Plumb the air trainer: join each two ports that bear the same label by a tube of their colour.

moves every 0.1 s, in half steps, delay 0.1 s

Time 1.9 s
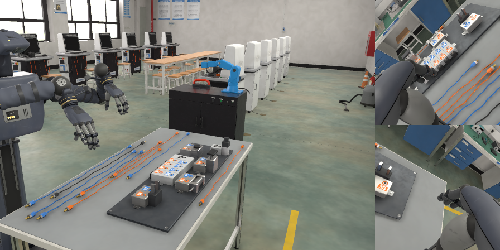C517 R408600526500600500581500441096t515488623i521606624m504606625r487607622l472604602e319563499 L409601643500600500419500559096t515512623i521394624m504394625r487393622l472396602e373601719

hold
Lm500502500
Li498500500m500519499r500511501l500502501
Li496500500m500544485r500542494l502524507
Li495500500m502556462r502564467l506554496
Lm502543456r503553448l507562468
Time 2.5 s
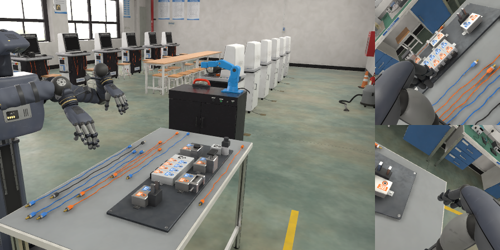C517 R408600526500600500581500441096t515488623i521606624m504606625r487607622l472604602e319563499 L409601643500600500419500559087t515512623i518395624m504426618r487421621l473409608e373601719

Li498500500m502519468r502525453l504539454
Lm501505486l502513462
Lm500501494l500499483
Lm500500495r500499497
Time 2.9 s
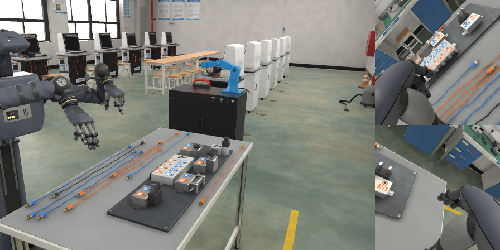C517 R408600526500600500581500441096t515488623i521606624m504606625r487607622l472604602e319563499 L409601643500600500419500559072t515512623i516395624m506457579r490460568l478461563e373601719

Rm500498500 Lr500500498l501500498
Ri498500500m500481499r500489501l500498501
Ri496500500m500456485r500458494l502476507
Ri495500500m502444462r502436467l506446496
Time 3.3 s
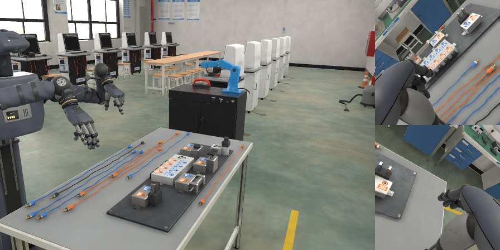C517 R408600526500600500581500441096t515488623i520606624m504595625r487600622l472603603e319563499 L409601643500600500419500559072t515512623i516395624m506456574r490460566l479461560e373601719

Rm502457456r503448447l507438468
Ri498500500m502481468r502476454l504461454
Rm501495486r501496475l502487462
Rm500499493r500500493l500501484
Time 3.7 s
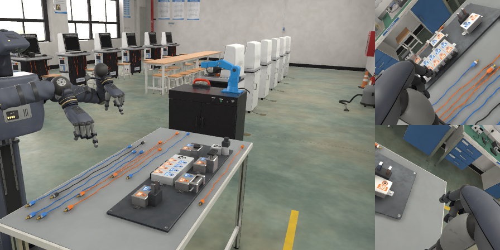C517 R408600526500600500581500441071t515488623i516604624m506544580r490540571l478538570e319563499 L409601643500600500419500559072t515512623i516395624m506456574r490460566l479461560e373601719

Rm500500495l501500495
R500496500r500500498 L500496500
R500490500l501500498e500490500 L500490500e500490500
R500480500e500478500 L500480500e498480501
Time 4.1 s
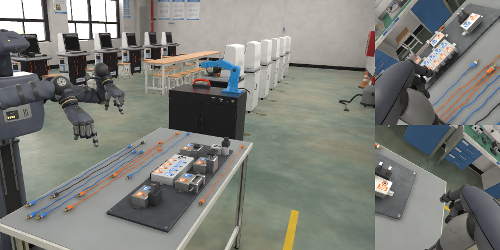C517 R408600526500600500581500441072t515488623i516605624m506544575r490540567l479539561e319563499 L409601643500600500419500559072t515512623i516395624m506456574r490460566l479461560e373601719

R498470501l500500499e500468500 L498470501e498470501
R497460499e500464500 L497460499e502462499
R499452498e500458500 L499452498e504454499
R500450500e500454500 L500450500e504452499
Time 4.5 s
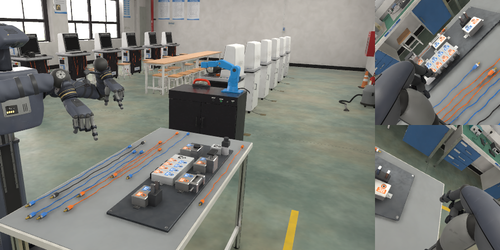C517 R408592526500600500581500441072t515488623i516605624m506544574r490540566l479539560e319557499 L409593643500600500419500559072t515512623i516395624m506456574r490460566l479461560e373595719

R500454500e501456502 L500454500e503456501
R500460500e500460500 L500462500e500462500
R500462500e500462500 L500462500e498462501
R500460500e500460500 L500460500e500460500
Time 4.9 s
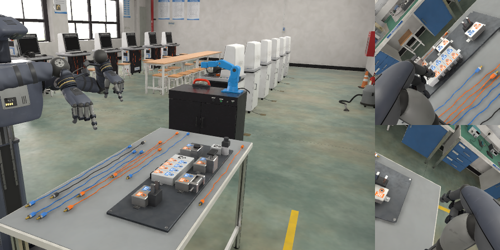C517 R408582526500600500581500441072t515488623i516605624m506544574r490540566l479539560e319547499 L409584643500600500419500559072t515512623i516395624m506456574r490460566l479461560e374585719

R500462500e500460500 L500462500e500462500
R500464500e500462500 L498464501e500464500
R498464501e500466500 L498464501e500464500
R498466501e499468498 L499466498e500466500
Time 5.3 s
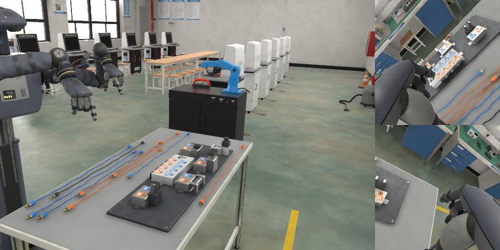C517 R408574526500600500581500441072t515488623i516605624m506544574r490540566l479539560e319539499 L409575643500600500419500559072t515512623i516395624m506456574r490460566l479461560e374577719

R499464498e500464500 L499462498e500462500
R499462498e500462500 L500462500e500462500
R500462500e500462500 L500464500e500464500
R500464500e500464500 L500464500e500464500
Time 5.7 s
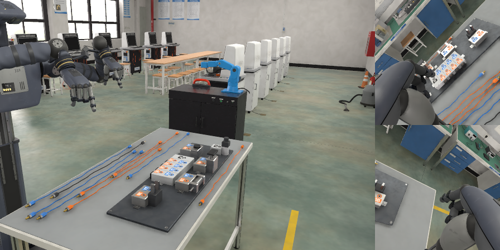C517 R408566526500600500581500441072t515488623i516605624m506544574r490540566l479539560e319531499 L409567643500600500419500559072t515512623i516395624m506456574r490460566l479461560e374568719

R500466500e500464500 L500464500e500464500
R500466500e500466500 L500466500e497466499
R500458500e500460500 L500460500e500460500
R500460500e500460500 L499460498e500460500
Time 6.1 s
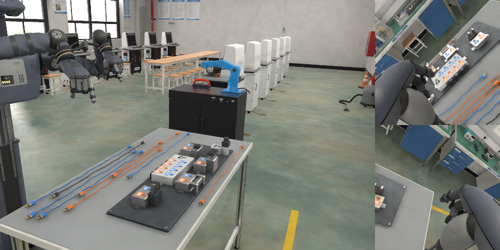C517 R408558526500600500581500441072t515488623i516605624m506544574r490540566l479539560e319523499 L409559643500600500419500559072t515512623i516395624m506456574r490460566l479461560e374561719

R498460501e500460500 L497460499e500460500
R498462501e500460500 L498460501e500462500
R499462498e500462500 L500464500e500464500
R499466498e499466498 L500466500e497466499
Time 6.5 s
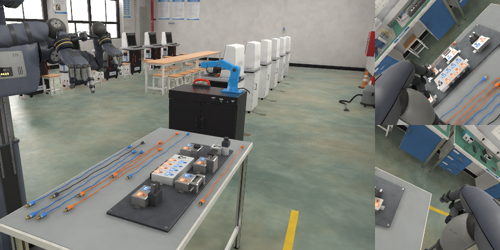C517 R408549526500600500581500441072t515488623i516605624m506544574r490540566l479539560e319514499 L409550643500600500419500559072t515512623i516395624m506456574r490460566l479461560e374552719

R500474500e501468497 L500472500e493470500
R500482500e500476500 L500482500e494480499
L500492500e498492501
hold
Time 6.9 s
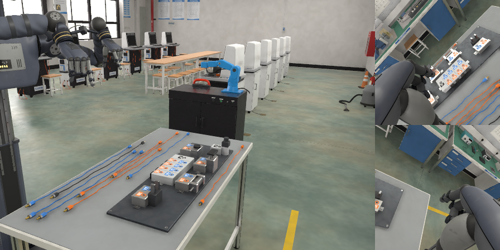C517 R408544526500600500581500441072t515488623i516605624m506544574r490540566l479539560e319507499 L409545643500600500419500559072t515512623i516395624m506456574r490460566l479461560e373546719

hold
hold
hold
hold
B500500504
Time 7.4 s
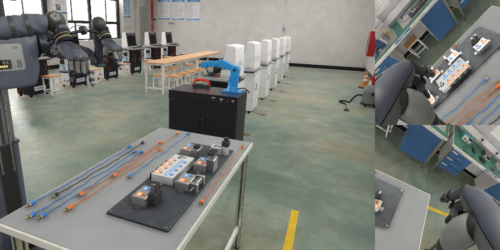C517 R408544526500600500581500441072t515488623i516605624m506544574r490540566l479539560e319507499 L409545643500600500419500559072t515512623i516395624m506456574r490460566l479461560e373545719

B500500513
B500500523
R502498503 L499500503 B500500533
B500500542
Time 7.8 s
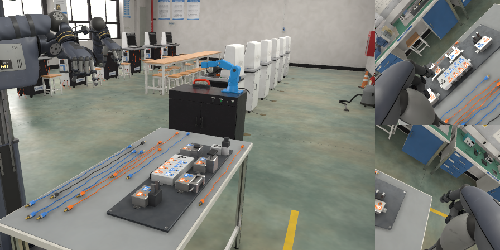C517 R411544530500600500583500444072t515488623i516605624m506544574r490540566l479539560e323507500 L408545647500600500417500556072t515512623i516395624m506456574r490460566l479461560e369545722

R501498504 B500500550
L499500503 B500500557
B500500564
R498500501 B500500569
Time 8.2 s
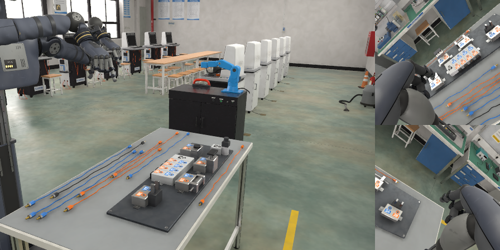C517 R422544550500600500590500457072t515488623i516605624m506544574r490540566l479539560e340507507 L402545665500600500410500544072t515512623i516395624m506456574r490460566l479461560e353545733

R499500503 B500500573
L498500504 B500500577
B500500580
R498498501 B500500580
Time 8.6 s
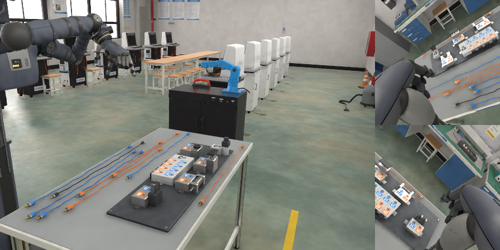C517 R434544583500600500598500478072t515488623i516605624m506544574r490540566l479539560e363507522 L389545690500600500403500523072t515512623i516395624m506456574r490460566l479461560e325546745

B500500580
L499498498 B500500579
B500500576
B500500572
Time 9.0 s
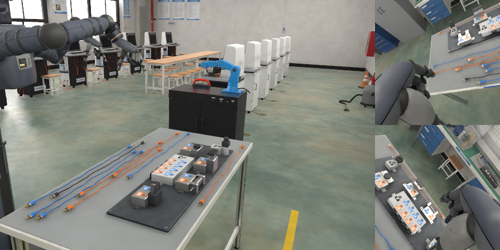C517 R437544620500600500600500502072t515488623i516605624m506544574r490540566l479539560e383507544 L367545713500600500400500498072t515512623i516395624m506456574r490460566l479461560e292546751

B500500567
B500500561
L501498497 B500500553
R499500496 B500500546
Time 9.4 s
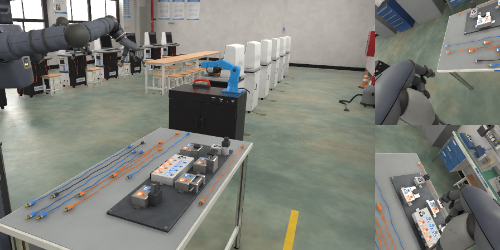C517 R433544651500600500597500523072t515488623i516605624m506544574r490540566l479539560e396507566 L346545728500600500403500478072t515512623i516395624m506456574r490460566l479461560e265546750

R501500494 L502500496 B500500537
B500500528
B500500518
B500500509
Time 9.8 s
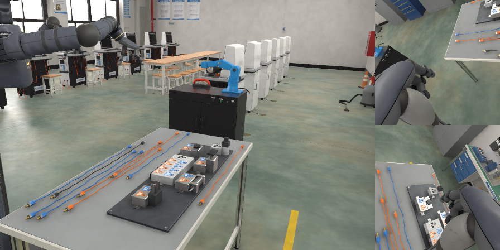C517 R428544668500600500594500534072t515488623i516605624m506544574r490540566l479539560e401507579 L332545734500600500406500466072t515512623i516395624m506456574r490460566l479461560e249546747

R502500496 L503498498 B504500502
B512500500
L504500499 B522500499
B533500499
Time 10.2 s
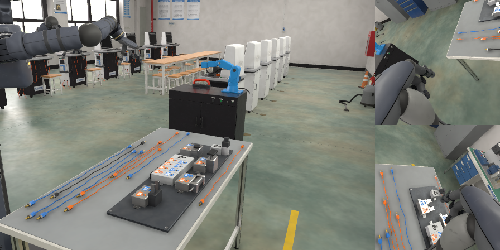C517 R428543670500600500593500535072t515488623i516605624m506544574r490540566l479539560e404507581 L332545735500600500406500465072t515512623i516395624m506456574r490460566l479461560e249545747

B543500500
B550500500
B556500500
B562500500
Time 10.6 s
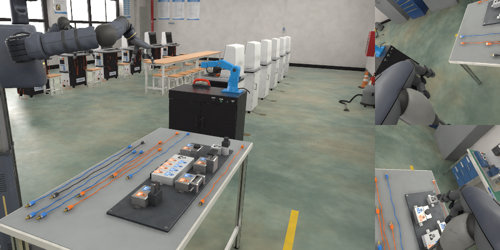C517 R446544677500600500594500535072t515488623i516605624m506544574r490540566l479539560e420507587 L349545742500600500406500465072t515512623i516395624m506456574r490460566l479461560e265545753

B565500500
B565500500
B565500500
B563500500
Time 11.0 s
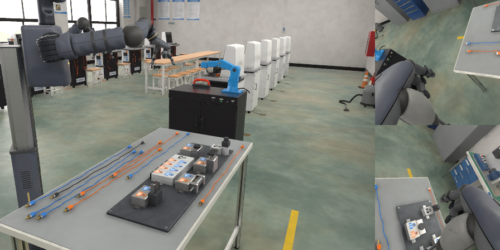C517 R472544687500600500594500535072t515488623i516605624m506544574r490540566l479539560e446507597 L375545751500600500406500465072t515512623i516395624m506456574r490460566l479461560e291545763

B558500500
B551500500
B544500500
B536500500
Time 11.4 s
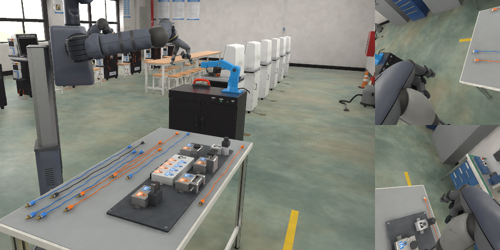C517 R497544696499600500594501535072t515488623i516605624m506544574r490540566l479539560e470507606 L400545761500600500406500465072t515512623i516395624m506456574r490460566l479461560e315545772

B526500500
B515500500
B505500499
B500500492
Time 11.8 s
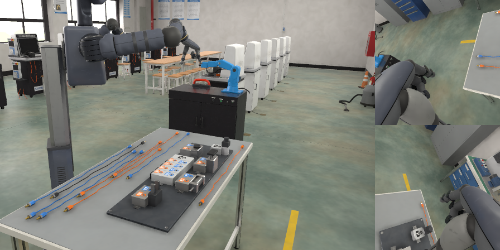C517 R508544700499600500594501535072t515488623i516605624m506544574r490540566l479539560e481507611 L412546765500600500406499465072t515512623i516395624m506456574r490460566l479461560e327545776

B499500481
R499498496 B500500468
L508500497 B500500457
R509504496 B500500448
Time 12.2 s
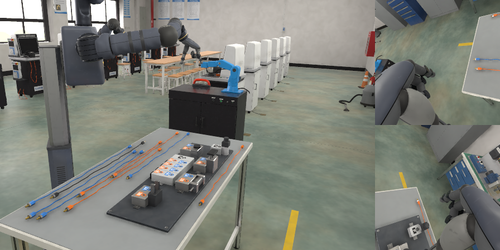C517 R509543693500600500595500531072t515488623i516605624m506544574r490540566l479539560e479507605 L415545762500600500405500470072t515512623i516395624m506456574r490460566l479461560e334545778

B500500440
L499498496 B501500433
R495496496 B500500428
B500500425
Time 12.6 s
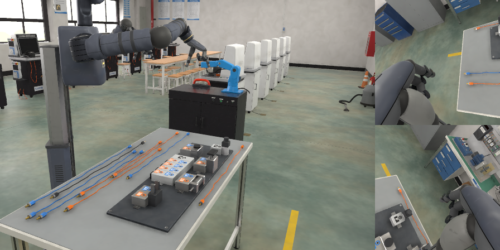C517 R516544666500600500599500513072t515488623i516605624m506544574r490540566l479539560e470507585 L437545751500600500401500487072t515512623i516395624m506456574r490460566l479461560e358545782

B500500423
B500500423
B500500426
B500500430
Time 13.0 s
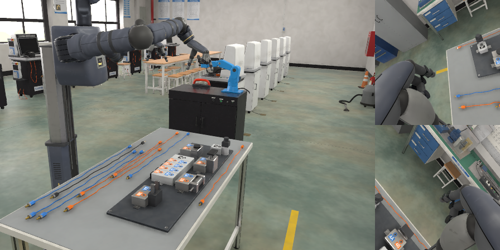C517 R516544630500600500599500490072t515488623i516605624m506544574r490540566l479539560e453507562 L459545731500600500401500511072t515512623i516395624m506456574r490460566l479461560e389545780

B500500436
B500500444
L499500503 B500500453
B500500463
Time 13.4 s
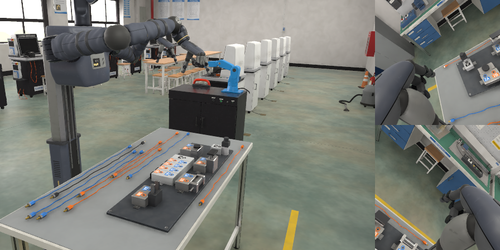C517 R510544600500600500596500471072t515488623i516605624m506544574r490540566l479539560e435507546 L474545711500600500405500530072t515512623i516395624m506456574r490460566l479461560e415545772

R501500504 B500500474
R501500504 L498500504 B500500486
R501500504
hold
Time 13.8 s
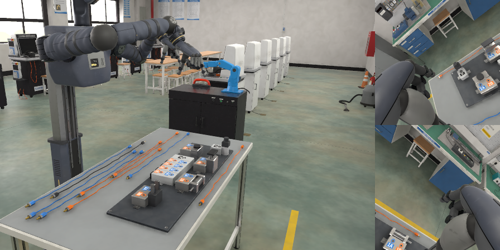C517 R506544588500600500593500462072t515488623i516605624m506544574r490540566l479539560e426507540 L479545701500600500407500538072t515512623i516395624m506456574r490460566l479461560e426545767

hold
hold
hold
hold
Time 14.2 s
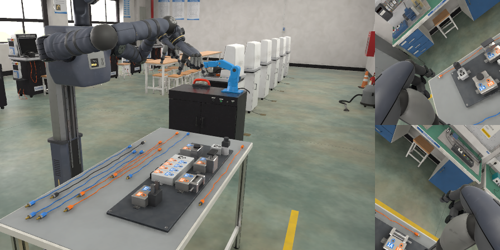C517 R506544589500600500593500462072t515488623i516605624m506544574r490540566l479539560e426507541 L479545702500600500407500538072t515512623i516395624m506456574r490460566l479461560e425545767

hold
hold
hold
R501502502502500499500
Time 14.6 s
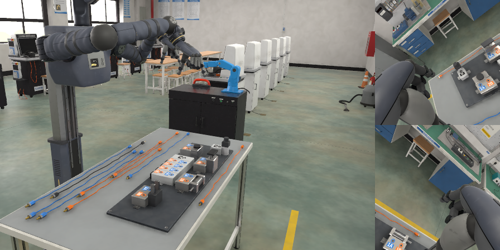C517 R506544589500600500593500463072t515488623i516605624m506544574r490540566l479539560e426507541 L479545702500600500407500538072t515512623i516395624m506456574r490460566l479461560e425545767

R502508506507500500500
R502514513514502500500
R505522521522502500500
R506528530530504498500e500528493
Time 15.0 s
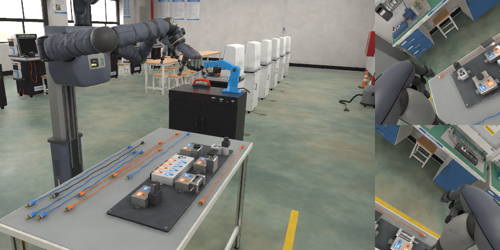C517 R506546591500600508592503462072t515488623i516605624m506544574r490540566l479539560e426509540 L479545702500600500407500538072t515512623i516395624m506456574r490460566l479461560e425545767

R507532539539506497500e498532490
R506534544548508499500e493536486
R505536550556510500500e493546486
R504534555562512501500e490558490
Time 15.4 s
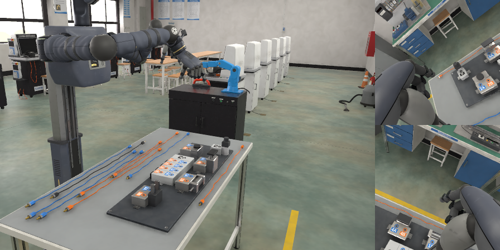C517 R508553602502592538590514460072t515488623i516605624m506544574r490540566l479539560e426516538 L479545702500600500407500538072t515512623i516395624m506456574r490460566l479461560e425545767

R504528563568516504500e489564488
R501528568576518508500e491570494
R497522573581518512500e489576498
R493518578585520514500e485584503
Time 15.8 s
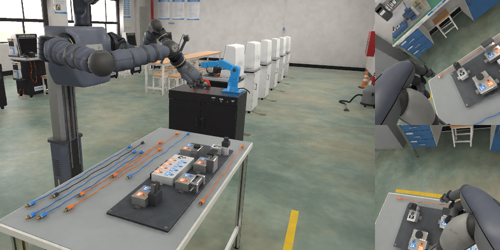C517 R509558617506560580584540464072t515488623i516605624m506544574r490540566l479539560e424530536 L479545702500600500407500538072t515512623i516395624m506456574r490460566l479461560e425545767

R490512580591520520500e484590511
R486506578596520523500e481592518
R486500563600524528500e474598523
R488498542602526534500e466600528
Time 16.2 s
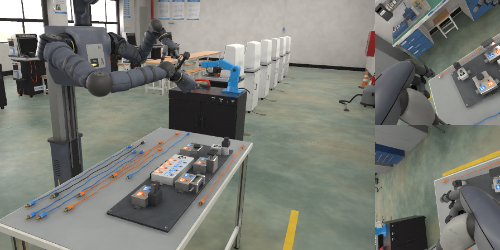C517 R507558635516497599571570491072t515488623i516605624m506544574r490540566l479539560e420548538 L479545702500600500407500538072t515512623i516395624m506456574r490460566l479461560e425545767

R489498520605526536500e458598531
R492504498607530538500e452596536
R492516478607532543500e447596539
R489528464609532541500e439588545
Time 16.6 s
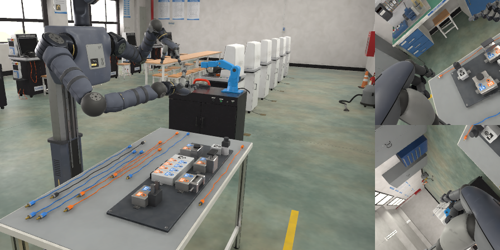C517 R506556637545437564552576539072t515488623i516605624m506544574r490540566l479539560e412570545 L479545702500600500407500538072t515512623i516395624m506456574r490460566l479461560e425545767

R486548449607534543500e433584551
R476562441606536541500e428578555
R469582434603540540500e425570557
R458596432598542537500e423560558
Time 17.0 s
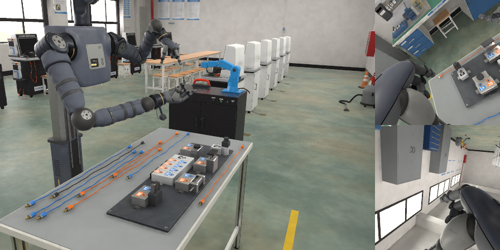C517 R504567622575434491547543577072t515488623i516605624m506544574r490540566l479539560e398588555 L479545702500600500407500538072t515512623i516395624m506456574r490460566l479461560e425545767

R444610434594546534500e421552557
R431618439590548532500e421542557
R416622446582550531500e422534556
R406618456573552528500e424528555
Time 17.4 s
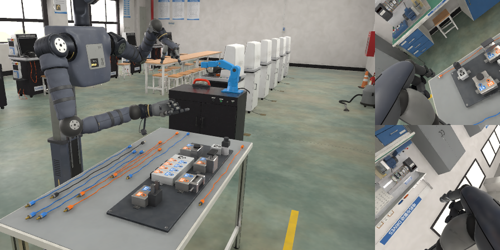C517 R491594605572483433568503573072t515488623i516605624m506544574r490540566l479539560e380599568 L479545702500600500407500538072t515512623i516395624m506456574r490460566l479461560e425545767

R398614466564552526500e427520553
R392604475558550523500e432514549
R392592485549548522500e439508545
R395582492541546520500e446504542
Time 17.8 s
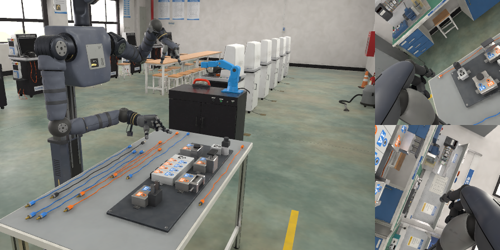C517 R466620598541531414591491540072t515488623i516605624m506544574r490540566l479539560e364604578 L479545702500600500407500538072t515512623i516395624m506456574r490460566l479461560e425545767

R401568498534544518500e453500537
R411554501526538516500e460498533
R425544504519532514500e465498527
R437532504515526511500e472498522
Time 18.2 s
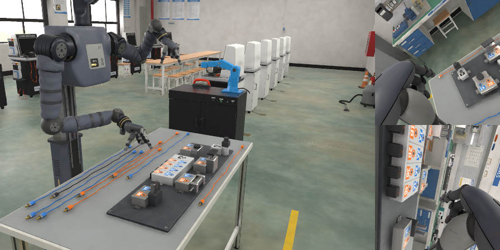C517 R444635597509555417600497509072t515488623i516605624m506544574r490540566l479539560e352604586 L479545702500600500407500538072t515512623i516395624m506456574r490460566l479461560e425545767

R452522504511518509500e480498516
R471514503506512505500e488498511
R487506502504506502500
hold
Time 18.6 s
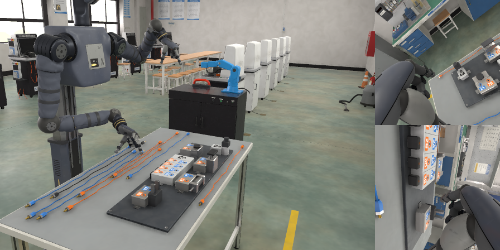C517 R434640598496561421600502496072t515488623i516605624m506544574r490540566l479539560e348603590 L479545702500600500407500538072t515512623i516395624m506456574r490460566l479461560e425545767

hold
R499504498t500503501i500497501 L508520512503500498500t500497501i500503501
R499508498t500511501i499489501 L519544524509500496500t500489501i499511501
R500514500t500511501i499489501 L529566536514502495500t500489501i499511501
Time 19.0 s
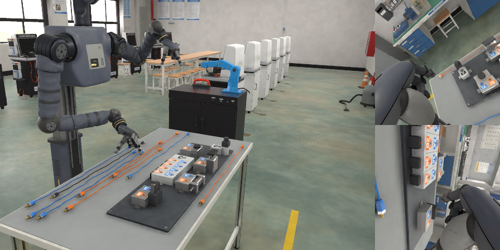C517 R434640598495562421600503496070t515489623i516604624m506544574r490540566l479539560e347603590 L480548704501600502407500538070t515511623i516396624m506456574r490460566l479461560e424547767

R501516502t500512500i500487500 L536580545517502493500t500488500i500513500
R500516500t500511500i500488500 L533590548519500492500t500489500i500512500
R500518500t500513500i500487500 L524596545519500492500t500487500i500513500e437540493
R499520498t500514500i500487500 L515598543520502491500t500486500i500513500e431534492
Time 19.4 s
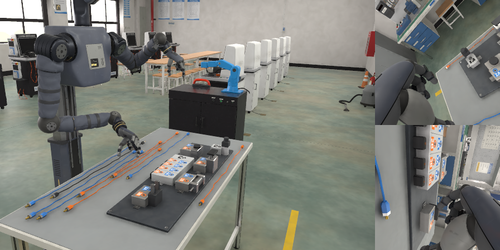C517 R434644598495562421600503496046t515505624i515587625m506544574r490540566l479539560e347603590 L488566714505599514408499538046t515495624i515413625m506456574r490460566l479461560e415556766

R500518500t500502500i500499500 L510600542522502490500t500498500i500501500e432530489
R500518500t500513499i501487499m500500499r500501499l500500499 L507600541520500491500t500487499i501513499m500500499r500499499l500500499
R500518500t500501500i500497500m501500500r500501500l501500500 L510600542520500491500t500499500i500503500m501500500r500499500
R502518499t500503500i500496500m501500500 L515598543520502491500t500497500i500504500m501500500
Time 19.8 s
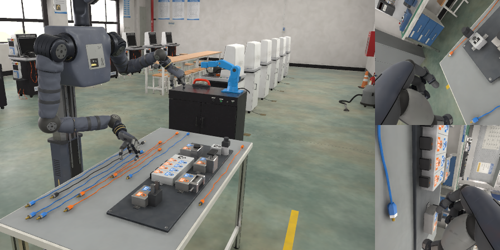C517 R434648598495562421600503496028t515516624i515575625m506544574r490540566l479539559e348604590 L490588724512595529408499539028t515484624i515425625m506456574r490460566l479461560e401563763

R502518499t500507499i500492499m500499500 L518598544520502491500t500493499i500508499m500500499
R500518500t502526494i503475493m500500497r500500497l500500498 L519598545520502491500t502474494i503525493m500500497r500500497l500499498
R500520500t500505500i500496500m499500500r500499500l499500500 L522598546520502491500t500495500i500504500m499500500r500501500l501500500
R500518500t499493501i499510502r500500501 L522596546519502492500t499507501i499490502r500500501l500500501
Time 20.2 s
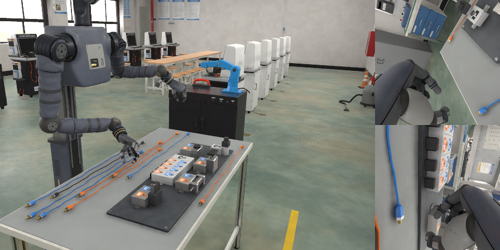C517 R434652598495562421600503496005t516531622i517559622m507543572r490541565l479539559e349604590 L494609734518588543408499540005t516469622i517441622m507456572r490459565l478461558e393568760

R500518500t499485503l500500501 L522596546519500492500t499515503r500500502
R500518500m500500501 L524596545518500490500m500500501
R500518500 L524596545519502489500
R500518500 L523596547520502491500
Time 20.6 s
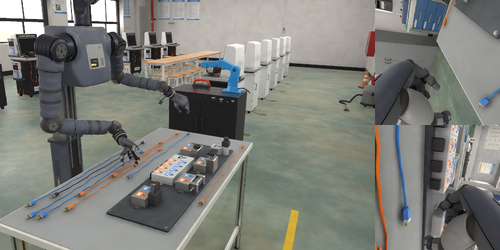C517 R434656598496562421600502496025t515519624i515574626m506543574r490540566l478539559e349604590 L499630745523580555409499541026t515481624i515426626m506456574r490460566l478461560e392575754

R499518498 L523596547520500491500
R500518500 L525596546520500491500
R500518500 L522594543518500490500
R500516500 L516580530516500491500
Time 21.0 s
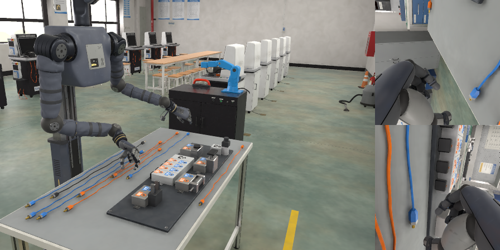C517 R434660598495562421600502496026t515518624i515575626m506543574r490540566l479539559e351604591 L505651755529569567409498541026t515482624i515425626m506456574r490460566l478461560e394587742

R500512500 L509562516514502493500
L503534505509500496500
R499502498498500501500
hold
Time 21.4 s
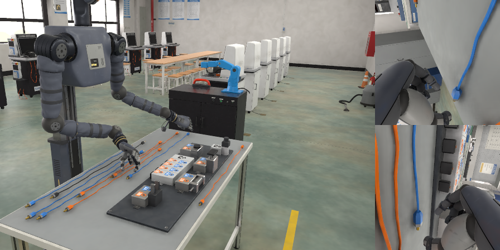C517 R434662598495562421600503496026t515518624i515575626m506543574r490540566l479539559e351604591 L506662759531562572409498542026t515482624i515425626m506456574r490460566l478461560e398596728

L501498502
hold
hold
hold
hold
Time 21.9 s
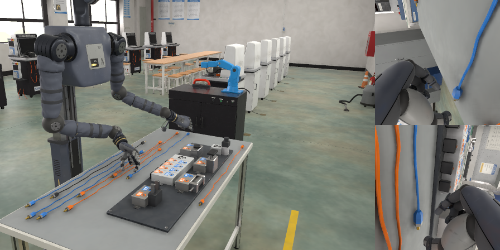C517 R434662598495561421600503496026t515518624i515575626m506543574r490540566l479539559e351604591 L506662759531562572409498541026t515482624i515425626m506456574r490460566l478461560e398596728

hold
R500510500t500506500i500494500 L500512500t500494500i500506500
R502524499502500499500 L499524498
R502530499t500506500i500494500 L498530497t500494500i500506500
R502528499t500505500i500494500 L501528497t500495500i500506500
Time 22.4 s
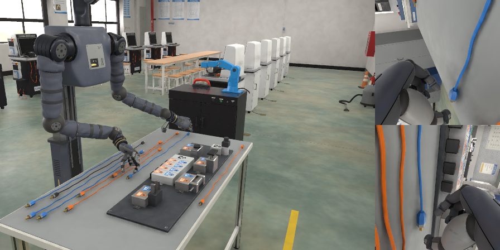C517 R434665598495561421600503496020t515522625i515571626m506543574r490540566l479539559e352604592 L506665759531562572409498541020t515478625i515429626m506457574r490460566l478461560e399597726

R501524502t500504500i500494500 L499526498t500496500i500506500
R500518500t500504500i500494500 L500520500t500496500i500506500
R500512500t500505500i500493500 L499512498t499495500i500507500
R500506500t500505500i501493500 Lt500495500i501506500
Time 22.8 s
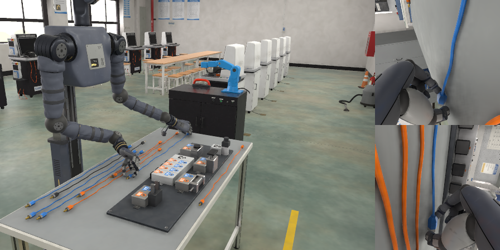C517 R435670598495562421600503496012t515527625i515564626m506543574r490540566l479539559e354604592 L506670758531562572409498541012t515473625i515436626m506457574r490460566l478461560e402599720

Rt500505500i501493500 L498506501500500500500t500495500i501507500
Rt500501500 Lt500495500i501509499
Rt500506498i501491497m500500499r500500499 Lt500497499i501506498
Rt501511497i503486495m500500497r500500497l501500498 L497506502t501491497i502510496m500500498r500500498l501500498
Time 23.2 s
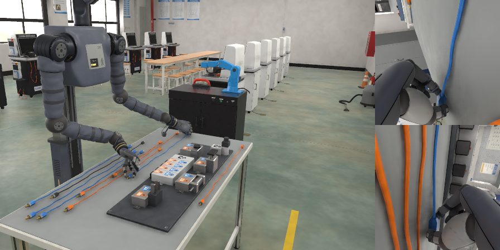C517 R435670598496561421600502496007t515530625i515561627m506543574r490540566l479539559e355604593 L507670758532561572409499542006t515469625i515440627m506456574r490460566l478461560e403600719

Rt501516495i503483493 Lt502486495i503515494m500500497r500500497
Rm500500497r500500497l501501497 Lt502485495i503517494l501500497
Rt501516495m500500497r500500497 Lm500500497r500500497
Ri502486495m500500497r500500497l501500497 Lt501487496m500500497r500500497l501500497
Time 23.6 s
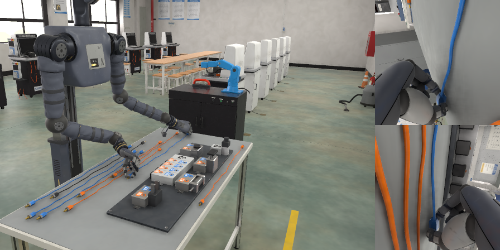C517 R435670598496561421600502496004t515532624i516558625m506544572r490540564l479539557e355604593 L507670758532561572409499542004t515467624i516440626m506456572r490460564l479461558e403600719

Rm500500497r500500497l500500498 Lm500500497
Rm500500497r500500497l500500498 Lm500500497r500500497l500499498
R496500498501500502500t502517494i503483494m500500497l500500498 L494502499t501484495i503519493m500500497l500500498
R492486481504500502500t502520493i503481493m500500497r500501497l500501498 L489492484497498502500t502482494i504521492m500500497r500499497l500500498
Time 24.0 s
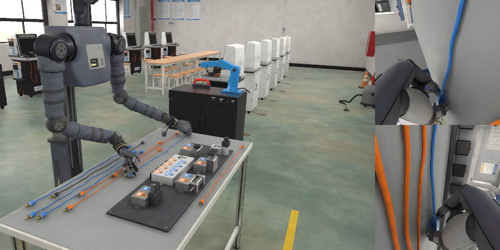C517 R435670598496561421600502496004t515532624i516558625m506544568r490540560l479540554e355604593 L507670758532561572409499542004t515467624i516441626m506456569r490460561l479461555e403600719

R488468462507500500500m500500497l500501498 L484476463495500503500t502481493m500500497r500499497l500499498
R489444449512502496500t501515495i502487495m500500497e459494444 L481450440494500502500t501483494i503517493m500500497l500499498
R493428441517504496500t501510497i501492497r499501498l500501499 L478436430491500504500t500489497i500511496m500500497r500499498
R501424446523506494500t501511497i502491497m500501498l500501499 L486434441481500508500t500491498i499509497m500499498l500499499
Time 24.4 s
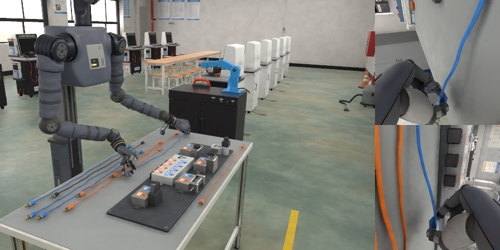C517 R433664592496566425600502496004t515532624i516557626m506544564r490541557l479541552e348604585 L504665751531564570409499541004t516468624i518442626m506456565r490459557l479460552e396598723

R510424459529506492500t501513496i502488496 L496438459472500512500t500489496i501511496r500499499
R519424467533508492500t501515495i502486495r500502499 L505440472467500516500t500486496i501513496r499499499
R522424468533508492500t502517494i503484494 L508440477465500517500t500484495i502515495
R524430461531508493500t502519493i503483493r500501500e503494462 L508438477464500515500t501482494i503517494r500499499
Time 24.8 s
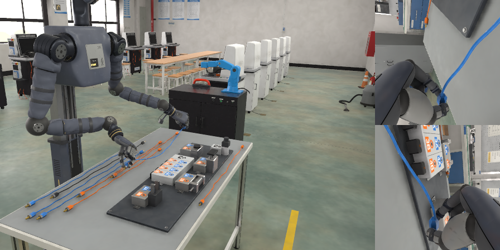C517 R435648582496581441600498491004t515532624i516558626m506545563r490542556l478542551e341601575 L502652740525578557409499541005t516468624i516442626m506455563r490458556l478459551e393590738

R529440453529506492500t502513496i502488496 L507440475466500514500t501481493i504519492
R536462443530506491500t501509497i500491497 L512442468470500513500t501480493i504520492r500499500
R544484440533508492500t501509498 L515448458470500513500t500486496i501514495
R554494455533508492500 L519466453470498513500t500488496i498512495
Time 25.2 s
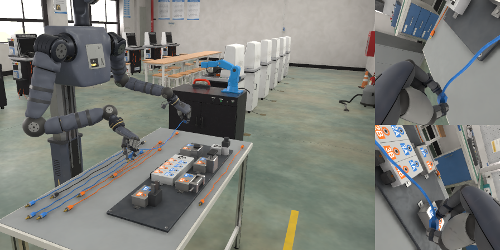C517 R441635573499592461599495485004t516532624i516558626m506545563r490543556l478542551e343600566 L503639733516592536409499542004t516468624i519442626m506455563r490457556l478459551e400579751

R559498476535508491500 L517484451469498514500t501491498i497509497
R562498506535506491500 L517496447467500516500
R563500527535506491500t501512496i502490496 L518498441466500514500t501490497i501509497
R565500540536508492500t501510497i501492497 L518500439466500514500
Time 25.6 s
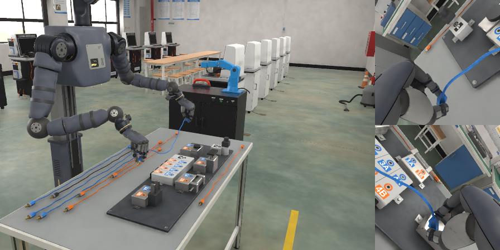C517 R454635569504599486597493478005t516531625i516558626m506545563r490543556l478542551e351600563 L506635721505599514409499542005t516468625i516442626m506455563r490457556l478459551e408576753

R566500547536508492500 L518500439466500514500
R569500550533508492500e553506524 L517500437466500514500i502510497
R567500548532508490500e551500504 L516500435466500514500i501509497
R566500549535508491500t501512497i502489497e551494486 L516500435467500516500
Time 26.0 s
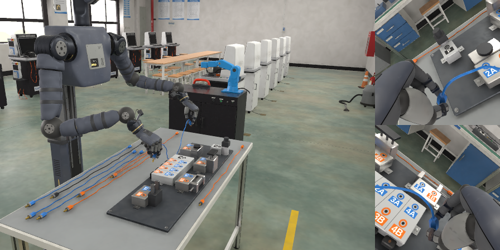C517 R469635580510599512595494471005t516532624i516558625m506545563r490543556l478542551e362602568 L510635707495599488409500542005t516468624i516442626m506455563r490457556l478459551e417579750

R565502548535506491500t501514496i502487496e550492487 L514500437467498516500
R561502543535506491500t501516495i502485495e545490488 L513502442466498514500
R556508542535508491500t502518494i503483494e542488483 L511510449466500514500
R551528538533508492500t501520493i503482493e537488487 L511528453470500513500
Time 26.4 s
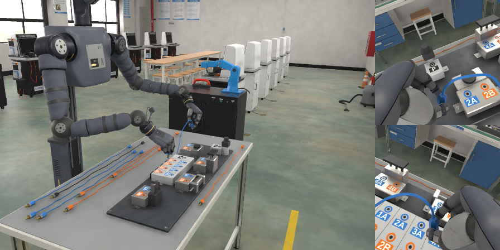C517 R484635591517591537593497464004t516532624i516558626m506545562r490543556l478542551e373600566 L513635692484592464409500541005t516468624i516442626m506455563r490457556l478459551e423584742

R544550533529506492500t502521492i504481492e535488491 L511548456474500511500
R527560518523504494500e523492494 L507560471478500508500
R507558503514504495500i503481492e507498500 L502556489486500505500t500490497i502510496
R496536498 L499532498494498502500t500488496i502512495
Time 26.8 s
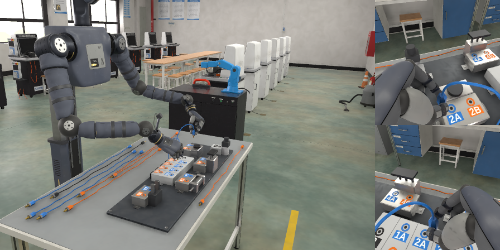C517 R493644598524580554592500460003t516533624i520557626m506545562r490543556l478542551e381598564 L515644682476581446409501541005t516468624i516442626m506455563r490457556l478459551e429589731

R496512501502500499500t504517494i498484493 L497510502498498501500t500486496i502514495
Rt504511497i498490496 Lt500487496i502512496
Rt504509497i499492497 Lt500490497i501508498
hold
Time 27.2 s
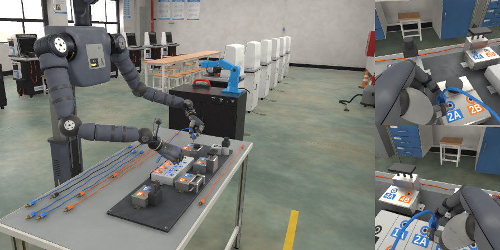C517 R493648598525578557591500459004t516532624i517557626m506545562r490543556l478542551e381598564 L514648682475579443409501540005t516468624i516442625m506455563r490457556l478459551e429590729

hold
Ri501492498 Lt500491498i502510497
hold
hold
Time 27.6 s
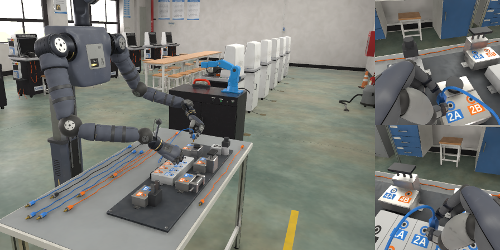C517 R493648598525579556591500459004t518532624i516558626m506545562r490543556l478542551e381598564 L515648682475579444409500540005t516468624i516441626m506455563r490457556l478459551e429590729

hold
Rt500509498
L499500496
L496502488
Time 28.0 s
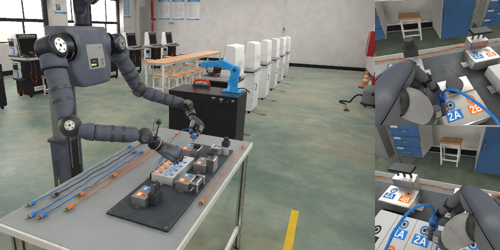C517 R493648598525579556591500459004t518532624i516558626m506545562r490543556l478542551e381598564 L514648682475579444409500540005t516468625i516442626m506455563r490457556l478459551e429590729

L492506478
L491512477
L492514478
L497512485
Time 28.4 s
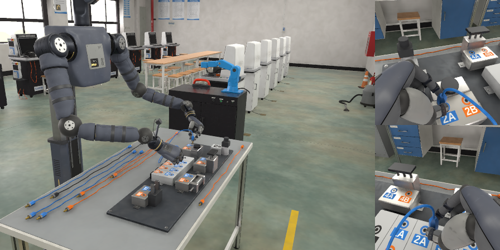C517 R493648598525579556591500459004t517532624i516558626m506545562r490543556l478542551e381598564 L513650678475579444409500540005t516468625i516442626m506455563r490457556l478459551e429591727

Rt499509498i502490497 L498510494
L499510498
L499510498
L500510500
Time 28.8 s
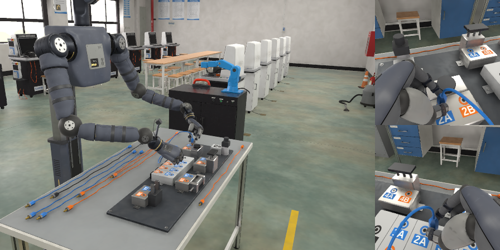C517 R493648598525579556591500459004t516532625i516558626m506545562r490543556l478542551e381598564 L513652677475579444409500540005t516468625i516442626m506455563r490457556l478459551e429592726

L500508500
Lt500489497
R500500500 Lt500487496i501511496
Lt500485495i502513495
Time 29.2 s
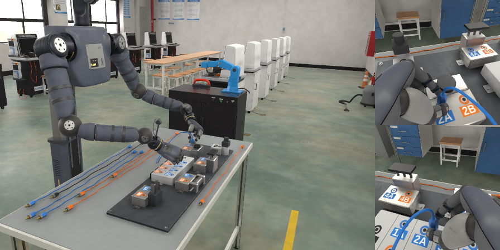C517 R493648598525579556591500459005t516532625i516558626m506545562r490543556l478542551e381598564 L513653676476579443409501540005t516468625i516442626m506455563r490457556l478459551e429592725

Lt500483494i502515494
Lt500481493i503517493
L498504501t501476490i504523490
L497504502t501475490i504524489
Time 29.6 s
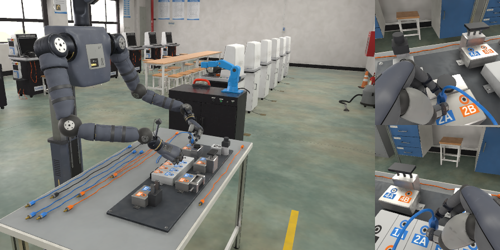C517 R493648598525579556591500459005t516532625i516558626m506545562r490543556l478542551e381598564 L513653676476579443409501540004t517467624i516442625m506455563r490457556l478459551e429592725

L495506503
L495510503
L497512502i502525489
Rt501510497i501492497 L497516502
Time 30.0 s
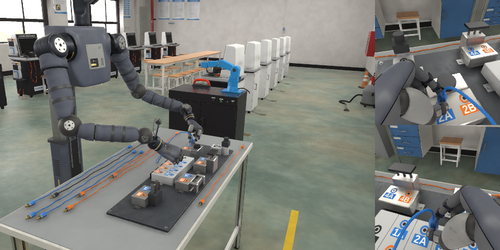C517 R493648598525579556591500459005t516532625i516558626m506545562r490543556l478542551e381598564 L512654677476579443408501540003t517466624i519442626m506455563r490457556l478459551e429592725

L497518502
L497518502
L495520503
L494518502
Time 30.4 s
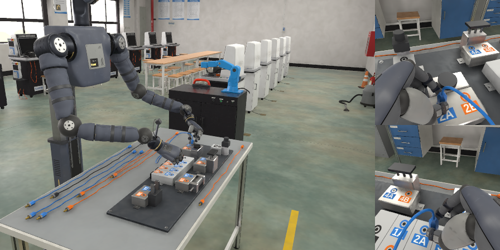C517 R493648598525579556591500459004t516532624i516558626m506545562r490543556l478542551e381598564 L513655677476579443408501540003t517466624i518442626m506455563r490457556l478459551e429593724

hold
hold
L495504496517502496500t500485495i501516494
L497492492532502490500t500497499i500503499
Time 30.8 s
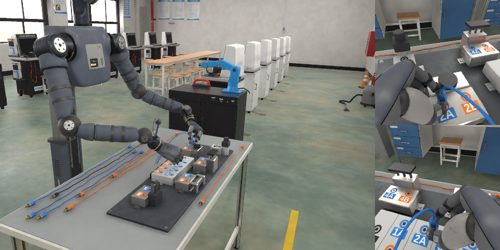C517 R493648598525579556591500459004t516532624i516558626m506545562r490543556l478542551e381598564 L513655677476579443408502540003t518466624i518442626m506455563r490457556l478459551e429593724

L496486491537500487500t500501500i500499500
L495478493536500485500t501502500i501498500
L495472493535500483500t501503500i501497500
L496472491535500483500i500498500
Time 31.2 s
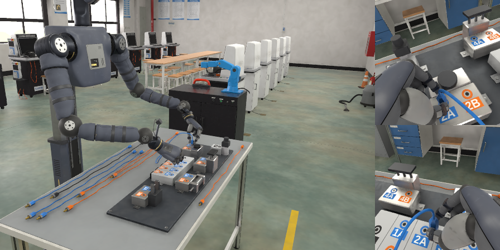C517 R493648598525579556591500459004t516532624i516558626m506545562r490543556l478542551e381598564 L512653677484592464409500541006t517468624i517440626m506455563r490457556l478459551e426591730

L496476491536502485500
L498480494533500487500t499500500i499498500m500501504r500502503l500501501
L501488497520500491500t498500500i498498499m500501506r500503504l501502505
Lr500502506l500501504
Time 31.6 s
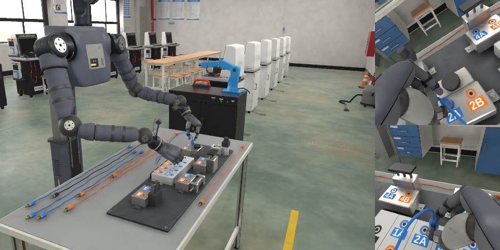C517 R493648598525579556591500459004t516532624i516558626m506545562r490543556l478542551e381598564 L512648676495599489409500541009t518470624i517437626m506455563r490457557l478459551e424592730

Lt498500500l500501503
Li499500500m500500502r500500503l500500502
Lm500500502r500500502
Lm500500502r500500502l501500502
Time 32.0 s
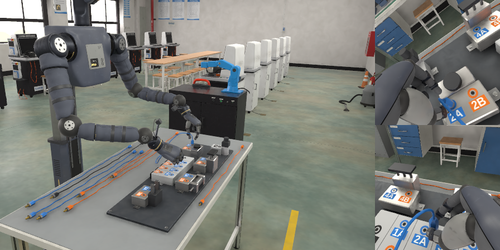C517 R493648598525579556591500459004t516532624i516558626m506545562r490543556l478542551e381598564 L512647676496600492409500541010t515470624i515436625m506456569r490460563l478460556e423592730

L498500501t500496500i500505500m500500505r500500503l501501503
hold
L497500499t500496500i501505500l500500502
L497500499t500496500i501505500
Lt500496500i501505500
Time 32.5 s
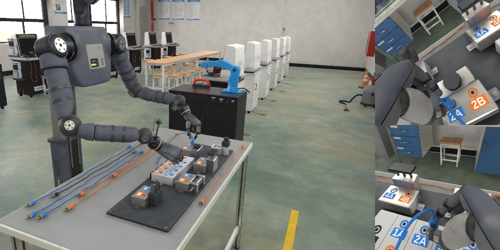C517 R493648598525579556591500459004t516532624i516558626m506545562r490543556l478542551e381598564 L512647676496600492409500541004t515467624i516440625m506456574r490460566l479461559e423592730

L500502500i500505500
L500508500t499496500i500505500
L498516501t500496500i501505500
L497520502t500496500i501506499
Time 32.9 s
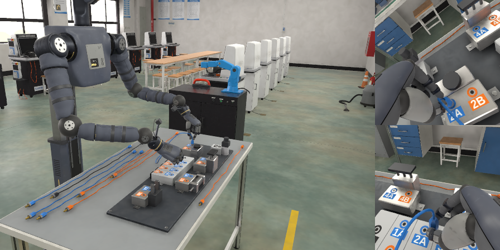C517 R493648598525579556591500459004t516532624i516558626m506545562r490543556l478542551e381598564 L512648676496600492409500541000t515463624i516445626m506456574r490460566l478461560e423592730

L495524503t500499499i500503499
L493530505t500491498i501510497m500500499r500500499l501500499
L495534506t501491497m500500498r500500498l501500498
L493538507m500500497
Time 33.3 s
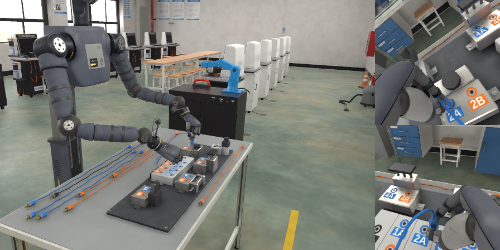C517 R492648598526579556591500459004t516532624i516558626m506545562r490543556l478542551e381598564 L512649676498600492409502541000t515464625i517449626m506456574r490460566l479461560e423592729

L493540507r500500498l500500498
L492538510
hold
hold
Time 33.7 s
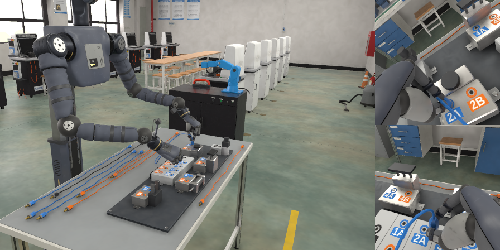C517 R492648598526578557591500459004t516532624i516558626m506545562r490543556l478542551e381598564 L512650676499600491409502541000t515463625i516448626m506456571r490460563l479461557e423592729

hold
L495520503t500493498i501506498
R505502504 L498506501t500503499i500494500m500500501r500500501l500500501
R508502512497500492500t502510497 L500502500t500514500i499481500m500500502r500500502l500500502
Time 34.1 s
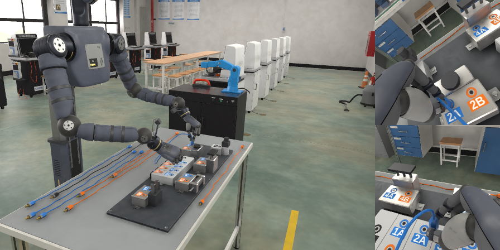C517 R493648598525578556591500459004t516532624i516558626m506545562r490543556l478542551e381598564 L512650676498600492409502541000t515463624i516448626m506456571r490460563l479461557e423592729

R509504520493500486500 L501498502t500518500i499478499m500500503
R510512522495500489500 L501474504502500499500t500516500i499480499r500500502l500500502
R511518519 L501446509503500498500t500508500i499491500
R508518512 L495426513509500496500
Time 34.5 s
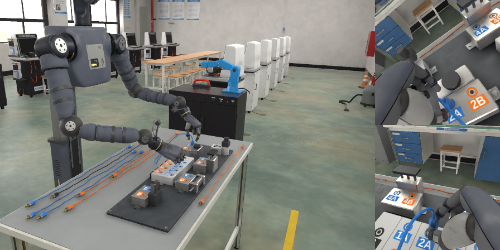C517 R495649602531578554591493459004t517532624i516558626m506545562r490543556l478542551e381599568 L512648676497600493409500541022t515479624i516427625m507456574r490460565l478461559e423592730

R505512507 L481422515517500493500
R502510503 L453448513526502489500i500501500
R501510502 L429482506530502487500
R497510499 L427498504526502489500
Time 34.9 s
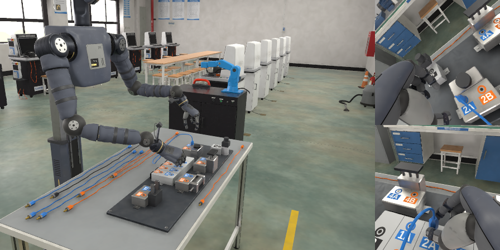C517 R496653603531578554591492459004t517532624i516558626m506545562r490543556l478542551e383599570 L508633680502600505409500542027t515482624i515424626m506456574r490460566l478461560e421589735

R497508499 L443500503520502491500
Rt500510497i501490497 L471500500511500495500
Rt500512496i501488496 L493502500
Rt500514495i502486495 L503502501501500502500
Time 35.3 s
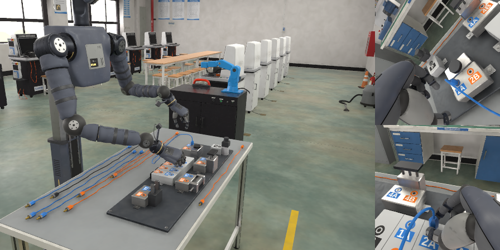C517 R496654603531578554591492459004t517533624i516559626m506545562r490543556l478542551e383599570 L496633681510598520409501542026t515482624i515425626m506456574r490460566l478461560e411590737

Rt501516494i503484494
Rt500517494i503482494 L500500500
Rt500519493i503480492
hold
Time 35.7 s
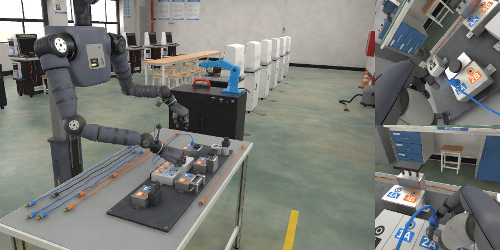C517 R496654603531578554591492459003t518534624i516558626m506545562r490543556l478542551e383599570 L496633681509597520409500542026t515482624i515425626m506456574r490460566l478461560e412590737

L500502500
hold
hold
hold
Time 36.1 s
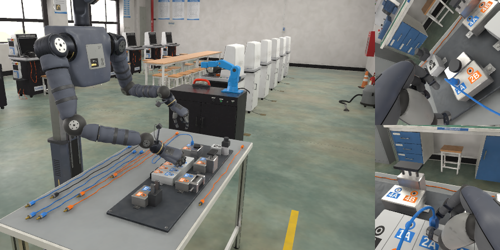C517 R496654603531578554591492459003t517534624i516558626m506545562r490543556l478542551e383599570 L496633681509597520409500543026t515482624i515425626m506456574r490460566l478461560e412590737

R495508503t501523491i505477490
R493510505t501524490i505476489
R492514503i505475489
R491518501
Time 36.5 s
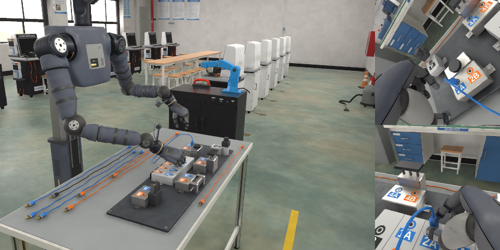C517 R496654604532578554591492459002t517534624i516558626m506545562r490543556l478542551e383599571 L496633681509598520409500543026t515482624i515425626m506456574r490460566l478461560e412590737

R490522500t500523490
R491526497
R491530497
R490526500
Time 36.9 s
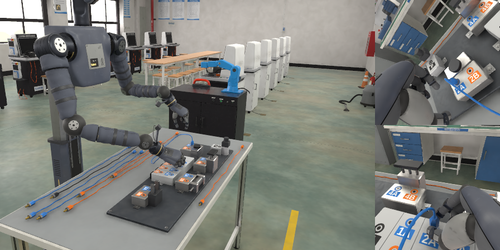C517 R496655603532578554591491459002t517535623i516558626m506545562r490543556l478542551e383599571 L496633681509598520409500543026t515482624i515425626m506456574r490460566l478461560e412590737

R490526500
hold
hold
R497510502487500514500t499516494i504480492
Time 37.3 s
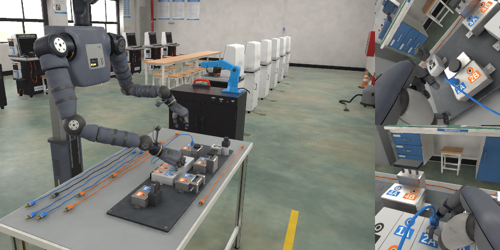C517 R496656603533577554591490459001t518535623i516559626m506545562r490543556l478542551e383599571 L496633681509598520409500542026t515482624i515425626m506456574r490460566l478461560e412590737

R502496506476502519500t499506498i501493498
R503488508472502519500t500499500i499501500
R502482506474502518500t500498500i498502500
R503478505473502517500t501497500i499503500
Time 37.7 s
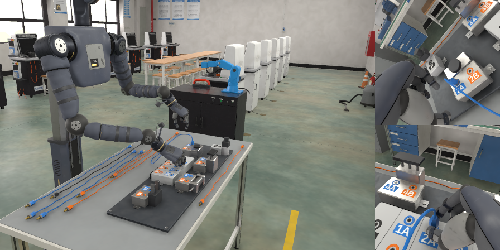C517 R496655604525587543591494460004t517534623i516560626m506545562r490543556l478542551e384600577 L496633681509598520409500542026t515482624i515425626m506456574r490460566l478461560e412590737

R503476505474502515500
R503480505474502515500e531488503
R503480505473500517500t499500500i499502499m500499503r500499502l500499502e539484490
R502482503474500518500i500502499m500499505r500498504l500498504e544480489
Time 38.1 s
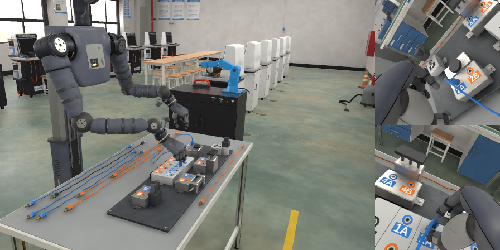C517 R496651605514596525591497459008t518531623i515563626m506545562r490543556l478542551e389598580 L496633681509597520409500543026t515482624i515425626m506456574r490460566l478461560e412590737

R503484505477502516500t498500501i500501500m500499503r500499503l500499503e543480495
R502490503485502510500t498499501m500499507r500499507l501498503e528486498
R498496501495500503500i500499500m500500504r500499505l501498503
Rm500500504r500499505
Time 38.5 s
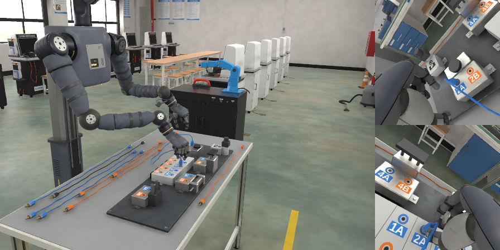C517 R496647605504600508591500458008t516531624i515565626m507544567r490541560l478540555e397595579 L496633681509598520409500542026t515482624i515425626m506456574r490460566l478461560e412590737

Rm500501503r500500502l501500502
R500500500t499504500i500495500m500500504r500500502l500501503
Rt499505500
R500498500i501494500e506496488
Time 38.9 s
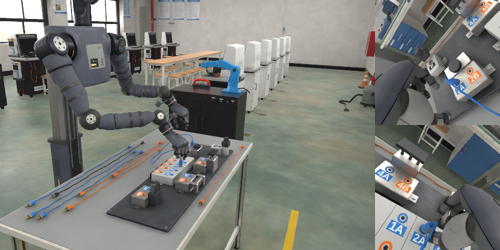C517 R496647604504600508591500459008t515531624i515563626m507544573r490540565l479539558e397595579 L496633681509598520409500543026t515482624i515425626m506456574r490460566l478461560e412590737

Rt500505500i501494500e509494484
Rt501504500i501494500
R502502499t500504500i500494500
R500504500t500505500i501494499e504498495
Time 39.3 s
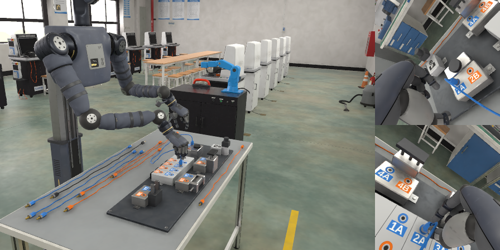C517 R496647604503600508591500459000t515537624i516556626m507543574r490540566l478539560e398594577 L496633681509598520409500543026t515482624i515425626m506456574r490460566l478461560e412590737

R497512499t500505500i501494499
R496520498t500506500i501493498
R495526496t500509497i501490497
R494532495t502522491i504479491m500500497r500500497l501500498
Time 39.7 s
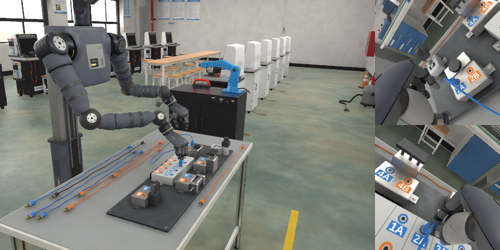C517 R496648604504600508591499459000t515538626i517552626m507543574r490540566l478539560e398594576 L496633681509598520409500542026t515482624i515425626m506456574r490460566l478461560e412590737

R493536493t502516494i503485494
R491538494t501510497i502490497m500500497r500500497l501500497
R488542494m500500498
R488546494
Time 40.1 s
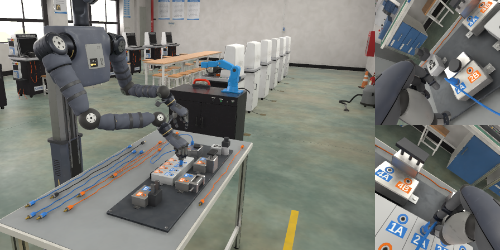C517 R497649604506599509591498459000t516540625i518551626m507544571r490540563l479539558e398594576 L496633681509597520409500542026t515482624i515425626m506456574r490460566l478461560e412590737

R487546492
hold
hold
hold
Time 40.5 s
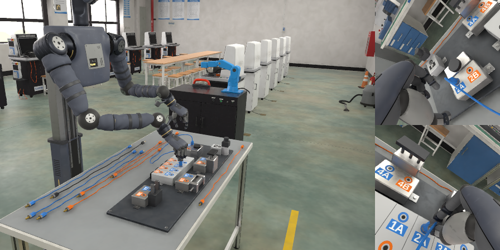C517 R496650604506599509591498459000t516539625i517551626m507544570r490540563l479539557e398594576 L495633681509598520409500542026t515482624i515425626m506456574r490460566l478461560e411590737

hold
R496522498t500507498i500494498m500500501 L499502498502500499500
R500506500t500496499i499506500m500500502r500500501l500500501 L490502500506500498500
R502502499t500483500i498520501m500500503r500500502l500500502 L478502500509500496500
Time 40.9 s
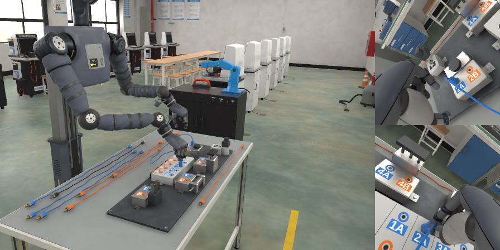C517 R496650604505600509591499459000t515539625i517551626m507543571r490540563l479539557e398594576 L495633681510597521409500542026t515482624i515425626m506456574r490460566l478461560e411590737

R501498497t500480500i498524500m500500503 L468500500511500495500
R495476496498500501500t500483500i499523498r500500502l500500502 L460500501513502494500
R492448491496500501500i499511498r500500502 L458498502515502494500
R485426481492500503500t500497500i500503500e501494473 L461500503515500494500
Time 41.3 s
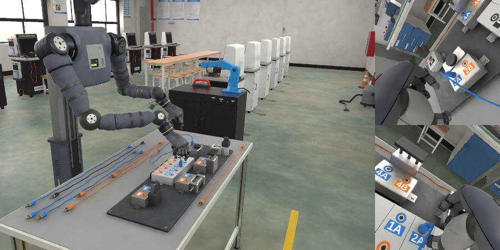C517 R496646603503600507591500459024t515520625i515575625m507543574r490540565l479539559e398594576 L488633682514594530410500543026t515482624i515425626m506456574r490460566l478461560e405591737

R475418471490500507500 L465502502513500494500
R450444459486500507500 L468504503513500494500
R426478449482500510500 L470506502514502495500
R412500444481500511500 L465508502514502495500
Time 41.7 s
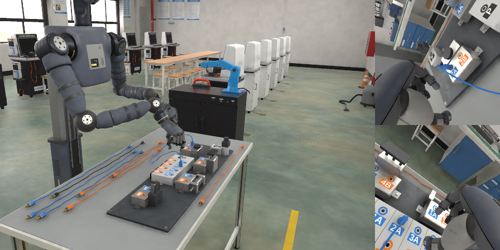C517 R487632596499600498591500459026t515518625i515575626m507543574r490540566l479539559e396594569 L481633683518590539410500543026t515482624i515425626m506456574r490460566l478461560e399591737

R411508442481500511500 L462514502513500494500
R411514442481500511500e440504452 L465524502511500495500
R414516443481500511500e440500452 L474532501509500496500
R416518442481500511500e438498456 L482534503511500495500
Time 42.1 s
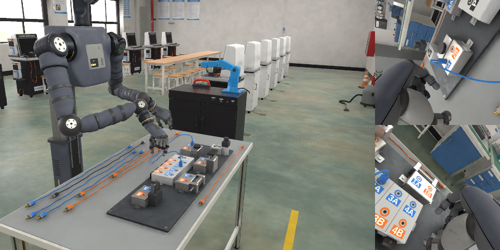C517 R468634583492598484591501458026t515518625i515575626m507543574r490540566l479539559e383596559 L473637684522586547410499544026t515482624i515425626m506456574r490460566l478461560e392591736

R415522444482500510500e434494458 L486530500513500494500
R415524444482502510500e435490460 L484530499514502495500
R414524443480502509500e437486461 L484530501515502494500
R415524444480500509500 L484532501514500493500
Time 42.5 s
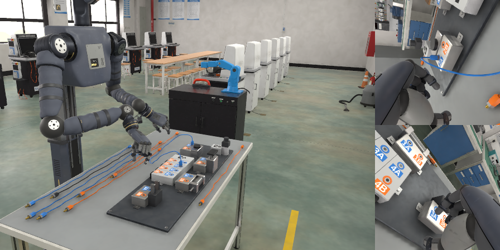C517 R449638570485595471591501458026t515518625i515575626m507543574r490540566l479539559e368595550 L470644684526579555410499544026t515482624i515425626m506456574r490460566l478461560e389592733

R417526443482500510500 L483534500513500494500
R417526443482500510500 L484536499513502494500
R415524444482500510500 L486534500513502494500
R416524446482500510500 L488530501513500494500
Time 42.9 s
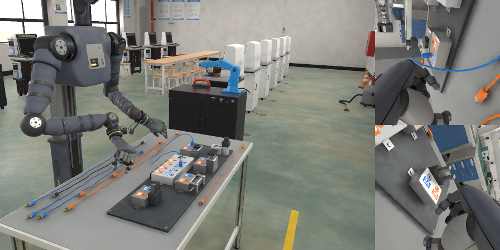C517 R430644557479588458591501458026t515518625i515575626m507543574r490540566l479539559e354590542 L467651684530572562411499545026t515482624i515425626m506456574r490460566l478461560e386593729

R417526443481502511500e451468468 L488528501514500495500
R417526443480502509500e455466470 L488532501511500495500
R417524443481500508500 L488534501509500496500
R415526444482500510500 L493530500508500497500
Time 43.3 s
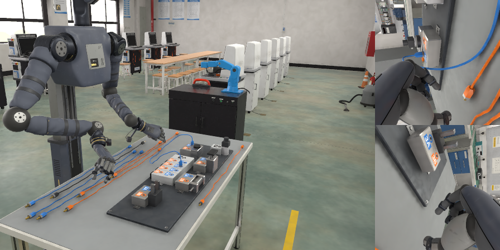C517 R411649544473580446590502457026t515518625i515575626m507543574r490540566l479539559e342583535 L464657685533565569411498545026t515482624i515425626m506456574r490460566l478461560e384595725

R415526444481500511500 L496526501505500497500
R416530446481500511500 L497516499
R423536449481502508500
R446544464481502508500
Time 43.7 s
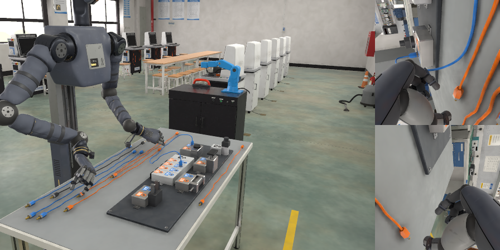C517 R393655531467569436590502457026t515518625i515575626m507543574r490540566l479539559e333576531 L463662685534562571411499545026t515482624i515425626m506456574r490460566l478461560e384596723

R471544483484500509500e509520516
R491526494e511516509
hold
R500502500500500500500
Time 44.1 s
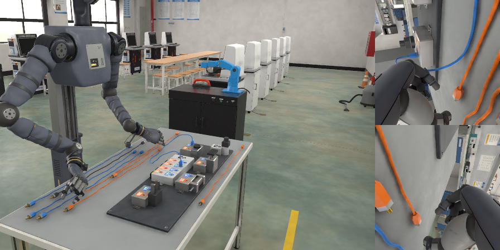C517 R387661527465562430590502456026t515518625i515575626m507543574r490540566l479539559e333578533 L463662685534562571411499545026t515482624i515425626m506456574r490460566l478461560e384596723

R498500501
R498502501t500506500i500494500 L500502500t500496500i500505500
R500514500t500507500 L502512499501500502500t500495500i500506500
R500526500t500507500i500494500 L502524499t500495500i500506500
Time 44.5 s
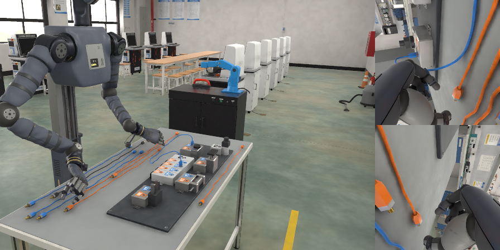C517 R387662527465562430590502456023t515520625i515573626m507543574r490540566l479539559e333578534 L463662685534562571411498545024t515480624i515427626m507456574r490460566l478461560e385596723

R502532499t500506500i500493500 L502532499t500496500i500506500
R501534502t500505500i500494500 L500532500t500496500i500506500
R500528500t500505500i500493500 L500526500t500496500i500506500
R500520500t500505500i501493500 L500520500500500500500t500496500i500506500
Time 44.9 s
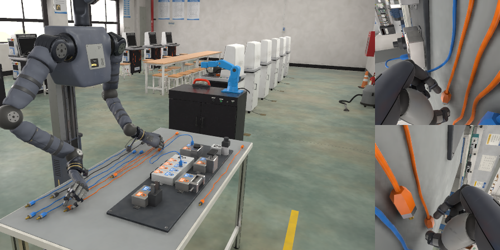C517 R387669527464562430590502456011t515528625i515565626m507543574r490540566l479539559e334582537 L464669685534562571411498545015t515475624i515434626m507456574r490460566l478461560e386598720

R500512500t500505500i501493500 L500512500t500496500i501506500
Rt500506500i501493500 L500506500t500495500i501506500
R498506501t500504499i501495499 Lt500495500i501507500
R498506501501500502500t501509497i502490496m500500499r500500498l500500499 Lt500495500i501508500
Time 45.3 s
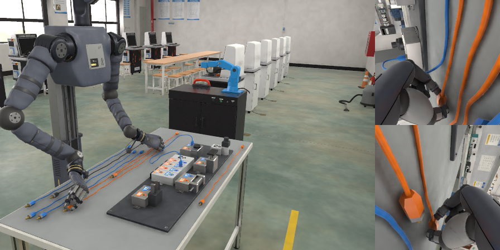C517 R387670527465561429590501456006t515531625i515561627m507543574r490540566l479539559e335583538 L464670685534561571411498545008t515470625i515439626m507456574r490460566l478461560e387598719

Rt502514495i503485494m500500497r500500497l501500497 Lt500497499i501506498
Rt501515495i503483494 Lt500490498i502513496m500500498r500500499l501500499
Rm500500497r500500497 Lt501483495i503519493m500500497r500500497l501500497
R497506502i503483494m500500497r500500497l501500497 Lt501482495i503521493
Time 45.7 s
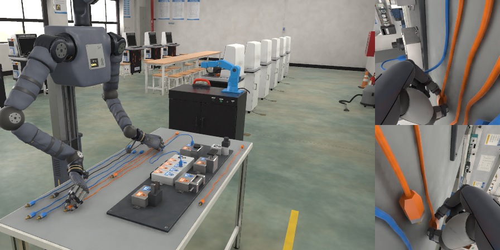C517 R387670527465561429590501456003t515534624i515560626m507544571r490540563l479539557e335583538 L464670684534561571411499545005t515468625i515441627m507456573r490460566l479461559e387598719

Rm500500497 Li504521493m500500497r500500497
Rm500500497r500500497 Lm500500497r500500497l501500497
Rm500500497r500500497l500500498 Lm500500497
Lm500500497r500500497
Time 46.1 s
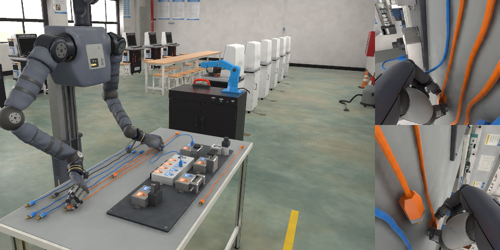C517 R387670527465561429590501456003t515534624i515560626m507544568r491540560l480539554e335583538 L464670685535561571411499545004t515467625i517441627m507456570r490460562l479461556e387598719

R497502502t501516495i503480493m500500497r500501498l500501498 L496504501t502481494i503523491m500500497r500500497l500500498
R503480505503502498500t502518494i504478492m500500497 L496486498498500504500t502478492i503525489m500500497l500500498
R511456505507504493500i504477491r499501498l500501499 L500462493493500505500i504526489m500500497r500499497l500500498
R518436502510510486500t501514495i503485494m500501498r499501498l500501499 L507436485487498506500t501483495i503519493m500500497l500499498
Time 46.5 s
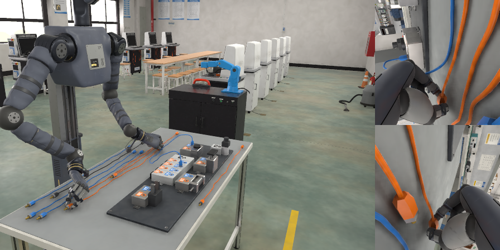C517 R388668528465563430590500456003t516533625i516558626m507544565r491540558l479540552e334583537 L464668684534563570411498545004t516468625i516443626m507456566r490460559l479461553e386598720

R520428501511514480500t499509497i501491497 L512422479482498510500t500488497i502513496
R520434498513516476500r500502499l500501499e492466471 L516420477476500512500m500499498r499499499e504490524
R523442494515518473500t499511497 L518424477472500512500l500499499
R524444493515518473500 L521428478470500513500r499498499
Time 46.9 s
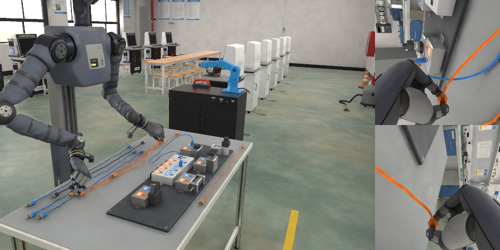C517 R393654528469574440584491446005t516532625i516558626m507545563r490542556l478541551e332576531 L466652679528575560410498544005t516469625i516443627m507455563r490459557l479460552e385596724

R524444496515518473500 L521428478470498513500
R525448495515518473500 L522428475473498514500
R530454494517520471500 L524430469475500513500
R536462492517520471500 L530446460475500513500
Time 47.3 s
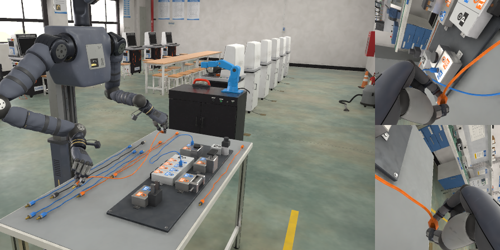C517 R399642527479586454572482433005t516532625i516558626m507545563r490542556l478542551e330569527 L471637673519588542410499544006t516469625i516443627m507455563r490457556l478459551e389595727

R540472492515518473500 L537464452472498512500
R546480490515518473500 L541476443472498512500e551518465
R552486491515518473500 L539484434470500513500
R555492491515518473500 L530490431470500513500
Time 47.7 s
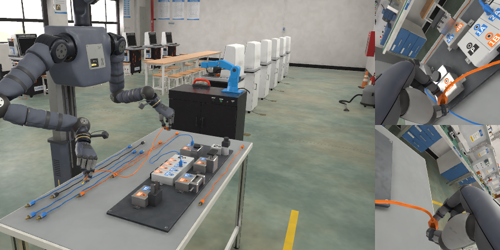C517 R408637526493594467557477421005t516532625i516558626m507545563r490542556l478542551e330568526 L478629661511597523410499544006t516469625i516443627m507455563r490457556l478459551e398599721

R556496493515518473500e517520507 L519494429470498513500t500485495i502514495l500499500
R555498496514518471500 L509496425470498513500t501486496i502513496
R554498501516518470500 L505498423470500513500
R553498507517518471500 L501500421470500513500e528504473
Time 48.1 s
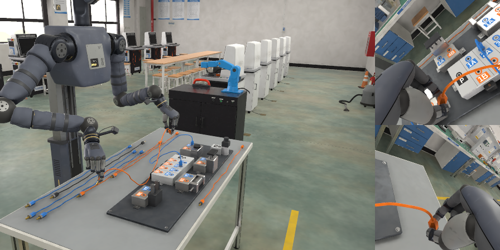C517 R421636525509597478540476412005t516532625i516558626m507545563r490542556l478542551e334573528 L482628644500600501410500543005t516469625i516443627m507455563r490457556l478458551e405602710

R553498510515518473500 L500500422470498513500e532502483
R555498516515518473500 L501500424470498513500t500486496i502514495e534500489
R554498518515518473500 L501500424470500513500t500487496i502513495e529498485
R552500520517518471500 L501502431470500513500t500486496i502514495e530496494
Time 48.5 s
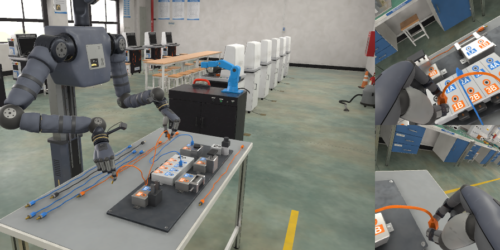C517 R434636528527595487523481405005t516532625i516558626m507545563r490542556l478542551e338580533 L482628626490597479409500542005t516469625i516443627m507455563r490457556l478458551e412603705

R550500519516518470500 L500506437470498513500t501483495i503516494e525496497
R544500518514518471500 L500518440472498512500t501481494i503517493e525496497
R540506519515518473500 L499534442474500511500t501479493i504519492e516498491
R540526519515518473500 L500562458475500510500t501477492i504521491e501500494
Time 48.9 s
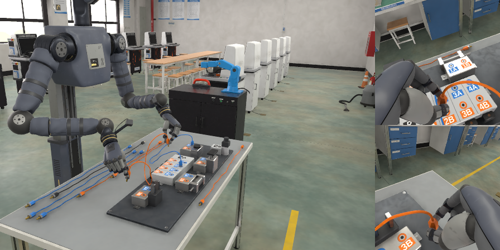C517 R445636532546588493506489401005t516532625i516558626m507545563r490542556l478542551e343588541 L481631611481589459409500542005t516469625i516444626m507455563r490457556l478458551e418602703

R540548519515516475500 L500582476475500510500t501475491i503523490
R525558512511512480500t499512497i502490497 L499578491480498509500t503476491
R508556504507508485500t499514496i502488496 L501558502486498505500t504476492
R498534501504504492500t500516495i503485495e500506510 L499532503t502479493i504520492
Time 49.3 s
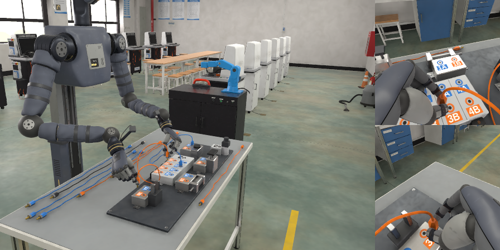C517 R453646535560580495494499400005t515532625i516559626m507545563r490542556l478542551e347594550 L481646605475580445409500541004t515469625i516444626m507455563r490457556l478458551e418602702

R497512499t500513496i502487496e501500497 Lt501485496i503514495
R499500498t500511496i502489496 Lt500487496i502512496
Rt500510497i501490497
hold
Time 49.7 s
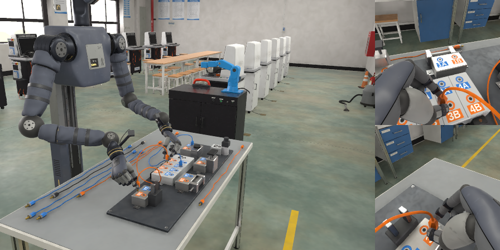C517 R453648535561579496493500400005t515532624i516558626m507545563r490542556l478542551e347595551 L481648605475579444409501541005t516469625i516443626m507455563r490457556l478458551e419602703

Ri501491497
hold
hold
R506502498
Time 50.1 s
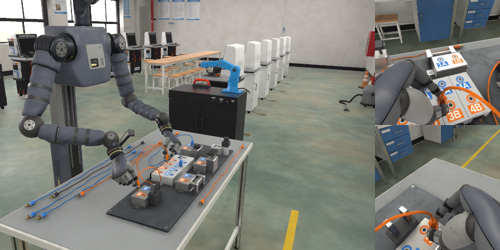C517 R453648535561579496493500400005t515532624i516558626m507545563r490542556l478542551e347595551 L481648605475579444409501541005t515469625i516443626m507455563r490457556l478458551e418602703

R518504497
R525506497
R526508499
R519510499
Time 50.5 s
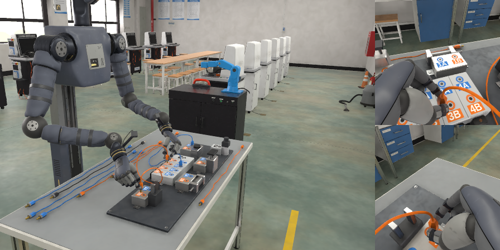C517 R456649535561579496493500400005t515532624i516558626m507545563r490542556l478542551e350596552 L481648605475579444409501541005t515469625i516443626m507455563r490457556l478458551e418602703

R510510498
R504510499
R502510499
R500510500
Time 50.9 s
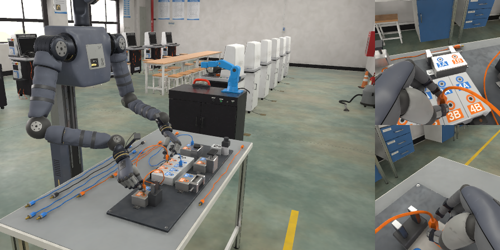C517 R459652535561579496493500400005t515532624i516558626m507545563r490542556l478542551e353597553 L481648605475579444409501541005t515469625i516443626m507455563r490457556l478458551e418602703

R500508500
R498506501
hold
Rt501513496i502489496
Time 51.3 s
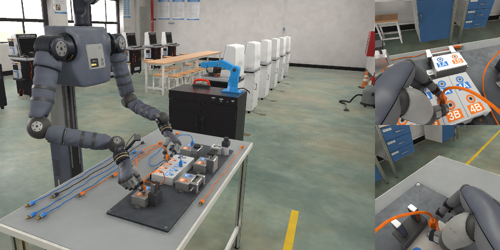C517 R459653535561579495493500400005t515532624i516558626m507545563r490542556l478542551e353597554 L481648605475579444409501541005t515469625i516443626m507455563r490457556l478458551e418602703

R500504500t501515495i502487495
Rt501517494i502484494
Rt502523492i504479491
R501504502t502526490i505476489
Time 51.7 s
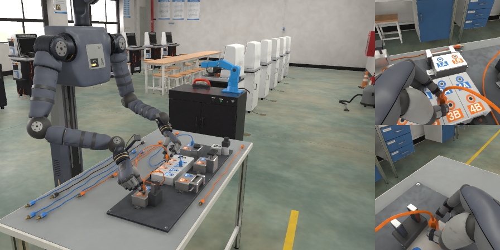C517 R459653534561579495493500400004t516533624i516558625m507545563r490542556l478542551e353597554 L481648605475579444409501541005t515469625i516443626m507455563r490457556l478458551e418602703

R501506502i503475489
R500508500t501523492i499477490
R496512501t503525490i504476489
R496516501
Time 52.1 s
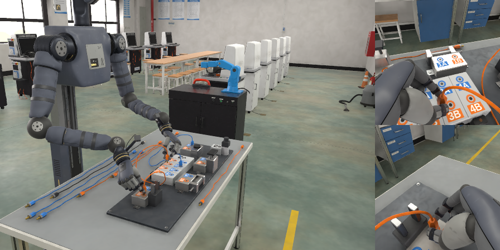C517 R459654535562579495493500400003t516533624i518557625m507545563r490542556l478542551e354597554 L481648605475579444409501541005t515469625i516443626m507455563r490457556l478458551e418602703

R496518501
R497518502
hold
R498516504
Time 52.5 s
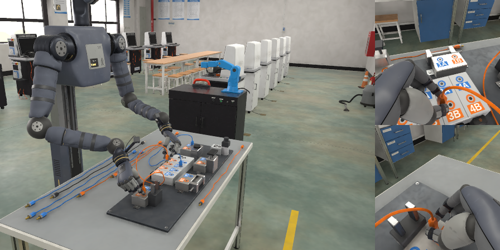C517 R458655534562578495493499400003t519533624i516557625m507545563r490542556l478542551e353597555 L481648606475579444409501541005t515469625i516443626m507455563r490457556l478458551e418602703

L502502499
R499514506t498525490
hold
Rt497524490i504477490
R502508503504500512500t499512496i502489496e514498493
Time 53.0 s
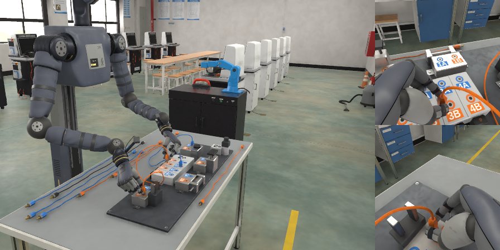C517 R458655534562578495493499400003t519533624i516557625m507545563r490542556l478542551e353597555 L481648605475579444409501541005t515469625i516443626m507455563r490457556l478458551e418602703

R507498503505500528500t500499500i499500500e533496487
R511488502503500537500t500498500i499501500
R511480502503500539500t500497500i499502500
R508474502503500539500t501497500i500502500
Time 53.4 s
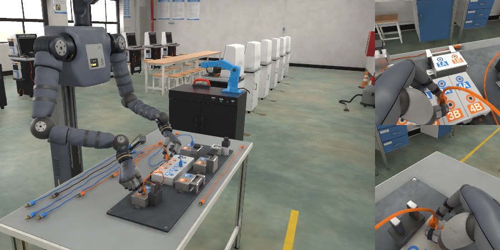C517 R459654534548588496492500400006t519531624i516559626m507545563r490542556l478542551e359597553 L481648605475579444409501541005t515469625i516443626m507455563r490457556l478458551e418602703

R506472501503500539500
R506474501503500539500t501500500i500501499
R507476500503500537500t499501500i499502500m500500502r500499501l500499501
R506482498502500528500t497501500m500501504r500497503l501497503e547488494
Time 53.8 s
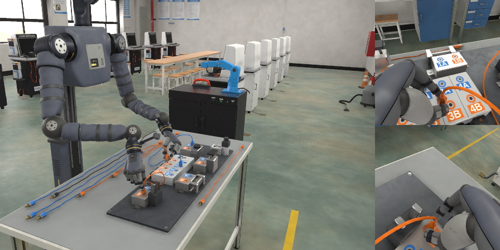C517 R459649535521598498493500400009t519529624i516561625m507545563r490543556l478542551e371596552 L481648606475579444409501541005t515469625i516443626m507455563r490457556l478458551e418602703

Ri500502500m499500505r500498506l500498505
Rt497500500m499499507
R499500498500500500500m499499506r500500503l500500503
Rm500500503r500500502
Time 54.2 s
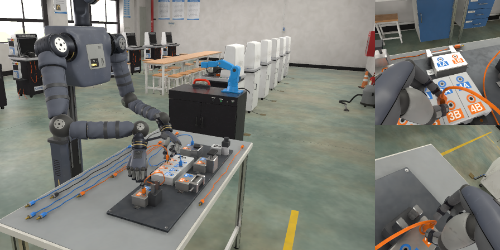C517 R460647535508600499493500400009t517530624i515563625m506545568r490540561l478539555e377594552 L481648605475579444409501541005t515469625i516443626m507455563r490457556l478458551e418602703

Rt499500500m500500502r500500502l501500502
Rm500500502r500500502
Rr500500502
Rr500500502l500500502
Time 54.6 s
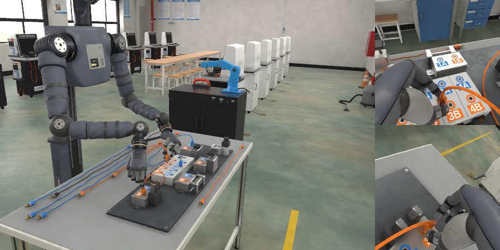C517 R460647534508600499493500400009t515530624i516564625m506544572r490540564l479539557e377594552 L481648605475579444409501541005t515469625i516443626m507455563r490457556l478458551e418602703

Rt500503500i500498500m500500501r500500502
Rt500505500i500496500
R501502502t500505500
Rt500505500i500496500
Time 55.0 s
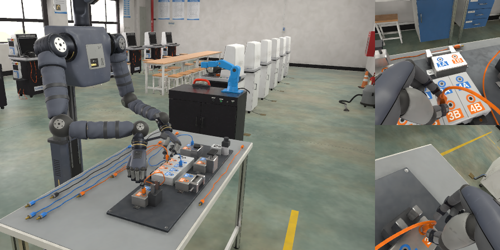C517 R460647534508600499493500400006t515532624i516562625m506544574r490540566l479539559e377594552 L481648605475579444409501541005t515469625i516443626m507455563r490457556l478458551e418602703

Rt500504500i500496500
R500502500t500504500i501496500
R500504500t500504500i501496500
R499510498t500504500i501496500
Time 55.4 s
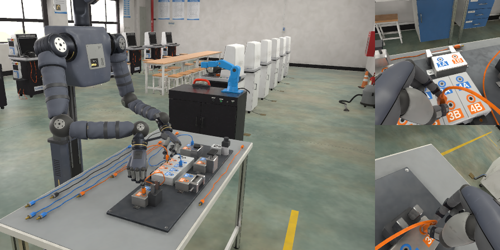C517 R460648535508600499493500400000t515537624i516557625m506544574r490540566l479539559e377594552 L481648605475579444409501541005t515469625i516443626m507455563r490457556l478458551e418602703

R497516499t500505500i500496500
R496520501t500506500i500495500
R496524501t500509497i501492497m500500499r500500499
R494530502t501509497i502490497m500500498r500500498l500500499
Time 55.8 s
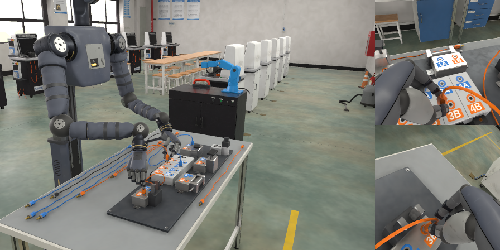C517 R460649534509600499493499400000t515540625i516556626m506544574r490540566l479539559e377594552 L481648606475579444409501541005t515469625i516443626m507455563r490457556l478458551e418602703

R494534502t501510496i502489496l500500498
R491538501m500500498r500501498
R493534500
hold
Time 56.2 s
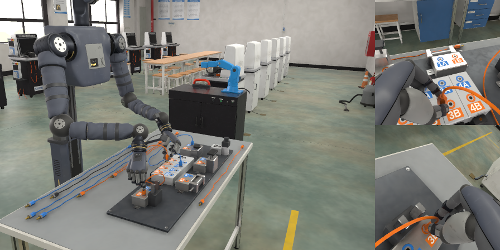C517 R460650535510599498493499400000t516540625i517555626m506544572r490540564l478539558e377595553 L481648606475579444409501541005t515469625i516443626m507455563r490457556l478458551e418602703

hold
R492534498 L504502495501500502500
hold
hold
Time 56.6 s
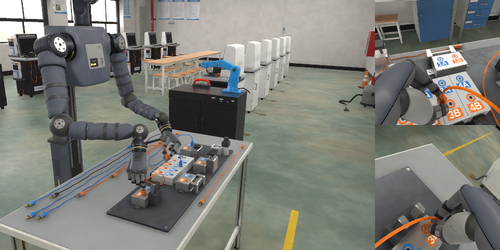C517 R460650535510599498493499400000t515540625i517555626m506544571r490541563l478539557e377595553 L481648606475579444409501541005t515469625i516443626m507455563r490457556l478458551e419602703

R497518499t500510497l501501499
R500506500t500504499i500496499l501500500 L503502493
R503502501t500490500i499509500m500500502r500499501l501500501 L500502486
R500498500t500480500i499519500m500500503r500500502l500500502 L495504479
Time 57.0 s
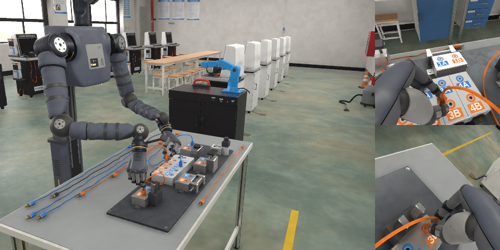C517 R460650535509600499493499400000t515540625i516555626m506544571r490541563l479540557e377595553 L481648606475579444409500541005t515469625i516443626m507455563r490457556l478458551e419602703

R494478502499498503500t500478499i499521499m500500502l500500502 L494510477e509498489
R485450503496492505500t499485499i499514499m500500501r500500502 L495514479e518496495
R479430512491484508500 L496514488e514496495
R476426521489478512500t500499500 L497510492
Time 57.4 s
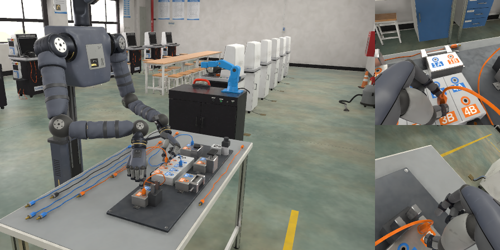C517 R458644535507600498495498400024t515520624i515574625m506544574r490541565l479539559e376594551 L480650601475579444409500541005t515469625i516443626m507455563r490457556l478458551e420602700

R472446537487474516500e488490476 L498510497
R471474547487472516500 L499510498
R476492543489476515500 L500510500
R483500531494482512500 L500510500
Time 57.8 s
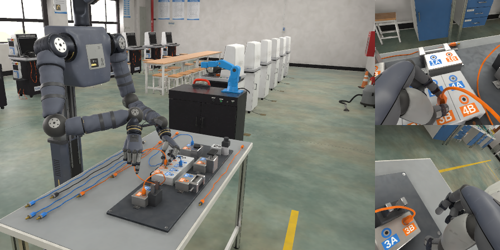C517 R452633542498599489515489402026t515519624i515576625m506544574r490540566l479539559e373592547 L479652600475579444409500541005t515469625i516443626m507455563r490457556l478458551e421602699

R490502517497490507500
R496502505 L500506500t500485496i502515495
Lt500483495i503517494
Lt500481494i503519493
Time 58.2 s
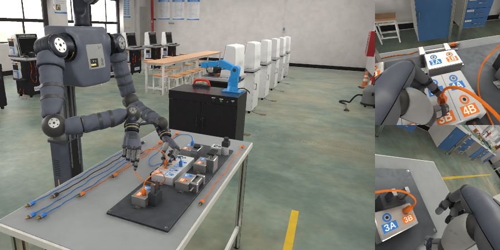C517 R449633546493599485524487404026t515519624i515576625m506544574r490540566l479539559e372592547 L480653600475579444409500541005t516469625i516443626m507455563r490457556l478458551e421602699

Lt501479493i504521492
Lt501477492i504522490
L497506502t502472489i505527487
L494508502t502471489i506528487
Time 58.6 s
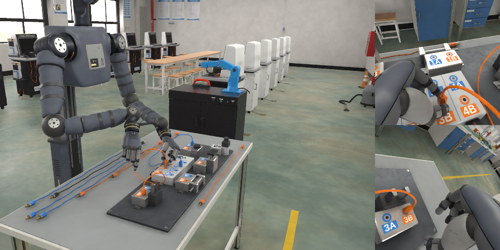C517 R450633546493599485524487404026t515519624i515576625m506544574r490540566l479539559e372593547 L480653600475579444409500541005t516469625i516444626m507455563r490457556l478458551e421602699

L495508503
L495512503
L496518505
L495520506
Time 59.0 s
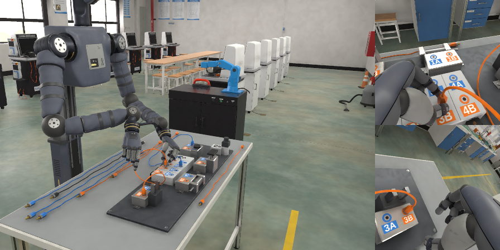C517 R450633546493599485524487404026t515519624i515576625m506544574r490540566l479539559e372593547 L480653600475579444409501541004t516468625i516444626m507455563r490457556l478458551e421602699

L495524506
L493526507
L493522505
hold
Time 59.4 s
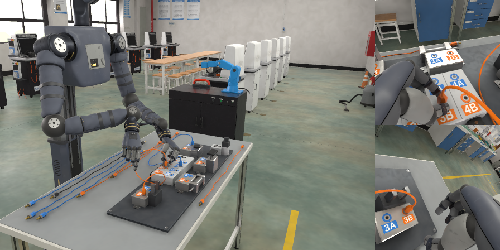C517 R450633546493599485524487404026t515519624i515576625m506544574r490540566l479539559e372593547 L480655600476578443409502541004t517468625i516444626m507455563r490457556l478458551e421602700

L492520506
hold
hold
L492508498517502496500t500474490i505525488m500500501l500501501
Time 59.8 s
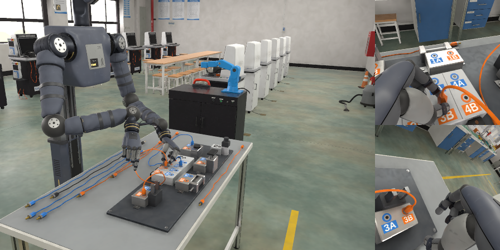C517 R449633546493599485524487404026t515519624i515576625m506544574r490540566l479539559e372593547 L480655600476578443409502541004t518468625i516444626m507455563r490457556l478458551e421602700

L490496492532502490500t499485495i503513494m500500502r500501502l501502502e484506470
L492488491538500488500t498497498i500498498m500501506r500502507l501501505e499502474
L493482493539498485500t498502499i499493499m500501510r500502506l501502505e517496483
L495474493535500483500i498493499e533492487
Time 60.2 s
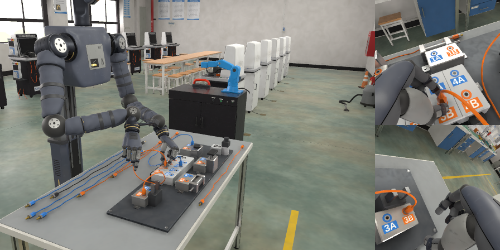C517 R450633546493599485524487404026t515519624i515576625m506544574r490540566l479539559e372593547 L479654600482590462409499542005t515468624i516441626m507456567r490459560l478460554e420602696

L498470494535500483500t500503500i499494500r500500502l500500502e543488485
L498476494536500485500i499498500r500500502l500500502e543486478
L498480494533500487500t500500501m499500501e527490469
L499488496520500491500i500501500r500500502l501501502e511496478
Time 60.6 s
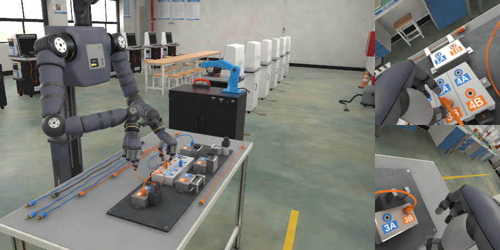C517 R450633546493599485524487404026t515519624i515576625m506544574r490540566l479539559e372592547 L479648599494599486409500541010t515471624i515435625m507456574r490459564l478460558e428600692

Lt500499500r500500502l501500501
Ll501500501
hold
L500500500t500495500i500503500
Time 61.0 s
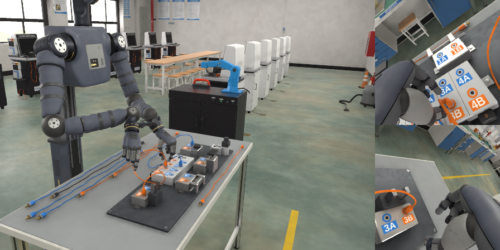C517 R450633546493599485524487404026t515519624i515576625m506544574r490540566l479539559e372592547 L479647599496600492409500541009t515470624i515436625m506456574r490460566l479461559e429600689

L497500499i500504500
L493500500i500504500
Lt500495500i500504500
Lt500496500i500504500
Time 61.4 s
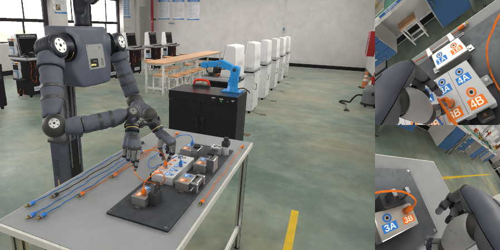C517 R450633546493599485524487404026t515519624i515576625m506544574r490540566l479539559e372592547 L478647599496600492409500541003t515465624i516440625m506456574r490459566l479461559e429600689

L501502502t500495500i500504500
L501504502t500495500i501505500
L501510502t500495500i501505500
L502518503t500494500i501505500
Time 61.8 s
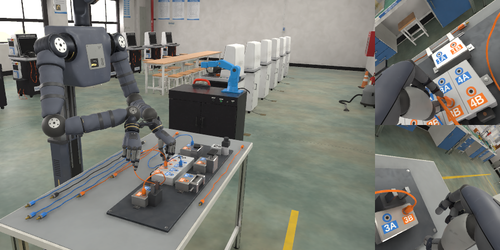C517 R450633546493599485524487404026t515519624i515576625m506544574r490540566l479539559e372592547 L478648599496600492409500541000t515461625i516444626m506456574r490459566l479461559e428600689

L503522505t500495500i501506499
L503528508t500490497i501509497m500500499r500500499
L501532509t500489496i501510497m500500498r500500498l500500499
L497536509l500500498
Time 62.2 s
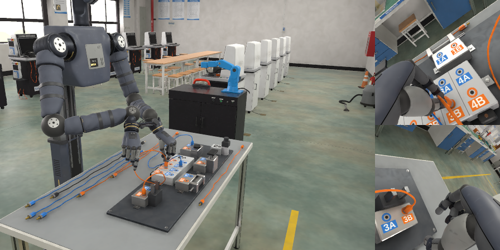C517 R449632546494599485524487404026t515519624i515576625m506544574r490540566l479539559e372592547 L479648599497600491409501541000t515460626i516445626m506456574r490459565l479461559e429600689

L495540511m501500498r500500498
L496542512
L498536511
Lm500500499
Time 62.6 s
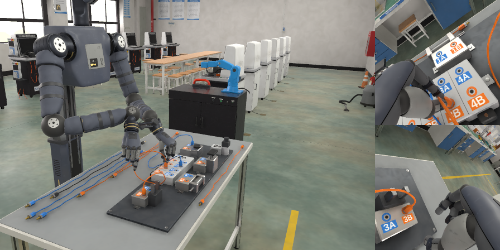C517 R449633546494599485524487404026t515519624i515576625m506544574r490540566l479539559e372592547 L479650599498599490409502541000t515461626i516447626m507456571r490460563l479461557e428600690

hold
hold
R502502506497496502500t500505500i500496500 L499520506t500490497i501506498
R496502515496492505500 L500506500t500502499i500495500m500500502r500500501l500500501
R488502525494488509500i500496500 L500504500t500515499i499482500m500500503r500500502l500500502
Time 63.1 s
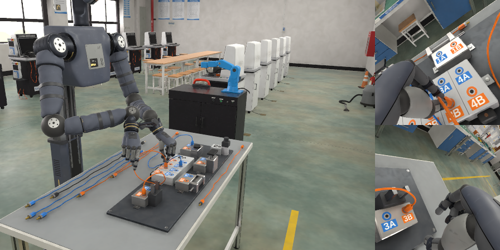C517 R449633547493598484526486404023t515521624i515574625m506544574r490540566l479539559e372593547 L479649599497600491409501541000t515461626i516447626m507456571r490460563l478461557e428600690

R484502533492484510500t500504500i500496500 L499500503t500520499i499479499m500500503
R480500541490480510500i500496500 L501476504503500501500t500519499i499481499r500500502
R476500543489480512500i500496500 L502446510504500499500t500510499i500491499
R475502541489480512500t501507499i501492499r500500499 L505424525505500497500t500503500i500497500e521492517
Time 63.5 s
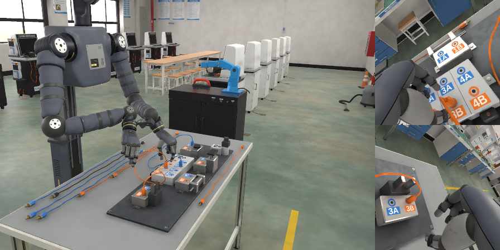C517 R445633554488596476539482410016t515525624i515569625m506544574r490540566l479539559e371593547 L479646600496600493409499541025t515480624i515426625m507456574r490460566l478461559e429600689

R478506539491478511500t500501500i500498500r499500500 L508418543509500496500
R480510541491478511500t501511498i501490498m500500499r500500499l500500499 L507442570514500495500
R478510542491480511500t499497501i499502501m500500501r500500501l500500501 L504476594515500494500
R477512540489480512500 L504498607517500493500
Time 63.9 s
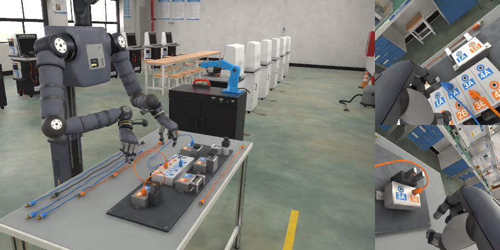C517 R440634563484593467554480419006t516532623i516562624m506544573r490540566l479539559e370594549 L481632612500600501409500541027t515482625i515424625m507456574r490460566l478461559e432599696

R478512539490480514500m500500501l500500501e489512522 L504504607517500493500
R478516539492480513500e480516531 L504506607517500493500
R477518538491480511500i500501500e476516531 L504504607517502493500
R479520536491480511500e476516531 L504502607517502493500
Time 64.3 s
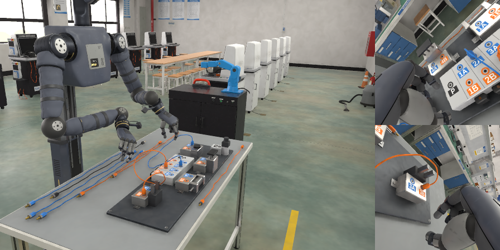C517 R435637571481588457568480429014t515526625i515566626m506544575r490540567l479539560e368596553 L482633637506599513409500541026t515481625i515424625m507456574r490460566l478461559e430596714

R479520536491480511500e476516531 L504502607515500494500
R478518539491478511500e474514533 L505502606515500494500e495458584
R478518539489478512500e474512533 L504502607517500493500e494450582
R479520536489480512500e474510533 L505500609517500493500
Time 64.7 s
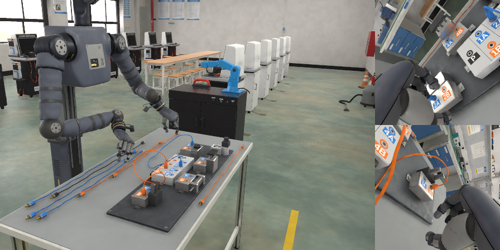C517 R430641579481583448580482443014t515526625i515567626m506544575r490540567l478539560e363600560 L483633660511596525409499542026t515481625i515424625m507456574r490460566l478461559e428588733

R477520538491480511500e472510534 L505500606517500493500
R477520538491480511500e471508532 L505502606517500493500
R478520535491480511500e471506532 L504506607515500494500
R481518533491478511500e472504529 L504512607515500494500
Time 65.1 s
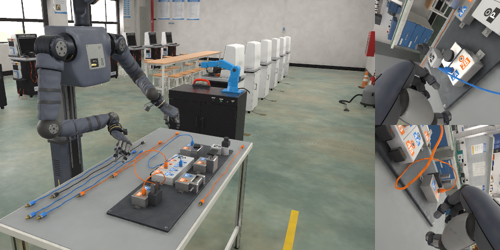C517 R426645587483577439589486457014t515526625i515567626m506544575r490540567l478539560e357602568 L484633685516592537409499542026t515481625i515424625m507456574r490460566l478461559e426575750

R483518531491478511500e472504527 L504520604517500493500
R480520531491480511500 L505528601517500493500
R478524532491482511500 L505534601517500493500
R482530530491482511500 L505538601517500493500
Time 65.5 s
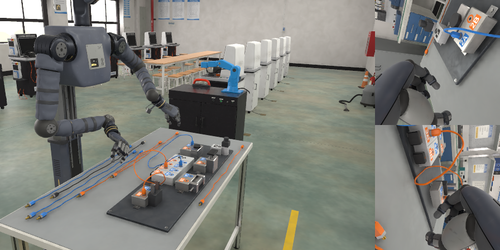C517 R421649593486571431596491473014t515526625i515567626m506544575r490540567l479539560e351603573 L485638708520586547409498542026t515481625i515424625m507456574r490460566l478461559e424560761

R484538526491480511500 L503538600517500493500
R488542521491480511500 L503538600516500491500
R490540514491480511500 L503538600516500491500
R493534507492482510500 L503540600515500494500
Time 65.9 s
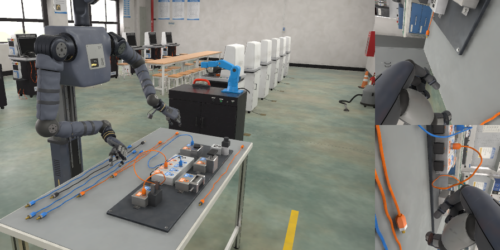C517 R418657599491564424599498487014t515526625i515567626m506544575r490540567l479539560e351603576 L486646731525578557409499542026t515481625i515424625m507456574r490460566l478461559e422553765

R497528502495488506500 L503540600515500494500
R498516501498494504500 L505540599517500493500e492508498
L503544593517500493500
L502546567516500491500
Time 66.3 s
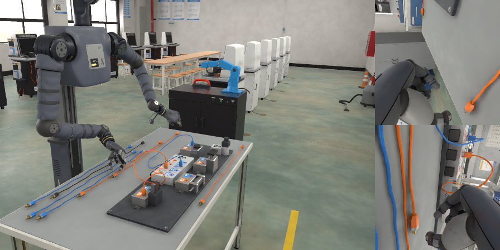C517 R418662599495561421600503495014t515526625i515567626m506544575r490540567l479539560e352603576 L487654753529569566409498542026t515481625i515424625m507456574r490460566l478461559e420553766

L499544537514500493500
L499528513509500496500
hold
hold
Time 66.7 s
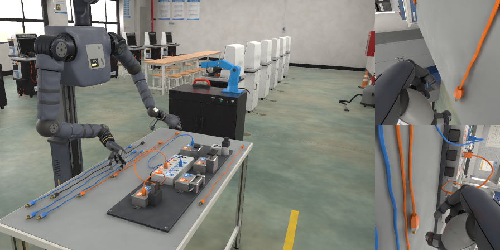C517 R418661599495561421600503495014t515526625i515567626m506544575r490540567l479539560e352603576 L487662761531562572409498541026t515481625i515424625m507456574r490460566l478461559e416562763

hold
R494516502500498500500
R490530502500496500500
R491532501
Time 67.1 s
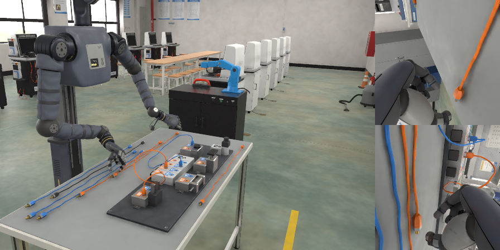C517 R417664599495561421600503496014t515526625i515567626m506544575r490540567l479539560e352603576 L487662760531562572409498541026t515481625i515424625m507456574r490460566l478461559e416562762

R497528499502498499500
R502522499
R506516498
R508512497
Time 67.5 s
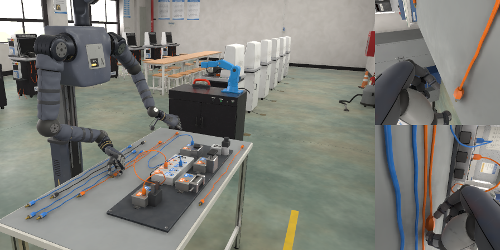C517 R417669599497562421600502498014t515526625i515567626m506544575r490540567l479539560e352603577 L487662760531562572409498541026t515481625i515424625m507456574r490460566l478461559e416562762

R508510497
Rt502501500
R501506497500500500500i500502500
Rt503502499
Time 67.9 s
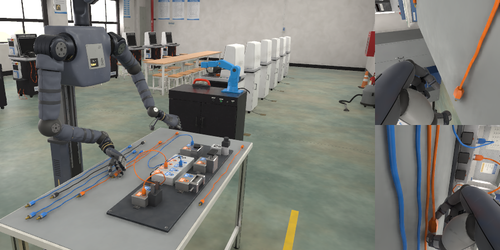C517 R418670599497562421600502498015t513525625i515565625m506544575r490540567l479539560e353603578 L487662761531562572409498541026t515481625i515424625m507456574r490460566l478461559e416562762

Rt504503499i500503500
R501504497t503507500i500498501 L502502499t500494500i500503500
Rt502506500i500497501 L502512499i500504500
L501524497t500494500i500504500
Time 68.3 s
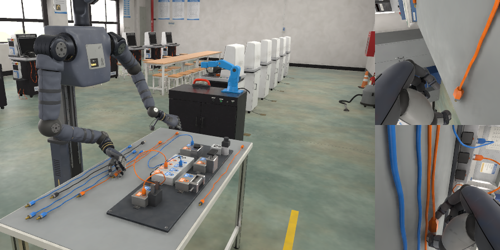C517 R418670599497561421600502498013t513526625i515565625m506544574r490540567l479539560e353604578 L487662760531562572409498541023t515479625i515426625m507456574r490460566l478461559e416562762

Rt502506500i501494500 L501532497502500499500t500495500i500504500
Rt502506500i501493500 L499532498t500495500i500504500
Rt502506500i501493500 L499526498t500496500i500504500
Rt502507499i501491499 L499520498t499495500i499504500
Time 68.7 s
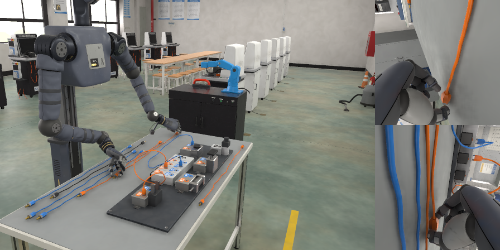C517 R418670599497561421600502498007t513531625i515562627m506544574r490540567l479539560e353604578 L487669760532561572409498541014t515472625i516431625m507456574r490460566l478461559e415568759

Ri501491498r500500499l500500499 L502512499t499496500i499504500
Rt503512497i503485496m500500498r500500497l500500498 Lt500496500i500504500
Rt503518495i503480493m500500497l501500497 Lt501495500i501505500
Ri503480493m500500497r500500497 Lt501495500i501505500
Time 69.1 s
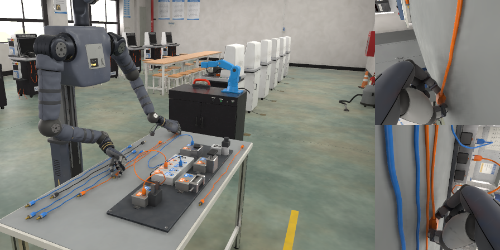C517 R418670599497561421600501498005t513532625i515560627m506544573r490540565l478539559e353604578 L488670760532561572409499541008t515468625i515434625m507456574r490460566l478461559e415571757

Rm500500497r500500497l501501497 Lt501495500i501506500
Rt503517495i503481493m500500497r500500497 Lt500499500i500502500
Rm500500497r500500497l500500498 Lt501494498i501507498r500500499
Rm500500497r500500497l500500498 Lt501488496i502512496m500500497r500500497l501499498
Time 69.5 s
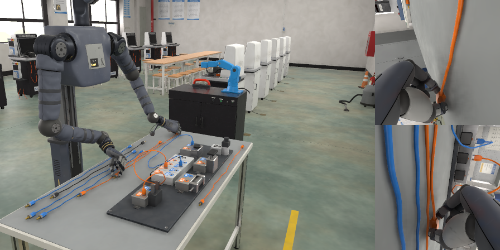C517 R418670599497561421600501498003t513534625i515559627m506544570r490540561l479540555e353604578 L488670760532561572409499542005t515466625i515436626m507456574r490460566l478461559e415571757

Lt502485494i503516494
Rm500500497r500501497l500501498 Lm500500497r500500497l501499497
Lt501486495m500500497r500500497
Lm500500497l500500498
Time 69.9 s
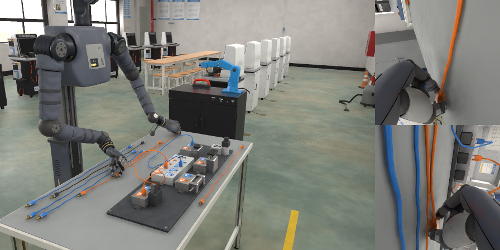C517 R418670599497561421600501498003t513534625i515559627m506544567r490541558l479540553e353604578 L488670760532561572409499542003t515464624i515437625m507456571r490460563l479460557e415571757

R497504495t504520493i504478492m500500497r499501498l500501498 L495502496t501484495i503518495m500500497r500500497l500500498
R493490483504500502500t504522492i504476490 L489490481498500504500t502481493i504520493m500500497l500500498
R489474466506500501500t504523492i504475490 L485474461496500505500m500500497r500499497l500499498
R491450452507500500500t503520493i502479492m500501499r500502499e477486435 L485450443495502503500t501483494i502517494m500500497r500499497l500499498
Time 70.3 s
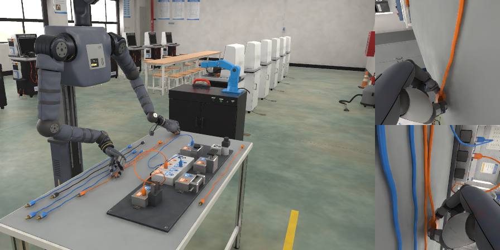C517 R417669597497563422600502498002t513534625i519558627m507544564r490542556l478542551e352603576 L486669757531563572409498542002t515464624i517438625m507456567r490460560l478460554e414570758

R495432447510502500500t503514496i498485495m500501499e478480425 L485434433492504506500t500489497i500511497m500500497l500499498
R505420451519502499500t504513496i499486495e478474425 L496424442485506513500t501490497i500510497m500500497r500499498l500499498
R518416459526502499500t503516495i502484494e480472429 L508420455476508519500t501488496i502512497m500499498
R527416465529502497500t503518494i503481493e489472435 L515420465473510521500t501485495i502514496r500499499
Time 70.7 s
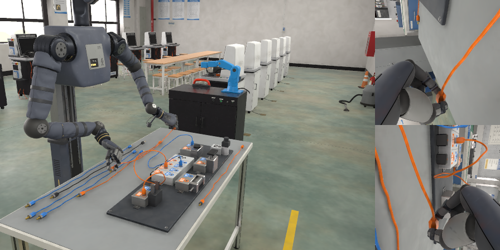C517 R417654587497571430600502497004t514533625i516558627m507545563r490543556l478542551e347599561 L484655744529571564411495545003t516465625i515438625m507456563r490458557l478458552e417559764

R533418463529502497500t502521493i503480492 L519420467474510523500t501483494i503516495r500499499
R540430453530502498500t502519494i503482493 L524424461476508521500t501482493i503518493
R550444446530500498500t501513496i501488496 L527432455476508519500t501480492i504520492
R564462448530502498500 L533450446476508519500t500483494i502516494
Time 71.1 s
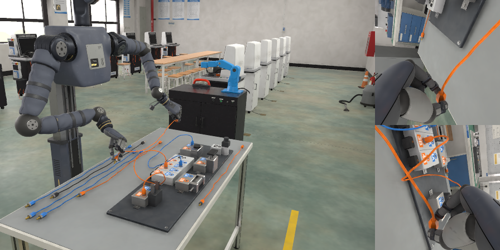C517 R425638578497586448600501496004t513532625i516557626m507545562r490543556l478542551e346593547 L488639735521585548415491553003t516464624i516439625m507455563r490457556l478458551e431533768

R573478462530502498500 L538468439478508520500t500485494i502514495
R574486490529502497500e540492480 L542476437475508520500t499491497i500508497
R570488520529502497500t501516495i502486495 L542478434475508520500
R569488537528502498500t501515496 L540480428475508520500
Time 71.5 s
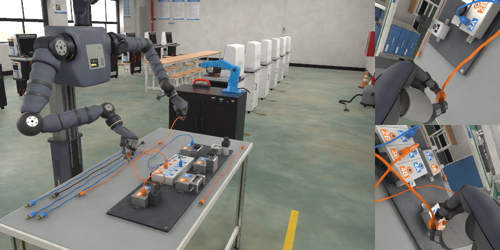C517 R441633574498595469600500495004t513532625i516557626m507545562r490543556l478542551e352588539 L496631721510595531420489559003t516464624i515438625m507455563r490457556l478458551e435528767

R569488547528500498500t501514496i502487496 L539484422473510521500
R571490550529500497500 L534488416472510522500
R572490552529502497500 L529492412472510522500
R572490552528502498500t502515496 L525496410473510521500
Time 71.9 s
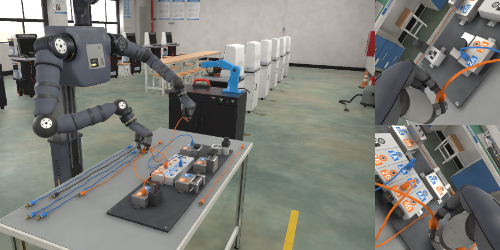C517 R456631585499600490600500495004t512532625i516557627m507545562r490543556l478542551e364592545 L504628703496599511426489567003t515464624i515438625m507455563r490457556l478458551e435542765

R571488553528500498500 L522500409473512521500
R569488550529502497500i503485495 L520500413472510519500
R565488548529502497500t502518495i503483494e548502527 L517502420473510521500
R560502544528502498500t502520494i503481493e541500525 L516512425475510520500
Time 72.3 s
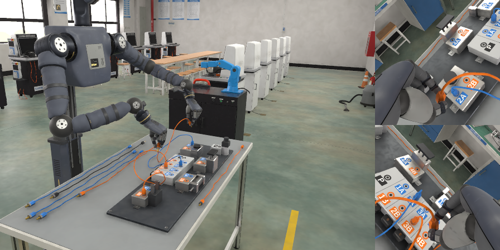C517 R472629597501599512600500493004t512532625i516557627m507545562r490543556l478542551e376595553 L508628683480598492433493574003t515464624i515438625m507455563r490457556l478458551e441559754

R556524539527502496500t502522493i503479492 L518526427475508517500
R541554528525500497500t503523491i504477490 L515554444478508518500
R522582514520500498500t504524491 L509580467478508518500
R505584504516502499500 L503580486482506513500t500490497i502510498
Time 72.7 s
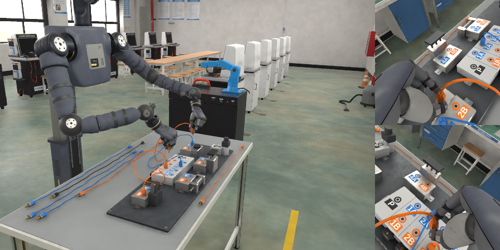C517 R483636605502595531600500493003t510533625i517556626m507545562r490543556l478542551e384595558 L511637669465591477440497580003t515464624i515438625m507455563r490457556l478458551e448572739

R498568501510502498500 L501564497488504508500t500488496i502512497
R497540499506500498500t506522493i503480492 L499538503t500486495i502514496
Rt506516496i502486495 Lt501484494i503516494
Rt506513497i501488496 Lt501488496i502511496
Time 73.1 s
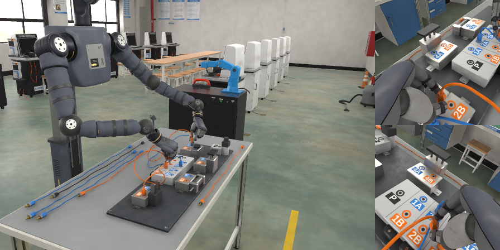C517 R483648606503593538600500492003t510532625i516556626m507545562r490543556l478542551e382596561 L511648668460587471442500581003t515464624i515438625m507455563r490457556l478458551e450579727

Ri502488496 Lt500491497i501509497
L500500500
Rt504515496
hold
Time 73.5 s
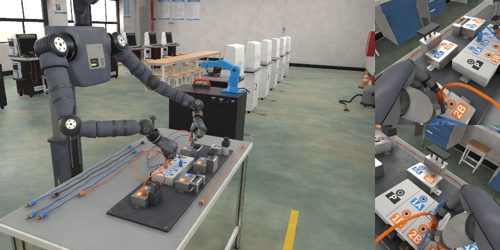C517 R483648606503593537600500492004t513531625i516556626m507545562r490543556l478542551e382597561 L511648668460587471442500581003t515464624i515438625m507455563r490457556l478458551e450579727

L496500498
L487502492
L479506488
L476512487
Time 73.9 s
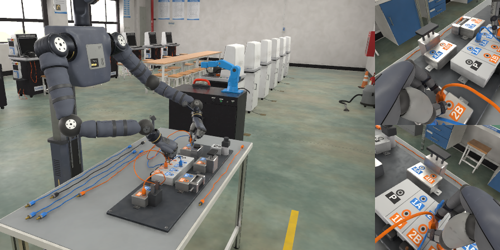C517 R483648606503593537600500492004t513531625i516557626m507545562r490543556l478542551e382597561 L510649667460587471442500581003t515464624i515438625m507455563r490457556l478458551e449579728

L482514491
L488514494
L495510496498500501500
L499510498
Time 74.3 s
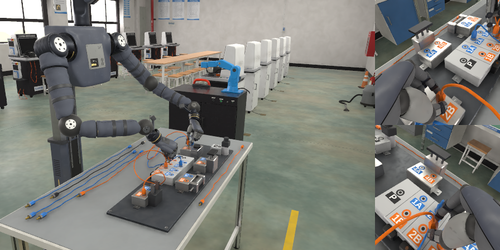C517 R483648606503593537600500492004t513531625i516557626m507545562r490543556l478542551e382597561 L506651665460587471442500581003t515464624i515438625m507455563r490457556l478458551e447581728

L500510500
L503508501
L503506501
Lt501490497i502510497
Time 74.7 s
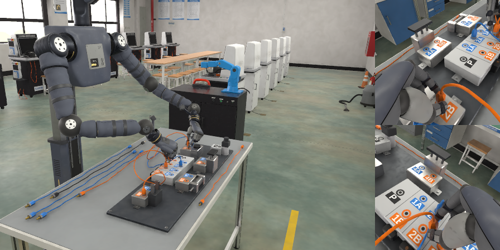C517 R483648606503593537600500492004t513531625i516557626m507545562r490543556l478542551e382596561 L507653665459586470442501581003t516464624i515438625m507455563r490457556l478458551e447582727

Lt501488496i502512496
Lt500486495i502514496
Lt500483494i502516495
L499504503t501477491i504522492
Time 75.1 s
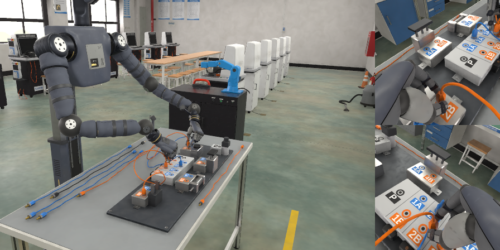C517 R483648606503593537600500492004t513531625i516557626m507545562r490543556l478542551e382597561 L507653665459586470442501581003t516464624i515438625m507455563r490457556l478458551e447582726

L501504504t501475490i504524490
L502506506
L501508504
L500510500i494521490
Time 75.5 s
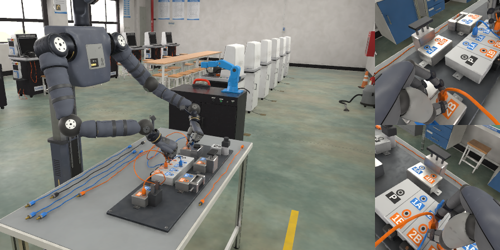C517 R483648606503593537600500492004t513531625i516557626m507545562r490543556l478542551e382597561 L507654666459587471442500581000t515463624i527442625m507455563r490457556l478458551e447582726

L501512497500500500500
R501502497 L501512497i490516492
L499514498
L500516500
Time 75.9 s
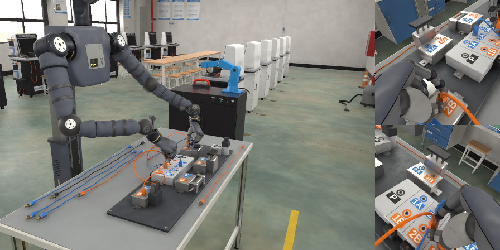C517 R483648606503593537600500492004t513531625i516557626m507545562r490543556l478542551e382596561 L507655666460587470441501581000t508461623i523442625m507455563r490457556l478458551e447582725

L501518504i501523491
hold
hold
hold
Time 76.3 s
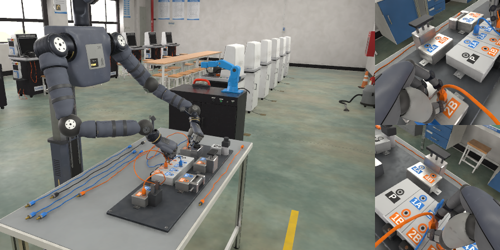C517 R483648606503593537600500492004t513531625i516557626m507545562r490543556l478542551e382597561 L507656666460587470441501581000t513461623i526440626m507455563r490457556l478458551e447582724

hold
hold
hold
L497500495509500492500e496492519
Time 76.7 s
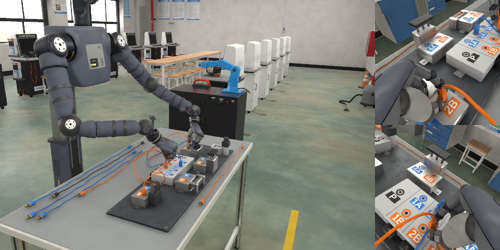C517 R483648606503593537600500492004t513531625i516557626m507545562r490543556l478542551e382597561 L507656666460587470441500581000t512459622i527441626m507455563r490457556l478458551e447582725

L498492490515500483500t505488495i491516493m500501503r500501502l500500501
L496482488516502477500t504502500i489504498m499501506r500501504l501502505
L496474491516500477500t505510502i491497500m499502509r500502508
L497472495516500477500t506508502i496496500m500501508
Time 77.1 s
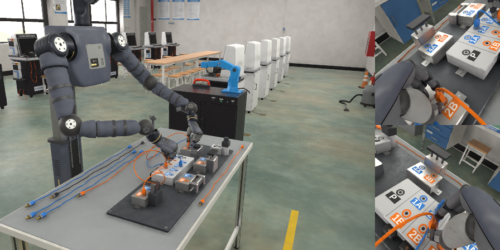C517 R483648606503593537600500492004t513531625i516557626m507545562r490543556l478542551e382596561 L507654665472594480442499581002t511464623i517439626m506456567r490459559l478459554e446580730

L498472497516500477500t504506501i498496500m500501504
L493474497516500477500m500500502r500500502l500500502
L493478497515500480500t500501500i499500500m500499502r500500502
L498486497510500486500t499499500i500501500
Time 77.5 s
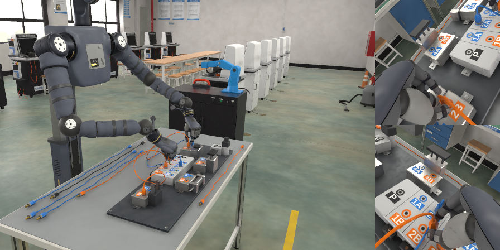C517 R483648606503593537600500492004t513531625i516557626m507545562r490543556l478542551e382596561 L507648665488599492441500581010t516471625i515436626m506457573r490460564l479460557e444576738

Ll500500502
hold
hold
L496500501t500495500i501505500l501501501
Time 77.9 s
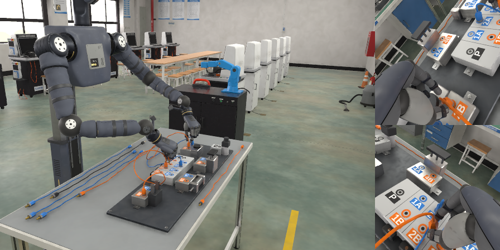C517 R483648606503593537600500492004t513531625i516556626m507545562r490543556l478542551e382596561 L507647664493600495441500581009t515470625i515436626m506456575r490460566l478460559e443575739

L496498501t500494500i501506500
L496498501t500494500i501506500
Lt500494500i500506500
L500502500t500494500i500506500
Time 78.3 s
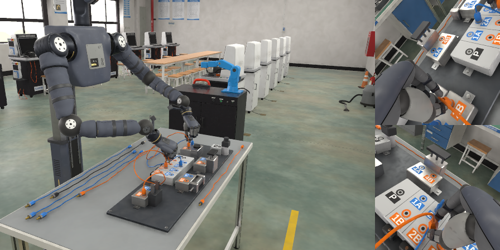C517 R483648606503593537600500492004t513531625i516557626m507545562r490543556l478542551e382596561 L506647664493600495441500581000t515464625i516442626m506456575r490460566l479461560e443575740

L500504500t500494500i501506500
L500512500t500493500i501507499
L499520503t500492499i501508498
L498526504t500491497i501510497m500500499
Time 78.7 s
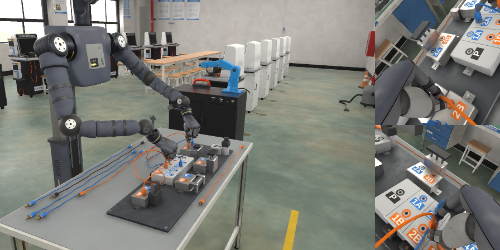C517 R483648606503593537600500492004t513531625i516557626m507545562r490543556l478542551e382596561 L507648664493600494441501581000t515461626i516446626m506456575r490460566l479461560e443575740

L497530507t502477490i504524490m500500497r500500498l500500498
L496532508t504464482i507535481r500500497l500500497
L496534508t505460478i508538477m500500497
L494534509m500500497r500500497l501500497
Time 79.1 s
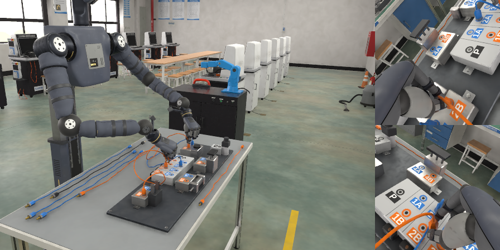C517 R483648606503593537600500492004t513531625i516557626m507545562r490543556l478542551e382596561 L507650664494600494441502581000t516461626i517448626m506456572r490460564l479461558e443576739

L492538510m500500497r500500497
Lt504462479m500500497l501499498
Lm500500497r500500497l500500498
Lm500500497l500500498
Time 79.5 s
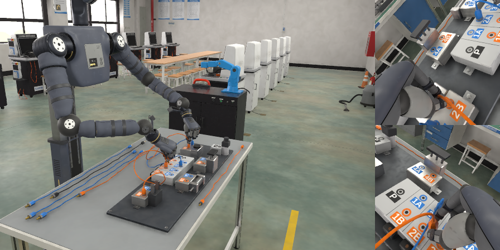C517 R482648606503593537600500492004t513531625i516557626m507545562r490543556l478542551e382596561 L507650664494600493441502581000t516459625i517449626m506456568r491460561l480460555e443576738

Lm500500497r499500497l500500498
L492536510t504463480i507536479
L496520505t502475488i504524488m500500501r500500501l500500501
R507502503 L498506501t500501497i500497498m500501506r500500504
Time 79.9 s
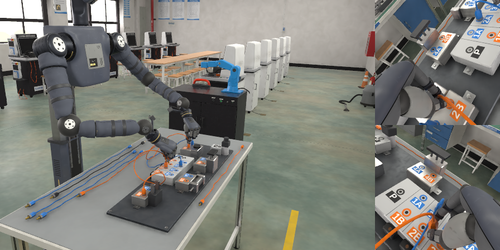C517 R482648606503593537600500492004t513531625i516557626m507545562r490543556l478542551e382596561 L507650664494600493441502581000t516459625i517449626m507456565r490460558l479460553e443576739

R507502510 L500502500t499520500i498475501m500501508r500498506l500501505
R505504518 L499498503t499523499i498475499m500500507r500499505
R503508522 L502474503502498499500t500524500i498474499m500499503
R502512520 L506450505503498498500t500510500i499492499m500500502r500500502l500500502
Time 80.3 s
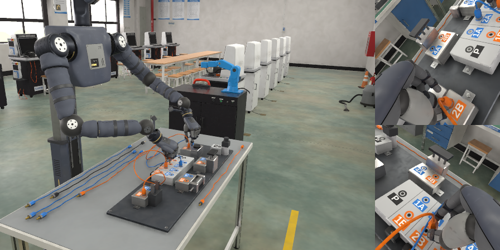C517 R484649608503593537600500492004t513531625i516557626m507545562r490543556l478542551e383597562 L507649665492600495441500581020t515477624i515428626m507457573r490459564l479461558e443576739

R500512514 L505428514508496494500t500502500i500499500r500500502
R500512507 L497420524515492490500t500498500i500503501
R501510502 L471446539519490485500t500498500
R500510500 L449480550520488484500
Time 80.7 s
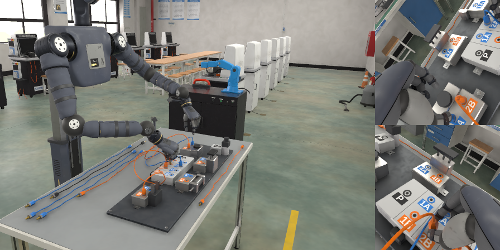C517 R484652611503593537600500492004t513531625i516557626m507545562r490543556l478542551e384597565 L507634669499600503437497578027t515482624i515424625m507457575r490459566l478461559e443569745

R499508498 L449496545519488485500
R498508497 L461500535515492490500
Rt502516495i502486495 L479502519508496494500
Rt503518495i503484495
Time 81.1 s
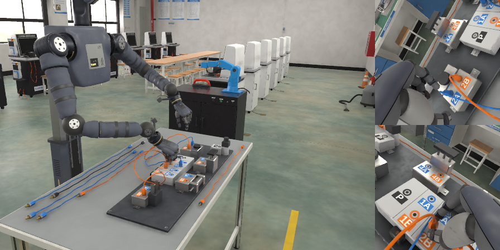C517 R484653611503593537600499492004t514532625i516557626m507545562r490543556l478542551e384597565 L497632678508599515432495573026t515482624i515425625m507457575r490459566l478461559e436564754

Rt503520494i503482493
Rt503522493i503480492
Rt503524492i503478491
Rt503526491i503476490
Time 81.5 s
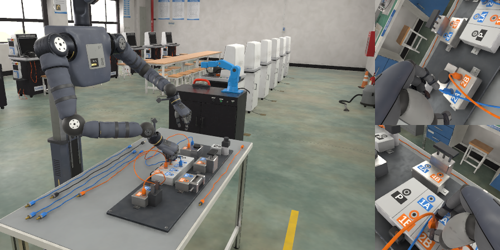C517 R484653611503593538600500492004t514532625i516556626m507545562r490543556l478542551e384597565 L498633679509598516431495573026t515482624i515425625m507457575r490459566l478461559e435564754

hold
R497506495t504530488i506472487
R493506490t504531488i504471486
R492510491
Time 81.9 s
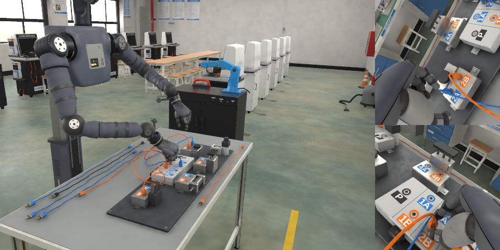C517 R484653610503593538600500492003t514533625i517556627m507545562r490543556l478542551e384597565 L497633679509598516431494573026t515482624i515425625m507457575r490459566l478461559e435564754

R493514493
R492518491
R492520491
R492522491
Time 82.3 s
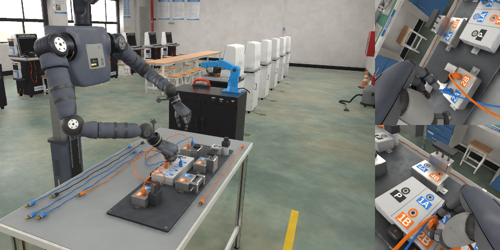C517 R484654609504592538600499492003t514533625i517556627m507545562r490543556l478542551e383597565 L497633679509598515431495573026t515482624i515425625m507457575r490459566l478461559e435564754

R491522494
R490522492
hold
hold
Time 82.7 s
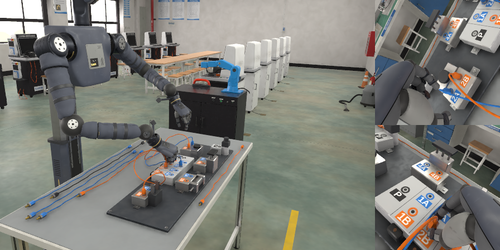C517 R484654609505592538600498492003t514533625i517556627m507545562r490543556l478542551e383597565 L497633679509598515431495573026t515482624i515425625m507457575r490459566l478461559e435564754

hold
hold
R494510499489500505500t504530488i505472487
R496500505482500505500t502520493i502482492m500500502r500499502l500499501
R496492505479500505500t501506497i500498497m500499505r500498506l500499503
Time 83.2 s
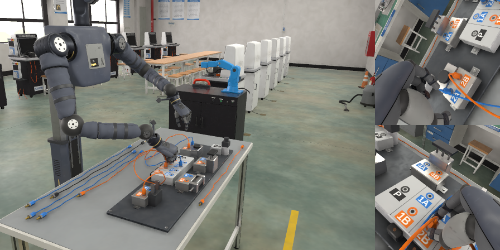C517 R484654609504593536600499492003t514533625i517556627m507545562r490543556l478542551e383598565 L497633679509598515431495573026t515482624i515425625m507457575r490459566l478461559e435564754

R497484502478500503500t501498499i499506499m500499510r500496508l500499506
R499476503480500502500t502497499i500507499m500499509r500498508l501499505
R501470504480500499500t502496500
R501474504480500502500i499505500r500500502l500500502
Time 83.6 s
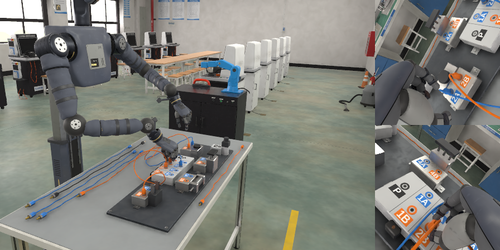C517 R483652610502598521600500492006t514531624i515561625m507544571r490540563l478540556e384598569 L498633678508598516431494573026t515482624i515425625m507457575r490459566l478461559e435564754

R502480503481500504500t500499500i499502500m500500501r500500501l500500502
R504488502488500501500i499500500
Rt500501500i500499500
hold
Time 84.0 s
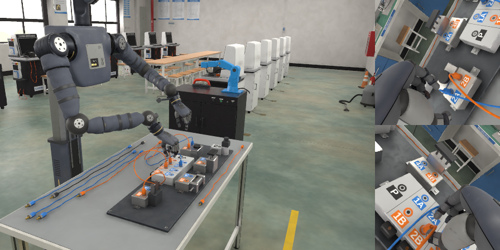C517 R484647610501600509600500492010t515529624i515565625m507544574r490540566l478540559e386598571 L498633679508598516431494573026t515482624i515425625m507457575r490459566l478461559e435564754

R497500499l501499501
hold
hold
hold
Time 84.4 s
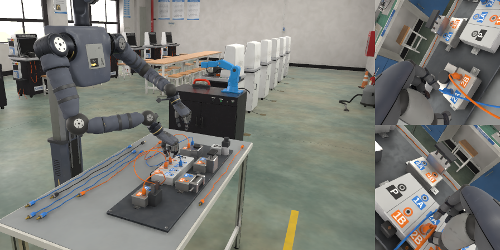C517 R483647610501600509600500492009t515530624i515564625m507544574r490540566l479539559e386598571 L497633678509598516431494573026t515482624i515425625m507457575r490459566l478461559e435564754

R496500501t500505500i501496500
R493500500
R494500499i500496500
Rt499504500i500496500
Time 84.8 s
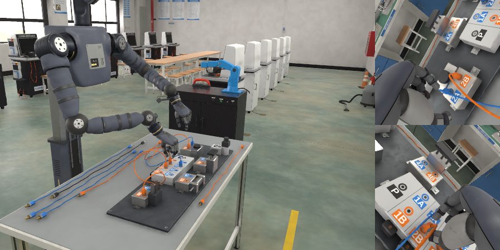C517 R483647610501600509600500492005t515533624i516562625m507544574r490540566l479539560e386598571 L498633678508598516431494573026t515482624i515425625m507457575r490459566l478461559e435564754

R500502500t499504500i500496500
R500504500t500504500i501495500
R500512500t500505500i500495500
R501518497t500505500i500495500
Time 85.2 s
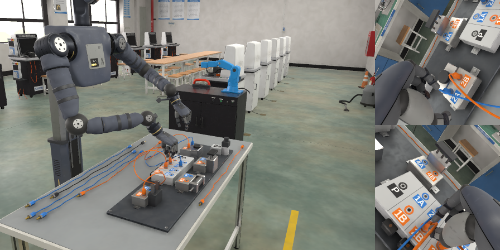C517 R482648610501600509600500492000t515538624i516557625m507544574r490540566l479539560e385598571 L498633678508598516431494573026t515482624i515425625m507457575r490459566l478461559e435564754

R499520496t500502500i500499500
R497526495t501510497i502491497m500500499r500500499l500500499
R497532495m500500498r500501498l500500498
R495534493
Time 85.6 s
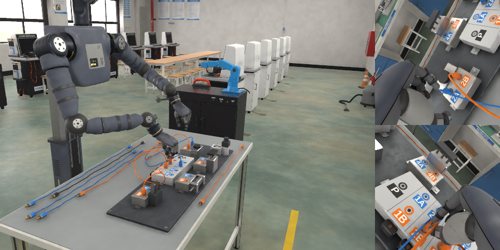C517 R483649610502600509600498493000t515538625i516555626m507544574r490540566l479539559e386598571 L497632679509598515431495573026t515482624i515425625m507457575r490459566l478461559e435564754

R493536493m500500498r500501498l500501498
R492536491
hold
hold
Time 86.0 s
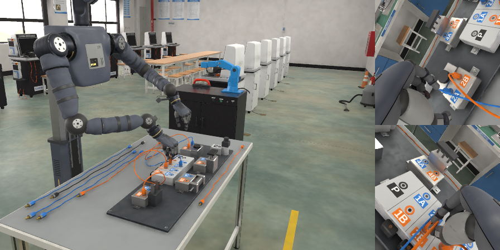C517 R483650610503599510600497493000t515539625i517555626m507544571r490541563l479540557e385598571 L497632679509598515431495573026t515482624i515425625m507457575r490459566l478461559e435564754

R492534491
hold
R492532491 L502502499
R495520496t500504498i500495498l500500501e502500496 L496502505503498498500
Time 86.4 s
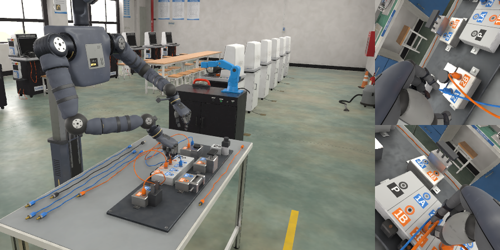C517 R483650610503599510600497493000t515539625i517556626m507544571r490541563l479540557e385598571 L497633679509598515431495573026t515482624i515425625m507457575r490459566l478461559e435564754

R497506499t500494499i499504499m500500502r500500502 L487502514507496495500
R498502501t500488500i498511500m500500503l500499503 L477502523510494493500
R499498498t500487500i498512500l500500502 L466502531513492491500
R497474495498500501500i499511500r500499501l500500501 L459502536515492490500
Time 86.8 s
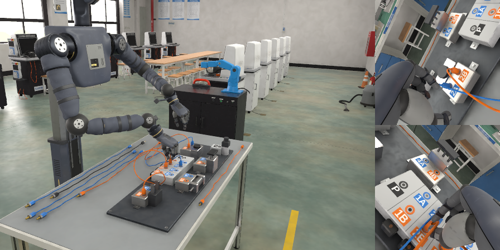C517 R483650610501600509600500492002t515535624i516559625m507544573r490541565l479540558e386598571 L494633682511597520429494570026t515482624i515425625m507457575r490459566l478461559e432563756

R496448488496502501500t500496500i499508499r500499501 L457502537514492488500
R491426480492504503500t500499500 L460506537514492488500
R478420472486506505500i500501500l501499500 L463512535515492490500e476492512
R451444464480508506500i500497501 L465514534515492490500
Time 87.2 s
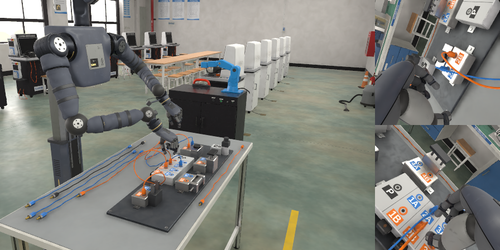C517 R482640607500600506600500491016t515526624i515570625m507544574r490540566l478540559e386598569 L486634690518593531425493565026t515482624i515425625m507457575r490459566l478461559e426561760

R425476455477510509500 L464516532515492490500
R410496451475510510500 L463522531515490490500
R407502450474510508500e446504467 L463526531515490487500
R409506449474510508500 L466530531516492489500
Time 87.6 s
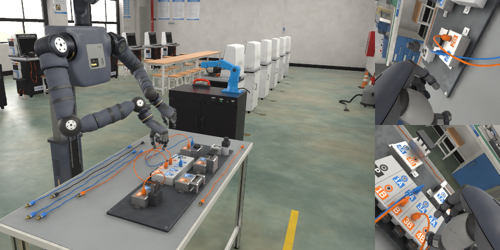C517 R468633598495599490599503484015t515526624i515568626m507544574r490540566l479539559e379598563 L478637698523588542420492559026t515482624i515425625m507457575r490459566l478461559e420562762

R409508449475510510500 L467532530515492490500
R409514449475510510500 L469532529515492490500
R410520451475510510500 L471532528515492490500
R413528451477510509500 L472530527514492488500
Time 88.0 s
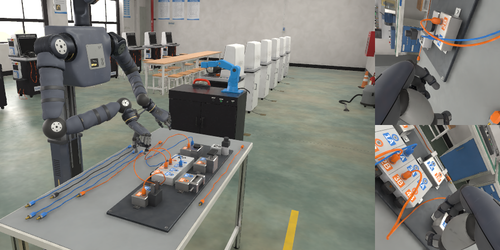C517 R448634586488595472597505476015t515526624i515568626m507544574r490540566l479539559e366598557 L471643705527580553416493553026t515482624i515425625m507457575r490459566l478461559e411566760

R414534450477510509500e443488474 L473530524514492488500
R415538452475508510500e446484474 L474536523515492490500
R415540452475508510500e448484480 L476542521513492491500
R415540452476510507500e447484483 L481544518513492491500
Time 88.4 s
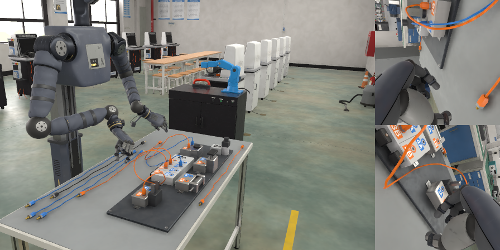C517 R428641574480588457594506468015t515526624i515568626m507544574r490540566l479539559e353596551 L465650711530572563412495547026t515482624i515425625m507457575r490459566l478461559e404572757

R415538452476510507500e451484485 L483544514512494489500
R417538453477510509500e456484489 L490540507510494490500
R418540452477510509500e460486491 L494532502508496494500
R421544453477510509500e465488495 L500518500
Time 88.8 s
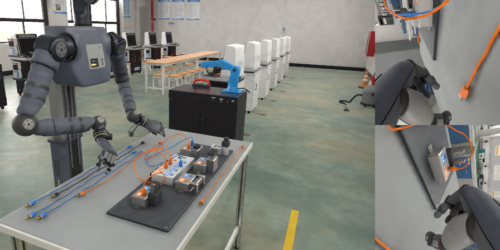C517 R409649563471578444592505460015t515526624i515568626m507544574r490540566l479539559e342592548 L462659715531564570409498542026t515482624i515425625m507457575r490459566l478461559e399579751

R426548456476510507500e473492504
R451548471478508508500e491506516
R475544488483506507500e507516524
R493526497490504502500
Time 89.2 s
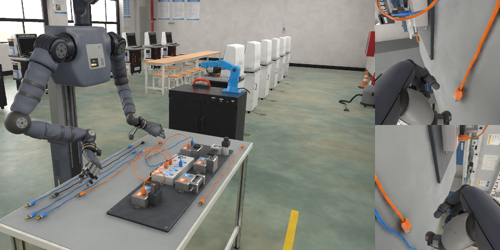C517 R394658554463565434588503453015t515526624i515568626m507544574r490540566l479539559e336591548 L462661714532562572409498542026t515482624i515425625m507457575r490459566l478461559e398581749

hold
hold
hold
R496516501501500502500
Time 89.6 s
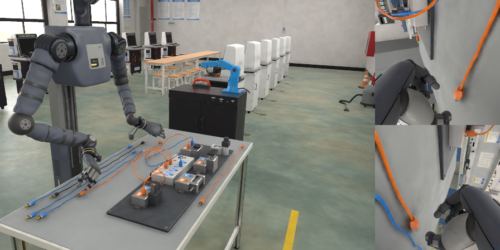C517 R393662554461561431587501451015t515526624i515568626m507544574r490540566l479539559e337592551 L462661715531562572409498542026t515482624i515425625m507457575r490459566l478461559e398581749

R492530503
R495532503
R498528501
R503522498
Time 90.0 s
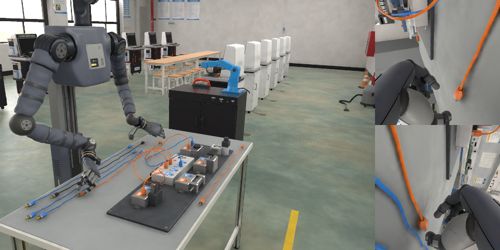C517 R392666554460561432587502451015t515526624i515568626m507544574r490540566l479539559e338593553 L462661715531562572409498542026t515482624i515425625m507457575r490459566l478461559e398581749

R506516498
R506512498
R504510499
Rt501501500
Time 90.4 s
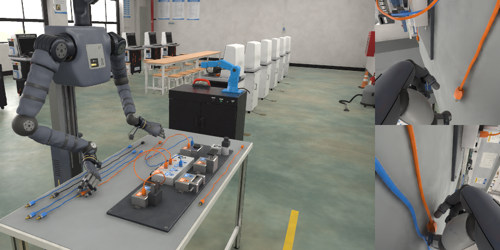C517 R393670554460561432587502451016t514525624i515568626m507544574r490540566l479539559e339595555 L462661715531562572409498542026t515482624i515425625m507457575r490459566l478461559e398581749

Rt502502500
R501506497t503502500
Rt503503500
Rt504503500
Rt503506500i501495500 L499502498t500497500i500504500
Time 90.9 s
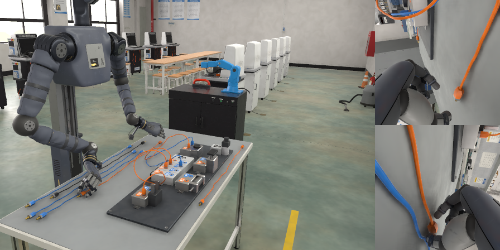C517 R393670554460561431587502451016t513524625i515567625m507544574r490540566l479539559e339595555 L462661715531562572409498542026t515482624i515425625m507457575r490459566l478461559e398581749

Rt502507500 L499514498502498499500t500496500i500505500
Ri501494500 L502526499t500496500
Rt502507500i501493500 L503532498t500496500i500505500
R497506499t502507500i501492500 L501532497t500496500i500505500
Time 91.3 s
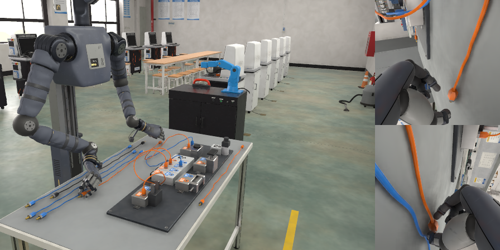C517 R393670553461561431587502451010t513529625i515564626m507544574r490540566l479539559e340595555 L462665715531561573409498541021t515478624i515429625m507457575r490459566l478461559e398583747

Rt502507499i501491499 L499526498t500496500i500505500
Rt502507500i501489499 L499520498t500496500i500505500
Rt502504499i501492498 L499512498t500496500i500505500
Rt502510498i502486496m500499499r500500499 Lt500496500i501505500
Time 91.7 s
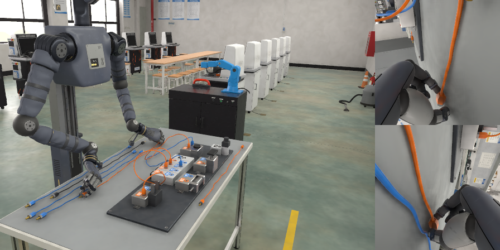C517 R394670553461561431587501451005t513533625i515562628m507544574r490540566l479539559e340595555 L462670715532561573409498541013t515474624i515435625m507457575r490459566l478461559e398586744

Rt503517495i503479493m500500497r500500497l500500498 Lt500495500i501505500
Rt503519494i504476492 Lt500495500i501507500
Rm500500497r500500497l501500497 L498506501t500496500i501507500
Rm500500497r500500497 Lt500495500i501508499
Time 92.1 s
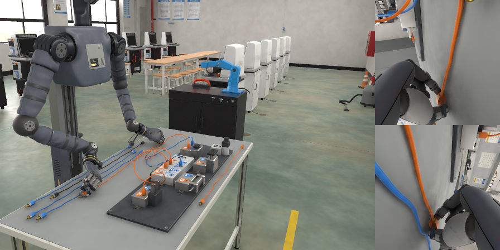C517 R394670553461561431587501451003t513535625i515560627m507544571r490540563l479539558e340595555 L462670714532561572409499541007t515469624i515437626m507457575r490459566l478461559e398586744

Rm500500497r500500497l501501497 L497506502t500500499i501508499
Rm500500497r500500497 Lt501495498i502510497m500500499r500500499
Lt501490497i503515495m500500497r500500497l501499498
Rm500500497r500500497l500500498 Lt501485496i503519493
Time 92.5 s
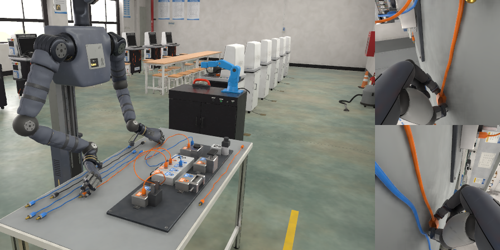C517 R394670553461561431587501451002t513535625i515560627m507544568r491540560l480540554e340595555 L462670714532561572409499541005t515468624i515439627m507457574r490459566l478461559e398586744

Lm500500497r500500497l501499497
Lm500500497r500500497
R496502501504500502500t503520493i504475491m500500497r499501499l500501499 L496502501t502485495i504521492m500500497l500500498
R501482502507500500500t504523492i505473490l500501499 L498482497496500505500t501482494i504523491m500500497r499500497l500500498
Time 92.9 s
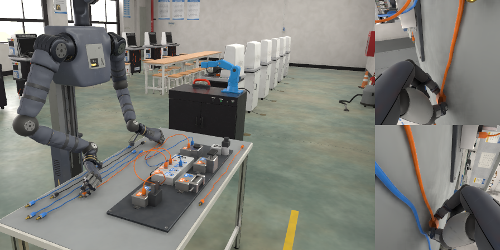C517 R394670553461561431587501451002t513535625i515560627m507544565r491540558l479540553e340595555 L462670714532561572409499541003t515466624i515439626m507457570r490459562l479460556e398586744

R512460504510500498500t503523491i504473489m500501498 L502458492492500506500m500500497l500500498
R524432500515500494500t504524491r500501499l500501499 L512432482486500507500t500486496i503515495m500500497r500500497l500499498e516466540
R534410496522500490500t504518494i502480493m500501499 L516416477480498509500t499491497i501510497m500500497r500499497l500499498e524456545
R536404492527498486500t503517495i503484494r500501499 L523410477474498511500t500489497i502511497m500500497l500499498e530448547
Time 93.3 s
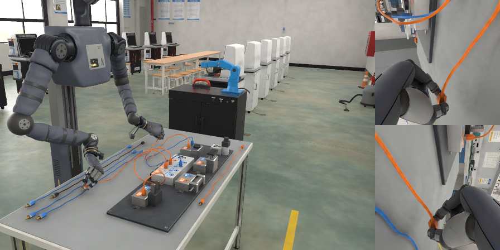C517 R397659554463569438587503452003t514533625i516558627m507545563r490541557l478541552e337592550 L464660711529568567409498541004t516467625i516441626m507456567r490459559l479460553e399581749

R539408490529498485500t502515495i502486495r500502499l500501499 L526412475470500513500t499490497i501510497m500500497r500499498l500499498
R545412488527500486500i501486496e504464449 L530414470470500513500m500499498r500499499
R554418487525500487500t501515496i502486496 L533418467469500514500m500499498r500499499
R566436483527498486500 L542428459469500514500
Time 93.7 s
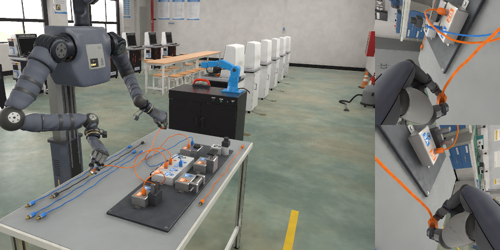C517 R407640552472584453588503453003t515534625i515559627m507545562r490542556l478542551e336584538 L469641705521584550409498541004t516468625i516441626m507456564r490458557l478458551e406570759

R580452481529498485500t500514496 L550440449469500514500
R590464479530500484500i502485495 L556456440469498514500
R594472478530500484500 L558470436469498514500
R598484476530500484500t500515495i502484495 L556484430470500513500
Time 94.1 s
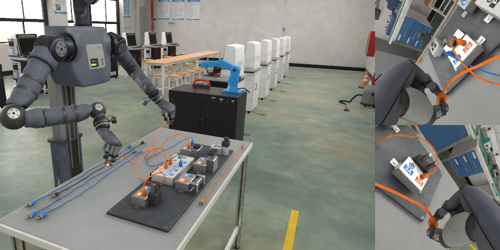C517 R425630549482595473589503454003t515534625i516559627m507545562r490543556l478542551e341580532 L480630692511595529409498541005t516468624i516441626m507455563r490458556l478458551e416565760

R599492478530498484500t500517494i503482494e545500488 L551492423469500512500t500488496i502512496r500499499e540536463
R600496482530498484500t500519493i503480493e549502493 L537498421467500513500t500489496i502511496
R601498488532498483500t501521493i504478492e550508502 L522500419469500514500t500487496i502513495
R600500501532500483500t501523492i504476491e554516511 L510500416469500514500t500485495i502515495
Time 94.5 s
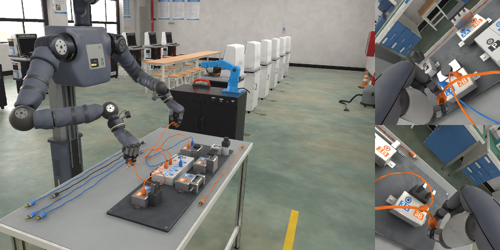C517 R448628545494600495590504456003t515534625i515559627m507545562r490543556l478542551e351581530 L489628674501600506409499541005t516468624i516441626m507455563r490457556l478458551e425573753

R597502513530500484500t502525491i505474490 L505500412467500513500t500487496i502512496
R596504523530500484500 L505502409467498513500t500490497i502509497
R595504529530498484500t504524491i501474489 L507502408467498513500
R593506533530498484500 L505502409467500513500
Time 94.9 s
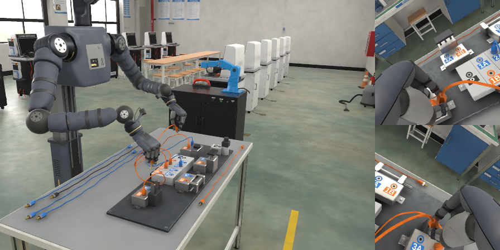C517 R470628550505598519590503457002t513534625i515559627m507545562r490543556l478542551e364584534 L490628654491598482409499541005t516468624i516441626m507455563r490457556l478458551e428582742

R592512531529500482500 L505504412469500514500t500489497i501511497
R589524531530500484500 L505514419470500513500t500487496i501513496
R584540530529500485500 L504530429469500512500t500485495i502515495
R569560525529500485500 L503560452471498510500t501483495i503517494
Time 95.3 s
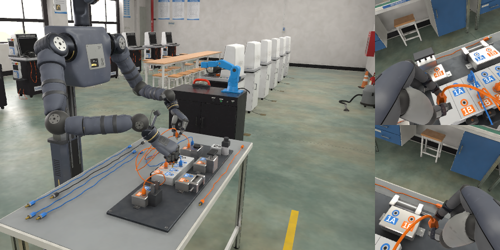C517 R491631557516590541591502459003t513534625i515558627m507545562r490543556l478542551e378587541 L491630634481590460409499542004t516468624i516441626m507455562r490457556l478458551e431589730

R548576520524498486500 L502582474474500511500t501481494i503518493
R523576508518500490500 L499580491480500509500t501479493i503520492
R506564501512500492500 L502560499488498504500i504520492
R497540499 L499534503494498502500
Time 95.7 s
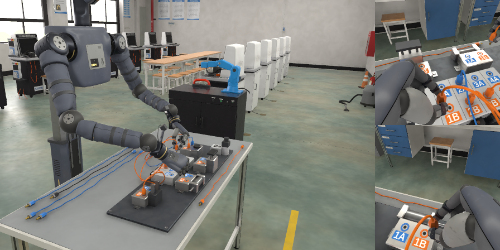C517 R500645561524580555591501459003t513534625i515558627m507545562r490543556l478542551e388588548 L491646628475580445409499541004t516467624i516442626m507455562r490457556l478458551e430592725

L497512502498500501500t501483494i503518493
R497502499500502500500t504521493i504478492 L499500503t500489497i499512496
Rt504515495i503484494 Lt501491497i499510496
Rt503513496i502486495 Li502509497
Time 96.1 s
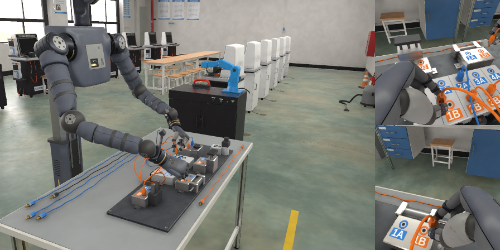C517 R500648561525579556591500459003t514534625i517558627m507545562r490543556l478542551e389589549 L491648628474579444409499541004t515467624i516441626m507455562r490457556l478458551e430592724

Rt502514496
R498500501i501487496
hold
hold
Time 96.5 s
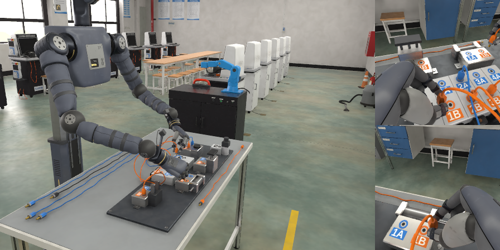C517 R500648561525579556591500459003t514533625i516559627m507545562r490543556l478542551e389589549 L491648628474579444409499541004t515468624i516441626m507455562r490457556l478458551e430592724

hold
R505502511
R509504520500498500500
R512508524
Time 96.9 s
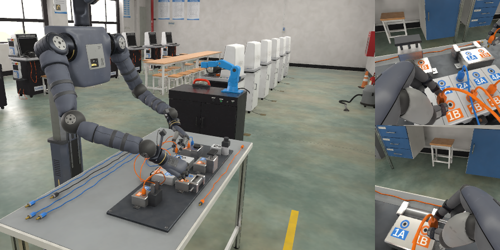C517 R501649562525579557591500459003t514534625i516559627m507545562r490543556l478542551e389589550 L491648628474579444409499541004t515468624i516441626m507455562r490457556l478458551e430592724

R510510522
R506510515
R503510508
R499510503
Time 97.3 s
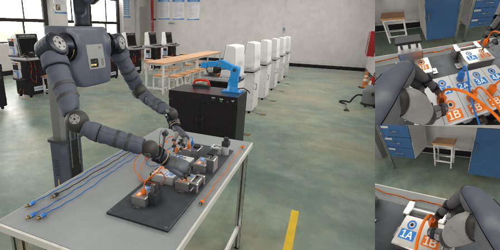C517 R502651566525579557592500460003t514534625i516559627m507545562r490543556l478542551e392589553 L491648628474579444409499541004t515468624i516441626m507455562r490457556l478458551e430592724

R500510500
R500510500
R500508500
R500506500
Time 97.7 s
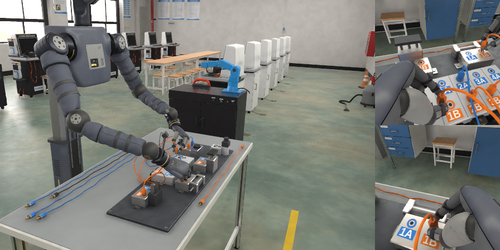C517 R503653566525579557592500460003t515534625i516559627m507545562r490543556l478542551e393589554 L491648628474579444409499541004t515468624i516441626m507455562r490457556l478458551e430592724

Rt501516495i503483495 Lt502489497i501509497
Rt501518494i503481494
Rt501520493i503479493
Rt501522492i503478491
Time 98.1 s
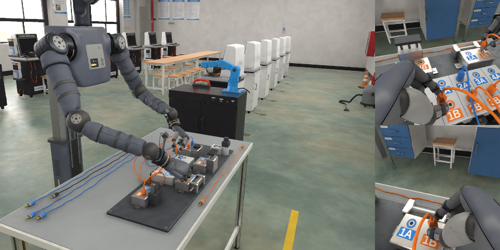C517 R503653566525579557591500460003t515534625i516559627m507545562r490543556l478542551e393589554 L491648628474579444409500541004t516467624i516441626m507455562r490457556l478458551e430592724

Rt502527489i505473488
R497506502t502530487i506471486
R495508503i506470487
R495512503
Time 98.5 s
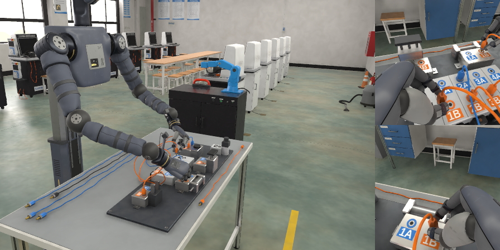C517 R503653566525579557591500460002t514534625i516558627m507545562r490543556l478542551e393589554 L491648628474579444409499541004t517467624i516441626m507455562r490457556l478458551e430592724

R494516502
R493520500i506469486
R493524500
R493524500
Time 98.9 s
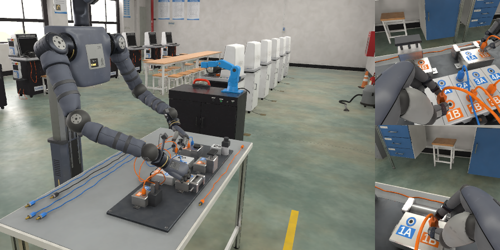C517 R502654566526578557591499459002t514535625i516559627m507545562r490543556l478542551e393590555 L491648628474579444409500541004t517467624i516441626m507455562r490457556l478458551e430592724

R491524501
R491524501
hold
hold
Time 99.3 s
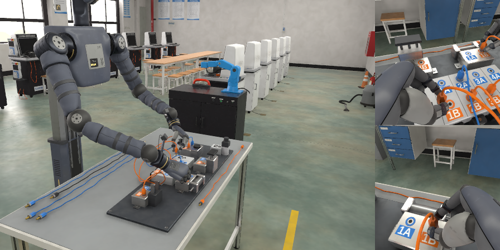C517 R502655566527578557591499459002t515535625i516559627m507545562r490543556l478542551e394590555 L491648628475579444409500541004t517467624i516441626m507455562r490457556l478458551e430592724

R497512507486500512500t500522492i504476491
R502500510471500518500t500508498i501492498
R504490512465500519500t500499500i500501500
R504484509464500518500t501498500i501502500
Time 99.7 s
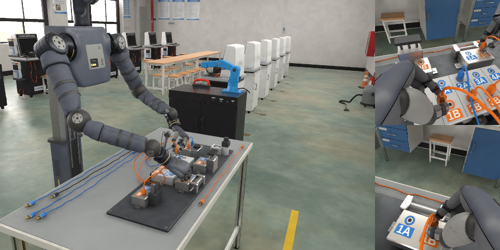C517 R503654567520587546591500460003t514534625i515560627m507545562r490543556l478542551e394589554 L491648628474579444409499541004t517467624i516441626m507455562r490457556l478458551e430592724

R503476508465500517500t501497500i500503500
R505470507464500515500t501496499i500503499
R503474508464500515500t501494499i499506498m500499505r500500503l500498503
R505478507467500516500t500497499i499503498m500499504r500499504l500499503 Lt500490497
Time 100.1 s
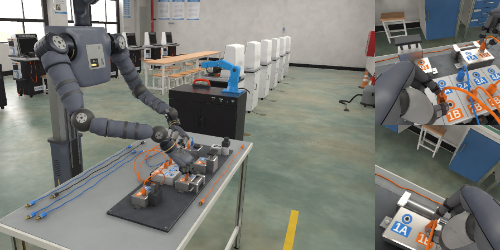C517 R503650567509597521591500459008t515531625i516563627m507545562r490543556l478542551e397589557 L491648628474579444409500541004t517467624i516441626m507455562r490457556l478458551e430592724

R504486502478500510500t499500500i500501499m499499508r500498507l501498506
Rt500502500m499500504r500499504l500499503
Ri500498500r500500504l501498504
Rt500501500m500500502r500500502l501499503
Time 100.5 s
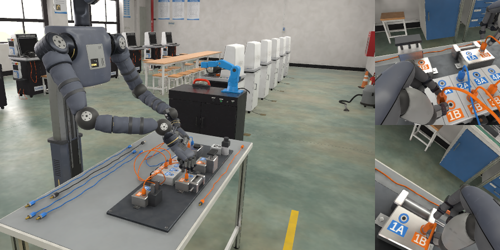C517 R503648568503600508591501459010t515529624i516565625m506544570r490541562l478540556e400588560 L491648628474579444409499541004t517467624i516441626m507455562r490457556l478458551e430592724

R500498500t500503500i500497500m500500505r500499504l501500503
Rt500504500i500495500l500500502
R499498503t500504500i500495500m500500503
Rt500504500i500495500
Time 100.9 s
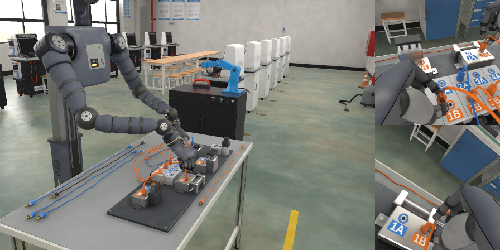C517 R503647568503600508591501459005t515532624i516561626m506544574r490540566l479539559e400588560 L491648628474579444409499541004t517467624i516441626m507455562r490457556l478458551e430592724

Rt500504500i501495500
Rt500504500i501495500
R499504498t500504500i501494500
R498512497t500504500i501495500
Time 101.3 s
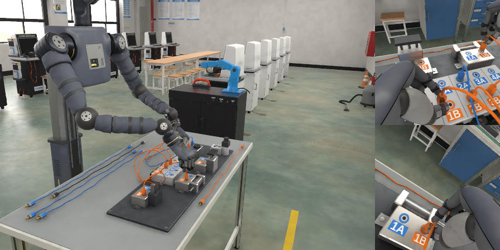C517 R503647568503600508591501459000t515537624i516556626m506544574r490540566l479539560e400588560 L491648628474579444409499541004t517467624i516441626m507455562r490457556l478458551e430592724

R495520496t500504500i501494499
R495526496t500505500i501493498
R494530495t500505498i501493498
R491536494t500509497i501490497m500500498r500500498l500500499
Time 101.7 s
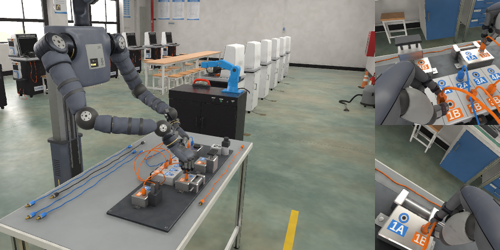C517 R503649567504600508591499460000t515538625i517553626m506544574r490540566l479539560e400588560 L491648629475579444409500541004t517467624i516441626m507455562r490457556l478458551e430592724

R490542492t500509497l500501498
R490546492m500500497r500500497
R488548494
Lt499489497
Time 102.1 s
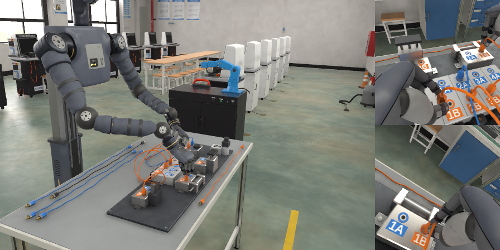C517 R503650567505600508591498460000t515537625i517552626m506544572r490540564l478540558e400588560 L491648629475579444409500541004t517467624i516441626m507455562r490457556l478458551e430592724

R485544496
hold
hold
R493524497t500509498i501493498l501500499
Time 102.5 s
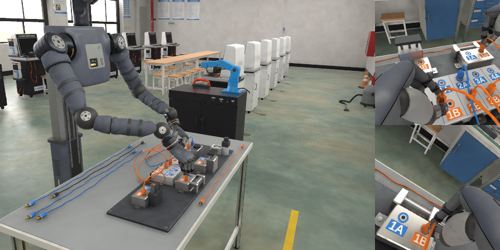C517 R503650567506599508591498460000t515537625i517552626m506544571r490540563l478540558e400588560 L491648629475579444409500541004t516467624i516441626m507455562r490457556l478458551e430592724

R498506501t500499499i500504500m500500501r500500501l501500500 L504504495
R500502500t500486500i499518501m500500503r500500502l500500501 L501504487
R499498498t500482500i498523500l500500502 L495504479
R497476495498500501500t500482499i499522498r500500502e498494487 L491508477
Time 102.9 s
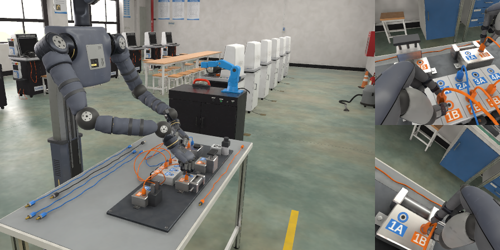C517 R503650567503600508591501459006t515531625i516560627m506544573r491540564l479540558e400588560 L491649627474579444409499541004t516467624i516441626m507455562r490457556l478458551e430593724

R494446492496500501500t500491499i499511498e495490475 L491512480
R484422484492500503500l500499501 L493512486
R468416478491500504500 L496510491
R439442472487500506500 L501512497
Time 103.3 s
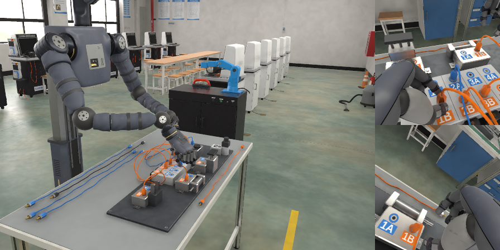C517 R501637564502600504591500459026t515518624i515576625m506544574r491540566l479539559e399587556 L489651623474579444409499541004t516467624i516441626m507455562r490457556l478458551e429595720

R415476469484500509500 L500510500
R420496473487500509500 L497508499
R442502479490500507500 L497508499
R469504490 L500508500
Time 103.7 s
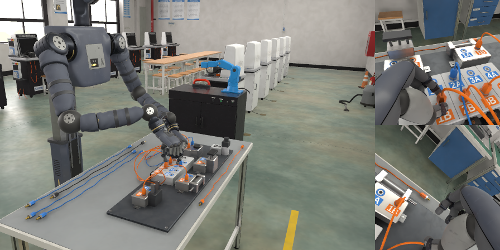C517 R485631557497600494591500459027t515518624i515576625m506544574r491540566l478539560e388588548 L489653623474579444409500541004t516467624i516441626m507455562r490457556l478458551e429595719

Lt501489496i501510497
Lt501486495i501512496
R502502499 Lt501485495i502514496
Lt500483494i502516494
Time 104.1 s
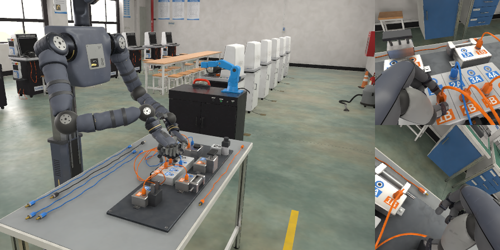C517 R483632557496600492591501459027t515518624i515576625m506544574r491540566l478539560e385589546 L489653623475579444409500541003t517466624i516441626m507455562r490457556l478458551e430595719

Lt500482493i503519493
Lt501480493i504521492
Li504520492
hold
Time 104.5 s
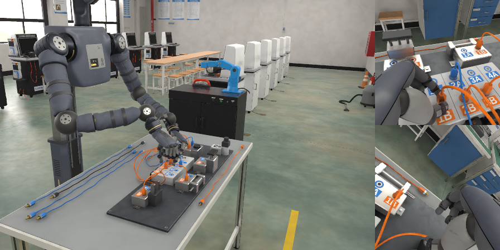C517 R483632556496600493591501459027t515518624i515576625m506544574r491540566l478539560e385589546 L489653623475579444409500541003t517466624i517441626m507455562r490457556l478458551e430595719

R499500498 Lt500480492
hold
hold
L498504501t500476490i501524489
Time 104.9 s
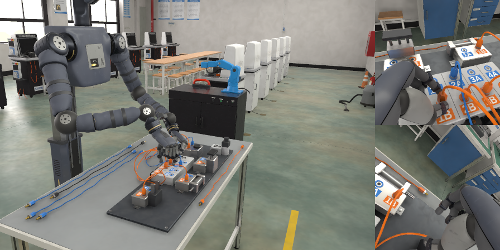C517 R482632556496600493591501459027t515518624i515576625m506544574r491540566l478539560e385589546 L489654623474579444409500541003t517466624i519441626m507455562r490457556l478458551e430595719

L497506502i502525489
L495510503t501475490
L495512503
L495518506
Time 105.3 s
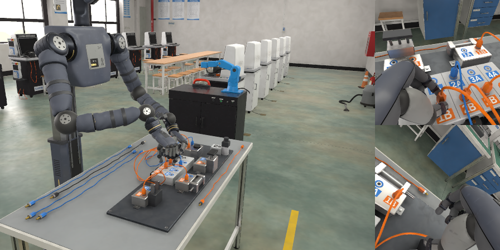C517 R482632556496600493591501459027t515518624i515576625m506544574r491540566l478539560e385589546 L489654623475579444409500541003t516466624i516441626m507455562r490457556l478458551e429595719

L495518506
L495520506
L493522507
hold
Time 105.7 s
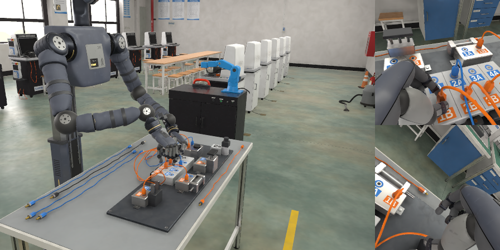C517 R482632556496600493591501459027t515518624i515576625m506544574r491540566l478539560e385589546 L489655623475578443409501541002t518465624i516441626m507455562r490457556l478458551e430595719

R503502501 L492520506
hold
hold
L493506497518502495500t498481493i503519493
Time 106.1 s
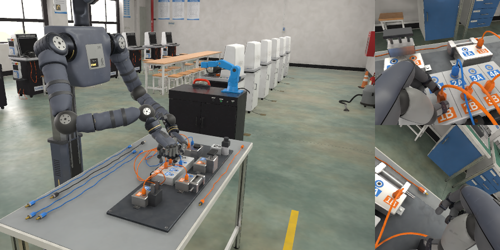C517 R482632556496600493591501459027t515518624i515576625m506544574r491540566l478539560e385589546 L489655623476578443409501541002t519465624i516441626m507455562r490457556l478458551e430595719

L494494492532502490500t499494498i501507498
L496486491537500487500t500501500i500499500
L496478491537498484500t501502500i500498500
L497472492535498483500t501503500i499497500
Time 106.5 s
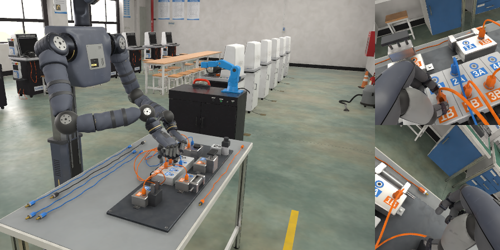C517 R483632556495600493591501459027t515518624i515576625m506544574r491540566l478539560e385589546 L489654622482591462409500542005t517467624i515439626m507455562r490457556l478458551e426598714

L498472494535500483500t501503500
L498476494535500483500
L498480494533500484500t499501500i500498499m500500502r500501502l500501501
L497488495520500491500t498500500i500499499m500501507r500502506l501502505
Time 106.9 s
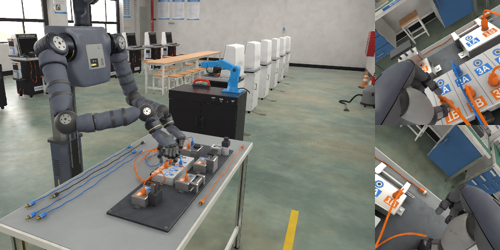C517 R482632556496600493591501459027t515518624i515576625m506544574r491540566l478539560e385589546 L489648622494599486409500541009t518470624i515437626m507455563r490457556l478458551e424600707

L499494498508500497500t497500500m500501505r500502505l500501504
Lm499501508r500503505l500501503
Lr500502504l500500502
L500502500t499497500i500504500m499500506r500500505l501501505
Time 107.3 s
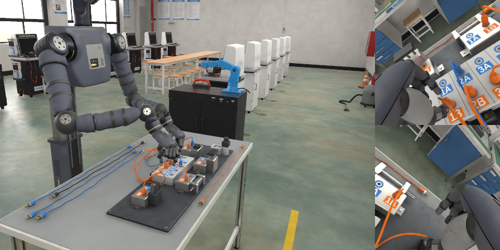C517 R482632556496600493591501459027t515518624i515576625m506544574r491540566l478539560e385589546 L489647622497600492409500541009t516470624i515436625m506457570r490460562l478460555e424600704

Lt499496500
Li501505500
Lt500496500i501505500
Lt500497500i500505500
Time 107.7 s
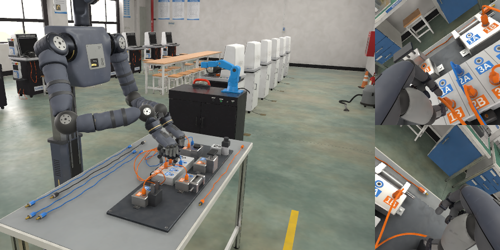C517 R482632556496600493591501459027t515518624i515576625m506544574r491540566l478539560e385589546 L489647622497600492409500541003t515466624i516440625m506457574r490460566l479461560e425600704

Lt500497500i500505500
Lt500496500i500505500
Li501505500
Lt500496500i501506499
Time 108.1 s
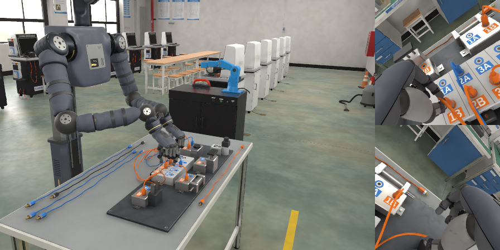C517 R482632556496600493591501459027t515518624i515576625m506544574r491540566l478539560e385589546 L489647622497600492409500541000t515463624i516445626m506457575r490459566l479461560e425600704

Lt500495500i501506498
Lt500494500i501506498
Lt500497499i501504499
Lt501485494i503518493m500500498r500500498l500500498
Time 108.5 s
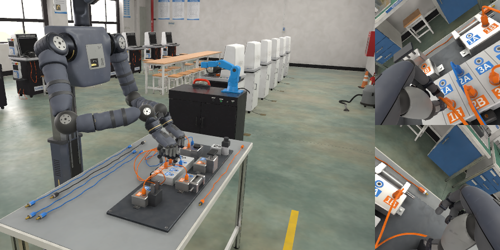C517 R482632556496600493591501459027t515518624i515576625m506544574r491540566l478539560e385589546 L489647622497600492409500541000t515461625i516445626m506457575r490459566l479461560e425600704

Lt503472486i506531485m501500497r500500497l500500497
Lt505462480i508538478l501500497
Lm500500497r500500497l501499497
Li508537478m500500497r500500497
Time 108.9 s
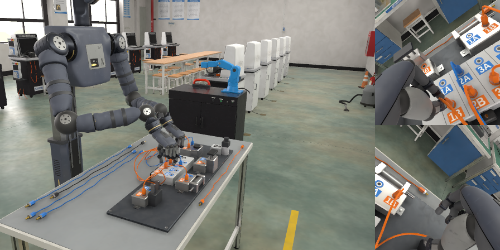C517 R482632556496600493591501459027t515518624i515576625m506544574r491540566l478539560e385589546 L489647622497600492409500541000t515462625i516448626m507457572r490460563l479461557e425600704

L500502500m500500497l500500498
L500506500m500500497r500500497l500500498
L498512501m500500497l500500498
L498520504m500500497r499500497l500499498
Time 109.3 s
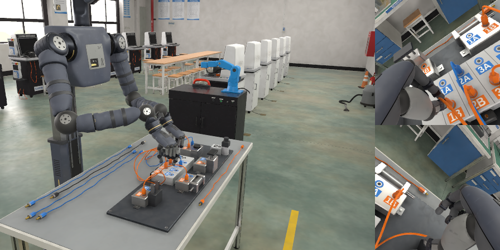C517 R482632556496600493591501459027t515518624i515576625m506544574r491540566l478539560e385589546 L489647622497600492409500541000t515462625i517448626m506457568r491460560l479460554e425600704

L497524507m500500497l500499498
L497528507m500500497r500499498
L497532507m500499498l500499498
L497534507m500499498r500499499
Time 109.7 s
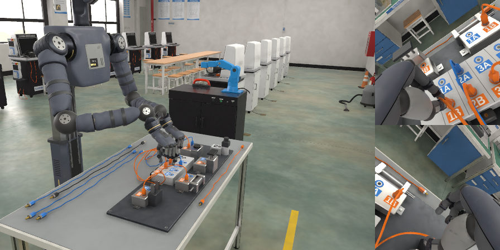C517 R482632556496600493591501459027t515518624i515576625m506544574r491540566l478539560e385589546 L489649622498600491409501541000t515462625i517448626m506456564r490459557l479459552e424600704

L497532509m500499499r499499499l500499499
L495534511t505465482i508535480m500499499r499499499
L495536511t504469486i506531484r500498499
Lt503475489i505526488m500500501r500499500l500500501
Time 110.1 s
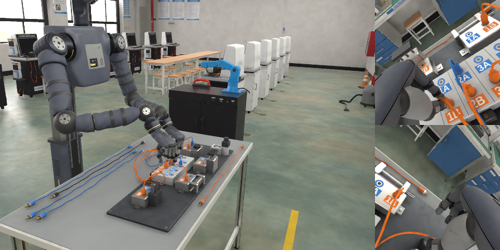C517 R482632556496600493591501459027t515518624i515576625m506544574r491540566l478539560e385589546 L489650622498600490409502541000t515462625i516448626m506455563r490458556l478458551e424600704

Lt502480492i504520491m500501502r500500502l501501502
Lt501485495i502514495m500501503r500501503
R502502499498500501500 L495532511t501488496i502511496m500501503
R484502491497500502500 L496518505t501496498i501503499m500500504r500501502l500500502
R460502484492500503500 L500506500t500508500i499488501m500500506r500502503l500500503
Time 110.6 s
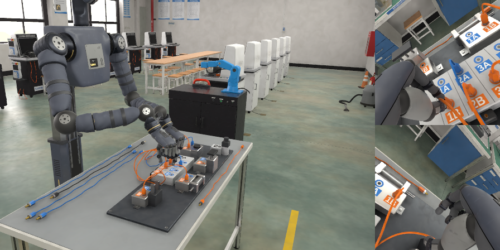C517 R482632556496600492591501459027t515518624i515576625m506544574r491540566l478539560e385589546 L489650622498600490409502541000t515463625i517449626m506456566r490458559l479459553e424600704

R431500475487500506500e444496468 L500504500t500516499i498476500m500500506r500503504l500501503
R410500468484500509500e432490462 L497502502t500517499i498473499m500500506r500502504l501503504
R400500465484500509500e423486463 L499474503502500499500r500500502l501502503
R397502467484500509500e420482465 L501448509503500498500i500493499r500500502
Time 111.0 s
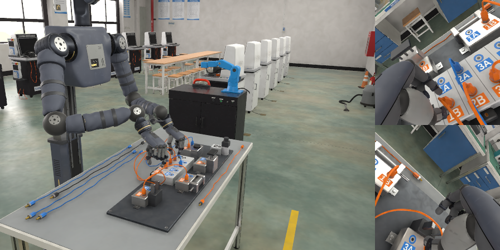C517 R468632551492598483591501459027t515518624i515576625m506544574r491540566l478539560e373588540 L489650622496600492409500541018t515476624i515431626m506456573r490461563l479460556e424601704

R398502466483500507500e423478466 L503432515505500497500t500501500l500500501
R400504465482500510500 L499430520509502496500r500500502l500500501
R400504465482500510500 L483448529514502493500i500501500r500499501
R400504465482500510500 L465472537519504492500r500499501l500499501e493494529
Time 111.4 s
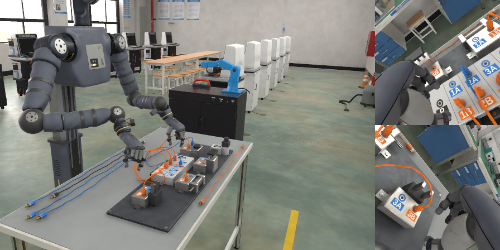C517 R445632543486595471591501459027t515518624i515576625m506544574r491540566l478539560e356583532 L489637625499600496409501542027t515482624i515424625m506456574r490461565l479462559e426599706

R400510465484500509500 L449490542522504490500
R401516466484500509500 L445496548524504488500
R402526468481500508500 L439502549524504488500
R404534467481500508500 L439504552524504488500
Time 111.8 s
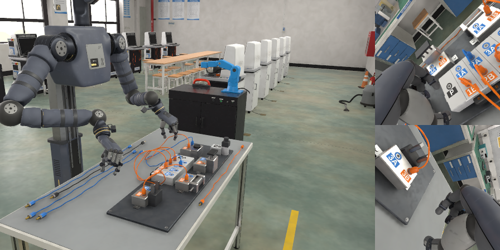C517 R423634534481589460591501459027t515518624i515576625m506544574r491540566l478539560e340574527 L480633635507599512410501544026t515481624i515425625m506456574r490460566l479461559e422599713

R406538466482500510500 L439510552525504487500
R407538467482500510500e465462488 L439516552525504487500
R407540467484500509500 L440526551524504488500
R406540466483500507500 L444534549524504488500e470490533
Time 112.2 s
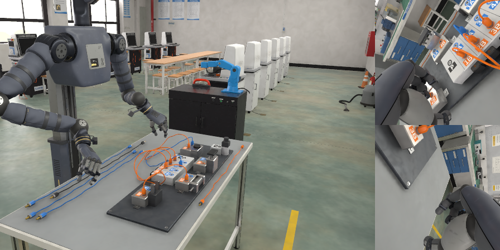C517 R402642527475582448591501459027t515518624i515576625m506544574r491540566l478539560e329565524 L467634647517594529412501547026t515481624i515425625m506456574r490460566l479461559e414598722

R404540467481502508500 L445540548524504488500e473490528
R407540467482502510500 L447544546524504488500e470492523
R410544468484500509500 L446544545524504488500e468492517
R413546470484500509500 L446544545524504488500
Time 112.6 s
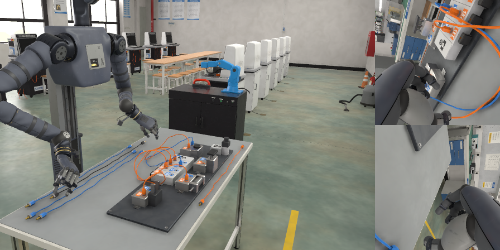C517 R381650519470572438591501458027t515518624i515576625m506544574r491540566l478539560e323560524 L455642658526586544413501550026t515481624i515425625m506456574r490460566l479461559e407596729

R438550480484500509500 L447544544524502488500
R465548488486500507500 L451546541525502487500
R486530497491500504500 L456548538522504490500
L462548536520504491500
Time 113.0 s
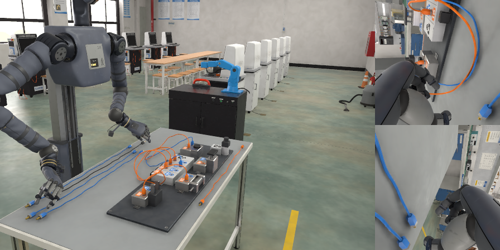C517 R367660513467563430591502459027t515518624i515576625m506544574r491540566l478539560e320564528 L444651668535573558415500552026t515481624i515425625m506456574r490460566l479461559e400594731

L475546524517502493500
L487540509513502494500
L496522501508502497500
hold
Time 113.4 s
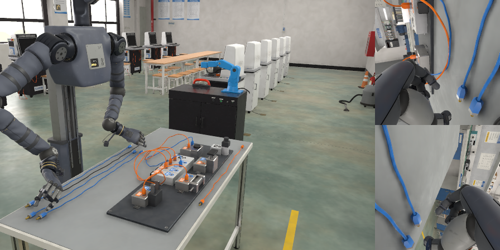C517 R367661514466562429591502459027t515518624i515576625m506544574r491540566l478539560e320566530 L438661674541563566416498554026t515481624i515425625m506456574r490460566l479461559e396595729

L502502499500500500500
R500500500
hold
R500502500t500504500i500496500 L500502500t500497500i500504500
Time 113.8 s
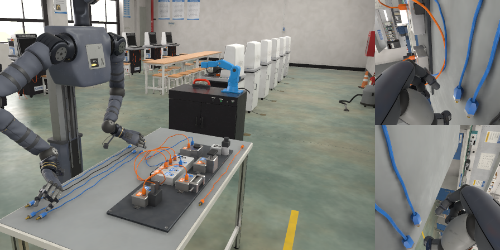C517 R367661513466562429591502458027t515518624i515576625m506544574r491540566l478539560e320566530 L438662674542562567416498554026t515481624i515425625m506456574r490460566l479461559e396596728

R502514499 L500512500t500496500
R502526499500502500500t500504500i500496500 L502524499500498500500t500496500i500505500
R500532500t500504500i500496500 L502532499t500496500i500504500e506508484
R500534500i500496500 L500534500i500504500e507508485
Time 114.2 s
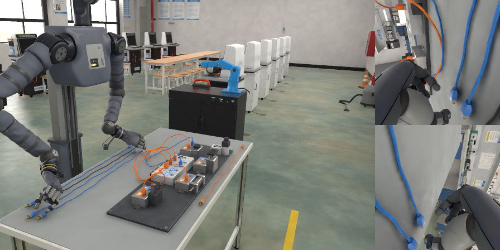C517 R367664513466562429591502458021t515522624i515572625m506544574r491540566l478539560e321568531 L438664674541562567416498554021t515478624i515428625m506456574r490460566l479461559e396596726

R502528499t500503500i500496500 L500528500t500497500i500505500
R500520500t500503500i500496500 L500520500t500497500i500505500
R498512501t500503500i500496500 L500512500t500497500i500505500
Rt500503500i500496500 Lt501497500i500505500
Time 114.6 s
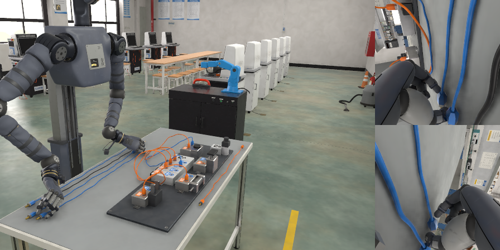C517 R367670513466562429591502458016t515525624i515568625m506544574r491540566l478539560e322572534 L438670673541562567416498554015t514474624i515434625m506456574r490460566l479461559e397598724

Rt500504500i500496500 Lt501497500i501505500
Ri501495500 Lt501497501i501506500
Rt501504500i501494500 Lt500497500i501507499
Rt501504500i501494500 Lt500496500i501508499
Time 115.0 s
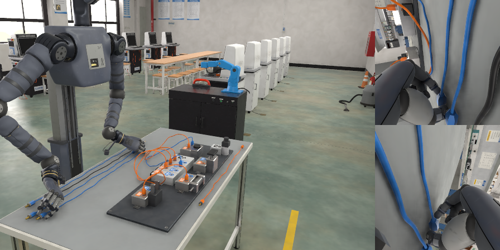C517 R367671513466561429591501458011t515529624i515567626m506544574r491540566l478539560e322573534 L438670673542562567416499554010t515471624i515436626m506456574r490460566l479461559e397598723

Ri501493499 Lt500495500i501509499
Rt500503500i501491499
Rt500504500 Lt500499500i501506499
Ri501492499 Lt501494498i502511497m500500499r500500499l500500499
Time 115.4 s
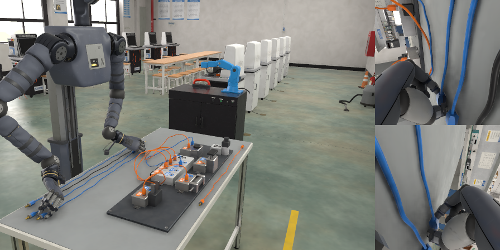C517 R367670513466561429591501458007t515532624i515564626m506544574r491540566l478539560e322573534 L439670673542562567416499554006t515468625i515438627m506456574r490460566l479461559e397598723

Rt500501499i501494498 Lt501489496i503516494m500500497r500500497l500500497
Rt501506498i502489497m500500499r500500499l500500499 Lt501486495i503519493l501500497
R497500502t501512496i503483494m500500497r500500497l501500497 L496504505t502485495i504520492m500500497r500500497
R502480503503504498500t502518494i504477492 L497486499498500504500t502482494i504522492m500500497r500500497l501499498
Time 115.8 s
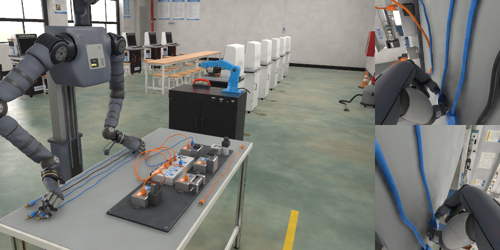C517 R367670513466561429591501458005t515533624i515562626m506544574r491540566l478539560e322573534 L439670673542562567416499554004t515466624i515439626m506456572r490460563l479461557e397598723

R509454503505508494500t502519493i504479492m500500497r500500497l501501497 L503464493496500508500i504522491m500500497l501500498
R521430502507512485500t501514495i502487495m500500497r500500497l501501497 L514438485492502510500t500483494i502518493m500500497r500500497l500500498
R528420502510514479500t500510497i501493497m500500497 L519426482486504512500t500489496i501511496m500500497r500500497l500500498
R532420500512516475500t500510497i501491497m500500497r499500497l500500498e501446463 L524422481483504514500t499490497i501509497m500500497l500500498
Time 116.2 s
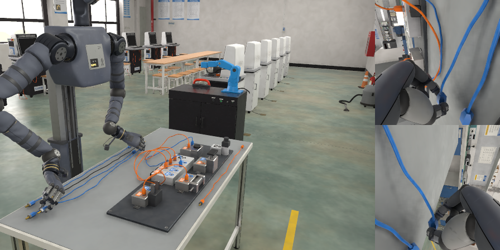C517 R369662514466566433588497453003t516533624i517559626m506544570r491540562l479540556e321567530 L439663671539566564416497554004t516467624i516442626m507456569r490460561l479460555e397596727

R533422499512518475500t500512496i502489496m500500497r499500497l500500498 L526424482481504518500m500500497r500499498l500499498e531480534
R535424498512520475500t500510497i501490497m500500497l500500498 L532422480478506520500m500500497r500499498l500499498
R539426497512520472500t500509498i501491498m500500497r500501498l500501498 L536422478478506520500m500500497
R551438496512520472500m500500497r500501498l500501498 L541430474479504522500
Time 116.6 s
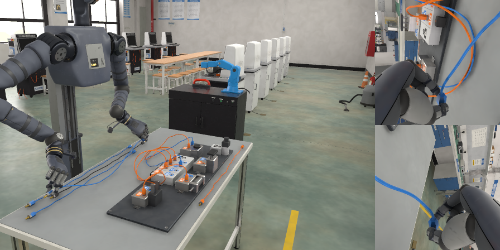C517 R377645514472578444579486441004t516533624i516559625m506544566r490540559l479540553e321555523 L445647666532579552419494558005t515468624i516441626m507456565r490460558l479459552e403592735

R564454497512520472500 L548442467479504522500t500489497m500499498r499499499l500499499
R571472497512520472500 L555454460478506520500
R575486496512520472500t500510497m500501499r500502499l500501499 L560464456478506520500r499498499e558498489
R578490497513518474500 L562472457478506520500
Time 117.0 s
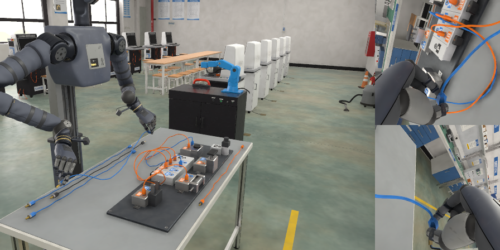C517 R390635514482588455565477428004t516533624i516559626m507544564r490541557l478541551e323554521 L455634659520591537422491563005t515468624i516441626m507455563r490459556l478458551e412591736

R579490499512518472500 L564478456478504520500t501488496
R578492504512520472500e526556521 L565484453478504520500r500499500
R577494513512520472500e533558523 L565488450479506519500t500489497
R574492522512518472500 L563494447478506518500t500488497i502511497
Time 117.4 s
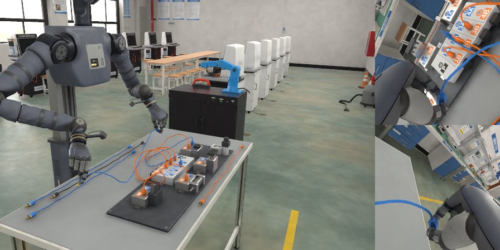C517 R408633514495594466548473417004t516533624i516560626m507545563r490542556l478542551e327565525 L468629648506598521426490567005t516467624i516441626m507455562r490458556l478458551e425591731

R569492533512518472500 L561498443476504519500t500486496i502513496
R566492542512520472500 L553500439478504520500t501484495i503515495
R563492549512520472500 L543498436478506520500t501482494i503518494
R561494550512518472500 L537500431478506520500t501481493i503519493
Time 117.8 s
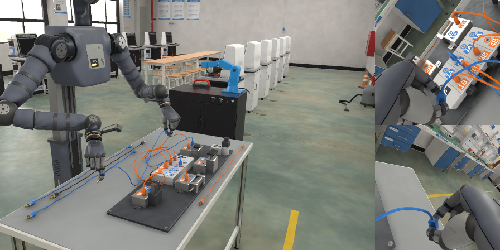C517 R424631521511596475529473408004t516533624i516560626m507545563r490542556l478542551e335578533 L481628635492600505430491571004t516467624i516441626m507455562r490457556l478458551e435591722

R561494550512518472500e546550546 L535500427478504518500t501480492i503520492
R564494550512520472500e550548548 L534500426478504518500
R563494549512520472500e551544552 L534502426478504520500
R560496548512518472500e548538555 L533504428478504520500
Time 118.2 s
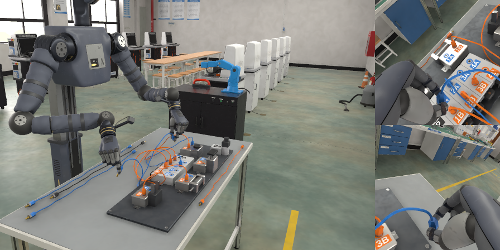C517 R439630533527594481510478403004t516533624i516560626m507545563r490542556l478542551e345590543 L488628618477597490435493575004t516467624i516442626m507455562r490457556l478458551e442592709

R557500548512518472500e545534554 L530508435476506519500
R553510546512520472500e543530555 L528522442478506518500
R548526542512520472500e535524554 L525538449479504519500
R536556531512518472500 L517562464481504518500
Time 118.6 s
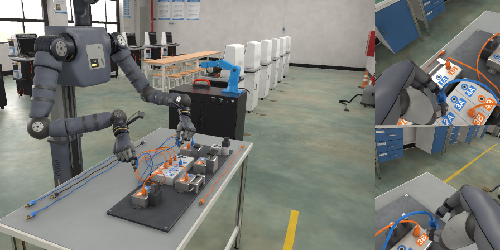C517 R452630543544588484491487401004t516533624i516560626m507545563r490542556l478542551e355598555 L494630603462589475439496579004t516467624i516442626m507455562r490457556l478458551e447591696

R521578520512516475500 L511580480483502514500
R506578508509514482500t500511497i501490497r499501500 L504574495488502511500
R499562503505510487500t500513496i501488496 L500554500492502506500
R497534499504504492500t500515495i502486495 L499530503495500503500
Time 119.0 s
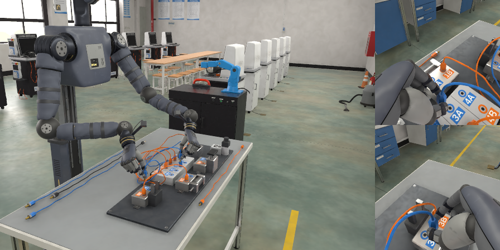C517 R458644548557580485477498403004t516533624i516560626m507545563r490542556l478542551e358601565 L497645597451580466441499581004t516467624i516442626m507455562r490457556l478458551e449589684

R497510499t500512496i502488496
Rt500509497i501492497 Lt501483495i503519493
L500500500t500489497i502513496
Lt500491498i502511497
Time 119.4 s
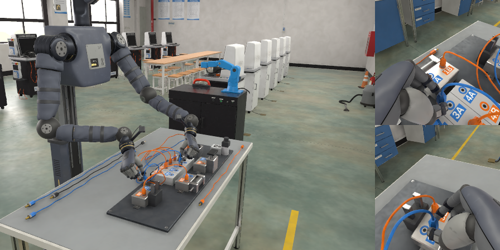C517 R458648548560579485476500403004t516533624i516559626m507545563r489543556l478542551e357602567 L497648597450579464441500581004t516467624i516442626m507455562r490457556l478458551e449589682

Lt500489497
hold
Li501511496
hold
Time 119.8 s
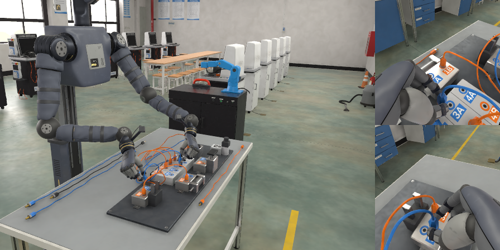C517 R458648548560579485476500403004t516533624i516560626m507545563r489543556l478542551e357602567 L497648597450579464441500581005t516468625i517442626m507455562r490457556l478458551e449589682

R510500498e513498494
R521504495
R524508493
R523512494
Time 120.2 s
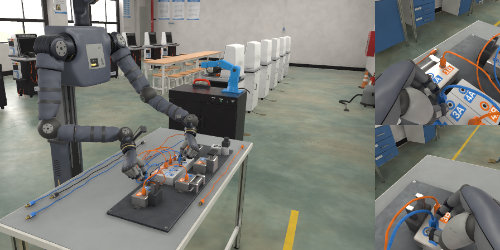C517 R460649547560579485476500403004t516533624i516560626m507545563r489543556l478542551e359601566 L497648597450579464441500581005t516468625i516442626m507455562r490457556l478458551e449589682

R517512496
R508510497
R502508499
R500510500
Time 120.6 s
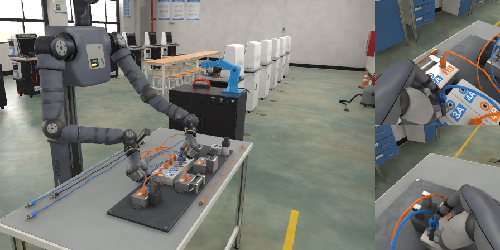C517 R464651546560579485476500403004t516533624i516560626m507545563r489543556l478542551e363601566 L497648597450579464441499581005t516468625i516442626m507455562r490457556l478458551e449589682

R501510502
R501508502
hold
Rt500510497i502490497
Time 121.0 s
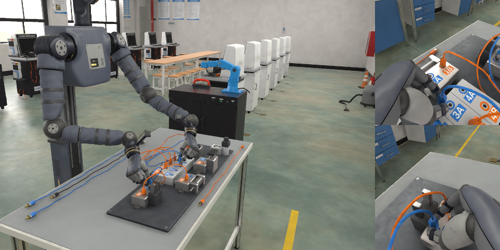C517 R464653546560579485476500403004t516533624i516560626m507545563r489543556l478542551e363602567 L497648597450579464441499581005t516468625i516442626m507455562r490457556l478458551e449589682

Rt500512496i502488496
Rt500514495i502486496
R500504500t501518494i503483494
Rt501523491i504477491
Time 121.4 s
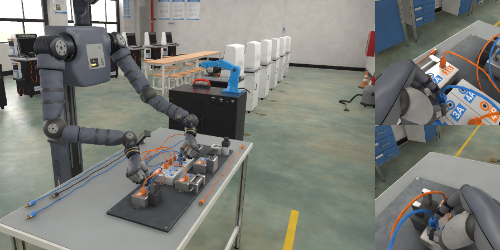C517 R464653546560579485476500403003t516534624i516560626m507545563r489543556l478542551e363602567 L497648597450579464441500581005t516468625i516442626m507455562r490457556l478458551e449589682

R499506503t502524490i505475489
R499508503t502524490
R497512502
R497514502
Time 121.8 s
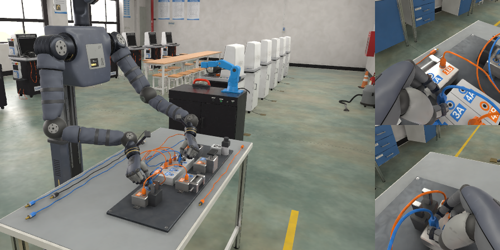C517 R464653546560578485476500403002t516535624i516559626m507545563r489543556l478542551e364602567 L497648597450579464441500581005t516468625i516442626m507455562r490457556l478458551e449589682

R496518505
R496520505
R498520504501500502500
Rt499524490
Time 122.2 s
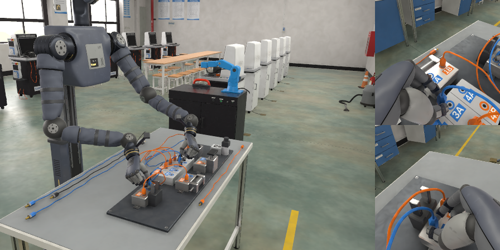C517 R464655546560578484475500403002t518535624i516559625m507545563r489543556l478542551e363602568 L497648597450579464441500581005t516468625i516442626m507455562r490457556l478458551e449589682

hold
hold
R503502501505500518500t498514495i502486495
R508490497509500535500t500501500i500499500e538496491
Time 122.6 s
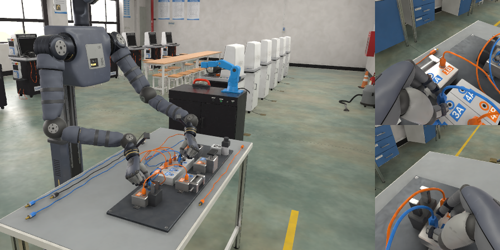C517 R464655546560578484475500403002t519535624i516559625m507545563r489543556l478542551e363602568 L497648598450579464441500581005t516468625i516442626m507455562r490457556l478458551e449589682

R510484498510500539500t500499500i500501500
R509476499509500538500t501498500i500502500
R506472498511500536500t501498499i500502499
R506474498511500536500
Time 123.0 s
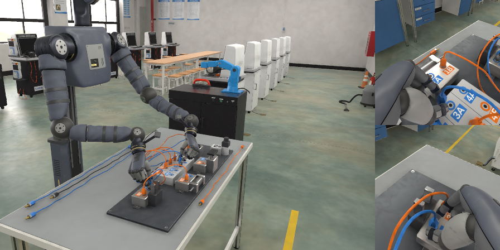C517 R464653546538592490475499403005t518533624i515561626m507545563r489543556l478542551e372601567 L497648597450579464441499581005t516468625i516442626m507455562r490457556l478458551e449589682

R506478498509500538500t500499500
R506480498508500536500t499499500i500501500m500498503r500498503l500499503
R504486499505500521500t498499501m500499504r501497504
Rt497499501m500499508r500498507l501498506
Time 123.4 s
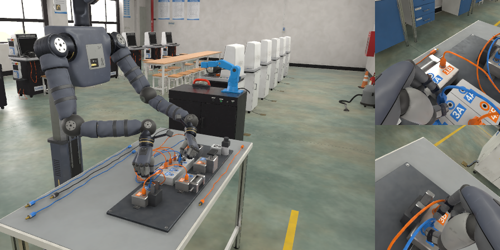C517 R464648546511599497476500403007t519531624i515563625m507545563r489543557l478542551e384598567 L497648597450579464441500581005t516468625i516442626m507455562r490457556l478458551e449589682

Rm500501505r500499505l500499504
R497500499500500500500m500500503r500500504l500500503
Rt499500500m500500502l500500502
Rt499501500i499501500m500500504r500500503l501499503
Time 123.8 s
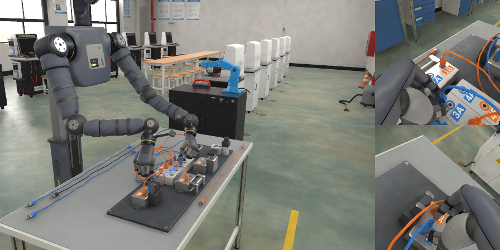C517 R464647546508600498476500403008t516530624i516563625m507544570r490540563l478540557e386597567 L497648597450579464441500581005t516468625i516442626m507455562r490457556l478458551e449589682

R501502497t499505500i500497500
R499500496
R499500496t500505500i500496500
Rt500505500i500496500
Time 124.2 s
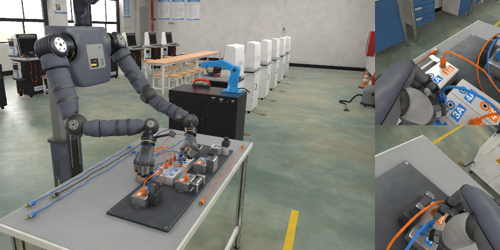C517 R465647545508600497476500403004t515534625i515562625m507544574r490540566l479539560e386597566 L497648597450579464441500581005t516468625i516442626m507455562r490457556l478458551e449589682

R500502500t500505500i500496500
R500504500t500505500i500496500
R498508501t500505499i500496500
R496516501t500505500i501496500
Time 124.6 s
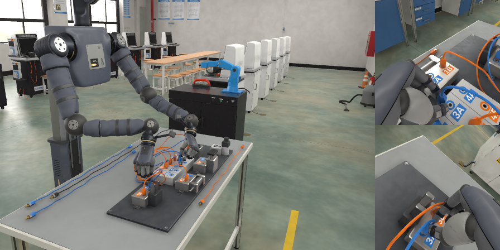C517 R465647545508600498476500403000t515538625i516557625m507544574r490540566l479539560e386597566 L497648597450579464441500581005t516468625i516442626m507455562r490457556l478458551e449589682

R496520501t500506500i501495500
R494522502t500503499i500498499
R494528502t501508497i502490497m500500499r500500499l500500499e499500498
R494534499t501509497m500500498r500500498l500500498
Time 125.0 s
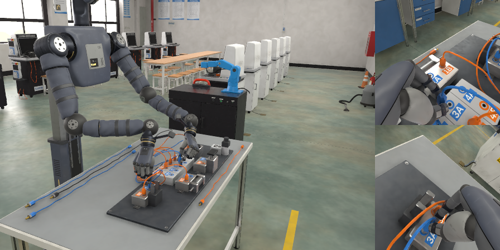C517 R464648546510599497476499403000t515541625i516556626m507544574r490540566l479539560e385597567 L496648598450579464441500581005t516468625i516442626m507455562r490457556l478458551e449589682

R494536499r500500497
R493540500i501490497m500500498
hold
R494542499
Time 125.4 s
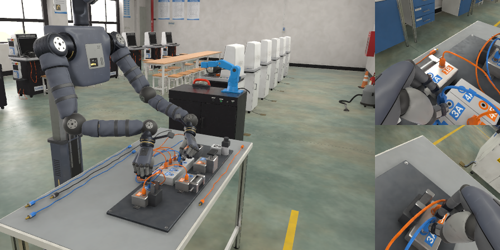C517 R464649546511599496476499403000t515541625i517556626m507544572r490540564l478539558e385597566 L496648598450579464441500581005t516468625i516442626m507455562r490457556l478458551e449589682

hold
R494540499
hold
R496542501
R495542503
R496542505
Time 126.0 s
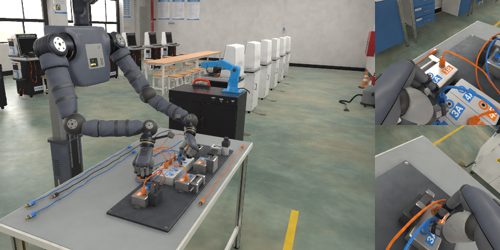C517 R464649546511599496476499403000t515541625i516556626m507544571r490540563l478539558e385597566 L496648598450579464441500581005t516468625i516442626m507455562r490457556l478458551e449589682

R496542505
R497536502
hold
R496536501503500505500
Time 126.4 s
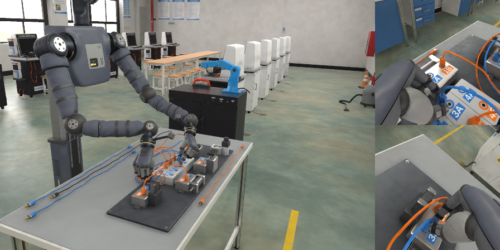C517 R464650546510599496475499403000t515541625i516556626m507544571r490540563l478539558e386597567 L496648598450579464441500581005t516468625i516442626m507455562r490457556l478458551e449589682

hold
Rr500501499l501501499
R497526499t501506498i501493498r500501500
R499510498t501493500i500504500m500500501r500500501l500500501
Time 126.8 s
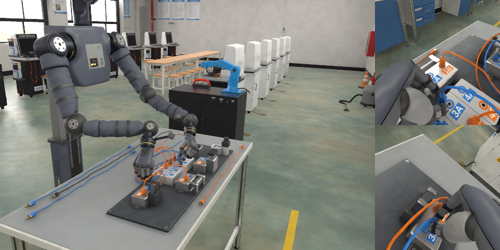C517 R464650547510599496475499403000t515541625i516556626m507544571r490541563l479539557e386597567 L496648598450579464441500581005t516468625i516442626m507455562r490457556l478458551e449589682

R499504498t500481500i499516500m499500503r500500502 L499504491
R499502498t500478499i499519499r500500502 L490504485
R496484501t500481499i499517499r500500502l500500502 L483508483
R489460505499496503500t500491499i499508499 L481512484
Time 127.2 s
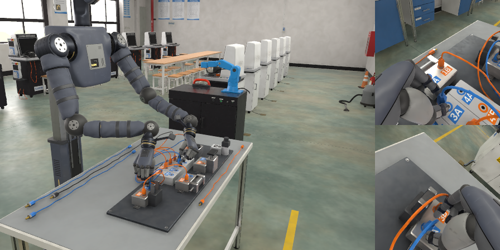C517 R464650546508600498476500403019t515524625i515570626m506544574r490541565l478539558e386597567 L495649595450579464441499581005t515468625i516442626m507455562r490457556l478458551e448590682

R479438505496490508500t500497500 L484514487
R472422505494486512500e482496471 L492512491
R457434505493482515500 L497512495
R442462504493476517500 L499512498
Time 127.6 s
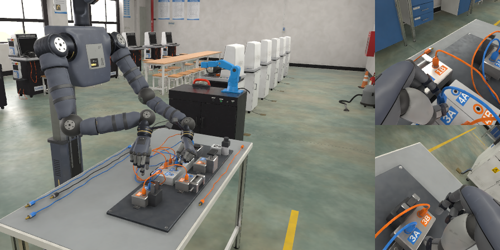C517 R459636547502600495484495401027t515518624i515576625m506544574r490540566l478539560e383597563 L493651593450579464441499581005t515468625i516442626m507455562r490457556l478458551e447590679

R439486503493478517500 L500510500
R449496504493482515500 L498508501
R468502503497490509500 L498508501
hold
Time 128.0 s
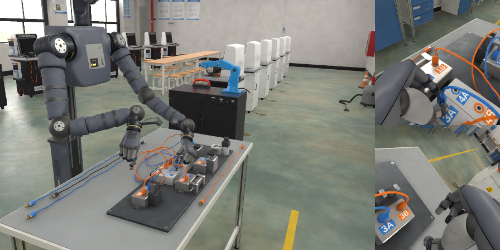C517 R446632548492599489500489401027t515518624i515576625m506544574r490540566l478539560e374597558 L492653593450579464441500581005t516468625i516442626m507455562r490457556l478458551e447590678

Lt500486496i502513495
L501504502t500484496i502515495
Lt500482495i503517494
Lt500480494i503518493
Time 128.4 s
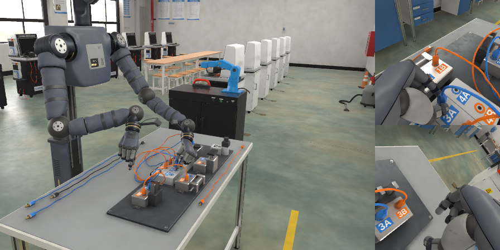C517 R446633548491599489500489401027t515518624i515576625m506544574r490540566l478539560e373597557 L493653593450579464441500581005t516468625i516443626m507455562r490457556l478458551e447590678

R500500500 Lt501478492i504521491
Li504522491
Lt501477492
L498504504t501473489i505526488
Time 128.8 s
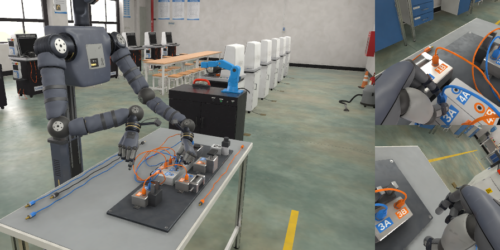C517 R446633548491599489500489401027t515518624i515576625m506544574r490540566l478539560e373597557 L493653593450579464441500581004t516467625i516443626m507455562r490457556l478458551e447590678

L496506505
L496508508
L497512507
L497516507
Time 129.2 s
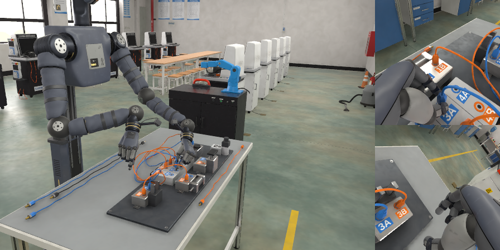C517 R446633548492599489500489401027t515518624i515576625m506544574r490540566l478539560e373597557 L492653593450579464441500581003t516467625i516443626m507455562r490457556l478458551e447590678

L497520507
L498522508
L497522509
L496522508
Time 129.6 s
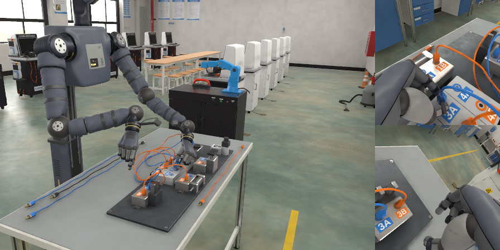C517 R446633548492599489500489401027t515518624i515576625m506544574r490540566l478539560e373597557 L493655594450578463441501581003t517467625i516443626m507455562r490457556l478458551e447589677

hold
hold
L494508502514502488500t501474490m500500501
L492496498522502475500t500482494i503517493m500500502r500501502l501501502
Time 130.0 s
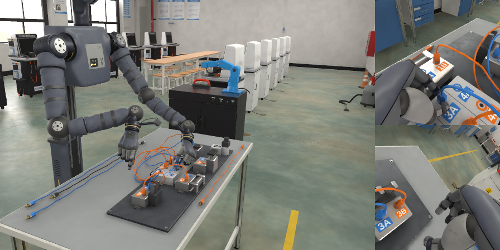C517 R446633548492599489500489401027t515518624i515576625m506544574r490540566l478539560e373597557 L493655594451579464441501581003t517467625i516443626m507455562r490457556l478458551e447589677

L491488497523500470500t498496498i500502498m500502507r500501504l501501503
L491480497523500470500t498503500i499494500m500501507r500502509l500501505
L491472497522500468500t498504500l500501504
L491470494522500468500i499495500r500501505
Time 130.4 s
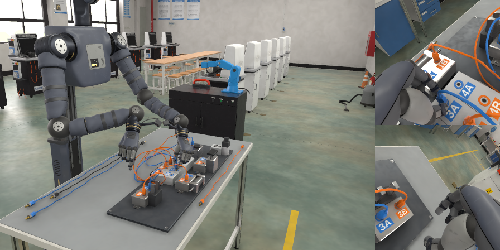C517 R446633548491599489500489401027t515518624i515576625m506544574r490540566l478539560e373598557 L492652594471593479442500581006t515468624i516439626m507456569r490459562l478459555e444592684

L492478496523500470500i499498500m499500502r500500502l500500502
L495480493521500471500m499500502l500500502
L498486497514500481500t501500500m500500502r500500501
Lm500500502
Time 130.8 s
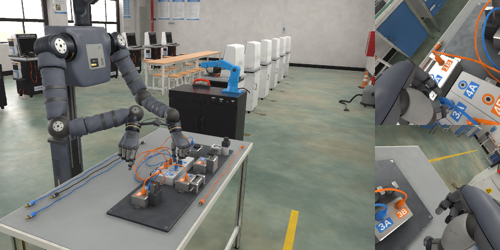C517 R446633548491599489500489401027t515518624i515576625m506544574r490540566l478539560e373597557 L491647593492600494441500581010t515471625i515436626m506456571r490459566l478460558e442594685

Lm500500502l501500501
hold
Lt500495500i501506500m500500501l501501501
L500502500i501507500
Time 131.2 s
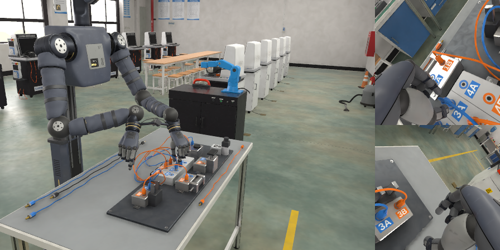C517 R446633548491599489500489401027t515518624i515576625m506544574r490540566l478539560e373597557 L491647593493600495441500581010t515470625i515436626m506456573r490460566l479460559e441594685

Lt500495500i501507500
Lt500495500i501507500
L498500501t500495500i501507500
L499502503t500495500i501506499
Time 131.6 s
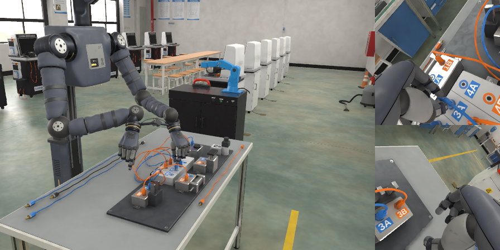C517 R446633548491599489500489401027t515518624i515576625m506544574r490540566l478539560e373597557 L491647593493600495441500581000t516464625i516444626m506456574r490460566l479461559e441594685

L501506502t500495500i501507498
L499514503t500494499i501506498
L498520504t500491497i501508497
L497526507t502477491i504522490m500500498r500500497l500500498
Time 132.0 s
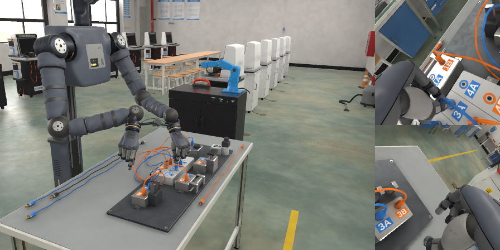C517 R446633548492599489500489401027t515518624i515576625m506544574r490540566l478539560e373597557 L492648593494600494441501581000t515463625i517450625m506456574r490460566l479461559e441594685

L498532508t504463483i507533481m500500497
L498536508t505459479i508536477m500500497r500500497l501500497
L498540511m500500497r500500497
L498544511t504462480i507534478m500500497r500500497l501499498
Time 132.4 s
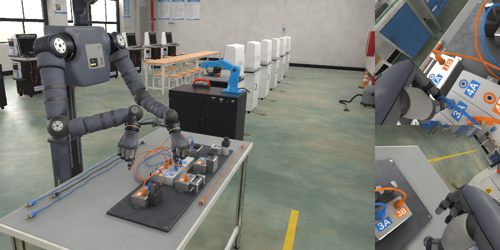C517 R445632548492599489500489401027t515518624i515576625m506544574r490540566l478539560e373597557 L492649593494600493441502581000t516461625i517452625m506456571r490460563l479461557e441594685

L497542514t503467484i506530482m500500497r500500497l500500498
L497542517t503472488i505525487m500500497r500500497l500500498
Lt502477491i504520490m500500497l500499498
Lt501483494i503515493r500499499
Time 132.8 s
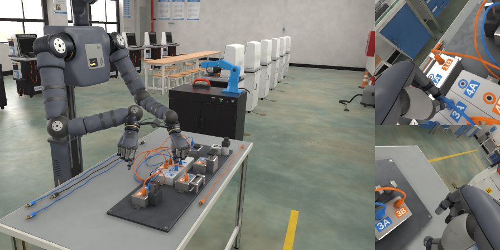C517 R445632548492599489500489401027t515518624i515576625m506544574r490540566l478539560e373597557 L492650593494600492442503581000t516461625i517451625m506456567r490460560l479461554e441594684

Lt500489497i501509497m500500501l500499500
R504502499499498503500 L497540514t500490497i501508497m500500502r500499501l500500501
R494502499498496504500 L498524508t500497499i500501500m500500504r500500502
R483502500497492507500 L500508500t500511500i499486501m500500505r500501504l501501504
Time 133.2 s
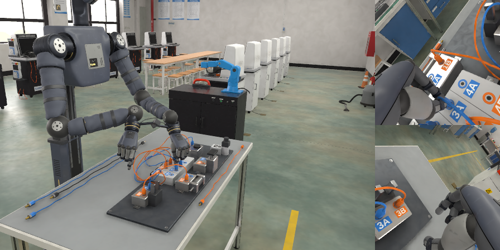C517 R445632548491599489501489401027t515518624i515576625m506544574r490540566l478539560e373597557 L491650593494600493442503581000t515461625i517450625m506456567r490459560l478459554e441594684

R464502501495486511500 L502504499t500520500i498474501m500500506r500501505l500500503
R446500503493482515500e452502490 L501498502t500520499i498474500l500500503
R435504504494480516500e442500494 L502472503502500499500i499482499l500500502
R431508506494478516500e436500498 L505446507503500498500t500505499i500495499r500500502
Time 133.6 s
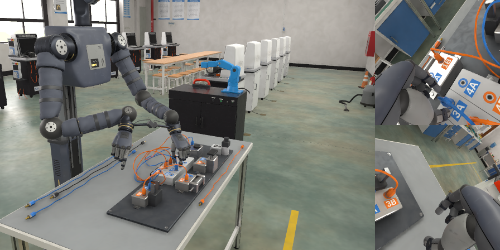C517 R436633548484597483513485402027t515518624i515576625m506544574r490540566l478539560e365598555 L492649593493600495441500581023t515479625i515427626m506456574r490460565l479460557e441594684

R434512507493478517500e434502509 L505426518507496495500t500501500
R440516505493480517500e434504521 L501418533510494493500l500501501e518490534
R443518503491480516500e432500525 L482444559512492489500i500501500e504498555
R442520504491480516500e431498526 L462478582515492487500
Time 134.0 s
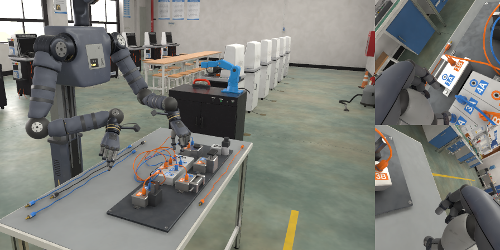C517 R421636549475594475531483406027t515518624i515576625m506544574r490540566l478539560e351598557 L492633599498600500439498579027t515482624i515424625m506456574r490460566l479461559e444593688

R439522506491480516500e430496529 L447498592518490487500
R437522507493478517500e428492530 L446504594518490487500
R437524504493478517500e428486530 L447506595518490487500
R439524503491480516500e435480516 L448504594518490487500
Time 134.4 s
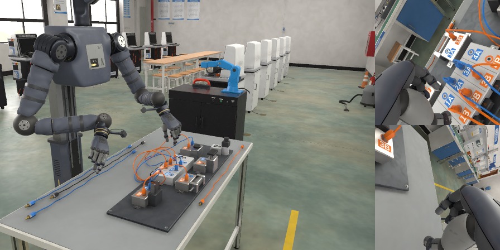C517 R408640549469588465548483414027t515518624i515576625m506544574r490540566l478539560e336597563 L482632619508599513433495574027t515482624i515425625m506456574r490460566l479461559e438595704

R440524505491480516500 L450504593516492489500
R440522505493478517500 L448506594516492489500
R439522503494478516500 L448510594518490487500
R437524504493480515500 L450514593518490487500
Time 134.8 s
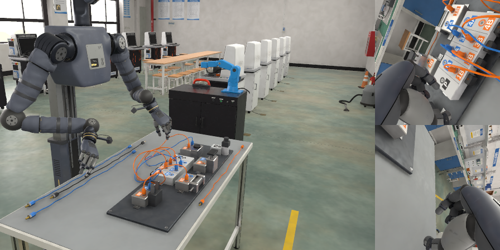C517 R394645550465582455563485424027t515518624i515576625m506544574r490540566l478539560e323592563 L471633640515595525427494568027t515482624i515425625m506456574r490460566l479461559e428595720

R437524504491480516500 L451520590518490487500
R437524504493480517500 L451528590518490487500
R440524505493480517500 L452532589518490487500e461472559
R442522504493480517500 L454534588516490489500
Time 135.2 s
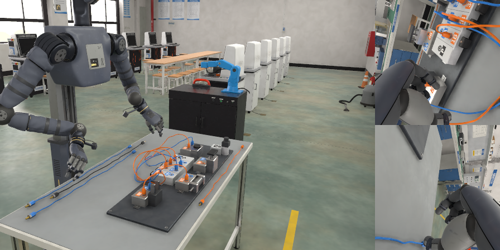C517 R380650550463574444575489435027t515518624i515576625m506544574r490540566l478539560e314585559 L461637661522589539422493562027t515482624i515425625m506456574r490460566l479461559e417590735

R446520503494478516500 L454536588516490489500
R451522503494478516500e486478480 L452538589518492487500
R453532503493482515500e494486487 L452536589518492487500
R455540502493484515500e495494496 L454536588516490489500
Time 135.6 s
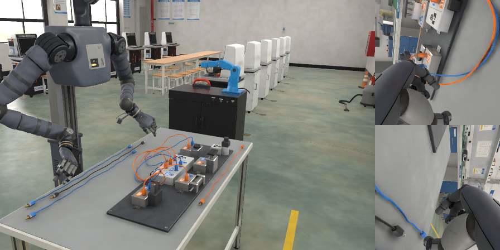C517 R369654551464567435586496449027t515518624i515576625m506544574r490540566l478539560e310579555 L451645681527582551417493555027t515482624i515425625m506456574r490460566l479461559e409583746

R471538503495486511500 L454536588515490487500
R488530504497488509500 L454536588517490486500
R498516501 L454540585518490487500
L458546580516490489500
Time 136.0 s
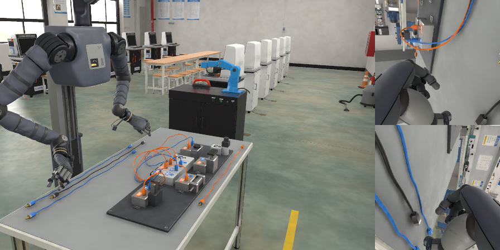C517 R364661551466561429591501458027t515518624i515576625m506544574r490540566l478539560e310579555 L440652701531572563412495548027t515482624i515425625m506456574r490460566l479461559e402577753

R502500499500500500500 L472546554516490489500e479512488
L485542527515492490500
L496526508
hold
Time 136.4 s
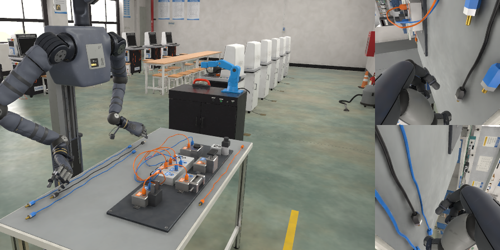C517 R364662551466561429591502458027t515518624i515576625m506544574r490540566l478539560e310579555 L435661711532562572409497542027t515482624i515425625m506456574r490460566l479461559e397579751

hold
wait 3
R500500500
hold
hold
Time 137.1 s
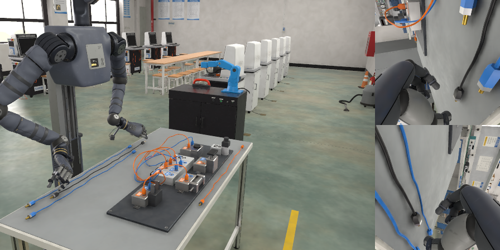C517 R364662551466561429591502458027t515518624i515576625m506544574r490540566l478539560e310579555 L435662711532562572409497542027t515482624i515425625m506456574r490460566l479461559e396580750

R500512500500498500500t500506500i500496500 L500514500501498497500t500495500i500504500
R500526500500496500500 L500528500
R500532500i500496500 L502532499t500495500i500504500
R500534500t500504500i500496500 L502532499500498500500t500496500i500504500
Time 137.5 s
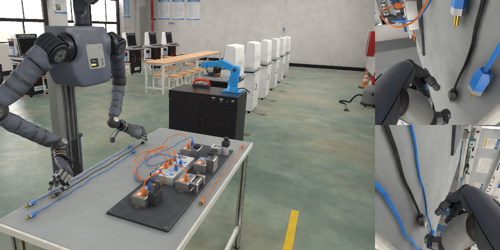C517 R364665551467561428591501459020t515523624i515573625m506544574r490540566l478539560e311580556 L435665711532561572409498541021t515478624i515428625m506456574r490460566l479461559e395581748

R500528500501498502500t500504500i500496500 L499528498t500496500i500504500
R500520500i500496500 L500520500t500496500i500504500
R500512500502500499500t500504500i500496500 L500512500t500496500i500504500
Rt500504500i500496500 Lt500496500i500504500
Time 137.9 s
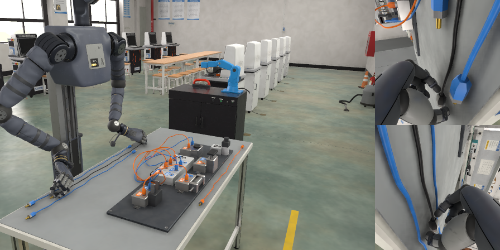C517 R364670551467561428592502460015t515527624i515569625m506544574r490540566l478539560e313583558 L435670711531561573409499541015t515474624i515432625m506456574r490460566l479461559e395584745

Rt500504500i500496500 Lt500495500i500504500
Rt501504500i501495500 Lt501495500i501505500
Rt501504500i501494500 Lt501495500i501506500
R497504499t501505500i501494500 Lt501495500i501506500
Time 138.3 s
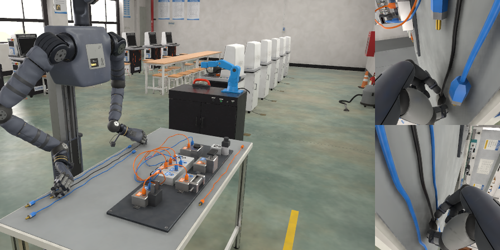C517 R364670551468562428592501460010t514531624i515568626m506544574r490540566l478539560e313583558 L436670711532561572409499541010t514469625i515433626m506456574r490460566l479461559e395584745

Ri501493500 Lt501495500i501507500
Rt500505500i501492500 Lt500495500i501508500
Rt500505500i501491499 Lt500495500i501510499
Rt500503500i501489499 L498506504t501496498i502509497r500500499
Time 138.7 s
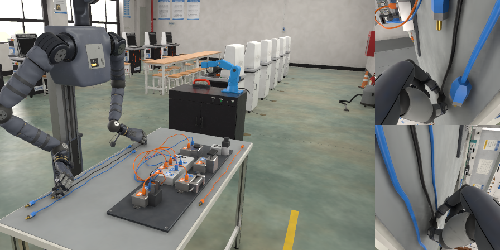C517 R365670551468561428592501460005t515535625i515565627m506544574r490540566l478539560e313583558 L436670711532561572409499541005t515465625i515436627m506456574r490460566l479461559e395584745

Rt501505498i502489497l501500499 Lt501491496i502514495m500500498r500500498l500500498
Rt502510496i503484495m500500497r500500497l501500497 Lt502485494i503518493m500500497r500500497l501500497
Rt502515494i503480493 Li503519494r500500497
Rr500500497 Lt501487496m500500497r500500497l501499497
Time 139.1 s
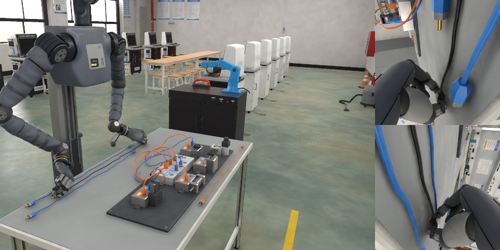C517 R365670551468561428592501460003t515536624i515564627m506544573r490540565l479539558e313583558 L436670711532561572409500541003t515463624i515436626m506456572r490460564l479461557e395585745

R496502501t502517494i504478492m500500497r500500497l501500497 L497502502t501485495i503520493m500500497r500500497
R501482502506500501500t502518493i505476491m500500497 L501484497497498502500t502483494i504523492m500500497r500500497l500500498
R512454504510498500500t501519493i504476491r500500497 L506462491493494500500t502482493i504523491m500500497r500500497l500500498
R526424502516496499500t500517494i502480493m500500497r500500497l500500498 L517440486489492498500t501483494i503518494m500500497r500500497l500500498
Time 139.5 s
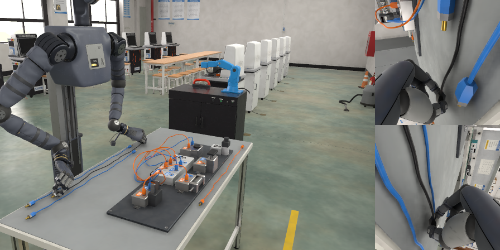C517 R365668551468563429592502460002t516536624i519562626m506544569r490540561l479539555e312582557 L436668710531563572408500540002t516464624i515439626m507456568r491460561l479460554e395584746

R536406502520494498500t499511496i499486495m500500497l500500498e490452439 L522428482483490497500t499489496i502512496m500500497l500499498e515474529
R543402502522494497500i502488496r500501497l500500498e497450436 L527424483478488496500t499491497i502509497m500500497r499499498l500499498
R549404500524494496500t500513496i503486496m500500497l500501498e503454442 L530426487475486495500m500500497
R559412501524494496500t500516495i502484495e512466450 L530430491475484495500t499490497l500499499
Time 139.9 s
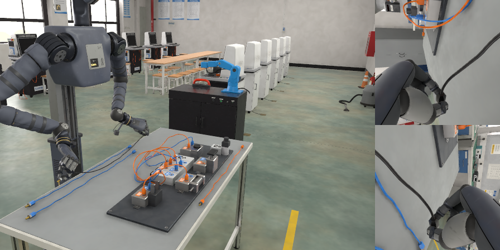C517 R373648552472574439593506465003t516535624i515561626m506544566r490541558l479539553e310572545 L441653706527572564405507531003t516465624i516439626m507455565r490460558l479459552e397579752

R571426504522494497500t500514496i502486496m500500497r499501499e523484460 L532432490475484495500m500499498r500499499
R585448507524494496500t499511497i501489497l500501499 L541434486477486494500l500499499
R598468508525494495500m500501498r500501499 L551440482479488495500r500499499
R603478509525494495500r500501499l500501499 L557456477478486493500
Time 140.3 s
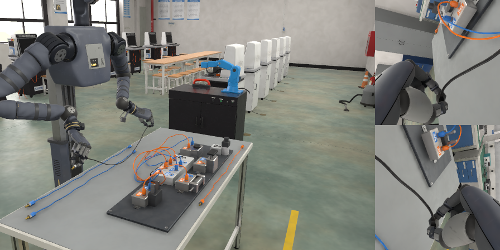C517 R390634554477585452595509471003t516535625i515561626m506545563r490542557l478541551e314568537 L449638703523582553403515519004t516465624i516439626m507455563r490459557l478458551e401573757

R603482509524494496500t500512496i502488496 L561472475477484494500
R603484509524494496500t500514495i502486495r500501499 L567480473475484495500r500498499
R604486510525494495500t501516494i503484494e573538496 L573482472474486494500e529516485
R604486513525494495500t500518493i503482494 L576482469474486494500
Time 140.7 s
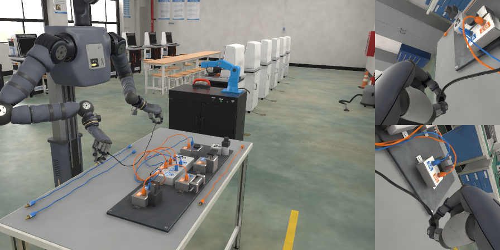C517 R413631556482593468597511477003t516535625i515561626m506546562r490543556l478542551e327578536 L463632697521589540402521504004t516465624i516439626m507454562r490458556l478458551e405575755

R602488517525494497500t501520492i504480493 L577482471474484494500
R597490531527494496500t501521492i504479492 L576484469472484495500
R591492544525494495500 L574488470472484495500
R583494557525494495500i502478491 L576492469473484492500e529526468
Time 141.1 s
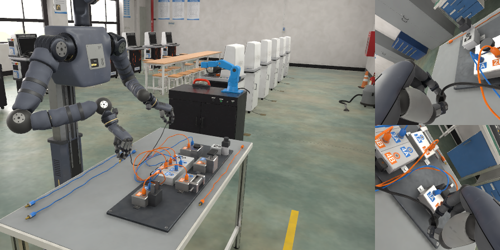C517 R435628562486598486598512484002t516536624i518561626m506546562r490543556l478542551e344586538 L480629690521595523404524487004t516465624i516439626m507454562r490457556l478458551e410580750

R577498566525494495500 L577494471473484492500
R575500570523494494500 L579498474472486495500
R574500572523494494500t501519493i502481493 L580500479472486495500t500487496i501511497
R573500571524494496500t501521492i502479492 L580498486474484494500t501485495i502513496
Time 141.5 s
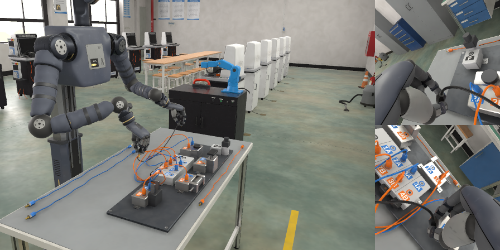C517 R453628577489599503599511490002t516536624i517561626m506546562r490543556l478542551e360593545 L497628683523597506407524471004t515465624i516439626m507454562r490457555l478458551e417586742

R575500570525494495500 L581498490474484494500t501483494i502515495
R575500570525494495500 L583500496474484494500t501482494i503518494e531510471
R575500570524496496500 L582500499474484494500t501481493i503520493e533506474
R576500571524496496500 L582500499474484494500t501480492i503521492
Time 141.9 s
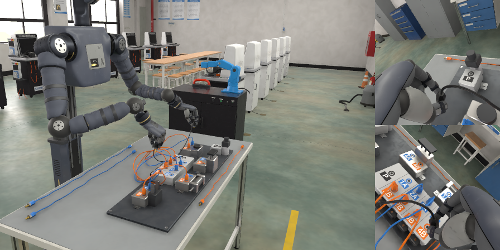C517 R470628594492597521600509497002t516536624i515561626m506545562r490543556l478542551e374596555 L515628681527596490413520456003t516464624i516439626m507455562r490457555l478458551e423589734

R574500572525494495500e564490526 L583500501473484492500
R573502571525494495500e570476503 L578502500473484492500
R574504568525494495500e571472504 L572508499474484494500
R573514564525494495500e564480529 L568522499475486495500
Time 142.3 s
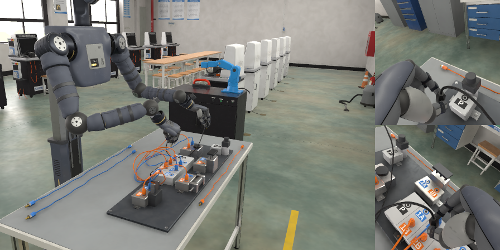C517 R486628610493592538600507503002t516536624i515561626m506545562r490543556l478542551e389594561 L533629680534590474420513442002t516464624i515439626m507455562r490457556l478458551e430591727

R569530561525494495500e553486546 L562538501474486494500
R554560550525496495500 L543560502474486494500
R534582532523496494500 L523576501478486496500
R515580511518498495500 L506572501483488497500
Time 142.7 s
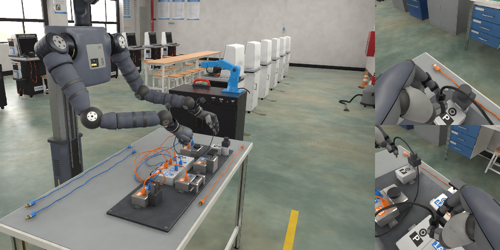C517 R500637623493584555600503508002t516536624i515561626m506545562r490543556l478542551e402590569 L545639680540583461427503432002t516464624i515439626m507455562r490457556l478458551e435593718

R503564498514498495500 L498556501488492496500
R497538495 L496530501t501483494i503517494
Lt500489496i502511496
Rt500518493i503482493 Lt500491497i502509497
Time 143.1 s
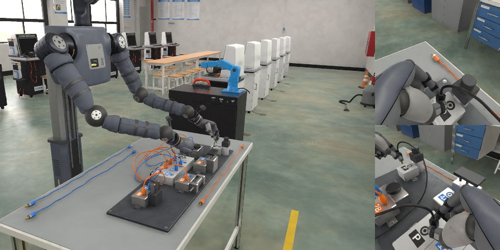C517 R501648624494579561599499510002t516536624i515561626m506545562r490543556l478542551e405589575 L546648679544579457430500428003t516464624i515439626m507455562r490457556l478458551e434595712

Rt500512496i502488496 L500500500
Rt500510497i502490497
hold
hold
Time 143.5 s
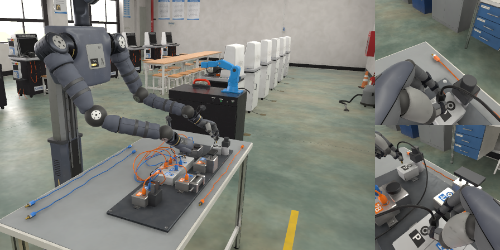C517 R501648624494579561600499510003t516536624i516562626m506545562r490543556l478542551e405590575 L546648679544579457430500428003t516464624i516438626m507455562r490457556l478458551e434595712

R500500500 L506502491
L513504484
L517510479
L515514480
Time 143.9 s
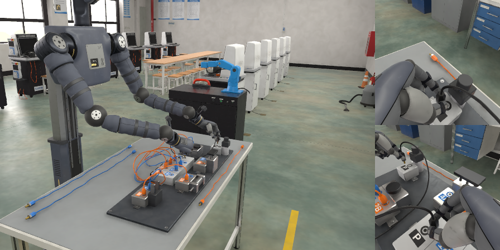C517 R501648624494579561600499510003t516535625i516561626m506545562r490543556l478542551e405590575 L548649677544579457430500428003t516464624i516438626m507455562r490457556l478458551e435595709

L510512486
L505508494
L502508499
L500510500
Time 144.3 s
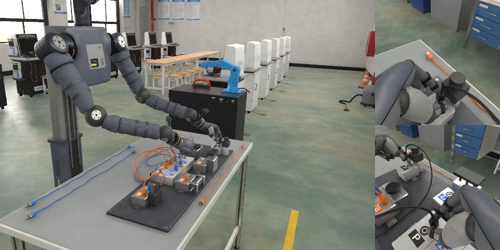C517 R501648624494579561600499510003t516535625i516561626m506545562r490543556l478542551e405590575 L550652675544579457430500428003t516464624i516438626m507455562r490457556l478458551e438595705

L500510500
L500508500
hold
L498506501t500488496i501511497
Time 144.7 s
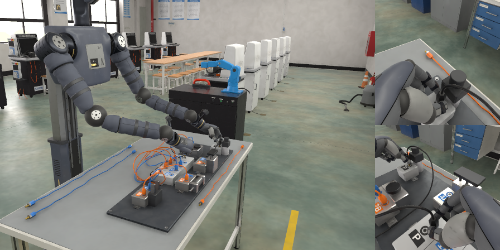C517 R501648624494579561600499510003t516535625i516561626m506545562r490543556l478542551e405590575 L550653675544579457430500428003t516464624i516438625m507455562r490457556l478458551e438595704

Lt500486495i501513496
Lt500484494i502515495
Lt501483493i503518494
Lt500481493i503520493
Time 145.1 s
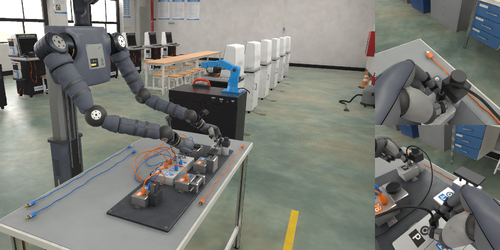C517 R501648624494579561600499510003t516535625i516561626m506545562r490543556l478542551e405590575 L550653675544579457430500428002t516464624i515438625m507455562r490457556l478458551e438595704

L499506498t501477490i504525490
L499508498t501476490
L499512498i504525490
L498514501e503498501
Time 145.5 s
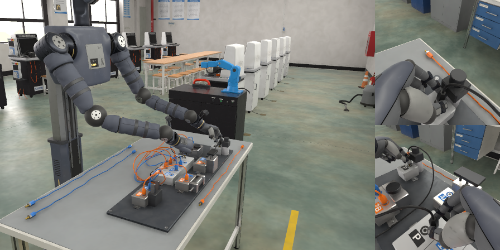C517 R501648624494579561600499510003t516535625i516561626m506545562r490543556l478542551e405590575 L550654674544579457430500429002t517463624i520439626m507455562r490457556l478458551e439595704

L498518504t501475489e503498501
L496524505e501500497
L497524502e501502494
L495526503
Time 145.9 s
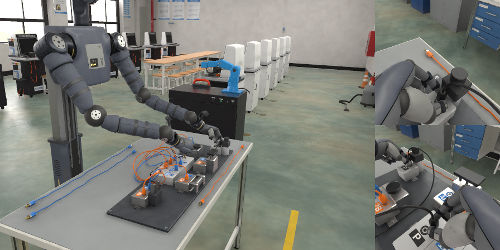C517 R501648624495579561600499510003t516535625i516561626m506545562r490543556l478542551e405589575 L550655675545578457430500429002t517463624i518439626m507455562r490457556l478458551e439594704

L495528503
hold
Lt500477490i502526488
hold
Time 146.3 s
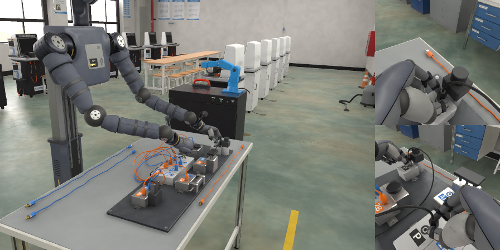C517 R500648624495579561599499510003t516535625i516561626m506545562r490543556l478542551e405590575 L550655675545578457430501429001t518463624i518439626m507455562r490457556l478458551e439595704

Rt500512496
hold
hold
L501506497511498516500t498483494i503517494
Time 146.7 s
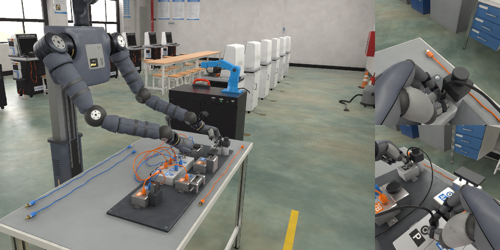C517 R500648624495579561599499510003t516536624i516562626m506545562r490543556l478542551e405590575 L550656675545578457430501428002t520464624i516440625m507455562r490457556l478458551e439595704

L507490495524498527500t499495499i501505499
L510482493528500529500t500501500i500499500
L508474494527500528500t501501500i500498500
L507468495527500528500t502501499i500498500
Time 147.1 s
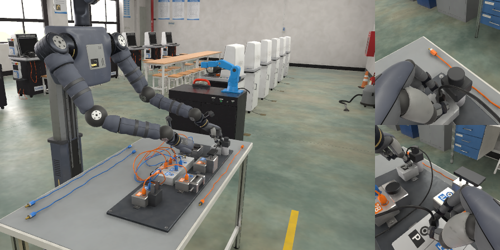C517 R501649624494579561600499510003t516536624i516562626m506545562r490543556l478542551e405590575 L551654675531591471431500428005t518467625i516439625m507455562r490457556l478458551e444592701

L504470495527500528500
L504474495527500528500
L505478497524500525500t498502500m500500502r500501502l500501501
L506486498516500516500t497503500m500503505r500502506l501502505
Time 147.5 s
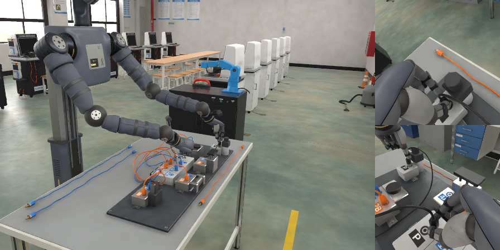C517 R501648624494579561600499510003t516536624i516562626m506545562r490543556l478542551e405590575 L551648675511599490431500428006t520467624i516438625m507455562r490457556l478458551e454586695

Lt496503500i499499500m500502508r500502505l500502504
Lm500503506r500501507l501501506
Lm499499506r500501505l500501504
L498500501t499497500i501503500m499499505r500501505l501501504
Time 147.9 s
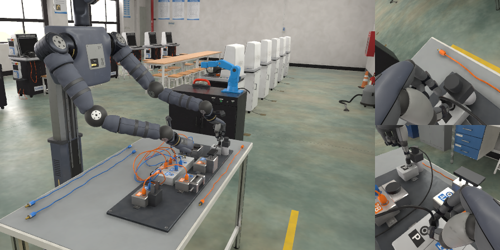C517 R501648624494579561600499510003t516536624i516562626m506545562r490543556l478542551e405590575 L551647675506600494431500428008t516470624i515436625m507458570r490459563l479461556e458583691

Li500504500
L498500501i500504500
Lt499497500i500504500
L498502501i501505500
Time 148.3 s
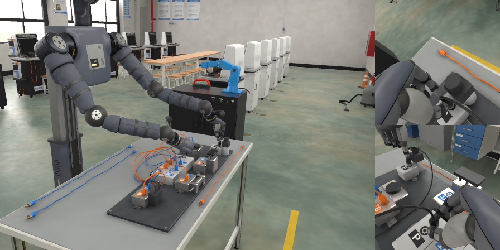C517 R501648624494579561600499510003t516536624i516562626m506545562r490543556l478542551e405590575 L551647675506600494431500428004t515467624i516440625m506456574r490460566l479461559e457583692

Lt500497500
L499504498i500505500
L497514499t500497501i500505500
L497522502i500505500
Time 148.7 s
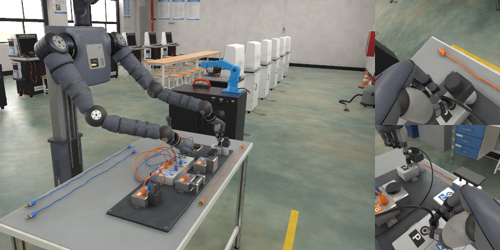C517 R501648624494579561600499510003t516536624i516562626m506545562r490543556l478542551e405590575 L551648675507600494431500428000t515464624i516445626m506456574r490460566l479461559e457583691

L497524502t500497500
L495528503t501492498i502509497r500500499
L495530503t501490497i502512496m500500498r500500498l500499499
L497532502
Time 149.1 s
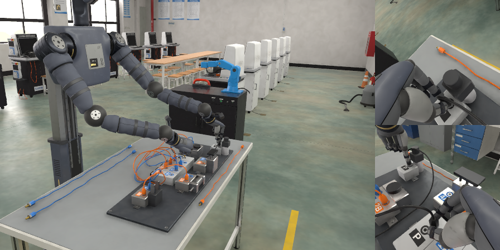C517 R500648624495579561600499510003t516536624i516562626m506545562r490543556l478542551e405590575 L551651675508600494431501428000t515466625i517446626m506456574r490460566l479461559e457583691

L494536502m500500497r500499498l500499498
L491540501
L491542501
hold
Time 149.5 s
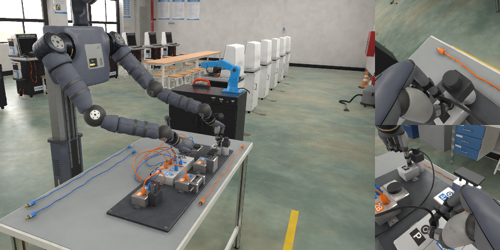C517 R500648624495579561599499510003t516536624i516562626m506545562r490543556l478542551e405590575 L551651676509599494431502428000t514467625i516448626m506456571r490459564l479460557e458582690

hold
L494522502t501493499i501505499
R507504503 L498506501t501500500i500499500
R504504509 L500502500t500502500i500499501
R498504518e504496502 L497498499t500503500i499497501
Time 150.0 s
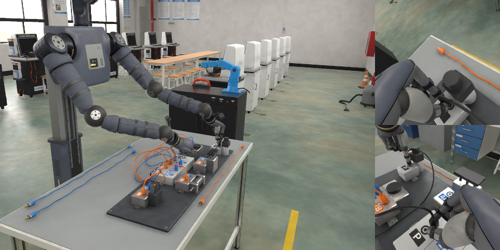C517 R501648624495579561600499510003t516536624i516562626m506545562r490543556l478542551e405590575 L551651676507600494431501428001t514468626i517447626m506456571r490459564l479460557e458583690

R495508525e507492500 L492476503503502501500t500503500i499496501
R496514522e510492500 L490448507504506499500t500506499i498489499m500500501r500500501l500500501
R496514515e508496502 L482420510507510500500t501512499i499483499m500500502e484512550
R498510508e507496500 L471410510511514502500t500513499i499481499r500500502l500500502
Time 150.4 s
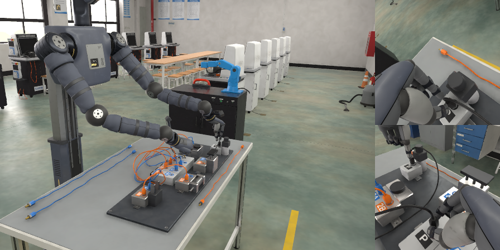C517 R500650629494579561600499510003t516536624i516562626m506545562r490543556l478542551e406589575 L550645676507600496429502429008t514472625i516443627m506456571r490459564l479460557e456584694

R499510503e506496498 L447436505517522503500t501507499i500487499m500500502
R500510500e507496500 L426472498518526502500t500502500r500501501
R497510499e507494500 L426494495518522502500l500501501
R499510498e504494499 L443500495514516503500
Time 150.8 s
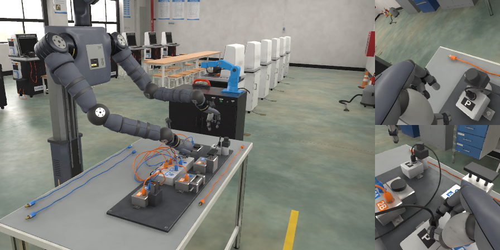C517 R500653630494579561599499510003t516536624i516562626m506545562r490543556l478542551e408588575 L539632678506600506420508441027t515482624i515425625m506456574r490459566l479460559e449588706

Rt501512496 L471504496507510503500
Rt501514496i501488497
Rt501516495i502486496
Rt500517494i502484495
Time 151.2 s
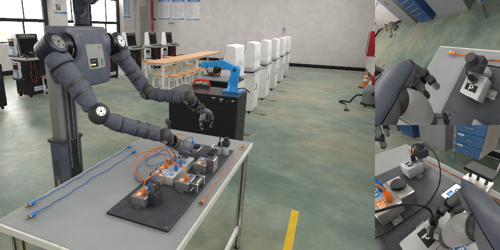C517 R500653630495579561600499510003t517536624i516562626m506545562r490543556l478542551e408587575 L531632678506599512415511448027t515482625i515425625m506456574r490460566l478461560e444590710

Rt499518493i503480493
Rt499519492i503478492
R497504499t500524489i505473489
R494506499t500525489 L500500500
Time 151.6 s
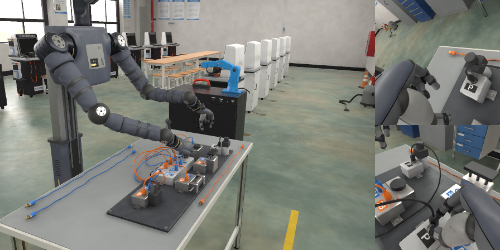C517 R500653630495579561600499510001t518538624i515562626m506545562r490543556l478542551e408587575 L532632677505599512415511448027t515482625i515425625m506456574r490460566l478461560e444590710

R493510497i505472489
R492512496t499524489i505472488
R492516496e503498498
R494522495e506496498
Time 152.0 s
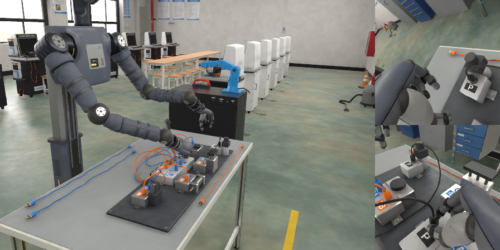C517 R500654630495579561600499510001t518538624i516562626m506545562r490543556l478542551e408587575 L532632677505599512415511448027t515482625i515425625m506456574r490460566l478461560e444590710

R493524493499500503500e506498501
R493520497e504498502
R492522496
hold
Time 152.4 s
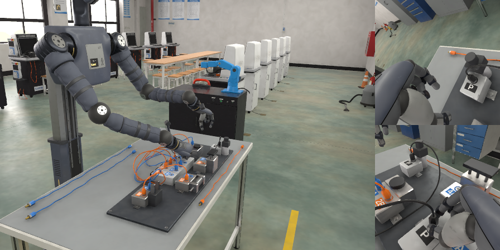C517 R500655629495578562600499510000t518538624i517562626m506545562r490543556l478542551e409586574 L531632678506599512415511448027t515482625i515425625m506456574r490460566l478461560e444590710

hold
hold
R499506503482500503500t499512495i501485495
R505494511467498501500t500501500i500500501
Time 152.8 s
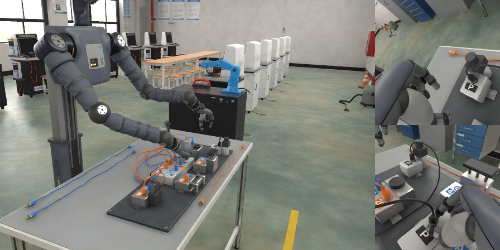C517 R500655629495578562600498510000t519538624i518562626m506545562r490543556l478542551e410586574 L531632678506599512415511448027t515482625i515425625m506456574r490460566l478461560e444590710

R504486512460498498500t500499500i500502500
R502478510461500496500t500499500i500503500
R502472510461502496500t501498499i500504499
R501472509462502497500
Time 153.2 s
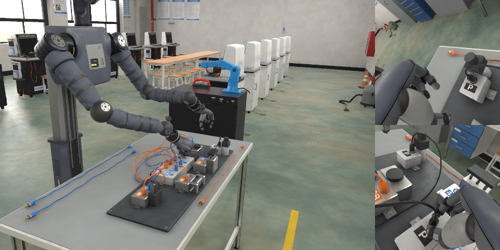C517 R500653630496592539599500511005t518535624i517564627m506545562r490543556l478542551e412583571 L532632677505599512415511448027t515482625i515425625m506456574r490460566l478461560e444590710

R501474509462500497500i500502500e520484511
R500478507463500496500t499498500i499500500m500499502r500499502l500499501e531474506
R501488504478500496500t498497501i499498500m500499506r500499504l500499503e521480502
R500496500t497497501i498497499r500498507l501498506
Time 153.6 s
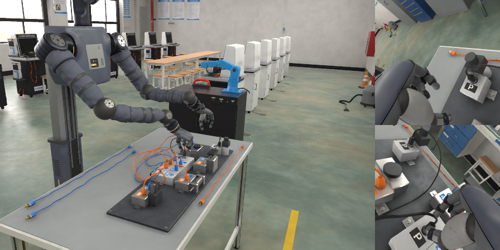C517 R501648631498599512600500510008t519533624i517567626m506545563r490543556l478541551e416580573 L532632678505599512415511448027t515482625i515425625m506456574r490460566l478461560e444590710

Rm500500506
Rt498499500m500501504r500499503l500499503
Rm500500502r500500502l500500502
Rm500500502r500500502l500500502
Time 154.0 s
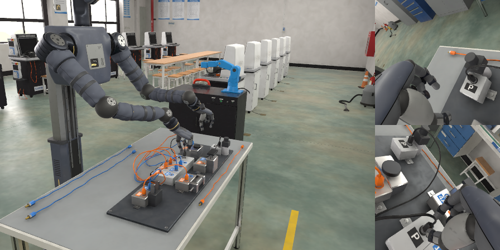C517 R501647631499600509599500510009t516531624i515564625m506544570r490541563l479539556e417579573 L532632677505599512415511448027t515482625i515425625m506456574r490460566l478461560e444590710

R501502502t499505500i500495500m500499504r500500503l501500503
Re506494501
R499500503t500505500i501495500
Rt500505500i500495500e509490496
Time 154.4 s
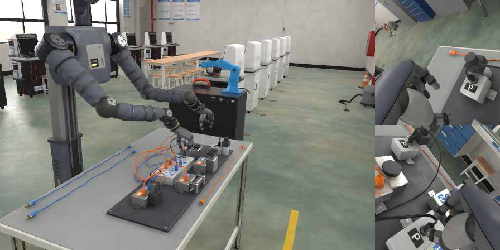C517 R501648631499600509599500510004t515533624i515561626m506544574r490540565l479539559e418579573 L532632678505599512415511448027t515482625i515425625m506456574r490460566l478461560e444590710

Rt500504500i500495500
R502502499t500504500i500495500e509488496
R499508498t500504500i501494500e510490498
R498514497t500505500i501494499e506494498
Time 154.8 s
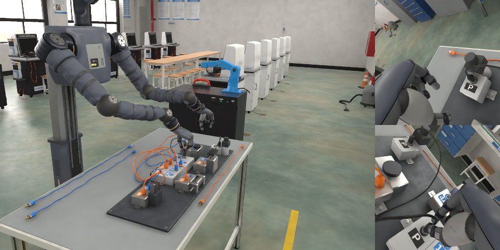C517 R501648631499600509600500510000t515538624i516556626m506544574r490540566l479539560e419577572 L532632677505599512415511448027t515482625i515425625m506456574r490460566l478461560e444590710

R495520493t500505500i501493499e503500501
R494524492t500507498i501491497
R495530489t501509497i502489496m500500498r500500499l500500499
R495536489i502489497r500500498l500500498
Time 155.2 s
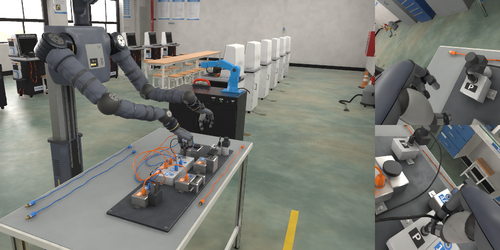C517 R501648631500600510599499510000t515540625i516554626m506544574r490540566l479539560e420575572 L531632678506599512415511448027t515482625i515425625m506456574r490460566l478461560e444590710

R494538487m500500497
R493542486t500510497r500500498
R493544486
hold
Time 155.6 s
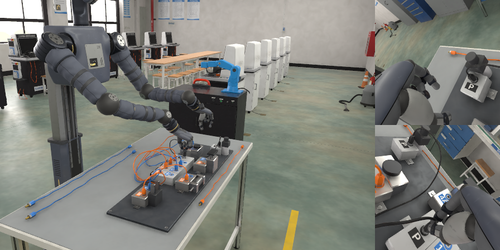C517 R501649631501599510599498511000t516540625i517553626m506544571r490540564l479539558e420576572 L531632678506599512415511448027t515482625i515425625m506456574r490460566l478461560e444590710

Rl500500499
hold
hold
R498520494496502505500t500507498i501492498 L492504498503504501500
R500506500t499496500i499504500m500500501r500500501l500500501 L476504497507508500500
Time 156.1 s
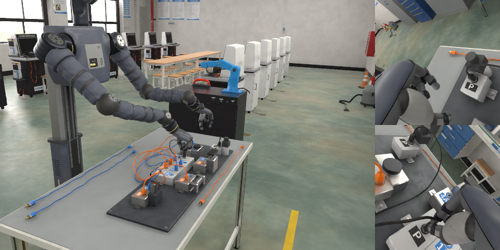C517 R500650631501599510599498511000t516540625i517553626m506544571r490540563l479539557e420576572 L531632678506599512415511448027t515482625i515425625m506456574r490460566l478461560e444590710

R501504502t499483500i498517500m500500503r500500502l500500502 L459504497511512502500
R500500500t500480499i498525500 L443502495513516501500
R498478494498502501500t500482499i499522498r500500502l500500502 L434500497513518501500
R497448485496502501500t500491499i500511498 L434500497514518503500
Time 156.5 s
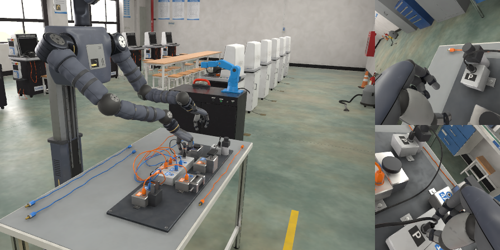C517 R501650631499600508600500510012t515527625i515565627m506544574r490540564l478539558e420576572 L522632677507598518411514457027t515482625i515425625m506456574r490460566l478461560e439592715

R482430471491504501500i500502499 L436500496516518501500
R466428458488506504500e496474435 L436502496514518500500e476498531
R444448447487506502500e484482428 L436502496513516501500
R426472439485506503500e468494430 L437502497514516503500
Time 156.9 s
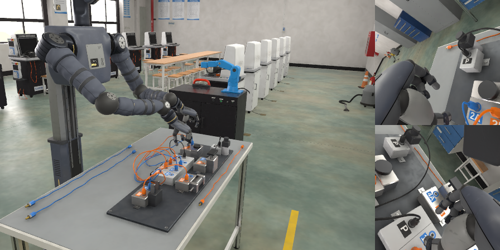C517 R497636625498600503600502507027t515518624i515576625m506544574r490540566l478539560e420572562 L508632677510596528406518472027t515482625i515425625m506456574r490460566l478461560e432592722

R414490435483508504500e460502435 L436502496514518503500
R411498435483508504500e458502439 L436502496514518503500
R412502437485506506500e455500441 L437502497514516503500
R414502435486506505500e452498445 L437502497514516503500
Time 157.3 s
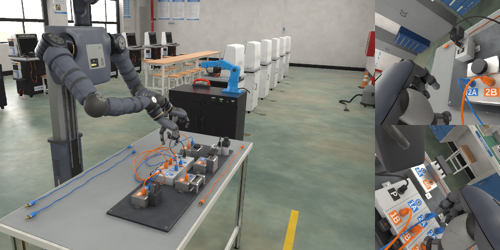C517 R479632611496600491600504501027t515518624i515576625m506544574r490540566l478539560e412572547 L494632676513592536403519486027t515482625i515425625m506456574r490460566l478461560e427592728

R416504434485508503500e449498448 L437506497513518501500
R413504434483508504500e450496452 L437508497514518500500
R414502435483508504500e449494455 L437510497516518501500
R416504434483508504500e448492456 L439512496514518503500
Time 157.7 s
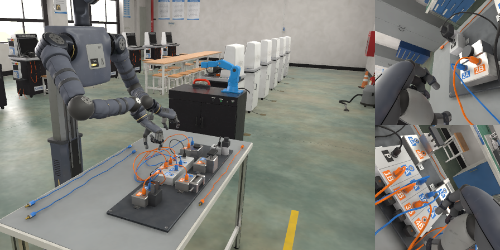C517 R461633596493598481600506495027t515518624i515576625m506544574r490540566l478539560e401571536 L481633676517588544402519501027t515482625i515425625m506456574r490460566l478461560e422591732

R416510434485506506500 L440518498513516501500
R415514437486506505500 L443522498513516501500
R417516436485508503500 L442526497514518503500
R417520436483508504500e442490469 L442528497514518503500
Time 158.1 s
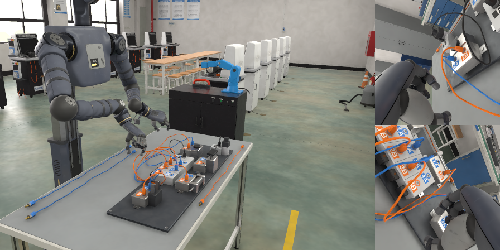C517 R442634581490595470599507489027t515518624i515576625m506544574r490540566l478539560e388569526 L468637676523584550403517516027t515482625i515425625m506456574r490460566l478461560e417591734

R418522438483506504500e446486472 L442528497514516503500
R418522438485506503500e443484474 L443528498514516500500
R418524438485508503500e440484476 L443530498514518500500
R417524436485508503500e440484481 L443530498514518503500
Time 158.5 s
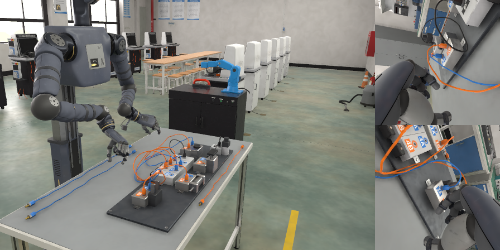C517 R424638567486591460598508483027t515518624i515576625m506544574r490540566l478539560e375567520 L455642675529578555406514530027t515482625i515425625m506456574r490460566l478461560e412591735

R417522436485508503500e441482482 L443530498514518503500
R418522438485508503500e445480484 L443528498513518501500
R418522438485506503500 L446528499513516501500
R417522436483506504500 L448526499514516503500
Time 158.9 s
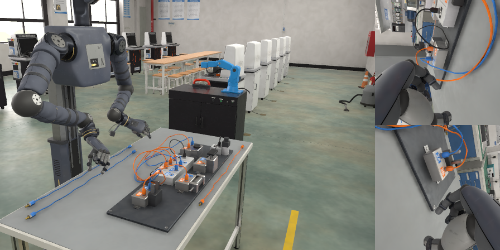C517 R405643553481585451597507476027t515518624i515576625m506544574r490540566l478539560e362562516 L443648675537572559411509544027t515482625i515425625m506456574r490460566l478461560e408592735

R418522435483508504500 L452526497513516501500
R420524436485508503500 L454528497511516502500
R420524436485508503500e467482494 L456534499511516502500
R418522438485506503500e472482495 L463536499513514501500
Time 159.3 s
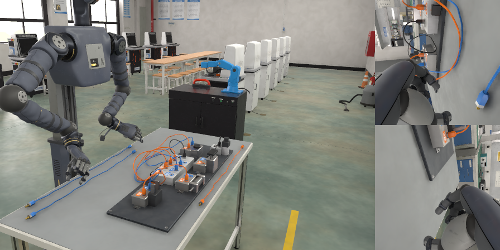C517 R387648538477579443595507470027t515518624i515576625m506544574r490540566l478539560e351558514 L432654674543567561417503555027t515482625i515425625m506456574r490460566l478461560e403593733

R418522438485506503500e473488499 L478532500510512500500
R418524438485508503500e476492500 L493524500508510502500
R420528436485508503500 L500514500504506502500
R426532439485508503500
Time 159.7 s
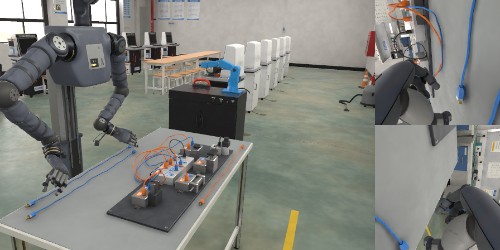C517 R369653524472571436593505465027t515518624i515576625m506544574r490540566l478539560e345555513 L427661674549562562423498563027t515482625i515425625m506456574r490460566l478461560e401594731

R447540459483508504500 L501500502500500500500
R471540479485508503500
R491526494491504501500
hold
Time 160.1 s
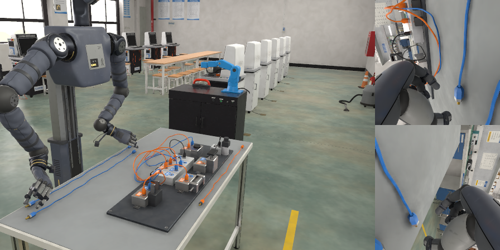C517 R356661514467563430591502459027t515518624i515576625m506544574r490540566l478539560e344560516 L427661674549562561423498564027t515482625i515425625m506456574r490460566l478461560e402595731

L500500500
hold
R500502500t500504500i500497500 L499502498t500495500i500503501
R502512499t500505500i500496500 L499514498500498500500t500494500i500504501
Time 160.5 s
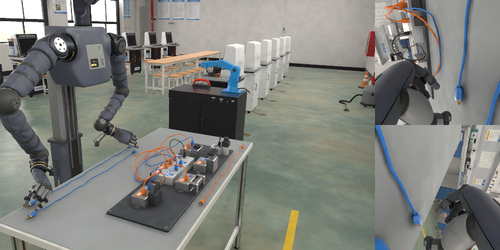C517 R356662514466562429591502458027t515518624i515576625m506544574r490540566l478539560e344562517 L427661674549562561423498564027t515482625i515425625m506456574r490460566l478461560e402595731

R502526499498498501500 L500526500500496500500t500494500i500504500
R500532500t500503500i500496500 L500532500500494500500t500494500i500507500e501508480
R500532500t500503500i500496500 L500532500t500495500i500507500
R500526500 L500528500t500495500
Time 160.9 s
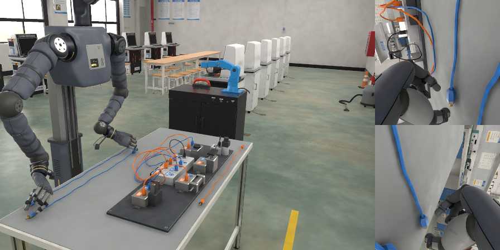C517 R356666514466561428591502459020t515523624i515572625m506544574r490540566l478539560e346565519 L427666674548562563422498562018t515476625i515429626m506456574r490460566l478461560e401596728

R500520500t500503500i500496500 L500522500t500495500i500507500
R500512500t500503500i500496500 L500512500t500495500i500507500
L500506500t500495500i501507500
Rt500503500i500496500 Lt500494499i501509499
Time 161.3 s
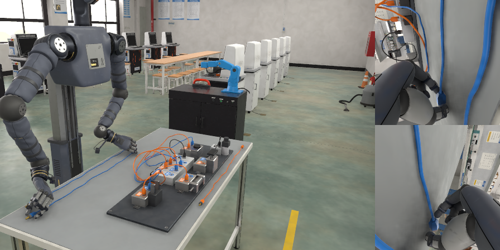C517 R357670513467561428591502459015t515526624i515568625m506544574r490540566l478539560e347569521 L427670674548561563421498562009t515470625i515436626m506456574r490460566l478461560e401597726

Rt500503500i500495500 Lt500499500i501510499
Rt500503500 Lt501494498i502510497l501500499
Rt500503500i501494500 Lt501489496i502514495m500500497r500499498l501499498
Rt500503501i501493500 Lt501483494i503518493r500500497l501500497
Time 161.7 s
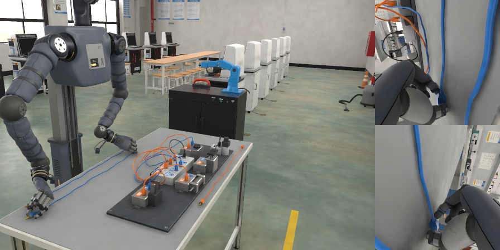C517 R357670513467561428591501459011t515529624i515566626m506544574r490540566l478539560e347569521 L427670674548561563421499562006t515468625i515439627m506456574r490460566l479461560e401597726

Rt500503500i501492499 Lt501485495m500500497l501500497
R496504501t500504500i501491499 Lm500500497r500500497l500500497
Rt500505500i501490499 Lt501487496m500500497r500500497
Lm500500497l500500498
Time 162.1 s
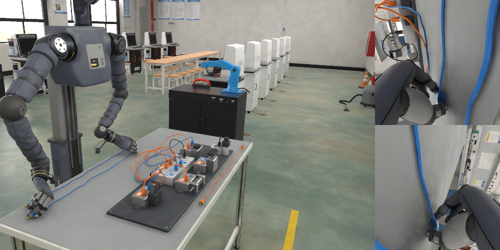C517 R357670513467561428591501459007t515532624i515564626m506544574r490540566l478539560e347569521 L428670674548561563421499562004t515466624i515439626m506456571r491460562l479461556e401597726

Rt500502499i501492498 Lm500500497r499500497l500499498
R497500499t501508497i502487495m500500499r500500499l501500499 L498504504t502484495i504521492m500500497l501499498
R506482501506500501500t502514494i504480492m500500497r500500497l501500497e501478484 L500490500499498506500t502482494i504523491m500500497r500499497l500499498
R516456501509498499500t502521492i504478491e497454471 L502472496496498505500t502481493i504523491m500500497r500499498l500499498
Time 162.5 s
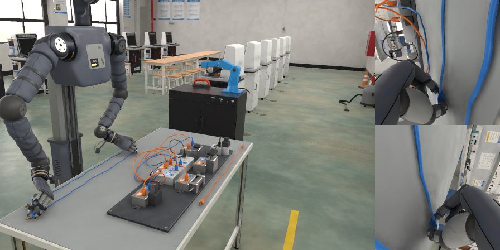C517 R357670513467561428591501459005t515533625i515561626m506544574r490540566l478539559e347569521 L428670674548561563421499562004t515466624i515439626m506456567r490460559l479460554e401597726

R527426501512498496500t501516495i502487496m500500497r500500497e484426460 L510450490492500506500t501482494i503518494m500500497
R537408501515496497500t500514496i501490497m500500497r500500497l501501497e473406458 L515438487490498507500t500488496i502511496m500500497r500499499l500499498
R543402499517496496500t500511497i501491498m500500497 L521436488486498507500t500490497i502509497m500499498
R548404496518496495500t500513496i502488496m500500497r500500497 L523440491481498511500r500499499
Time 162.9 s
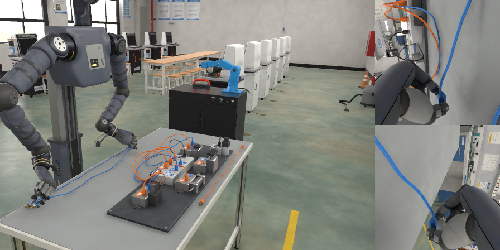C517 R363656514469568433592504461003t516533624i516559626m506544570r491540562l479539556e344554513 L429661672544567560421498561004t516467625i516441626m506455564r490459557l478459552e403595730

R558414496518496495500t500514495i502485495m500500497r499500497l500500498 L524442493479496512500t500489497r499499499
R571428497518496495500t501516494i503483493m500500497l500500498 L525442495479496512500
R587452496518496495500t500515495i502486495m500500497r500501497l500500498 L527444496481498511500
R599472495520496494500t500509497i502491497m500500497r500501498l500501498 L528448495481498511500e531476527
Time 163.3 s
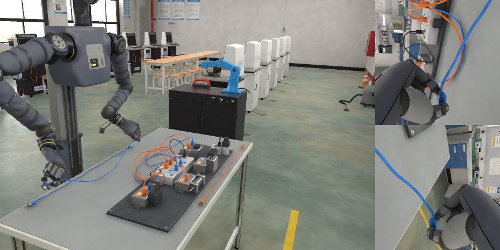C517 R375638514474577442593505464003t516533624i516559626m506544567r490540558l479540553e335535510 L434648669536579550419500559005t516468625i516441626m506455562r490458556l478458551e407590738

R604486496520494494500m500500497 L535448491481496511500
R604492496518494495500t500511497m500501498r499501499 L543448488482496510500
R604494496518496495500t500510497i501491497r500502499l500501499 L547462487482498510500
R604494496518496495500t500512496i501489496 L550474487481498511500
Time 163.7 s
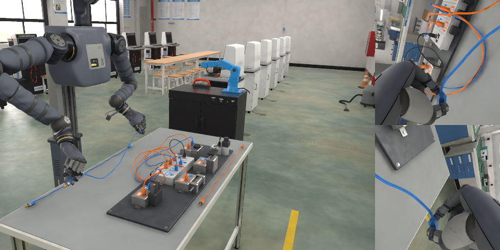C517 R398634513479586453595506469004t516533624i516559626m507544563r490541557l479541551e338534509 L441637667528588539418502557005t516468625i516441626m506455562r490458556l478458551e414585743

R604494496518496495500t500511497i501490497e546514493 L554482487479496512500
R604492499518496495500t500513496i502488496e553510492 L559484486479496512500
R604492506518496495500t500515495i502486495e555516496 L562484484479498512500
R602494517520496494500t501516494i503484494e555520498 L564486483477498513500
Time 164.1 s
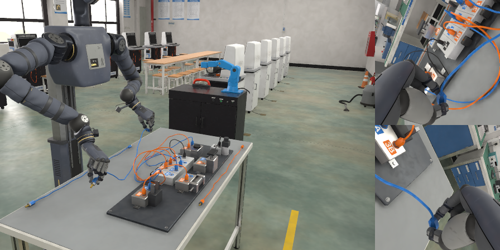C517 R421633513483592465596507472004t516533624i516560626m507545563r490543556l478542551e348537507 L453633664520595525416503555005t516468625i516441626m506455562r490458556l478458551e422581746

R594494534520496494500t500514495i502486495e559520501 L565486484479496512500
R587494549518496495500t500516495i503484495e563518503 L564486487478496510500t501488496i501510497r500499500
R584494558518496495500t499510497i501490497r499501500 L564490490479498512500i501509497
R580492564518496495500t499509497i501491497 L565492496477498513500i501510497
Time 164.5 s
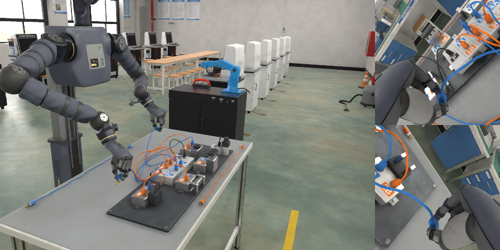C517 R442632520488597479597507476003t516534624i516559626m507545563r490543556l478542551e361541507 L466630659510599510415504552005t516468625i516441626m506455562r490458556l478458551e429576748

R579494565518496495500i501491497 L566492503477496513500
R580494564518496495500 L565494509479496512500t501486496i502513496
R580494564518496495500 L563496514479496512500t500490497i501510497
R579494565518496495500e566512522 L564498519479498512500e523458518
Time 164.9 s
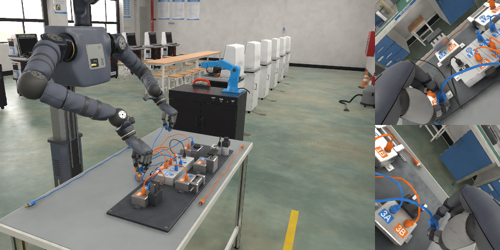C517 R460631535491599492598507480004t515533624i516560626m507545563r490543556l478542551e375546510 L480628659500600494413503550005t516467624i516440626m506455562r490457556l478458551e435569751

R579494565518496495500e568508524 L566498522478498510500
R580492564518496495500 L566500522476496512500t501488497i502511497
R580492564518496495500t501510497 L565500523477496513500t500489497i501510497
R580490564517496493500 L565498523479496512500
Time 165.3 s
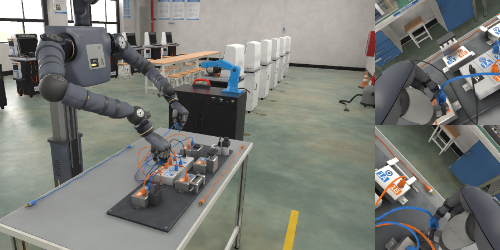C517 R478629550495600506599506484004t515533624i516560626m507545563r490543556l478542551e390549516 L494628663492597477412503547005t516467624i516441626m506455562r490457556l478458551e440561754

R579490562517496493500 L564498522479496512500
R579494562520496494500t501511497i502490497 L564500522479498512500
R577508561520496494500t500511497e561514550 L565500523479496512500
R568532555518496495500t501513496i502488496 L566500522477496513500
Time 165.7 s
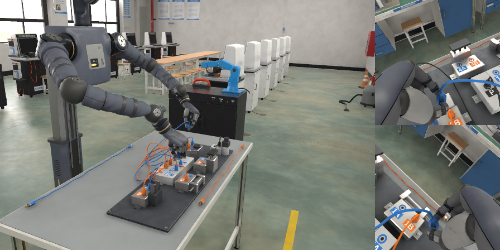C517 R496627564499598520599504488004t516533624i516560626m507545563r490543556l478542551e404552525 L508628667484591462411502545005t516467625i516441626m506455562r490457556l478458551e446556753

R549562539518496495500t501515495i502486495 L562500520479496512500
R529586521518496495500t501517494i502484494 L557498516481498511500
R512584506514498495500t501518494i503482494 L542500512484498509500
R502566499509498496500t501520493i503481493 L530498508487498506500t501488496i502511496
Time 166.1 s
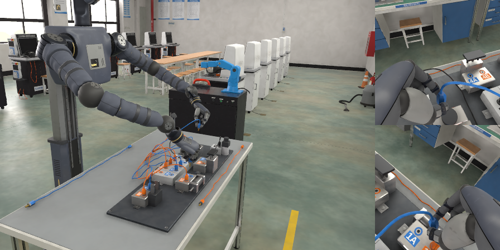C517 R507639574501594533600502492003t516534624i516559626m507545563r490543556l478542551e413560538 L522627671477583449409501542005t516467625i516441626m506455562r490457556l478458551e449561747

R497536495 L515498507t500489497i501510497
R496512498 L504500502
Rt501517494i503483494 L499500498500500500500
Rt500511497i502489497 Li502510497
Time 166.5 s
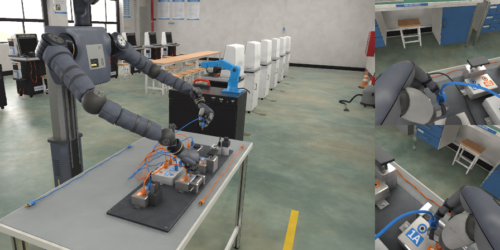C517 R508648574502593537600501493003t516534624i516559626m507545563r490543556l478542551e413567544 L527627673475579444409500541005t516467625i515440626m506455562r490457556l478458551e450564744

Rt500509497i501491497
hold
hold
hold
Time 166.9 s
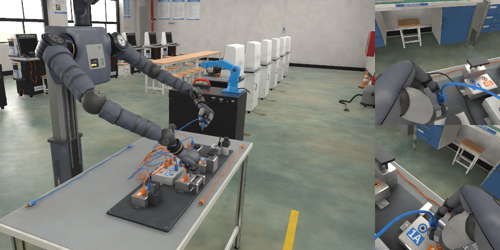C517 R508648574502593537600501493004t515534624i515560626m507545563r490543556l478542551e413567543 L527627672475579444409500541005t516467625i516440626m506455562r490457556l478458551e450564744

R501502512
R503504522
R504508527
R502512523
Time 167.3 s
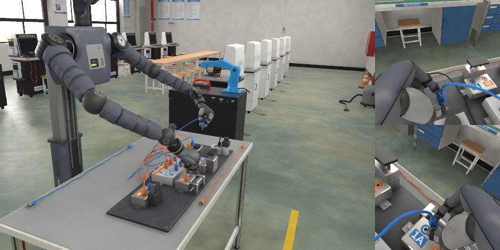C517 R508649577502593537600500493004t515534624i516560626m507545563r490543556l478542551e414567545 L526627672475579444409500541005t516467625i516440626m506455562r490457556l478458551e450564744

R501512519
R501510509
R501508502
R500510500
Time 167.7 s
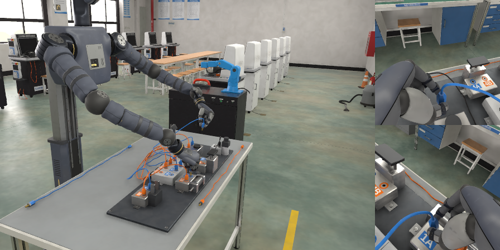C517 R508651580502593537600501493004t515534624i516560626m507545563r490543556l478542551e415568548 L527627672475579444409500541005t516467625i516440626m506455562r490457556l478458551e450564744

R499508496
R498506494
hold
Rt500511497i502490497
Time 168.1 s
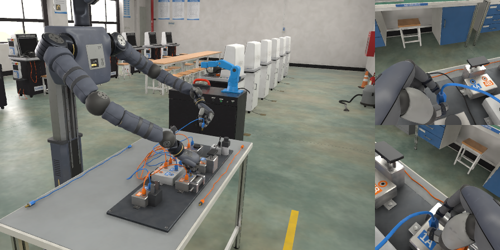C517 R509653580502593537600500493004t516534624i516560626m507545563r490543556l478542551e415570549 L527627672475579444409500541005t516467625i516440626m506455562r490457556l478458551e450564744

R499504498t500513496i502488496
Rt500514495i502486495
R498502497t501518493i503482493 L500500500
R497504492t501524491i504477491
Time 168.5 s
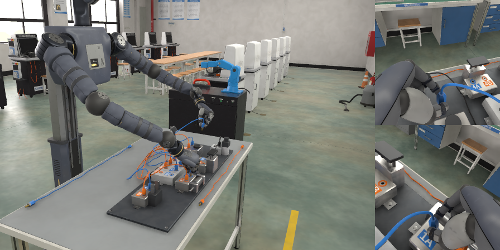C517 R508653580502593537600500493003t516534624i516559626m507545563r490543556l478542551e415570549 L526627673475579444409500541005t516467625i516440626m506455562r490457556l478458551e450564744

R495504489t502525490i505475490
R495508489
R494512492i503475489 Lt502489497
R493518493
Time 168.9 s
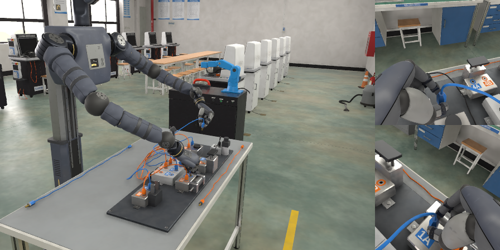C517 R508653578503593538600500493002t517535624i515559626m507545563r490543556l478542551e414570549 L526627673475579444409500541005t516467625i516440626m506455562r490457556l478458551e450564744

R493520493
R492522496
R491520494
R491520494t498524489
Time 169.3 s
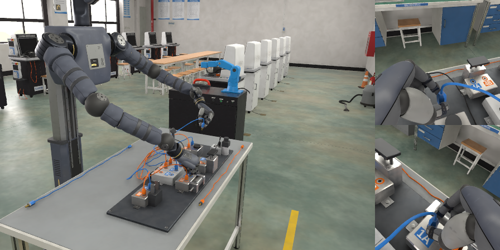C517 R508654578503593538600499493002t518535624i516559626m507545563r490543556l478542551e414571550 L526627673475579444409500541005t517467625i516440626m506455562r490457556l478458551e450564744

hold
hold
R498506501491500504500t498518494i503481493
R502494506482500505500t499506498i501493498e524462488
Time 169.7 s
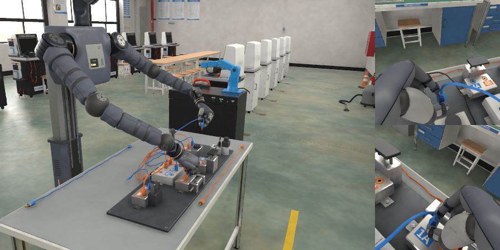C517 R508655578504592538600499493002t519535623i516559626m507545563r490543556l478542551e414572550 L526627673475579444409500541005t517467625i516440626m506455562r490457556l478458551e450564744

R502488506478500503500t500499500i500501500
R501480504480500502500t501498500i500502500
R501474504481500501500t501497500i500503500
R499474506481500501500 Lt500489496
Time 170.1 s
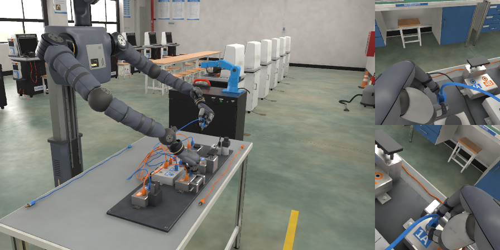C517 R508653578501597524600501493005t518533624i516561626m507545563r490543556l478542551e418565548 L527627672475579444409500541005t517467625i516440626m506455562r490457556l478458551e450564744

R498476504481500501500
R501480502481502501500t499500500i500502499m500498503r500498503l500499503
R503488501t498500500m500499503r500499503
R501496502496500501500t497499501m500499507r500498506l501498506
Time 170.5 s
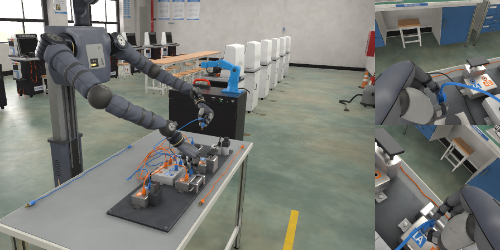C517 R508648578501599510600500492008t518531624i516563626m507545563r490543556l478542551e419562546 L526627672475579444409500541005t517467624i516440626m506455562r490457556l478458551e450564744

Rr500499503l500499503
R498500501i499499500
R498500501t499504500i499498501m500500505r500499505l501499504
R501500504t500506500i500497501l501499504
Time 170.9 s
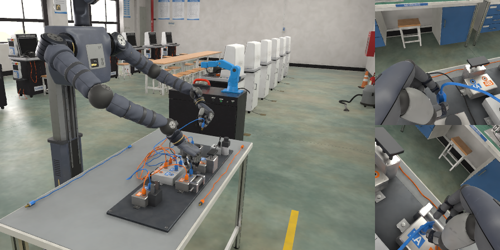C517 R508647579501600508600500492009t516530625i516564625m507544570r490541561l478540556e419562546 L526627673475579444409500541005t517467624i516440626m506455562r490457556l478458551e450564744

R500498507t500506500i501495500
Rt500506500i501493500
R500500500t500505500i501493500
R499502498t500505500i501494500
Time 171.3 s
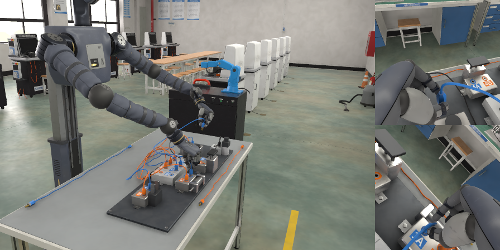C517 R508647580500600508600500492000t515536625i516560626m507543574r490540566l479539560e419562547 L527627673475579444409500541005t517467624i516440626m506455562r490457556l478458551e450564744

R499506498t500505499i501493499
R498512497t500507500i501493499
R497520495
R494526492t500508497i501491497
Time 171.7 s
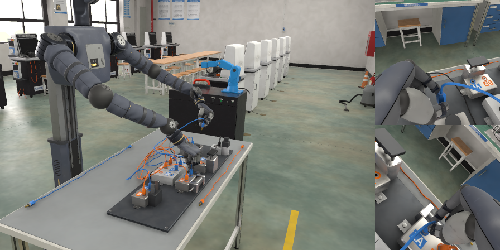C517 R508648579501600508600500492000t516540625i516555626m507544574r490540566l479539560e419562547 L526627673475579444409500541005t517467624i516440626m506455562r490457556l478458551e450564744

R492532491t501523490i504476490m500500498r500500498l500501498
R492534491t501521493i504479492m500500497r500500497l501500497
R490538490499500503500t500514496i502486495m500500497e500510510
R488544489t500511497i502488496m500500497r500501498l500500498e500510510
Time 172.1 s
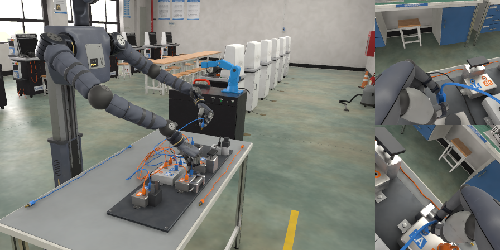C517 R509649579502600509600498492000t516542625i516553626m507544572r490540564l478539558e419563548 L526627673475579444409501541005t517467624i516440626m506455562r490457556l478458551e450564744

R489548488i502488496m500500499l500501499
hold
hold
hold
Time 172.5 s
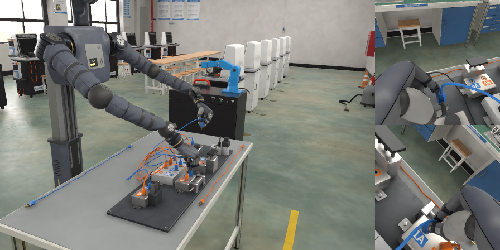C517 R508650579503600509600498493000t516541626i516552626m507544570r490541562l479540556e419563548 L526627673475579444409501541005t517467624i516440626m506455562r490457556l478458551e450564744

R497522495t500512496 L497504475
R497506499t500504498i501497499m500500501r500499501l500500501 L486504449t499489497i501510497
R500502500t499489500i499512501m500500503r500500502l500500502 L474504423
R499498498t499479499i498522500m500500504l500499503 L462502410
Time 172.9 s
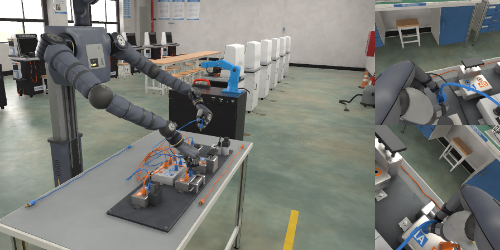C517 R508650579501600508600500492000t516540626i517552626m507544571r490541563l478540557e419563547 L524628666475579444409500541005t516467624i516440626m506455562r490457556l478458551e450565744

R495476493498500501500t499479498i498528500r500500502 L456500404
R493452486496502501500i499519497 L454500405
R480430482492504503500t500494499i500507498 L456500404
R460426477489506505500r500500501e479454442 L458504405
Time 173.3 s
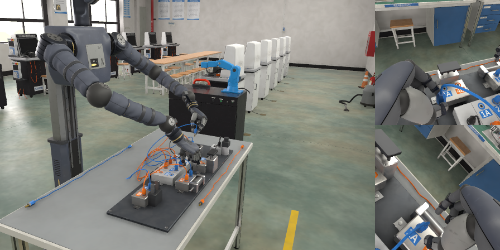C517 R507643577500600506600500491026t515519624i515577625m507544574r490541565l478539559e418560544 L514628645475579444409500541005t515467624i516440626m506455562r490457556l478458551e453566740

R433446473486506505500i500498500 L460514406
R410474475485506506500 L460530414
R398490476483508507500 L468558437
R399498477486508507500e453492457 L482582464
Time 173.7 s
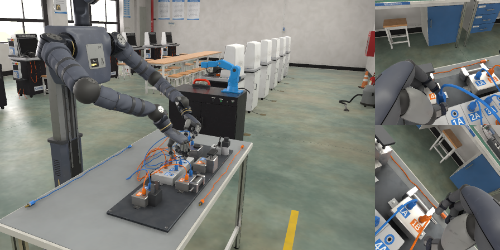C517 R491632571497600495599502486026t515518624i515575625m507544574r490541566l478539559e411553531 L505633625475579444409500541005t515467624i516440626m506455562r490457556l478458551e454574730

R417502482489506505500 L493580486t501488497i502511497e499522464
R443502488492504506500 L501564497t501486496i502513496
R469504494 L504534502t501484495i502515495
Lt500489497i501510497
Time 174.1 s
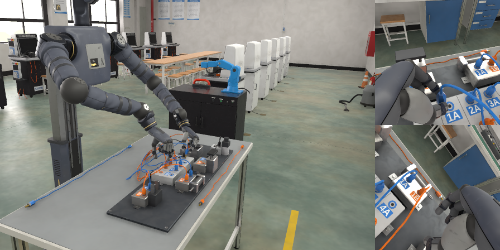C517 R475632567493599488598504482026t515518624i515575625m507544574r490541566l478539559e402552524 L504648622475579444409500541004t516467625i516440626m506455562r490457556l478458551e453579721

R497502499498500501500 L501500502t501489497
R498500501
hold
L499500498
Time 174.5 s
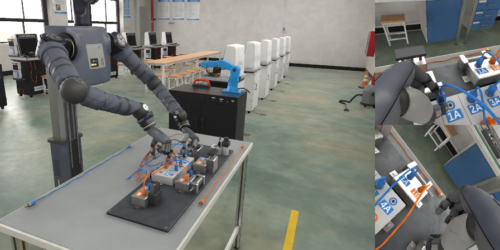C517 R475632567493599487598505482026t515518624i515575625m507544574r490541566l478539559e402552523 L504648622475579444409500541005t516467625i515440626m506455562r490457556l478458551e453579721

L494502492497500492500
L489504484493500486500
L488508479495500489500
L491510477
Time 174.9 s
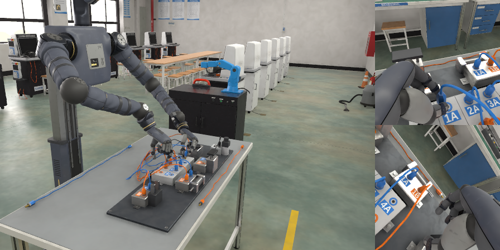C517 R475633567493599487598505482026t515518624i515575625m507544574r490541566l478539559e402552523 L503649620480578441409507541005t516467625i515440626m506455562r490457556l478458551e451582720

L496512483
L499512491
L502510499
L500510500
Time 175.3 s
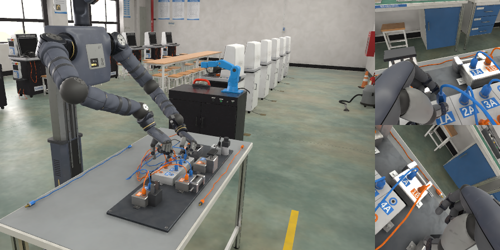C517 R475633567493599487598505482026t515518624i515575625m507544574r490541566l478539559e402552523 L502652617480579441409508541005t516467625i515440626m506455562r490457556l478458551e449584717

L498510501
L497508499
L497506499
Lt500487496i502512496
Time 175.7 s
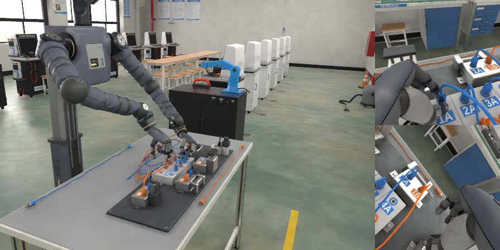C517 R475632567493599487598505482026t515518624i515575625m507544574r490541566l478539559e402552523 L502653617481578441409508541004t516467625i515440626m506455562r490457556l478458551e450584716

Lt500485495i502514495
Lt501483494i503516494
Lt501479492i504520492
L496506501t502474489i505525489
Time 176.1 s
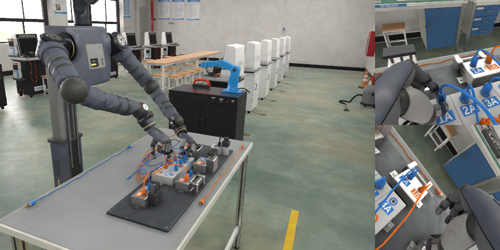C517 R475632567493599487598505482026t515518624i515575625m507544574r490541566l478539559e402552523 L502653617481578441409508541004t516466624i516441626m506455562r490457556l478458551e450584716

L493506500
L494510502
L493514505
L495518506
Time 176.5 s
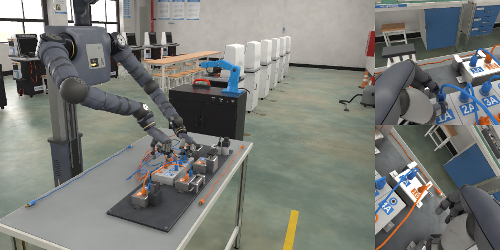C517 R475632567493599487598505482026t515518624i515575625m507544574r490541566l478539559e402552523 L502654617481578441409509541003t516465624i516441626m506455562r490457556l478458551e449585716

L495522506
L495522506
L493522507
hold
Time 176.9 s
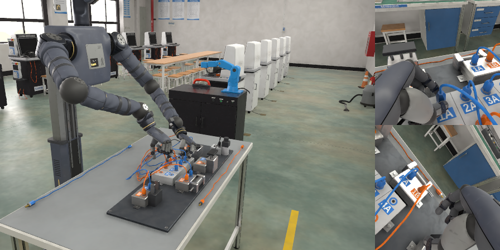C517 R475632567493599487598505482026t515518624i515575625m507544574r490541566l478539559e402552523 L502655617481578440409509541002t517465624i516441626m506455562r490457556l478458551e450584716

hold
L493508497514502500500t500482493i504520492
L495500493528500495500t499494498i501507498
L497490492534498493500t500501500i500499500
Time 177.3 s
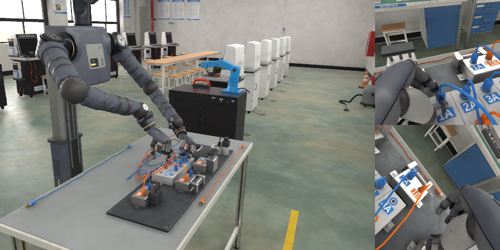C517 R475633567493599487598505482026t515518624i515575625m507544574r490541566l478539559e402552523 L501655617482582445410508542002t517464624i516440626m506455562r490457556l478458551e449586715

L498482494536498489500t500502500i498498500
L498476494538498488500t501503500i499497500
L501472494538496488500t501503500e503506473
L500474493536498489500i500498500
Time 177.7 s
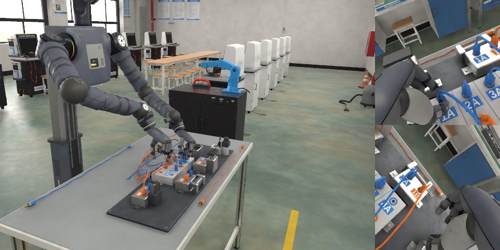C517 R475632567493599487598505482026t515518624i515575625m507544574r490541566l478539559e402552523 L501652617489595469409503542007t517468624i515437626m506455562r490457556l478458551e442592709

L500476493536498489500t500501500m500500502r500501502l500501501
L498480494528498491500t499501500i500500499m500501503r500503503l500501503
L499490498514500495500t498501500m500502507r500502506l501502506
L500498500504500499500m500501504r500501504
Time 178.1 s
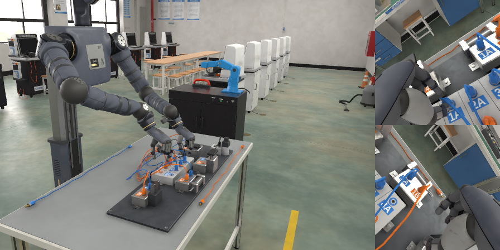C517 R475633567493599487598505482026t515518624i515575625m507544574r490541566l478539559e402552523 L501647616496600491409500541009t517469624i515436626m506455565r490459558l478459552e444592703

Lm500501507r500500503l500501503
L500500500m500500505r500500502l500500502
Lt499496500i500504500m500500506r500500504l500500503
L499502498l501500503
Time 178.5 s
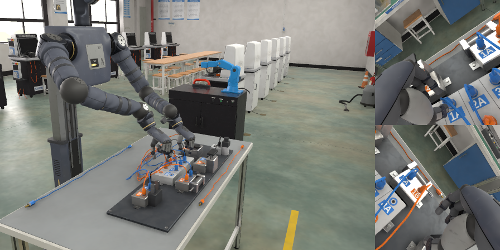C517 R475632567493599487598505482026t515518624i515575625m507544574r490541566l478539559e402552523 L502647616496600492409500541009t516470624i515436625m506457572r490460563l478461557e444592702

L497502499i501504500
L497502499t500497500i500505500
Lt500497500i500504500
L500504500t500497500i500504500
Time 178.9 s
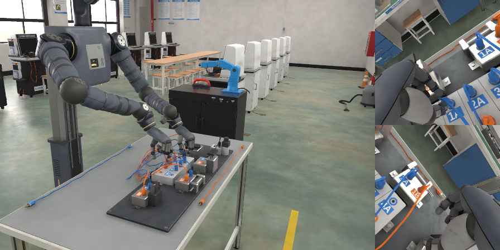C517 R475632567493599487598505482026t515518624i515575625m507544574r490541566l478539559e402552523 L501647616496600492409500541002t515465624i516441625m506457575r490460566l479461559e444592702

L501508502t500497500i501505500
L499514503t500497500i501505500
L499518506t500496500i501505500
L498522508t501495499i501506498m500500499
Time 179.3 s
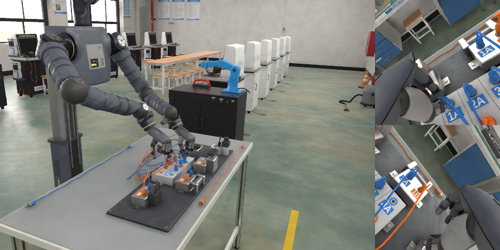C517 R475632567493599487598505482026t515518624i515575625m507544574r490541566l478539559e402552523 L502649616497600492409500541000t515463624i516445626m506457575r490459566l479461559e444592702

L497526509t501492498i501509497m500500498r500500499l500500499
L497530509t501491497i501510496m500500497r500500498l500500498
L498534508i501510497
L497538509m500500498r500500498
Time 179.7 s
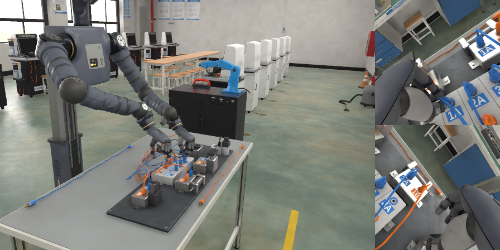C517 R474632567493599487598505482026t515518624i515575625m507544574r490541566l478539559e402552523 L502650617498600491409502541000t515463624i516446626m506456572r490459564l479461558e443592702

L495538511
hold
hold
R487502495498500501500 L498518504t501492498l500500499
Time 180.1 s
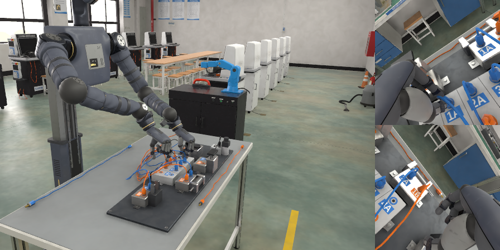C517 R474632567493599487598505482026t515518624i515575625m507544574r490541566l478539559e402552523 L502651617498600490409502541000t515463624i516445626m506456571r490460563l479461557e443593702

R466502489494502502500 L500506500t500498499i501503498m500500501l501500500
R438502484491504504500 L500504500t500510500i499490500m500500502r500500502l500500501
R418500479487506506500e462494477 L498498501t500517500i499480499m500500503
R404500477485508506500e457496476 L499476506503500501500t500518500i499479499r500500502l500500502
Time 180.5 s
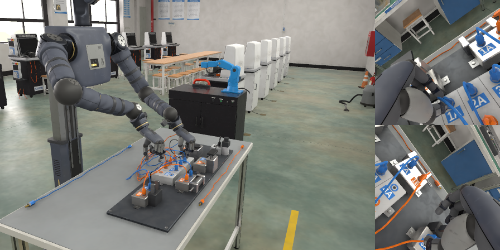C517 R464633564491598482598506479026t515518624i515575625m507544574r490541566l478539559e397553521 L502651617496600492409500541003t515467624i516442626m506456572r490460564l479461558e443593702

R398500478485508506500e454500479 L501448509503502498500t500512500r500500502
R396502477485506506500e452500480 L500426517507502495500t500505500i500495500r500500501
R398504476485506506500e453500481 L492416527511502495500t500501500
R398510476485508506500e454504486 L468440542515502494500
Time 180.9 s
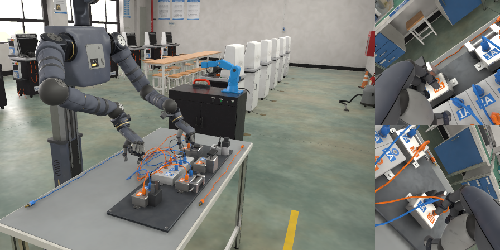C517 R442633559486595472596506474026t515518624i515575625m507544574r490541566l478539559e387552516 L502638620499600496409500542027t515482624i515424625m506456574r490460566l479461559e445591705

R398514476483508507500e456508489 L442472553519502492500
R398520476483508507500e457512494 L423496561520504491500
R399524477485508506500e459514497 L419504566522504490500
R401528476485506506500e460514498 L417506567522504490500
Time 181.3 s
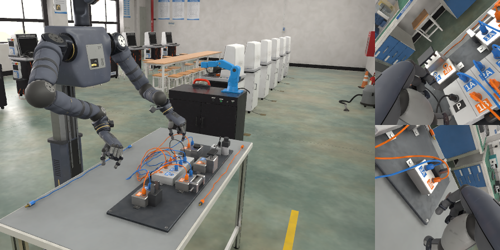C517 R420636553480590462594507467026t515518624i515575625m507544574r490541566l478539559e377554513 L489632632505599510410501544027t515482624i515424625m506456574r490460566l479461559e443590714

R402530475483506507500e461516500 L419506566520504491500
R402528475484508509500e463516503 L421508565520502491500
R401528476485508506500 L421512565522502490500
R401530476485508506500e447522508 L421518565522504490500e464492542
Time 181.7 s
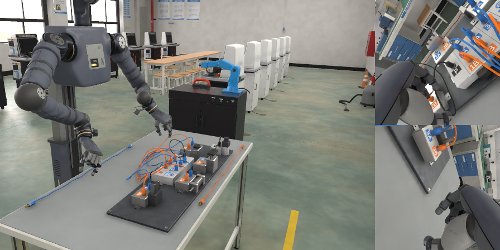C517 R398642547473584453592507461026t515518624i515575625m507544574r490541566l478539559e368557513 L472634647514596524411501546027t515482624i515424625m506456574r490460566l479461559e435590726

R401530476485508506500e444522510 L421526565520504491500e465490541
R401528476485506506500e442520511 L422532563520504491500
R401528476485506506500 L424534562520504491500
R401528476485508506500e454516515 L424534562520502491500
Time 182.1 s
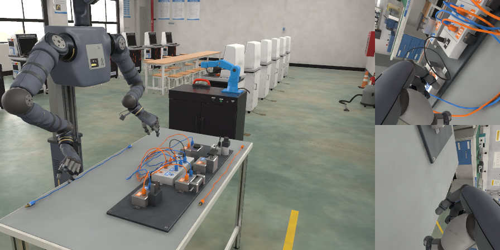C517 R375648541468577445589506456026t515518624i515575625m507544574r490541566l478539559e356561515 L455639661522590538413501549027t515482624i515424625m506456574r490460566l479461559e426588735

R402528475483508507500e455518516 L424536562522502490500
R402534475483508507500 L424536562522504490500
R409538478485506506500 L424536562520504491500
R437542486486506505500 L424536562520502491500
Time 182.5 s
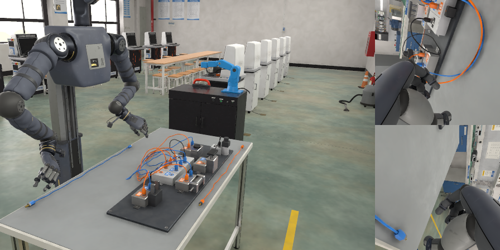C517 R354654536461568438586504450026t515518624i515575625m507544574r490541566l478539559e347565518 L438646676530581551414500551027t515482624i515424625m506456574r490460566l479461559e417587741

R465544492486506505500 L427538563520502491500e462498509
R486530497 L427542560519504489500e465502502
R498510501498502501500 L434546556519504489500
L452546540519502492500e455512487
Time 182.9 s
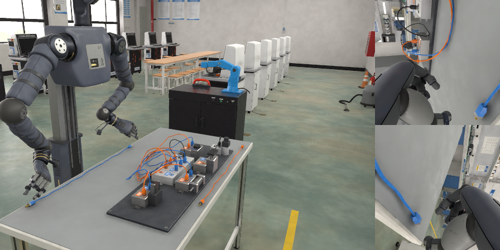C517 R346661534458562434585502447026t515518624i515575625m507544574r490541566l478539559e345572523 L423655690538570561415499553027t515482624i515424625m506456574r490460566l479461559e408586743

L475544520517502493500e456514482
L490528507e473510485
hold
L500500500500500500500
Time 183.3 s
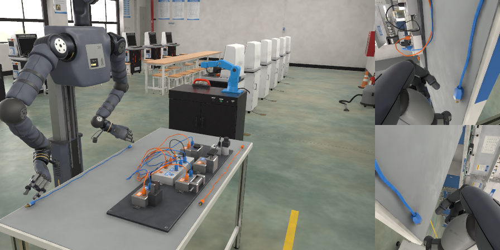C517 R346661534457562434585502447026t515518624i515575625m507544574r490541566l478539559e346572524 L417662694541562567416498554027t515482624i515424625m506456574r490460566l479461559e400588740

hold
R500502500t500503500i500497500 L500502500t500495500i500504500
R499514498t500504500i500496500 L500514500i500505500
R499526496499500503500t500504500 L502526499500498500500t500495500
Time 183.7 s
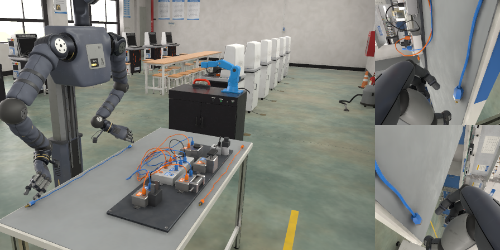C517 R347662534457562434585502447024t515519624i515574625m507544574r490541566l478539559e346572524 L418662694541562567416498554024t515480624i515426625m506456574r490460566l479461559e399588740

R501532497t500504500i500496500 L502532499t500496500i500505500
R501532497t500503500 L502532499t500496500i500505500
R502528499t500503500i500497500 L500528500t500496500i500505500
R502520499t500503500i500497500 L501520502t500496500i500505500
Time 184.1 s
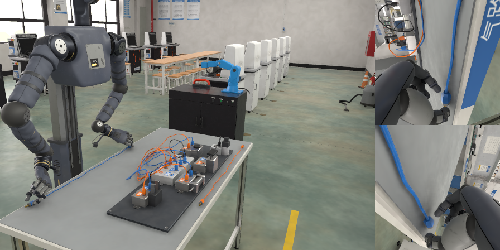C517 R347669533456561434585503447018t515524624i515570625m507544574r490541566l478539559e346576526 L418669694541562567415498553016t515475624i516432625m506456574r490460566l479461559e398591737

R500512500t500503500i500497500 L500512500t500496500i500505500
Rt500504500i500497500 Lt500496500i500505500
Rt500504500i500496500 Lt500495500i501506500
Rt500504500 Lt500495500i501507500
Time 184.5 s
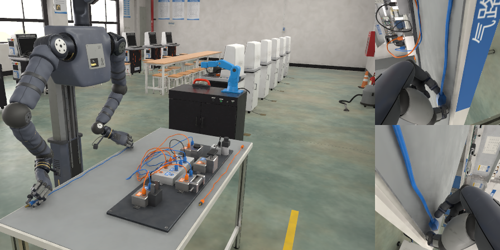C517 R347670533457561434585502447014t515527624i515568625m507544574r490541566l478539559e347577528 L418670694541561567415499553010t515470624i515436626m506456574r490460566l479461559e398591736

R498504501t500504500i500496500 Lt500495500i501508500
Rt500504500i500495500 Lt500495500i501509499
L498506504t500496499i501508498
Rt500504500i501494500 Lt501491497i502513495m500500498r500500498l500500498
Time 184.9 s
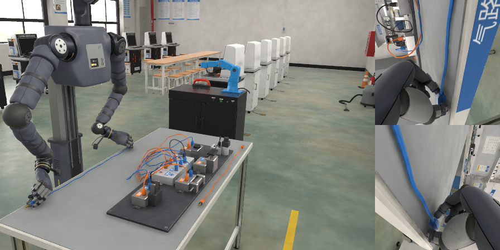C517 R347670533457561433585502447008t515532624i515567626m507544574r490541566l478539559e347577528 L418670693542561567415499553005t515467625i515438627m506456574r490460566l479461559e398591736

Rt500504500i501492499 Lt502486495i503518493m500500497r500500497l501500497
hold
Rt500504500i501491499 Lt501487496i503519494m500500497r500500497l501499497
Rt500503499i501492498 Lm500500497r500500497
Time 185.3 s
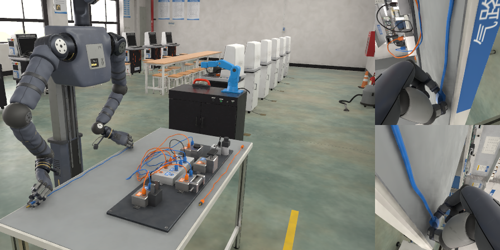C517 R347670533457561433585502447005t515535624i515565626m507544574r490541566l478539559e347577528 L418670693542561567415499553003t515465624i515438626m507456571r490460563l479461557e398591736

Rt501508497i502487496m500500497r500500498l501501498 Lm500500497l500500498
Rt501513495i503482494r500500497 Lm500500497r500500497l500500498
Rm500500497l501501497
Rt501511496m500500497r500500497 Lm500500497r500499497l500499498
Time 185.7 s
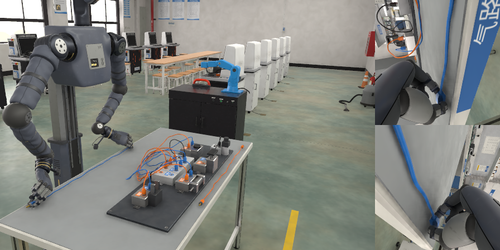C517 R347670533457561433585502447002t515537624i515564626m507544572r490541564l479540558e347577528 L418670693542561567415499553003t515465624i515438626m507456568r490460560l479460554e398591736

Ri503482494m500500497r500500497l500500498
Rm500500497l500500498 Lm500500497r500499498l500499498
Rm500500497r500500497l500500498
R497500502503500501500t501513495i504480493m500500497l500501498 L497502502t502485494i504521492m500499498r500499499l500499499
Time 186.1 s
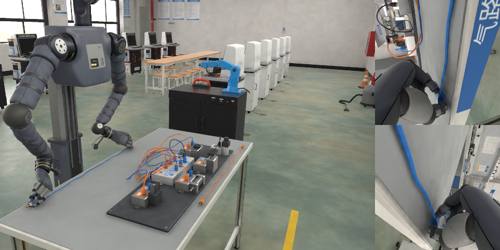C517 R347670533457561433585502447002t516537623i515564626m507544568r490541561l479540555e347577528 L418670693542561567415499553003t515465624i515438626m507456565r490459557l478459552e398591736

R505480504506500498500t501515494i504478492m500500497r500501497l500501498e506484484 L502484499497498502500t502482493i505524491m500499498
R514454503509500496500t501517494i504478492m500500497r500501497l500501498 L509460492493494500500r499499499
R529426500514498493500t499512496i501485495m500500497l500501498 L519434482487490499500t501482494i500519493r499499499
R538408498519498492500t499510497i501488497m500501498r500501498l500501498 L527422479482488498500t505489497i491510496
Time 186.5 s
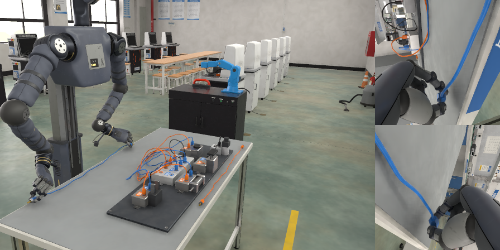C517 R349664534459565437585503447002t516536624i516562625m507544565r490541557l478541552e347574524 L419665692539564566414501551000t514459622i525451623m507455563r490458556l478458551e399590738

R541402496520498491500t499509497i501490497m499501498 L531418481476486497500t502500500i494499500r500499499e500476532
R544404494521498488500t499511496i502488496r499501499 L533418484473482497500t504497499i498504498e492476530
R554412494523500487500t500513495i503486495 L533422484472482495500t505493498i501507497e484478526
R568426492524500486500t500516495i503484495 L535428483472482495500t506491497i502509496e486482519
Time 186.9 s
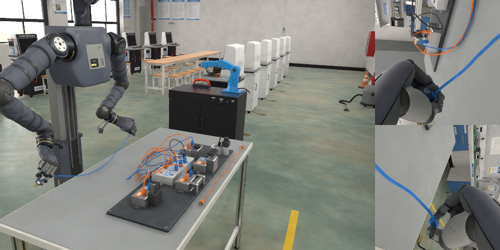C517 R359643533465578447586504449003t516535624i515561625m506545562r490542556l478542551e342553513 L426647687533575557408511539000t510458621i517451623m507455562r490457556l478458551e399585744

R584452491524498486500t500514496i502487496r500501500 L548442479475484495500t506489497i502510496
R598476491524498486500t500515495i502485495 L562456470478484496500t507488496i502512495
R604488489523498487500t499509497i501490497 L570470464475484495500
R604490489523498487500t499511496i501488496 L573484462473484497500t506488496i500512494
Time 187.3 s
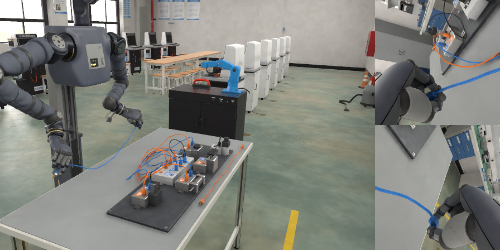C517 R379634532474589463587504450003t516536624i516562626m506545562r490543556l478542551e337538510 L437635682529584546405520524000t511456621i522453623m507455562r490457556l478458551e399584746

R602492490523498487500t500513495i502486495 L578490461471482496500
R602494490523498487500t500515495i502484495 L579492460471480496500e530524470
R603494494523498487500t500517494i503482494 L581492459471482496500t508491496i500510495e533524467
R603492497523498487500t500519493i503481493 L582492458472482495500t509490496e529522465
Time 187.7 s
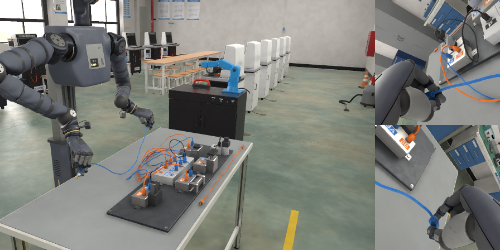C517 R402633530483596478588505452003t516535624i515562625m506545562r490543556l478542551e340536509 L454633672526592530403525506000t509454621i519455622m507455562r490457556l478458551e404589740

R601492508524500486500 L582494458472482495500e526522460
R598494522524500486500i504480493e547514494 L581494459471482496500e525522459
R592494538523498487500t500516494i503483494 L579492460471482496500t510490497e526522457
R589494551523498487500t500514495i502485495 L582492460471482496500e529520453
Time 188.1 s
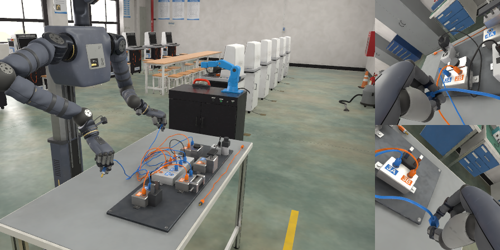C517 R424632534493600496589504454002t516536624i516561626m506545562r490543556l478542551e348539507 L472632662526596513405527486000t509454620i519455622m507455562r490457556l478458551e410594731

R584494558523498487500t499508497i500491497r500500499 L581492459471482496500e529518451
R583494557523498487500 L580492457471482496500t510489496e530516448
R583494557523498487500 L580494457469482494500e528514446
R583496557523498487500t500510497i502490497 L579494455471480493500e529512443
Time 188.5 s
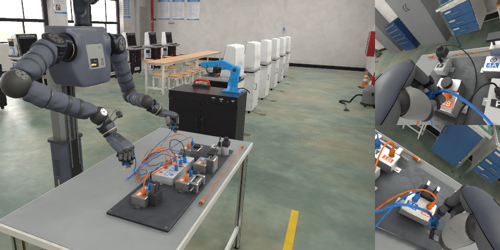C517 R443630547502599513590504456003t515535624i515562625m506545562r490543555l478542551e360545508 L490631652527596496409525467000t509454621i519455622m507455562r490457556l478458551e417598720

R584494558523500487500i501491498 L577494457472480495500
R584494558523500487500i501490497 L577494457471482496500
R581496558523498487500 L577494457471482496500t511489496
R581498558523498487500i502489497 L574498459471482496500
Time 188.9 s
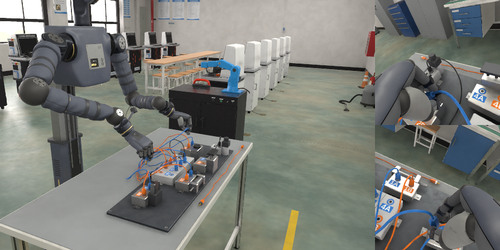C517 R462629561511595529590503457003t515535624i515562626m506545562r490543555l478542551e373551511 L508629642532592479416518449000t509454621i519455622m507455562r490457556l478458551e423600707

R582508555524500486500t500512496i502488496e555534530 L568510461471482496500e536494453
R577524551524500486500t500514495i502486495 L561528465472482495500e538490464
R559556539523498487500t501516495i503484495 L543556475473482497500e531490481
R537582525523498487500t501518494i503482494 L526578485473484497500e520492491
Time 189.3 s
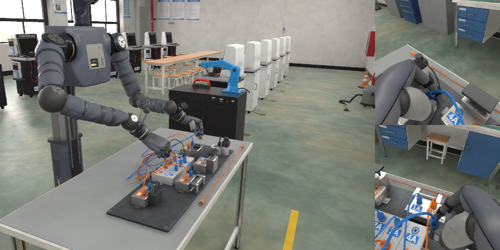C517 R480632573520586546591501459003t515535624i515561625m506545562r490543555l478542551e385559518 L522633633539585465424508435000t510454621i519455622m507455562r490457556l478458551e431599696

R514582510518500490500t501520493i503481493 L510576498481488496500t512489496e505498494
R498564501512500492500t501519493 L498558501486492497500e494502492
R493536497 L496532501
R496512498i504479492 L498510501497498499500
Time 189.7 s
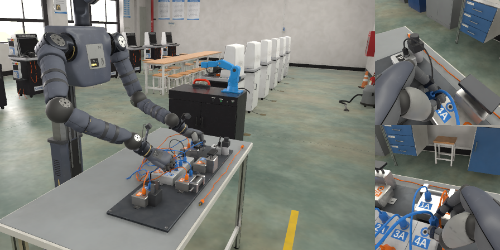C517 R483648576525579556591500460002t516536624i515562626m506545562r490543555l478542551e386571527 L525648631544579457430500429000t510454621i519455622m507455562r490457556l478458551e433598694

Rt501516494i503482493
Rt500510497i502488496
Rt500508498i501490497
hold
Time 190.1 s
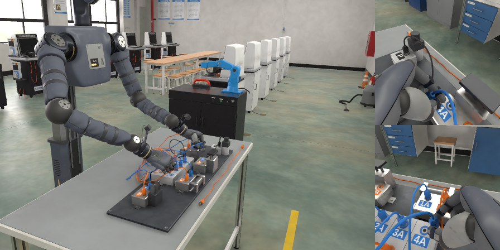C517 R483648575525579556591500459003t515536624i515561626m506545562r490543555l478542551e385572528 L525648632544579457430500428000t510454621i519455622m507455562r490457556l478458551e433598694

Lt513489495
hold
R501500502501500502500
R505502511503500505500
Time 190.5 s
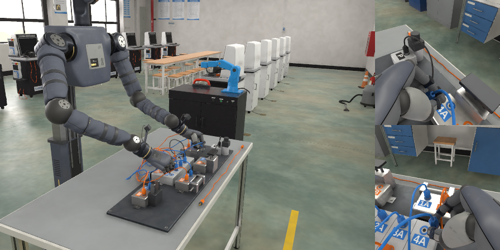C517 R483648575525579556591500459003t515535624i515561626m506545562r490543555l478542551e385572528 L525648632544579457430500428000t510453621i519455622m507455562r490457556l478458551e433598694

R511504519504500509500
R512510524
R509516523 Li500509496
R503518518
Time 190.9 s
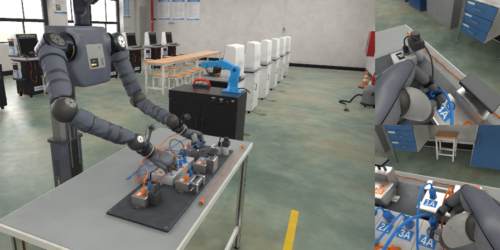C517 R485650579521579558591505459003t515535624i515561626m506545562r490543555l478542551e390571529 L525648632544579457430500428000t510454620i519455622m507455562r490457556l478458551e433598694

R502510510 Li499510495
R501508502 Lt503492497i496507496
R500510500
R500510500 Li498509495
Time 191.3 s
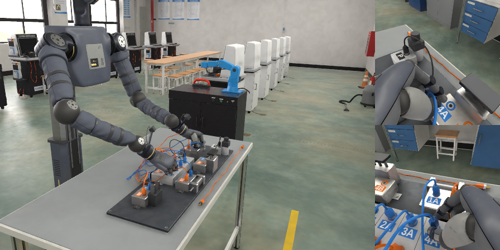C517 R485653581521579558591505459003t515535624i515561626m506545562r490543555l478542551e391574532 L525648632544579457430500428000t511451620i520456622m507455562r490457556l478458551e433598694

R500508500
Rt500510497i502489497 Li500509495
R500506500t500512496i502487496
Rt500514495i502485495
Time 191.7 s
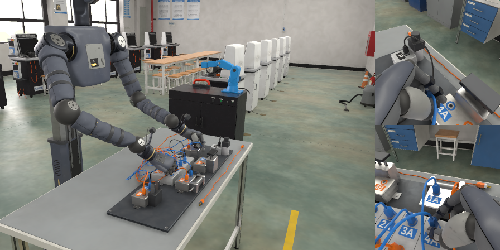C517 R485654581522579558591505459003t516535625i516561625m506545562r490543555l478542551e391575532 L525648632544579457430500428000t510451620i520456622m507455562r490457556l478458551e433598694

Rt500517494i502483494
Rt500518493i503482493
R497504499t501523491i504477491
R496504498t502524490i505475490
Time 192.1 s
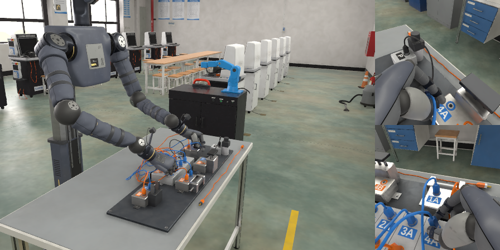C517 R486654581522579558591505459002t516535624i516560625m506545562r490543555l478542551e391575533 L525648632544579457430500428000t508451620i518457621m507455562r490457556l478458551e433598694

R496506498t502525490i505475489
R496510498
R495514496
R492518496
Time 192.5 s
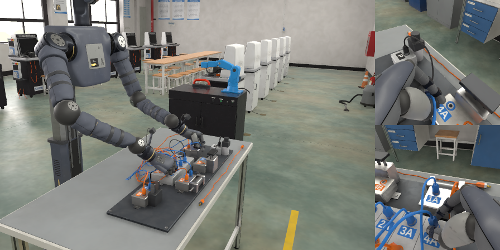C517 R485654581522579558591504459002t518536624i516560625m506545562r490543555l478542551e391575533 L525648632544579457430500428000t508451620i518457621m507455562r490457556l478458551e433598694

R492520496
R493518497
R493520497
R492520498
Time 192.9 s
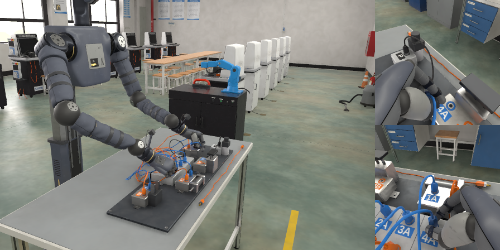C517 R485656580522578558591504459001t520536624i516559625m506545562r490543555l478542551e390576533 L525648632544579457430500428000t508451620i518457621m507455562r490457556l478458551e433598694

hold
hold
hold
R499504506484500509500t497522491i504478491m500500501r500500501l500500501
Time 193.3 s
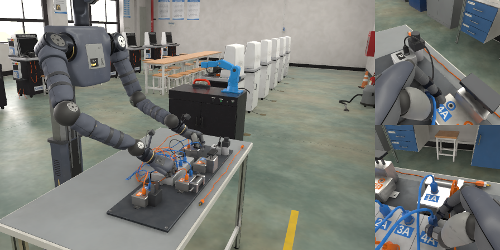C517 R485656580523578558591504459001t521536624i516559625m506545562r490543555l478542551e390576534 L524648632544579457430500428000t508451620i518457621m507455562r490457556l478458551e433598694

R506492508469500514500t496511496i502488496m500500502r500499502l501498504
R507484510464500515500t495499499i500500499m500499507r500498506l501498506
R504476509464500515500t495495500i499504500m500499511r500498509l501498507e542470500 L500500500
R504470509463498513500t496495500i500504500m500499509e544470504
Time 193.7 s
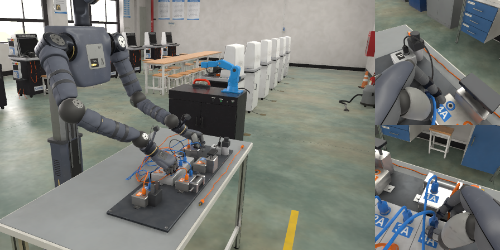C517 R486654581515590540591503458003t517534624i516561625m506544566r490541560l478540555e395573533 L525648632544579457430500428000t508451620i518457621m507455562r490457556l478458551e433598694

R503470508463498513500t497495500i499504501l501499503e543474509
R500474507463500513500t499498500i500501500m500500502r500500502l500500501e543480516
R502478506466500511500l500500501
R503488505478500508500t501501500i500499500
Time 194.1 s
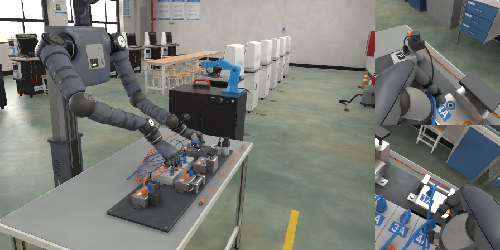C517 R486648582506599514591501458010t514529624i515564625m506543573r490541566l479539559e404568535 L524648632544579457430500428000t508451620i518457621m507455562r490457556l478458551e433598694

hold
R499498498
hold
Rt500504500i500495500
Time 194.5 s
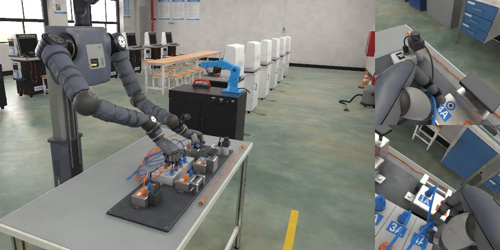C517 R486647582503600508591500458009t515530624i515564626m506543574r490541566l478539560e407567537 L524648632544579457430500428000t508451620i518457621m507455562r490457556l478458551e433598694

hold
R501500502t500504500i501494500
Rt500504500i501494500
Rt500504500i501494500
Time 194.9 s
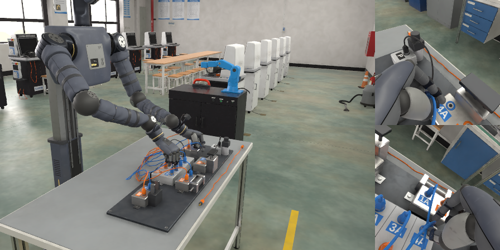C517 R486647582503600508591500458002t515534624i516559626m506543574r490541566l478539560e407567537 L525648632544579457430500428000t508451620i518457621m507455562r490457556l478458551e433598694

Rt500504500i501494500
R500504500t500504500i501494499
R497512499t500504500i501494499
R493518497t500505500i501494498
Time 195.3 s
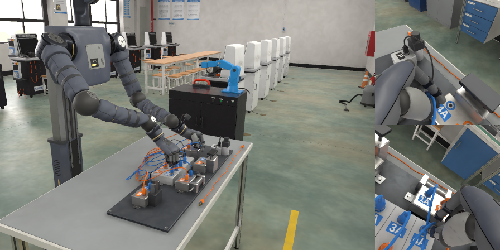C517 R486648582504600508591500458000t515537625i517553626m506543574r490541566l478539560e408567537 L524648632544579457430500428000t508451620i518457621m507455562r490457556l478458551e433598694

R492522496i500499500
R489526495t501515495i502486495m500500499r500500499l500500499
R489530495t501512496i501489496m500500498r500500497l500500498
R491534494t501510497i501490497m500500497
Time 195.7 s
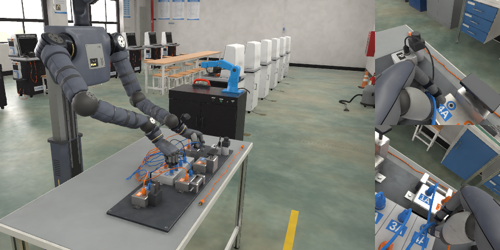C517 R486649581505600508591499459000t515538625i517551626m506543573r490541566l478539559e407568538 L524648632544579457430500428000t508451620i518457621m507455562r490457556l478458551e433598694

R491538494i501491497l501500498
R491536494t501513497i502491497
R488534494
hold
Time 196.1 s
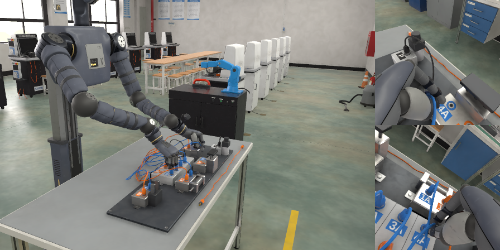C517 R486650581505600508591498459000t515537625i517551626m506543571r490540563l479539557e406569538 L524648632544579457430500428000t508451620i518457621m507455562r490457556l478458551e433598694

hold
hold
R493518497t500509497i500492497 L506480498504502502500
R497504499t500498499i499505500m500500501r500500501l500500501e504494499 L503454501507506503500
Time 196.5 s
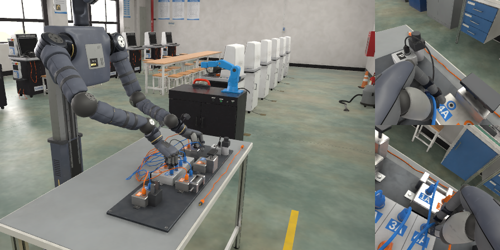C517 R486650581505600508591498459000t515538626i518552626m506543571r490540563l479539557e406569538 L524648632544579457430500429000t508451620i518457621m507455562r490457556l478458551e433598694

R499502498t500485499i498521501m500500503r500500502l500500502e507492500 L497428509511512502500
R496498498t500482499i498525500 L486414522515516504500
R495478496t500482499i498523498r500500502l500500502 L471418539516518506500
R495452493t500491499i499510498 L459436557516518506500e499486576
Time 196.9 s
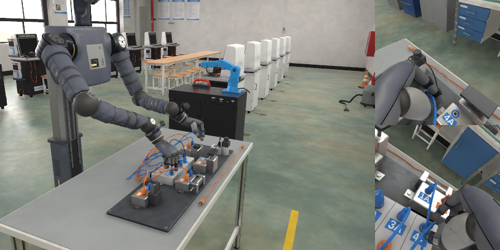C517 R485649581503600508591500458018t515524625i516570626m506543574r490540565l479539559e407567537 L522632635538584460424504436000t508451620i518457621m507455562r490457556l478458551e434597700

R492436488t500497500i500502500 L451464570518520505500e490482592
R487432482 L447488578519520506500e481478599
R477446474498502501500i500499500 L442498581519520506500e473472599
R473468475 L453500566515516504500e477472579
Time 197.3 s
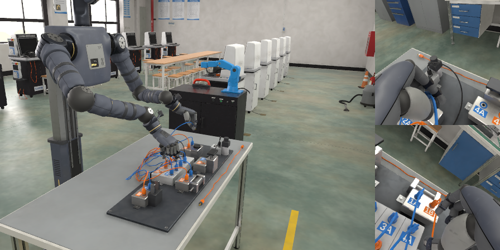C517 R483635577504600507591500458026t515518624i515575626m506543574r490540566l479539560e405561531 L511625651529590467415509448000t508451620i518457621m507455562r490457556l478458551e432594719

L477500533
L495500506503502501500
hold
R502502499
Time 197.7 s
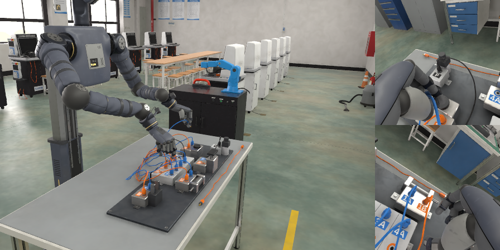C517 R480633575503600507591500457026t515518625i515575625m506543574r490540566l479539560e402559527 L506625658526592471412510454000t508451620i518457621m507455562r490457556l478458551e429590729

hold
hold
L495474503503502501500
L492456510506506501500
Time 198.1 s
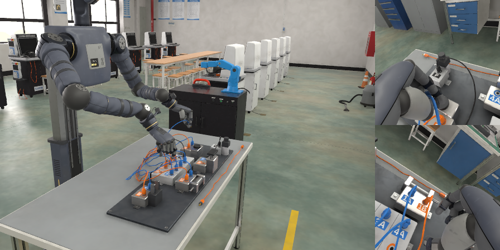C517 R480633575503600507591500458026t515518625i515575625m506543574r490540566l479539560e402559527 L506625658526592471412510454000t508451620i518457621m507455562r490457556l478458551e429590729

L475466537509512503500
L453492566516518506500
L442508581519520506500t507498500i500503499e476436595
L440516585519520506500t507500501i500501500e474424593
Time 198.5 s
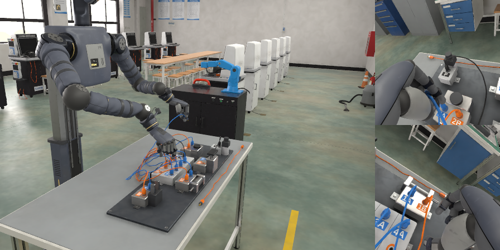C517 R481633575503600507591500458026t515518625i515575625m506543574r490540566l479539560e402559527 L499619668521595478407512465000t508451620i518457621m507455562r490457556l478458551e428584739

L442520584519520506500t507502502i499499501e475416588
L443526579519520506500e479410578
L448538572518518505500e483420560
L454552563515516504500t508499501i500501500e485438542
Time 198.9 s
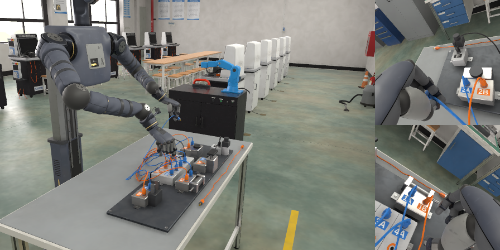C517 R480633575503600507591500458026t515518625i515575625m506543574r490540566l479539560e402559527 L486625686514598489403512481000t508453621i518455623m507455562r490457556l478458551e422566758

L463572552516518506500
L470588540519520506500
L475596534521520505500t508498500i500502499
L476598531519520506500t508496499i501504498
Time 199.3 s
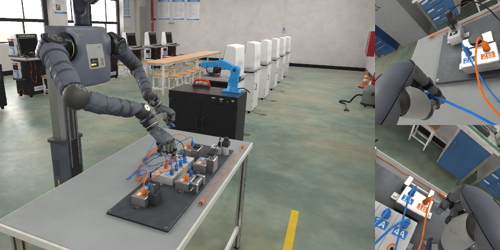C517 R480633575503600507591500458026t515518625i515575625m506543574r490540566l479539560e402559527 L478641698509600500401509496000t508453621i518455623m507455562r490457556l478458551e419559763

L476596531519520506500t508494499i501506498
L474594530519520506500t508493498i501507497e490532482
L482580523515516504500t508491497i501509496e495530482
L491558511511512502500t509486495i503514493
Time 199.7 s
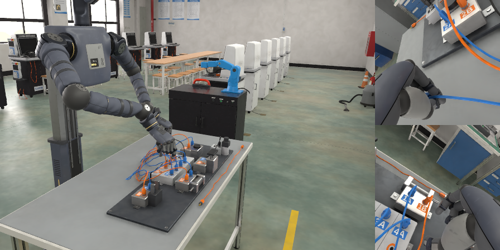C517 R480633575503600507591500458026t515518625i515575625m506543574r490540566l479539560e402559527 L472662705506599513401504512000t508453621i518456623m507455562r490457556l478458551e415566760

L495530503i502514493
L498510501t507490497i500509496
Lt507496500i500504498
Lt507498501i500503499
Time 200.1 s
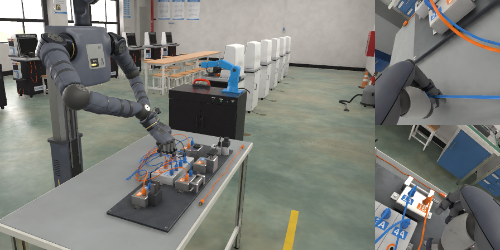C517 R480633575503600507591500458026t515518625i515575625m506543574r490540566l479539560e402559527 L471668706506598516401503516000t508450621i518458623m507455562r490457556l478458551e415570757

L500498500t508497500
hold
Lt508501501i500499500m500501501r500500501
Lt508518504i498481504m500499504r500501502l500501501
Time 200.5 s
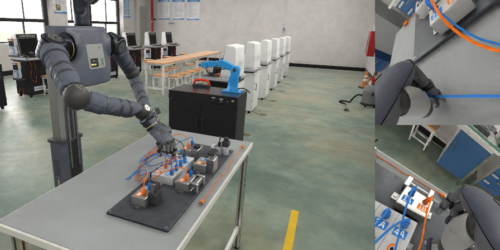C517 R480633575503600507591500458026t515518625i515575625m506543574r490540566l479539560e402559527 L471668706506598516401503516000t507451621i518457623m507455563r490457556l478458551e415570757

Lt507534504i497466504m500501509r500502506l501502505
Lt506537502i497463503m499501510r500502509l501502508
Lt504528500i498470500
Ll500501504
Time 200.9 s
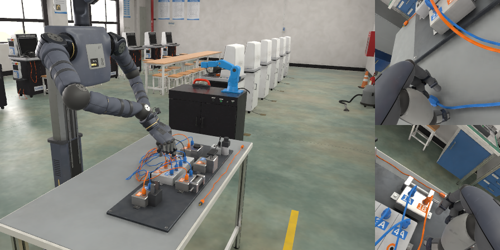C517 R480633575503600507591500458026t515518625i515575625m506543574r490540566l479539560e402559527 L471668706506598516401503516028t514483625i515425626m506456572r490459563l479461557e415570757

Lr500500502
Lm500500501
hold
hold
hold
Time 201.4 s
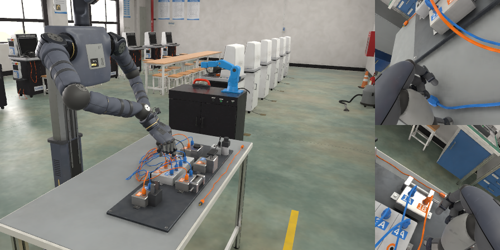C517 R480633575503600507591500458026t515518625i515575625m506543574r490540566l479539560e402559527 L471668706506598516401503516041t515491624i515415625m506456574r490460566l478461560e415570757

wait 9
L500494500
L500482500
L500470500
L500462500
L500460500
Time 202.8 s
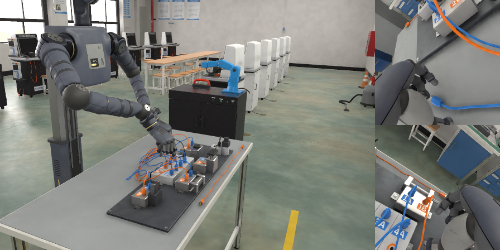C517 R480633575503600507591500458026t515518625i515575625m506543574r490540566l479539560e402559527 L471665706506599516401503516041t515491624i515415625m506456574r490460566l478461560e415568759

L499462498
L500474500
hold
L500498500
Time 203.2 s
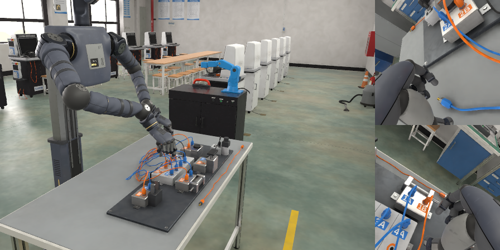C517 R480633575503600507591500458026t515518625i515575625m506543574r490540566l479539560e402559527 L471657706506598516401503516041t515491624i515415625m506456574r490460566l478461560e417562762

hold
Lt500499500i500501500
R490498492 L500500500504504499500t500494500i500505500
R474496479500502500500 L501502502509510496500
R454492466498504501500 L501504502513516491500i500505500
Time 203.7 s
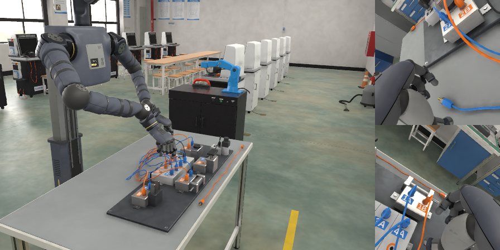C517 R480633574503600507591500458026t515518625i515575625m506543574r490540566l479539560e401558526 L472657706506598518401503517039t515490624i515416625m506456574r490460566l478461560e417562762

R441490453498504501500 L499504503518522490500t500497500i500505500
R432488447498504501500e439476457 L499504503521526488500t500497500i500505500
R430488444498504501500e438472460 L501506504521526488500t500497500
R431488446497504502500 L501508504521526488500t500499500
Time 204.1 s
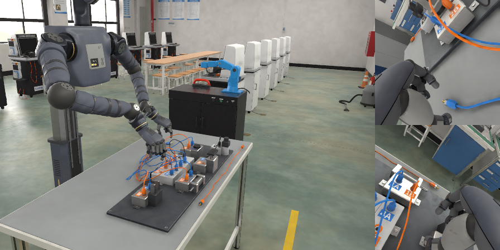C517 R468631565503600506589500455026t515518625i515575625m506543574r490540566l479539560e390555519 L472657707517595528406507533030t514485624i515423625m506456574r490460566l478461560e417564761

R432488447497504502500 L501508504521526488500t501492499i501509499m500500498r500500498l501499499
R432488447498504501500 L499506506521526488500t501497500i501504500m501500500r500500499l501500500
R432490447498506501500 L499506506521528488500t501490499i501510499m500500498r500500498l500500498
R431490446498506501500 L499506506521528488500t500502501i499496501m500500501r500500501l500500501
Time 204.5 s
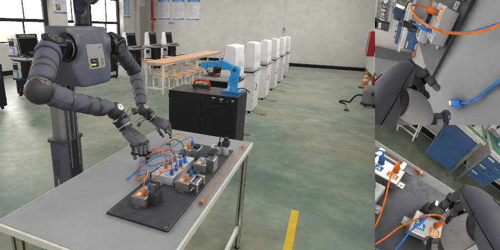C517 R453628553502600504588500452026t515518625i515575625m506543574r490540566l479539560e375550511 L473659708531587538415508552022t515479624i516429625m506456573r490459565l479461559e416565761

R431488446497504502500 L499508506520526486500i499495500e503502498
R432488447498504504500 L500508507520526486500
R432490447498504501500 L502508506521526488500t500503500
R432490447498504501500 L502508506521526488500
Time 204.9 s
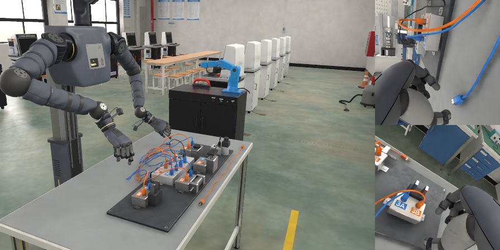C517 R437625541501600502586500449026t515518625i515575625m506543574r490540566l479539560e358542507 L473660710548577543428506569024t515480625i515426625m506456574r490460566l479461560e416566760

R432488447498504501500 L500506507521526488500
R439490454498504501500 L500506507519522489500
R452492463498504501500 L502506506516518491500
R471496476 L502504503508512494500
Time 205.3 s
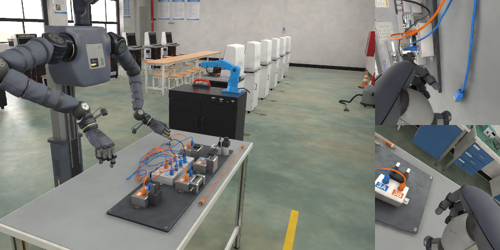C517 R423623530501600500584500446026t515518625i515575625m506543574r490540566l479539560e342533508 L474661711563565543443500582026t515482624i515425625m506456574r490459566l479461560e416566760

R489498491
hold
hold
L497502499t500498500
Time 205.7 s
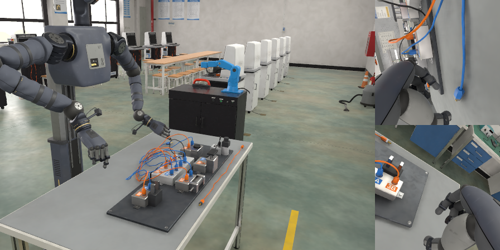C517 R419622527500600500584500445026t515518625i515575625m506543574r490540566l479539560e338530508 L475661712566562542447498585026t515482624i515425625m506456574r490459566l479461560e416566760

L497512499t500494500i500504500
L500526500501500502500
L502534499t500495500i500504500
L502534499t500496500i500504500
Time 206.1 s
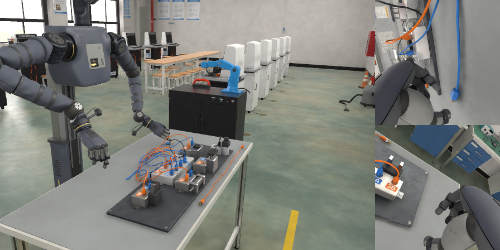C517 R419622527500600500584500445026t515518625i515575625m506543574r490540566l479539560e338530508 L474664712566562543447498585021t515477624i515427625m506456574r490459566l479461560e415568758

L502528499t500496500i500504500
L500520500t500496500i500504500
L498512501t500496500i500504500
Lt500496500i500504500
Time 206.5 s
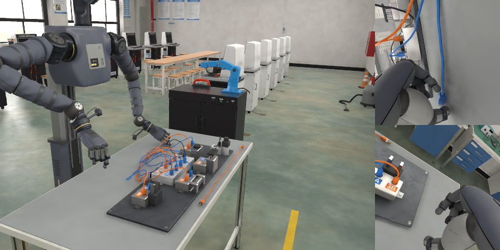C517 R419622527500600500584500445026t515518625i515575625m506543574r490540566l479539560e338530508 L475670711566562543447498585014t515473624i515432625m506456574r490459566l479461560e414573755

Lt500496500
Lt500496500i500505500
Lt501495500i501506500
Lt501495500i501506500
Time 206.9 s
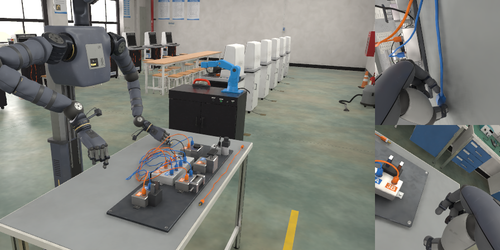C517 R419623527500600500584500445026t515518625i515575625m506543574r490540566l479539560e338530508 L475670711566562542447498585009t515469625i515433626m506456574r490459566l479461560e414573755

Lt500495500i501507500
Lt500495500i501508500
Lt500499500i501505499
L501506504501500502500t501494498i502510497m500500499r500500499l500500499
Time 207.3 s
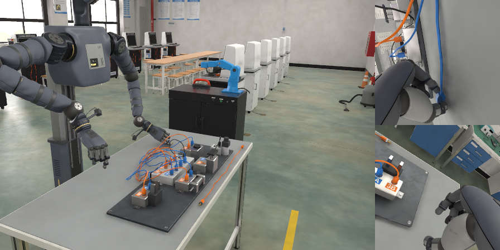C517 R419623527500600500584500445026t515518625i515575625m506543574r490540566l479539560e338530508 L475670711567562542448498585004t515465625i515435627m506456574r490459566l479461560e414573755

Lt501488496i502515495m500500497r500500497l500500497
Lt502485494i503518494l501500497
L499502503t502484493i504520493m500500497r500500497
L501480497497496502500t502482493i504522492m500500497r500500497l501499497
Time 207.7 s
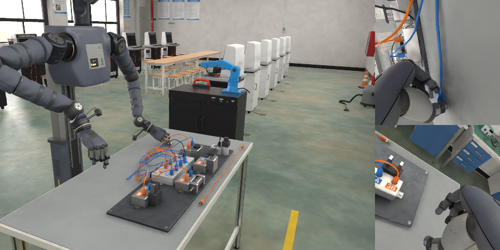C517 R419623527500600500584500445026t515518625i515575625m506543574r490540566l479539560e338530508 L475670711567561542448498585002t515463624i515436626m506456572r490460564l479461557e414573755

L506454491490492502500m500500497
L516432484484486501500t500484494i502517494m500500497r500500497
L520422476478482503500t499489497i501511497m500500497r500500497l500500498
L523422477473478504500t499491497i501509497m500500497l500500498e521462520
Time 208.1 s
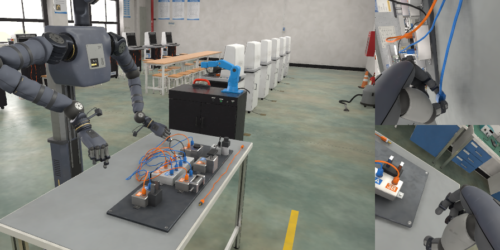C517 R419622527500600500584500445026t515518625i515575625m506543574r490540566l479539560e338530508 L476662709563565542443504582002t516464624i516438626m506456568r490460561l479460555e415568758

L524426479472476502500m500500497r500499497l500500498e521466517
L526430482471476500500m500500497l500499498
L525432483470476502500t500490497m500500497
L525430480471478503500
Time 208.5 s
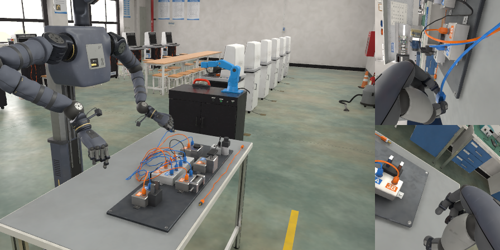C517 R419623527500600500584500445026t515518625i515575625m506543574r490540566l479539560e338530508 L481646704555575537429518568003t516464624i515438625m506456565r490459557l479460552e419561762

L527432479472478502500m500499499r499499499l500499499
L536442471472476502500
L546454461471476503500
L551470458471476503500
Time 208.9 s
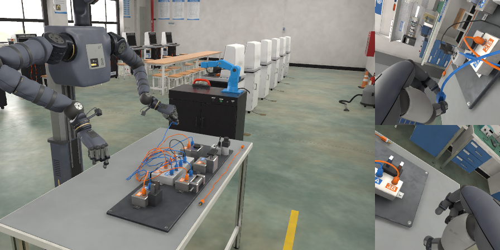C517 R419622527500600500584500445026t515518625i515575625m506543574r490540566l479539560e338530508 L487632699547583529418530550003t516465624i515438625m506455563r490458556l478458551e422557764

L552486459471478503500
L554496455471478500500e510556462
R500500500 L556498451471476500500
L555500450471476503500
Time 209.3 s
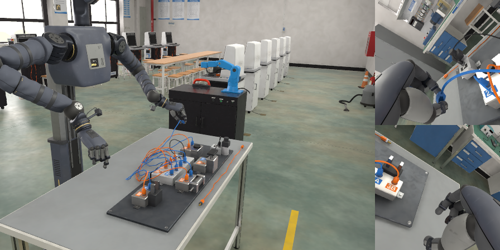C517 R419622527500600500584500445026t515518625i515575625m506543574r490540566l479539560e338530508 L498628689541589517411536527003t516464624i515438625m506455563r490458556l478458551e424567757

L553500446471476503500
L546498444470478502500
L539498441470478502500
L532500437471476503500i501509498r500499500e514548429
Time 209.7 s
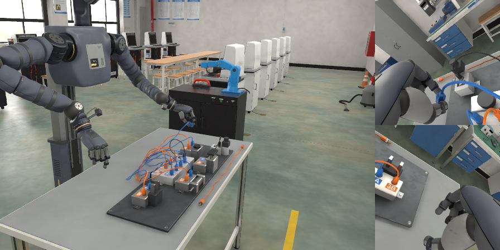C517 R419623527500600500584500445026t515518625i515575625m506543574r490540566l479539560e338530508 L510628677537593503407537502003t516465624i515438625m506455563r490458556l478458551e427580744

L527500433472476502500
L523500431472476502500
L519500429471476503500
L518498427471478503500
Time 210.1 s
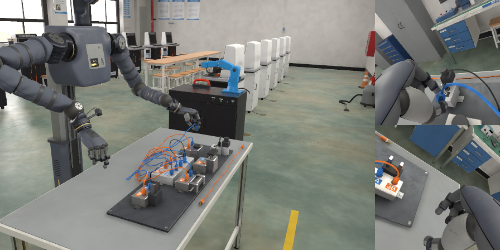C517 R419623527500600500584500445026t515518625i515575625m506543574r490540566l479539560e338530508 L516628662536593489408533477003t516464624i515437626m506455563r490457556l478458551e429591728

L519500429470478502500
L518502431471476500500e507522422
L516506435472476502500
L516514438471476503500
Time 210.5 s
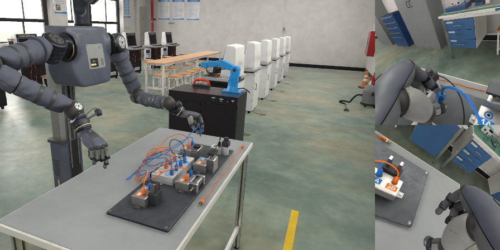C517 R419623527500600500584500445026t515518625i515575625m506543574r490540566l479539560e338530508 L520628645537589475414524455003t516464624i515437626m506455563r490457556l478458551e430597710

L515528444471476503500
L509552457471478503500e510498459
L506574474472478502500t500489497i502511497e523490487
L504576492478482500500t500487496i502513496e513496494
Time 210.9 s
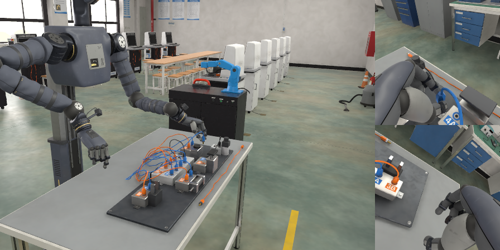C517 R419623527500600500584500445026t515518625i515575625m506543574r490540566l479539560e338530508 L523635632541583463423509437003t516464624i515437626m506455563r490457556l478458551e431599696

L501562502484488501500t500486495i502515495e498502490
L498534501491494501500t501484494i503517494
L497510499t500490496i502510497r500499499
Lt500491497
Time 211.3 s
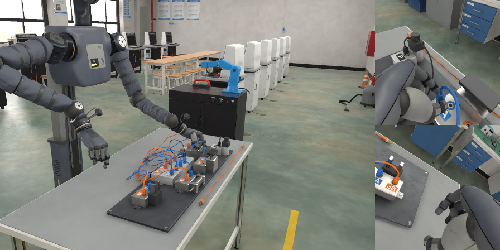C517 R419622527500600500584500445026t515518625i515575625m506543574r490540566l479539560e338530508 L524648631544579457430500429003t516464624i515438626m506455563r490457556l478458551e432598694

L498500501i501509497
hold
L503500501
L508502494
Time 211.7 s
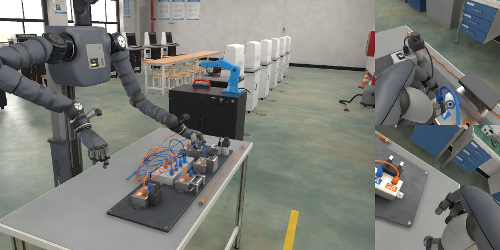C517 R419623527500600500584500445026t515518625i515575625m506543574r490540566l479539560e338530508 L524648631544579457430500429003t516464624i515438625m506455563r490456556l478458551e432598694

L514504485
L516510481
L517514483
L512514489
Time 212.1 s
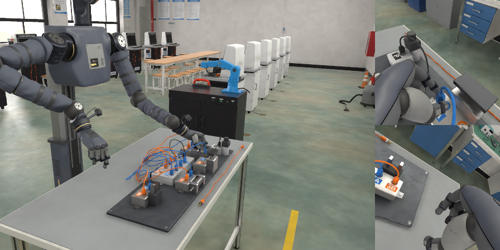C517 R419623527500600500584500445026t515518625i515575625m506543574r490540566l479539560e338530508 L526649629544579457430500429003t516464624i515438625m506455563r490456556l478458551e434598690

L507510495
L502510499
L500510500
L500508500
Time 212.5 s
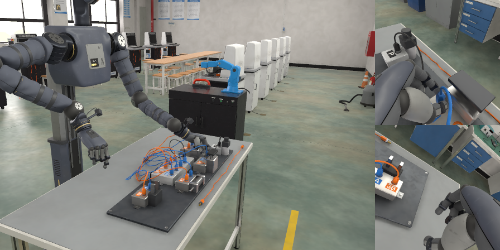C517 R419623527500600500584500445026t515518625i515575625m506543574r490540566l479539560e338530508 L528652627544579457430500429003t516464624i515438625m506455563r490456556l478458551e436597687

L500508500
hold
Lt500488496i502511497
Lt500486495i502513496
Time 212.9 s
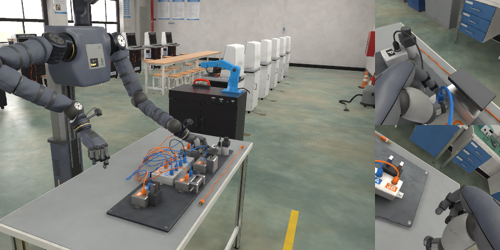C517 R419622527500600500584500445026t515518625i515575625m506543574r490540566l479539560e338530508 L528653627544579457430500429003t516464624i515438625m506455563r490456556l478458551e436597686

Lt500484494i502514496
Lt500480492i503519493
L500506500t501475490i504524491
L502508499i505525490
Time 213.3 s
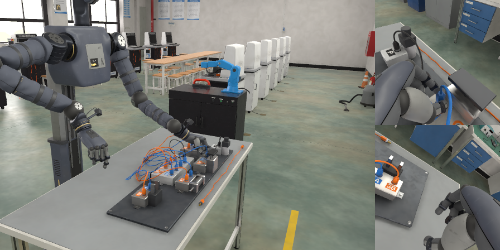C517 R419623527500600500584500445026t515518625i515575625m506543574r490540566l479539560e338530508 L528653627544579457430500429002t516463624i515438625m506455563r490456556l478458551e436597686

L500512500
L498516501
L498520504
L496522505
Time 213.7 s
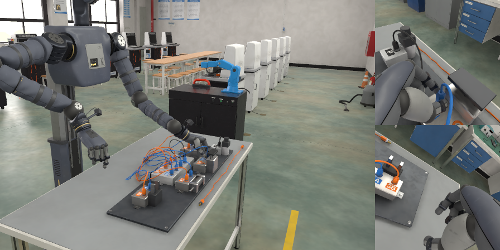C517 R419622527500600500584500445026t515518625i515575625m506543574r490540566l479539560e338530508 L528654627545578457430501429001t517462624i515438625m506455563r490456556l478458551e436597686

L497522502
L497524502
Lt496477490
L497522502
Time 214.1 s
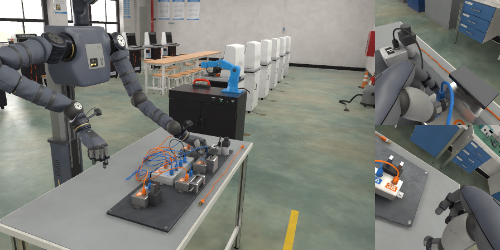C517 R419622527501600500584500445026t515518625i515575625m506543574r490540566l479539560e338530508 L528655627545578457430501429000t519462624i516438625m506455563r490456556l478458551e436597686

hold
hold
L504506502511498516500t497488496i502513496
L510492500524498527500t500501500i500501500
L512484499528500529500i500498500
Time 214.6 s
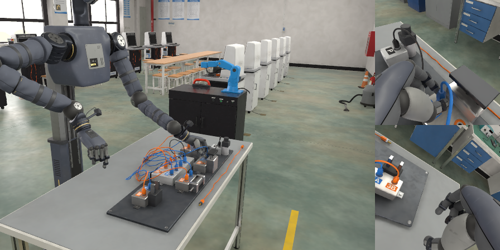C517 R419622527501600500584500445026t515518625i515575625m506543574r490540566l479539560e338530508 L528655627542581459430500429001t519462624i516438625m506455563r490456556l478458551e437596685

L509478499528500529500t501502500i500497500e540472467
L505474497528500529500t501500499i500497500
L505472497527500528500i500499500
L504474495527500528500i500501500
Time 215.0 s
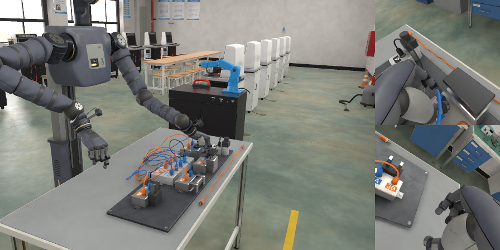C517 R419623527500600500584500445026t515518625i515575625m506543574r490540566l479539560e338530508 L529651627523595477430500428007t519466625i516435625m506455563r490456556l478458551e445591677

L504478495525500526500t499502500m500501502r500501502l500501501
L504488495516500516500t498504501m500501506r500502504l500502504
L502496499506500505500t497504501m500503506r500502507l501503504
Lt497503500i499501500m500501506r500501504l501501505
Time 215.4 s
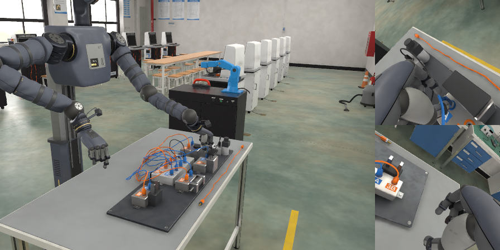C517 R419623527500600500584500445026t515518625i515575625m506543574r490540566l479539560e338530508 L530647627506600493430500428006t518467624i516436625m506456565r490458557l478459552e451583667

Lm500499504
Lm500499504r500500502l500500502
Ll500500502
L502502499m500500502r500500502
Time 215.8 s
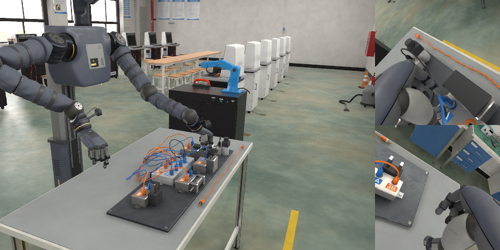C517 R419622527500600500584500445026t515518625i515575625m506543574r490540566l479539560e338530508 L529647627506600494430500428009t516470624i515436626m507456571r490459562l478460557e452583667

L503502501m500500502r500500502l500500502
hold
hold
Lr500501501l501500501
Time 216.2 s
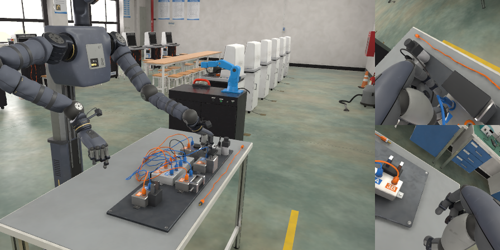C517 R419623527500600500584500445026t515518625i515575625m506543574r490540566l479539560e338530508 L530647627506600494430500428008t516470624i515437626m507457574r490459565l478461559e452583667

hold
Lt500496500i501505500r500501501
L503498501
Li501506500
Lt499497500i500506500
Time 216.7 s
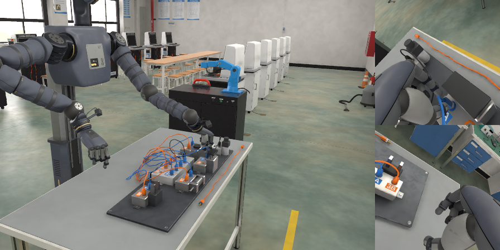C517 R419623527500600500584500445026t515518625i515575625m506543574r490540566l479539560e338530508 L530647627506600494430500428003t516467624i516441626m507457574r490460566l479461560e452582667

Lt499497500i500505500
L500502500i501506500
L500508500t500496500i501506499
L496518501i501506498
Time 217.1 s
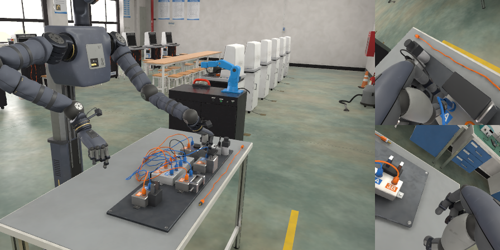C517 R419623527500600500584500445026t515518625i515575625m506543574r490540566l479539560e338530508 L530647627506600494430500428000t515464624i516446626m507457574r490460566l479461560e452582667

L494522502t500496500i501506498
L492528503t501495499i501507498
L492532506t501493498i501508498m500500498r500500499l500500499
L492538506t501492497i501509497r500500498l500500498
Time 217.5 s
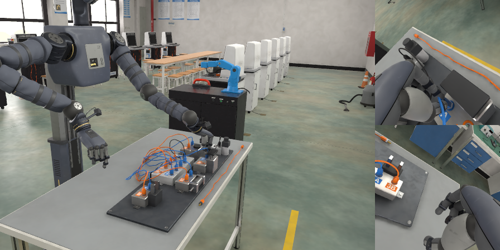C517 R419622527501600500584499445026t515518625i515575625m506543574r490540566l479539560e338530508 L530649627507600493430500428000t515464625i517449626m507457574r490460566l479461560e452582666

L493542507m500500497e503498501
L492546510r500499498l500500498e507498503
L491548511
hold
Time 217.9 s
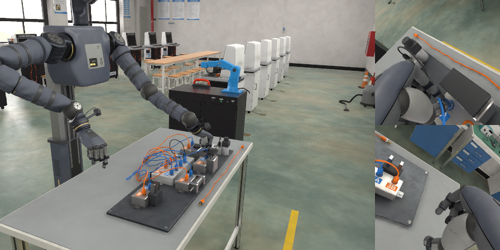C517 R418622527501600500584499445026t515518625i515575625m506543574r490540566l479539560e338530508 L530650627508599493430501429000t515465624i517450625m507457571r490460563l478461557e453582667

hold
R518496497498500504500 L497522502t501493498i501504498
R530490501495502506500 L500506500t500502500i499493501m500500501r500500501l501500501
R544482504490502507500 L502502499t500513500i499480501m500500503r500500502l500500502
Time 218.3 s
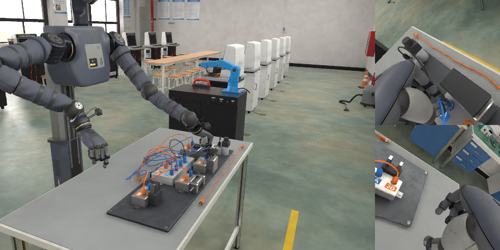C517 R420622527499600499584500445026t515518625i515575625m506543574r490540566l479539560e339531508 L530650627507600493430500428000t515464624i517449625m507457571r490459563l478461557e453582667

R549474505488500508500e550512492 L501498502t500517500i498477500
R552470505488500511500e560514492 L496474505503502501500t500516500i499481499r500500502l500500502
R555468506486502512500e566518493 L490448510504506499500t500508500i499491499r500501501
R553470507485502510500e569520498 L490426514507514500500
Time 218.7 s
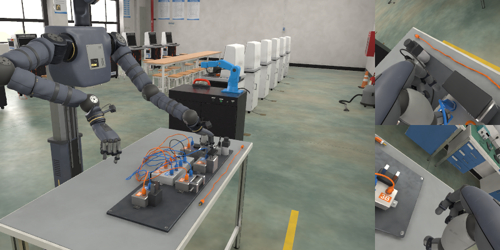C517 R431616527492599490583501444026t515518625i515575625m506543574r490540566l479539560e349534506 L530646628506600495429501429024t515480624i515426625m507457574r490459565l478461559e453582669

R555470506485500510500e570512500 L499416520512520499500
R555472506485500510500 L517430527517524500500
R555472506485502510500 L533452533520528501500
R557472505485502510500 L541464535520532498500
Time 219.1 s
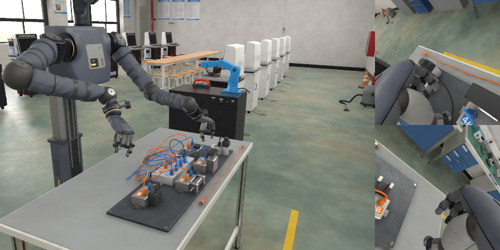C517 R442610528485597479583501444026t515518625i515575625m506543574r490540566l479539560e364537506 L531631633506600504419508442027t515482624i515425625m507457574r490460566l479461560e454584678

R557472505487502509500 L538468534520532498500
R553472507487502509500 L538464534519532499500
R552472505485500510500 L539462536519532499500e527478542
R554472504486500512500 L542460539519530499500e526474545
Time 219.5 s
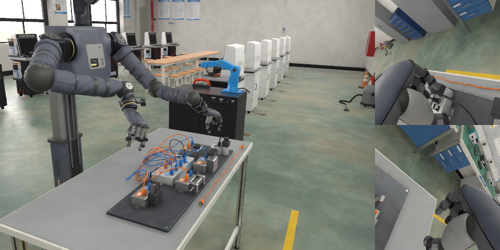C517 R454603529477593470582502442026t515518625i515575625m506543574r490540566l479539560e380539509 L540623641510598517408515465027t515482624i515425625m507457574r490460566l479461560e459581686

R555470506487502509500 L542460539519530499500
R555472506487502509500 L541460538520532498500
R554472504485500510500e567486529 L541460538520532498500
R554472504485500510500 L541460538519530499500
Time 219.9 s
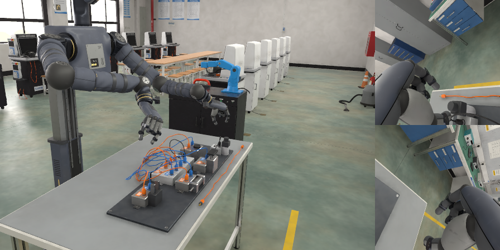C517 R466597530469587461581503441026t515518625i515575625m506543574r490540566l479539560e395538515 L549614650516594529402520490027t515482624i515425625m507457574r490460566l479461560e464575695

R554472504487500509500 L541460538519530499500
R552472505487502509500 L541460538519532499500
R552472505485502510500 L541460538519532499500
R552474505485500510500 L540460540520532498500
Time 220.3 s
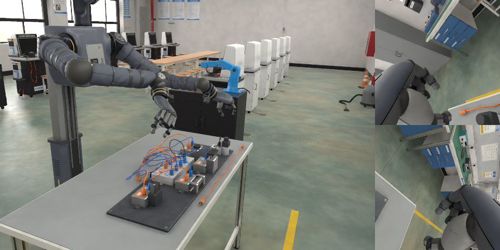C517 R477590530462580453580503440026t515518625i515575625m506543574r490540566l479539560e408535522 L559605658525589538403520517027t515482624i515425625m507457574r490460566l479461560e468570703

R555472506487500509500 L540460540519532496500
R554472504487500509500 L539460539518530497500
R554472504485500510500 L539460539519530499500
R554472504485502510500e547482557 L542460539519532499500
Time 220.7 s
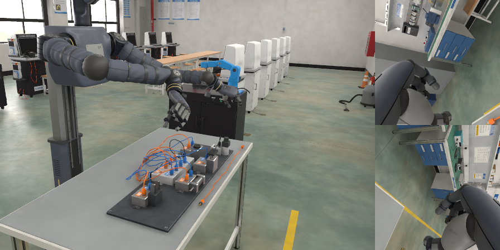C517 R489584531456571445580503440026t515518625i515575625m506543574r490540566l479539560e420533532 L568596667536582544411517541027t515482624i515425625m507457574r490460566l479461560e471563711

R551474504487502509500e547482560 L540460540519532499500
R544478504488500508500 L540460540520530498500
R531484503491500504500 L540460540520530498500
R514490500 L539458539519532499500
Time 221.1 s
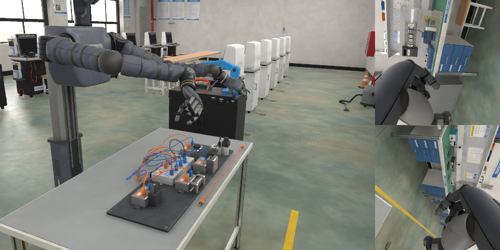C517 R499578532450562440579503438026t515518625i515575625m506543574r490540566l479539560e430530545 L578587676547575546423510563027t515482624i515425625m507457574r490460566l479461560e473556717

L536460538519532499500
R499500498500498500500 L529466531516526499500
L523474523512518499500e506472505
L514488513506510498500e505482504
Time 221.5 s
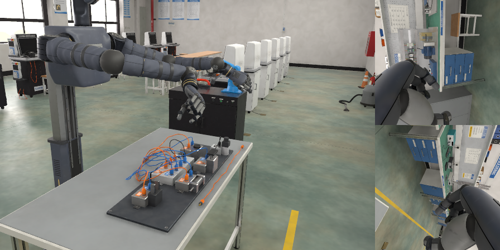C517 R501578531451562439579502439026t515518625i515575625m506543574r490540566l479539560e432529548 L585579684557569544438501579027t515482624i515425625m507457574r490460566l479461560e475548721

hold
hold
L500498500500500500500
hold
hold
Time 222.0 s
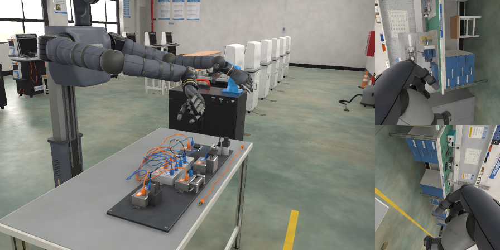C517 R501578531451561438579502439026t515518625i515575625m506543574r490540566l479539560e432529548 L587578685559568544440500580027t515482624i515425625m507457574r490460566l479461560e475546721

hold
hold
L497500499
hold
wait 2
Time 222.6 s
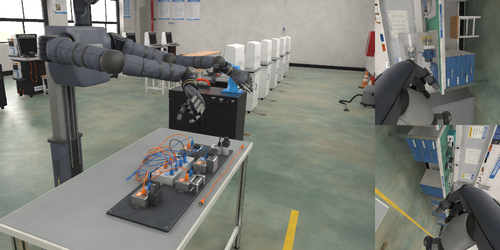C517 R501578531451562438579502439026t515518625i515575625m506543574r490540566l479539560e431529548 L587578685559568544440500580027t515482624i515425625m507457574r490460566l479461560e475546721

B503500505
B511500518
L501502502 B520501533
R509504503 L506506505 B522501538
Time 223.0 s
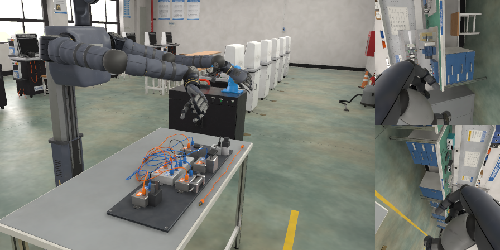C517 R506577535453562437581502442026t515518625i515575625m506543574r490540566l479539560e435529548 L587577691558568546438500578027t515482624i515425625m507457574r490460566l479461560e476546723

B517500527
R502500503 L503504501
R487494495 L490492492
hold
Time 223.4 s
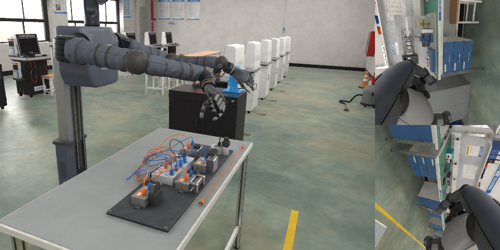C517 R523579544457561434585503447026t515518625i515575625m506543574r490540566l479539560e450529552 L592580705553569549433499574027t515482624i515425625m507457574r490460566l479461560e475546729

hold
hold
hold
L512510504
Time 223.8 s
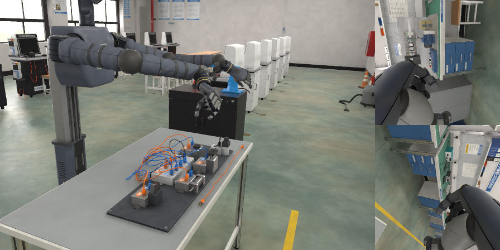C517 R518577542457562434585502447026t515518625i515575625m506543574r490540566l479539560e449529552 L588577703555568549433500574027t515482624i515425625m507457574r490460566l479461560e475546729

hold
hold
hold
R496500501 L494498499
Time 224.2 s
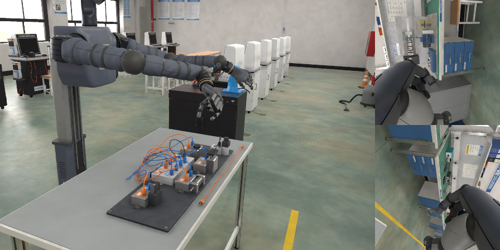C517 R520578542457562434585502447026t515518625i515575625m506543574r490540566l479539560e449529552 L590578704554568549433500574027t515482624i515425625m507457574r490460566l479461560e475546729

R503508501e500508500 L501510502e500508500
R506520501e500518500 L505524504e500518500
R503530501e500530500 L503532501e502530499
R499538498e500538500 L499536498e500538500
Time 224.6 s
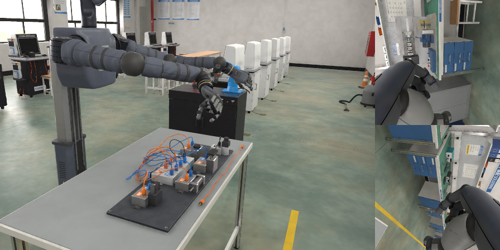C517 R520581543457562434585502447026t515518625i515575625m506543574r490540566l479539560e449531552 L590581704554568549433500574027t515482624i515425625m507457574r490460566l479461560e475548729

R496544498e500542500 L498542497e500542500
R497550499e500546500 L499550498e499546498
R500548500e500546500 L501548502e499546498
R501544502e500544500 L501544502e500542500
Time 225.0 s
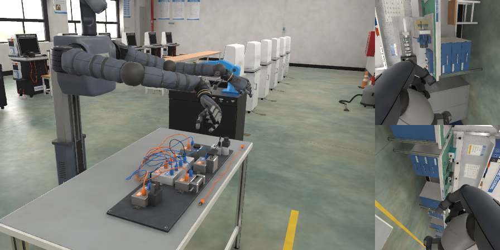C517 R519591542457562434585502447026t515518625i515575625m506543574r490540566l479539560e449540552 L590591704554568549433500574027t515482624i515425625m507457574r490460566l479461560e475557729

R500540500e500542500 L500540500e500540500
R500536500e500538500 L498536501e500538500
R499534498e500536500 L497534499e500536500
R499534498e500534500 L498536501e500536500
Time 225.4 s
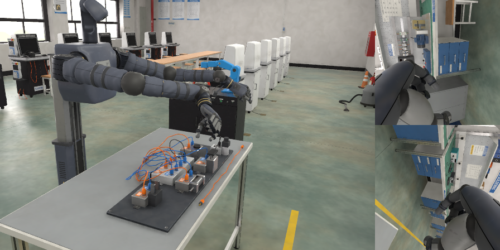C517 R520600543457562434585502447026t515518625i515575625m506543574r490540566l479539560e449550552 L590600704554568549433500574027t515482624i515425625m507457574r490460566l479461560e475566729

R500536500e500536500 L500536500e500536500
R500536500e500536500 L500536500e500536500
R500532500e500534500 L500532500e500534500
R498532501e500532500 L500532500e500534500
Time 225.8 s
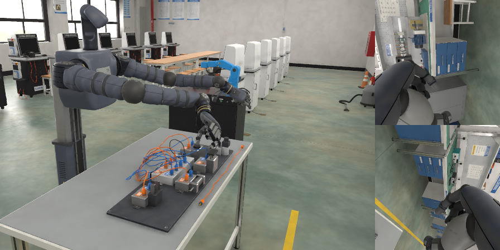C517 R520608543457561434585502447026t515518625i515575625m506543574r490540566l479539560e449558552 L590608704554568549433500574027t515482624i515425625m507457574r490460566l479461560e475574729

R498536501e500536500 L499536498e500536500
R500538500e500538500 L499538498e500538500
R500538500e500538500 L500538500e500538500
R500536500e500538500 L500536500e500538500
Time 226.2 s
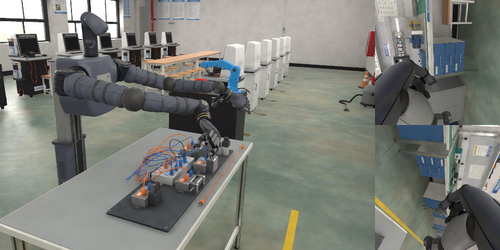C517 R519616543457562434585502447026t515518625i515575625m506543574r490540566l479539560e449565552 L590616704554568549433500574027t515482624i515425625m507457574r490460566l479461560e475582729

R499536498e499536498 L500534500e500536500
R499536498e499536498 L500536500e500536500
R500536500e500538500 L500538500e500538500
R500538500e500540500 L500538500e500540500
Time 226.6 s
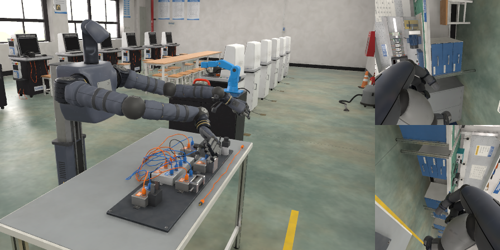C517 R519624542457562434585502447026t515518625i515575625m506543574r490540566l479539560e449574552 L590624704554568549433500574027t515482624i515425625m507457574r490460566l479461560e475590729

R500536500e500536500 L500534500e501538502
R500526500e501532497 L500526500e501534502
R500514500 L498514501e501522502
hold
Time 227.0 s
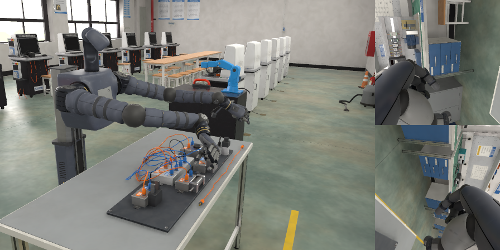C517 R520631543457561434585502447026t515518625i515575625m506543574r490540566l479539560e449582552 L590631704554568549433500574027t515482624i515425625m507457574r490460566l479461560e475598729

hold
hold
hold
R500524500t500502500i500499500 L500522500
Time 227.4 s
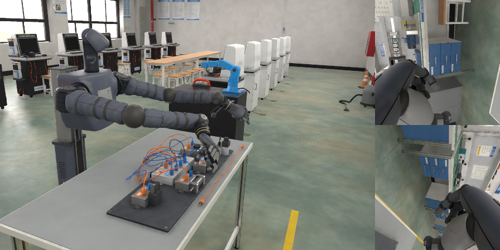C517 R519631543457562434585502447026t515518625i515575625m506543574r490540566l479539560e449582552 L590631704554568549433500574027t515482624i515425625m507457574r490460566l479461560e475599729

R500546500t500504500i500497500 L500546500
R500570500t501516497i501486498m500500498r500500498l500500498 L500570500
R503584501t500503500i500498500m500500501r500500501l501500500 L500584500
R501592502t501515497i502486497m500500499r500500499l500500499 L498590501
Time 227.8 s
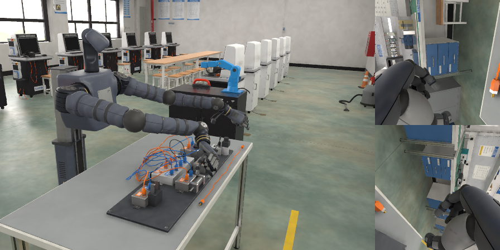C517 R520642542457561434585502447013t515527624i516568625m506543573r490540565l478539559e449588554 L590642704554568549433500574027t515482624i515425625m507457574r490460566l479461560e475602728

R501588502t499494501i499504501m500501502r500500501l500500501 L499586503
R501572502 L498572501
R500554500 L498554501
R500528500 L500528500
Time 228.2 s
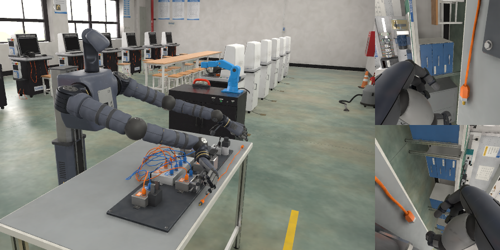C517 R520659543457561434585502447017t515525624i515569625m506544574r490540566l478539560e449598561 L590659704554568549433500574027t515482624i515425625m507457574r490460566l479461560e474609723

Ri500501500 L498508501501500502500
R500500500
hold
hold
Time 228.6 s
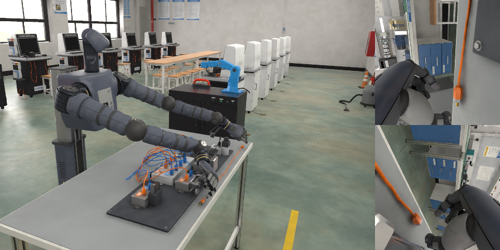C517 R520662543457562434585502447020t514523624i515571625m506544575r490540566l478539560e449601563 L589662704554568550433499574027t515482624i515425625m507457574r490460566l479461560e474610721

Rt501500500
R501506497500502500500
R501518494500504500500
R499528496500504500500
R500530500
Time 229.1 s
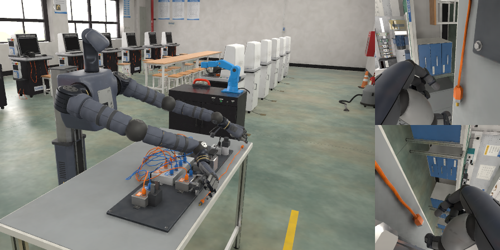C517 R520664542456562435584502446020t515523624i515571625m506544575r490540566l478539560e449602565 L589661704554568550433499574027t515482624i515425625m507457574r490460566l479461560e474610721

R500526500
R498522501
R498514501
hold
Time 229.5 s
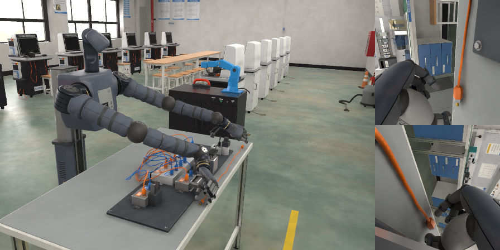C517 R520669542455561435583502445020t515523624i515571625m506544575r490540566l478539560e449605570 L590662704554568550433499574027t515482624i515425625m507457574r490460566l479461560e474610721

hold
R499500498
hold
R499502498t500505500i500495500 L499508498t500494500i500504500
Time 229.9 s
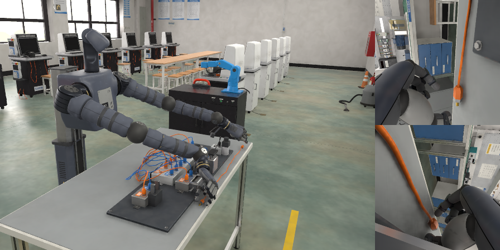C517 R520670542456562435583502445020t515523624i515571625m506544575r490540566l478539560e449606571 L590662704554568550433499574027t515482624i515425625m507457574r490460566l479461560e474610721

R498504501 L501520497499500498500
R498504501i500495500 L502530499i500505500
Rt500504500i501494500 L500532500t500496500i500504500
Rt500504500 L499528498t500496500i500504500
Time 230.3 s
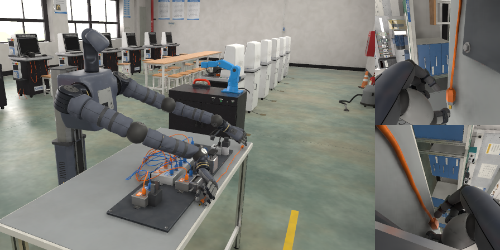C517 R520671542456561435584502445014t515527624i515567626m506544575r490540566l478539560e449606571 L590666704554568549433500574019t515476624i515429625m507457574r490460566l479461560e474612719

Rt500504500i501493500 L499522498i500505500
Rt500504500i501493499 L500516500t500496500i500505500
Rt500504500i501492499 L500510500t500496500i500505500
Rt500504500i501493499 Lt501496500i501505500
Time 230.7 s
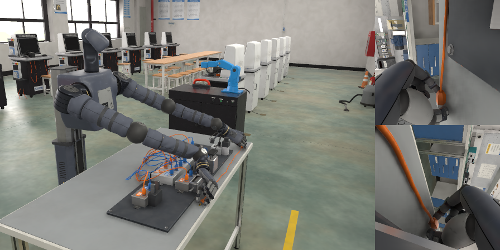C517 R520670542456561435584502445007t515531624i515563626m506544575r490540566l478539560e449606571 L590670704554568549433500574013t514473624i515434625m507457574r490460566l479461560e475613717

R500504500t500503499m500500499 Lt501496500i501506500
Rt501508497i502490496m500500497r500500498l501500498 Lt501496500i501506500
Rt501514495i502485494r500500497 Lt501495500i501507500
Rm500500497l501500497 Lt500498500i501508499
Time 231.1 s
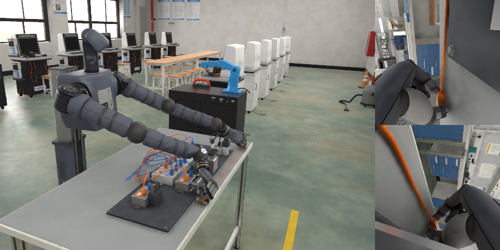C517 R520670542456561435583502445005t515532624i515560626m506544573r490540565l479539559e449606571 L590670704555568549433500574008t515469625i515437626m507457574r490460566l479461560e475613717

Rm500500497r500500497 Lt501495499i501508498l500500499
Ri502486496m500500497r500500497l501500497 Lt501490497i502512496m500500497r500499498l500500497
Rm500500497 Lt502485495i503516494r500500497l501500497
Rm500500497r500500497l500500498 Lm500500497r500500497
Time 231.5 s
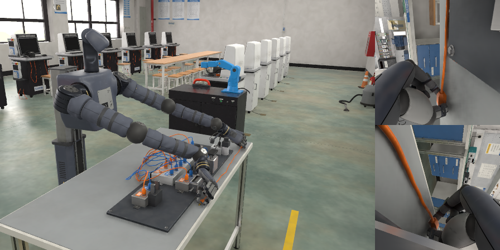C517 R520670542456561435583502445004t515533624i516560625m506544569r490540561l479539556e449606571 L590670704555568549433501574006t515468625i515439626m507456573r490460565l478461558e475613717

Rm500500497l500500498 Lt502484495i503516494m500500497r500500497l501499498
Lm500500497r500500497l501500498
R500494500503500501500t501518494i503482493m500500497r500501498l500501498 L498492501498498501500t502480493i503519493m500500497l500500498
R501476502504500499500i503481492m500500497 L500468500494496502500t502479493i503520493m500500497r500500497l500500498
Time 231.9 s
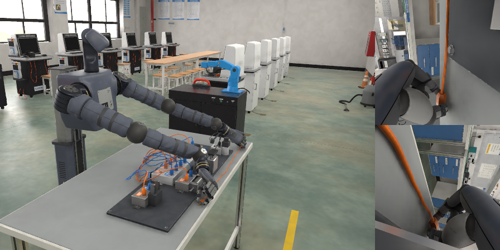C517 R520670542456562435584502445004t516533624i516560626m507545566r490540559l479539553e449606571 L590670704554568549433501574004t515468624i516441625m507456569r490460561l479460555e475613717

R498452501508498497500t501517495i503483494r499501498e494478439 L498434494488490501500t502482494i503516495m500500497l500500498
R491434501511498495500t501511497i502490497m500501498r499501498l500501499e490468422 L491408484482486498500t502487496i502509497m500500497r500499497l500499498
R484430499514498493500t500510497i502491497l500501499 L487400475476482497500t501489497i501507498m500500497l500499498
R484442499520498491500t500512496i502488496r500501499 L487402470474478498500m500500497
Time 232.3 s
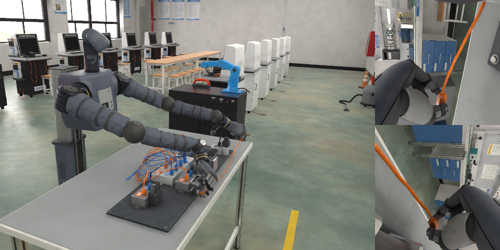C517 R519660543459567438584503446004t516533624i516559626m507545563r490541557l478541552e448601559 L588655702551573546427509568004t515468624i516441626m507456565r490459558l479460553e473611723

R483452497525496490500t500514496i502486495r500502499l500501499 L486406466472476498500m500499498r499499498l500499499e504484512
R481454496525496490500t500516495i502484494 L487406463470476499500t501490497i501509497l500499499
R478452496525496490500t500518494i503482493 L484408460470476499500
R476448497526496489500t500515495i503484494 L480418453472478498500r500498499
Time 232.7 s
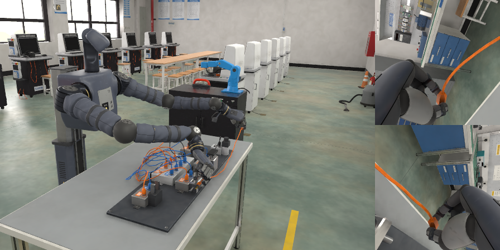C517 R515649543466580450586505450004t516533624i516559625m507546563r490543556l478542551e442595542 L585635694544582537416523550005t515467624i516441626m507455563r490458556l478458551e473608726

R476450497526498489500t500517494i503482493 L475438442472478498500
R476452497525498490500t500519493i503481492 L470458428469476497500
R479454498525496490500t500516494i503483494 L466478416470476499500t502488497
R479456498525496490500t499510497i502489497e460484457 L463492411472476498500t501489497
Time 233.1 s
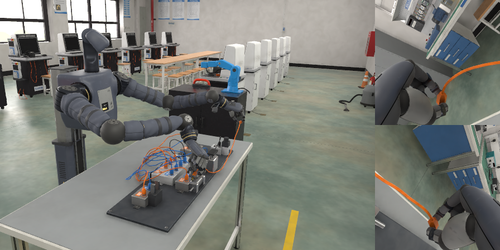C517 R510639543474590466588507453004t516533624i516559625m507546563r490543556l478542551e433592529 L579623679540588525410533528005t515468624i516441626m507455563r490457556l478458551e475609721

R476458497524496488500t499508498i502492498e459484458 L461498408472476498500
R473454497522496490500i501491497 L460498406470476499500
R466458497523496491500 L458498408470476499500e501524441
R458472495525496490500t499509497 L455498410472476498500e498522441
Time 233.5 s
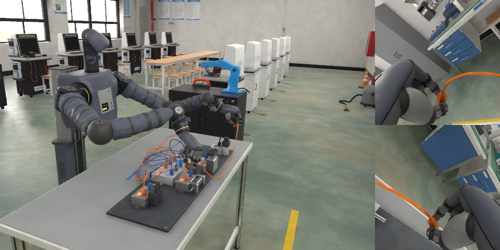C517 R505629543483597482590508458005t516533624i516559626m507546563r490543556l478542551e424589520 L570622659538592512408538504005t515467624i516441626m507455563r490457556l478458551e476615710

R449486496525496490500t499511497 L452498409472476498500e494524436
R444494497525496490500t499510497 L449498409470478499500e492522432
R443500498525496490500t500509497 L449500412470478499500
R444500497525496490500t500511496i502489496 L448500414472476498500
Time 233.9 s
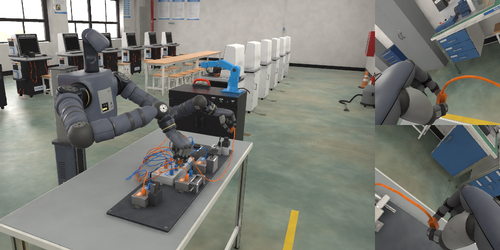C517 R494626543491600499592508462004t515533624i516560626m507546563r490543556l478542551e410589511 L560622638539592498410537479005t515467624i516441626m507455563r490457556l478458551e475620696

R446500499526496489500t500509497i502491497 L446500415472476498500
R447502498526496489500 L448498417471476496500
R447502498524496488500 L442498431470476499500
R447502498524496488500 L431500450470476499500e472522456
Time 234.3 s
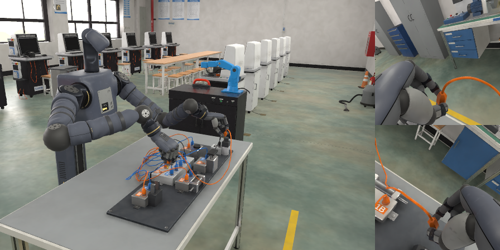C517 R483627543500598518594507466004t516533624i516560625m507546563r490543556l478542551e391589505 L548622620542589485417532455005t515467624i516441626m507455563r490457556l478458551e471624679

R447502500526496489500 L421502477472476498500
R444500500526496489500 L411506505472478498500t502488496
R442500501526494489500 L413522521470478499500t502486495i502511496
R442502501526494489500 L424552524470476499500t502484495i502513496
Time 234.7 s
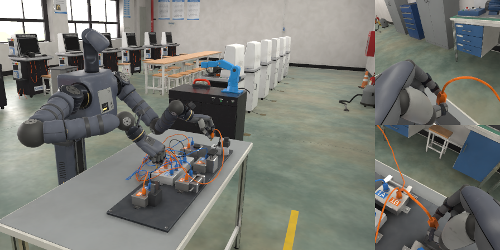C517 R471627544507593536595504470004t516533624i516560625m507546563r490543556l478542551e372585502 L531623616548584473427521435004t515467624i516441626m507455563r490457556l478458551e463631673

R444504500526496489500 L442578518472476498500t502483494i503516494e431558523
R446504499526496489500 L460596513472478498500t502481494i503517494e432552528
R453502499522496490500t500510497i501490497 L477594509476482500500t502483494i503516494e440542522
R463502499517496493500t500509498i501491498 L489578505483486500500t501489497i501509497m500500499e454528515
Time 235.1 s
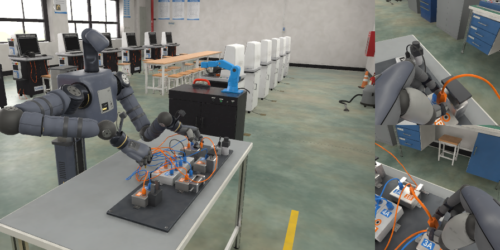C517 R459627544513583554597502474004t516533624i516560625m507546563r490543556l478542551e354575504 L519640619554576464440506421004t515467624i516441626m507455563r490457556l478458551e448644678

R476500500511498495500 L498550501490490500500t501490497i501508497
Ri501491497 L500524500496496501500
R498502501503500501500i501490497 Lt501490497
Lt500491497i501510497
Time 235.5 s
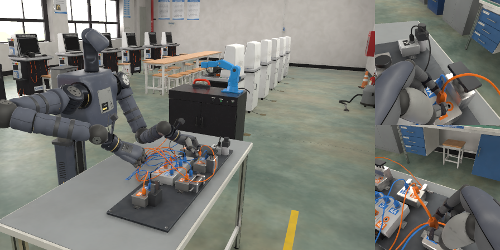C517 R455627544515579559597500475004t516533624i516560626m507546563r490543556l478542551e348570506 L519649619556573462444500417004t515467624i516440625m507455562r490457556l478458551e441648679

R500500500 L501498502
R500498500
hold
hold
L503498501
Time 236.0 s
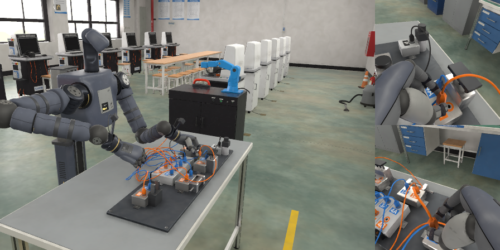C517 R455627544515579560597501475004t516533624i516560626m507546563r490543556l478542551e348570506 L519649619556574462444500417005t515467624i516441625m507455562r490457556l478458551e441648679

R500498500
hold
L500500500499500498500
hold
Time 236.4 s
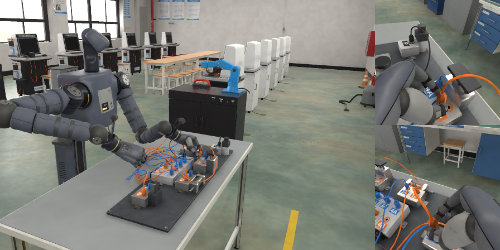C517 R455627544515579560597501475004t516533624i516560626m507546563r490543556l478542551e348570506 L519648619556573462444500417005t515467624i516441625m507455562r490457556l478458551e441648679

L500500500502500499500
L507502493510500493500
L514504485518500487500
L519510485513500491500
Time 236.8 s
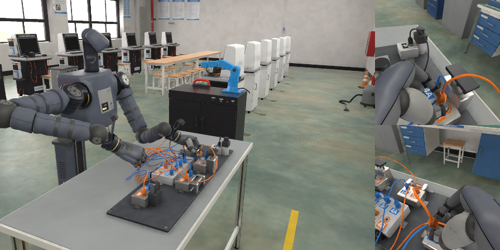C517 R455627544515579560597500475004t516533624i516560626m507546563r490543556l478542551e348570506 L520649618559573466444506417005t515467624i516441625m507455562r490457556l478458551e442648679

L521516488
L514516493
L508512497
L502510499
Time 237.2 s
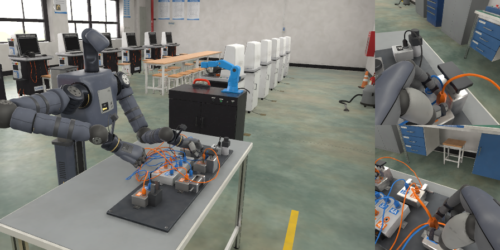C517 R455627544515579560597501475004t516533624i516560626m507546563r490543556l478542551e348570506 L524652616561573469445511418005t515467624i516441625m507455562r490457556l478458551e444646677

L500510500
L500510500
L500508500
Lt501490497i502511497
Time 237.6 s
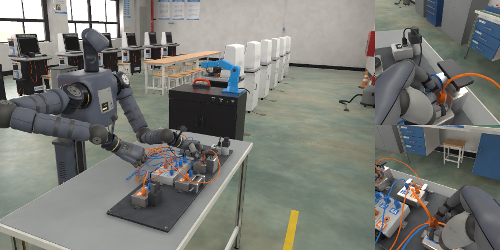C517 R455627544515579560597501475004t516533624i516560626m507546563r490543556l478542551e348570506 L524653616561572468445511417004t515467624i516441625m507455562r490457556l478458551e443647677

L499506498t501488497i502513496
Lt501486496i502515495
Lt501484495i503517494
Lt502479492i504521491m499500501
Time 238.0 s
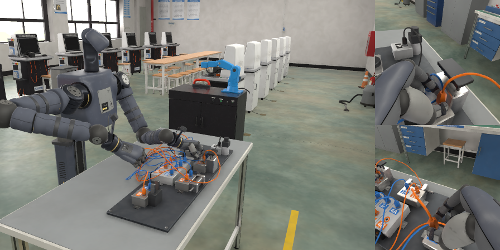C517 R455627544515579560597500475004t516533624i516560626m507546563r490543556l478542551e348570506 L524654616562572468445511417004t516467624i516441626m507455562r490457556l478458551e443647677

L499506498t502476490i505525489
L498508497t502475490
L498512497
L496516498i505525489
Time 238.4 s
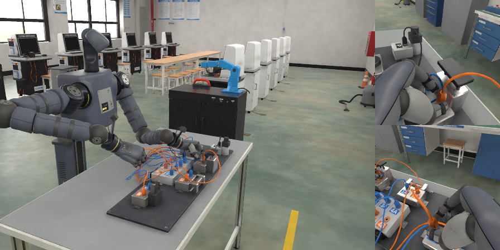C517 R455627544515579560597500475004t516533624i516560626m507546563r490543556l478542551e348570506 L524654616562572469445511417003t516466624i516442625m506455563r490457556l478458551e443647677

L497520499
L499522498
L499522498
L497524499
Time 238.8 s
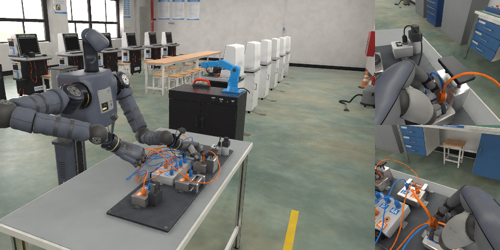C517 R455627544515579560597500475004t516533624i516560626m507546563r490543556l478542551e348570506 L524655616562572468445511417002t517466624i516442625m506455563r490457556l478458551e442647677

L497524499e502502506
L499522498
hold
hold
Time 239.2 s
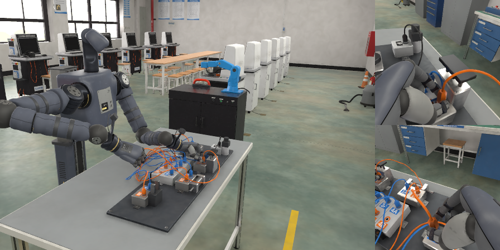C517 R455627544515579560597500475004t516533624i516560626m507546563r490543556l478542551e348570506 L523656616563571468445512417002t519465624i516441625m506455563r490457556l478458551e443647678

hold
L503506498507498517500t499479492i504523490r500500501
L508494497514498531500t498489496i502512495m500502503r500500503l501502502e535474473
L508486494517500535500t496501500i499500499m500500506r500501505l501503505e552462474
L507480495516500533500t496505501i497495500m500499508r500502505l501502508e556458476
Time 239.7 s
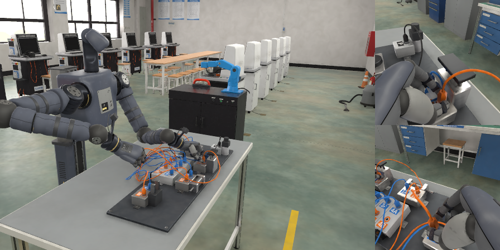C517 R455627544515579560597500475004t516533624i516560626m507546563r490543556l478542551e348570506 L524656616555579473444510417002t519466624i518441626m506456563r490457557l478459551e446645675

L506476498514498534500i499495500m500500508r500501504l500501506e553454475
L504474499514498534500t498504500i499496500e553448475
L505478497514498531500t500501500i500499500m500501504r500500502l500500502e548448474
L508478497514498531500r500500502e526458460
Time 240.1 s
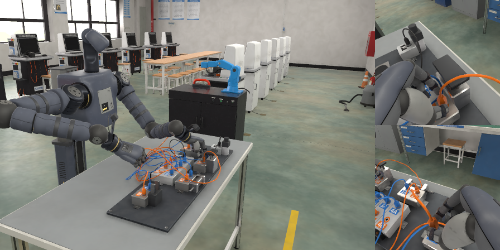C517 R455627544515579560597500475004t516533624i516560626m507546563r490543556l478542551e348570506 L524652616533593483443505418009t515470625i515436625m506456573r490458562l479461559e458635670

L509478499514498531500m500500501r500500502e485474425
L503482498513498530500e466480412
L499494498509500520500r500501501e476488444
L500498500r500501501
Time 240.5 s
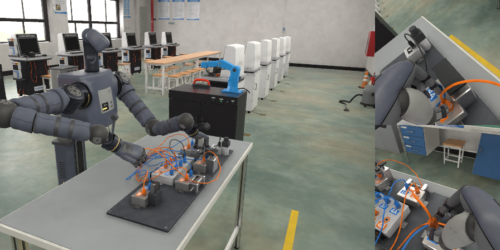C517 R455627544515579560597501475004t516533624i516560626m507546563r490543556l478542551e348570506 L525647615510599493444500417009t515470625i515436625m506457574r490458564l479461560e457628656

hold
Lr500501501
hold
hold
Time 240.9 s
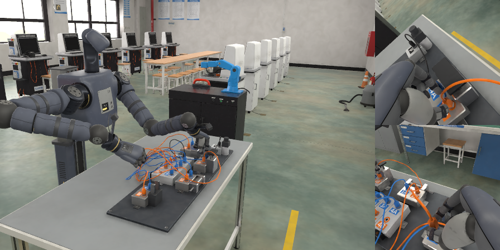C517 R455627544515579560597501475004t516533624i516560626m507546563r490543556l478542551e348570506 L525647616507600495444499417009t515470625i515436625m506457574r490460565l479461560e457627654

L502500499t500494500i500505500
L504500499
R501500502 Lt500494500i500505500
Lt500495500i501505500e506496505
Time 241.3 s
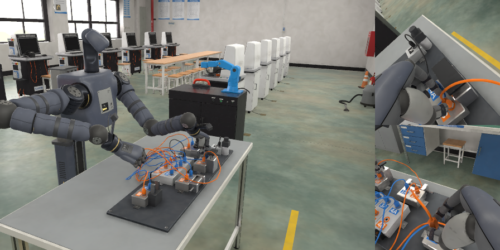C517 R455627544515579560597501475004t516533624i516560626m507546563r490543556l478542551e348570506 L525647615507600495444500417004t515466625i515439626m506457574r490460566l479461560e457627653

L500502500t500495500i501505500
L501504502t500495500i501505500
L499512503t500494500i500505500e503504508
L498520504t500493499i501505499e504506512
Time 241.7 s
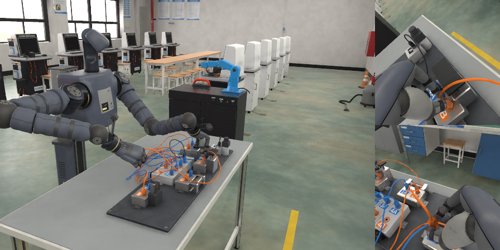C517 R455627544515579560597501475004t516533624i516560626m507546563r490543556l478542551e348570506 L525647615507600495444500417000t515461625i516444626m506457575r490460566l479461560e457627654

L498524504t500495500i501507499e502508513
L498530504t501491497i502511497m500500499l500500499e502508513
L499534503t500491496m500500498r500500498l500500498e502508513
L501538504t500490496i501512496m500500497e501508512
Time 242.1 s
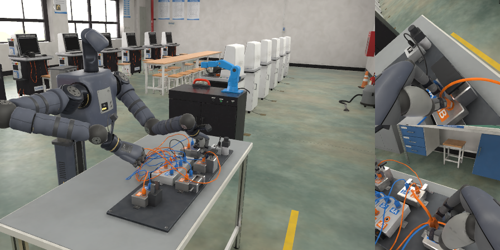C517 R454627544515579560597500475004t516533624i516560626m507546563r490543556l478542551e348570506 L525649615509599494444500417000t515460626i517445627m506457574r490460566l479461560e459627657

L502536503r500499498l501499498e501508512
L501540504e501508512
Lm500500499r500499499e498508508
hold
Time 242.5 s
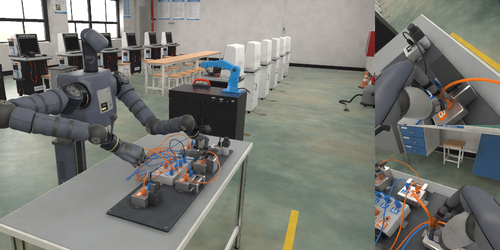C517 R454627544515579560597500475004t516533624i516560626m507546563r490543556l478542551e348570506 L525650615509599494444500417000t515462625i516447626m506457572r490459564l479460557e460627659

hold
R516502520500500500500 L501522502t500491497i501507498
R527504547 L499506498t500502499i500495500m500500501r500501501l500501501e486504483
R538504569 L500504500t500515499i499482500m500500503r500500502l500500502e482506481
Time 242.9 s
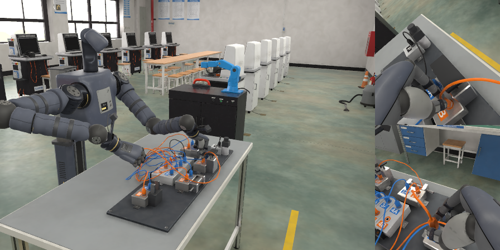C517 R455627546515579560597500475004t516533624i516560626m507546563r490543556l478542551e349571506 L524650615509599494444500417000t515462625i516447626m506457571r490459563l479460557e460627659

R541502584 L497500499501502502500t500519499i499477500l500500502e486504487
R539502592 L497484502503508501500t500518500i499478498r500500502l500500502e488504489
R539504592 L496466505506516501500t500509500i499485497e486504487
R539516588 L500456510508524502500i499491498e490504492
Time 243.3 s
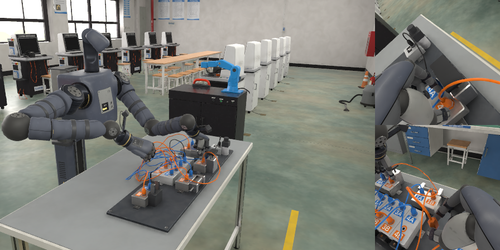C517 R463628563515579560597500476004t516533624i516560626m507546563r490543556l478542551e361582503 L524648615507600495442500419021t515479625i516428626m506457574r490459565l479460559e457628655

R535532578 L503450515511530502500i500498500e496502498
R526562555 L501454516512534504500i500503501e503502508
R513582530 L501460516512532504500i500505501e510500515
R504578512 L503472515509526503500
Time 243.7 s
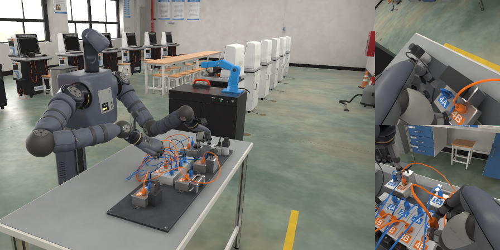C517 R471635580515579560597500475004t516533624i516560626m507546563r490543556l478542551e378596505 L524638618504600501426504433028t515482625i515421625m506457574r490460566l479461560e456628655

R499560503t500509497 L504482512507520503500
R498534501
R500512500
L500500500500500500500
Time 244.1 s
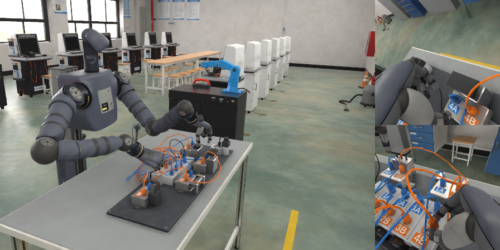C517 R471648581515579560597500475004t516533624i516560626m507546563r490543556l478542551e378603507 L525634621503600506416506445026t515482625i515425625m506457574r490460566l479461560e458628658

hold
hold
hold
R500504500
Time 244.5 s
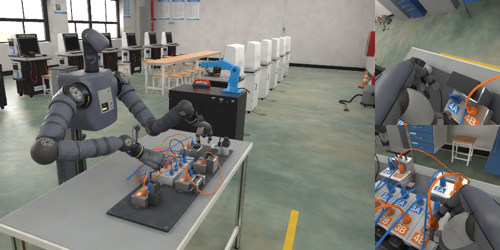C517 R471649581515579560597500475004t516533624i516560626m507546563r490543556l478542551e378603507 L525634621503600506416506445026t515482625i515425625m506457574r490460566l479461560e458628658

R500510500
R499516503e503502501
R501516504
R504510512
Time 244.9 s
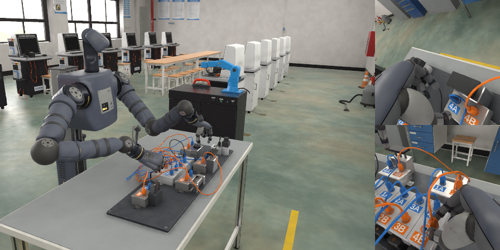C517 R471651581515579560597500475004t516533624i516560626m507546563r490543556l478542551e379603507 L525634621503600506416506445026t515482625i515425625m506457574r490460566l479461560e458628658

R505504521
R505500521
R505500518
R502498513
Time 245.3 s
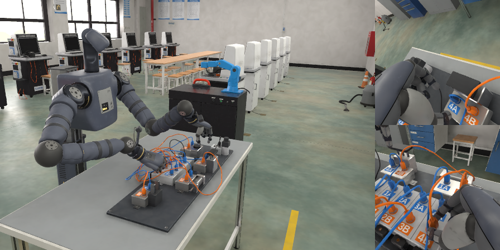C517 R472652585515579560597500475004t516533624i516560626m507546563r490543556l478542551e381606508 L525634621503600506416506445026t515482625i515425625m506457574r490460566l479461560e458628658

R500500507
R499504503 L498500501
R501508502
R500510500
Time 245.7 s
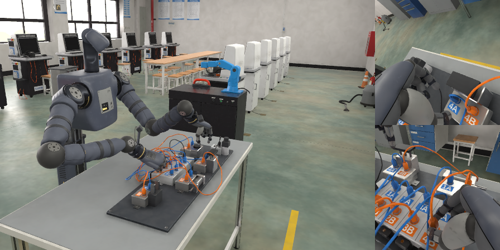C517 R473652587515579560597500475004t516533624i515560626m507546563r490543556l478542551e382608509 L525634621503600506416506445026t515482625i515425625m506457574r490460566l479461560e458628658

R500508500
hold
R500504500t499510497i502488496
Rt499512496i502486495
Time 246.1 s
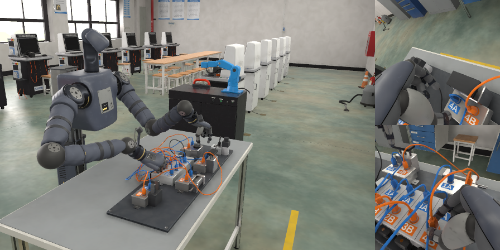C517 R473653587515579560597500475004t516533624i516560626m507546563r490543556l478542551e382608509 L525634621503600506416506445026t515482625i515425625m506457574r490460566l479461560e458629658

Rt500514495i503485494
Rt500519493i503481492
R499504498t501524491i504477490
R499506498t502524491i505476489
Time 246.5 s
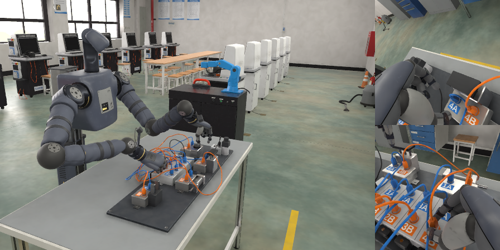C517 R473654587515579560597500475004t516534624i516559625m507546563r490543556l478542551e382608509 L525634621503600506416506445026t515482625i515425625m506457574r490460566l479461560e458629658

R498508497
R499510496i503475489
R498514497
R498518497
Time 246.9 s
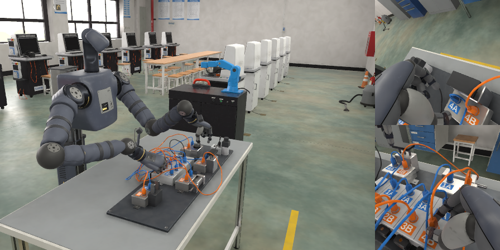C517 R473654586516578560597500475003t518534624i516558625m507546563r490543556l478542551e382608509 L525634621503600506416506445026t515482625i515425625m506457574r490460566l479461560e458629658

R498520497
R496522498
hold
R496514498
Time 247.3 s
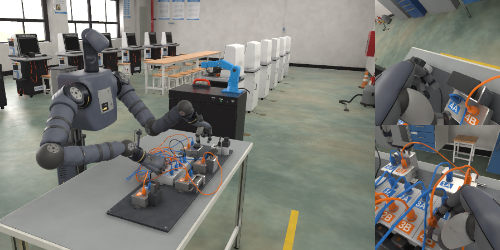C517 R473655586516578560597499475003t520534624i517558625m507546563r490543556l478542551e381609509 L525634621503600506416506445026t515482625i515425625m506457574r490460566l479461560e458629658

hold
hold
R501502504483500507500
R502490510468500510500t497518494i502482493m500500502r500499502l500499501
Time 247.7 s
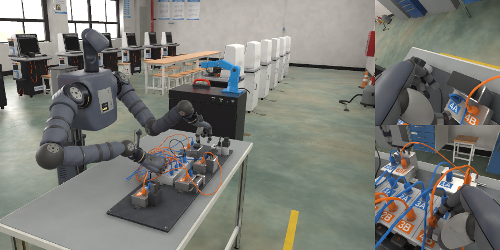C517 R473655586516578560597499475003t520534624i517558625m507546563r490543556l478542551e381609509 L525634621503600506416506445026t515482625i515425625m506457574r490460566l479461560e458629658

R504482512462500512500t496506498i500495498m500498507r500498506l501498505
R501476509461500510500t496497500i499504500m500499507r500499506l501499506
R500470507462500509500t497496500i499505500r500498508l501498507e567494517
R503470508462500509500t499496500i500505500m500500502r500499505
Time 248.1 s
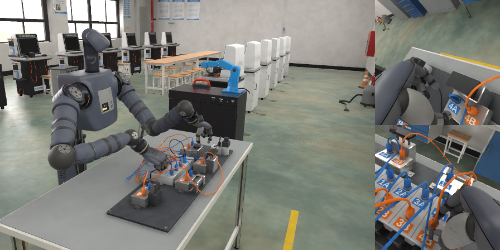C517 R473653587509592538597500475004t516533624i516560625m507544568r490541560l478540555e392611512 L525634621503600506416506445026t515482625i515425625m506457574r490460566l479461560e458629658

R503474508462500509500i500503500m499500502
R503478508465500509500t500499500i500501500m499500502r500500502l500500501
R501486504477500506500m500500502r500500501
Rm500500502
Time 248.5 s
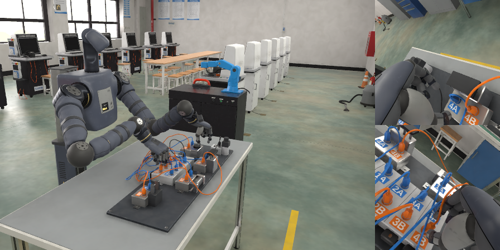C517 R473648587503599512597500475010t515530624i515564625m506544571r490540565l479539559e407609517 L525634621503600506416506445026t515482625i515425625m506457574r490460566l479461560e458628658

hold
Rm500500502
hold
hold
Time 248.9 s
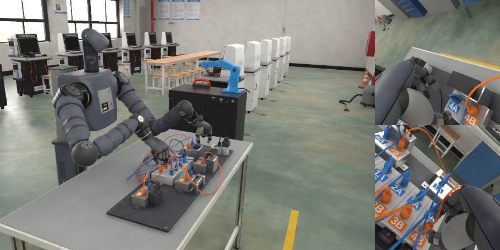C517 R473647587503600508597499475010t515529624i515564625m506544573r490540566l479539559e409609518 L525634621503600506416506445026t515482625i515425625m506457574r490460566l479461560e458628658

R501502502
R501504502
hold
hold
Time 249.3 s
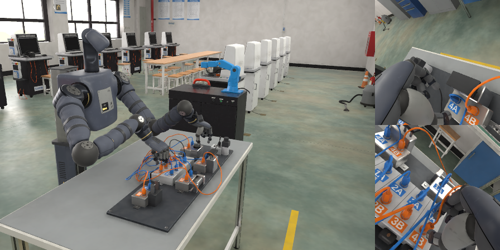C517 R473647587502600508597500475010t515529624i515564625m506544574r490540566l479539559e409610519 L525634621503600506416506445026t515482625i515425625m506457574r490460566l479461560e458629658

hold
R500496500t500504500i500495500
hold
R500496500t500504500i500495500
R501498502t500504500i501495500
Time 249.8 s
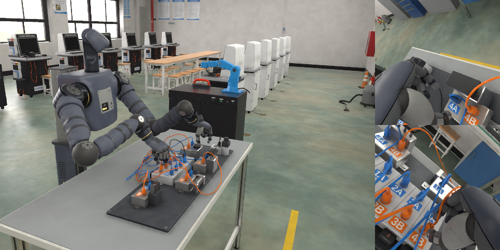C517 R473647587503600508597500475006t515532624i515561626m506544574r490540566l479539559e409609518 L525634621503600506416506445026t515482625i515425625m506457574r490460566l479461560e458629658

R501502502t500504500i501495500
R500506500i501495500
R499510498t500504500i501494500
R496514498t500504500i501495499
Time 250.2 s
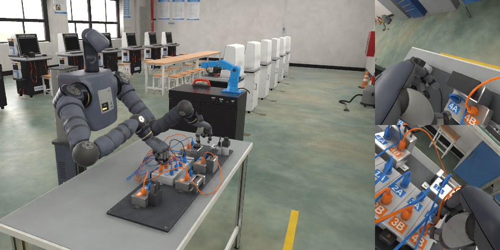C517 R474647587502600508597500475000t515536624i516556626m506544574r490540566l479539559e409610519 L525634621503600506416506445026t515482625i515425625m506457574r490460566l479461560e458629658

R496516498t500504500i500498499
R496520498t500508498i501490497m500499499r500500499
R495524496499500503500m500499498r500500498l500500499
R495526496m500500497l500500498
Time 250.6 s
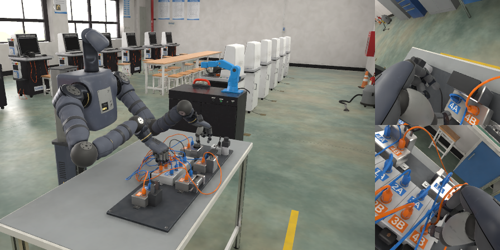C517 R473649587504600508597498475000t515538625i516555626m506544574r490540566l479539559e408610518 L524634621503600506416506445026t515482625i515425625m506457574r490460566l479461560e458628658

R495530496t501508497i502489496r500500498
R495532496
R497532495
hold
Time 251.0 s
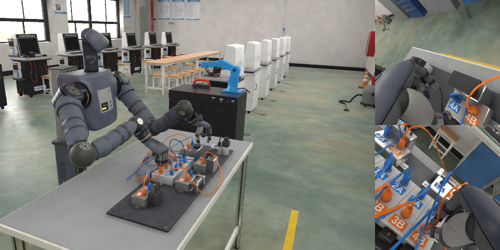C517 R473649587504600508597498476000t515536624i517553626m506544571r490540564l478539558e408611518 L524634621503600506416506445026t515482625i515425625m506457574r490460566l479461560e458628658

hold
hold
R498532497
R499532496
hold
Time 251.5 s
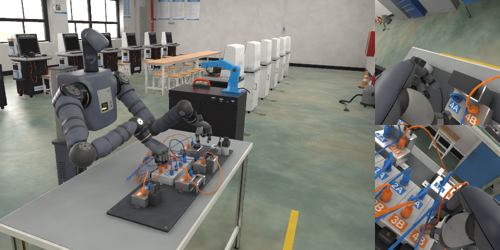C517 R473650587504600508597498476000t515536624i517552626m506544571r490540563l478539557e407611518 L524634622503600506416506445026t515482625i515425625m506457574r490460566l479461560e458629658

R498528497
hold
hold
hold
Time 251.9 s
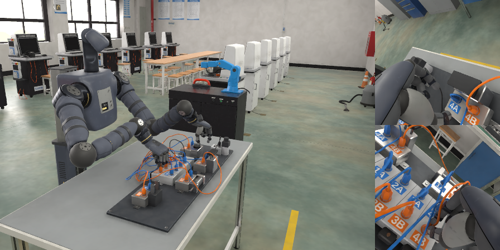C517 R474650587504600508597498476000t515536624i517552626m506544571r490540563l478539557e407611518 L524634622503600506416506445026t515482625i515425625m506457574r490460566l479461560e458629658

R499514498i501491497 L502502503503510501500
R500504500t500504499i500498499 L500498514506518501500e508510529
R500502500t500492500i499512501m500500502r500500502l501500501 L502492538507526503500e515514550
R500500500t500484500i499522500m500500503l501500502e504492499 L505486560508534504500e522512570
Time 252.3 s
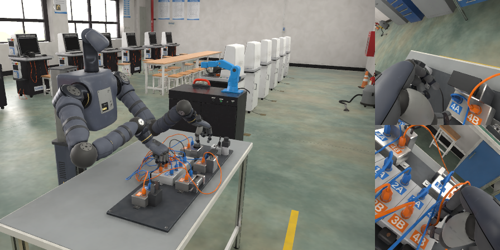C517 R474650587503600508597500476000t515536624i516552626m506544571r490540563l478539557e408611519 L524634623503600508413507451026t515482625i515425625m506457574r490460566l479461560e459630661

R499488498t500482500i499523500r500500502 L519478577508536504500e529504584
R498472497t500488500i499514499l500500501 L534472588508534504500e532496585
R497448492r500500501 L545470593505530504500e529490577
R495432486500502500500t500499500 L549468592505526504500e525486571
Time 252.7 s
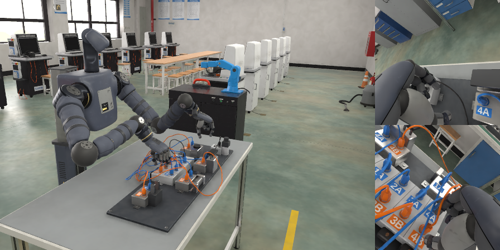C517 R473647586502600508597500475025t515519625i515575626m506544574r490540566l479539559e409609518 L528629639503599513403506476026t515482625i515425625m506457574r490460566l479461560e465631678

R492438478498504501500 L542468595504522502500e519484570
R486454473498504501500 L525470599501518502500
R475466461498506501500 L493478599501516502500
R466474448498508501500 L464486595498514501500
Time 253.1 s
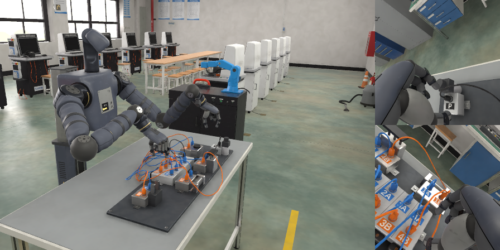C517 R472635582502600507596500473027t515518625i515575625m506544574r490540566l479539559e409602515 L537622660503599515400504493026t515482625i515425625m506457574r490460566l479461560e468628694

R462482434497508502500 L436494583498510501500
R459486426497508502500 L418500571498508501500e456526574
R461486422497508502500 L410506563497506502500e455504614
R464486420496508501500 L404510559495504503500e450486635
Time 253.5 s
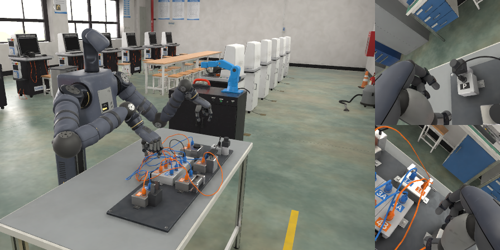C517 R464630568501600505595500467027t515518625i515575625m506544574r490540566l479539559e395596507 L525621678504599513400504502026t515482625i515425625m506457574r490460566l479461560e461633710

R466486426497508499500 L402510558493504505500e437478631
R467486435498508501500 L403510557493504505500e426470624
R466490441498506501500 L407508559491504504500e408460624
R465490446498506501500 L415506564489504505500e393466606
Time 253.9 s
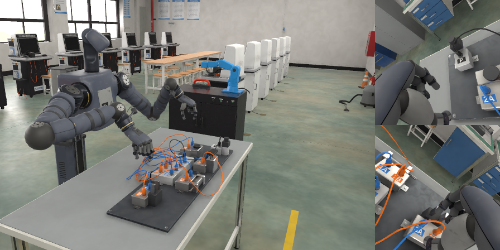C517 R456627552501600503592500462027t515518625i515575625m506544574r490540566l479539559e375587503 L504622691504599509400503506026t515482625i515425625m506457574r490460566l479461560e447629738

R463490450497506502500 L435502557487504506500e400480569
R460490452497506502500 L459498546488502504500e421492540
R456490450498506501500 L482498527e456498518
R453490453498506501500 Le487498506
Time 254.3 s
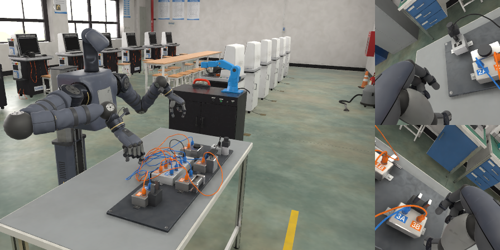C517 R448625541500600501591500458027t515518625i515575625m506544574r490540566l479539559e359577503 L489623703501600501400501509026t515482625i515425625m506457574r490460566l479461560e426624755

R457490459498506501500
R467492470498506501500
R481496484 L501502502498500501500
hold
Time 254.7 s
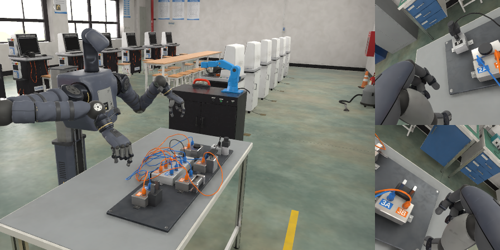C517 R439623532500600500589500454027t515518625i515575625m506544574r490540566l479539559e344568507 L489623704501600500400501508026t515482625i515425625m506457574r490460566l479461560e425624756

hold
hold
hold
hold
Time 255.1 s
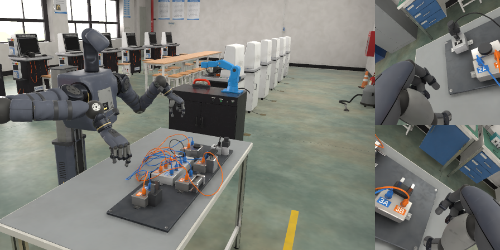C517 R438623531499600500588501453027t515518625i515575625m506544574r490540566l479539559e343567508 L489623704501600499400501509026t515482625i515425625m506457574r490460566l479461560e425624755

R499498498
hold
hold
hold
hold
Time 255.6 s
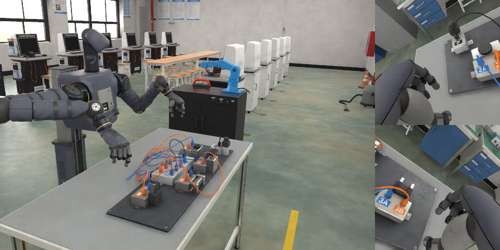C517 R438622531499600500588501453027t515518625i515575625m506544574r490540566l479539559e343567508 L489623704501600499400501509026t515482625i515425625m506457574r490460566l479461560e425624755

hold
hold
hold
hold
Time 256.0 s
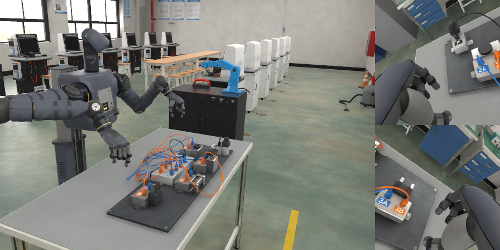C517 R438622531499600500588501453027t515518625i515575625m506544574r490540566l479539559e343567508 L489623704501600499400501509026t515482625i515425625m506457574r490460566l479461560e425624755

hold
hold
hold
hold
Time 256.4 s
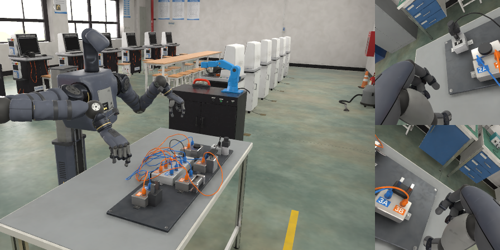C517 R438622531499600500588501453027t515518625i515575625m506544574r490540566l479539559e343567508 L489623704501600499400501509026t515482625i515425625m506457574r490460566l479461560e425624755

done
